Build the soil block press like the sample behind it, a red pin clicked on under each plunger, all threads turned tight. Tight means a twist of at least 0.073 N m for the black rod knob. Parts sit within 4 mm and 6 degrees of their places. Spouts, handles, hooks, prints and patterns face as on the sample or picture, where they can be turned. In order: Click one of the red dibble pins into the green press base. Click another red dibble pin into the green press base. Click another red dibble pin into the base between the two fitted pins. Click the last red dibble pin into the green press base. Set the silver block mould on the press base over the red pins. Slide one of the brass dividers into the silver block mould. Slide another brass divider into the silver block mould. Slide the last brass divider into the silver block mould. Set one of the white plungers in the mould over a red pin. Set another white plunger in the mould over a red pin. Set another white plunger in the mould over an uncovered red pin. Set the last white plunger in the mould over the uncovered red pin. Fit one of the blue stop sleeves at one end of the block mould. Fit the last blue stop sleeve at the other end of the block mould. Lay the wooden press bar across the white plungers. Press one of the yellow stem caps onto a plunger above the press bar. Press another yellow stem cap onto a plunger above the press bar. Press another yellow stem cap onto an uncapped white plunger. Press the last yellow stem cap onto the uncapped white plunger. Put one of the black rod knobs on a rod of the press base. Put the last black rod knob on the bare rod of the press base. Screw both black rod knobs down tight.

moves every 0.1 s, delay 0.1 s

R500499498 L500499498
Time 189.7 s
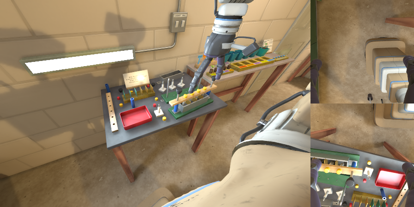C543 R545551335500600500418500442126t500426646i500574647e590482301 L383551276500600500582500558126t500575646i500426647e409487227 E465542

R500496498 L500497498
R500490499e497489497 L501491498e503490499
R500482499e497479495 L501483498e502482498
R500475498e496473495 L500475497e503479502
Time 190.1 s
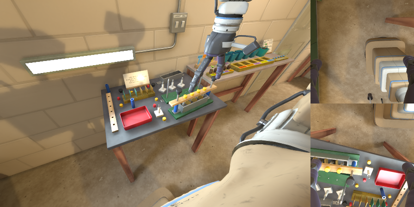C543 R545551335500600500418500442126t500426646i500574647e589482300 L383551276500600500582500558126t500575646i500426647e410488227 E465542

R500472498e495473494 L500472498e505484511
R500473499e495473495 L500473499e504484510
R500474499e496474496 L500475499e502481504
R500476498e497476498 L500478498500500500500e501480502
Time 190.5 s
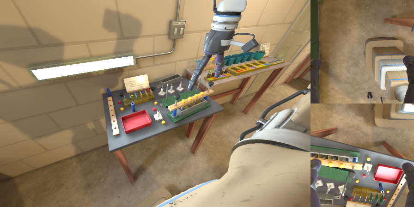C543 R544550336500600500418500442126t500426646i500574647e587480299 L382549277500600500582500558126t500575646i500426647e411489230 E465542

R500475498e497476499 L500477498e501480502
R500477499e497476499 L501477498e501480502
R500480499e498477500 L501480498e500480502
R500486499e499482502 L500487499e497484500
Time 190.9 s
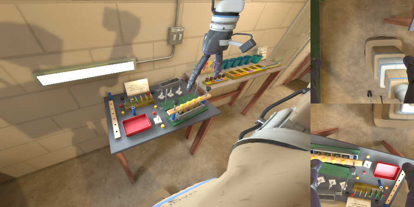C543 R543550337500600500418500442126t500426646i500574647e586480298 L381550278500600500582500558126t500575646i500426647e410489230 E465542

hold
hold
hold
R500497498
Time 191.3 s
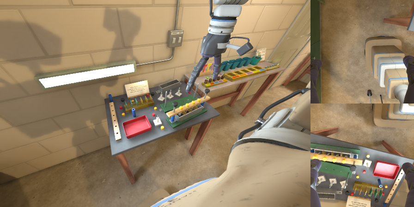C543 R543552337500600500418500442126t500426646i500574647e586479299 L381552278500600500582500558126t500575646i500426647e409489230 E465542

hold
hold
R501498499
R505498500501502502500
R509497502501503504500
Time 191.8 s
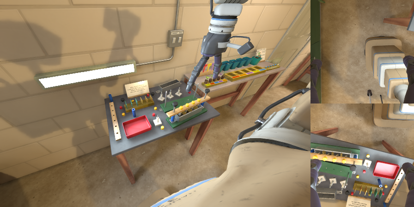C543 R543551337500600500418500442126t500426646i500574647e586479299 L381551278500600500582500558126t500575646i500426647e409489230 E465542

R514498503501505506500e516507495
R518499503500506508500e521509493
R521500503500506509500e526514493
R523503504500506511500e531519494
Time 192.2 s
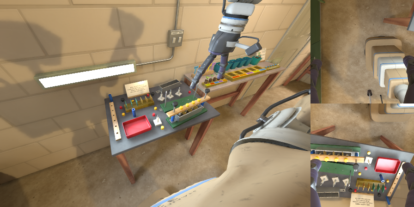C543 R549551339491600501415493448126t500426646i500574647e594482296 L381551278500600500582500558126t500575646i500426647e409489230 E465542

R523507503499506513500e533524494
R521512502498506514500e534530495
R516517500497505515500e532536498
R510522499497503516500e531541502
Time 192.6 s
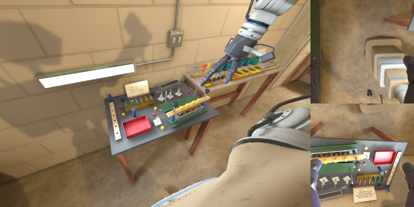C543 R557555341472596501414475456126t500426646i500574647e608493293 L381551278500600500582500558126t500575646i500426647e409489230 E465542

R503525498496500516500e527545506
R494527497496497516500e521547511
R485529496496494515500e515549517
R476527494496490514500e507547523
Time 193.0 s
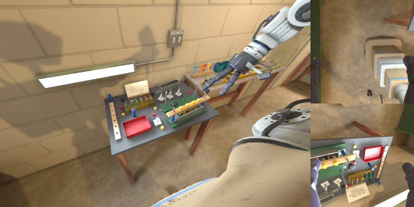C543 R558565341449586495423452459126t500426646i500574647e620512295 L381551278500600500582500558126t500575646i500426647e409489230 E465542

R468525492496487512500e499543529
R463522490498485511500e492540531
R460518489499483508500e486532535
R460513488501482506500e480523536
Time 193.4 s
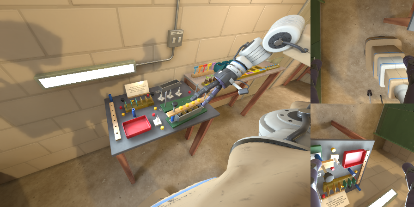C543 R545577338436574480442436449126t500426646i500574647e621531305 L381551278500600500582500558126t500575646i500426647e409489230 E465542

R462510488503481503500e476516535
R465507488505481501500e474509533
R469506488506482499500e472503531
R475503490507483498500e473494526
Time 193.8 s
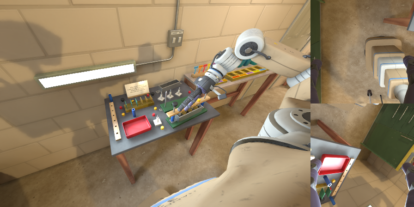C543 R529582333440572465462436434126t500426646i500574647e612538320 L381551278500600500582500558126t500575646i500426647e409489230 E465542

R481502492508484496500e474486522
R487501495509486495500e475481517
R491500497509488494500e479482515
R494499499508490494500e480482512
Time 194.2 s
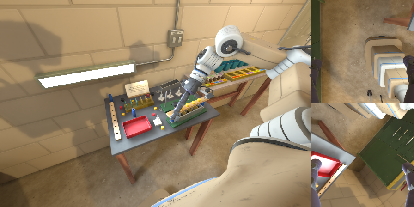C543 R521584330453579461476445420126t500426646i500574647e601533329 L381551278500600500582500558126t500575646i500426647e409489230 E465542

R497499500507492495500e483484508
R499499500506494496500
R500499500505496496500
R500498500503498497500e493492503
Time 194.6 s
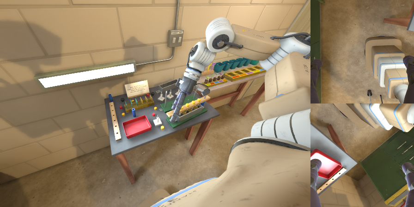C543 R520584331464586464483456412126t500426646i500574647e595527333 L381551278500600500582500558126t500575646i500426647e409489230 E465542

R499498499502499499500
hold
hold
hold
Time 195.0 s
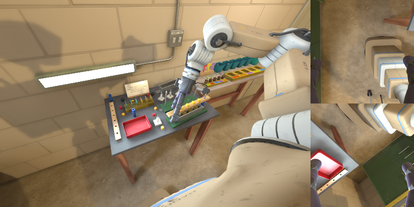C543 R520584331466588466484459410126t500426646i500574647e593525333 L381551278500600500582500558126t500575646i500426647e409489230 E465542

hold
hold
R500497497
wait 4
R499498499502498498500
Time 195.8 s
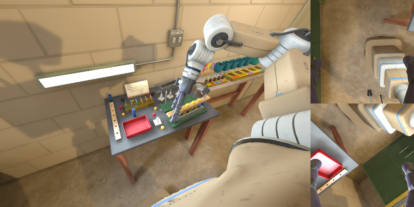C543 R520584331466588466484459410126t500426646i500574647e594525333 L381551278500600500582500558126t500575646i500426647e409489230 E465542

R500497502506495496500e487483502
R502496506510492492500e482471501 L500500497
R506493511514491489500e477462498
R511489517518491486500e476456493
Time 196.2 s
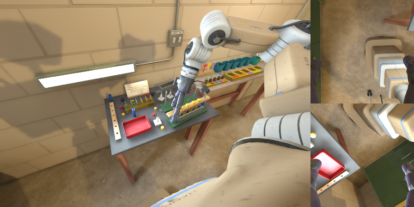C543 R520584333474592471488467406126t500426646i500574647e590519333 L381551278500600500582500558126t500575646i500426647e409489230 E465542

R517485521519493486500e478455487
R520483522517495487500e482460484
R518484518513498490500e486470485
R511489509507500494500e491483491
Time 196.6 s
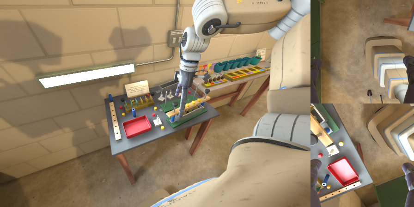C543 R528579342494600493494493400126t500426646i500574647e582502328 L381552278500600500582500558126t500575646i500426647e409489230 E465542

R504495502503500497500
hold
hold
hold
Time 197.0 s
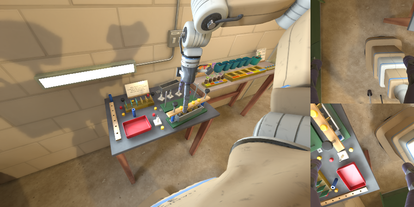C543 R530576345500600500494500400126t500426646i500574647e580497326 L381552278500600500582500558126t500575646i500426647e409489230 E465542

R500504498t500508500i500492500 L501501495500496500500t500492500i500508500
R500510498t500512500i500488500 L501502493500492500500t500488500i500512500
R500516498t500511500i500489500 L501504490500487500500t500489500i500511500
R500519498500500501500t500509499i500490499 L501505488500483500500t500491500i500511500
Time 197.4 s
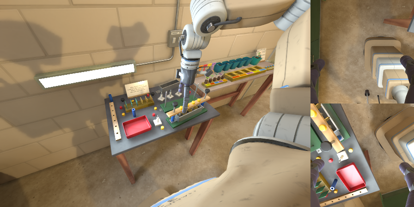C543 R530579345500600500494500400117t500433647i500566647e580498327 L381552277500600500578500562117t500567646i500433647e408489228 E465542

R499517498t500506500i500489500 L501506487500481500500t500493500i500511500e490498484
R500511499t500505500i500489500 L501506487500481500500i500511500e492497484
Rt500506500i500488500 L501506487500481500500t500495500i500511500e493497485
R500500498t500507500i500489500 L501507487501481500500t500494500i500511500e493497486
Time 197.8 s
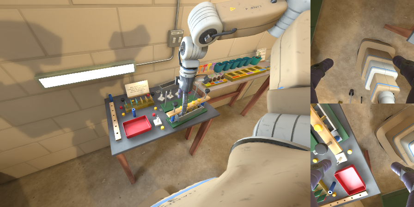C543 R530586345500600500494499400094t500442646i500553647e581502329 L381555273500600500559500580094t500557646i500447647e403487221 E465542

Rt500508500i500489500 L501507487500481500500t500493500i500511500
Rt500508500i500488500 L501507487500481500500t500492500i500511500
Rt500508500i500488500 L501507488500481500500t500492500i500512500e492501489
Rt500508500i500488500 L501508487500481499500t500492500i500512500e492501489
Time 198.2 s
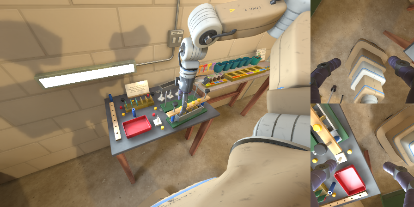C543 R530586345499600500494500400072t500452646i500540647e581502329 L382558268499600500535500594073t500549646i500459647e399487215 E465542

Rt500508500i500488500 L501508487500481499500t500492500i500512500e490504489
Rt500510500i500495500 L501509488500481500500t500492500i500506500e489507490
Rt500512500i500495500 L501509488500481500500t500489500i500506500
Rt500512500 L501509487500481500500t500488500
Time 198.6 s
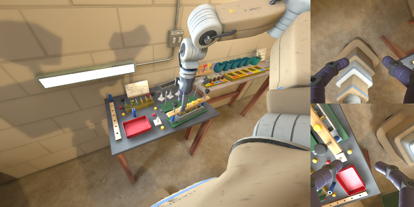C543 R530587345499600500494500400049t500462646i500527647e581502329 L382562263500600500508500600051t500539646i500472647e395488209 E465542

Rt500503499i500492498 L501509487500481500500t500495499i500502499
Rt500513496i500477492 L501509488500481500500t500491498i500515496
Rt500505499i500494498 L501510488500481500500t500495500i500501500
Rt500515497i500486495 L501510488500482500500t500491498i500512497e497502491
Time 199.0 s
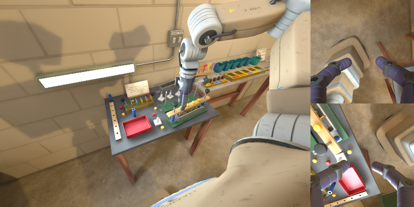C543 R530586345499600500494500400029t500473645i500518645e581502329 L382566259500600500479500598035t500529646i500477646e391491204 E465542

Rt500497502i500513504 L502510488500481500500t500500501i500494502e498501491
L502510487500481500500
L501510487500481500500
L501511488500481500500
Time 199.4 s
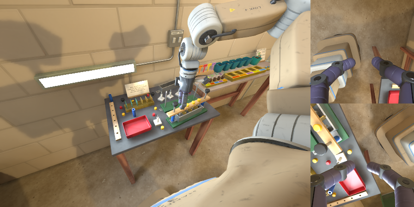C543 R530586345499600500494500400024t500478645i500519645e581502329 L383571254500600500453500588028t500524646i500479646e388493199 E465542

L501511488500482500500i500498500
L501512488500482500500
L502512488500481500500
L502512488500481500500
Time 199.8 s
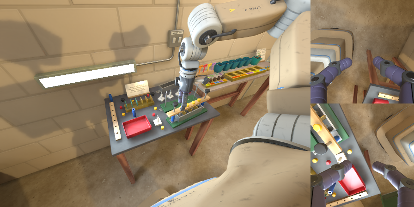C543 R530586345499600500494500400032t500475646i500524646e581502329 L383576249500600500431500572033t500525646i500476647e385497195 E465542

L501512488500481500500
L501512488500481499500
L501512489500482500500e495507493
L501511490500484500500e496505494
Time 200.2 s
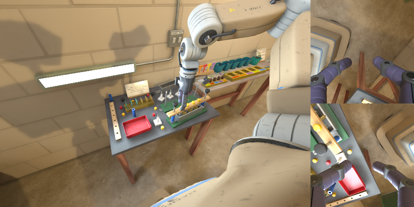C543 R530586345499600500494500400033t500475646i500524646e581502329 L383582245500600500413500550033t500525646i500475647e381501191 E465542

L502508492500487500500
L501505494500492500500
hold
L501500498500499500500
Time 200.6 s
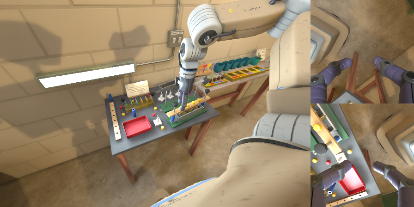C543 R530586345499600500494500400033t500475646i500524646e581502330 L384586242500600500406500533033t500525646i500475647e380503189 E465542

hold
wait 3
R501499500 L501498499
L501497498
hold
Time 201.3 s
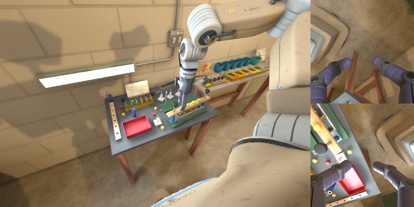C543 R530586345499600500494500400033t500475646i500524646e581502330 L384587241500600500405500532033t500525646i500475647e380503189 E465542

hold
hold
E509504
E532514
E565528
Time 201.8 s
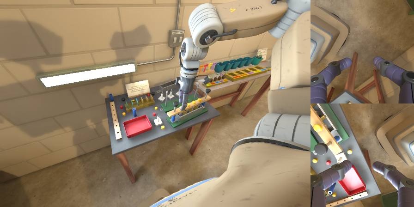C543 R532586345499600500493500400033t500475646i500524646e583502328 L384586243500600500406500534033t500525646i500475647e379503191 E466543

E595541
E610547
E605545
E580534
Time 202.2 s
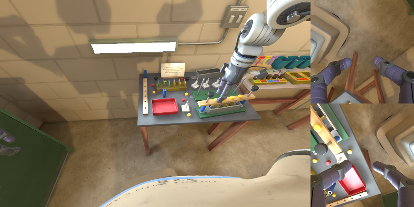C552 R572583327499600500456500410033t500475646i500524646e613499293 L397583288500600500425500566033t500525646i500475647e373500241 E487552

hold
hold
hold
hold
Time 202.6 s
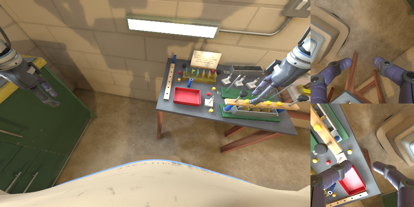C558 R591582311499600500438500422033t500475646i500524646e623498269 L411582310500600500441500581033t500525646i500475647e378499269 E500557

hold
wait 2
R501495499
R500492499500501500500
R500491499
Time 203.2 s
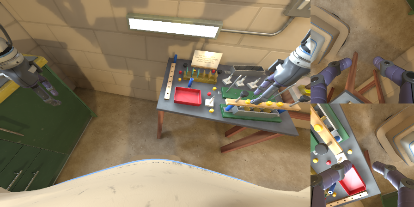C558 R592581311499600500438500422033t500475646i500524646e623497268 L411582310500600500441500581033t500525646i500475647e378499269 E500557

R500493499
hold
hold
R500498498
hold
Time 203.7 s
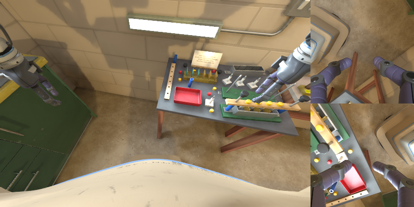C558 R592579311499600500437500422033t500475646i500524646e623496268 L411582310500600500441500581033t500525646i500475647e378499270 E500557

B500500501
R500499499 B502496507
B505489518
B509481532
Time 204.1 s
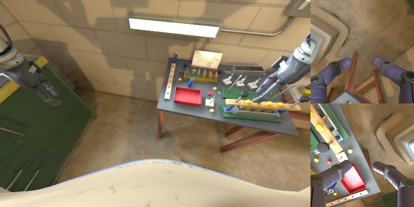C558 R592579311499600500437500422033t500475646i500524646e624496268 L411582310500600500441500581033t500525646i500475647e378499270 E500557

B512475545
B516469556
L501499499 B518464564
B520460571
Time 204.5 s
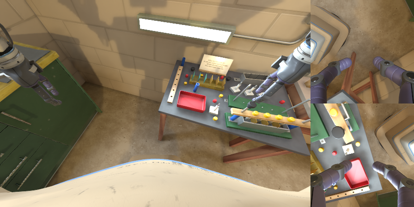C558 R592579311499600500437500422033t500475646i500524646e623497268 L412582311500600500441500581033t500525646i500475647e378499270 E500557

B522458575
B523457578
B522459575
B521460572
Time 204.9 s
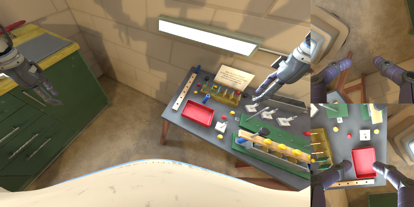C558 R591579311499600500437499422033t500475646i500524646e623496268 L411582311500600500441500581033t500525646i500475647e378499270 E500557

B518463565
B516467558
B513474547
B510481535
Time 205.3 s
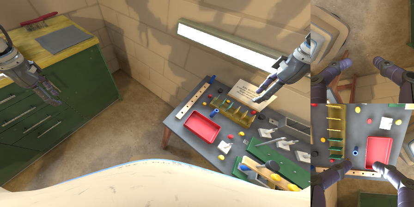C558 R591579310499600500437499422033t500475646i500524646e623496268 L411582310500600500441500581033t500525646i500475647e377499269 E500557

B506487522
hold
hold
hold
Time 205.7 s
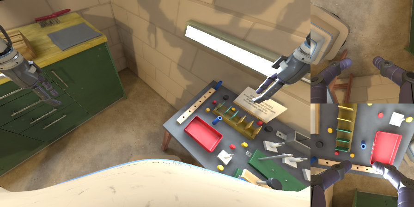C558 R591579310499600500437499422033t500475646i500524646e623496267 L411582310500600500441500581033t500525646i500475647e377499269 E500557

hold
hold
hold
hold
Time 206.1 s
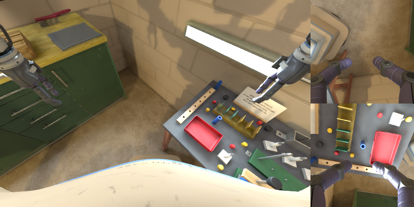C558 R592579311499600500437500422033t500475646i500524646e623496268 L411582310500600500441500581033t500525646i500475647e378499270 E500557

hold
R500506505
R501515512500501500500
R502526521500502500500
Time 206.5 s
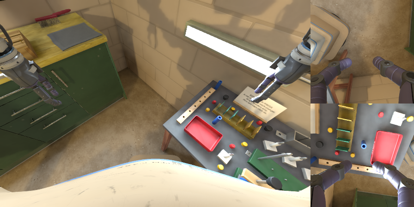C558 R592581312499600500437500422033t500475646i500524646e623497269 L411582310500600500441500581033t500525646i500475647e378499270 E500557

R503534528501503500500
R503539530501503500500e492526530
R503540530501503500500e492533531
R503541528e492537529
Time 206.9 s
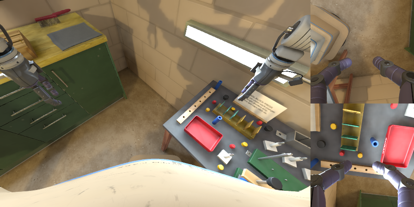C558 R593596324499600499434499425033t500475646i500524646e620504279 L411582310500600500441500581033t500525646i500475647e378499269 E500557

R503542527501502500500e490536526
R503542527501503500500e486535525
R503543528502503500500e484535523
R503542527502502499500e479533522
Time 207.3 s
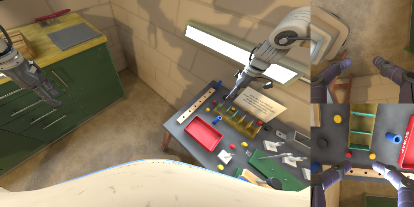C558 R594614336499600499431499427033t500475646i500524646e615519290 L411582310500600500441500581033t500525646i500475647e378499269 E500557

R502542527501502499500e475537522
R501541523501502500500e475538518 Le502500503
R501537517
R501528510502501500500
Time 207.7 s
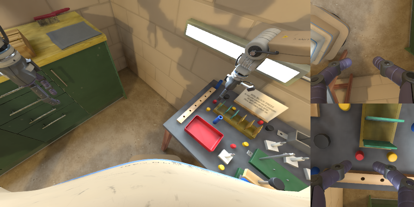C558 R595631346500600499429499429033t500475646i500524646e606533298 L411581310500600500441500581033t500525646i500475647e378499269 E500557

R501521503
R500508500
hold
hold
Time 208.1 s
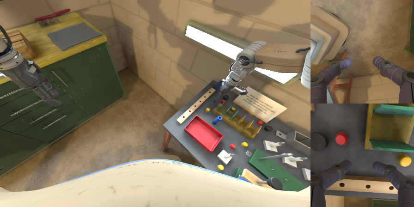C558 R595639348500600500429500430033t500475646i500524646e601541301 L411582310500600500441500581033t500525646i500475647e378499269 E500557

hold
R502492499500503500500
R504486499500507500500
R506487498500512500500
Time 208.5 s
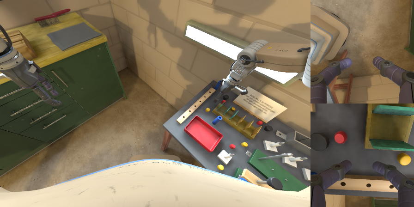C558 R596637349500600500427500432033t500475646i500524646e602540301 L411582310500600500441500581033t500525646i500475647e378499269 E500557

R508491498500516500500
R510495499500518500500
R511498499500519500500
R511499499500520500500
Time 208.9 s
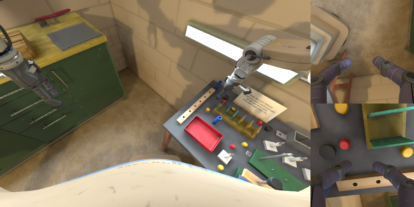C558 R599635349500600500413500451033t500475646i500524646e604539300 L411582310500600500441500581033t500525646i500475647e378499269 E500557

R511499499500520500500
R510499498500519500500
R510499498500518500500
R511498499500519500500
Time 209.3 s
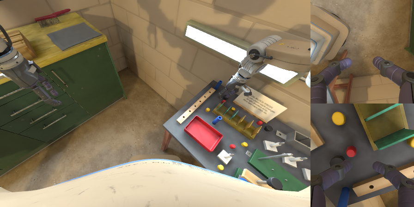C558 R604635349500600500403500477033t500475646i500524646e605541299 L411582310500600500441500581033t500525646i500475647e378499269 E500557

R510499499500520500500
R509501498500518500500
R508503498500515500500
R505507498500510500500
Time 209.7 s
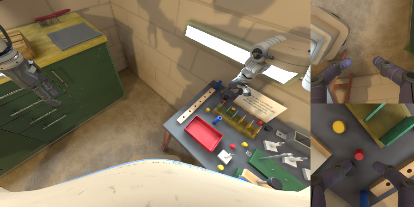C558 R608635349500600500400500505033t500475646i500524646e605543299 L411582310500600500441500581033t500525646i500475647e378499269 E500557

R502510498500505500500
R501507498
hold
hold
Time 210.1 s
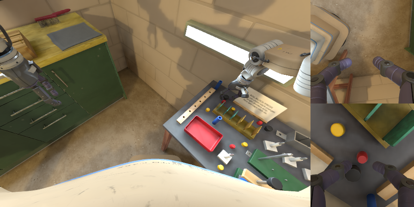C558 R609639349500600500401500512033t500475646i500524646e602546300 L411582310500600500441500581033t500525646i500475647e378499269 E500557

hold
hold
hold
R499498497
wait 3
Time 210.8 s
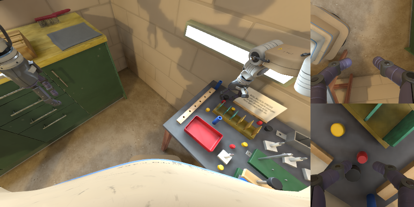C558 R609639349500600500401500511033t500475646i500524646e603546300 L411582310500600500441500581033t500525646i500475647e378499269 E500557

R500505497
R500511497t500505500i500495500
R500514498
R500512499t500505500
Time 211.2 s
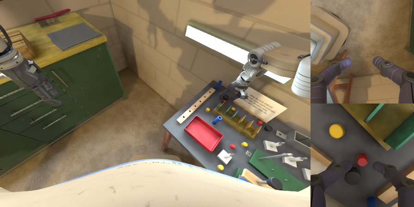C558 R609642349500600500401500512031t500476646i500524646e602548300 L411582310500600500441500581033t500525646i500475647e378499269 E500557

R500508498t500505500i500495500
R500504497t500505500i500495500
Rt500505500
Rt500502499i500496499
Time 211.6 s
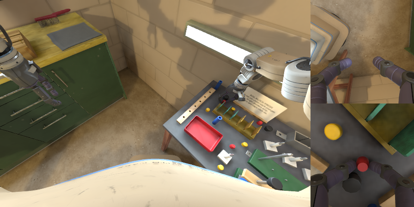C558 R610646349500600500401500511019t500483646i500518647e598551300 L411582310500600500441500581033t500525646i500475647e378499269 E500557

Rt500508497i500487495
R499498498t500514493i500478490
R499490497t500517492i500475488
R499480497i500476489
R500467494t500516493
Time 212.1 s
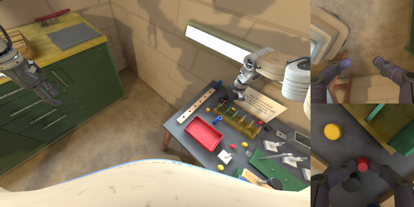C558 R609645349500600500401500511015t500485645i500516646e600550300 L411582310500600500441500581033t500525646i500475647e378499269 E500557

R500457490
R500456486500499500500e526469487
R500463483500498500500e523474488
R500476484500498500500e516483489
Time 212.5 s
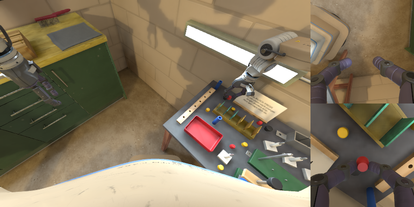C558 R609629346500600501401500511015t500485645i500516646e611539295 L411582310500600500441500581033t500525646i500475647e378499269 E500557

R500486487e511490494
R499493492499499500500
R500498496
hold
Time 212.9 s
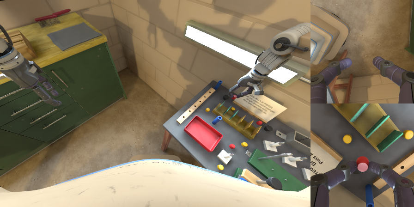C558 R609623341500600501400500509015t500485645i500516646e617533291 L411582310500600500441500581033t500525646i500475647e378499269 E500557

hold
hold
hold
B499497496
B495488484
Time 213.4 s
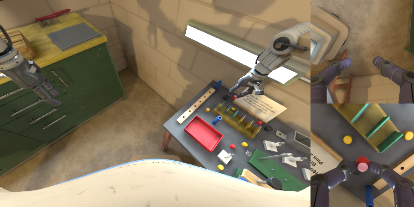C558 R609623341500600500400500509015t500485645i500516646e617533291 L411582310500600500441500581033t500525646i500475647e378499269 E500557

B490476467
B484464452
B480457442
B478452434
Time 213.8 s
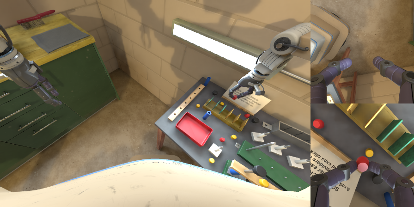C558 R611622341501600500400501509015t500485645i500516646e619533290 L412582310500600500441500581033t500525646i500475647e380498269 E500557

B478452433
B479454437
B482460446
R498498498 B486470459
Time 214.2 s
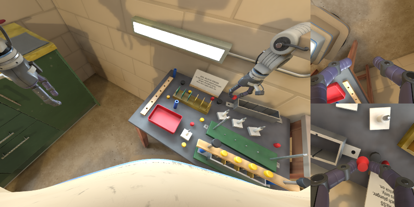C558 R609623341500600500400500508015t500485645i500516646e616533291 L411581310500600500441500581033t500525646i500475647e377499269 E500557

B492482475
hold
hold
hold
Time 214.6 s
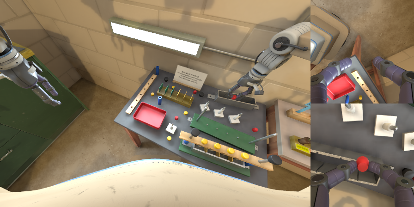C558 R608623342500600500400500508015t500485645i500516646e615533292 L410581310500600500441500581033t500525646i500475647e376499270 E500557

hold
hold
hold
hold
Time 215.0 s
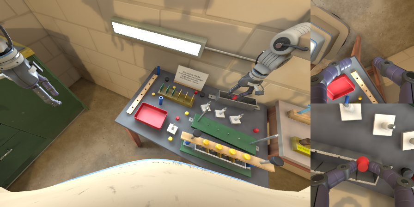C558 R609623341500600500400500509015t500485645i500516646e617533291 L411582310500600500441500581033t500525646i500475647e378499269 E500557

hold
R494496490500498500500
R488494479500496500500e510491489
R480493466500493500500
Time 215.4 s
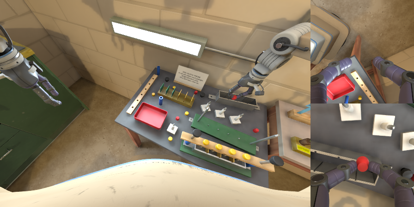C558 R609622340500600500400500508015t500485645i500516646e618533290 L411582310500600500441500581033t500525646i500475647e378499269 E500557

R474494458500490500500e516492483
R472499455500490500500e512494486
R471506454499490501500e509497490
R473516457499490501500e505507495
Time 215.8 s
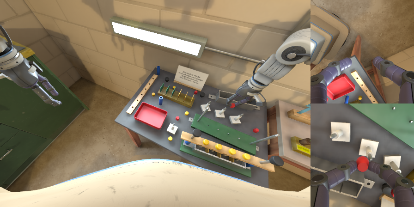C558 R599621324501600501400501495015t500485645i500516646e625529283 L411582310500600500441500581033t500525646i500475647e378499269 E500557

R476525461499491501500e501517499
R478529465499492501500e499521502
R481527469499493500500
R488521480500496500500
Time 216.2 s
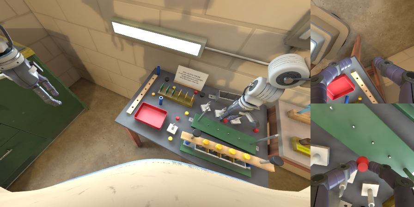C558 R588631308500600500402500482015t500485645i500516646e627535282 L411582310500600500441500581033t500525646i500475647e378499270 E500557

R495516490
R499508497
hold
hold
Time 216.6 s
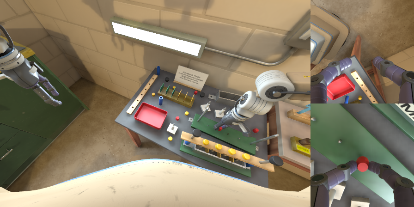C558 R585638303501600500402501478015t500485645i500516646e625540283 L411582310500600500441500581033t500525646i500475647e378499270 E500557

hold
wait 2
R500499500
hold
hold
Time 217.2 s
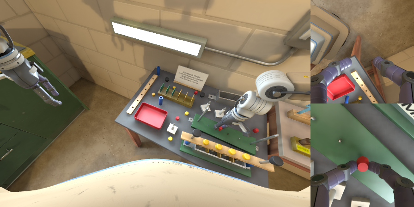C558 R585638303500600500402500478015t500485645i500516646e626540283 L411582310500600500441500581033t500525646i500475647e378499270 E500557

hold
R500500500500500501500t500524488i500465480
R500502500499499502500t500531482i500457470
R501503500i500456470
R501503499500500500500
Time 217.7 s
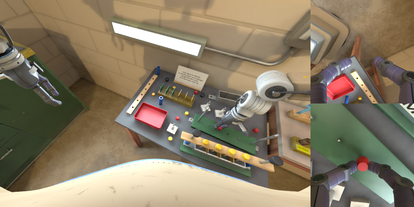C558 R585639303499600499403499477013t500486645i500515646e626540283 L411582310500600500441500581033t500525646i500475647e378499270 E500557

R500503499
R499503499
R500505498
R501507497
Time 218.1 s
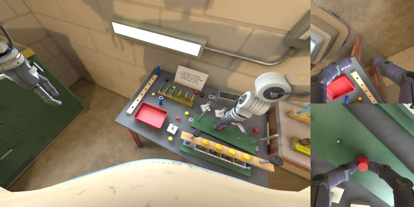C558 R585641303499600499403499478013t500486645i500515645e626541283 L411582310500600500441500581033t500525646i500475647e378499270 E500557

R501508497
R501510496
R501508496
hold
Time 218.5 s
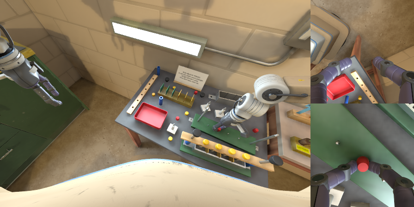C558 R585642303499600500403499478013t500486645i500515645e626542283 L411582311500600500441500581033t500525646i500475647e378499270 E500557

hold
R501503498t500517492i500475488
R500499500t500500501i500499500
R500498500t500498500i500502500
R500498500t500496500i500503500
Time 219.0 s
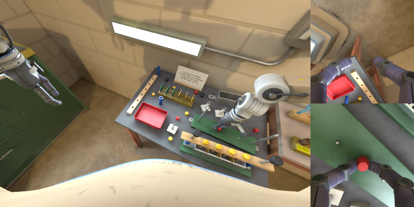C558 R585642303499600499403499478016t500484645i500517646e626542283 L411582311500600500441500581033t500525646i500475647e378499270 E500557

Rt500493500i500506500
R500497500t500492500i500507500
R500489499t500494501i500505501
R502482499
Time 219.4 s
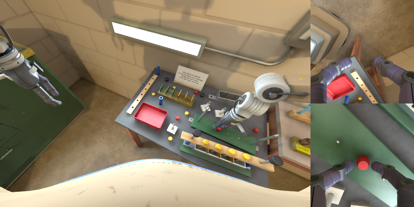C558 R585641303499600499403499478030t500477645i500523646e625541283 L411582310500600500441500581033t500525646i500475647e378499270 E500557

R508479499499499500500
R515478499498498500500
R528481499497497499500
R540484499495495498500
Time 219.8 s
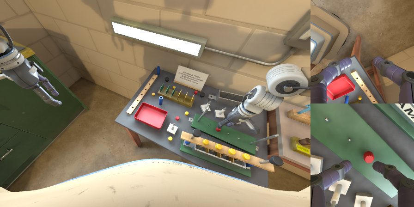C558 R590632303499600498403498476033t500475646i500525647e629537280 L411582310500600500441500581033t500525646i500475647e378499270 E500557

R547487499494494498500
R549489499494494498500e509491486
R551494500495494497500
R551500500495494496500
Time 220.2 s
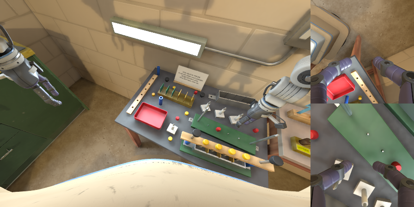C558 R610627303502599490405498468033t500475646i500525647e634533272 L411582310500600500441500581033t500525646i500475647e378499270 E500557

R549508499495494496500
R547515499495494497500
R540519500496495497500
R533520499497495497500
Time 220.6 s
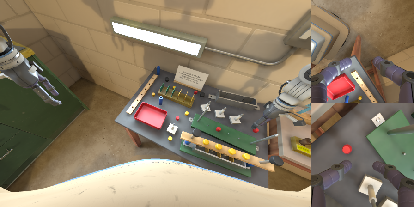C558 R630632303506598483408499460033t500475646i500524647e635534270 L411582310500600500441500581033t500525646i500475647e378499270 E500557

R520517499498497497500
R508513499
R501507499
hold
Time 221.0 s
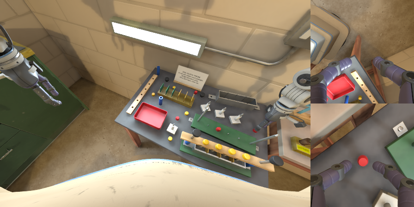C558 R638639303509597480410500457033t500475646i500524647e632538274 L411582310500600500441500581033t500525646i500475647e378499269 E500557

hold
hold
hold
R499504500
R499511499t500505500i500495500
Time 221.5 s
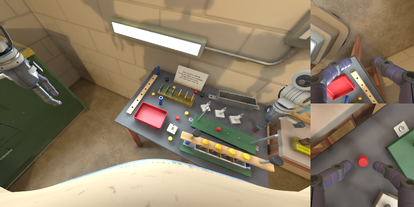C558 R638639303510598480410500457033t500475646i500524647e632538274 L411582310500600500441500581033t500525646i500475647e378499270 E500557

R499514499
R499513499t500505500i500495500
R499507499t500505500i500495500
R500503499t500505500i500495500
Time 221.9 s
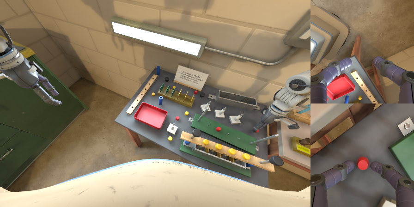C558 R638645303509598480410500457024t500480646i500520647e631541276 L411582310500600500441500581033t500525646i500475647e378499270 E500557

Rt500505500i500495500
Rt500502499i500496498
Rt500508496i500486494
R499498499t500515493i500477489
R499491499t500517493i500475489
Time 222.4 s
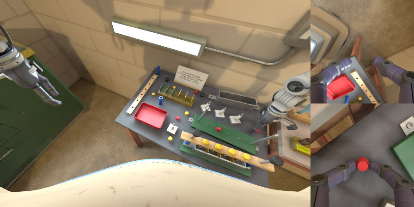C558 R638646303510598480410500457017t500483646i500517646e631542276 L411582310500600500441500581033t500525646i500475647e378499270 E500557

R497483498i500476489
R489474494t500516493
R479469491
R472469488500501500500
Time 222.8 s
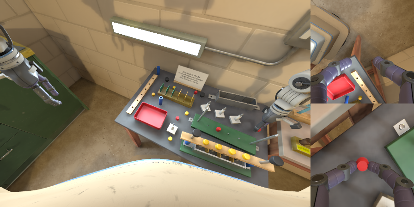C558 R636640302510598480410500457015t500484645i500515646e633539273 L411582310500600500441500581033t500525646i500475647e378499269 E500557

R466471486500502500500
R461479484499502501500
R458490483499502501500e497493506
R461498484499502501500e494495510
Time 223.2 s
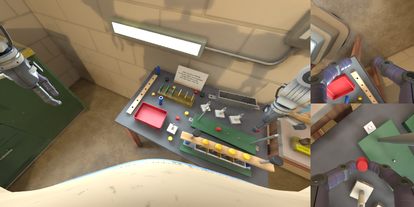C558 R622629297509598481409501459014t500484645i500515646e635535269 L411582310500600500441500581033t500525646i500475647e378499270 E500557

R467504487
R478513491499501500500
R488519495
R495519497500501501500
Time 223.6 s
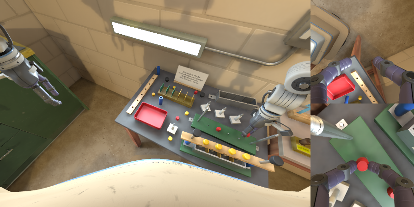C558 R609631292509598480408501461014t500484645i500515646e633535273 L411582310500600500441500581033t500525646i500475647e378499270 E500557

R499515498
R500507499
R500501499
R500499499
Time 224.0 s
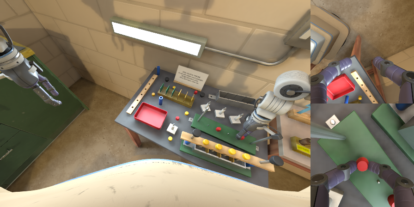C558 R608638291508598480408500461014t500484645i500515646e632538275 L411582310500600500441500581033t500525646i500475647e378499270 E500557

hold
Rt500520490i500472486
R500500500t500529483i500460474
R499501500499500500500t500531481i500457471
R499503499i500457470
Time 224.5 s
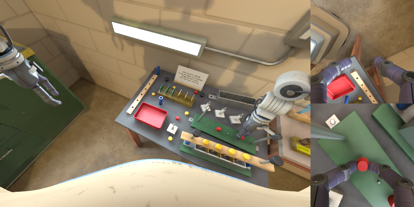C558 R608638291508598480408500461013t500485645i500515646e632538275 L411582310500600500441500581033t500525646i500475647e378499270 E500557

R500504499
R500504499
R500504499
R500505498
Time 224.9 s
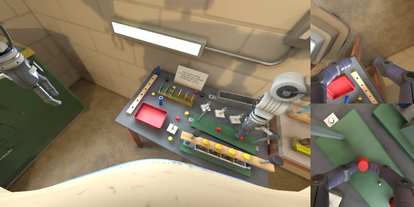C558 R608640291508597479408499461012t500486644i500515645e631539276 L411582310500600500441500581033t500525646i500475647e378499270 E500557

R500507497
R501509497
R501510496
hold
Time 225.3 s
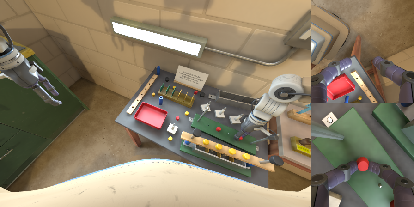C558 R608642291508597479408500461012t500486644i500515645e631540276 L411582310500600500441500581033t500525646i500475647e378499270 E500557

R501508497
R501508497
hold
R501507497t500524488i500467481
R501503498t500509497i500487496
R501499500t500499500i500501500
R500498500t500497500i500502500
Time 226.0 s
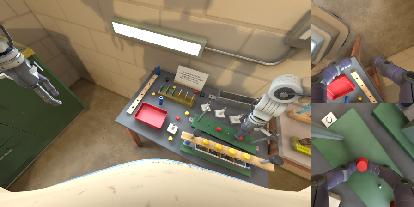C558 R608642291508597479408500461013t500485644i500514644e631540276 L412582311500600500441500581033t500525646i500475647e378499270 E500557

Rt500495500i500503500
R500498500i500502500
R500496500t500498500i500502500
R499489499
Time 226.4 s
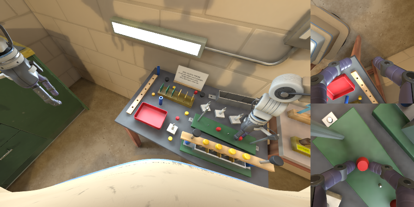C558 R608641291508597479408499461022t500480645i500518645e631540276 L411582310500600500441500581033t500525646i500475647e378499270 E500557

R497480499t500499500i500502500
R490473503500499499500t500497501i500504501
R481469506500498500500e492482512
R471468510500497500500t500497501i500504501e483476522 Le501499501
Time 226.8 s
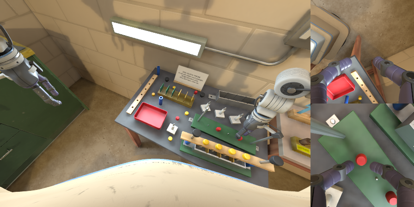C558 R606634292509598480408500461025t500478645i500520645e631537276 L411582310500600500441500581033t500525646i500475647e378499270 E500557

R463467513500497500500e474472528
R460468514499497500500i500502501e470471529
R459467515499497500500e467470527
R460468515500497500500e465471523
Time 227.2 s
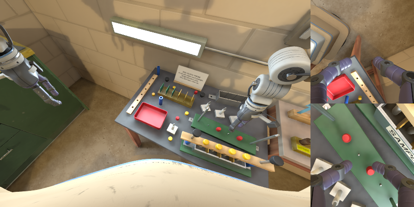C558 R592621298510598480410500457032t500476646i500524646e622525286 L411582310500600500441500581033t500525646i500475647e378498269 E500557

R461469514500497500500e465473519
R460468514500496501500e462470515
R459469514500496501500e462474513
R458475515500496501500e460483513
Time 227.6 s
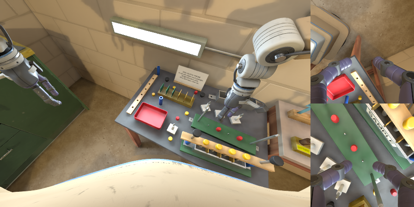C558 R575608304511598481412501452032t500476646i500525647e607512294 L411582310500600500441500581033t500525646i500475647e378498269 E500557

R455481517500496501500
R455490517500496500500
R458499515500497500500
R464510513500497501500
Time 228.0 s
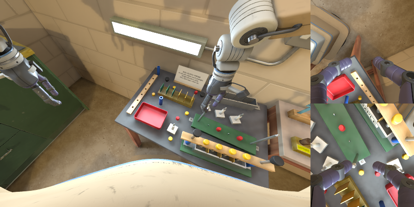C558 R556600312512597481415500447032t500476646i500525647e590507299 L411582310500600500441500581033t500525646i500475647e378498269 E500557

R474521509
R480534507501498501500
R483544507
R484548506501499500500
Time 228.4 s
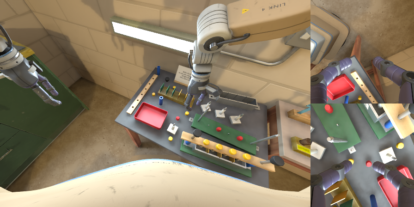C558 R543608316512597481417500445032t500476646i500525647e576514304 L412582310500600500441500581033t500525646i500475647e379498269 E500557

R483549506501498500500
R484546506
R486542505501499501500
R491532502
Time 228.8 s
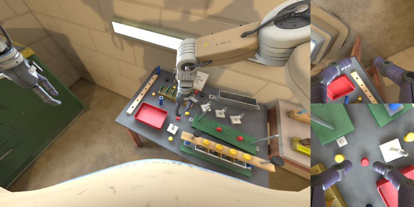C558 R536629319513597481418500443032t500476646i500525647e565529307 L412582310500600500441500581033t500525646i500475647e379498269 E500557

R497520500
R501508500
hold
R501499499
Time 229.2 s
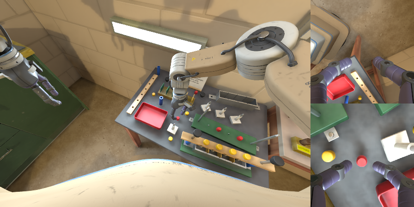C558 R533639320513598482418500442032t500476646i500525647e560537307 L412582310500600500441500581033t500525646i500475647e379498269 E500557

hold
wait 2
R502499498
hold
hold
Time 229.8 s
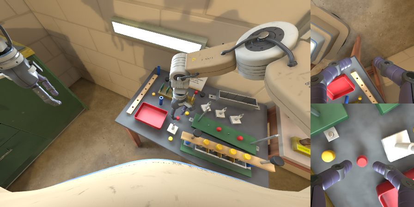C558 R534639320512598482418500442032t500476646i500525647e561537307 L412582310500600500441500581033t500525646i500475647e379498269 E500557

hold
R502505499
R502511499t500504500i500495500
R502513499
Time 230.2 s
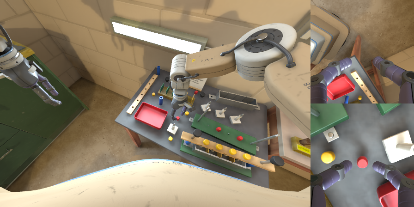C558 R534641320512598482418500442032t500476646i500524647e561538307 L412582310500600500441500581033t500525646i500475647e379498269 E500557

R501513499t500504500i500495500e496516498
R501509499t500504500i500495500e498514498
R501504499t500504500i500495500e498510499
Rt500504500i500495500
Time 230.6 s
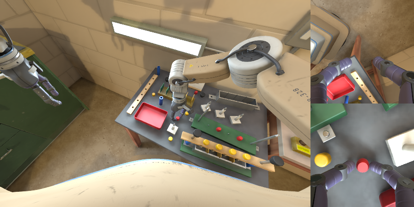C558 R534646320512598482418500442021t500481646i500518647e560544306 L412582310500600500441500581033t500525646i500475647e379498269 E500557

Rt500499500i500499500
Rt500506498i500490496
R501498498t500512495i500481492
R502489498t500517492i500476488
R504477498i500477489
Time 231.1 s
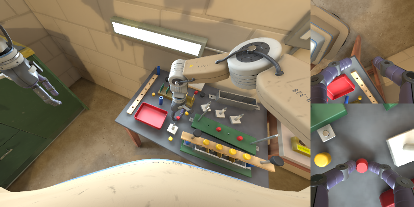C558 R534646321512598482418500442016t500483646i500515646e560544306 L412582310500600500441500581033t500525646i500475647e379498269 E500557

R510462496500499500500t500517493i500477489
R516453493t500516494e523463503
R519448492500499500500e524458499
R520447491
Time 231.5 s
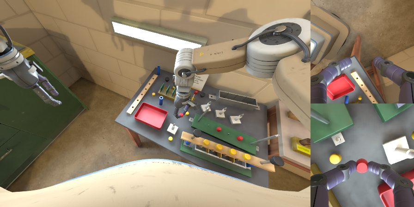C558 R537632319512598483419500442015t500484645i500515646e567534308 L412582310500600500441500581033t500525646i500475647e379498269 E500557

R519448491499498500500e520460493
R520449491e516456489
R521454491499499499500e516460487
R524461490499499499500e520471487
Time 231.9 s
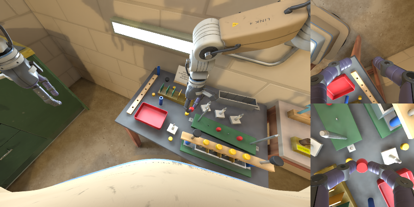C558 R545611316513598484420500440015t500484645i500515646e578515305 L412582310500600500441500581033t500525646i500475647e378499269 E500557

R531475488499498500500e528481487
R540488485499498500500
R544499483499498500500
R544507482499497500500
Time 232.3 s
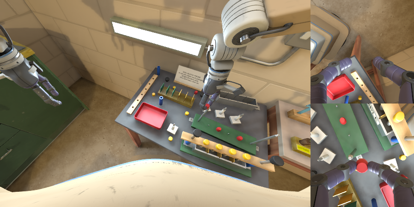C558 R558599312513598484421500438015t500484645i500515646e591506299 L412582310500600500441500581033t500525646i500475647e378498269 E500557

R540520484
R536532486500498499500
R533538487500498499500
R533539487500498499500
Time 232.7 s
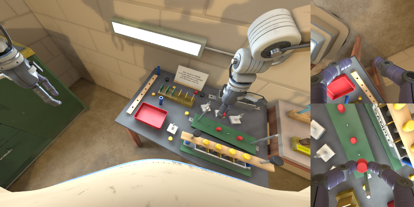C558 R575608305514598483424500436015t500484645i500515646e605511295 L411582310500600500441500581033t500525646i500475647e378499269 E500557

R533539486500498500500
R533540486501498500500
R532537487501498500500e524533488
R528534489e522534487
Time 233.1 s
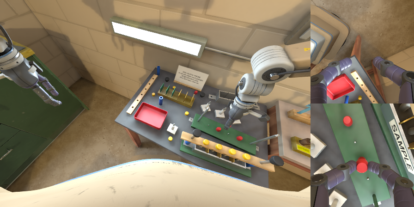C558 R589625300514598483426499433015t500484645i500515646e615523292 L411582310500600500441500581033t500525646i500475647e378498269 E500557

R518526492e513525492
R508517496e504517498
R502508499501499499500e500509500
R500502499e499505501
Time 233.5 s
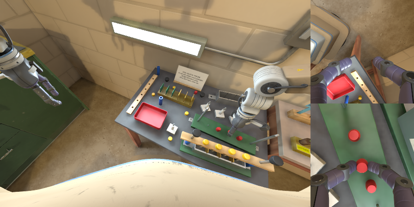C558 R597637297514598483426499433015t500484645i500515646e621534288 L411582310500600500441500581033t500525646i500475647e378499269 E500557

hold
hold
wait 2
R499499500
R498499500
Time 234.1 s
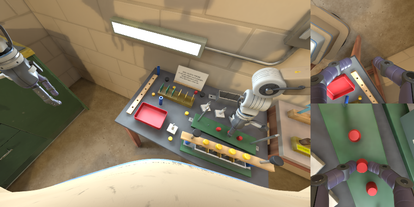C558 R597638297515598484427500432015t500484645i500515646e621535288 L411582310500600500441500581033t500525646i500475647e378498269 E500557

hold
hold
hold
R500500498499500501500t500525487i500466481
R500501497t500531481i500458471
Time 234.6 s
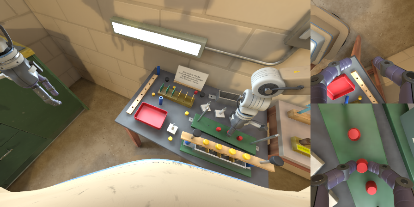C558 R596638297515598484427500432015t500484645i500515646e621535288 L411582310500600500441500581033t500525646i500475647e378498269 E500557

R500503498499501500500t500532481i500457471
R500504499i500456470
R500504499t500530482
R500504499t500525486i500462477
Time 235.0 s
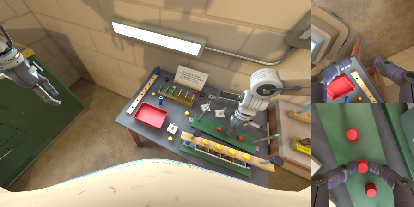C558 R596640297515597482426499433013t500486644i500515646e620536289 L411582310500600500441500581033t500525646i500475647e378498269 E500557

R500505499t500520490i500469484
R499507499t500517493i500473488
R499509499t500520490i500469484e499512500
R499510499t500524488i500465480e500514499
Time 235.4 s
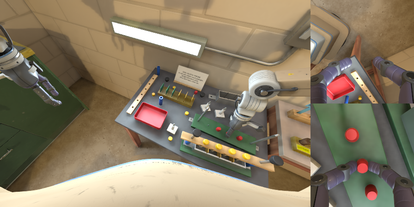C558 R597641297515597482426499432014t500485645i500515646e620537289 L411582310500600500441500581033t500525646i500475647e378499270 E500557

Rt500527486i500461476
Rt500530483i500457472
Rt500531482i500456470
hold
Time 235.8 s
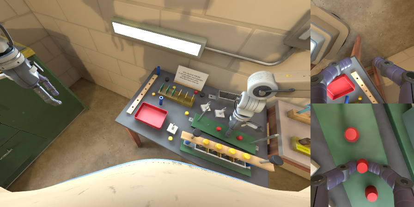C558 R597642297515597482426499433014t500485644i500515645e621540289 L411582311500600500441500581033t500525646i500475647e378499270 E500557

Rt500524488i500465480
R500503499t500508497i500487495
R500498499t500499500i500501500
R500498499t500497500i500503500
R500498499t500495500i500504500
Rt500493501i500507501
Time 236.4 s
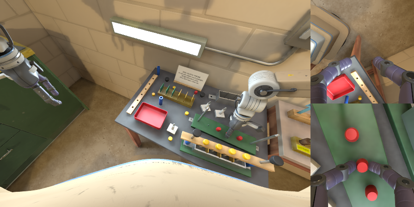C558 R596642297515597482426499433018t500482645i500517645e621539288 L411582311500600500441500581033t500525646i500475647e378498270 E500557

R500495499t500494501i500507501
R500487499501501500500i500505501
R500478499501503501500i500500501
R500477499501504501500t500507498i500489497
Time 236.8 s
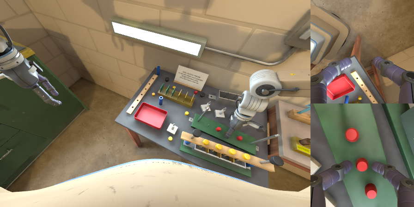C558 R596639297515597483426499433032t500476645i500524646e622538287 L411582310500600500441500581033t500525646i500475647e378498269 E500557

R500481499501505501500t500502501i500498500
R501489499t500510498i500485495
Rt500498501i500504501
R500499499
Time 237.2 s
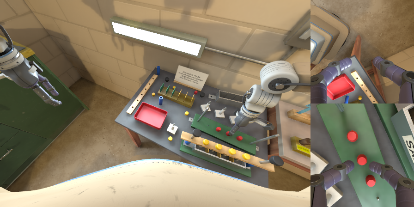C558 R596632297512598484422499437021t500480645i500517645e625534284 L411582310500600500441500581033t500525646i500475647e378498270 E500557

hold
hold
B506501500
B517503500
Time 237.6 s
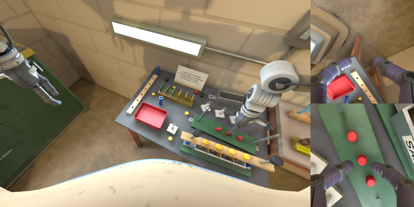C558 R596632297512598483422499437027t500478646i500521646e625534284 L411582310500600500441500581033t500525646i500475647e378498269 E500557

B525505501
B526506501
B520505501
B510503500
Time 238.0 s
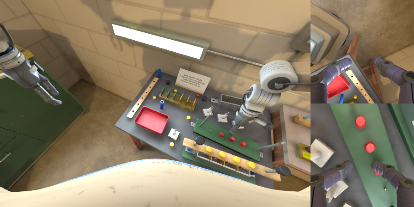C558 R596632297512598483422499437027t500478646i500522646e624534284 L411582311500600500441500581033t500525646i500475647e378498270 E500557

hold
hold
hold
hold
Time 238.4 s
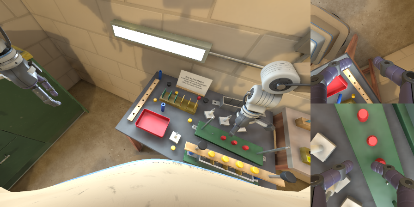C558 R596632296512598484422499437027t500478646i500522646e625534284 L411581310500600500441500581033t500525646i500475647e378499269 E500557

hold
hold
hold
hold
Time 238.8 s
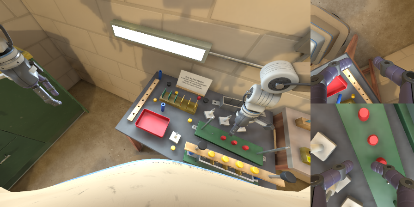C558 R596632296512598483422499437027t500478646i500522646e625534284 L411582310500600500441500581033t500525646i500475647e378498269 E500557

hold
R497490506501502500500
R494481513501504501500e494485505
R490475523502507501500e490478509
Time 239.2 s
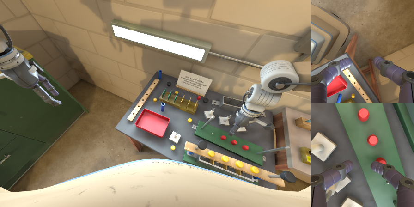C558 R596631298512598484421499438027t500478646i500522646e624533285 L411582310500600500441500581033t500525646i500475647e378498269 E500557

R487474531503510502500
R483481540503513502500
R482492545504514502500
R480498548505515502500
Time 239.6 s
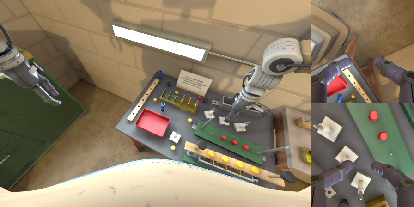C558 R591621311507599486414499450027t500478646i500522646e619526289 L411582310500600500441500581033t500525646i500475647e378498270 E500557

R479500549505516502500
R479503550506516502500
R480509549506515501500
R481515546506514501500
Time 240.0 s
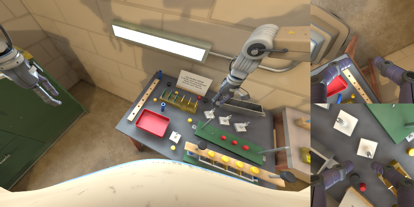C558 R582622332502600491404499470027t500478646i500522646e607528298 L411582310500600500441500581033t500525646i500475647e378498269 E500557

R482521544506514500500
R484527539505513500500
R487530530504510500500
R493525518504505500500
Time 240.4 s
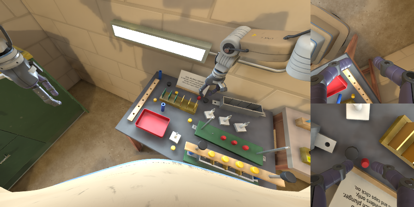C558 R574631351500600497400500491027t500478646i500522646e589538305 L411582310500600500441500581033t500525646i500475647e378498269 E500557

R498517507503502500500
R501509501
hold
R501500498
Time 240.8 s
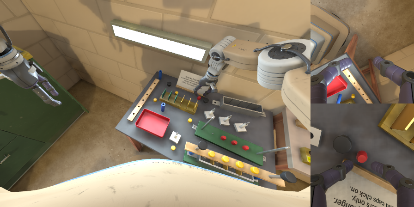C558 R572639357499600500400499496027t500478646i500522646e579546306 L411582310500600500441500581033t500525646i500475647e378498269 E500557

hold
R501500497
R501505496
R501510496500500499500
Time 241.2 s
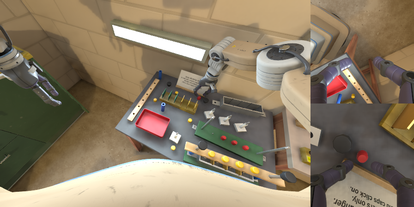C558 R572639357500600500400500496027t500478646i500522646e579546306 L411582310500600500441500581033t500525646i500475647e378498269 E500557

R501513497
R500513497500500500500t500504500i500496500
R501508498
R501503498t500504500
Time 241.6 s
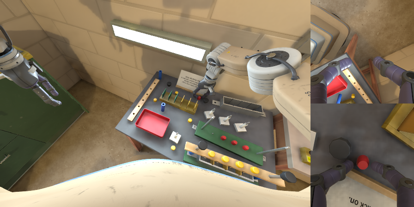C558 R572645356500600500400500496026t500478646i500521646e576551306 L411582310500600500441500581033t500525646i500475647e378498269 E500557

R501500497t500504500i500496500
Rt500504500i500496500
Rt500502499i500497499
R501497497t500507497i500488495
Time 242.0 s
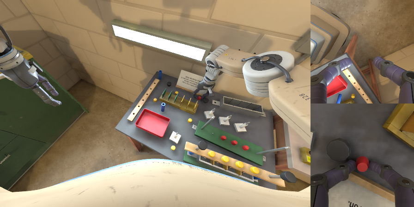C558 R572646356500600500400500496019t500483646i500518646e575552306 L411582310500600500441500581033t500525646i500475647e378498269 E500557

R501489497t500514494i500479490
R501478496t500516493i500476489
R501467490t500516493
R502459482500499500500
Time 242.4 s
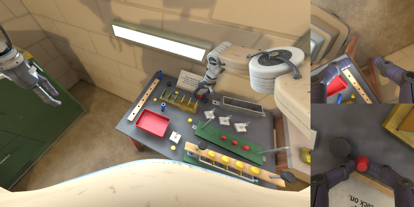C558 R572642356500600500400500496015t500484645i500515645e578548306 L411582310500600500441500581033t500525646i500475647e378498269 E500557

R503458472500498500500e543465493
R504460463499497500500
R504464457499496501500e539470483
R504467454499496501500e533469482
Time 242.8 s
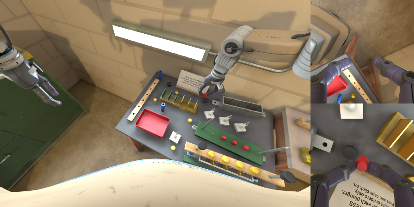C558 R573626346501600501400501493015t500484645i500515645e597534303 L411582310500600500441500581033t500525646i500475647e378499269 E500557

R504470452498496500500e529472481
R504470453498497500500e523474481
R504470453498497500500e520474480
R504470452498496500500e520475478
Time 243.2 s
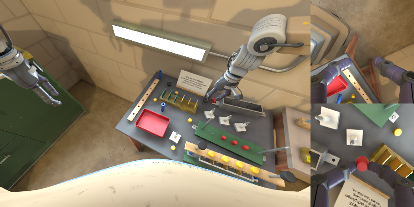C558 R574612328500600501401500487015t500484645i500515645e611521294 L411582310500600500441500581033t500525646i500475647e378498269 E500557

R504473451498496500500e517475477
R504480453498496500500e514481479
R503493458498497500500e512493485
R503507465498498500500e509504493
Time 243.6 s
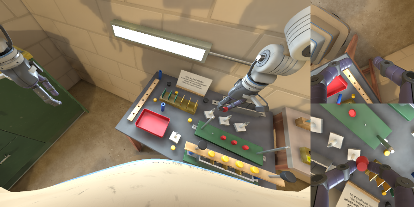C558 R576601309500600502402501481015t500484645i500515645e619511284 L411582310500600500441500581033t500525646i500475647e378498269 E500557

R502525476e505515503
R501539485499499500500e501528511
R501547492
R500552496
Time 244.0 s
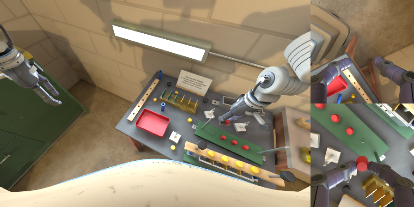C558 R576611298500600500402500479015t500484645i500515645e622517284 L411582310500600500441500581033t500525646i500475647e378498270 E500557

R501550498
R501545498
R501534498
R500521498
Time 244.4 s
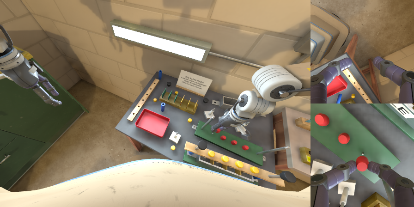C558 R576632297501600499402500479015t500484645i500515645e620533289 L411582310500600500441500581033t500525646i500475647e378499269 E500557

R500508499
R500502499
hold
hold
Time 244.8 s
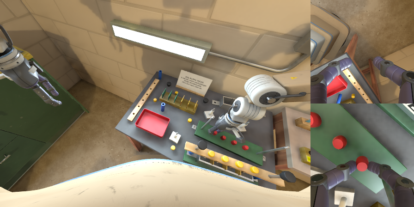C558 R576638297500600500402500479015t500484645i500515645e619537290 L411582310500600500441500581033t500525646i500475647e378499269 E500557

R499500501t500520491i500474488
R499502502t500529484i500461476
R499503501t500531481i500458472
R500503499500499500500t500531481i500457471
R501503499
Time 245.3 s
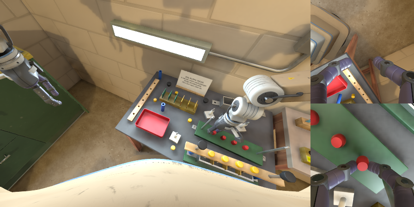C558 R576639298500600500402500479013t500485645i500515645e619538290 L411582310500600500441500581033t500525646i500475647e378499269 E500557

R501504499t500530482
R501505498
R501506497
R501508495
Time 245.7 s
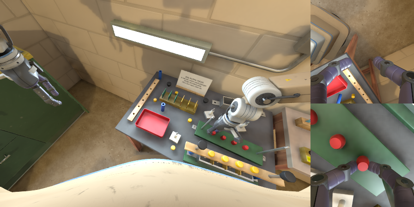C558 R576641298500600500402500478013t500486644i500515645e619539290 L411582310500600500441500581033t500525646i500475647e378499270 E500557

R501510494
R501509495
hold
hold
R501503497t500516493i500475489
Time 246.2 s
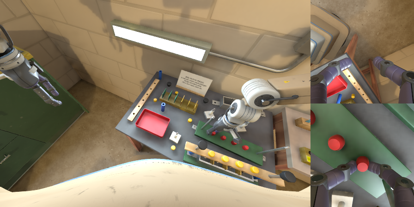C558 R577642298500600501402501478013t500485644i500515645e619540290 L411582310500600500441500581033t500525646i500475647e378499270 E500557

R501499499t500501500i500499500
R500498499t500498500i500502500
Rt500496500i500503500
Rt500494500i500505500
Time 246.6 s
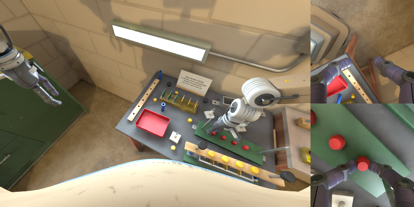C558 R576642298500600500402500478017t500484645i500517645e619540290 L411582310500600500441500581033t500525646i500475647e378499270 E500557

R500496499t500497501i500503501
R501488499t500486501i500515501
R503480499500499500500t500477501i500524501
R509479501499496500500t500479500
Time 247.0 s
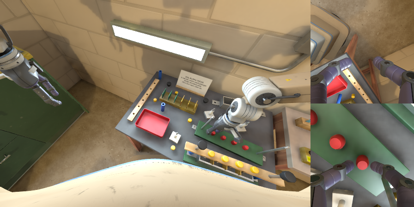C558 R576640298500600500402500478029t500477646i500523646e619538290 L411582310500600500441500581033t500525646i500475647e378498269 E500557

R517481503498493499500t500487500
R529487507497488499500
R538492511497483499500
R540493514497481498500
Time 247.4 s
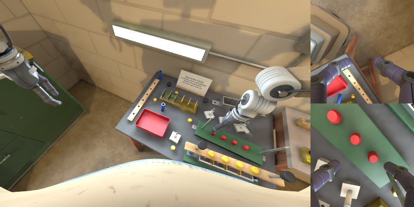C558 R584632299501600498405500468071t500456646i500543647e624533285 L411582310500600500441500581033t500525646i500475647e378499269 E500557

R539492516497481498500
R537491519497481497500e502490497
R535490521497481497500e495490504
R533491523497480497500
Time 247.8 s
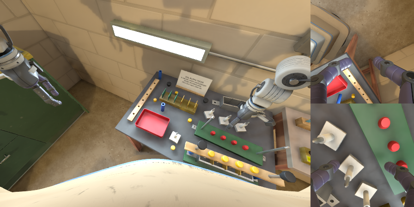C558 R600629306504600494418500443072t500455646i500544647e628530279 L411582310500600500441500581033t500525646i500475647e378498270 E500557

R532493525497480497500
R529496528498481496500
R528497531498481496500e483503519
R525498533498480496500e482506520
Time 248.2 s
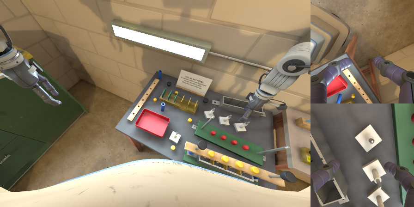C558 R614627317510599491437499422072t500455646i500544647e625527283 L411581310500600500441500581033t500525646i500475647e378498269 E500557

R523500534499480496500
R520502533499482495500
R516503531500484496500e476515521
R510507520500490497500e482520514
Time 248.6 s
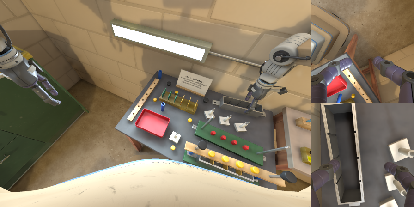C558 R624627332518598491461499408072t500455646i500544647e616530292 L411581310500600500441500581033t500525646i500475647e378498269 E500557

R505510508500495498500
R501507502501498499500
hold
hold
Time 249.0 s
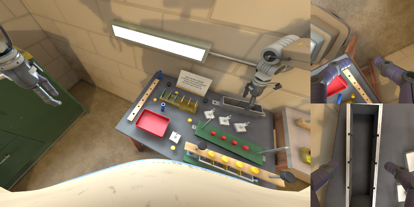C558 R627631338521598493470499405072t500455646i500544647e612536295 L411582310500600500441500581033t500525646i500475647e378499269 E500557

hold
R499506499
R500512498t500505500i500495500
R500514498
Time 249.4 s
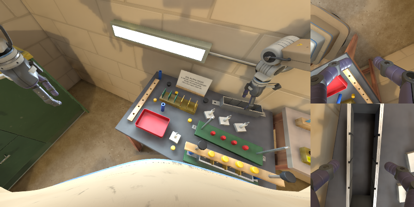C558 R627632338521598494470500405072t500455646i500544647e612537295 L411582310500600500441500581033t500525646i500475647e378499269 E500557

R500514499t500505500i500495500
R499509499t500505500i500495500
R500503498t500505500i500495500e498509501
R500500498t500505500i500499500
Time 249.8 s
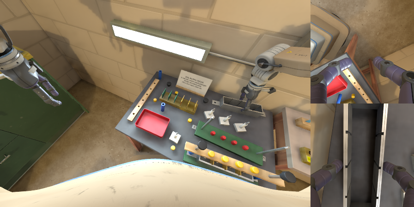C558 R627638338521598493470500405062t500461646i500539647e610541296 L411582310500600500441500581033t500525646i500475647e378498269 E500557

R500500498t500506499i500490499
Rt500520495i500470492
Rt500532489i500452481
Rt500535487i500449477
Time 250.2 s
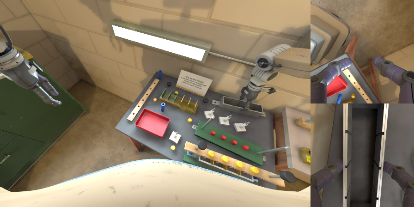C558 R627638338521598494470500405056t500465646i500537646e610542296 L411582310500600500441500581033t500525646i500475647e378498269 E500557

R499497498t500537486i500448476
R499489497
R498477496
R491462490
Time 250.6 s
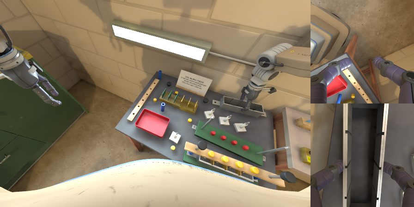C558 R627636337521598494470500405054t500466645i500536646e611541295 L411582310500600500441500581033t500525646i500475647e378498269 E500557

R484452482500501500500
R479451475e515464485
R476453472e509462487
R473457468499502500500e505461487
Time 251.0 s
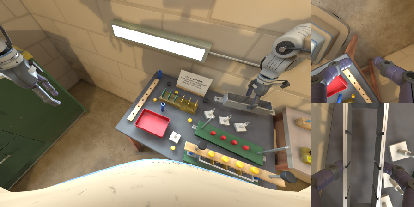C558 R620618330521598494470501405054t500466645i500536646e619528289 L411581310500600500441500581033t500525646i500475647e378498269 E500557

R470460466e501460487
R470463465499502500500e497463488
R470464465499502501500e495466488
R470465464498502501500e493468489
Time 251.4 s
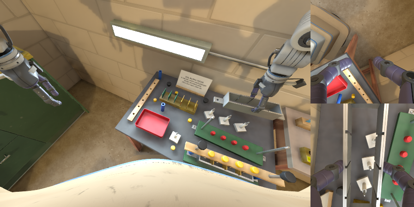C558 R608602317521598494467502405054t500466645i500536646e621513283 L411582310500600500441500581033t500525646i500475647e378498269 E500557

R471468466498502500500e491470490
R478477474499502500500e490476493
R486486483e492485496
R493492491
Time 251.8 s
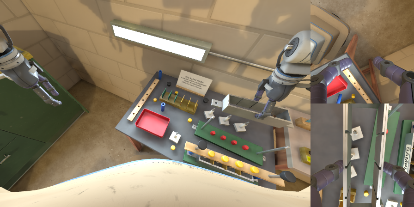C558 R598592305521598494465501406054t500466645i500536646e619501277 L411582310500600500441500581033t500525646i500475647e378499270 E500557

hold
hold
hold
B500501499
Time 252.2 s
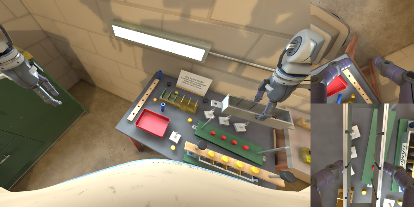C558 R597591304521598493465500406054t500466645i500536646e618499277 L411582310500600500441500581033t500525646i500475647e378498269 E500557

B497508489
B494520472
B491529460
B491528460
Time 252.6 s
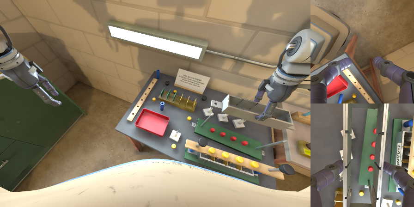C558 R596591304520598492465500406054t500466645i500536646e618499279 L411581310500600500441500581033t500525646i500475647e377499267 E500557

B494519472
hold
hold
hold
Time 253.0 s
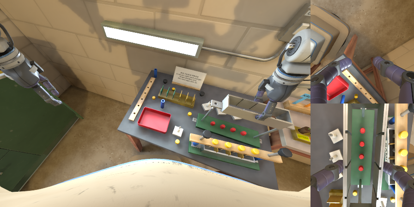C558 R598591304521598493465500406054t500466645i500536646e619499277 L412582311500600500441500581033t500525646i500475647e379498270 E500557

hold
hold
hold
hold
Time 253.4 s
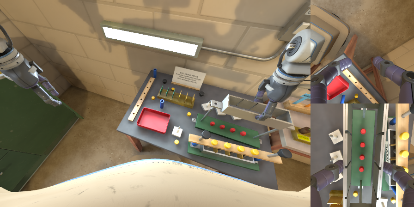C558 R597591304520598493465500406054t500466645i500536646e618499277 L411582310500600500441500581033t500525646i500475647e378499270 E500557

hold
hold
hold
R500501498
R500504498
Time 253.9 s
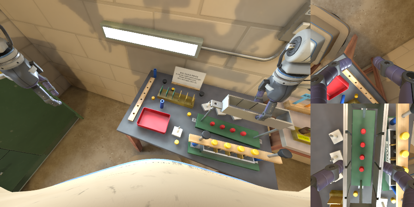C558 R597591304520598493465500406054t500466645i500536646e618499277 L411582310500600500441500581033t500525646i500475647e378499269 E500557

R500506498
R500505499
R500502499
hold
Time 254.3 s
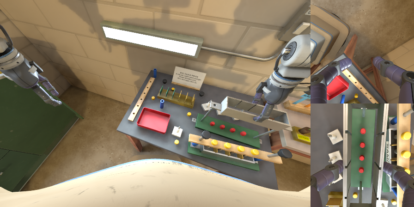C558 R597594304520598493465500406054t500466645i500536646e618500278 L411582310500600500441500581033t500525646i500475647e378499269 E500557

hold
hold
R500499499
R500501500
R500504499
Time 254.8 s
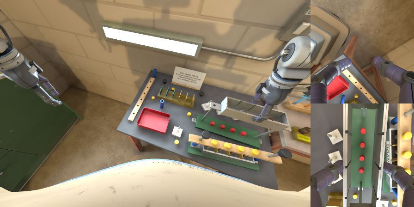C558 R597595304520598493465500406054t500466645i500536646e618501278 L411582310500600500441500581033t500525646i500475647e378499269 E500557

R500506499
R500507499500500501500
R500507499
R500507499500500500500
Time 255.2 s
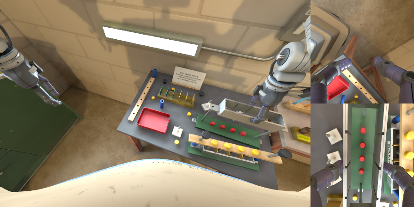C558 R597598304520598492465500406054t500466645i500536646e619503279 L411582310500600500441500581033t500525646i500475647e378499269 E500557

R499506499
R499503499
hold
R500498499
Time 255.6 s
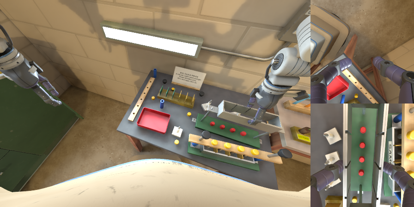C558 R597601304520598492465500406054t500466645i500536646e619505281 L411582310500600500441500581033t500525646i500475647e378499269 E500557

hold
R500499499
R500507499
R499517499
R500527499
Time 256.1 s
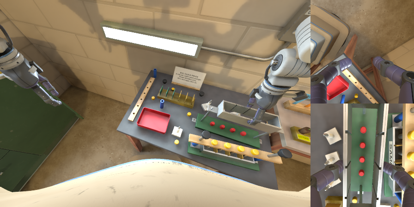C558 R597603304520598492465500406054t500466645i500536646e619506281 L411582310500600500441500581033t500525646i500475647e378499269 E500557

R500533499
R500534498e499528513
R500534499e501532511
R500534499e501534509
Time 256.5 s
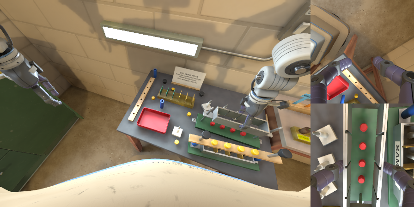C558 R597617304520598492465500406054t500466645i500536646e618515287 L411582310500600500441500581033t500525646i500475647e378498269 E500557

R500533499e501533507
R499526498e502526504
R499517498e499518503
R500509499
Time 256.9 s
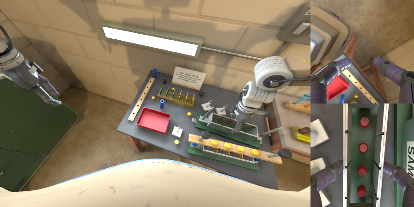C558 R597631304520598492465500406054t500466645i500536646e619529289 L411582310500600500441500581033t500525646i500475647e378499269 E500557

R500502499
R500499499
hold
hold
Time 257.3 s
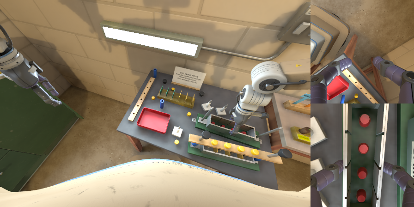C558 R597634304520598492465500406054t500466645i500536646e619531290 L411582310500600500441500581033t500525646i500475647e378498269 E500557

R500499499t500528492i500458485
Rt500510498i500485497
R500498499t500499500i500501500
Rt500497500i500503500
Rt500495500i500504500
Rt500490500i500507500
Rt500492500
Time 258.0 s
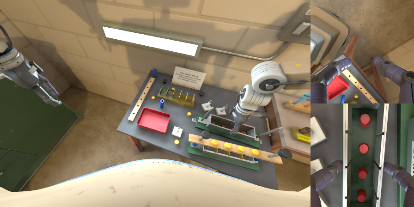C558 R597634304520598492465500406061t500462646i500540646e619531290 L411582310500600500441500581033t500525646i500475647e378498269 E500557

Rt500495500i500503500
Rt500499500
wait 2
R500498499
R500496499
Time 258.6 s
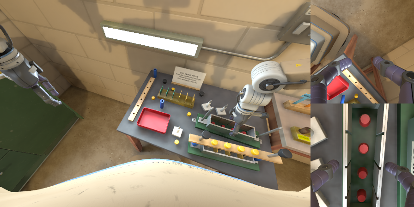C558 R597634304520598492465500406074t500455646i500545646e619531290 L411582310500600500441500581033t500525646i500475647e378498269 E500557

R499488499
R498479500500502500500t500507500i500494500
R494470505500506501500t500513500i500487500
R489464510500510501500
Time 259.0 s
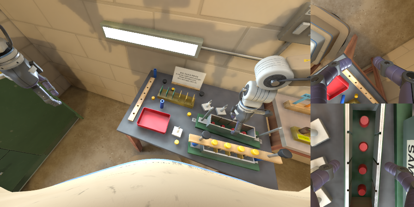C558 R597628304520598492463500407068t500458646i500542646e619528289 L411582310500600500441500581033t500525646i500475647e378498269 E500557

R484463514501514502500t500512500i500488500
R482464517501517502500t500511500i500488500e486475505
R481465518501519502500t500511500i500488500e482472506
R480465518501519502500t500511500i500488500e481475506
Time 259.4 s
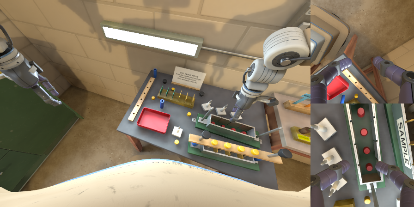C558 R590613311515598490444500417037t500474646i500527646e617519289 L411582310500600500441500581033t500525646i500475647e378498269 E500557

R480468517501518502500t500504500i500495500e482478505
R481473517502518502500t500508497i500487496e482482505
R481483518502518502500t500504500i500496500e483490507
R481492517502518502500t500502500i500498500
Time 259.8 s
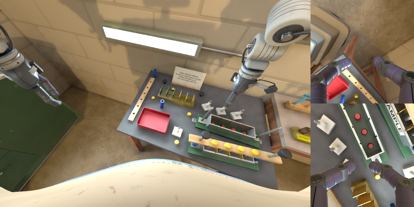C558 R581601319509599489423500436016t500483644i500516645e610509291 L411582310500600500441500581033t500525646i500475647e378498269 E500557

R481498517502518501500t500510497i500484494
R481501518502518501500t500500501i500500501
R481506517503518501500t500509497i500487495
R481511517503518501500t500495503i500508504
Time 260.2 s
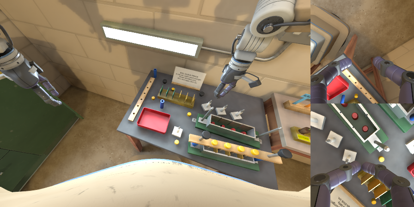C558 R573601327505599489409500458004t500488644i500509644e603510295 L411582310500600500441500581033t500525646i500475647e378499269 E500557

R481516517503519501500t500496502
R481518517503518501500
R481518517503518501500
R481517518503518501500
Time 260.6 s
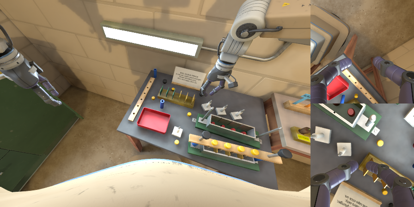C558 R564608335501600492401500484013t500485646i500514647e596516300 L411582310500600500441500581033t500525646i500475647e378499269 E500557

R481517517503518500500
R480518517504519500500
R480518517504519500500
R481517517503518500500
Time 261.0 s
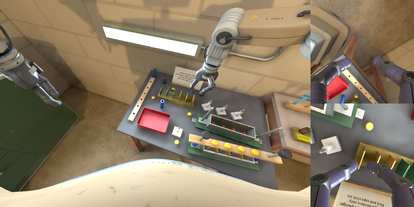C558 R556616342500600496401500511013t500485646i500515647e587523305 L411582310500600500441500581033t500525646i500475647e378499269 E500557

R483517516503517500500
R485515513503514500500
R491514508502509500500
R496513503501504500500
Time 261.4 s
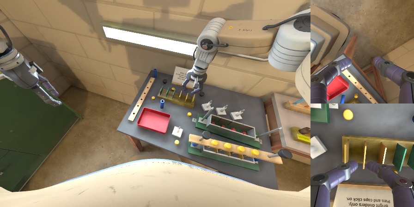C558 R549623349499600499406500533014t500485646i500515647e577531307 L411582310500600500441500581033t500525646i500475647e378499269 E500557

R500507500501501500500
R501502498
R501499498
hold
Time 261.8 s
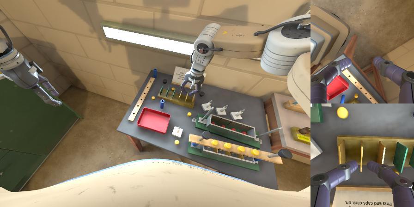C558 R548626350500600500406500535014t500485646i500515647e575534308 L412582310500600500441500581033t500525646i500475647e378498269 E500557

R501499498
R502504498
R502510498t500505500i500495500
R502514498
R501514498t500506500i500494500
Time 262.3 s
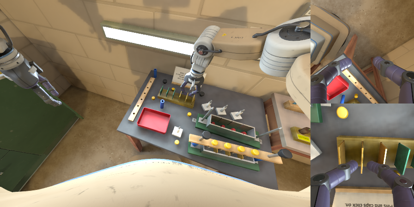C558 R548629350500600500406500535012t500486646i500514647e575536308 L411582310500600500441500581033t500525646i500475647e378499269 E500557

R501509498t500506500i500494500
R501503498t500505500i500494500
R501500498t500503499i500495498
Rt500509495i500484492
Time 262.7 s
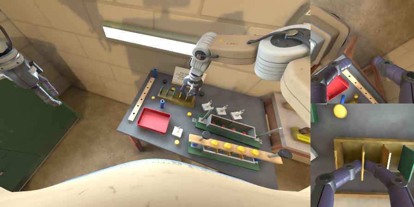C558 R548633350500600500406500535000t500492647i500509647e574539308 L411582310500600500441500581033t500525646i500475647e378499269 E500557

Rt500516490i500475485
R501498498t500518489i500473483
R500490498t500518490i500473484
R501478498
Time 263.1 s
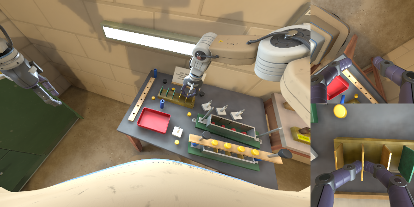C558 R548633350500600500406500535000t500493645i500507646e574539308 L412582310500600500441500581033t500525646i500475647e378499269 E500557

R504465497
R509457496
R516460493
R523469490
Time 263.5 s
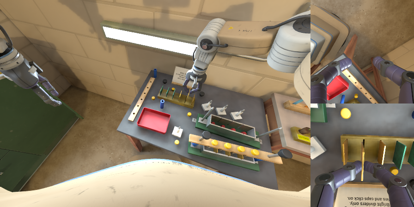C558 R550620349500600500406500535000t500493645i500507646e579530307 L412582310500600500441500581033t500525646i500475647e378499269 E500557

R532479485500500500500e531480491
R539488478e538482487
R543491471e545486482
R542493466
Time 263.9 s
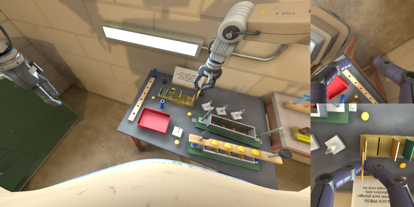C558 R562611344500600501406500535000t500493645i500507646e593521303 L411582310500600500441500581033t500525646i500475647e378499269 E500557

R537496462
R532499458
R527502456
R522505454
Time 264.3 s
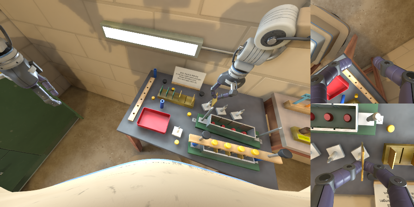C558 R577610328500600501406499535000t500493645i500507646e613519292 L411582310500600500441500581033t500525646i500475647e378498269 E500557

R516507455
R511508461e519506482
R506509474e511505490
R502509489e504505498
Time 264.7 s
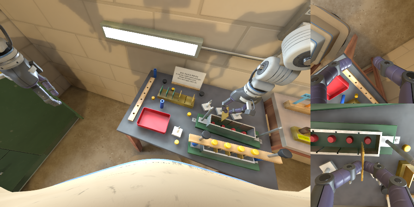C558 R585613311500600501406499535000t500493645i500507646e625522282 L411582310500600500441500581033t500525646i500475647e378499269 E500557

R500506497e499502502
R500502499
hold
hold
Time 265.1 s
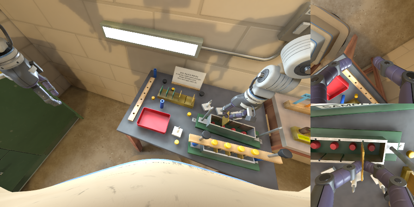C558 R585616308500600500406500535000t500493645i500507646e626523281 L411582310500600500441500581033t500525646i500475647e378498269 E500557

R500500499500501502500
R501501500501501503500
R501501500
R500501499
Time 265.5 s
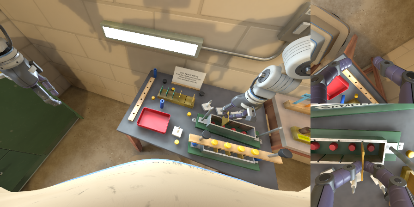C558 R585616308498600501407497536000t500493645i500507646e627524280 L411582310500600500441500581033t500525646i500475647e378498269 E500557

R499504499
R500507499
R500505499
hold
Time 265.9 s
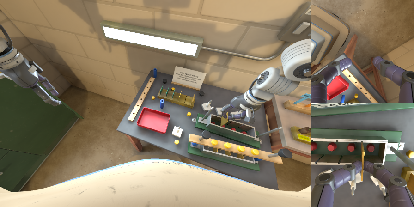C558 R585619308497600501407497536000t500493645i500507646e627525280 L411582310500600500441500581033t500525646i500475647e378498269 E500557

hold
hold
R500504499
R500510499
R500517499
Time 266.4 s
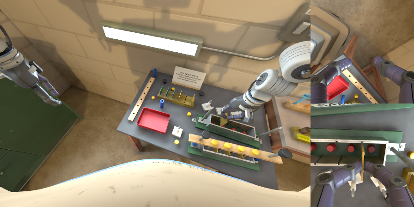C558 R585620308497600501407497536000t500493645i500507646e627526281 L411582310500600500441500581033t500525646i500475647e378498269 E500557

R500520499
R500517499
R500510499
R500506499
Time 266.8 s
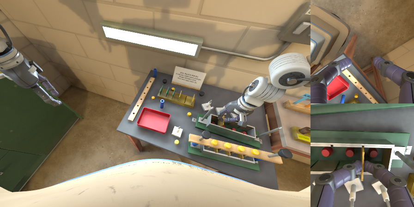C558 R585628308497600501407497536000t500493645i500507646e626531282 L411582310500600500441500581033t500525646i500475647e378498269 E500557

R500503499t500513494i500479489
Rt500505498i500493497
Rt500499500i500501500
R500499499t500497500i500503500
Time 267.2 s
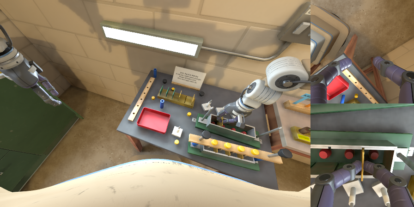C558 R585630308497600501407497536000t500493645i500507646e626532283 L411582310500600500441500581033t500525646i500475647e378498269 E500557

Rt500495500i500504500
Rt500493500i500507500
Ri500506500
Ri500504500
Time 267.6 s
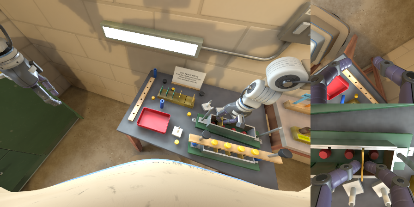C558 R585630308497600501407497536007t500488646i500511646e626532283 L411582310500600500441500581033t500525646i500475647e378498269 E500557

Ri500501500
hold
hold
R500488499
R500479501
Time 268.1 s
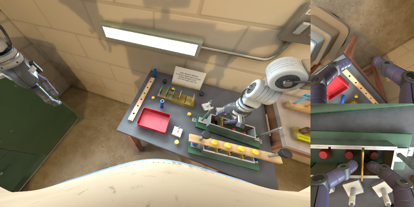C558 R585630308497600501407497536014t500485646i500515646e626532283 L411582310500600500441500581033t500525646i500475647e378498269 E500557

R499477509
R498481519
R494488534e481490519
R490494545499500499500e469493529
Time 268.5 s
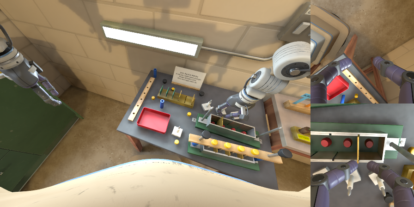C558 R585621314497600501407497536014t500485646i500515646e625528283 L411582310500600500441500581033t500525646i500475647e378498270 E500557

R482495550e461495533
R473495547500500499500
R465497542
R459501535501500499500
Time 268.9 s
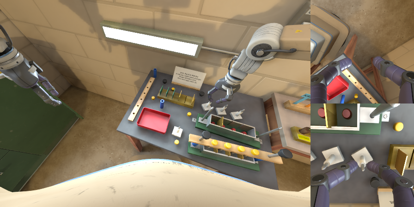C558 R576620334498600499407499536014t500485646i500515646e610525295 L411582310500600500441500581033t500525646i500475647e378498269 E500557

R457505528
R460508520501500499500
R474511511
R488512504
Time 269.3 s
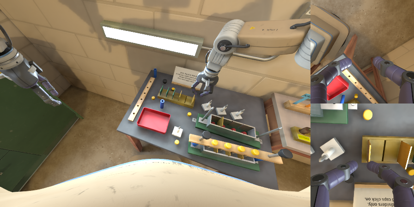C558 R559623346500600499407500536014t500485646i500515646e590529305 L411582310500600500441500581033t500525646i500475647e378498269 E500557

R498507500
hold
hold
hold
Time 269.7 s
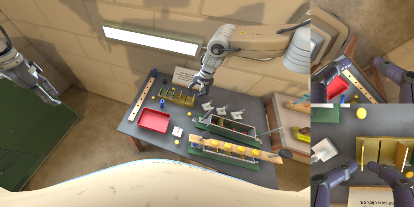C558 R558626346500600500407500536014t500485646i500515646e586532306 L411582310500600500441500581033t500525646i500475647e378498269 E500557

hold
hold
R502499498
hold
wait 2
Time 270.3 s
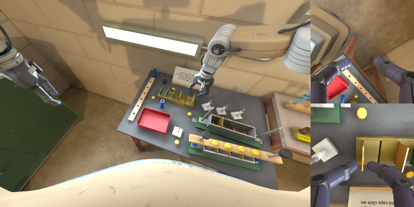C558 R558626346500600500407500536014t500485646i500515646e586532306 L411582310500600500441500581033t500525646i500475647e378498269 E500557

R501505498
R501512498t500504500i500496500
R501515498
R500514499i500496500
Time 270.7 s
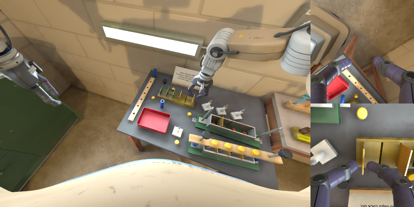C558 R558629346500600500407500536011t500486646i500513646e586533306 L411582310500600500441500581033t500525646i500475647e378498269 E500557

R500509499t500504500i500495500
R501504499t500504500
Ri500495500
Rt500504500i500495500
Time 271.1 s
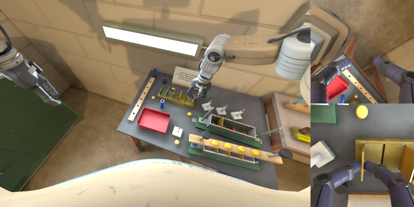C558 R558633346500600500407500536001t500491646i500509647e585536306 L411582310500600500441500581033t500525646i500475647e378498269 E500557

Rt500503498i500494497
R501497498t500510495i500484492
R501489498t500516491i500475485
R501478498t500517490i500474484
R505472494t500518491
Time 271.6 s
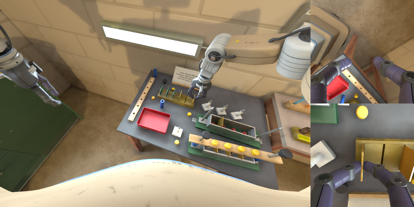C558 R558631346500600500407500536000t500492645i500506646e586535306 L411582310500600500441500581033t500525646i500475647e378498269 E500557

R510470488e515477495
R520472478t500517491e528478489
R529475469e541481483
R536479462499499501500
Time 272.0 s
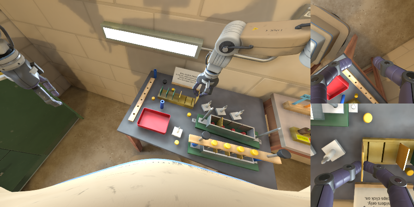C558 R562620342500600501407499536000t500493645i500506646e594527303 L412582310500600500441500581033t500525646i500475647e378499269 E500557

R537478461
R538483458500500501500
R538485458
R539491458
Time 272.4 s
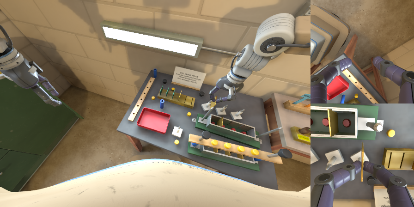C558 R577612326498600501406498535000t500493645i500506646e615522291 L411582310500600500441500581033t500525646i500475647e378499269 E500557

R539497459499500501500
R536504461
R530510467
R518513480
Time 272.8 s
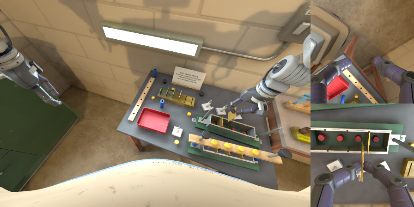C558 R593611309497600502407496535000t500493645i500506646e632524273 L411582310500600500441500581033t500525646i500475647e378499269 E500557

R508512490e503504495
R502507497500500500500
hold
hold
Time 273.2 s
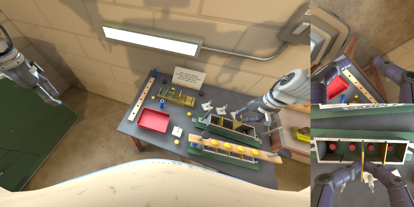C558 R598616303497600501407496535000t500493645i500506646e635527268 L411582310500600500441500581033t500525646i500475647e378499270 E500557

hold
hold
R499498499
R498498499
R498498500
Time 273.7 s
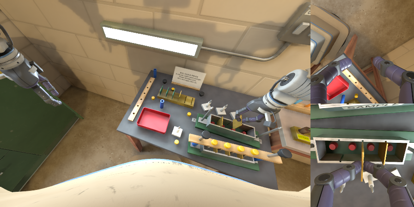C558 R598616303497600501407496535000t500493645i500506646e635527268 L411582310500600500441500581033t500525646i500475647e378499270 E500557

hold
hold
hold
R499500499499500499500
R499502499499500498500
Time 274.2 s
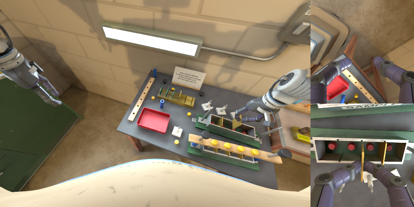C558 R597616304497600501407497535000t500493645i500506646e635527268 L411582310500600500441500581033t500525646i500475647e378499270 E500557

R500503499499500498500
R500504499
R500505499
R500504499
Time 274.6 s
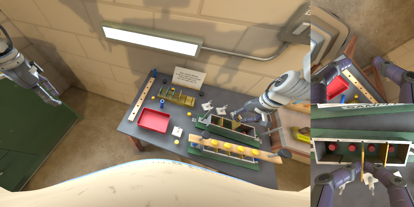C558 R597618304499600500407499535000t500493645i500506646e634527271 L411582310500600500441500581033t500525646i500475647e378499270 E500557

R500502499
hold
hold
hold
R499504499
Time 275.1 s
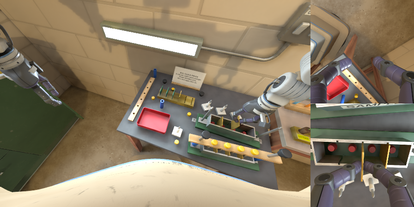C558 R597620304499600500406499535000t500493645i500506646e634528271 L411582310500600500441500581033t500525646i500475647e378499270 E500557

R499510499
R500517499
R500520499
R500517498
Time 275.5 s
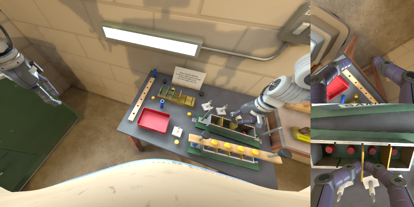C558 R597624304499600500406499535000t500493645i500506646e633530272 L411582310500600500441500581033t500525646i500475647e378499270 E500557

R500511498
R500505498
R500502500t500513494i500480490
Rt500504498i500493497
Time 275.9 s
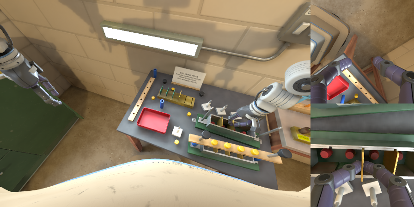C558 R597630304499600500406499535000t500493645i500506646e633533273 L411582310500600500441500581033t500525646i500475647e378499270 E500557

R499499499t500499500i500501500
Rt500497500i500503500
Rt500495500i500505500
Rt500493500i500507500
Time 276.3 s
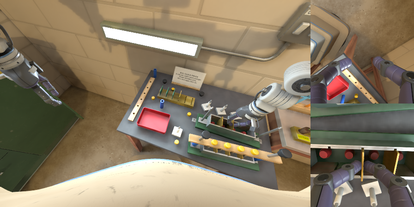C558 R597630304499600500406499535001t500491645i500509646e633533274 L411582310500600500441500581033t500525646i500475647e378499270 E500557

hold
Ri500503500
hold
hold
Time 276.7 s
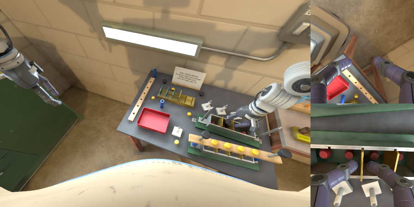C558 R597630304499600500406499535014t500484645i500515646e633533274 L411582310500600500441500581033t500525646i500475647e378499270 E500557

R500489499
R499480500
R493474505
R486472511e490482513
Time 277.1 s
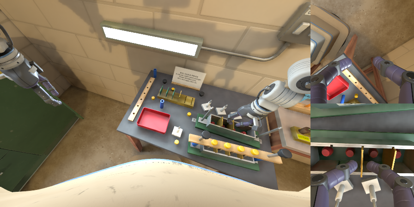C558 R597627304499600500406499535014t500484645i500515646e633531273 L411582310500600500441500581033t500525646i500475647e378499270 E500557

R477472518
R469473524
R465478528
R463485530
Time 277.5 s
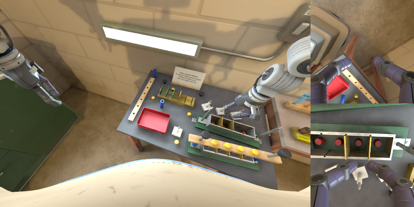C558 R588616311499600500406499535014t500484645i500515646e627524281 L411582310500600500441500581033t500525646i500475647e378499270 E500557

R462496531
R461505532
R461510532
R460511532501500500500
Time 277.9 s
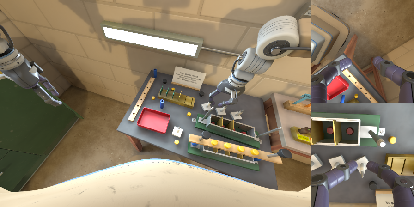C558 R573613325499600499407500536014t500484645i500515646e611522294 L411582310500600500441500581033t500525646i500475647e378499269 E500557

R461510532
R462510532e449508519
R463511531
R463510531501500499500
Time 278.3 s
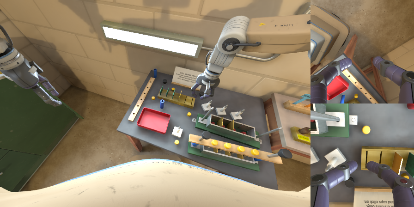C558 R556618339499600499407500536014t500484645i500515646e591526304 L411582310500600500441500581033t500525646i500475647e378498269 E500557

R466510529
R471510525
R483510515
R494510506
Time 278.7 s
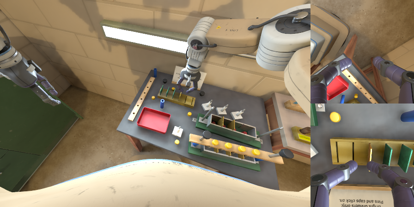C558 R541622351500600499407501536014t500484645i500515646e566532307 L411581310500600500441500581033t500525646i500475647e379498269 E500557

R500507501
hold
hold
hold
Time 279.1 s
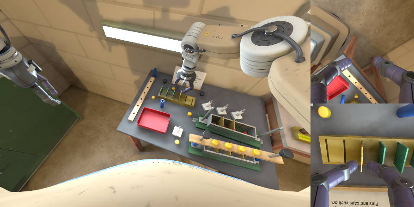C558 R539625353500600499407500536014t500484645i500515646e561535307 L412581310500600500441500581033t500525646i500475647e379498269 E500557

hold
hold
R503499497
R504499497
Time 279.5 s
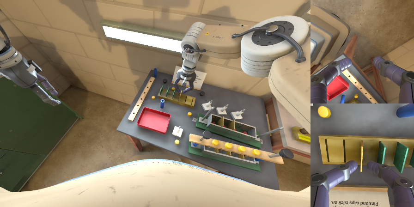C558 R539625353500600500407500536014t500484645i500515646e562535307 L412581310500600500441500581033t500525646i500475647e379498269 E500557

hold
hold
hold
R500505497
R500511497500499500500t500503500i500496500
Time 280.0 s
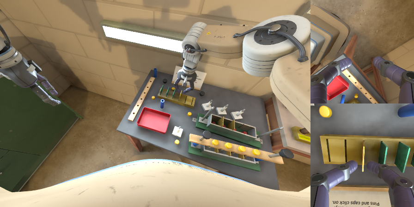C558 R540625353500600500407500536014t500484645i500515646e563535307 L412581310500600500441500581033t500525646i500475647e378498269 E500557

R500513498
R501512498t500503500i500496500
R501508498t500503501i500495500
R501504498t500503501
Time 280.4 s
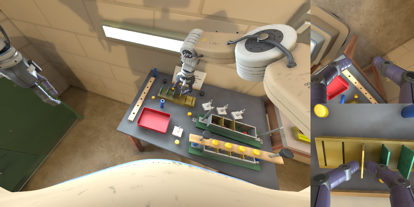C558 R539631353500600499406501535008t500487645i500511646e561539307 L412581310500600500441500581033t500525646i500475647e379498269 E500557

Rt500504500i500495500
R502499498t500505500i500495500
Rt500505500i500499500
R502497497t500506497i500490495
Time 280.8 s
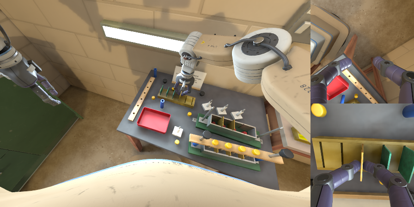C558 R539632353500600500406500535000t500490646i500507647e560540307 L412581310500600500441500581033t500525646i500475647e379498269 E500557

R501489497t500512493i500480489
R502480497t500517489i500471482
R505474495i500473483
R511474491t500517491i500473484
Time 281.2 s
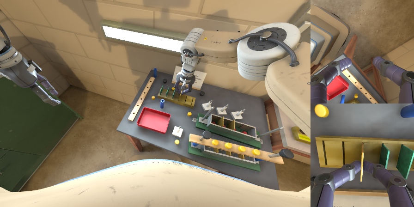C558 R539628353500600500406500535000t500492645i500506646e562537307 L412581310500600500441500581033t500525646i500475647e379498269 E500557

R521476483500500501500
R532480474e552479497
R539484469e555480492
R542486467e552487488
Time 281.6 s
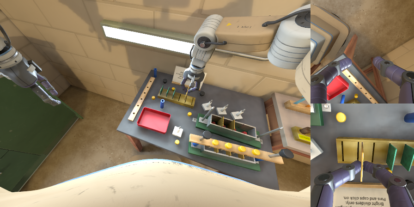C558 R547619347500600501406500535000t500493645i500506646e579528307 L412581310500600500441500581033t500525646i500475647e379498269 E500557

R542488466e551491484
R543488466e549492480
R543489466e548493476
R544488466e546493472
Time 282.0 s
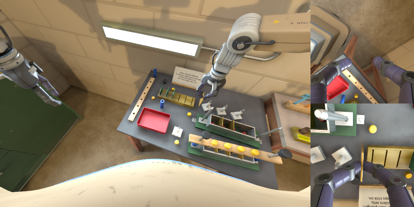C558 R564615333499600501406499535000t500492645i500506646e602524300 L411582310500600500441500581033t500525646i500475647e378499269 E500557

R544489466499500500500e542494469
R544490466e538491466
R544493465e536493463
R543497465499500500500e533501462
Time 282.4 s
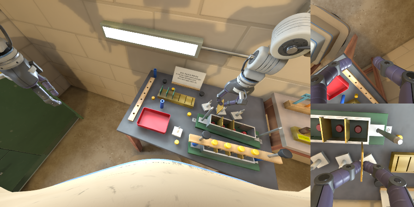C558 R583610320499600501406499535000t500492645i500506646e620520286 L411582310500600500441500581033t500525646i500475647e378498269 E500557

R543499466e534509458
R543501467e531512456
R538505470500500500500e523515460
R531510475e516516468
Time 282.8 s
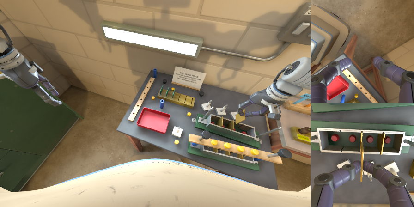C558 R601610306498600501406498535000t500492645i500506646e635523268 L411582310500600500441500581033t500525646i500475647e378499270 E500557

R518512485e508512483
R508512493
R502507498
R500501499
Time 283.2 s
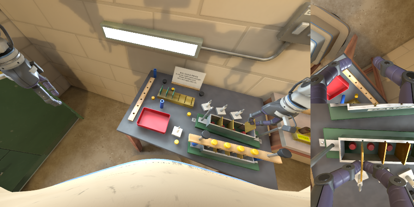C558 R610615299498600501406498535000t500492645i500506646e640529258 L411582311500600500441500581033t500525646i500475647e378499270 E500557

hold
hold
hold
hold
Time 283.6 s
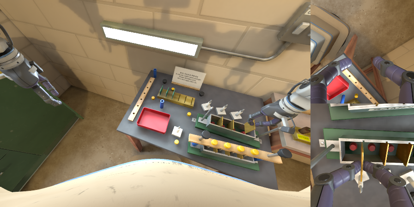C558 R610616299498600501406498535000t500492645i500506646e640529258 L411582310500600500441500581033t500525646i500475647e378499270 E500557

R498498500
R497498500
hold
hold
hold
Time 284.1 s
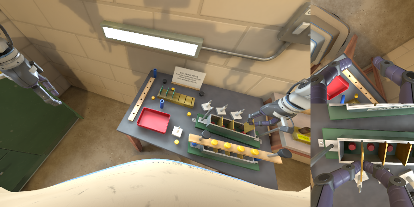C558 R609616299498600501406498535000t500492645i500506646e640529258 L411582310500600500441500581033t500525646i500475647e378498270 E500557

R499500499
R498501500499501500500
R499503499
R499504499
R500504499
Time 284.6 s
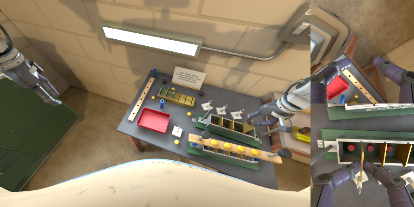C558 R609617299498600500407499536000t500492645i500506646e639529260 L411582310500600500441500581033t500525646i500475647e378499270 E500557

R500504499
hold
hold
hold
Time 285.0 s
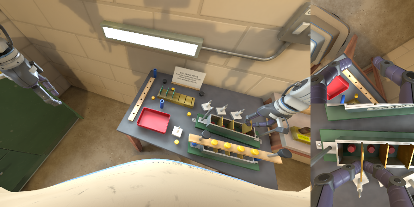C558 R609619299498600500407499536000t500493645i500506646e639529260 L411582310500600500441500581033t500525646i500475647e378498270 E500557

R499504499
R499511499
R500517499
R500520499
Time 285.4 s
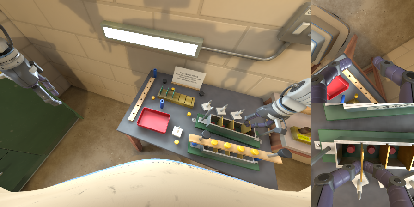C558 R609622299498600500407499536000t500492645i500506646e639530261 L411582310500600500441500581033t500525646i500475647e378499270 E500557

R500516499
R499510499
R499505499e501506502
R499502499t500513494i500479489
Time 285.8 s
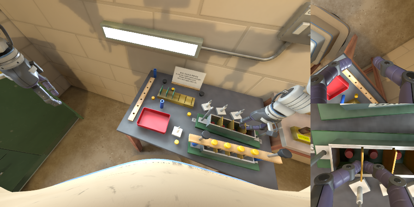C558 R609629299498600500407499536000t500492645i500506646e638532263 L411582310500600500441500581033t500525646i500475647e378498270 E500557

Rt500504498i500493497
Rt500499500i500501500
Rt500497500i500503500
Rt500496500i500505500
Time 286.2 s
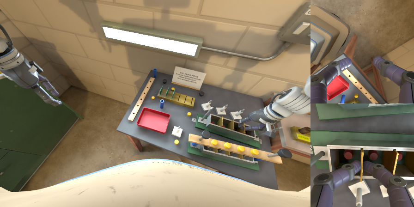C558 R609630299498600500407498536000t500491646i500507646e638534262 L411582310500600500441500581033t500525646i500475647e378499270 E500557

Rt500494500i500508500
Ri500506500
hold
hold
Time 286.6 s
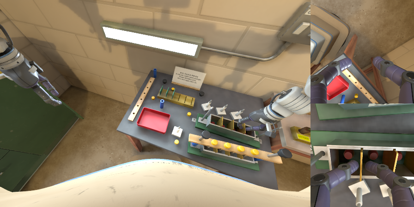C558 R609630299498600500407498536012t500485646i500513646e638534262 L411582310500600500441500581033t500525646i500475647e378499270 E500557

hold
hold
hold
hold
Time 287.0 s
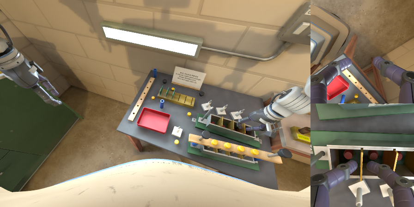C558 R609630299498600500407498536014t500484646i500515646e638534262 L411582310500600500441500581033t500525646i500475647e378499270 E500557

hold
R500489499
R499479500500499500500t500494500i500507500
R494477506500497500500
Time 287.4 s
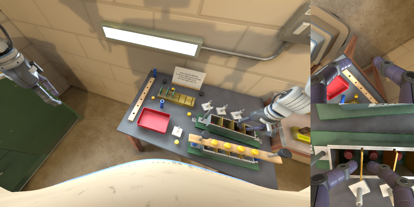C558 R609629299498600500407498536014t500484646i500515646e639533262 L411582310500600500441500581033t500525646i500475647e378498270 E500557

R488481515500495500500
R480487527500492500500
R473492537500490499500
R468493542500488499500
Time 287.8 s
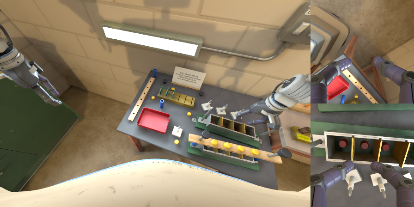C558 R604621306498600500404498529026t500478646i500521646e636530268 L411582311500600500441500581033t500525646i500475647e378498270 E500557

R466492544500487500500e464489546
R466495544501486500500
R468499543501487499500
R471504539501488499500
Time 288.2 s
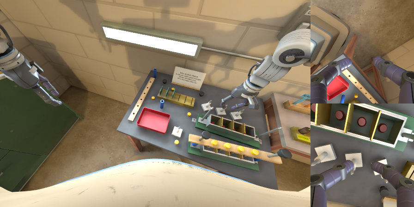C558 R591620325499600499401499510027t500478646i500521646e621526287 L411582310500600500441500581033t500525646i500475647e378499269 E500557

R474507534501489500500
R483510521501493500500
R493511509
R499508502
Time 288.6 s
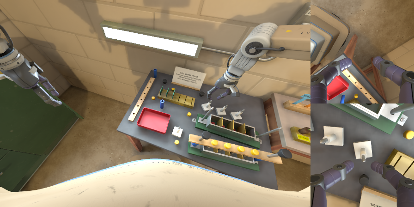C558 R580623339500600499400500495027t500478646i500522646e607528298 L411582310500600500441500581033t500525646i500475647e378499269 E500557

hold
hold
hold
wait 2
R502499498
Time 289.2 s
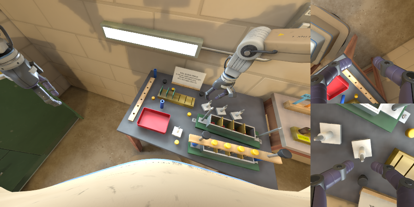C558 R580625340500600500400500495027t500478646i500522646e605530299 L411582310500600500441500581033t500525646i500475647e378499269 E500557

hold
hold
hold
R500504498
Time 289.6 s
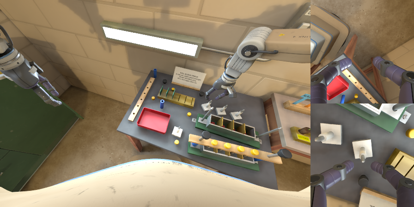C558 R580625339500600500400500495027t500478646i500522646e606530299 L411582310500600500441500581033t500525646i500475647e378499269 E500557

R500510498
R501514498
R501515498t500504500i500496500
R500515498
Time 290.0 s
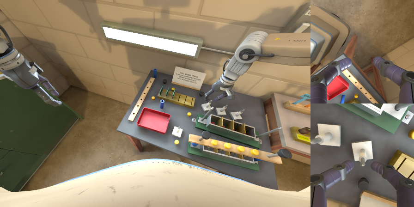C558 R580629339500600500400500495027t500478646i500522646e605532299 L411582310500600500441500581033t500525646i500475647e378499269 E500557

R500513499t500504500i500496500
R500508499t500504500i500496500
R500503499t500504500i500496500
Rt500504500i500496500
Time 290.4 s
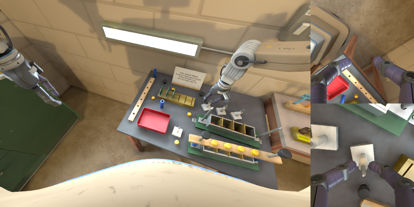C558 R580635339500600500400500495018t500483646i500517646e604536300 L411582310500600500441500581033t500525646i500475647e378499269 E500557

Rt500504500i500496500
R500499499t500499500i500499500
R500498499t500505498i500491497
R501491498500499500500t500511495i500483492
R503480495500497500500t500516493i500478489
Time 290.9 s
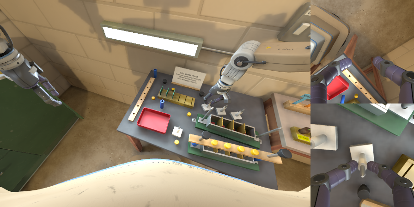C558 R580635339500600500400500495012t500486646i500514646e604536300 L411582310500600500441500581033t500525646i500475647e378499269 E500557

R507468487500491500500e514475492
R513460479500485500500t500516493i500479490
R515457474500482500500t500515493
R516460474500482500500
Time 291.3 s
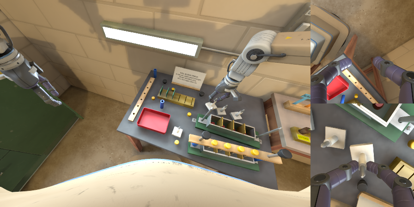C558 R583624334500600500402500483009t500487645i500513646e611527295 L411582310500600500441500581033t500525646i500475647e378499269 E500557

R516469474499481500500
R516481474499481500500
R515491473499481500500
R516496472499481500500
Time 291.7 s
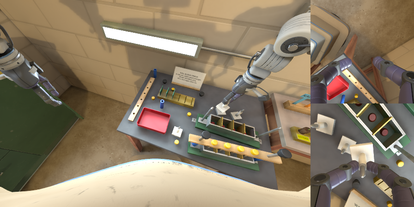C558 R590611324500600501410500457009t500487645i500513646e621520286 L411582310500600500441500581033t500525646i500475647e378499269 E500557

R516498473499481500500
R516498474500481500500
R516498473500480500500
R515498474500481500500
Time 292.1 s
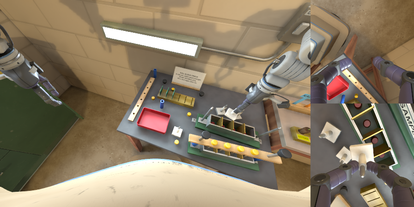C558 R596610313500600500425500433009t500487645i500513646e629521276 L411582310500600500441500581033t500525646i500475647e378499269 E500557

R514499475499483500500
R513501477499485500500
R508505485500490499500e506502489
R504508493500495499500
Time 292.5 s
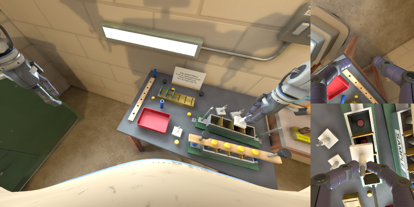C558 R602611303499600500445499417009t500487645i500513646e636524266 L411582310500600500441500581033t500525646i500475647e378499270 E500557

R501505497
hold
R500499499500500500500
hold
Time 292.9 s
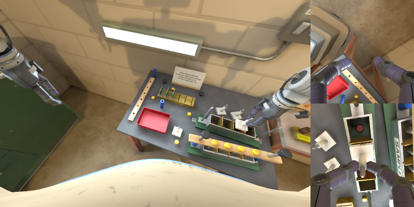C558 R604613301500600500449500414009t500487645i500513646e636523265 L411582310500600500441500581033t500525646i500475647e378498270 E500557

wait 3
R499498499
R498498499
hold
hold
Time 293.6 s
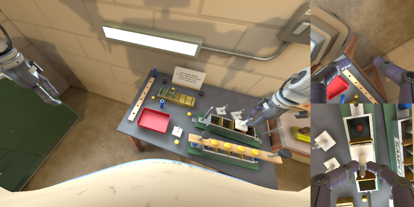C558 R603613301500600500449500414009t500487645i500513646e636523265 L411582310500600500441500581033t500525646i500475647e378498270 E500557

hold
R500500500
R500502500501499500500
R500504500
R500506499
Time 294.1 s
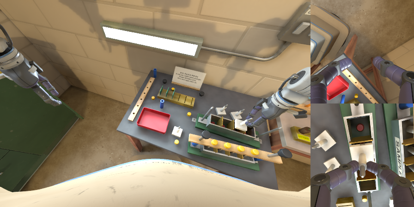C558 R603614302500600500449500414009t500487645i500513646e636524265 L411582310500600500441500581033t500525646i500475647e378498270 E500557

R500507499
R500508499
R500508499
R499507499
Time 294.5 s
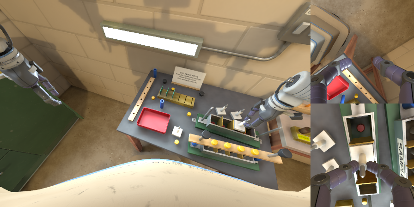C558 R604617302500600500450500414009t500487645i500513646e636525266 L411582310500600500441500581033t500525646i500475647e378498270 E500557

hold
R500500499
hold
hold
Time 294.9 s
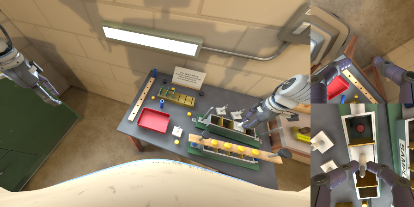C558 R603620302500600500449500414009t500487645i500513646e636526266 L411582310500600500441500581033t500525646i500475647e378498270 E500557

R499505499
R499511499e498509505
R500513499e498510505
R501511499e498508504
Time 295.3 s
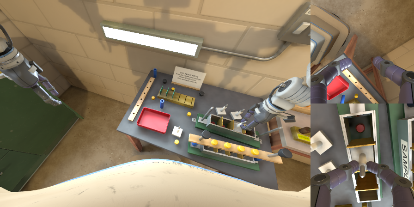C558 R603623302500600500450500414009t500487645i500513646e636527267 L411582310500600500441500581033t500525646i500475647e378498270 E500557

R500506499e501505501
R499503499t500512495i500484493e499505502
Rt500504498i500494498
Rt500499500i500501500
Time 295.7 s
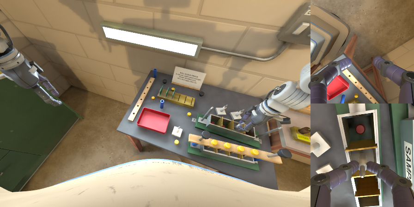C558 R603626302500600500450500414009t500487645i500513646e636530268 L411582310500600500441500581033t500525646i500475647e378498270 E500557

Rt500497500i500503500
Rt500495500i500505500
Rt500492500i500507500
hold
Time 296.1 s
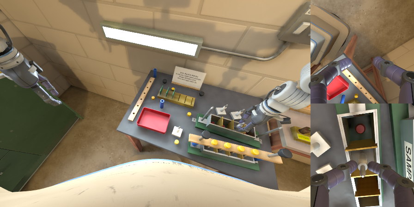C558 R603626302500600500449500414018t500483645i500517646e636530268 L411582310500600500441500581033t500525646i500475647e378498270 E500557

Ri500503501
hold
hold
R500487499
R500476499
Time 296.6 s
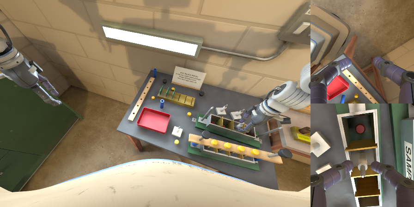C558 R603626302500600500450500414027t500478646i500521647e636530268 L411582310500600500441500581033t500525646i500475647e378498270 E500557

R499468502500499500500
R498468508500497500500
R497478521499492500500
R495492533499488500500
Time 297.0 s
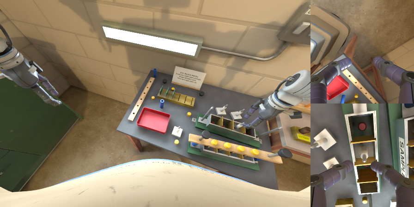C558 R603615303500600501451501413027t500478646i500521647e636527266 L411582310500600500441500581033t500525646i500475647e378498270 E500557

R494506543500485500500
R493515548501484500500
R493519546501485499500e470504539
R494518539501487499500e471503533
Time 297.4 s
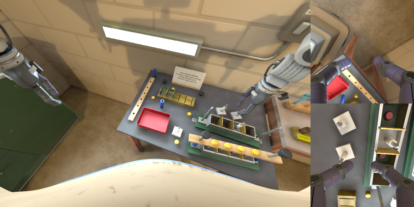C558 R601616320499600500470499405027t500478646i500521647e628525279 L411582310500600500441500581033t500525646i500475647e378498269 E500557

R497516524501491500500e480507521
R499515510
R500508501501499500500
hold
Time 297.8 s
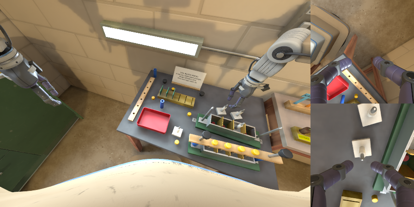C558 R599623332499600499483499402027t500478646i500521647e620527288 L411581310500600500441500581033t500525646i500475647e378498269 E500557

hold
hold
R501505499
R501511499
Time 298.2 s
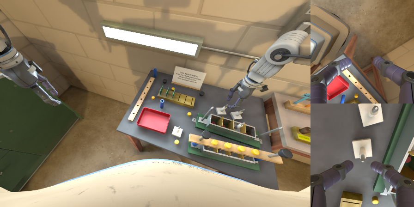C558 R599624332500600500483500401027t500478646i500521647e619528289 L411581310500600500441500581033t500525646i500475647e378498269 E500557

R501514499
R500516499t500504501i500494500
R500515498
R500513498t500504500
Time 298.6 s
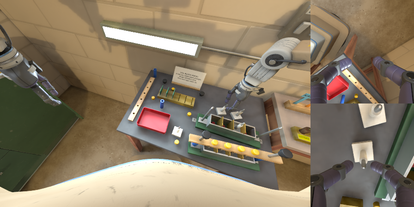C558 R600630332500600500483500402026t500478646i500520647e619531290 L411581310500600500441500581033t500525646i500475647e378498269 E500557

R500508499t500506500i500494500
R500503499t500506500i500494500
Rt500505500i500499500
R500500499t500503499i500495498
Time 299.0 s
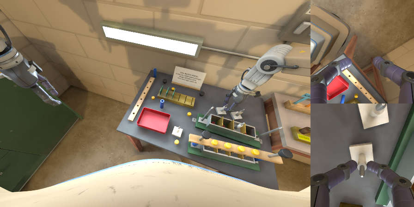C558 R600634332500600500483500401013t500485646i500514647e618534290 L411581310500600500441500581033t500525646i500475647e378498269 E500557

Rt500508496i500486494
R500498499t500514493i500477489
R499490498t500516493i500476488
R498478496501501500500i500476488
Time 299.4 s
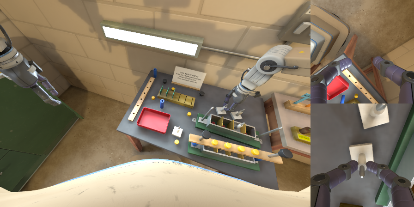C558 R600635332500600500483500401010t500486646i500512646e618534290 L411581310500600500441500581033t500525646i500475647e378498269 E500557

R497465489500504499500
R495455482500507500500t500515493
R494454478500508500500
R493458476500509500500e510480485
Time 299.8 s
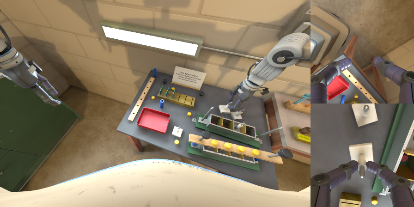C558 R598622328500600501478501403009t500487646i500512646e622527286 L411581310500600500441500581033t500525646i500475647e378498269 E500557

R491473471499511500500e508485487
R489485465499514500500
R489495462499515500500
R489498464499514501500
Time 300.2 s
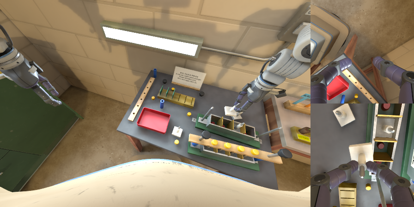C558 R595610316500600501462501407009t500487646i500512646e628522279 L411582310500600500441500581033t500525646i500475647e378498269 E500557

R492504476499509501500
R496508488499504500500
R498507495
hold
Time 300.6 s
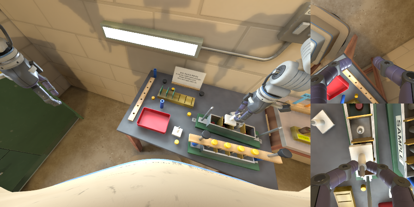C558 R592612306500600501450501414009t500487646i500512646e630523276 L411582310500600500441500581033t500525646i500475647e378498270 E500557

hold
R500498499
hold
R500500499500501501500
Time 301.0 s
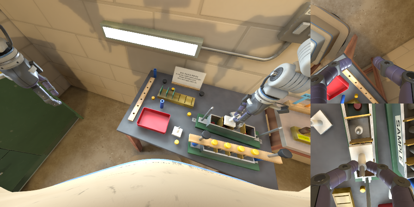C558 R591613306500600500450500414009t500487646i500512646e630524276 L411582310500600500441500581033t500525646i500475647e378498269 E500557

R500502499499501501500
R500504499
R499506499
R499508499
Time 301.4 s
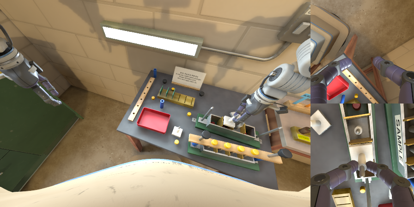C558 R591614306499600499449499414009t500487646i500512646e630525276 L411582310500600500441500581033t500525646i500475647e378498269 E500557

R500508499
R500508499
R500507499
hold
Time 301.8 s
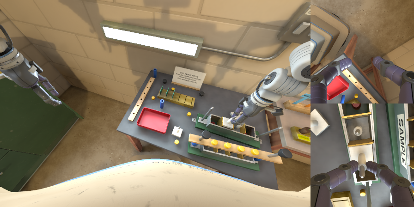C558 R591618306499600499449499414009t500487646i500512646e630527277 L411582310500600500441500581033t500525646i500475647e378498269 E500557

R500500499
hold
hold
R500505499
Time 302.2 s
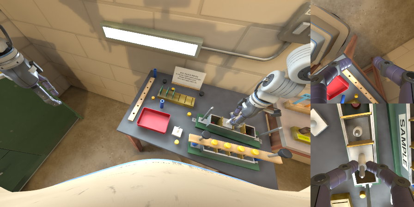C558 R591620306499600499449499414009t500487646i500512646e630527277 L411582310500600500441500581033t500525646i500475647e378498269 E500557

R500511499
R500513499
R499510499
R500507499
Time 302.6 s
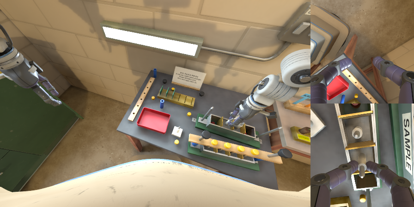C558 R591625306499600499449499414009t500487646i500512646e629529278 L411582310500600500441500581033t500525646i500475647e378498269 E500557

R500503499t500512495i500482492
Rt500504499i500494498
Rt500499500i500501500
Rt500497500i500503500
Rt500495500i500505500
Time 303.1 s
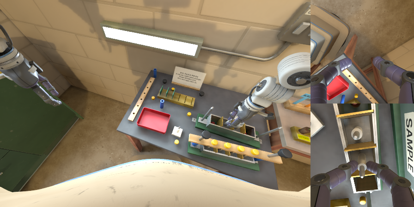C558 R591626306499600499449499414011t500486646i500513647e629531278 L411582310500600500441500581033t500525646i500475647e378498270 E500557

Rt500492500i500508500
Rt500494500
Rt500497500i500504500
hold
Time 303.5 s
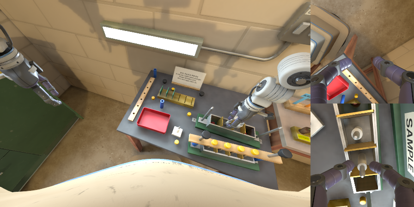C558 R591626306499600499449499414026t500478646i500520647e629531278 L411582310500600500441500581033t500525646i500475647e378498269 E500557

hold
R500488499
R501477499500499500500
R503469501500498499500e501481496
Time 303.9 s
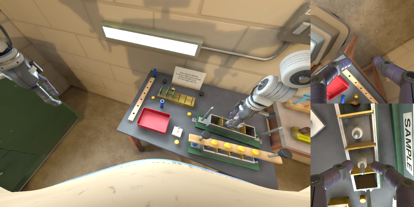C558 R591623306499600499449499414027t500478646i500521647e629530278 L411582310500600500441500581033t500525646i500475647e378498269 E500557

R506468503499497498500
R513477509498493497500
R522489515498488495500e493489506
R529497519498485494500e489488510
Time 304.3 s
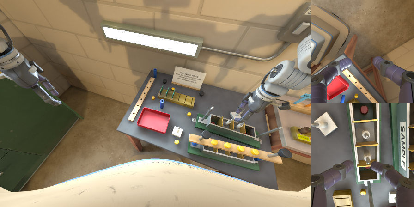C558 R596613309502600498456499410027t500478646i500521647e630523276 L411582310500600500441500581033t500525646i500475647e378498270 E500557

R531502521498484493500e489494512
R533509522498483492500
R533516522499483491500
R531518520500484492500
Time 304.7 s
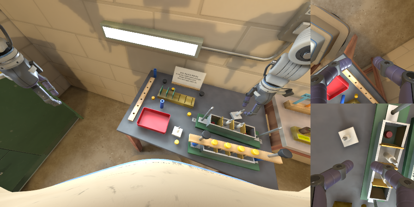C558 R609615318513599496478499402027t500478646i500521647e626521280 L411582310500600500441500581033t500525646i500475647e378498269 E500557

R527518517500486493500
R516516509501491496500
R507514504501496497500
R501508500501499499500
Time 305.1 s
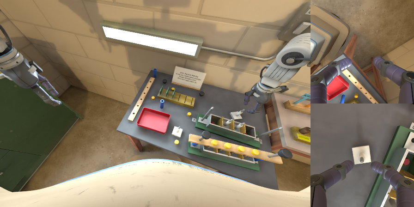C558 R619623324521598499495500400027t500478646i500521647e623524284 L411582310500600500441500581033t500525646i500475647e378498269 E500557

hold
hold
hold
R500504499
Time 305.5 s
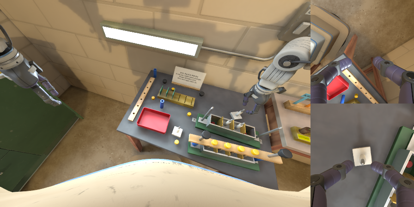C558 R619624325522598499495500400027t500478646i500521647e623526285 L411582310500600500441500581033t500525646i500475647e378498269 E500557

R500510499e499512503
R500514499e498517504
R500516498t500505500i500495500e499515503
R499515499e498513504
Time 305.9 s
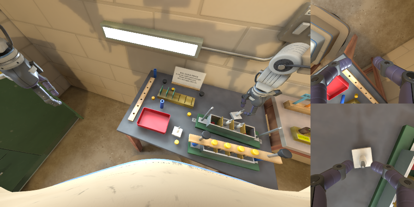C558 R619630325522598499495500400027t500478646i500521647e623530286 L411582310500600500441500581033t500525646i500475647e378499269 E500557

R500513499t500505500i500495500e498513503
R500508499t500505500i500495500e499511502
R500503499t500505500i500495500
R500500499t500505500i500495500
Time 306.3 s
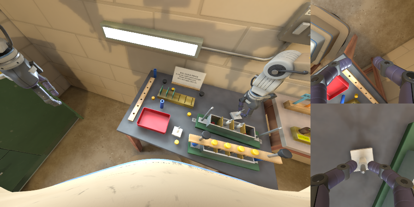C558 R619635325521598499495500400014t500485646i500515647e623535286 L411582310500600500441500581033t500525646i500475647e378498269 E500557

Rt500501500i500498500
Rt500506497i500490495
R500498498t500512494i500481491
R500491498t500516492i500476488
R499481497500501500500
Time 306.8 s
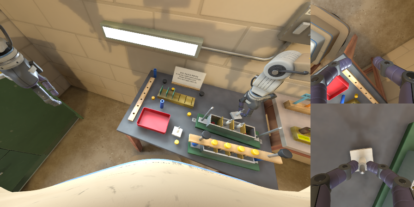C558 R619635324522598499495500400010t500487646i500513646e623535286 L411582310500600500441500581033t500525646i500475647e378498269 E500557

R498469490500505500500
R497459483500508500500e509478488
R497456480500509500500e507475488
R497458479499511500500e504471489
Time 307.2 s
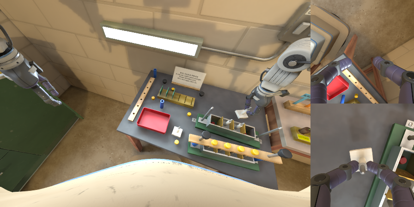C558 R618621320521598498488501401009t500487645i500513646e626529282 L411582310500600500441500581033t500525646i500475647e378499269 E500557

R497470477499512500500e502475490
R496481474499513500500e503483490
R496491469499515500500e506494489
R496496467499517500500e508499488
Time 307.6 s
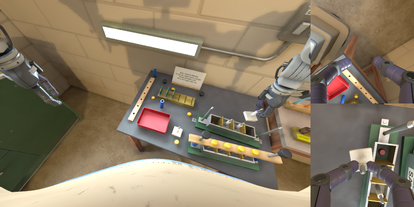C558 R617610310521598494470501405009t500487645i500513646e629519276 L411582310500600500441500581033t500525646i500475647e378499269 E500557

R496499469500516500500
R496501473499513500500
R497504483499509500500
R499507492
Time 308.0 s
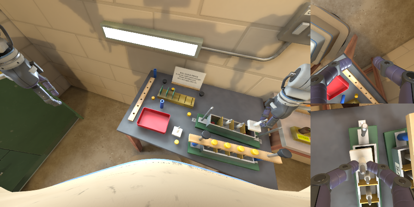C558 R615611298519598490451500413009t500487645i500513646e633520270 L411582310500600500441500581033t500525646i500475647e378499270 E500557

R499506497
R499502498
hold
hold
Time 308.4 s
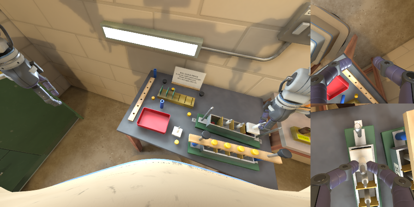C558 R615613297519598489449500414009t500487645i500513646e633522270 L411582310500600500441500581033t500525646i500475647e378499270 E500557

R500499499500501501500
R500501499499501501500
R500505499
R500507499
R500508499
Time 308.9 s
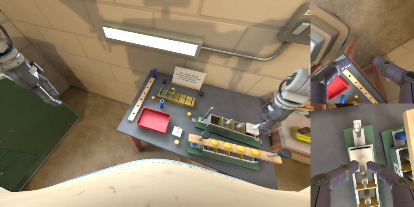C558 R615615297518598488448499414009t500487645i500513646e633522271 L411582310500600500441500581033t500525646i500475647e378499270 E500557

R499508499
R500508499
R500507499
hold
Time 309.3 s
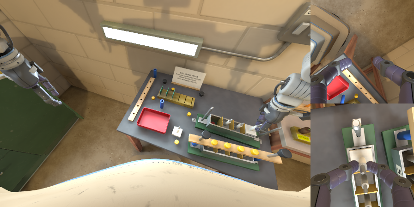C558 R615619297518598488448499414009t500487645i500513646e633524272 L411582310500600500441500581033t500525646i500475647e378499270 E500557

hold
hold
R500505499
R500512499
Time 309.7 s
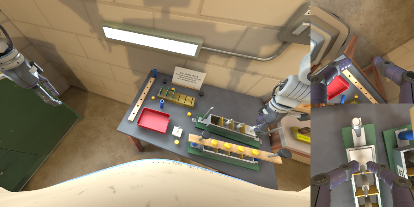C558 R615620297518598488448499414009t500487645i500513646e633525272 L411582310500600500441500581033t500525646i500475647e378499270 E500557

R499513499
R499510499
R500507499
R500504499t500511495i500482492
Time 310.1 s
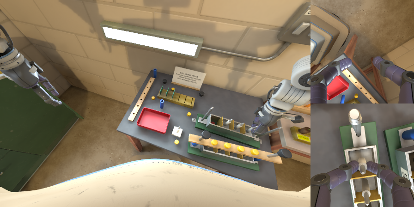C558 R615625297518598488448499414009t500487645i500513646e632527274 L411582310500600500441500581033t500525646i500475647e378499270 E500557

Rt500504499i500494498
R499499499t500499500i500501500
Rt500497500i500503500
Rt500495500i500505500
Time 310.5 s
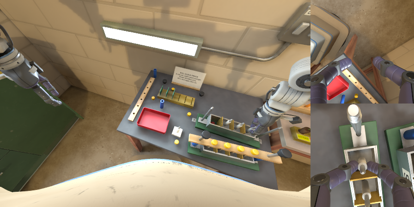C558 R615626297518598488448499414012t500486646i500514646e632528274 L411582310500600500441500581033t500525646i500475647e378499270 E500557

R500499499t500492500i500507500
hold
Rt500497500
hold
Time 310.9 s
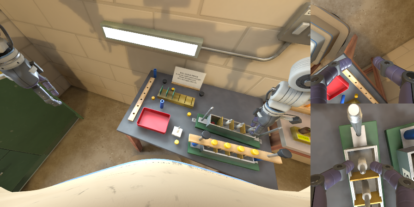C558 R615627297518598488448499414026t500478646i500521646e632528274 L411582310500600500441500581033t500525646i500475647e378499270 E500557

hold
R499488499
R498477499
R495468499501499501500e500483494
R490464499e498482497
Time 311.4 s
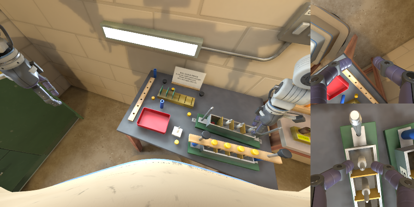C558 R615622297518598488449499414027t500478646i500522646e633526272 L411582310500600500441500581033t500525646i500475647e378499270 E500557

R477469500501498501500e492481506
R465479500501497502500e484479516
R455484501501495503500e478479522
R450484501501495503500e476481524
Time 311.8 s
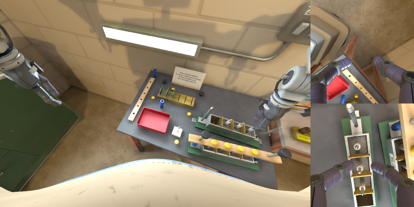C558 R606611298516598491451500413027t500478646i500522646e630518274 L411582310500600500441500581033t500525646i500475647e378499270 E500557

R447485500501495504500e472484525
R448486500501495504500
R448486501501495504500
R448485501502494504500
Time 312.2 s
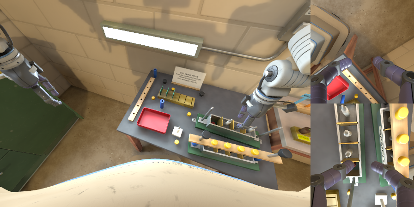C558 R585604298513599494458500409027t500478646i500522646e619510284 L411582310500600500441500581033t500525646i500475647e378498270 E500557

R448485501502494505500
R448486500501495505500e464487516
R449491501501495504500e462490516
R451497501501495504500e462496516
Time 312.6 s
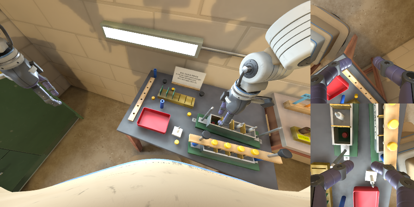C558 R562599299508600497466500406027t500478646i500522646e604504292 L411582310500600500441500581033t500525646i500475647e378498270 E500557

R456508501501496504500
R463519501501496504500
R468533501501496504500
R473541500501497503500
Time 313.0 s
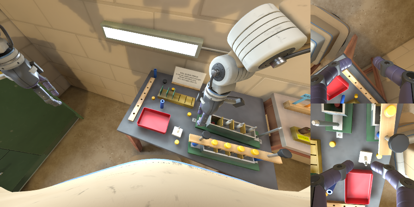C558 R543602300504600499472500404027t500478646i500522646e588506299 L411582310500600500441500581033t500525646i500475647e378499270 E500557

R477542500501498502500
R480539500502498502500
R488528500
R496519499
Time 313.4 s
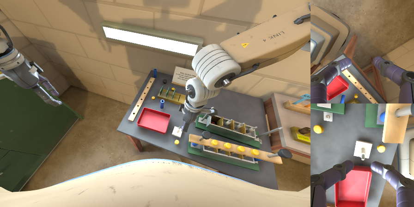C558 R532619300501600500476500403027t500478646i500522646e576520306 L412582310500600500441500581033t500525646i500475647e378499269 E500557

R501509499
hold
hold
hold
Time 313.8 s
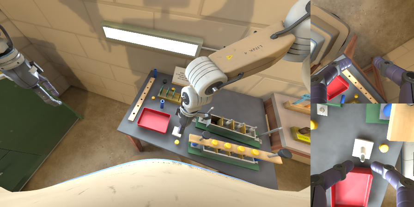C558 R531625301500600500476501403027t500478646i500522646e574524307 L412582310500600500441500581033t500525646i500475647e378499269 E500557

hold
hold
R502499499
hold
R502499499
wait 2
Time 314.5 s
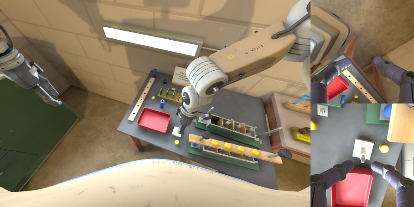C558 R531625301500600501476501403027t500478646i500522646e575524307 L412582310500600500441500581033t500525646i500475647e378499269 E500557

R501504499
R501510499
R501515499
R501516499t500504500i500495500
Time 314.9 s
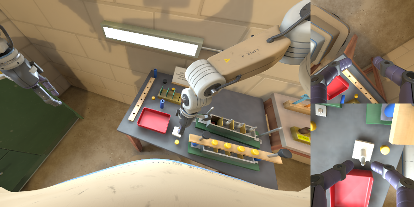C558 R531628301500600500476501403027t500478646i500522646e575526307 L412582310500600500441500581033t500525646i500475647e378499269 E500557

R501515499
R500513499t500504500
R501508499500500501500t500504500i500495500
R501504499t500504500i500495500
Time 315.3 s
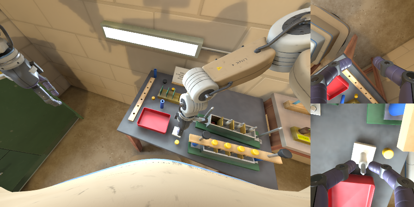C558 R531634301500600500476500403018t500483646i500517646e574532308 L412582310500600500441500581033t500525646i500475647e378499269 E500557

R501501499t500504500i500495500
Rt500504500i500501500
Rt500502499i500495498
R501498499t500508496i500486494
R502489499t500513493i500477489
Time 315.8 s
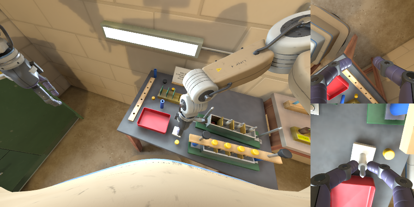C558 R531635301500600500476500403012t500486646i500514646e574533308 L412582310500600500441500581033t500525646i500475647e378499269 E500557

R505477499t500515493i500477489
R511463501
R518452503500499500500
R525451504
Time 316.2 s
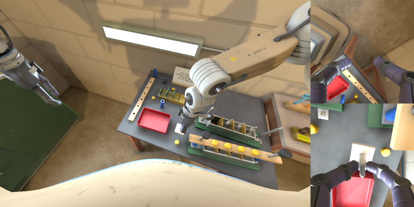C558 R534624301499600500476500403009t500487645i500513646e578526307 L412582310500600500441500581033t500525646i500475647e378499269 E500557

R531451505
R534454506499499499500
R534456506e536469476
R535455506500499500500e536471471
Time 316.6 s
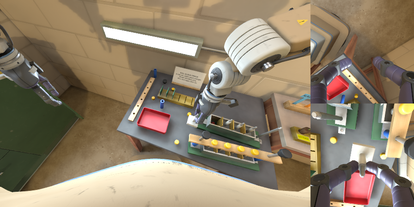C558 R547604304500600500478500403009t500487645i500513646e593511300 L411582310500600500441500581033t500525646i500475647e378499269 E500557

R535459506500498500500e533478471
R539470507e532488474
R542483508499499499500e530498478
R543495508499499499500e528505481
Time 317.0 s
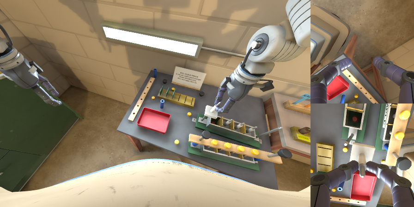C558 R563590307499600500480500402009t500487645i500512646e608502288 L411582310500600500441500581033t500525646i500475647e378499270 E500557

R538504507500498499500
R529519504
R518533502
R511543501
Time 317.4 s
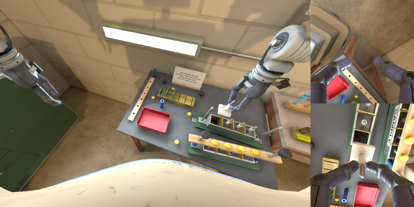C558 R577595310500600500482500402009t500487645i500512646e618506282 L411582310500600500441500581033t500525646i500475647e378498270 E500557

R508544501
R504534500
R502521499
R500509498
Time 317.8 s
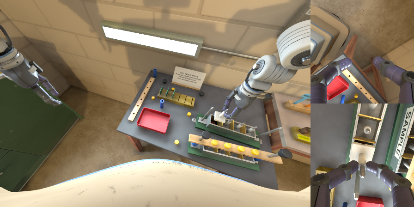C558 R579611310500600499482499402009t500487645i500512646e620516285 L411582310500600500441500581033t500525646i500475647e378498269 E500557

hold
hold
R500498500
R500499500
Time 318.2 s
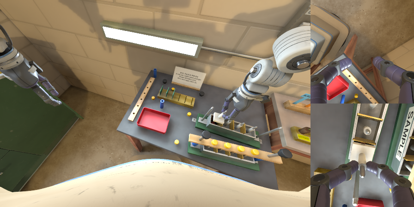C558 R579613310500600500482500402009t500487645i500512646e620518286 L411582310500600500441500581033t500525646i500475647e378498269 E500557

R500500500500501501500e498498501
R500502499
R500504499
R500506499
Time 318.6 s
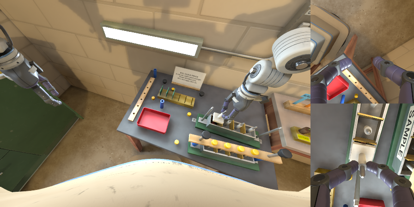C558 R579614311499600500481500402009t500487645i500512646e620518286 L411582310500600500441500581033t500525646i500475647e378499269 E500557

R500507499
R500508499
R500508499
R500507499
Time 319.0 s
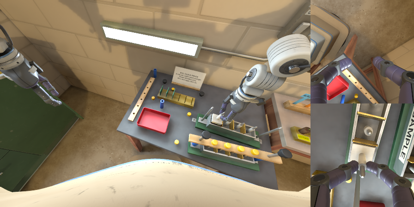C558 R579618311499600500481500402009t500487645i500512646e620520287 L411582310500600500441500581033t500525646i500475647e378499269 E500557

R500504498
hold
hold
hold
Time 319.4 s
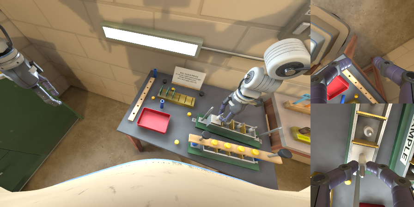C558 R579620311499600500481500402009t500487645i500512646e619522288 L411582310500600500441500581033t500525646i500475647e378499269 E500557

hold
hold
R499499500
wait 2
R500498499
hold
R500499499
R500505499
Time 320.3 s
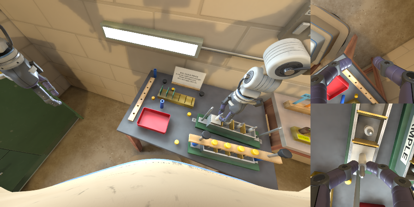C558 R579620311499600500481500402009t500487645i500512646e619522288 L411582310500600500441500581033t500525646i500475647e378499269 E500557

R500511499e500515503
R501513499
R501510499
R500506499
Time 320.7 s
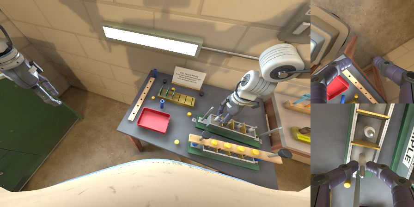C558 R579624311499600499481499402009t500487645i500512646e619526288 L411582310500600500441500581033t500525646i500475647e378498269 E500557

R499503499500500500500t500511495i500483493
Rt500504499i500494498
Rt500499500i500501500
Rt500497500i500503500
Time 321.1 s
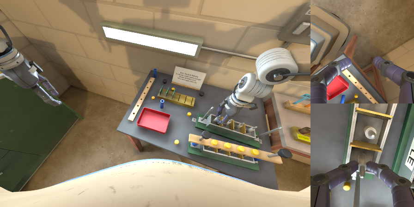C558 R579626311499600499481499402010t500486645i500513646e619527289 L411582310500600500441500581033t500525646i500475647e378498269 E500557

Rt500495500i500505500
Rt500493500i500507500
hold
hold
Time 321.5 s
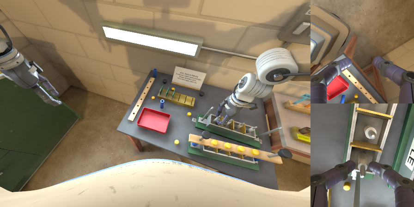C558 R579626311499600499481499402022t500480645i500519646e619527289 L411582310500600500441500581033t500525646i500475647e378498269 E500557

hold
Rt500500501
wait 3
R500487499t500497500i500503501
R499474499
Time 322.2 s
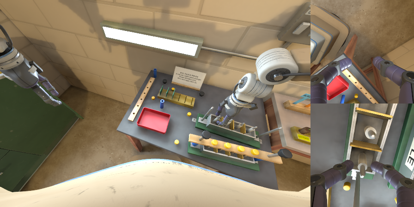C558 R579626311499600499481499402027t500478646i500521646e619527289 L411582310500600500441500581033t500525646i500475647e378498269 E500557

R495459501500501501500i500503500
R490451503500502501500
R482452507500502501500
R475461510500503502500
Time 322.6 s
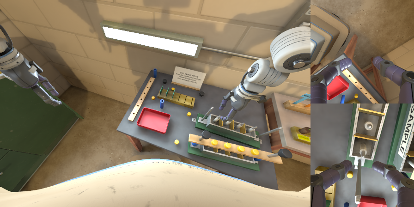C558 R577611312498600500479500402032t500475646i500524647e620519286 L411582310500600500441500581033t500525646i500475647e378498269 E500557

R466476514500504503500
R459490517500505504500e470492520
R454504519501506504500
R453513520502506504500
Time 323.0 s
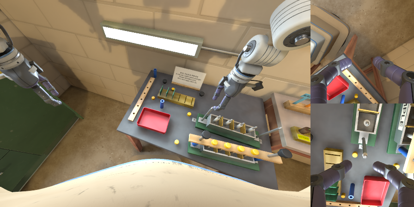C558 R563600318494600501474499403033t500475646i500525646e611512292 L411582310500600500441500581033t500525646i500475647e378498270 E500557

R452519520502506505500
R453521519502506505500
R454523519503506505500
R454523519503506505500
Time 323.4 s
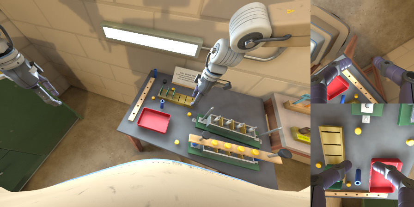C558 R543608327489599503466499406033t500475646i500525646e595518301 L411582310500600500441500581033t500525646i500475647e378499269 E500557

R454522520503506505500
R454522520503506504500
R457522518503506504500
R463520515503505504500e465519503
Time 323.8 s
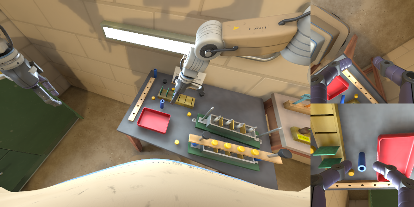C558 R523618335484598507458499409033t500475646i500525646e578527307 L411582310500600500441500581033t500525646i500475647e378499269 E500557

R478518510e475514501
R491515505502501501500
R499508501
hold
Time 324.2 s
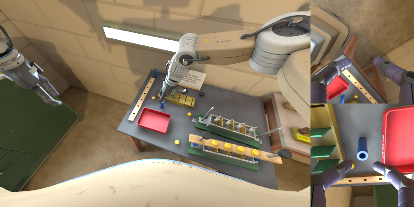C558 R512626340481598509454500411033t500475646i500525646e568534308 L412582310500600500441500581033t500525646i500475647e379499269 E500557

hold
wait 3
R502499499
hold
hold
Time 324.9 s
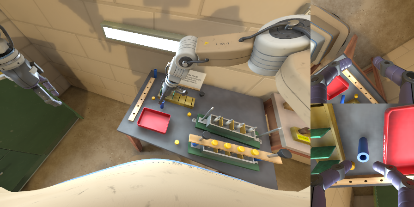C558 R512627340481598510453500412033t500475646i500525646e568534308 L412582310500600500441500581033t500525646i500475647e378499269 E500557

hold
R502505498
R502511498t500506500i500495500
R502514498
R501513499t500506500
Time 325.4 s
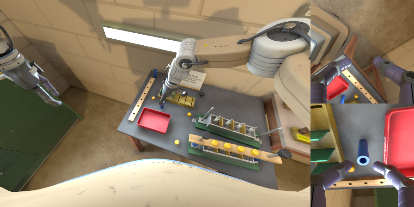C558 R512629340481598510453500412031t500476646i500524646e568536308 L412582310500600500441500581033t500525646i500475647e378499269 E500557

R500509499t500506500i500495500
R501504499t500506500i500495500
Rt500506500
Rt500504498i500495498
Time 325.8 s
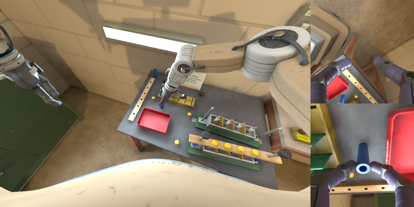C558 R512634340481598510453500412019t500484647i500519647e567539308 L412582310500600500441500581033t500525646i500475647e378499269 E500557

Rt500509495i500485494
R501498499t500514492i500477489
R501491499t500515493i500476490
R504481499
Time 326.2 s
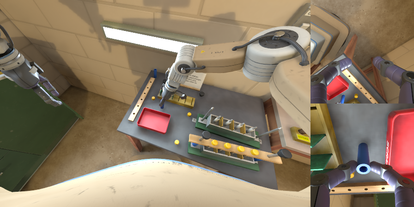C558 R512634340481598510453500412016t500485645i500518646e567539308 L412582310500600500441500581033t500525646i500475647e378499269 E500557

R514470501
R523461502
R529457503
R532456503
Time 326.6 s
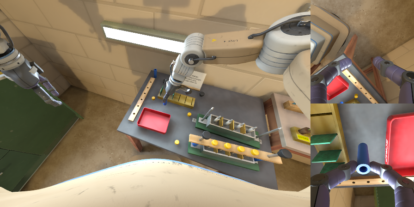C558 R517623341481598511453500412015t500486645i500517646e574532308 L412582310500600500441500581033t500525646i500475647e379499269 E500557

R534457503499499500500
R535457504e525472490
R536458504500499500500e524473488
R537460504500499500500e523476487
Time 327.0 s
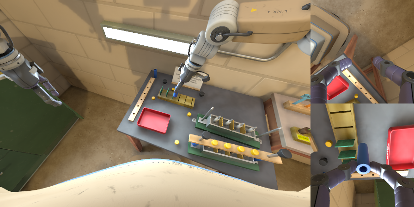C558 R531604343480597510454500411015t500486645i500517646e586520304 L411582310500600500441500581033t500525646i500475647e378499269 E500557

R538463504
R536468504
R527476503500499500500
R517485502
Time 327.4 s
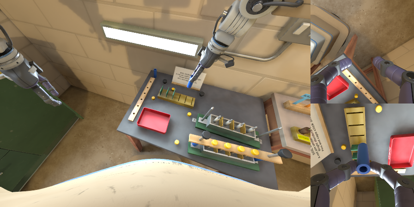C558 R546589345480597510455500411015t500486645i500517646e597510298 L411582310500600500441500581033t500525646i500475647e378499269 E500557

R509492500
hold
hold
hold
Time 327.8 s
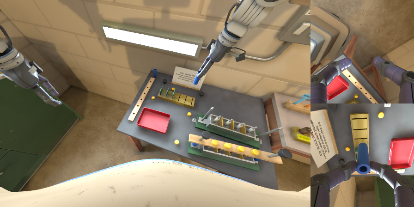C558 R550585346480597510456500410015t500486645i500517646e599508296 L411582310500600500441500581033t500525646i500475647e378499269 E500557

hold
hold
R500499499
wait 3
B500499496
B499496483
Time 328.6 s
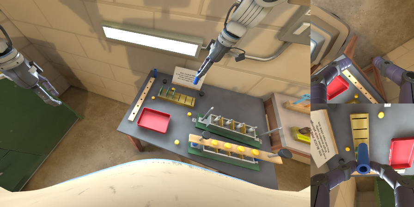C558 R550585346480597510456500410015t500486645i500517646e599508297 L411582310500600500441500581033t500525646i500475647e378499269 E500557

B499491465
B498487450
B497485440
B497484436
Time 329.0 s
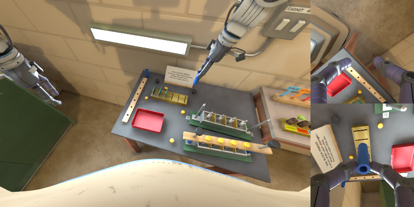C558 R551585346480597510456500410015t500486645i500517646e600508296 L412582310500600500441500581033t500525646i500475647e379498269 E500557

B498484437
R499499498 B498487447
B498490460
B499495478
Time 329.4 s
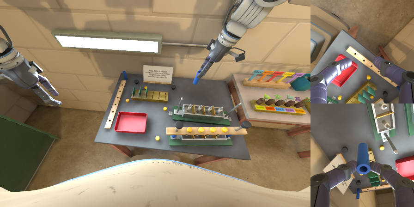C558 R550585346480597510456500410015t500486645i500517646e598508296 L411582310500600500441500581033t500525646i500475647e378498269 E500557

B500497487
B501495481
B501491465
B502487449
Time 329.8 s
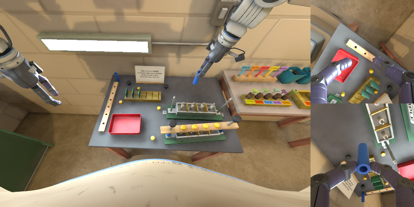C558 R550585346480597510456500410015t500486645i500517646e599508297 L412582310500600500441500581033t500525646i500475647e379499269 E500557

B502484439
B502484437
B502485440
B502487449
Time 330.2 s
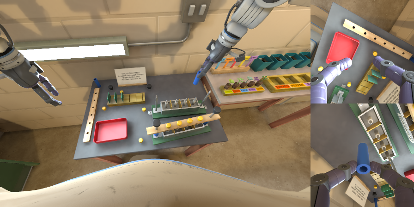C558 R550586346480597510456500410015t500486645i500517646e599508296 L412582310500600500441500581033t500525646i500475647e378498269 E500557

B501491463
B501495481
hold
hold
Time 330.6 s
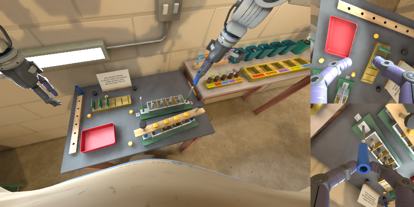C558 R550585346480597510456500410015t500486645i500517646e598508296 L411582310500600500441500581033t500525646i500475647e377498269 E500557

hold
hold
hold
R499503499
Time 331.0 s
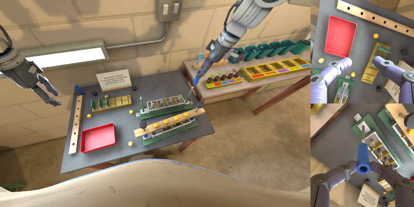C558 R550585346480597510456500410015t500486645i500517646e599508297 L411582310500600500441500581033t500525646i500475647e378499269 E500557

R497508499500499500500
R498509499
R500507499
hold
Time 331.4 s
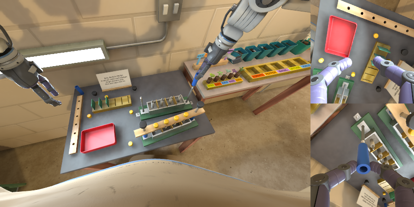C558 R549588346480597510456500410015t500486645i500517646e598510298 L411582310500600500441500581033t500525646i500475647e378499269 E500557

hold
hold
R500499499
Ri500476489
R501501499
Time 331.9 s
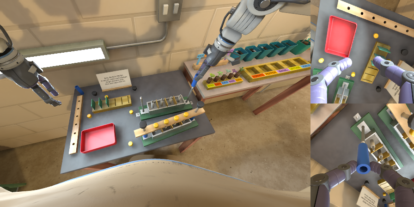C558 R549589346480597510456500410015t500486645i500517646e598511298 L411582310500600500441500581033t500525646i500475647e378499269 E500557

R502502500499500500500
R502504500
R501507499
R501514498
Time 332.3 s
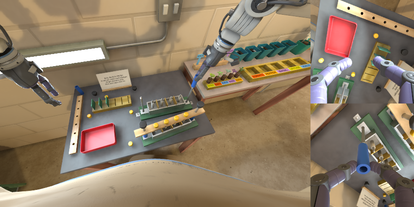C558 R549591346480598509456499410015t500486645i500517646e598511298 L411582310500600500441500581033t500525646i500475647e378499269 E500557

R501522498
R501530498
R500535499
R501537499
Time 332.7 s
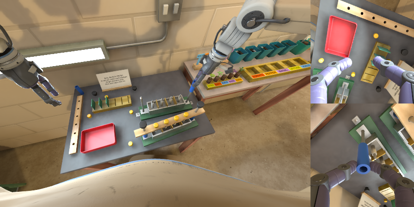C558 R550602346480598509456499410015t500486645i500517646e598517300 L411582310500600500441500581033t500525646i500475647e378499269 E500557

R501538499
R501538499
R500537499
R500529499
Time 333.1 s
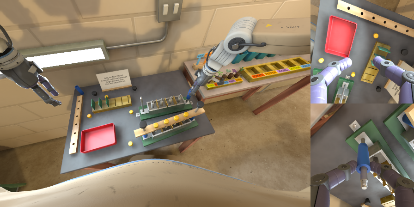C558 R550619346480598508457499410015t500486645i500517646e597527302 L411582310500600500441500581033t500525646i500475647e378499269 E500557

R501521499
R501511499
R500504499t500511496i500482493
Rt500504499i500493498
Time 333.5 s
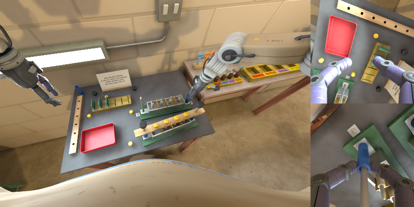C558 R550627346480598509456499410015t500486645i500517646e596533303 L411582310500600500441500581033t500525646i500475647e378499269 E500557

Rt500499500i500501500
Rt500497500i500503500
Rt500495500i500505500
Rt500491500i500507500
Rt500493500i500505500
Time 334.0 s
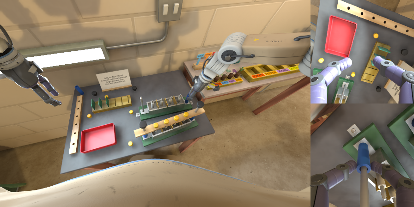C558 R549627346480598509456499410022t500482646i500521646e596534303 L411582310500600500441500581033t500525646i500475647e378499269 E500557

Ri500502500
hold
hold
hold
R501489498 L496502506501497499500
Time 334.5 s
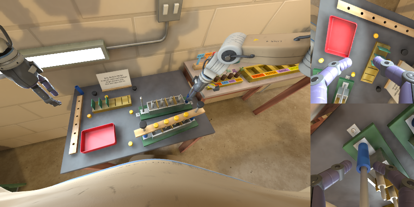C558 R549627346480598509456499410033t500475646i500525646e596534303 L411582310500600500441500581033t500525646i500475647e378499269 E500557

R502477497e502485498 L491505514502493497500
R507467493500501499500e508476495 L485510523504489496500
R514460488499502498500 L481514530506485495500
R520457483498503498500 L479517534507484494500
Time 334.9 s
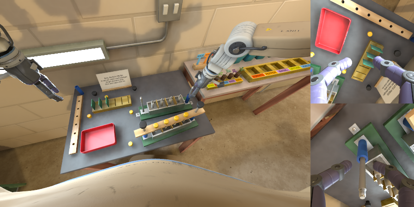C558 R551617344481598509455500410033t500475646i500525646e599528302 L407585318505600504432500573033t500525646i500475647e377501270 E500557

R524457479498504497500 L479519535507483495500e492525509
R529463474497504496500 L479522535507483496500e493528510
R534469470497505495500 L478524536508483496500e494531510
R537474468496506495500 L478525535509483496500e496529509
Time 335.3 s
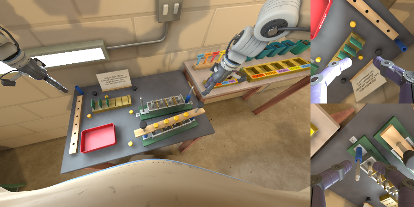C558 R562601335486599508450500413033t500475646i500525646e608517295 L398595333510598514416501555033t500525646i500475647e373511273 E500557

R537475467496506495500e520480476 L479526535509483496500
R537475467496505495500e517478474 L480528535509483497500
R537475467496505494500e516477472 L479530536509483498500
R535477469496505495500e513480473 L480531534510483498500
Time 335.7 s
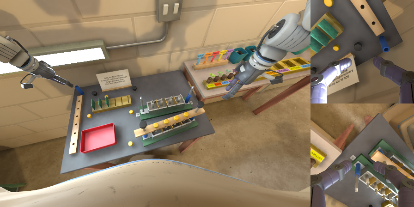C558 R577590322493600505443500417033t500475646i500525646e618508283 L389607349510596527406501533033t500525646i500475647e373522277 E500557

R533478471496505495500e511482474 L480533534510483499500
R525484478497504496500e507488481 L482532531509485499500
R516490486497503498500e503494490 L485529527508487499500
R508495493 L492522517505492500500
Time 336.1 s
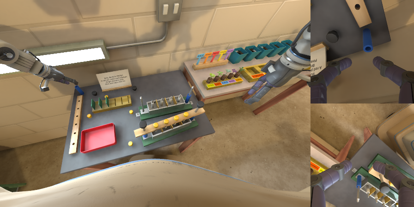C558 R589583312499600501438501421033t500475646i500525646e624502272 L380620363505592540401500511033t500525646i500475647e376531284 E500557

L497515507
R501499498500500499500 L500507501502499500500
hold
L501499498
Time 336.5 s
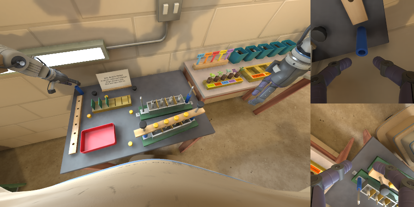C558 R591582311500600500438500422033t500475646i500525646e625501270 L378626367503590543400500506033t500525646i500475647e379537286 E500557

hold
hold
hold
L502498499
hold
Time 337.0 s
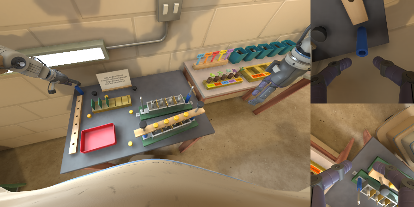C558 R591582311500600500438500422033t500475646i500525646e624501270 L378627367503590544400500506033t500525646i500475647e379537286 E500557

hold
L501498499
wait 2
L500504499
L499510499t500495500i500506500
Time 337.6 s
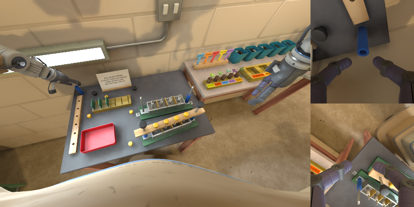C558 R591582311500600500438500422033t500475646i500525646e624501271 L379627367503590544400500506033t500525646i500475647e379537286 E500557

L499513499
L500513499t500494500
L500508499t500494500i500506500
Lt500495500i500506500
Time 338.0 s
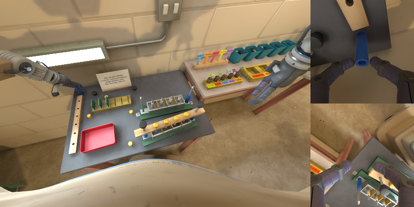C558 R591582311500600500438500422033t500475646i500525646e625501270 L378633367503590543400500506022t500519646i500481647e380541287 E500557

L501499499t500494500i500506500
L501499498t500496498i500506497
Lt500490495i500515493
L500498499t500485492i500524488
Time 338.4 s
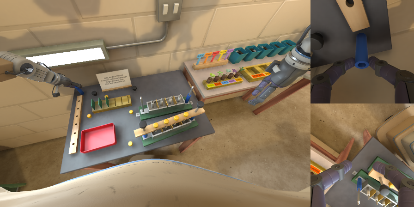C558 R591582311500600500438500422033t500475646i500525646e624501271 L378633367503590544400500506017t500517646i500483647e380542287 E500557

L501490499t500484493
L503480498
L510474495
L519473492500501500500
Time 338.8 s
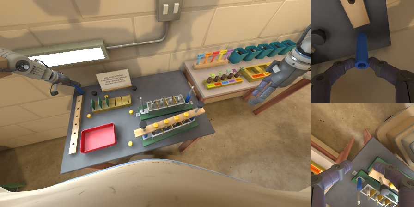C558 R591582311500600500438500422033t500475646i500525646e625501270 L379628367503590544400500506015t500516645i500484646e379539286 E500557

L532476487500502500500
L542478484499503500500e498484496
L547479483499503500500e501485500
L549480482500503500500e503487502
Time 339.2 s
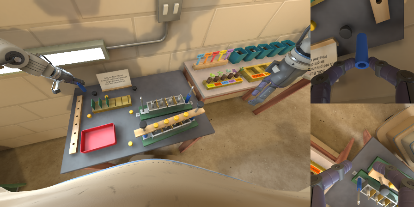C558 R591583311500600500438500422033t500475646i500525646e625501271 L394619362504590544400500509015t500516645i500484646e376533283 E500557

L548480482500503500500e505489504
L547479482499503500500e509488508
L547478482499503500500e512488511
L549477482500503500500e516484513
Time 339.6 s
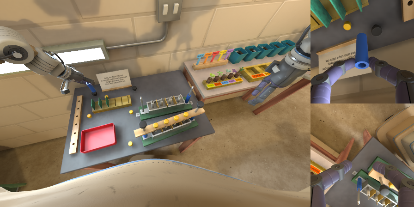C558 R591583311500600500438500422033t500475646i500525646e624501271 L414611354505590543401499513015t500516645i500484646e377528284 E500557

L548479482500503499500
L547479482499503499500
L548479482499503500500
L549480482499503500500
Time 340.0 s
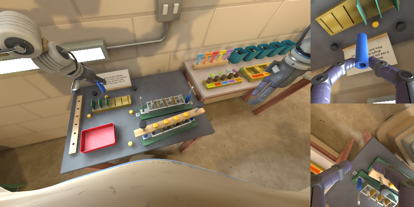C558 R591583311500600500438500422033t500475646i500525646e624501271 L434602347507590543401500517015t500516645i500484646e384521289 E500557

L548481482500503500500
L549482482500504500500e538482516
L549482482e539481514
L548481481499503499500e541483511
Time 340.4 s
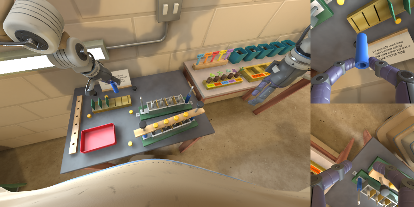C558 R590583311500600500438500422033t500475646i500525646e624501271 L455594340509590543402499521015t500516645i500484646e398514296 E500557

L547481481499503499500e541482507
L548482481500503500500e544479504
L543488483500503500500e543481500
L537495486500503500500e536489500
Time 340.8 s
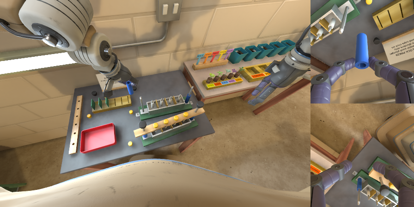C558 R590583311500600500438500422033t500475646i500525646e624501271 L475587332510590542403499525015t500516645i500484646e416505300 E500557

L524503490e524499502
L510508495
L501506498
hold
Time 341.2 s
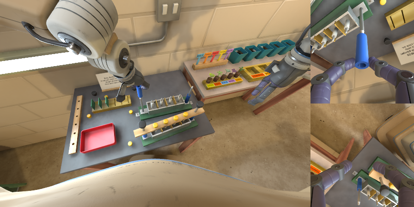C558 R590583311500600500438500422033t500475646i500525646e624501271 L484589329511590542404499527015t500516645i500484646e428503300 E500557

L499499499500500499500
hold
L499499499
L498500499
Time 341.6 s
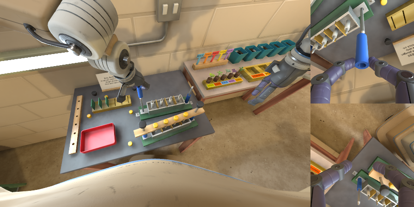C558 R590583311500600500438500422033t500475646i500525646e624501271 L484589329512590542404500527015t500516645i500484646e428504300 E500557

L497502500500501499500
L497504500
L498507499
L499514499
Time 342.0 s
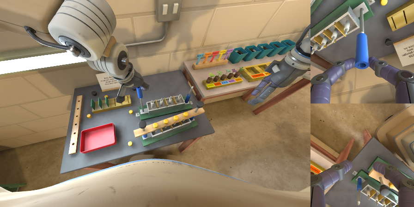C558 R590583311500600500438500422033t500475646i500525646e624501271 L483591329513590542404501528015t500516645i500484646e426505301 E500557

L500522499
L499529499
L499535498
L499538498e508526508
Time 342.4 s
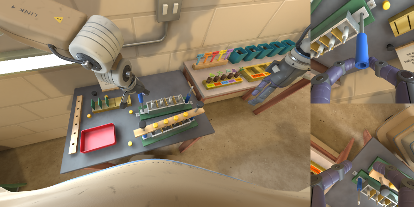C558 R590583311500600500438500422033t500475646i500525646e624501271 L483602330513590542404501528015t500516645i500484646e428511304 E500557

L499538499
L499537499
L499536498
L499530498
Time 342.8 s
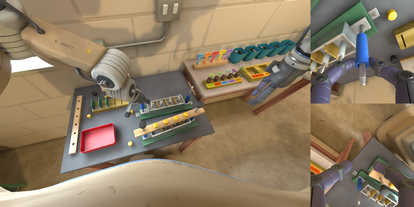C558 R590583311500600500438500422033t500475646i500525646e624501271 L483619329513590542404501528015t500516645i500484646e431523307 E500557

L499520499
L499510499
L499504499t500488495i500518493
Lt500496499i500506498
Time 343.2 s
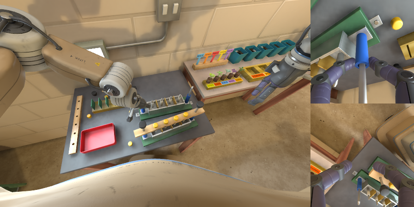C558 R590583311500600500438500422033t500475646i500525646e624501271 L483627329513590542404501528015t500516645i500484646e431531308 E500557

Lt500501500i500499500
Lt500503500i500497500
Lt500505500i500495500
Lt500507500i500493500
hold
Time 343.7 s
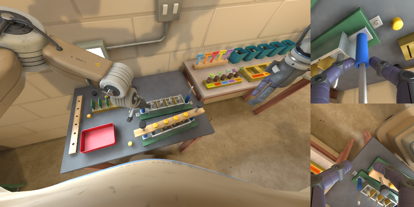C558 R590583311500600500438500422033t500475646i500525646e624501271 L483627329513590542404501528022t500519646i500481646e431531308 E500557

Li500497500
hold
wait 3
L498499498
hold
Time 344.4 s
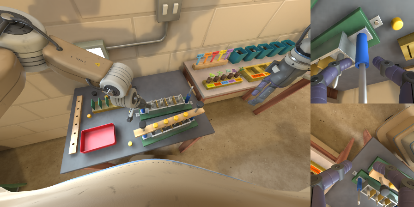C558 R590583311500600500438500422033t500475646i500525646e624501271 L483627329513590542404501528033t500525646i500476646e431531308 E500557

L498499499
hold
hold
hold
L499487499t500505500i500495500
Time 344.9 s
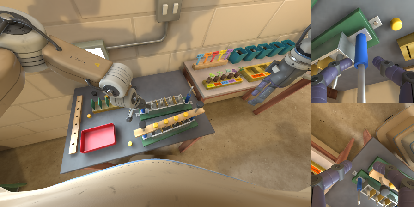C558 R590583311500600500438500422033t500475646i500525646e624501271 L483627329513590542404501528033t500525646i500476646e431531308 E500557

L499475498
L498461498e497469496
L497451499500499500500
L495451499
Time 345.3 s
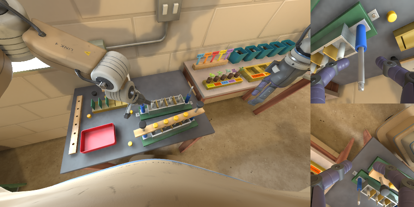C558 R590583311500600500438500422033t500475646i500525646e624501271 L483615329513590542404501528042t500530646i500471647e430524307 E500557

L490458498499498501500
L479473497497497501500
L468487496495495501500
L457500494494493501500
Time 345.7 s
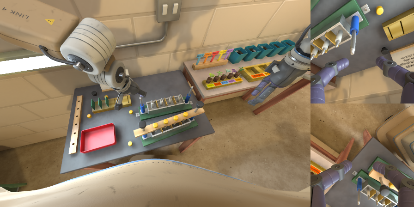C558 R590583311500600500438500422033t500475646i500525646e624501271 L476601329511591540403501524042t500530646i500471646e424512304 E500557

L450509493493492502500e463503493
L447516493493492502500e461508492
L449519493493492501500e462513491
L449522493493492501500
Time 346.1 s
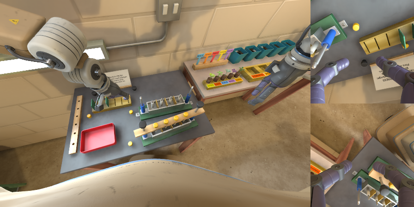C558 R590583311500600500438500422033t500475646i500525646e624501271 L456605326505595532401501513042t500530646i500471646e408513300 E500557

L449522493493492501500
L450521493493492501500
L450522493493491501500
L449522493493492500500
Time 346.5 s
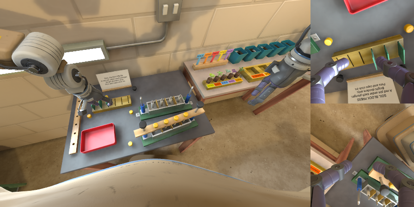C558 R591583311500600500438500422033t500475646i500525646e624501271 L435615323501598522400501501042t500530646i500471646e391520295 E500557

L449522493493492500500
L449521493493492500500
L450521494493492500500
L450521494494492500500
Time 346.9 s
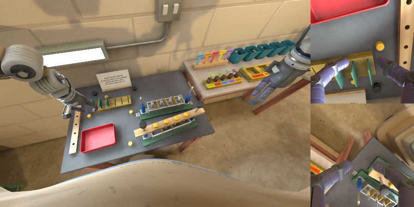C558 R591583311500600500438500422033t500475646i500525646e624501271 L413625321500599512401501489042t500530646i500471646e378527285 E500557

L451521494494492500500e485519484
L453521493494492499500e488520486
L461518494495493499500
L474516496497496500500
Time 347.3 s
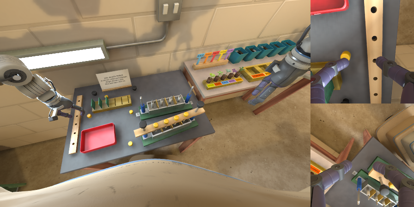C558 R591582311500600500438500422033t500475646i500525646e625502271 L393634318500600502402501478042t500530646i500471646e371534277 E500557

L489513498
L498507499
hold
hold
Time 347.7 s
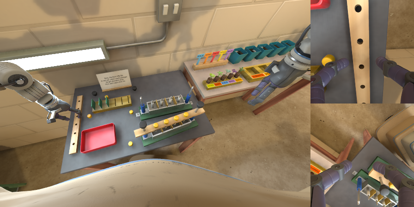C558 R591583311500600500438500422033t500475646i500525646e624501271 L388640317500600500403500476042t500530646i500471646e371538277 E500557

hold
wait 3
L502498500
hold
hold
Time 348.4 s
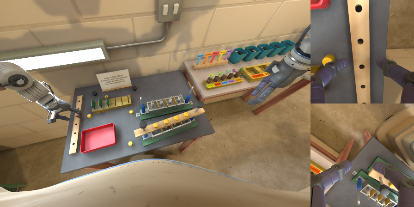C558 R591583311500600500438500422033t500475646i500525646e624501271 L389640318500600500403500476042t500530646i500471646e371538277 E500557

hold
L501505498
L501511497500499500500t500495500i500505500
L500513498
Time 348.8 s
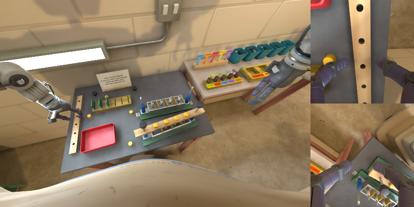C558 R591583311500600500438500422033t500475646i500525646e624501271 L389640318500600500403500476042t500530646i500471646e371538277 E500557

L500512499t500495500i500505500
L500508499t500495500i500505500
L501503499t500495500i500505500
L501500499t500495500i500505500
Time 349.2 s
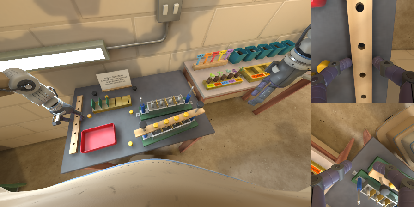C558 R591583311500600500438500422033t500475646i500525646e625501271 L389646317500600500403500475031t500524646i500476646e372541278 E500557

Lt500494498i500510497
Lt500481492i500528488
L500500499t500469484i500543475
Lt500467482i500545471
L500497499t500467482i500546471
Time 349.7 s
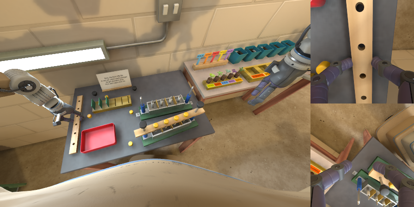C558 R591583311500600500438500422033t500475646i500525646e624501271 L389646317500600500403500475025t500521645i500479646e372541278 E500557

L501488499
L502476500500501500500t500468483
L505463501500503500500
L511454503500505500500
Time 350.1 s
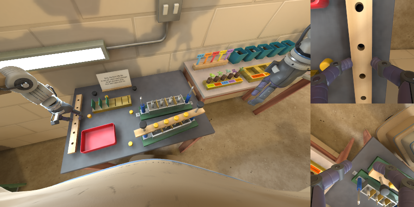C558 R591583311500600500438500422033t500475646i500525646e625501271 L389642317500600500403500476025t500520645i500479646e371539277 E500557

Re499500501 L521457506499510500500e507478509
L531464509499515500500e514480517
L537472512500519501500e520484523
L537479512500519501500e522488524
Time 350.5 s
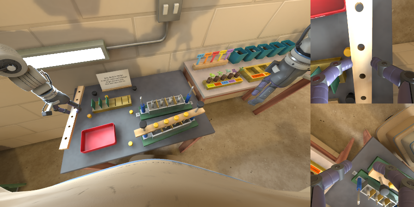C558 R591582311500600500438500422033t500475646i500525646e624501271 L398624320500600500401500490025t500520645i500479646e373530279 E500557

L539482512500520500500e524489524
L538485511499519499500e526489523
L538485512500519499500e527492522
L538484512500519500500e528492521
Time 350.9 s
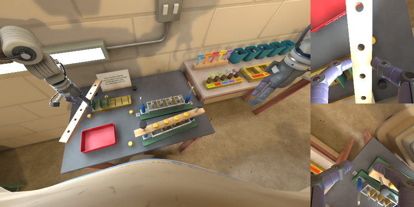C558 R591583311500600500438500422033t500475646i500525646e624501271 L413618325500600500402500518025t500520645i500479646e382525288 E500557

L538484512500519500500e531489520
L538484512500519499500
L538485511500519499500
L537485512501519500500
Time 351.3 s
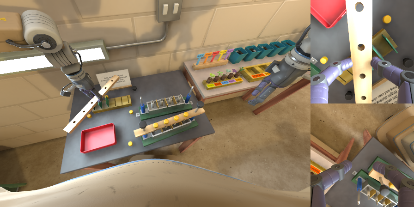C558 R590583311500600500438500422033t500475646i500525646e624501270 L429611331500600499411500545025t500520645i500479646e394521296 E500557

L537485512501520500500
L537485511500519500500
L537484511500519499500
L537483512500519499500
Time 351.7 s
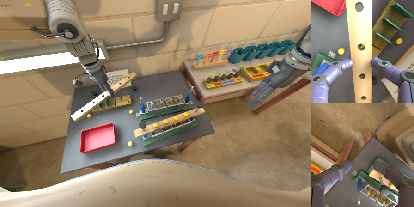C558 R590583311500600500438500422033t500475646i500525646e624501270 L445606336500600500427500568025t500520645i500479646e409517302 E500557

L536484511501518500500
L532487510501516500500
L523491507500513499500
L514494504500508499500
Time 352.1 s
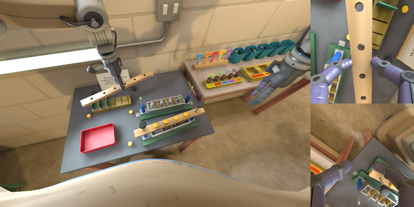C558 R590583311500600500438500422033t500475646i500525646e624501270 L461600342500600500447500585025t500520645i500479646e424514304 E500557

L505496501501504500500
L501498499501501500500
hold
hold
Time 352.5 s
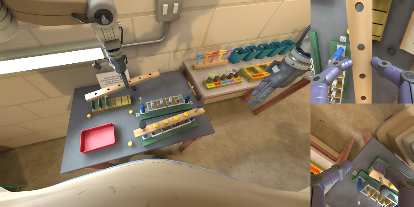C558 R590583311500600500438500422033t500475646i500525646e624501270 L465598343500600500454500589025t500520645i500479646e429513304 E500557

hold
L498498499
B500497495
B499487481
B498475463
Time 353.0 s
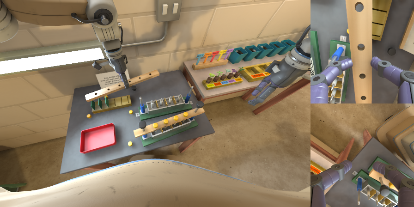C558 R590583311500600500438500422033t500475646i500525646e624501270 L465598343500600500454500589025t500520645i500479646e429513304 E500557

B497466450
L505498498500500501500 B496461443
B496463445
B497469454
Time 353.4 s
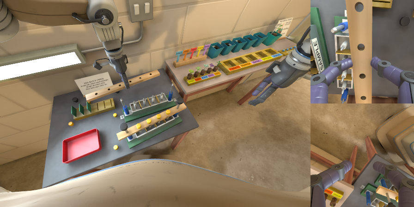C558 R591583311500600500437500422033t500475646i500525646e624501270 L465598343500600500454500589025t500520645i500479646e429513304 E500557

B498480470
hold
hold
hold
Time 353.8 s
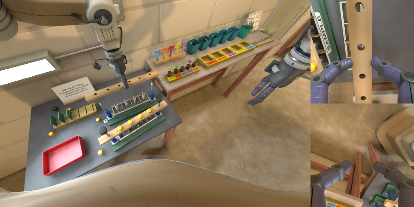C558 R589583311500600500438500422033t500475646i500525646e622501271 L463598343500600500454500589025t500520645i500479646e427513304 E500557

hold
hold
hold
hold
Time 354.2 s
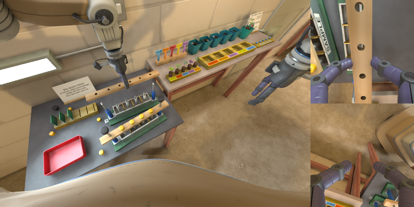C558 R590583311500600500438500422033t500475646i500525646e624501270 L465599343500600500454500589025t500520645i500479646e429513304 E500557

hold
L499502498
L500505497
L500506497
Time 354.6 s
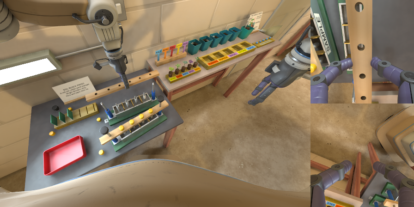C558 R590583311500600500438500422033t500475646i500525646e624501270 L465599343500600500454500589025t500520645i500479646e429514304 E500557

L499505498
L499503498
hold
hold
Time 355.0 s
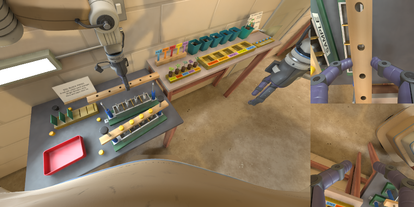C558 R590583311500600500438500422033t500475646i500525646e624501270 L465602343500600500454500589025t500520645i500479646e429515305 E500557

hold
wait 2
L497499498
hold
hold
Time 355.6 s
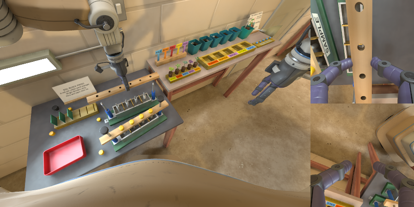C558 R590583311500600500438500422033t500475646i500525646e624501270 L465602343500600500454500589025t500520645i500479646e429515305 E500557

hold
L502499493
L505500487
L506500485
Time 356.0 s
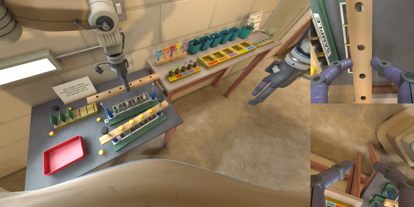C558 R590583311500600500438500422033t500475646i500525646e624501270 L466602341500600500454500589025t500520645i500479646e428515305 E500557

L506500487500500499500
L503500492
L500501496
L499503498
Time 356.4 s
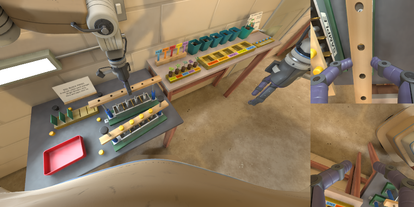C558 R590583311500600500438500422033t500475646i500525646e624501270 L468603337501600500454500589025t500520645i500479646e427515305 E500557

L499506499
L499507499
L499508498
L499508498
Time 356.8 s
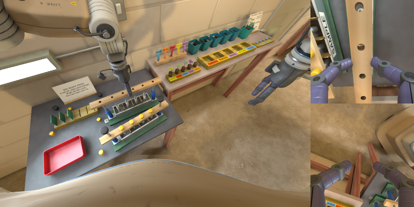C558 R590583311500600500438500422033t500475646i500525646e624501270 L468606337501600500454500589025t500520645i500479646e427517305 E500557

L498507499
L498507499
hold
R499499500
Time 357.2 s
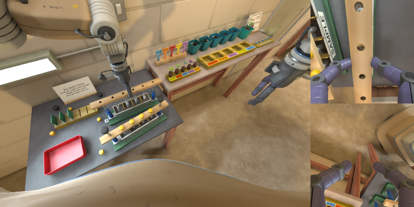C558 R590583311500600500438500422033t500475646i500525646e624501271 L468607338501600500454500589024t500520645i500479646e427518306 E500557

hold
L499505498
L498499498
L498492498
L498487499
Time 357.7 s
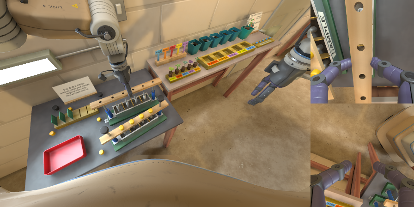C558 R590583311500600500438500422033t500475646i500525646e624501271 L468606337501600500454500589024t500520645i500479646e427518306 E500557

L499484498e504488497
L499488497e503489497
hold
hold
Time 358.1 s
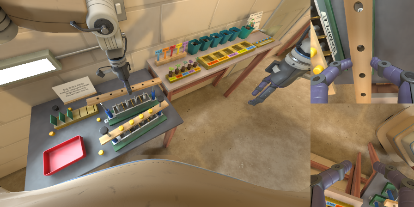C558 R590583311500600500438500422033t500475646i500525646e624501270 L468602337501600500454500589025t500520645i500479646e427514304 E500557

hold
L496499498502500497500
L496500498503501494500
L495500497503501493500
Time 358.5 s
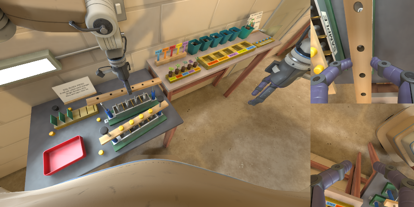C558 R590583311500600500438500422033t500475646i500525646e624501270 L468602337502600501454500589025t500520645i500479646e425514304 E500557

L496500497502501494500
hold
L497499497501500498500
L498500498
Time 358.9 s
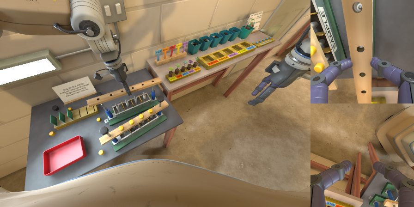C558 R590583311500600500438500422033t500475646i500525646e624501270 L468603337510599504455501589025t500520645i500479646e419515304 E500557

L498501498
L498502499
L498502499
L497501499
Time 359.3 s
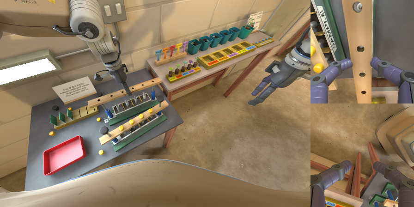C558 R590583311500600500438500422033t500475646i500525646e624501270 L468604337511599505455501589025t500520645i500479646e418516304 E500557

L498501498
L498502498
L498502498
L498502498
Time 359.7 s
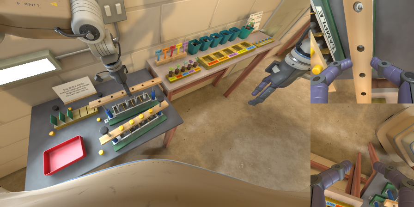C558 R590583311500600500438500422033t500475646i500525646e624501270 L468605337511599505455501589025t500520645i500479646e418517304 E500557

L498502498
L499502498
L499503499
L498503499
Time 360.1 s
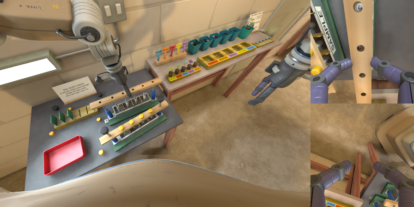C558 R590583311500600500438500422033t500475646i500525646e624501270 L468606337511599505455501589025t500520645i500479646e418518304 E500557

L498504499
L498505499
L498506498
hold
hold
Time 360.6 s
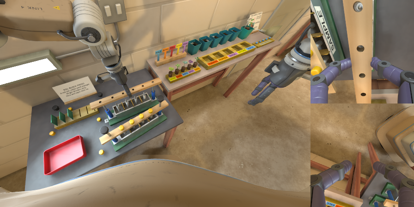C558 R590583311500600500438500422033t500475646i500525646e624501271 L468607338511599505455501589024t500520644i500479646e418518305 E500557

L498499499
L498492498
L498486499
L498483498
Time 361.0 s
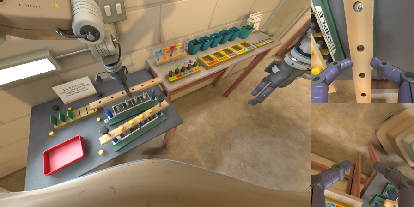C558 R590583311500600500438500422033t500475646i500525646e624501270 L467605337511599504455501589025t500520645i500479646e418517304 E500557

L499489498
hold
hold
hold
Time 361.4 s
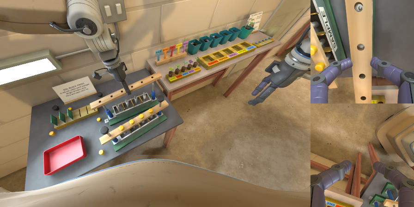C558 R590583311500600500438500422033t500475646i500525646e624501270 L467602337511599505455501589025t500520645i500479646e418515304 E500557

L500500499498500503500
L500500499496500507500
L501500499496500508500
L501500499497500506500
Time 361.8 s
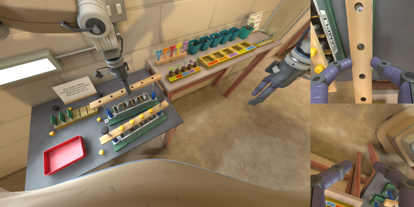C558 R591583311500600500438500422033t500475646i500525646e624501270 L468602337504600501455501589025t500520645i500479646e423515304 E500557

hold
L499500498500499501500
L499501499
L500502499
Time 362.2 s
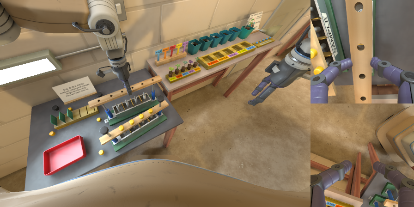C558 R590583311500600500438500422033t500475646i500525646e624501270 L468603337500600499454501589025t500520645i500479646e428515305 E500557

L500502500
L499502500
L498502499
L497501498
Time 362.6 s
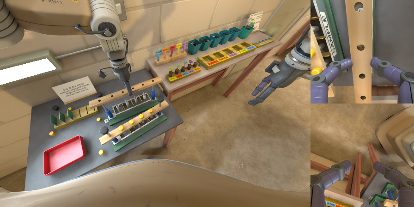C558 R590583311500600500438500422033t500475646i500525646e624501270 L468604338500600499454501589025t500520645i500479646e428516305 E500557

L498501498
L499502498
L499503498
L500502498
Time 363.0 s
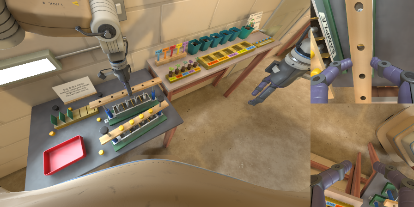C558 R590583311500600500438500422033t500475646i500525646e624501270 L468606337500600499454501589025t500520645i500479646e428517305 E500557

L500502498
L500502499
L499502500
L498502500
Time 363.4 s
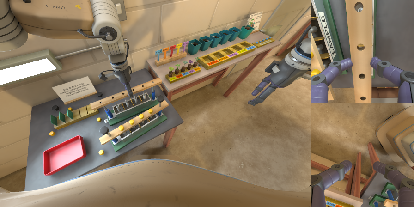C558 R590583311500600500438500422033t500475646i500525646e624501270 L468607337500600499454501589025t500520645i500479646e428518305 E500557

L498502499
L498502499
hold
L498499499
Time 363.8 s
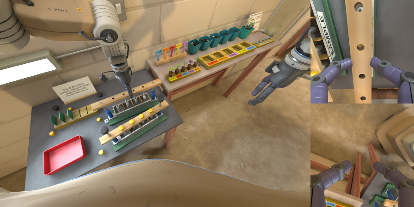C558 R590583311500600500438500422033t500475646i500525646e624501271 L468608337500600499454501589025t500520645i500479646e428519306 E500557

hold
hold
L498505499
L498514499
L498523498
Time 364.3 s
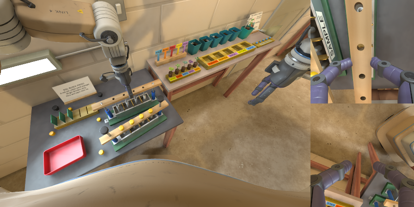C558 R590583311500600500438500422033t500475646i500525646e624501271 L468610338500600499454501589025t500520645i500479646e428519306 E500557

L498526498
L498522498
L498516498
L498509498
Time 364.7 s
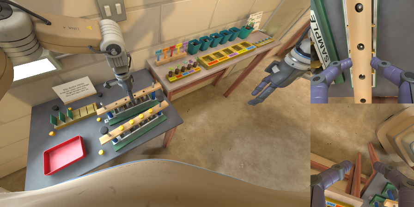C558 R590583311500600500438500422033t500475646i500525646e624501271 L468620337500600499454501589025t500520645i500479646e429526307 E500557

L498504498
L499501499
hold
hold
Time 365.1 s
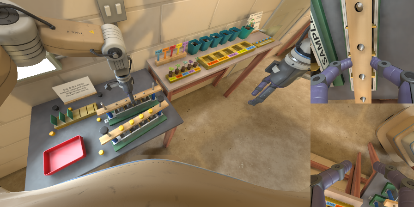C558 R590583311500600500438500422033t500475646i500525646e624501271 L468622337500600499454501589025t500520645i500479646e429527307 E500557

hold
Lt500483494i500527489
Lt500501500i500501500
Lt500502500i500498500
Lt500504500i500497500
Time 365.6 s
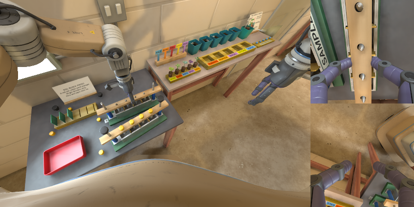C558 R590583311500600500438500422033t500475646i500525646e624501271 L468622337500600499454501589028t500521645i500477647e430528307 E500557

Lt500506500i500494500
Lt500507501i500494500
hold
Li500498500
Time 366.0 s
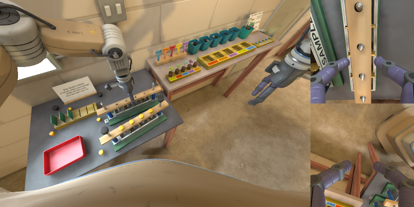C558 R590583311500600500438500422033t500475646i500525646e624501270 L468622337500600499454501589040t500528646i500471647e430527307 E500557

hold
L499498498
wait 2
L498493499
L498484499500501500500
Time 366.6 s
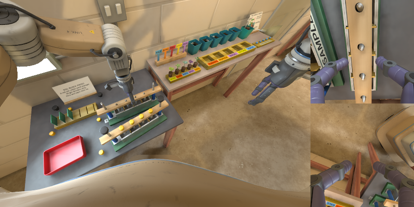C558 R590583311500600500438500422033t500475646i500525646e624501270 L468622337500600499454501589043t500530646i500470647e430527307 E500557

L494476496500503499500t500495500i500505500
L486473493500506499500
L476473490501510498500t500499500i500501500e472478493
L469475487502514496500t500492498i500513497e461478489
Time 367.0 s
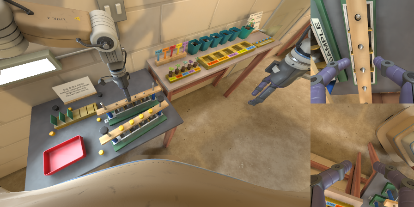C558 R590583311500600500438500422033t500475646i500525646e624501270 L464612336501600500460501592035t500526646i500474647e425521306 E500557

L464477485501517495500t500499500i500501500
L462477485501518495500t500492498i500511497
L462481485501518496500t500503501i500496501
L463487485500518496500
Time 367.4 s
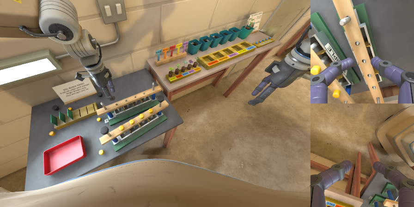C558 R591583311500600500438500422033t500475646i500525646e624501270 L450602330508600502483500599023t500521645i500481645e406513300 E500557

L463493485500517495500
L463497485500517495500
L465505486499517496500
L468516487499516496500
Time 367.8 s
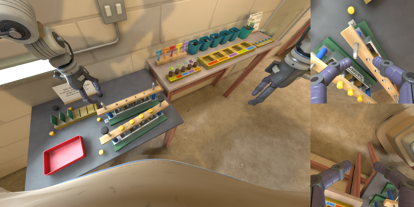C558 R591583311500600500438500422033t500475646i500525646e624501271 L434600324515599499509500600032t500525646i500476646e389512290 E500557

L471527489499514497500
L472535489499513497500
L477542491500511497500e487529496
L486546494500507498500e493534502
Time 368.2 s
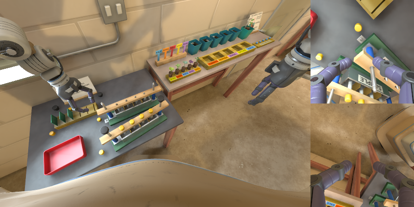C558 R591583311500600500438500422033t500475646i500525646e624501271 L422613320520598494529500596032t500525646i500476646e380519285 E500557

L493549496e500534507
L497547498501501500500
L499539498501501500500
L500525499
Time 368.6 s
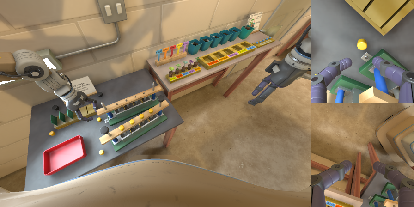C558 R591583311500600500438500422033t500475646i500525646e624501270 L419634319521597492534500594032t500525646i500476646e379533286 E500557

L500513499
hold
L500500499
hold
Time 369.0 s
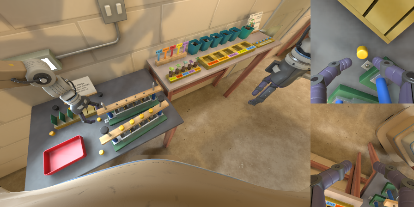C558 R591583311500600500438500422033t500475646i500525646e624501271 L419639319521597493534500594032t500525646i500476646e380537287 E500557

hold
L500498499
hold
L501498499
L501498500
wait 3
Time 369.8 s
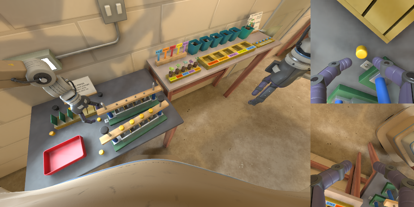C558 R591583311500600500438500422033t500475646i500525646e624501271 L420639319521598493534500594032t500525646i500476646e380537288 E500557

L501504498
L501511498t500495500i500504500
L501514499
L500513500t500495500i500504500
L500508499t500495500i500504500
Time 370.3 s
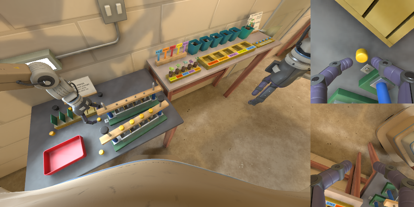C558 R591583311500600500438500422033t500475646i500525646e624501271 L420643319521597493534500594026t500521646i500478646e381539288 E500557

L500503498t500495500i500504500
L500500499t500495500i500504500
Lt500498499i500504499
Lt500492496i500513495
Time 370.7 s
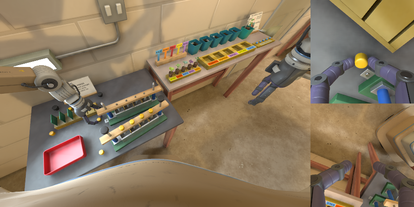C558 R591583311500600500438500422033t500475646i500525646e624501271 L420646319521598493534500594019t500516646i500481647e382541289 E500557

L500498499t500486493i500522490
L500488499t500484493i500525489
L500474499t500484493
L501459499
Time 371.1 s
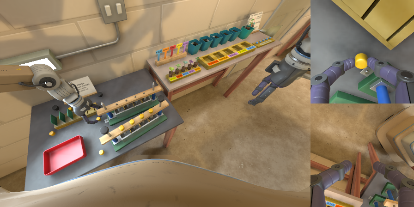C558 R591583311500600500438500422033t500475646i500525646e624501270 L420642319521598493534500594016t500515645i500483646e381540288 E500557

L501448499
L501442499
L504442500e500467495
L512444504499499501500e508468502
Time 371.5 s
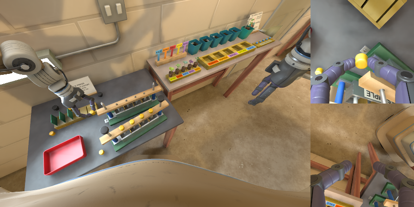C558 R591583311500600500438500422033t500475646i500525646e624501271 L420621319521598494534499594016t500515645i500483646e377530284 E500557

L522448507499498501500
L529457509499498500500
L533468511499497500500
L541483514499496500500
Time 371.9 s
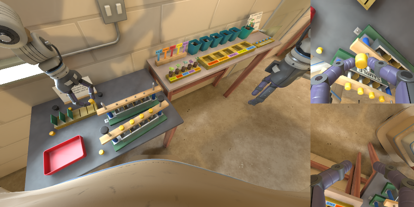C558 R591583311500600500438500422033t500475646i500525646e624501271 L430602323520598494531500595016t500515645i500483646e381518286 E500557

L548496516500496500500
L549509517500496499500
L546519516500496499500
L542526514501497500500
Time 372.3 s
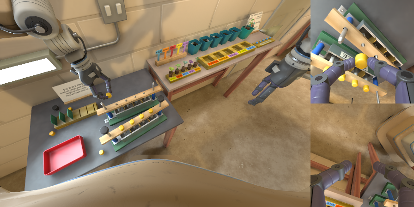C558 R591583311500600500438500422033t500475646i500525646e624501271 L450602330521598494526501597016t500515645i500483646e395517296 E500557

L534527512501497500500
L521523507
L509517503501499499500
L501509500
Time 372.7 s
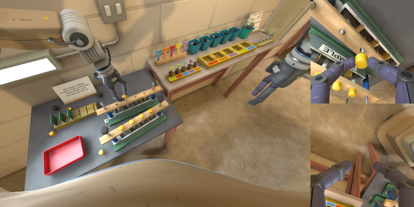C558 R590583311500600500438500422033t500475646i500525646e624501270 L462613334521598494522501597016t500515645i500483646e408524303 E500557

hold
hold
L499499499
hold
hold
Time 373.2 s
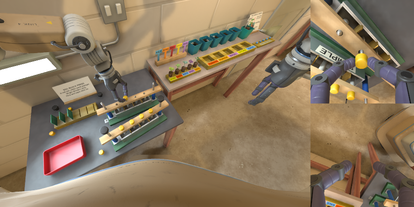C558 R591583311500600500438500422033t500475646i500525646e624501270 L462614335521598495522500598016t500515645i500483646e409526304 E500557

hold
L498500498
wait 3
L499500500t500476488i500535481
L498502500500500499500t500469482i500543471
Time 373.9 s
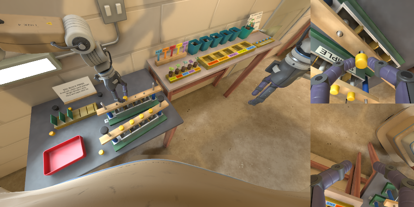C558 R591583311500600500438500422033t500475646i500525646e624501270 L462615334521598495522500598015t500515645i500483646e409526304 E500557

L499503499i500543471
L499504499t500469481i500544470
L499505499
L499505499
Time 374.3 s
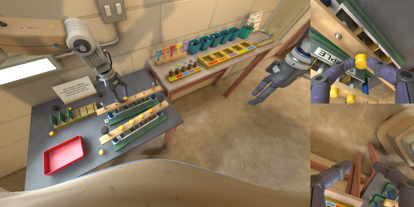C558 R591583311500600500438500422033t500475646i500525646e624501270 L462617335522597495522500598014t500514645i500483645e408527304 E500557

L499505498
L499506497
L498507497e502502501
L497509496
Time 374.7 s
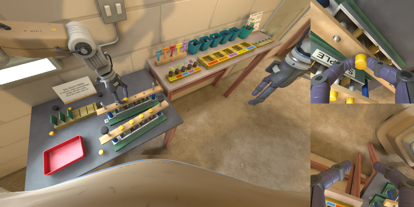C558 R591583311500600500438500422033t500475646i500525646e624501271 L462619335522597496522499598014t500514644i500483645e408529304 E500557

hold
hold
L498508497
hold
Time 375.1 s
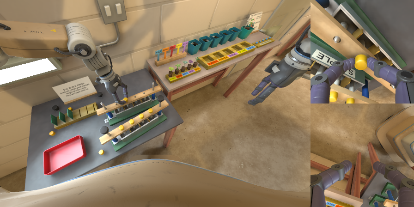C558 R590583311500600500438500422033t500475646i500525646e624501271 L461619335523597496522499598014t500514644i500483645e408528304 E500557

hold
L498502497t500476488i500535481
L499498498t500492497i500513496
L500498499t500501500i500499500
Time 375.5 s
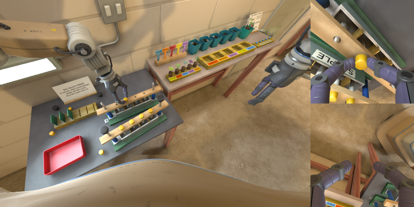C558 R590583311500600500438500422033t500475646i500525646e624501271 L461619335522597495522500598014t500514644i500483645e408528304 E500557

Lt500503500i500498500
Lt500504500i500496500
L500497498
L499489499t500502500
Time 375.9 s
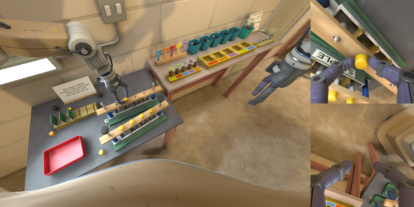C558 R591583311500600500438500422033t500475646i500525646e624501270 L462618335522597495522500598022t500518645i500480646e409528304 E500557

L496480500t500503500i500498500
L488478502500501501500t500504501i500498501
L478482505500503502500t500504501i500498501
L465487509501506502500t500503501
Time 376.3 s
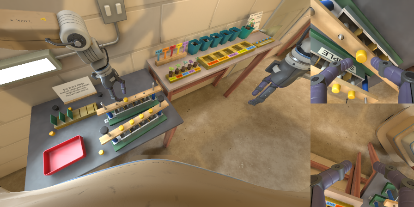C558 R591583311500600500438500422033t500475646i500525646e624501270 L459611336521598495523500597028t500522645i500477646e407524303 E500557

L454493511501507503500i500499500
L447499510501508504500
L445504508501508504500t500501500i500499500
L445508505501508504500
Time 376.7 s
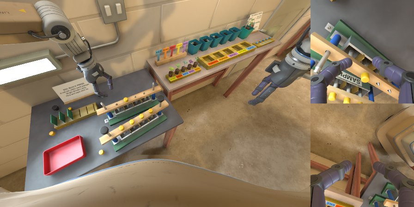C558 R591583311500600500438500422033t500475646i500525646e624501270 L439610340516599494533500594031t500524646i500476646e402520300 E500557

L445510503502509504500
L445511500502509504500
L445511497502509504500e484510493
L446511494502508504500e481513491
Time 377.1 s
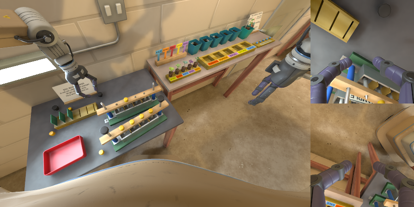C558 R591583311500600500438500422033t500475646i500525646e624501270 L416614342511599495545500589032t500525646i500476646e395522297 E500557

L446512491503508504500e479513488
L447512489503508504500e480512487
L447511486502508504500e479510486
L451511484502508504500e480511485
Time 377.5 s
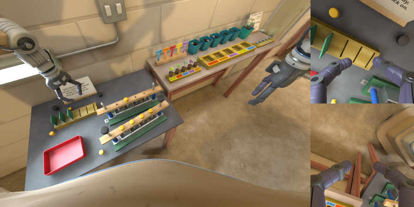C558 R591583311500600500438500422033t500475646i500525646e624501270 L393620338505600497555499583032t500525646i500476646e385527291 E500557

L455512484503508504500e483510484
L465516486502506503500e487515488
L475522490501504502500e494518496
L484527499
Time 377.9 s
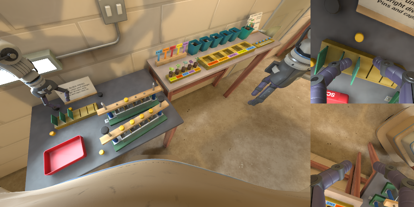C558 R591583311500600500438500422033t500475646i500525646e625501271 L376627333501600499563500577032t500525646i500476646e377531285 E500557

L490527507501501501500
L495523508
L498515506
L499507502
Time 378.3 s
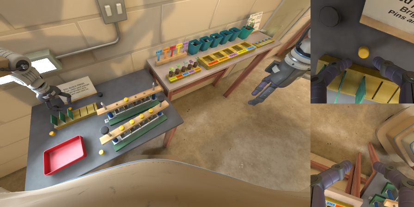C558 R591583311500600500438500422033t500475646i500525646e624501270 L371638335500600499564500576032t500525646i500476646e381539288 E500557

hold
hold
hold
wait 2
L502498499
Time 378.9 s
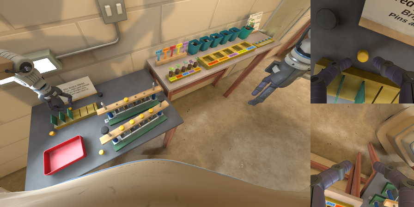C558 R591583311500600500438500422033t500475646i500525646e625501271 L371639336500600500564500576032t500525646i500476646e382541289 E500557

hold
L502498499
hold
L501498498
hold
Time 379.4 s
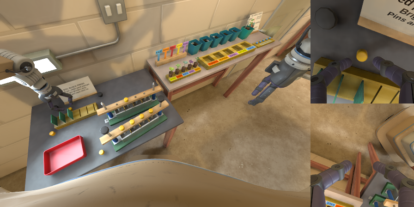C558 R591583311500600500438500422033t500475646i500525646e625501271 L372639336500600500564500576032t500525646i500476646e382541289 E500557

L501501498
L501507498
L501512499t500495500i500505500
L501513499
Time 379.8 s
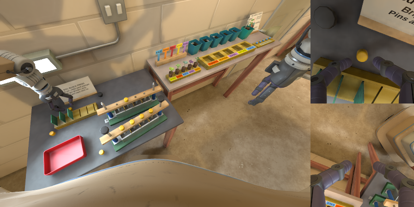C558 R591583311500600500438500422033t500475646i500525646e624501271 L372641336500600500564500577032t500525646i500476646e382542289 E500557

L501511498i500505500
L501506499t500495500i500505500
Lt500495500i500505500
L500499498i500505500
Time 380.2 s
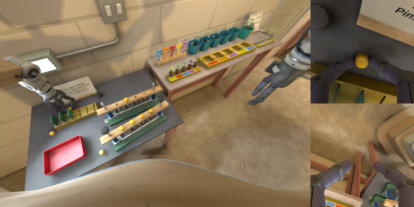C558 R591583311500600500438500422033t500475646i500525646e625501270 L372646336500600500564500577022t500519646i500481647e384545290 E500557

L500499498t500498499i500505498
Lt500491496i500514494
L501495497t500485493i500523489
L503487495t500483493i500524489
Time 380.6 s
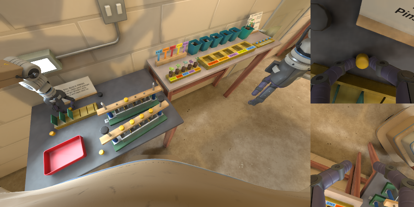C558 R591583311500600500438500422033t500475646i500525646e624501271 L372646336500600500564500576017t500517646i500484646e384546290 E500557

L505477491t500483493
L507468488
L508462489i500524489
L509458495500499500500
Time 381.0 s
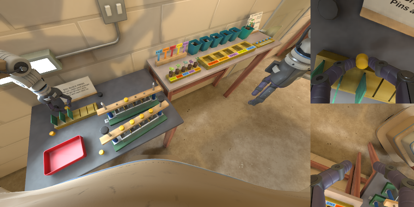C558 R591583311500600500438500422033t500475646i500525646e625501271 L374636332500600501564500577016t500516645i500484646e378539285 E500557

L516461499
L527472501499498500500
L540479503499496500500
L549483503499495499500
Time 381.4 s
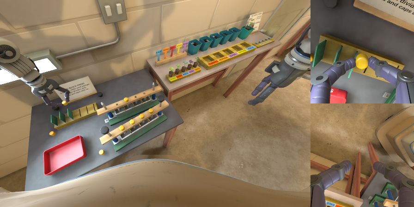C558 R591583311500600500438500422033t500475646i500525646e625501271 L382622332499600501562500578016t500516645i500484646e376531283 E500557

L554484503500495499500
L556485504500496500500e523487520
L554485504499496500500e527486522
L554484503499495499500e530484521
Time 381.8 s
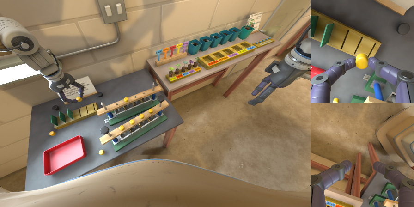C558 R591583311500600500438500422033t500475646i500525646e624501271 L405616335499600501557500582016t500516645i500484646e382527288 E500557

L554485503500495499500e532486520
L553485503500495500500e533489519
L554485503500495499500e536490518
L554487504500495499500e541488517
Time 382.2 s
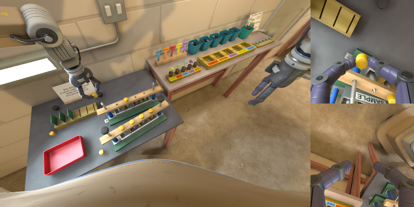C558 R591583311500600500438500422033t500475646i500525646e624501271 L428610336499600500551500586016t500516645i500484646e394521297 E500557

L554491504500495500500
L554497503500495500500
L555501503500495499500
L555504504500496499500
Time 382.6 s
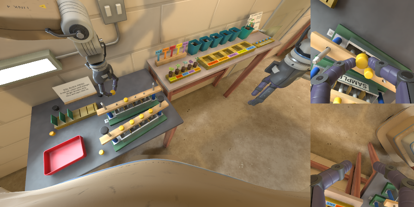C558 R591583311500600500438500422033t500475646i500525646e624501271 L451608338499600500544500590016t500516645i500484646e412518303 E500557

L551506504500496499500
L543508502501496500500
L532510501501497500500
L516512500
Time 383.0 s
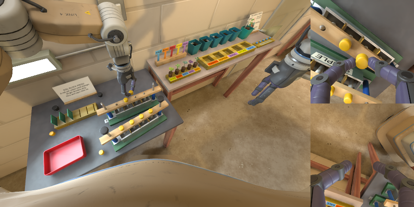C558 R590583311500600500438500422033t500475646i500525646e624501270 L472611340499600500539500592016t500516645i500484646e432522306 E500557

L504510500
L499505499
hold
hold
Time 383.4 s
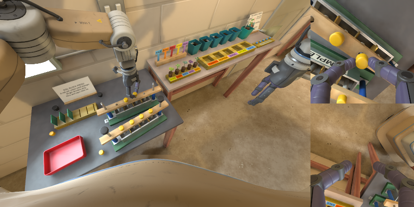C558 R590583311500600500438500422033t500475646i500525646e624501270 L474615340500600500539500592016t500516645i500484646e436525307 E500557

hold
hold
L498499499
L497499499
L497499498
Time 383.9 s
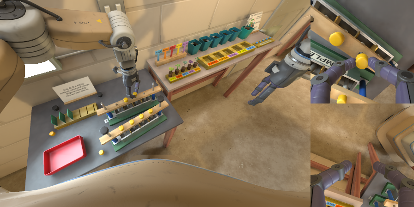C558 R590583311500600500438500422033t500475646i500525646e624501271 L474615340500600500539500592016t500516645i500484646e436525307 E500557

hold
hold
L498500499500500499500
L497502499t500475487i500535480
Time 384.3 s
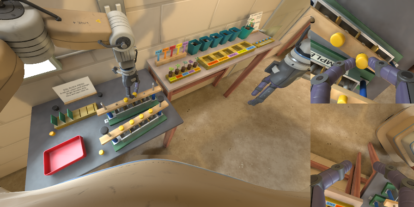C558 R590583311500600500438500422033t500475646i500525646e624501271 L474615340500600500539500592016t500516645i500484646e436525307 E500557

L498504499t500469482i500543471
L499504499t500468481i500544470
L499504499
L499505498
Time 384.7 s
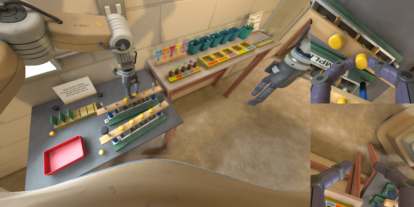C558 R590583311500600500438500422033t500475646i500525646e624501270 L474617340500600500539500592014t500515645i500484646e435527307 E500557

L499505498
L498505498
L498506497
L497508497
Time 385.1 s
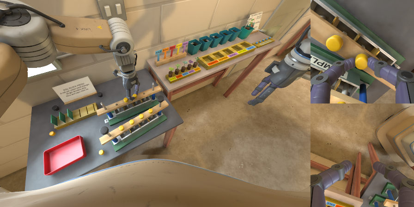C558 R590583311500600500438500422033t500475646i500525646e624501271 L473619340501600500539500592014t500515644i500484646e435528307 E500557

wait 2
L498506497
hold
L498505497t500477488i500536480
L498502498t500492497i500514496
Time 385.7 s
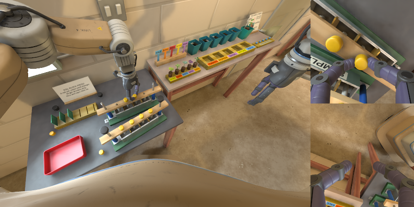C558 R590583311500600500438500422033t500475646i500525646e624501271 L473620341501600500539499592014t500514644i500484645e435529308 E500557

L499498499t500501500i500499500
Lt500502500i500497500
L499499498t500504500i500495500
L499498498t500507500i500494500
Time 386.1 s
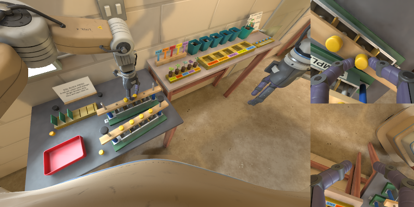C558 R590583311500600500438500422033t500475646i500525646e624501271 L473619340500600500539500592020t500517645i500481646e435528307 E500557

L499496498t500508501i500494501
L499491498500499499500t500504501i500497500
L499486498
L499481499500496500500
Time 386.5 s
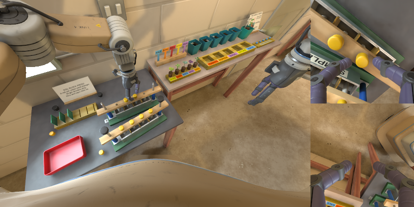C558 R590583311500600500438500422033t500475646i500525646e624501270 L473617340501600500538500593032t500525645i500476646e435527307 E500557

L499479499500493500500
L499484498500493500500t500501500
L499489498500495500500i500500501e504491498
hold
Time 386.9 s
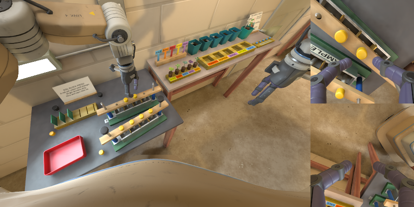C558 R590583311500600500438500422033t500475646i500525646e624501271 L474610340501600500530499595032t500525646i500476646e434523307 E500557

L499497499
hold
hold
B499499501
B491496508
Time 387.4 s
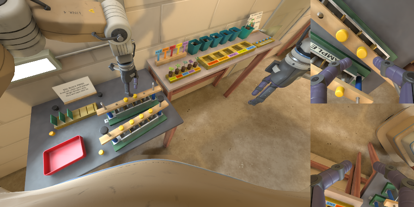C558 R590583311500600500438500422033t500475646i500525646e624501270 L474609340501600500529500596033t500525646i500476647e434521306 E500557

B478490520
B466484532
B463482535
B467484531
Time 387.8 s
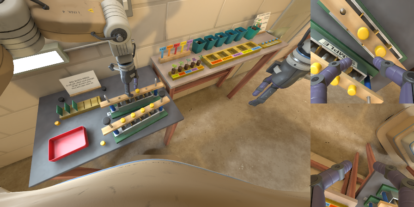C558 R591582310500600500438500422033t500475646i500525646e624501269 L474609339501600500529500596033t500525646i500476647e434521309 E500557

B481491517
hold
hold
hold
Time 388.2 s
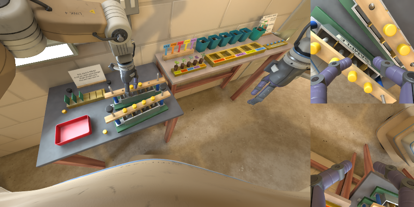C558 R590583312500600500438500422033t500475646i500525646e623501272 L473609341501600500529500596033t500525646i500476647e434522307 E500557

hold
R500498495 L499496495
L493493492500496500500
L485487486500491500500e481486497
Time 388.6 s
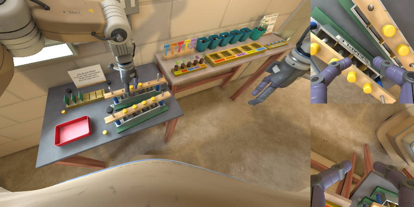C558 R590583311500600500438500422033t500475646i500525646e624501271 L473609340501600500529500596033t500525646i500476647e434521306 E500557

R498498500 L476479477500486500500e470475493
L470474469500483500500e463474490
L469474466500481500500e462474486
L468477466499480500500e464478484
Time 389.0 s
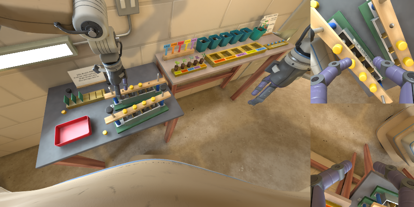C558 R590583311500600500438500422033t500475646i500525646e624501271 L463600330501600501508499600033t500525646i500476647e421513303 E500557

L468486466499480500500e464488485
L467494467499480500500e464497486
L467498468499480500500
L469501469499481500500
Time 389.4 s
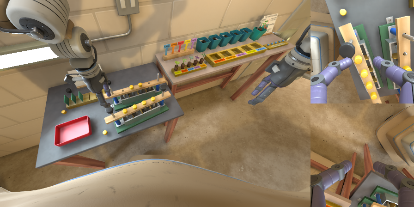C558 R590583311500600500438500422033t500475646i500525646e624501271 L450595317501600502479499598033t500525646i500476647e405506297 E500557

L473510472499483501500
L479521477499487501500
L481535480499488500500
L483546482499489500500
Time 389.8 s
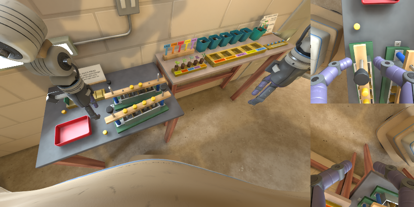C558 R590582311500600500438500422033t500475646i500525646e624501271 L440602306500600501457499590033t500525646i500476647e393510292 E500557

L486552485499492500500
L490552489500494500500
L492551492500495500500
L494549493501497500500
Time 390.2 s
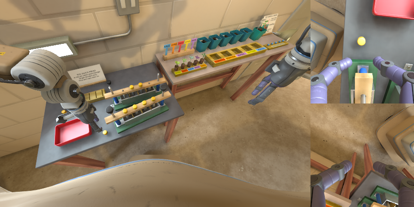C558 R590582311500600500438500422033t500475646i500525646e624501271 L435624301500600500447500585033t500525646i500476647e389525294 E500557

L496537496501498500500
L498522497
L499510498
hold
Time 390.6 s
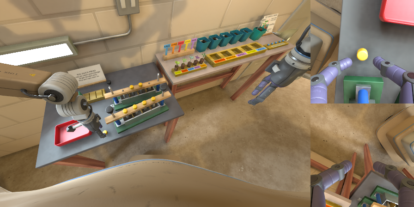C558 R590582311500600500438500422033t500475646i500525646e624501271 L433638299500600500445500583033t500525646i500476647e389538295 E500557

hold
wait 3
L501498500
hold
hold
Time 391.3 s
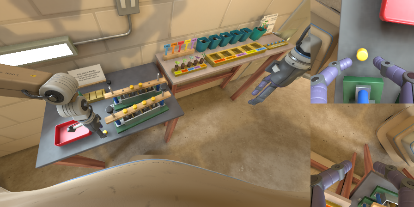C558 R590582311500600500438500422033t500475646i500525646e624501271 L433638300500600500445500583033t500525646i500476647e389538295 E500557

L500499499
hold
L500500499
L500505499
L500511499t500496501i500506500
L499514499
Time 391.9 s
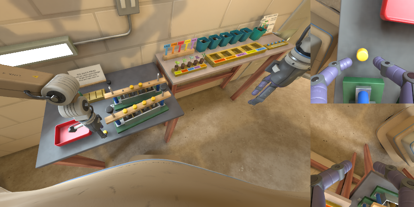C558 R590582311500600500438500422033t500475646i500525646e624501271 L434640299500600500445500583033t500525646i500476647e390539295 E500557

L499513499t500495500i500506499
L500509499t500494500i500506500
Lt500494500i500506500
L500500499t500495500
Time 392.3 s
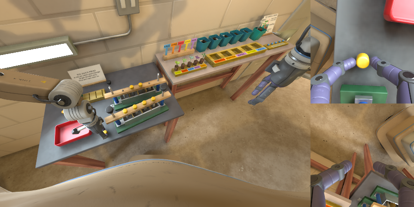C558 R590582311500600500438500422033t500475646i500525646e624501271 L434645299500600500445500583019t500519646i500483647e390543295 E500557

Lt500494497i500509496
Lt500488494i500518491
L500498499t500483492i500526487
L500490500i500524488
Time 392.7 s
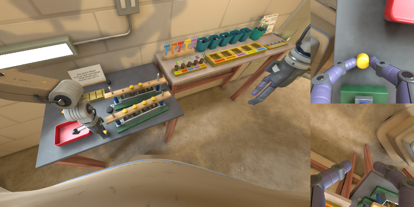C558 R590582311500600500438500422033t500475646i500525646e624501271 L434645299500600500445500583016t500517646i500485646e390544295 E500557

L500478500t500483493i500524489e499483501
L501463501e497473500
Re499500502 L502452503e497465498
L502447504e499461497
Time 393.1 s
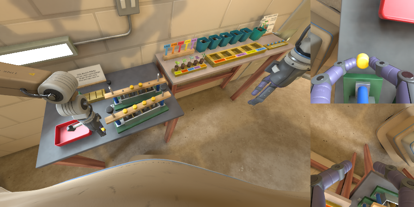C558 R590583311500600500438500422033t500475646i500525646e624501271 L434635300500600501445500583016t500517646i500485646e390537295 E500557

L502445506
L504445509
L506449512499501500500
L508452517e511463495
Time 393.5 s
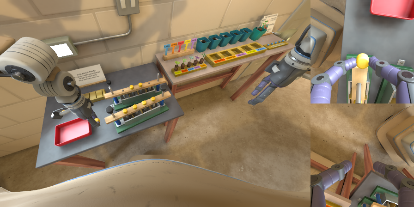C558 R590583311500600500438500422033t500475646i500525646e624501271 L435612304500600501445499583016t500517646i500485646e389521293 E500557

L509457521e515464496
L512468527
L514482532500501500500
L517492540
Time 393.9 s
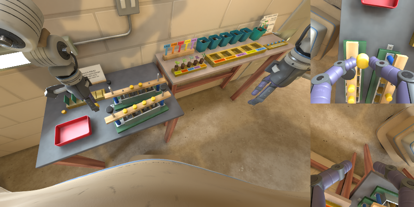C558 R590583311500600500438500422033t500475646i500525646e624501271 L440597314500600500446500584016t500517646i500485646e393508291 E500557

L519499545500501500500
L520505547501502500500
L520509547
L518514542501501500500
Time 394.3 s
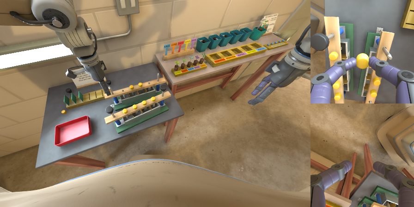C558 R590583311500600500438500422033t500475646i500525646e624501271 L448597333500600499448501585016t500517646i500485646e407509299 E500557

L515519536501501500500
L512527529
L509533522
L504529512
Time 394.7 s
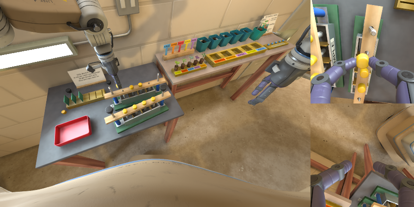C558 R590583311500600500438500422033t500475646i500525646e624501270 L455607348500600499448501586016t500517646i500485646e424516305 E500557

L501520504
L499510500
hold
hold
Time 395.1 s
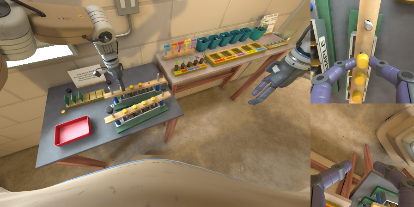C558 R590583311500600500438500422033t500475646i500525646e624501270 L456614351500600500448500586016t500517646i500485646e429523307 E500557

hold
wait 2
L498499498
hold
L498499498
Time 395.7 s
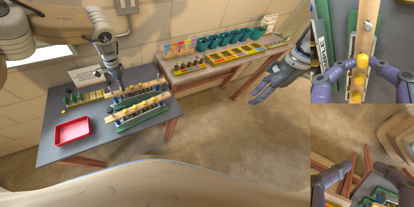C558 R590583311500600500438500422033t500475646i500525646e624501270 L455614351500600500448500586016t500517646i500485646e428523307 E500557

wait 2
L499500498t500480490i500529485
L498502498t500470483i500541473
L498504498t500468481i500544469
L499504498
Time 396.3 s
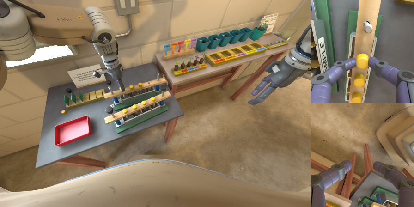C558 R590583311500600500438500422033t500475646i500525646e624501270 L455615351500600500448500586015t500516645i500485646e428524307 E500557

L499505498i500545469
L499505498
L499505498
L498505498
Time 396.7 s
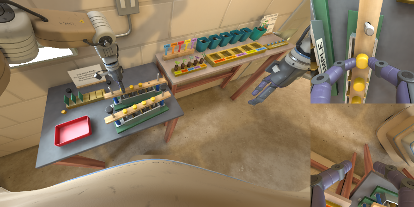C558 R590583311500600500438500422033t500475646i500525646e624501270 L455618350500600500448500586014t500516645i500485646e428525307 E500557

L498506498
L498508497
L498508496
hold
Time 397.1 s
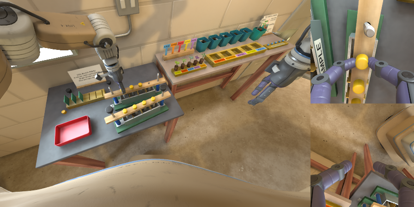C558 R590583311500600500438500422033t500475646i500525646e624501271 L455619351500600501448499586014t500515644i500485646e428527307 E500557

hold
L499502498t500476488i500536479
L499498499t500492497i500514495
L499498499t500501500i500499500
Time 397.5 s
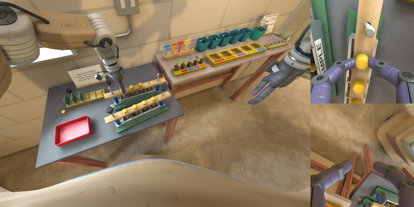C558 R590583311500600500438500422033t500475646i500525646e624501271 L455619351500600500448500586015t500516644i500484646e428526307 E500557

Lt500503500i500497500
L499498498t500504500i500496500
L499496498t500507500i500493500
L498488498t500507501
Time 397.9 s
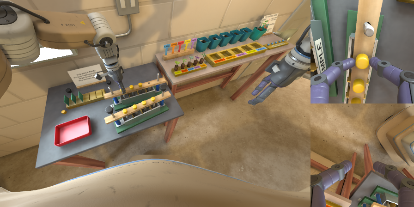C558 R590583311500600500438500422033t500475646i500525646e624501270 L455618350500600500448500586023t500520645i500481646e428526307 E500557

L496477498t500503501
L488466496t500501501
L479460494
L470466491
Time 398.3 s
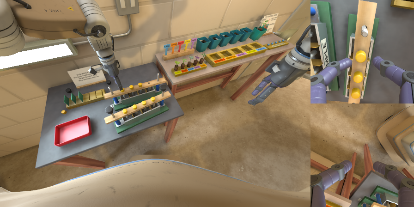C558 R590583311500600500438500422033t500475646i500525646e624501270 L452608350500600501448499586033t500525646i500475646e425520306 E500557

L463477490
L455489489
L449499488499499500500e465495488
L447508487
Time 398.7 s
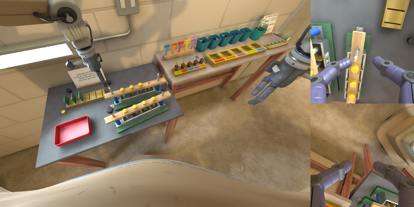C558 R590583311500600500438500422033t500475646i500525646e624501271 L435600346500600500448500586033t500525646i500475646e411513301 E500557

L448514487500499500500
L448517488
L448519488
L450519488500499501500e473517488
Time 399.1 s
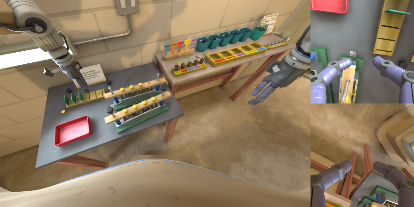C558 R590582311500600500438500422033t500475646i500525646e624501271 L413606342501600500447500585033t500525646i500475646e395515295 E500557

L450519488e475517487
L449519488500499500500e476519486
L449519487500499500500e480518487
L449518488e481519487
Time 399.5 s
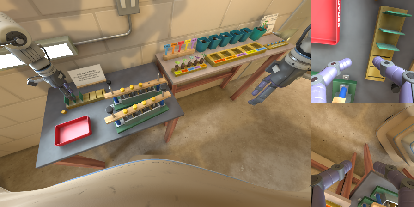C558 R591582311500600500438500422033t500475646i500525646e624501271 L392615337501600500446500584033t500525646i500475646e384522289 E500557

L450518488e485520489
L455520489500499501500e491521494
L459524490e496522498
L470530493e501523503
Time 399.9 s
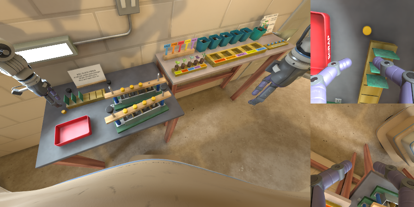C558 R591582311500600500438500422033t500475646i500525646e625501271 L372624333501600500445501584033t500525646i500475646e377530284 E500557

L481535495e505528505
L490529497
L496520498
L500509498
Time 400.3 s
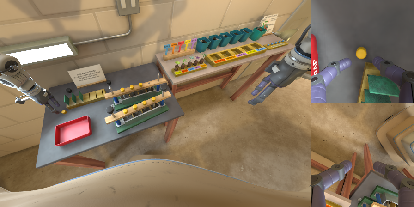C558 R591583311500600500438500422033t500475646i500525646e625501271 L364637331500600499445501584033t500525646i500475646e378540285 E500557

hold
hold
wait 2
L501498499
L502498499
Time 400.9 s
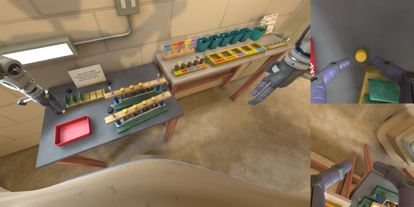C558 R591583311500600500438500422033t500475646i500525646e624501271 L364639331500600500445500584033t500525646i500475646e378542285 E500557

L503498500
hold
hold
L501498498
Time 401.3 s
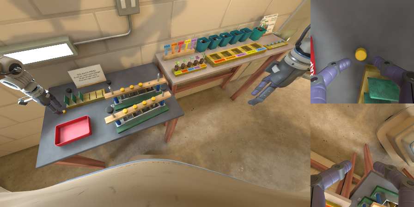C558 R591583311500600500438500422033t500475646i500525646e624501271 L364639331500600500445500584033t500525646i500475646e378542285 E500557

hold
L501500498
L501505498
L501510498t500495500i500504500
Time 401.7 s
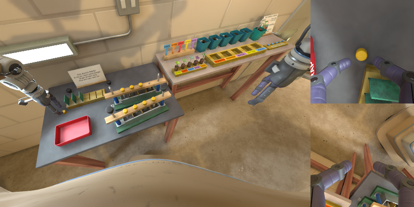C558 R591583311500600500438500422033t500475646i500525646e624501271 L364640331500600500445500584033t500525646i500475646e378542285 E500557

L501513498
L501512498t500495500
L501507499t500495500i500504500
L501502499t500495500i500504500
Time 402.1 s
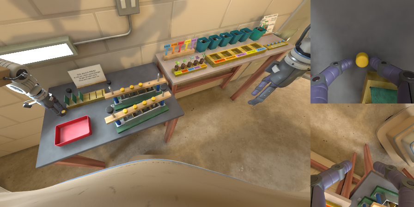C558 R591583311500600500438500422033t500475646i500525646e624501271 L365645331500600500445500584024t500520646i500479646e380545286 E500557

Lt500495500
Lt500499500i500500501
L501499499t500494497i500510496
L501496499t500488494i500520492
L501486498t500484492i500525488
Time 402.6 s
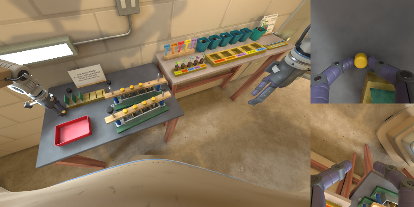C558 R591583311500600500438500422033t500475646i500525646e624501271 L365646331500600500445500584018t500516646i500481647e380546286 E500557

L502473498i500524490
L506459499
L512454499t500485494
L520461498
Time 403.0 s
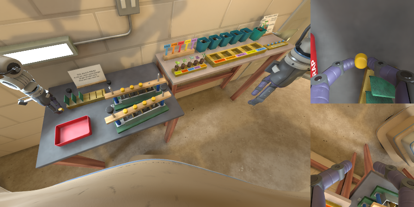C558 R591583311500600500438500422033t500475646i500525646e625501271 L366636331500600500445500584016t500514645i500482646e377540283 E500557

L530472499
L542485499
L550493500500499499500
L552497499
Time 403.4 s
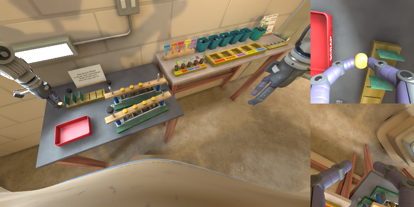C558 R591583311500600500438500422033t500475646i500525646e624501271 L378624331500600500445499584016t500515645i500483646e375533282 E500557

L548497499
Re499501502 L535498499e512497513
L521498499
L510498499
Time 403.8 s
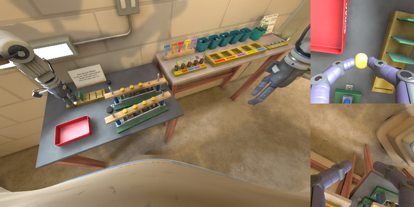C558 R590583311500600500438500422033t500475646i500525646e624501271 L396623331500600501444499583016t500515645i500483646e378532285 E500557

hold
hold
hold
hold
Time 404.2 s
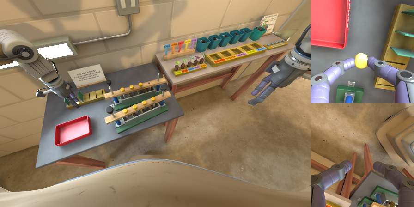C558 R591583311500600500438500422033t500475646i500525646e624501271 L399623331500600500444500583016t500515645i500483646e379532286 E500557

hold
L499499498
hold
L500499499
hold
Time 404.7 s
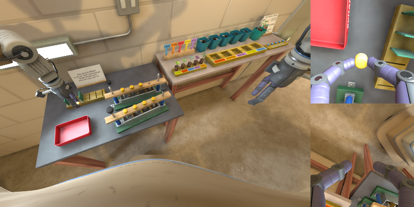C558 R591583311500600500438500422033t500475646i500525646e624501271 L399623331501600500444500583016t500515645i500483646e379532286 E500557

hold
B501500499
B507501492
L500499499 B516502481
B525503470
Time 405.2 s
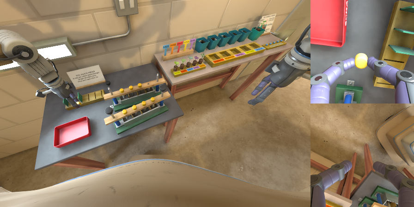C558 R591582312500600500438500422033t500475646i500525646e624501272 L399623332501600501444500583016t500515645i500483646e378532285 E500557

B532503462
B537503456
B538504454
B537504456
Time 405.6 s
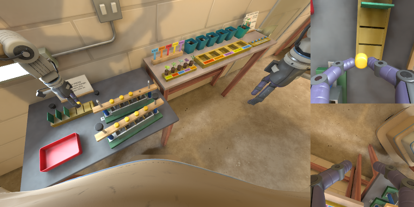C558 R591583311500600500438500422033t500475646i500525646e624501271 L399624332501600500444500583016t500515645i500483646e378532282 E500557

B532503462
B524502471
B515501483
hold
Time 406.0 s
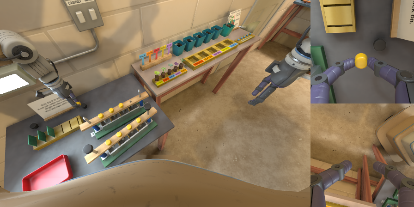C558 R591583311500600500438500422033t500475646i500525646e624501269 L399623331500600500444500583016t500515645i500483646e378532283 E500557

hold
hold
hold
hold
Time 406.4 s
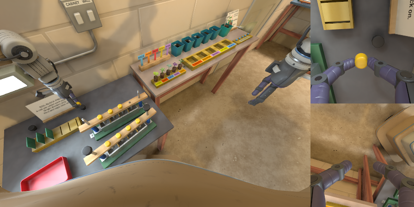C558 R591582311500600500438500422033t500475646i500525646e625501271 L399623331501600501444500583016t500515645i500483646e378532286 E500557

hold
hold
hold
L510494499
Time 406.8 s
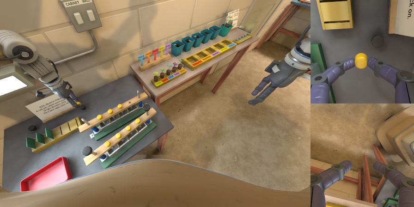C558 R591583311500600500438500422033t500475646i500525646e624501271 L399623331500600500444500583016t500515645i500483646e379532286 E500557

L521490499e508492508
L534485499e516488513
L545482499e522482517
L550482499e526484519
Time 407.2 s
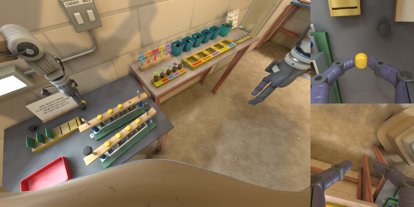C558 R591583311500600500438500422033t500475646i500525646e624501271 L409619331500600501444500583016t500515645i500483646e382529288 E500557

L551483499e531485520
L552485499e535485520
L552488499499499500500e537488519
L552489499e538493518
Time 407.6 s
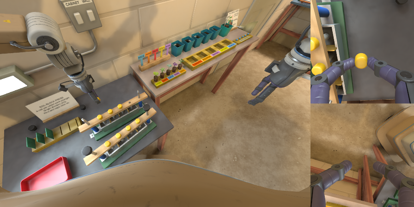C558 R590583311500600500438500422033t500475646i500525646e624501271 L431613331500600500444500583016t500515645i500483646e393522296 E500557

L552490499e539496516
L553492499
L551496498
L545502498
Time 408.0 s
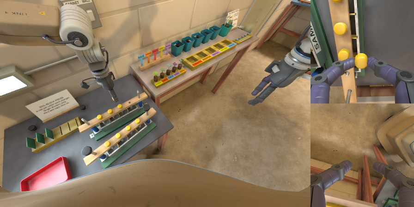C558 R590583311500600500438500422033t500475646i500525646e624501271 L454610331500600500444500583016t500515645i500483646e410519303 E500557

L537506499
L522509500
L509511499
L501507499
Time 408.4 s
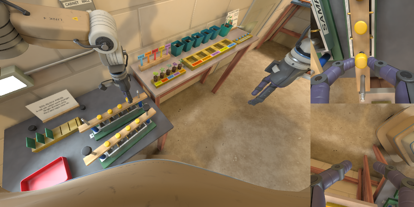C558 R590583311500600500438500422033t500475646i500525646e624501271 L467613331500600499444500583016t500515645i500483646e424522306 E500557

hold
hold
hold
hold
hold
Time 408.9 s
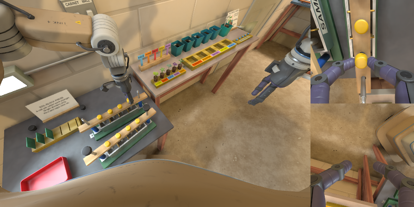C558 R590583311500600500438500422033t500475646i500525646e624501271 L467614331500600500444500583016t500515645i500483646e424524306 E500557

L498499499
hold
L498499499
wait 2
L498500500t500481491i500529486
L498502500t500472484i500541474
L498504500t500469482i500544471
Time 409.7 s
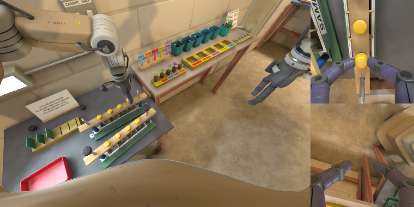C558 R590583311500600500438500422033t500475646i500525646e624501271 L467615332500600500444500583015t500515645i500483646e424524307 E500557

L499504499t500469481i500544470
L499504499
L499505499t500469482
L499505499
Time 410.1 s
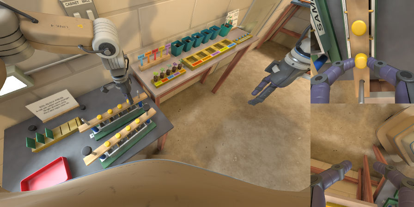C558 R590583311500600500438500422033t500475646i500525646e624501271 L467617332500600500444500583014t500514645i500483645e424525307 E500557

L498506498
L498506497
L497507497
L497507497
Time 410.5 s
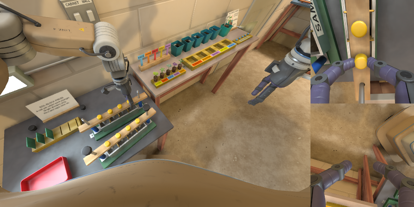C558 R590583311500600500438500422033t500475646i500525646e624501271 L467619332500600500444500583014t500514645i500483645e424527307 E500557

hold
hold
L499502499t500476487i500535481
L500498500t500491497i500513496
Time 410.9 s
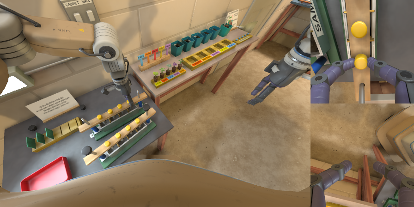C558 R590583311500600500438500422033t500475646i500525646e624501271 L466619332500600500444500583014t500514645i500483645e424527307 E500557

L500498500t500501500i500499500
Lt500503500i500498500
L499498498t500505500i500496500
L499496498i500499500
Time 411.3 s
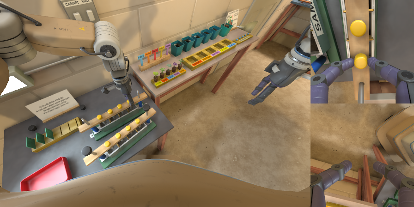C558 R590583311500600500438500422033t500475646i500525646e624501271 L467618332500600500444500583020t500517645i500480646e424526307 E500557

L499489499t500510500i500492500
L497482499t500510501i500493501
L489480499
L480483500i500497501
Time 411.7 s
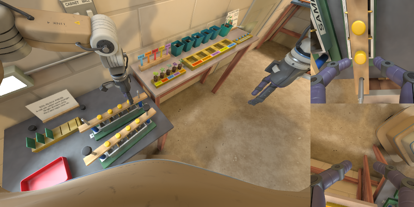C558 R590583311500600500438500422033t500475646i500525646e624501271 L466614332500600500444500583037t500527646i500474646e424524306 E500557

L467490501500501500500e476489494
L455496502500502500500t500501500i500499500e468493492
L449501503500503500500
L447504503500503500500
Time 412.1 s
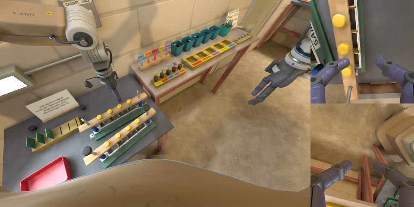C558 R590583311500600500438500422033t500475646i500525646e624501271 L451610333500600500445500584041t500529646i500472647e413520304 E500557

L449510502500502500500
L451516502500502500500
L450520502500502500500
L450521503500503501500
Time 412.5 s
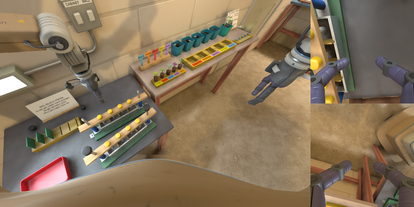C558 R590583311500600500438500422033t500475646i500525646e624501271 L430616335501600500448501586041t500529646i500471647e398522299 E500557

L451521503
L453520502501502500500
L452520502501502500500
L451520502501502501500
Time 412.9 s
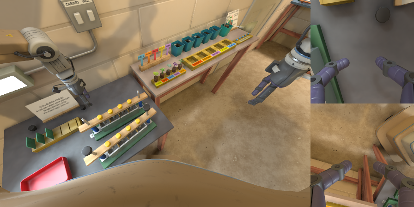C558 R590583311500600500438500422033t500475646i500525646e624501271 L409625336501600500451501587041t500529646i500471647e389528294 E500557

L457519503501502501500
L463518502501502500500e494519497
L476516500e497518499
L489513499e501513501
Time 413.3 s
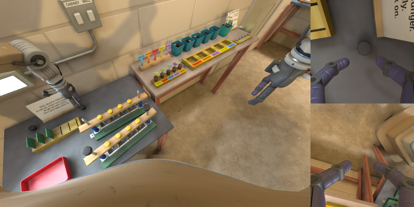C558 R591583311500600500438500422033t500475646i500525646e624502271 L392634338501600500454501589041t500529646i500471647e385534291 E500557

L498506499e503507503
L501501499e502505503
Le502502502
hold
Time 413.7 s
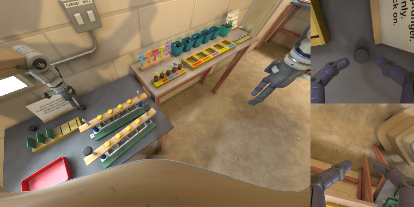C558 R591583311500600500438500422033t500475646i500525646e624501271 L391637338500600500454500589041t500529646i500471647e384538291 E500557

L500498499
L501504499
L501510498500500501500t500495500i500505500
L501513498
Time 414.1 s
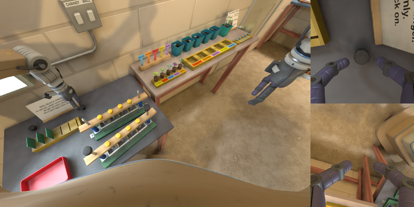C558 R591583311500600500438500422033t500475646i500525646e624501271 L391638338500600500454500589041t500529646i500472647e385538291 E500557

L501513499t500495500i500505500
L500509499t500495500i500505500
L500503499t500495500i500505500
L500500499t500495500i500505500
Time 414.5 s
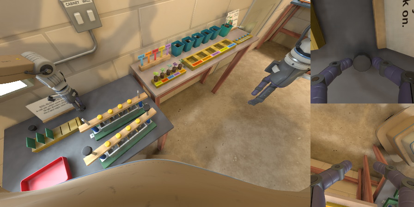C558 R591583311500600500438500422033t500475646i500525646e624501271 L391644338500600500454500589029t500523646i500477647e386542292 E500557

Lt500497499i500504499
Lt500493497i500512496
L501499498t500488495i500519492
L502492498t500487495i500519492
L505484499t500487495i500519493
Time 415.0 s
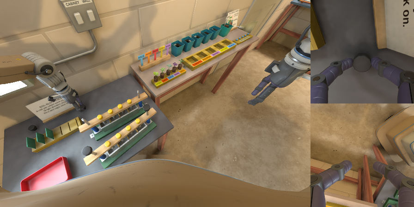C558 R591583311500600500438500422033t500475646i500525646e624501271 L391643338500600500454500589025t500521646i500479646e386542292 E500557

L517477500
L531472499500499500500
L541470499500498500500
L544470499
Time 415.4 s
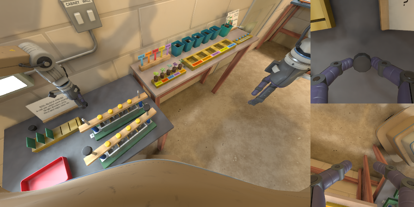C558 R591583311500600500438500422033t500475646i500525646e624501271 L400634338499600501453499588025t500521646i500479646e386537292 E500557

L545470500499498500500
L546471500499498499500
L547472500500498499500e525484513
L547474499e530478514
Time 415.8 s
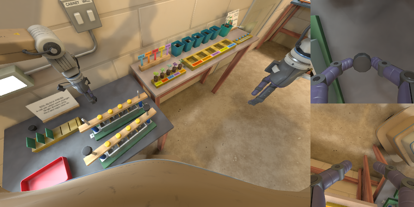C558 R590583311500600500438500422033t500475646i500525646e624501271 L419622338500600501451499587025t500521646i500479646e391531296 E500557

L547474499499498500500e533479514
L547475500e535482513
L547477500500498500500e537484511
L548478499500498499500e538485509
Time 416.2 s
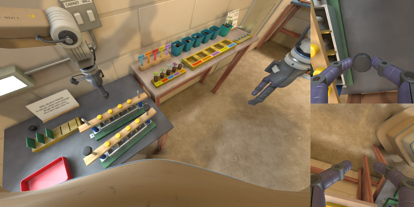C558 R590583311500600500438500422033t500475646i500525646e624501271 L439612339499600500448500586025t500521646i500479646e404522301 E500557

L549478499500498499500e541485507
L549478500500498499500e544485505
L548478500500498500500e544487502
L547478499500498500500e546488499
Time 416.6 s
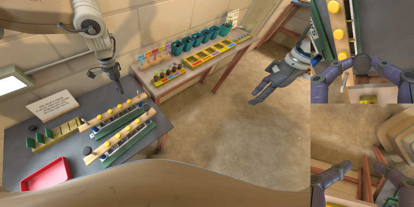C558 R590583311500600500438500422033t500475646i500525646e624501271 L460603339500600500446500584025t500521646i500479646e420515304 E500557

L542485499500498500500e543491497
L537492499e539498497
L524501499500499499500e526504499
L511508499
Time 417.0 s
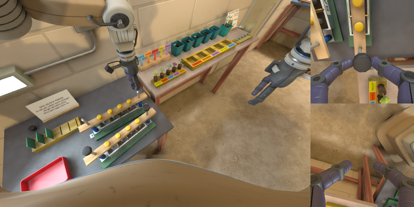C558 R590583311500600500438500422033t500475646i500525646e624501271 L477598339499600500444499583025t500521646i500479646e438511303 E500557

L502506500
hold
hold
hold
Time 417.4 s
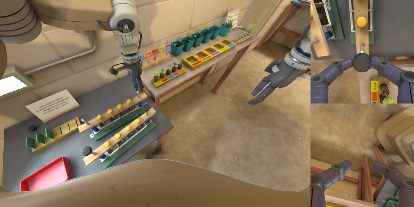C558 R590583311500600500438500422033t500475646i500525646e624501271 L479600339500600500443500582025t500521646i500479646e441513303 E500557

hold
L497500498501500500500
L497502498
L497503498
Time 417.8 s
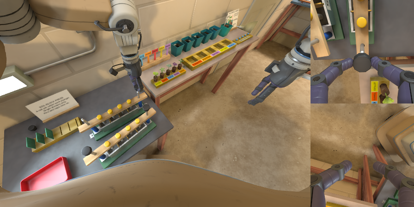C558 R590583311500600500438500422033t500475646i500525646e624501271 L479600339500600501443499582025t500521646i500479646e440513303 E500557

L498504498
L499504498
L499504499
L499502499
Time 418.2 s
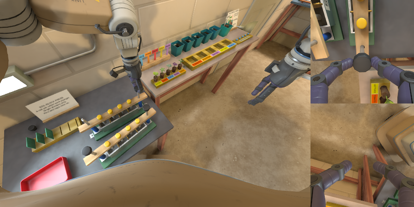C558 R590583311500600500438500422033t500475646i500525646e624501271 L479603339500600501443499582025t500521646i500479646e440514304 E500557

L499500499
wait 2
Lt500494498i500510497
Lt500501500i500501500
L499499499t500502500i500498500
Lt500504500i500496500
Lt500506500i500494500
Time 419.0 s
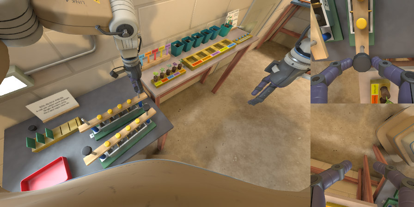C558 R590583311500600500438500422033t500475646i500525646e624501271 L479603339500600501443499582028t500522646i500478646e440515304 E500557

Lt500506500i500493500
Li500496500
hold
hold
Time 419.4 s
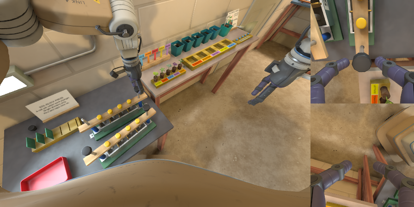C558 R590583311500600500438500422033t500475646i500525646e624501271 L479603339500600501443499582041t500529646i500471646e440515304 E500557

L499498498
L499493498
L499483499500501501500
L499478499500503501500
L499479498499504501500
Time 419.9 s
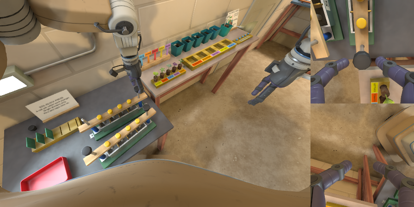C558 R590583311500600500438500422033t500475646i500525646e624501271 L479600339499600501444499583041t500529646i500471646e440513303 E500557

L499485498499504501500
hold
hold
hold
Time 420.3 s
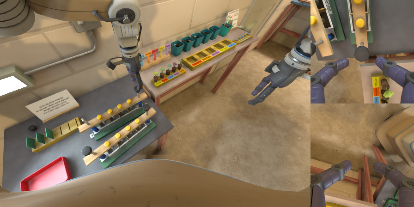C558 R590583311500600500438500422033t500475646i500525646e624501271 L479594339498600500448499585041t500529646i500471646e442509302 E500557

hold
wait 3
B500504505
B498514518
L497499498 B495528536
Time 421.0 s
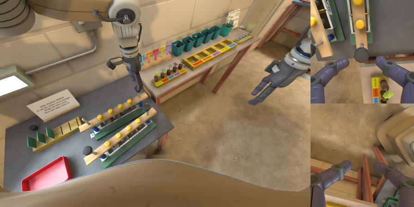C558 R590583311500600500438500422033t500475646i500525646e624501270 L478594339497600500448499585041t500529646i500471646e442509302 E500557

B492539551
B491545559
B492543557
B493537549
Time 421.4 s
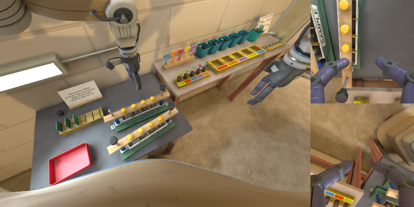C558 R590582311501600500438500422033t500475646i500525646e627501268 L478594339498600500448499585041t500529646i500471646e445509303 E500557

B496523531
hold
hold
hold
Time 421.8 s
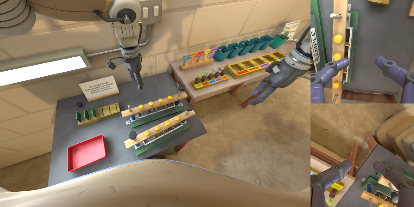C558 R591583311500600500438500422033t500475646i500525646e625501271 L480594339498600500448499585041t500529646i500471646e443509302 E500557

hold
hold
hold
hold
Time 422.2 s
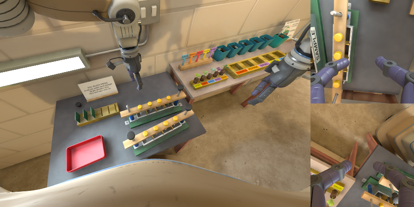C558 R590583311500600500438500422033t500475646i500525646e624501271 L479594339498600500448499585041t500529646i500471646e442509302 E500557

hold
L488501498500502500500
L475504498499503501500
L460507499499505502500
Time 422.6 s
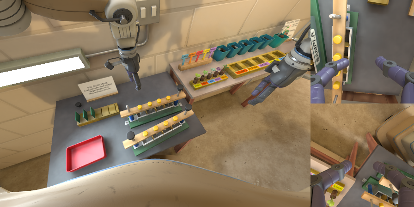C558 R590583311500600500438500422033t500475646i500525646e623501271 L475595339498600500449499586041t500529646i500471646e440509302 E500557

L450510499499507503500
L445512499498508503500
L446514498498508503500
L447515498499508503500
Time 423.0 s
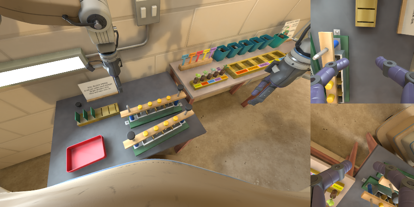C558 R590583311500600500438500422033t500475646i500525646e624501271 L455600339494600498458499591041t500529646i500471646e426510303 E500557

L446516498499508503500
L448517498499508503500
L448519499499508503500
L449520499499507504500e476515497
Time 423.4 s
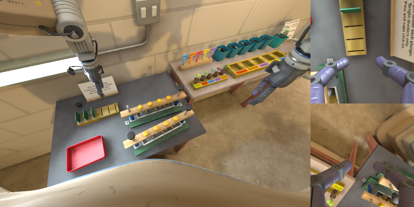C558 R590583311500600500438500422033t500475646i500525646e624501271 L433607339490599497470499595041t500529646i500471646e413512302 E500557

L448521498499507504500e475520497
L450521498499507503500e476520496
L449522499499508503500e477522495
L449522499500508503500e479521494
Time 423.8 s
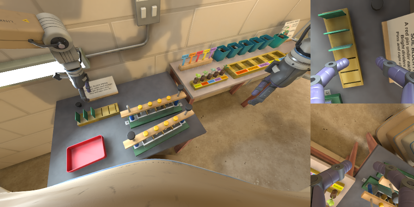C558 R590583311500600500438500422033t500475646i500525646e624501271 L411617339485599496480500598041t500529646i500471646e401519300 E500557

L450521499500507504500e479523493
L453520499500507504500e482523494
L458520499500506503500e487523495
L469522504501504502500
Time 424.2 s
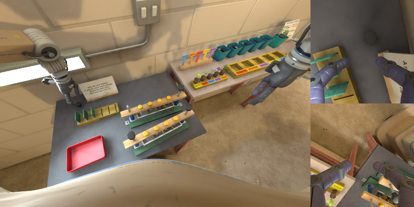C558 R591583311500600500438500422033t500475646i500525646e624501271 L391626339480598497490501600041t500529646i500471646e392529297 E500557

L481523509501503501500
L492519510
L497514507
L499507502
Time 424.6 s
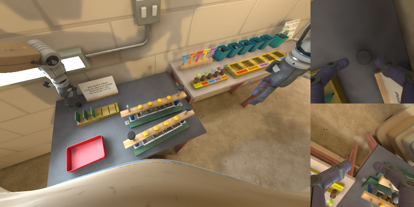C558 R591582311500600500438500422033t500475646i500525646e624501270 L383635342479598498494500600041t500529646i500471646e393537297 E500557

hold
hold
hold
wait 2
L501498499
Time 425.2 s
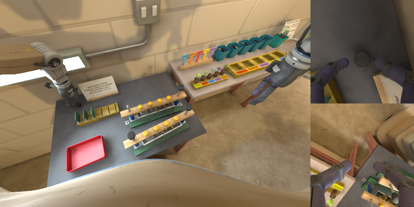C558 R591582311500600500438500422033t500475646i500525646e624501271 L383637343479598499494500600041t500529646i500471646e394538298 E500557

L502498499
hold
hold
hold
L500504498
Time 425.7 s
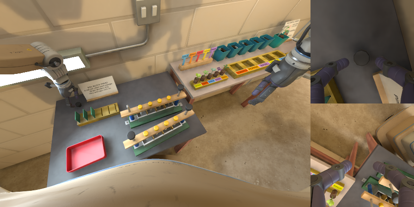C558 R591582311500600500438500422033t500475646i500525646e624501271 L383637343479598499494500600041t500529646i500471646e394538298 E500557

L500510497t500496500i500504500
L500514497
L500513498t500496500i500504500
L500508498t500496500i500504500
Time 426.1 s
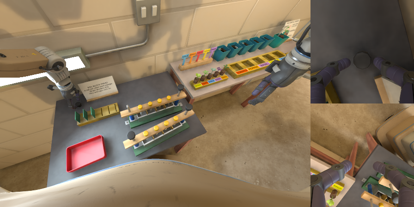C558 R591582311500600500438500422033t500475646i500525646e624501271 L383641343479598499494500600035t500526646i500474646e395541298 E500557

L500503498500500501500t500496500i500504500
Lt500496500i500504500
Lt500496500i500504500
L500499499t500498500i500504499
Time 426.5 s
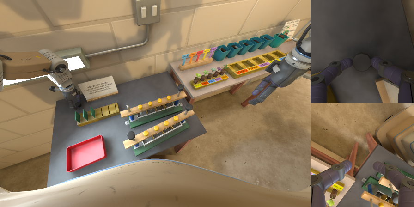C558 R590582311500600500438500422033t500475646i500525646e624501271 L383643343478598499494500600028t500522646i500477646e396543299 E500557

L500498499t500494498i500512496
L501492496t500489496i500519493
L502484493t500488495
L504475490t500487495i500519493
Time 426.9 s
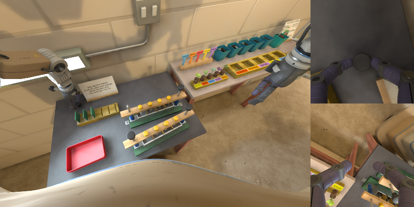C558 R591582311500600500438500422033t500475646i500525646e624501270 L384642342478598499494500600025t500521646i500479646e396542298 E500557

L507469486
L513466488500499500500
L520465491
L532469491499498499500
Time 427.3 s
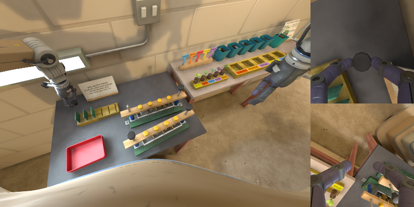C558 R591582311500600500438500422033t500475646i500525646e625501271 L388629338478597499493499600025t500521645i500479646e390533295 E500557

L541476489
L546479488499498500500e517485509
L547480488500498500500e524479511
L548481487500497500500e528476511
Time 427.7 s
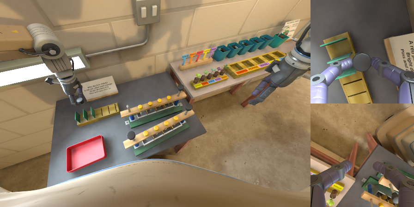C558 R591582311500600500438500422033t500475646i500525646e624501271 L405619334478598499491499600025t500521645i500479646e392526296 E500557

L549481487e531479511
L548480487499498500500e534480510
L547480487499498499500e534482508
L547480487499497499500e535480505
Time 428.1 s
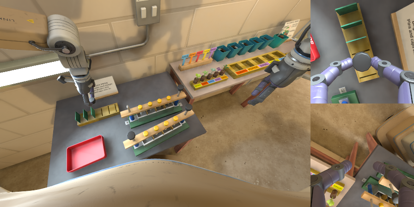C558 R590583311500600500438500422033t500475646i500525646e624501271 L425612329477597498488499599025t500521645i500479646e404517300 E500557

L548480487e538482504
L547481488500498500500e537485502
L547481488500498500500e540483499
L547481487499498499500e540484497
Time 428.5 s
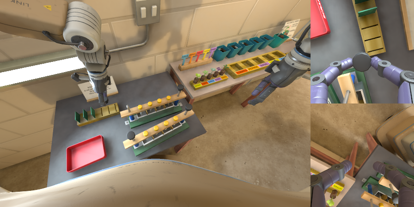C558 R590583311500600500438500422033t500475646i500525646e624501271 L446603324478597497485499599025t500521645i500479646e419508302 E500557

L546482487499498499500
L543487488500498499500
L538494490500498500500e535496495
L524502493e526499496
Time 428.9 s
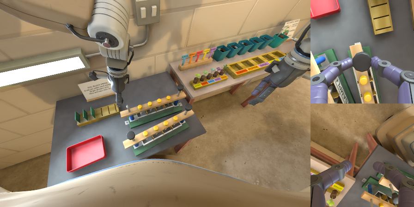C558 R590583311500600500438500422033t500475646i500525646e624501271 L465598319478598496482500598025t500521645i500479646e435504300 E500557

L511507496e512504500
L502506498e503505502
L499502499500500499500e501502501
hold
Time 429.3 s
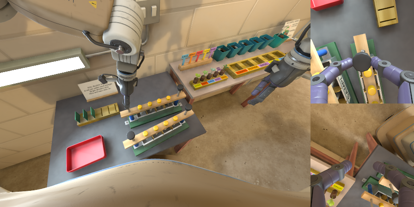C558 R590583311500600500438500422033t500475646i500525646e624501271 L470600318478597496481500598025t500521645i500479646e442504300 E500557

hold
hold
hold
L497499499
L497499500
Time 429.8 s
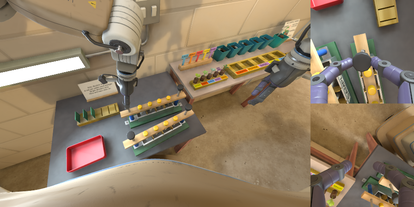C558 R590583311500600500438500422033t500475646i500525646e624501271 L470600318478598496481500598025t500521645i500479646e442504300 E500557

hold
hold
hold
L498500499
L498502500500499499500
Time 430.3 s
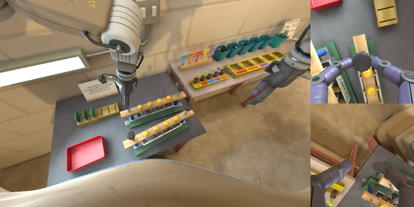C558 R590583311500600500438500422033t500475646i500525646e624501271 L469600318478598496481500598025t500521645i500479646e441504300 E500557

L499504499
L499504499
L499504498
L499504499
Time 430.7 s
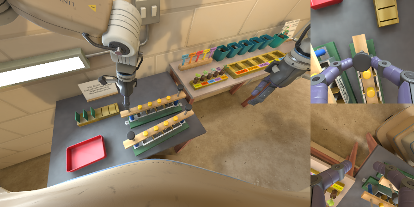C558 R590583311500600500438500422033t500475646i500525646e624501271 L469602318479598495480500598025t500521645i500479646e441505300 E500557

L499503499
hold
hold
R492498502500496500500t500495500i500504500 L499499500t500494498i500510497
R484497506500492500500 Lt500501500i500501500
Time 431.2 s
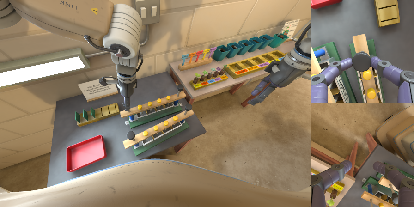C558 R590583311500600500438500422033t500475646i500525646e624501271 L469603318479598495480501598025t500520645i500479646e441506301 E500557

R475496511500487500500 Lt500502500i500498500
R470496514500483500500 L499497499t500504500i500497500
R467497516500481500500 L499490499t500507500i500495500
R466499516501480500500 L499483499500497499500t500506501i500494500
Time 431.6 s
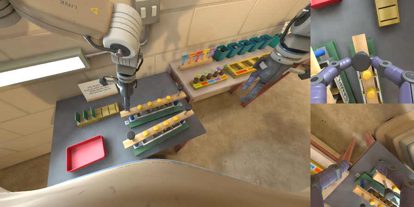C558 R581582316500600500452500412042t500470646i500529646e617499278 L469603318479598495481501598030t500522645i500475646e441506301 E500557

R465500515501480500500 L499481498500492498500t500504501i500496500
R465501515500480500500 L498484498501487498500i500499500
R466503516500481501500e468498519 L498489498501484498500t500501500
R466504516501481501500 L498494499501482497500
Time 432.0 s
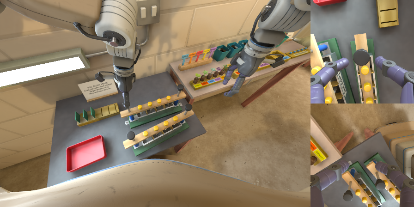C558 R567582323501600500480500402042t500470646i500529646e604497287 L469596318482598494470500595041t500529646i500471646e438502299 E500557

R467505516501481500500 L498497499501482497500
R466507516501481500500 L498498498502482497500
R467508516500481500500 L498498498502482497500
R467509515500481501500 L499498498502481497500
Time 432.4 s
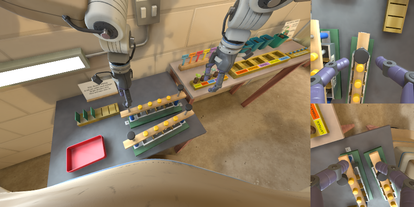C558 R553585330501600500508500400042t500470646i500529646e590497293 L469595318488599492447500585041t500529646i500471646e433503300 E500557

R466510516501481501500 L499499499502481498500
R467511516501481501500 L499499498502482498500
R469513514501482500500 L499498498502482498500
R473513512501484500500 L499498498503482498500e490499499
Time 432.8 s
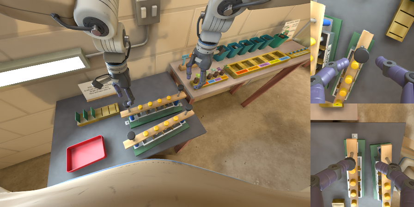C558 R539590338500600499535499407042t500470646i500529646e575501299 L469595318493599492426500567041t500529646i500471646e428505301 E500557

R483513508501490500500 L499498498503482498500
R493512503501495500500 L500498498503482498500e494495497
R498507500 L500498498503482498500
R500502499 L500498498503482499500
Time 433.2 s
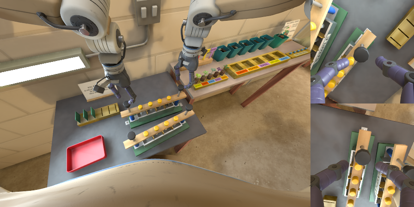C558 R532596342501600500550499414042t500470646i500529646e566506301 L469594318498600495411500545041t500529646i500471646e424504300 E500557

L500499499503483499500
L500501499502485499500
L500505499502491500500
L500508498501496500500
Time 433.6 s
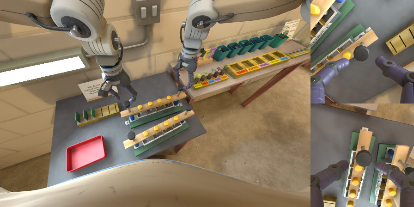C558 R531597342501600500551500414042t500470646i500529646e566506301 L469595318500600499402500521041t500529646i500471646e422505300 E500557

R501499498 L500505498
L500501498
hold
hold
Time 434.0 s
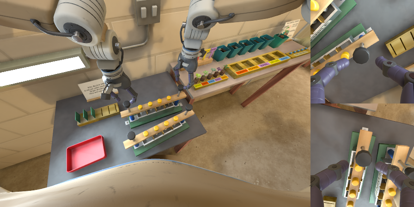C558 R531597342500600500551500414042t500470646i500529646e566506301 L469597318500600500402500518041t500529646i500471646e421506301 E500557

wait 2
L501499499
hold
L501498499
L501498499
hold
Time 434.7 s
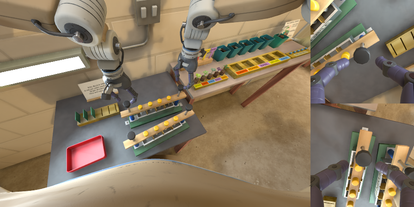C558 R532597342500600500550500414042t500470646i500529646e566506301 L469597318500600500402500518041t500529646i500471646e422506301 E500557

hold
R501504499 L500505498
R502510498 L500510498
R502512498 L500512499
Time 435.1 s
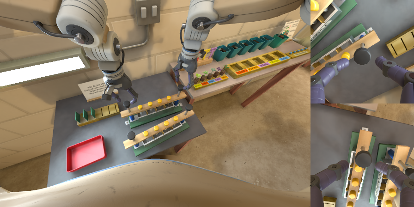C558 R532599342500600500551500414042t500470646i500529646e566507302 L469599318500600500402500518041t500529646i500471646e422507301 E500557

R501511499 L500510499
R500507499 L500507499
R500503498500497500500 L500504499500497500500
R500501498500481500500 L500501499500480500500
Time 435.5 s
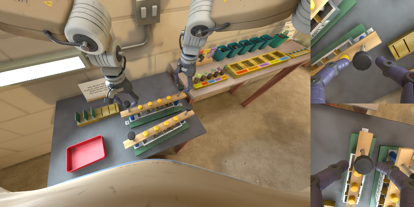C558 R532603342500600500551500414042t500470646i500529646e566510303 L469603318500600500402500518041t500529646i500471646e422510302 E500557

R500500498500462500500e499502501 L500499499500461500500e500505501
R500499499500453500500 L500499499500453500500
R501499499500453500500e500503501 L500499499500452500500e500505502
R501498498500452500500e501504502 L500499498500452500500e502499500
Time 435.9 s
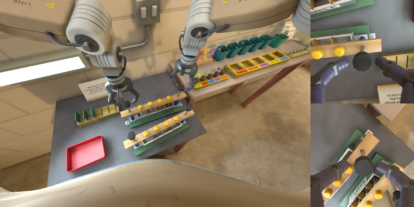C558 R532603342501600500588499452042t500470646i500529646e565509303 L469603318500600500407500464041t500529646i500471646e422512303 E500557

R501498498500451500500 L500498498500450500500
R500499499500451500500e498502500 L500498499500451500500
R500499499500451500500e499504501 L500499499500454500500
R500499499500451500500 L500499499500471500500
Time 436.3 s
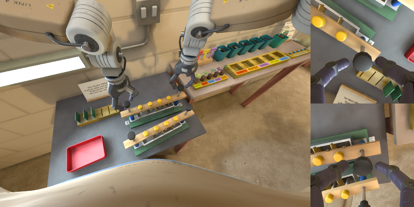C558 R532603342500600500598500521042t500470646i500529646e566509303 L469603318501600500453500412041t500529646i500471646e421513304 E500557

R500498499500451500500t500504500i500496500 L500499499500488500500t500495500i500504500
R500498498500452500500
R500499498500455500500t500504500i500496500 Lt500495500i500504500
R501499498500471500500t500504500i500496500 L501499498t500495500i500504500
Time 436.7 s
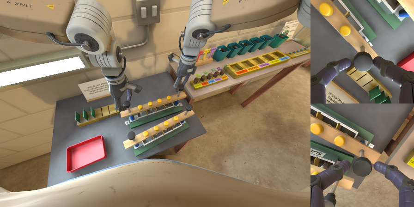C558 R532603342500600500561500579036t500474646i500526646e564507302 L469603318500600500470500405034t500525646i500474646e421514304 E500557

R501499499500492500500t500504500i500496500 L501499498500504500500t500495500i500504500
R501500499500521501500t500504500i500496500 L500499499500524500500t500501500i500504500
R500500499500544501500t500499500i500496500 L500499500501545500500i500504500e504492498
R501499499500555500500t500501500i500498500 L501499499501555500500t500496499i500503499
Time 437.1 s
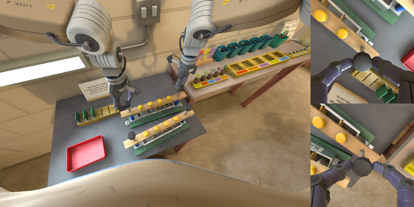C558 R532604342500600500564500577029t500477646i500522646e564507302 L469604318500600500449500414029t500524646i500478646e421514304 E500557

R501499498500558500500t500506498i500491497 L500499499500557500500t500490497i500508497
R500499498500558500500t500511497i500485495 L500499498500557500500t500486496i500515495
R500499498500556500500t500512496i500483494 L500499499500556500500t500487496i500517494e506491497
R500499498500557500500i500482494 L500498499500558500500
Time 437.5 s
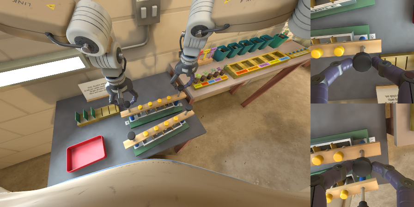C558 R532604342500600500600500504026t500479645i500521646e567511303 L469604318500600500402500480026t500521646i500479646e422511303 E500557

R499499498500557500500 L500498499500557500500i500517494
R499499498500558500500 L500499499501558500500
R499498498500556500500e498506502 L500498499501557500500e507490496
R499498498500556500500e496501500 L500498499500556500500
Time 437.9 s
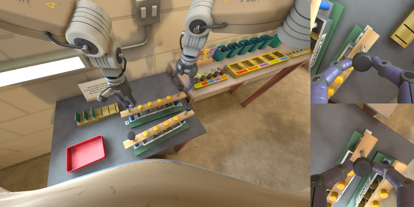C558 R532604342500600500570500428026t500479645i500521646e569516305 L469604318500600500420500559026t500521646i500479646e424507301 E500557

R498499498500557500500e496501500 L499498499500557500500
R498498498500557500500e497501500 L499498499500557500500
R498498499500557500500e497501500 L499499499500557500500
R498498499500557500500e496500500 L499498499500557500500
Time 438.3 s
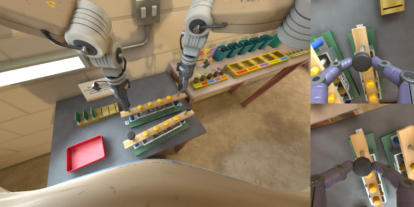C558 R532604342500600500494500400026t500479645i500521646e569516305 L469604318500600500489500599025t500521646i500479646e426502299 E500557

R498498499501558500500 L499498499501558500500
R498498500501557500500e497502500 L499499499501557500500e502498499
R498498500500557500500e496498499 L499498499500557500500
R498498500500557500500e496498499 L499498500500557500500e498503502
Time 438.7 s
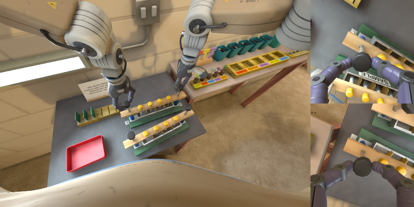C558 R532604341500600500421500438026t500479645i500521646e569517305 L469604318500600500567500574026t500521646i500479646e429500298 E500557

R498498501501556500500 L499498500500557500500
R498498501501557500500e498502500 L499498500500558500500e499502501
R499498501501557500500e498498499 L499498500500557500500
R500498501501556500500e498499500 L499498500500556499500e500500500
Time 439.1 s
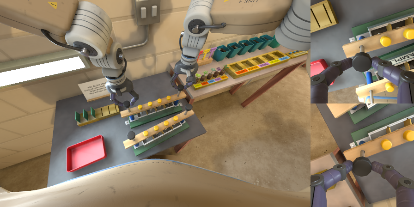C558 R532604341500600500401500516026t500478646i500520646e568517306 L469604318500600500600500500026t500521646i500479646e429500299 E500557

R500498501501557500500e498500500 L500498500501557500500e498503502
R500498501500558500500e498501500 L500498500501558500500
R501498500500557500500t500509498i500487496e499501500 L500498500500557500500t500491497i500513496
R501498500501557500500t500503499i500496499e500501500 L500498500500557500500t500497499i500504499
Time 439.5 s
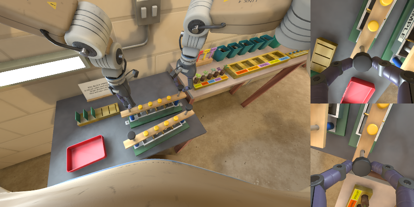C558 R532604342500600499446501584025t500478646i500520646e568517305 L469604318500600500567500426026t500522646i500479646e429500298 E500557

R501498500501549500500t500499500i500501500 L501498500500548500500t500501500i500499500
R501498499501511500500t500497500i500503500 L501498499500511500500t500503500i500496500
R501499499500469500500t500496500i500505500e496493498 L501498499500470500500t500504500i500495500
R501499499500448500500t500495500i500507500 L500499499500448500500t500505499i500494500
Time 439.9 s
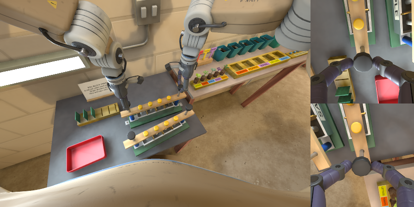C558 R532603342500600500482500598031t500475646i500522646e569517305 L469603318500600500534500406031t500525646i500477646e431497297 E500557

R500498498500444500500i500505500 L500499498500443500500
R500498498500443500500t500499500 L500499498500443500500t500502500
R500498498500443500500 L500499499501444500500e495508504
R500499498500443500500 L500499499501443500500
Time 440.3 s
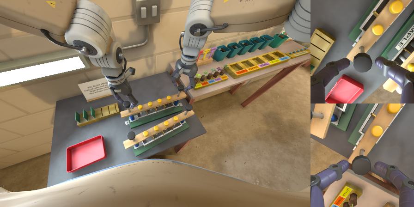C558 R532604342500600500416500554040t500471646i500528646e567513304 L469604318500600500592500461040t500529646i500472646e428501299 E500557

R500499498500443500500 L500499498500443500500
R500498499500443500500e497498499 L500499498500443500500
R500498499500443500500e499503501 L500499499500443500500
R501499499500444500500e500503501 L500499499500444500500
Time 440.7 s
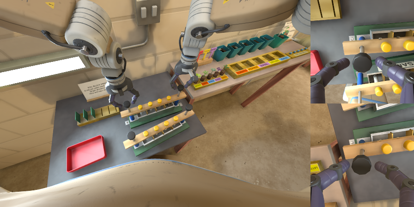C558 R532603342500600500404500473040t500472646i500528646e566510303 L469604318500600500591500542040t500529646i500472646e425505301 E500557

R501499499500443500500e499504501 L500498499500443500500
R500499499500443500500 L500498499500443500500
R500499498500444500500e498503501 L500499499500443500500
R500498498500444500500e500505502 L500499498500443500500
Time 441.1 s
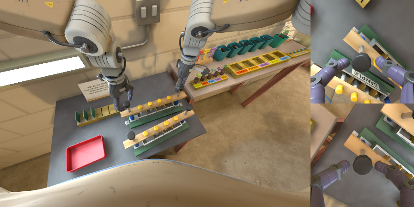C558 R532603342500600500455500411040t500472646i500528646e566510303 L469603318500600500530500595040t500529646i500472646e423508302 E500557

R501499498500444500500 L500499498500444500500
R501499499500443500500e497500500 L501499499500444500500e500507502
R500498499500443500500e498501500 L500499499500444500500
R500499498500443500500e499503501 L500499498500443500500e502501501
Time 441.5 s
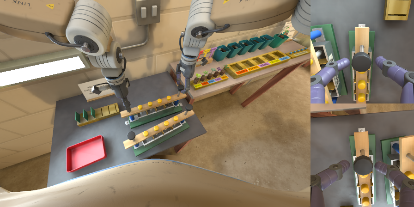C558 R532604342500600500535500407040t500472646i500528646e566510303 L469603318500600500450500586040t500529646i500472646e422512303 E500557

R500499498500444500500e499503501 L500499499500443500500
R500499499500443500500 L501498499500443500500e501503501
R501499499500443500500e498501500 L500499499499443500500e501500500
R500498498500443500500e500503501 L500498499500444500500
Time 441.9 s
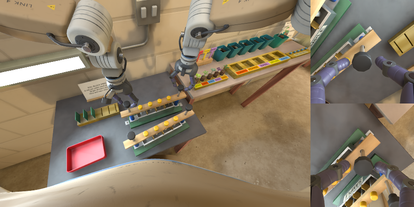C558 R532604342501600500593499462040t500472646i500528646e565510303 L469604318500600500402500522040t500529646i500472646e422513303 E500557

R501499498500442501500e500503501 L500498499500442500500e500502501
R500499499500444501500e499501500 L500499498500443500500e501499500
R500498499500443500500t500505500i500495500e498501500 L500499499500442500500t500495500i500504500
R500498498501443500500 L500499499500444500500
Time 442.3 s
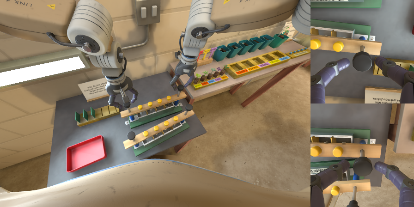C558 R532604342500600500590500544039t500472646i500528646e566510303 L469604318500600500419500441040t500529646i500472646e422513303 E500557

R500499498500448500500t500505500 L500499499500448500500t500495500i500504500e498507502
R501499499500467500500t500505500i500495500 L500499498501467500500t500495500i500504500
Rt500505500i500495500 L500499498501488500500t500499500i500504500
R501499499500498500500t500500499i500495500 L501498499500498500500i500504501
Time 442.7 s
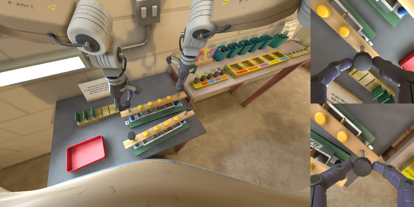C558 R532604342500600500549500587028t500477646i500522647e565508302 L469604318500600500466500406029t500523646i500477646e422514304 E500557

Rt500505498i500494498 Lt500498500i500501500
Rt500510497i500488496 L501499499t500493498i500506498
Rt500514495i500483493 Lt500490497i500508497
Ri500484494 Li500508497
R501498498500513500500t500514496i500483494 L501499499500513500500t500491497i500510497
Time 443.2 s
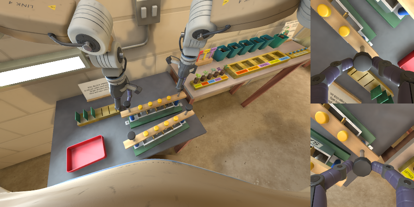C558 R532604342500600500548500588026t500479646i500521646e565508302 L469604318500600500467500406027t500522646i500479646e422514304 E500557

R501498499500534500500t500513496 L501498499500534500500t500490497i500511496
R501498499500550500500 L501498499500550500500t500489497i500513496
R501498498500556500500 L500499499500556500500t500488496i500514495e503490497
R501499498500557500500 L500498499500557500500t500487496i500516495
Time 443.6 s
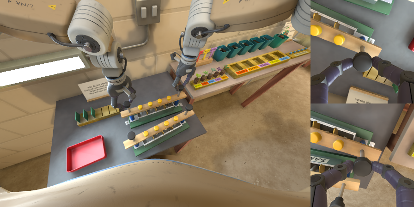C558 R532604342500600500586500551025t500479646i500521647e566510303 L469604318500600500424500436026t500522646i500479646e422513303 E500557

R500498498500555500500 L500498499500556500500i500517494
R500498498500556500500 L500498498500557500500
R500499498500556500500 L500498498500557500500
R500498498500556500500e499507502 L500498499500557500500e505491497
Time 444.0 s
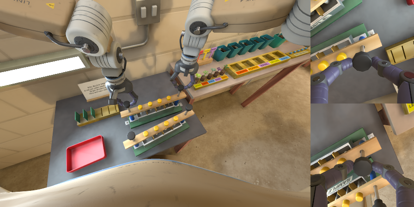C558 R532604342500600500596500472025t500479646i500521647e568514304 L469604317500600500401500512025t500521646i500479646e423509302 E500557

R499498498500556500500 L500498499500557500500
R499498498500556500500e496503501 L500498498500557500500
R499498498500556500500e496500500 L500498498500557500500
R498498498500555500500 L499498499500556500500
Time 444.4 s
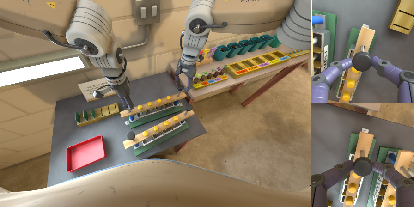C558 R532604342500600500546500411025t500480646i500521647e569517305 L469604317500600500442500581025t500521646i500479646e425506301 E500557

R498498498500556500500e496502500 L499498499500557500500e506491496
R498498498500556500500e496497499 L499498499500557500500
R498498499500557500500e496497499 L499498499500557500500
R498498499500557500500i500481493 L499498499500557500500
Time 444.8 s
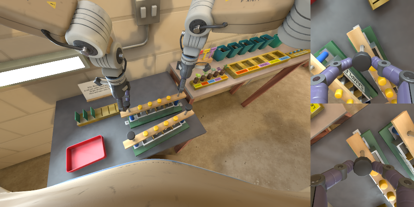C558 R532604341500600500465500406025t500480646i500521647e569516305 L469604318500600500522500598025t500521646i500479646e427502299 E500557

R498498499501555500500e496502501 L499498499501556499500e501498499
R498498500501556500500e496499500 L499498500500557499500
R498498500500557500500e496500500 L499498500500557500500e501500500
R498498500500556500500e496502500 L499498500501557500500e500502501
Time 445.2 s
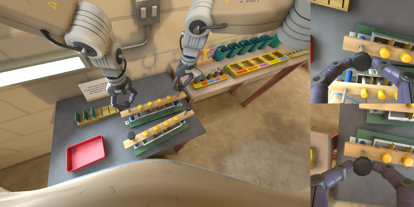C558 R532604341500600500408500461025t500479646i500521647e569517305 L469604318500600499586500550026t500521646i500479646e429500298 E500557

R498498501501556500500e497501500 L499498500501556500500
R498498501501557500500e497500500 L499498500500557500500e499501501
R499498501501556500500e498501500 L499498500500557500500
R500498501500555500500e498501500 L500498501500556500500e498503502
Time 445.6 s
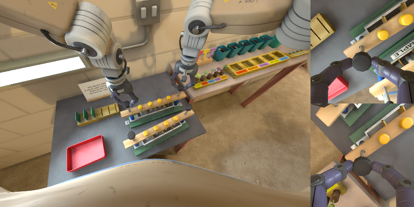C558 R532604342500600500409500541025t500479646i500521646e568517306 L469604318500600500596500471026t500521646i500479646e429500299 E500557

R500498501500556500500e498501500 L500498500500557500500
R500498501501557500500t500507498i500491497e500501500 L500498500500557500500t500493498i500509497
R501498500501557500500t500501500i500500501 L500498500501557500500t500499500i500499500
R501498500501532500500t500498500i500502500e498500500 L501498500500532500500t500502500i500497500
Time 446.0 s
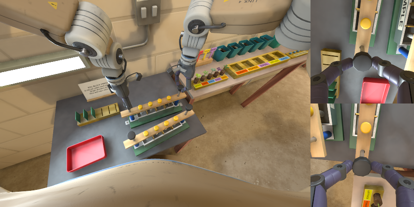C558 R532604342500600500467500594026t500478646i500520647e568517305 L469604318500600500544500410026t500522646i500479646e430499298 E500557

R501498499500488500500t500496500i500504500 L501498500500488500500t500504500i500496500
R501498499500455500500t500494499i500507499 L500499499500456499500t500506499i500494500
R500499499500443500500t500495499i500506500 L500499498500444499500t500505499
R500499498500442500500t500498500 L500499498500442500500i500497500
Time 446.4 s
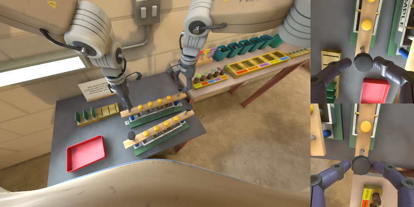C558 R532604342500600500446500584037t500472646i500525647e568515305 L469604318500600500562500422037t500527646i500474647e429499298 E500557

R500498498500444500500 L500498499500443501500t500501500
R500498498500443500500 L500499498500443501500t500499500
R500498498500443500500 L500499498500443500500e496508504
R501499498500443500500e497498499 L500499499500443500500
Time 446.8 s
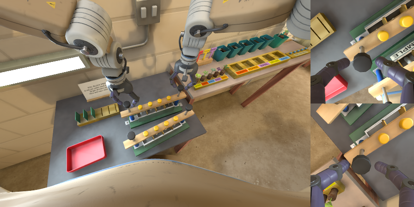C558 R532604342500600500401500517040t500471646i500528647e566512303 L469604318500600500600500494040t500529646i500472647e426503300 E500557

R501499499500444501500 L500498499501444500500
R501499499500443501500e499503501 L500499499500443500500
R500498499500443500500e498503501 L500499499500443500500
R500499498500443500500 L500499499500443500500
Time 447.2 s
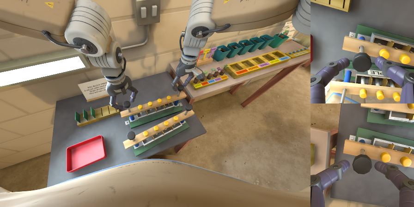C558 R532603342500600500421500439040t500472646i500528647e566510303 L469603318501600500572500569040t500528646i500472647e424507301 E500557

R500499498501443500500e497500500 L500498499500443501500
R500498498501444500500e500503501 L500499498500443500500
R501499498500443500500e498503501 L501499498500443500500
R501499499500444500500e497502501 L500499498500444500500
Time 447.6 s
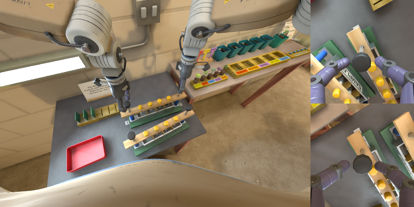C558 R532603342500600500491500400040t500472646i500528647e566510303 L469604318500600500497500600040t500528646i500472647e422511303 E500557

R500499499500442500500e497503501 L500499499500442500500
R500498499500444500500e498503501 L500499499500444500500e502500500
R500499498500442500500e499504501 L500499499500443500500
R500498498501443500500e499502501 L500498498500443500500e502499500
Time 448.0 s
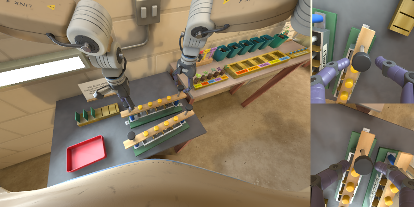C558 R532604342500600500568500427040t500472646i500528647e566510303 L469604318500600500424500565040t500528646i500472647e422513303 E500557

R501499499501444500500e498501500 L500499498500443500500e502499500
R501498499500443500500e497501500 L501498499500443500500
R500499498500444500500e498503501 L500499499500444500500e501500500
R500499499500444500500e498502501 L500499499500444500500e501499500
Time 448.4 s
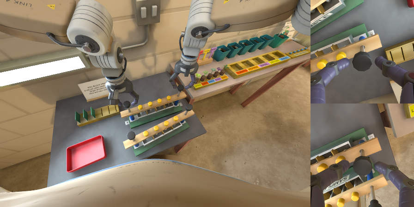C558 R532603342500600500600500501040t500472646i500528647e566510303 L469604318500600500401500488040t500528646i500472647e422513303 E500557

R500499499500443500500 L500498499500443500500
R500499499500442500500t500506500i500495500e495497498 L500499499500443500500t500495500i500505500e498507502
R500498498500442500500 L500499499500442499500e500501500
R500498498500456500500t500506500i500495500 L500499498500456500500t500495500i500505500
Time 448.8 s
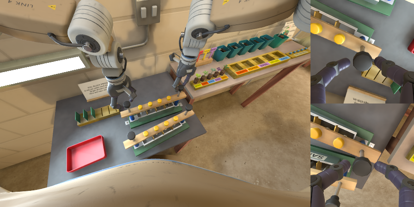C558 R532604342500600500566500575035t500474646i500526647e565509302 L469604318500600500442500418035t500526646i500474647e422513304 E500557

R501498498500479500500t500506500i500495500 L500498498500479500500t500495500i500505500
Rt500501500i500495500 L501499499500494500500t500501500i500505500
R501499499t500502499i500498499 Li500505500
Rt500506497i500492497 Lt500495498i500505498
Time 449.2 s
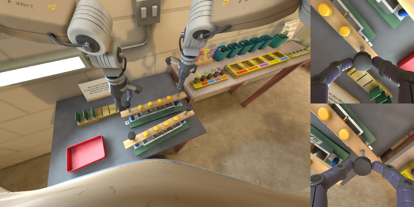C558 R532604342500600500541500591028t500478647i500522647e564507301 L469604318500600500469500405029t500524646i500479647e422513304 E500557

R501499499500512500500t500512496i500486495 L500498498501513500500t500489497i500512496
R501499499500534500500t500514495i500482494 L500498498501535500500t500486496i500517493e502493498
R501498499500551500500i500483494 L500498499500551500500
R501498498500556500500 L500498499500556500500t500488496i500518493
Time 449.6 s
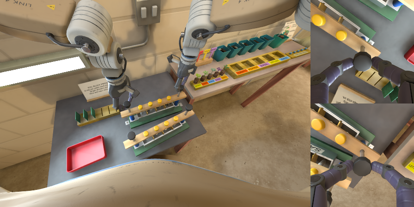C558 R532604342500600500568500574025t500479646i500521646e565508302 L469604318500600500440500420025t500522646i500480646e422512303 E500557

R500498498501557500500 L500498499500557500500e504491497
R500498498501557500500 L500498499500557500500
R500498498500557500500 L500498499500557500500
R500498498500556500500 L500498499500556500500
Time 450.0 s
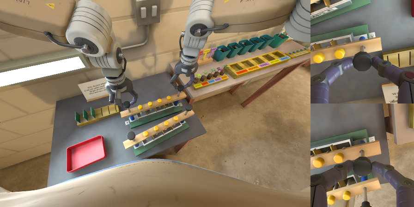C558 R532604342500600500600500499025t500479646i500521646e568513304 L469604318500600500400500490025t500522646i500480646e423508302 E500557

R499498498500556500500 L500498499501557500500e507490496
R499498498500556500500e498508502 L500498499501557500500
R499498498500557500500e497501500 L499498499500557500500
R498498498500556500500e498498499 L499498499500556500500
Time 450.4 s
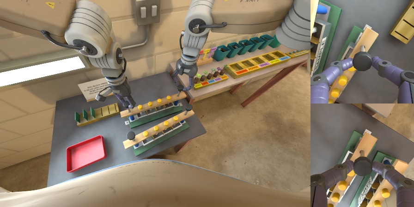C558 R532604342500600500567500426025t500480646i500521646e569517305 L469604317500600500426500567025t500521646i500480646e425504300 E500557

R498498498500557500500e497501500 L499498499500557500500
R498498498500557500500e497501500 L499498499500557500500
R498498499500557500500e497501500 L499498499500557500500
R498498499501555500500e497501500 L499498499501556500500e503498499
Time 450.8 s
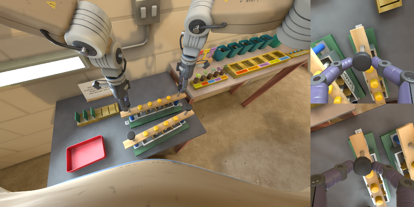C558 R532604342500600500490500400025t500480646i500521646e568517305 L469604317500600500499500600025t500521646i500479646e428501299 E500557

R497498499501557500500e497500500 L499498500501558500500
R497498500501557500500e497501500 L499498500500558500500e501501500
R498498500500556501500e497501500 L499498500500557500500e499502501
R498498500500556501500e497500500 L499498500500556500500e498503502
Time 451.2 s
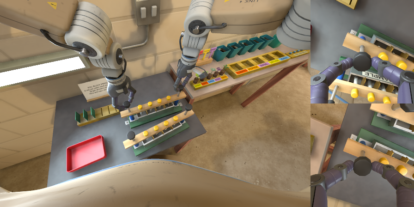C558 R532604342501600500420500440025t500480646i500521646e568516305 L469604318500600500574500567025t500521646i500479646e429499298 E500557

R498498501501556500500 L500498500500556500500
R498498501501556500500e497502500 L500498500500556500500e501499500
R499498501501556500500e497499499 L500498500500556499500e498502501
R499498501500556500500e496498499 L500498500500557499500
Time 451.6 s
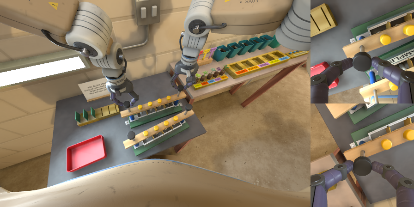C558 R532604342500600500402500519025t500479646i500521646e569517306 L469604318500600500600500491025t500521646i500479646e429500299 E500557

R499498501500556500500 L500498500501556500500e499501501
R500497501501556500500e498500500 L500498500501557500500
R500498501501556500500t500507498i500491497e499497499 L500498500500556500500t500494498i500509497
R501498500501557500500t500501500i500501500 L500497499500557500500t500499500i500499500
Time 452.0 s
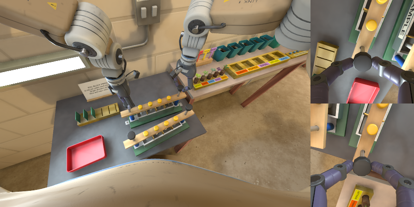C558 R532604341500600499447501585025t500479646i500520646e568517305 L469604318500600500560500420025t500522646i500480646e429500298 E500557

R501497500501531500500t500498500i500502500 L501498499500532500500t500502500i500497500
R501498500500488500500t500496500i500504500 L501498499500488500500t500503500i500496500
R501498499500455500500t500494499i500506500 L500498499500455500500t500505500i500494500
R500498498500444500500t500495499 L500498499500444500500t500505500
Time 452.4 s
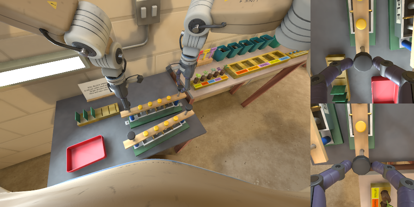C558 R532604342500600500464500593032t500475646i500523646e568517305 L469604318500600500545500411032t500525646i500477646e430498297 E500557

R500498498500443500500t500497500 L500499498500443500500t500503500
R500499498500443500500e493489496 L500499498500443500500
R500499498500442500500t500501500 L500499498500443500500
R500499498500444500500t500501500 L500499499500444500500
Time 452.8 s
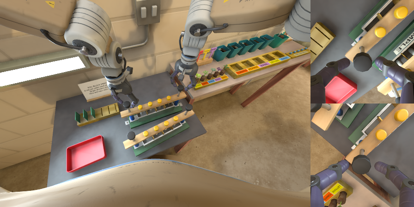C558 R532604342500600500407500536040t500471646i500528646e567513304 L469603318500600500596500473040t500529646i500472647e427502299 E500557

R500498499500444500500e497498499 L500499499500443500500
R501498499500444500500 L500499499500443501500
R501499499500443500500e499501500 L500499499500443501500
R500499498500443501500e500503501 L500499498500444500500
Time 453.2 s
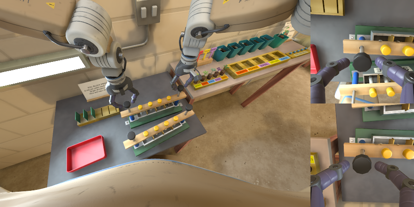C558 R532604342501600500411500455040t500472646i500528646e566510303 L469604318500600500585500553040t500529646i500472647e424506301 E500557

R500499498500443500500e500503501 L500499498500443500500
R500499499500443500500e497503501 L501499499500443500500
R500499499500444500500e498503501 L501498499500444500500
R500499499500444500500e499502500 L500499498500444501500
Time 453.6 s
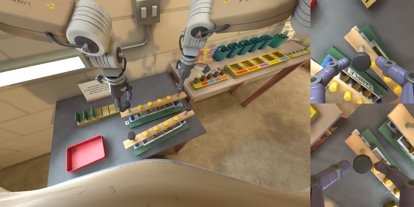C558 R532604342500600500473500404040t500472646i500528646e566510303 L469604318500600500518500598040t500529646i500472647e423510303 E500557

R500498498501443500500e499501500 L500499499500443501500
R501498498501442500500e499502501 L500499499500443500500e500503501
R501498499500443500500 L500498499500443500500e501496499
R500499499500443500500e497501500 L500498499500443500500
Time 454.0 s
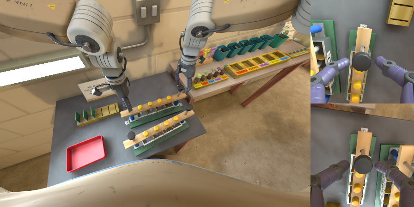C558 R532604342500600500554500416040t500472646i500528646e566510303 L469604318500600500439500580040t500529646i500472647e422513303 E500557

R500499498500444500500e498504501 L500499498500444500500e501502501
R500499498500444500500e499504501 L500499499500444500500e501500501
R501499499500443500500e499503501 L500499499500443500500
R501499499500443500500 L500499499500442500500e501500500
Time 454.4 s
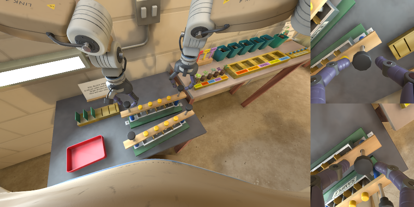C558 R532604342500600500598500482040t500472646i500528646e566510303 L469604318500600500400500509040t500529646i500472647e422512303 E500557

R500498499500444500500e498501500 L500499498500443500500
R500498498500442500500 L500498498500443500500
R500499498500443500500t500505500i500495500 L500499499500443500500t500495500i500505500e501500500
R500499498500443500500 L500499499500443500500
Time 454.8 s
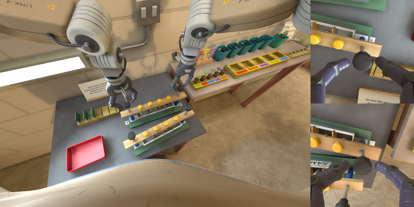C558 R532604342500600500580500560039t500472646i500528646e565509303 L469604318500600500426500433040t500529646i500472647e422513304 E500557

R501498498500455500500t500505500 L500498498500455500500t500495500i500505500
R501498499500478501500t500505500i500495500 L500498499500478500500t500495500i500505500
Rt500505500i500495500 L500498499500494500500t500495500i500505500
R501499499500500500500t500499500 L501499499t500499500i500505500
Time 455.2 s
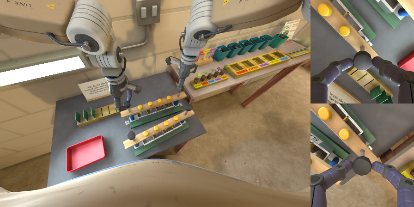C558 R532603342500600500540500592028t500477646i500522647e564506301 L469603318500600500468500405028t500523646i500478647e422514304 E500557

Rt500503499i500496499 Lt500497499i500504499
Rt500508497i500490496 Lt500492497i500510496
R500499498500512500500t500514495i500484494 L501499498501513500500t500487495i500516493e503495499
R500499498500534500500t500514495i500484494 L501499498501534500500t500486495i500517493
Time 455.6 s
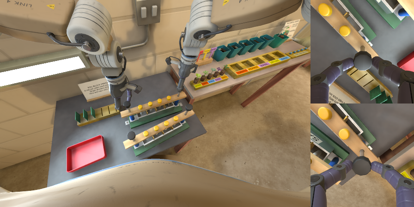C558 R532604342500600500541500591026t500478646i500520646e564506301 L469604318500600500467500406026t500522646i500480646e422514304 E500557

R501499499500551500500i500483494 L500498499500551500500i500517494
R501498499500556500500t500512496 L500498499500556500500
R500498498501556500500 L500498499500556500500e505491497
R500499498501556500500 L500498499500557500500
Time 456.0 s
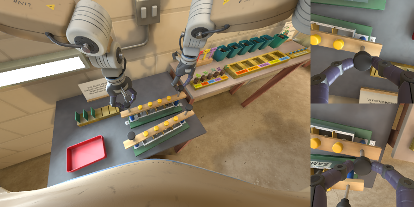C558 R532604342500600500591500541025t500479646i500521646e566510303 L469604318500600500413500451025t500522646i500480646e422511303 E500557

R500499498500557500500 L500498498500557500500
R500498498500557500500 L500499499501557500500e506491497
R500498498500556500500 L500498499501557500500
R499499498500557500500 L500498499500558500500
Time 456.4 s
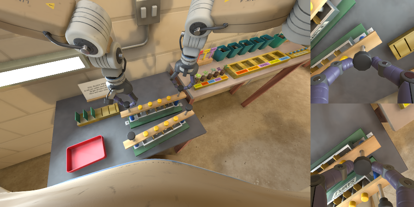C558 R532604342500600500592500461025t500479646i500521646e568514304 L469604318500600500405500531025t500521646i500480646e424507301 E500557

R499499498500557500500e498505501 L499498499500557500500
R500499498500500500500e498501500 L499499499500500500500
Re497503501
L498499497
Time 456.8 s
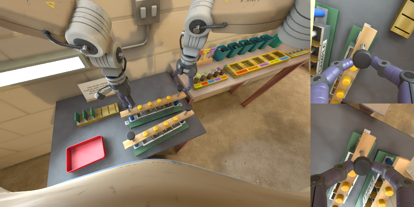C558 R532604342500600500574500433025t500479646i500521646e568516305 L470604318501600500421500561024t500520645i500480646e425505300 E500557

hold
hold
R499498498500501500500 L498499497500501500500
R499498498500508500500t500518493i500474489 L497499496500507500500t500483494i500526489
R498498498500516500500t500521491i500470486e496498499 L496499495500515500500t500480492i500531485
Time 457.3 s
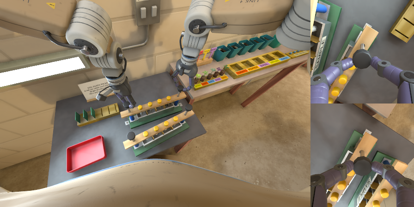C558 R532604342500600500575500434025t500479646i500521646e569517305 L470604318501600500420500560024t500520645i500479646e425505300 E500557

R498498498500523500500t500521491i500469485 L496499496500522501500i500532485
R498498498501524500500 L496499496499524501500i500532484
R498498498501517500500 L496499496499516501500
L496499496500507500500
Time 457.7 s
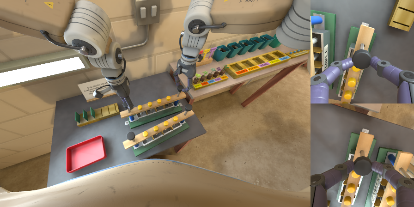C558 R532604341500600500553500415024t500480645i500521646e568517305 L469604318501600500440500580023t500520645i500480646e425504300 E500557

R498498498
hold
L498499498500500500500
hold
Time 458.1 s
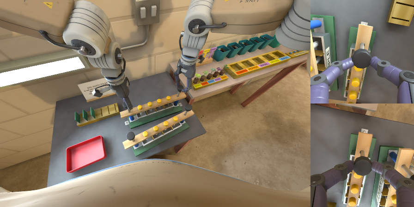C558 R532604341500600500549500413024t500480645i500521646e568517305 L470604318502600501444500583023t500520645i500480646e424504300 E500557

L498499498
hold
L499499499500500500500
hold
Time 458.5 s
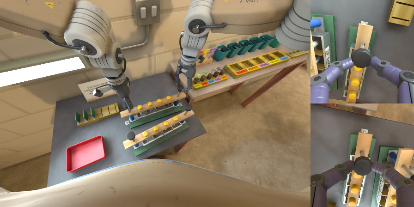C558 R532604342501600500549500413024t500480645i500521646e568517305 L470604318502600501444500583022t500519645i500480646e425504300 E500557

hold
hold
L499499499500500500500
hold
hold
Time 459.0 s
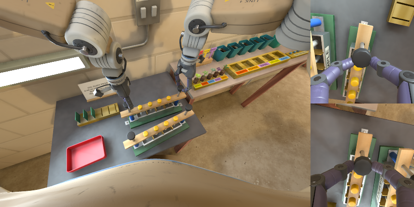C558 R532604342501600500549500413024t500480645i500521646e568517305 L470604318502600501443500582022t500519645i500480646e425504300 E500557

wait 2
Rt500512496i500482493 L498499498500501500500t500489496i500518493
Rt500501500i500498500 L496498496499502501500t500499500i500502500
Rt500498500i500502500 L494498495499503501500t500502500i500498500
Rt500496500i500503500 L495499495499502501500t500504500i500496500
Rt500491500i500507500 Lt500508500i500492500
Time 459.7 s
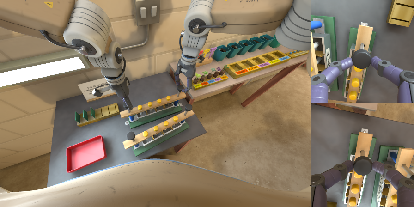C558 R532604342500600500548500412029t500478646i500523647e568517305 L469604318501600500445500583028t500522646i500477647e425504300 E500557

R499498498i500508500 Lt500509500i500492500
Ri500505500 Li500494500
Lt500503500i500498500
Re496497499
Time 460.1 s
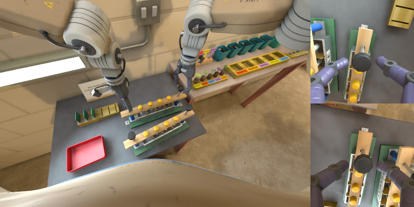C558 R532604342500600500548500412044t500470646i500530647e569517305 L469604317501600500445500583044t500531646i500470647e425504300 E500557

R501498499 L500498499
R501494498t500492500i500508500 L500494499t500508500i500492500
R501487498 L500487499
R501477498t500493500 L499477499
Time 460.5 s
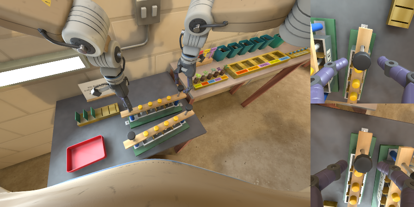C558 R532602342500600500548500412051t500466646i500533647e569515305 L469602317501600500445500583051t500535646i500467647e425503300 E500557

R504465497500501500500e498474491 L496465498500501500500t500502500
R509460494500503500500e502470489 L490460497500502500500
R516464489500504500500e513474489 L482464496500503500500
R523474486499504500500e521479489 L475473496500503500500
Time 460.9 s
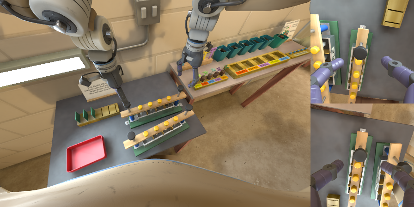C558 R534588340500600501545500411060t500462646i500538647e570506301 L466589317501600500447500584059t500538646i500462647e421496295 E500557

R529483485499504500500e527483489 L469482496500503501500
R528490485500503500500 L470491495499503501500
R521495488500502500500 L478496495
R512498492 L487498497500501500500
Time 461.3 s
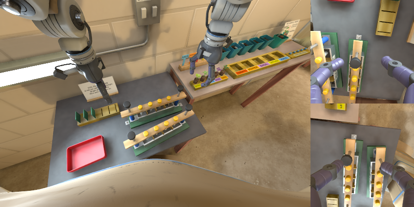C558 R546582335500600501541501409060t500462646i500538647e582498297 L454582316501600500450501587060t500539646i500462647e410491289 E500557

hold
hold
R500499499
hold
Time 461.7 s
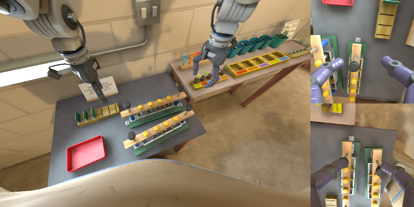C558 R547582334500600500540500409060t500462646i500538647e585498296 L452582315501600500451500587060t500539646i500462647e407491288 E500557

hold
hold
hold
hold
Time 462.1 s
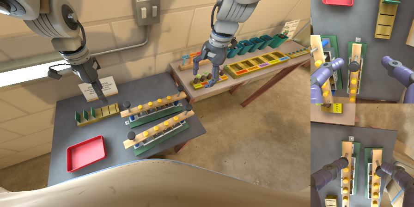C558 R547582334500600500540500409060t500462646i500538647e585498296 L452582315501600500451500587060t500539646i500462647e407491288 E500557

hold
hold
hold
hold
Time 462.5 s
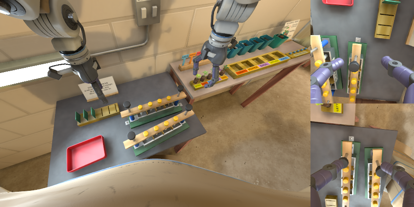C558 R547582334500600500540500409060t500462646i500538647e585498296 L452582315501600500451500587060t500539646i500462647e407491288 E500557

done
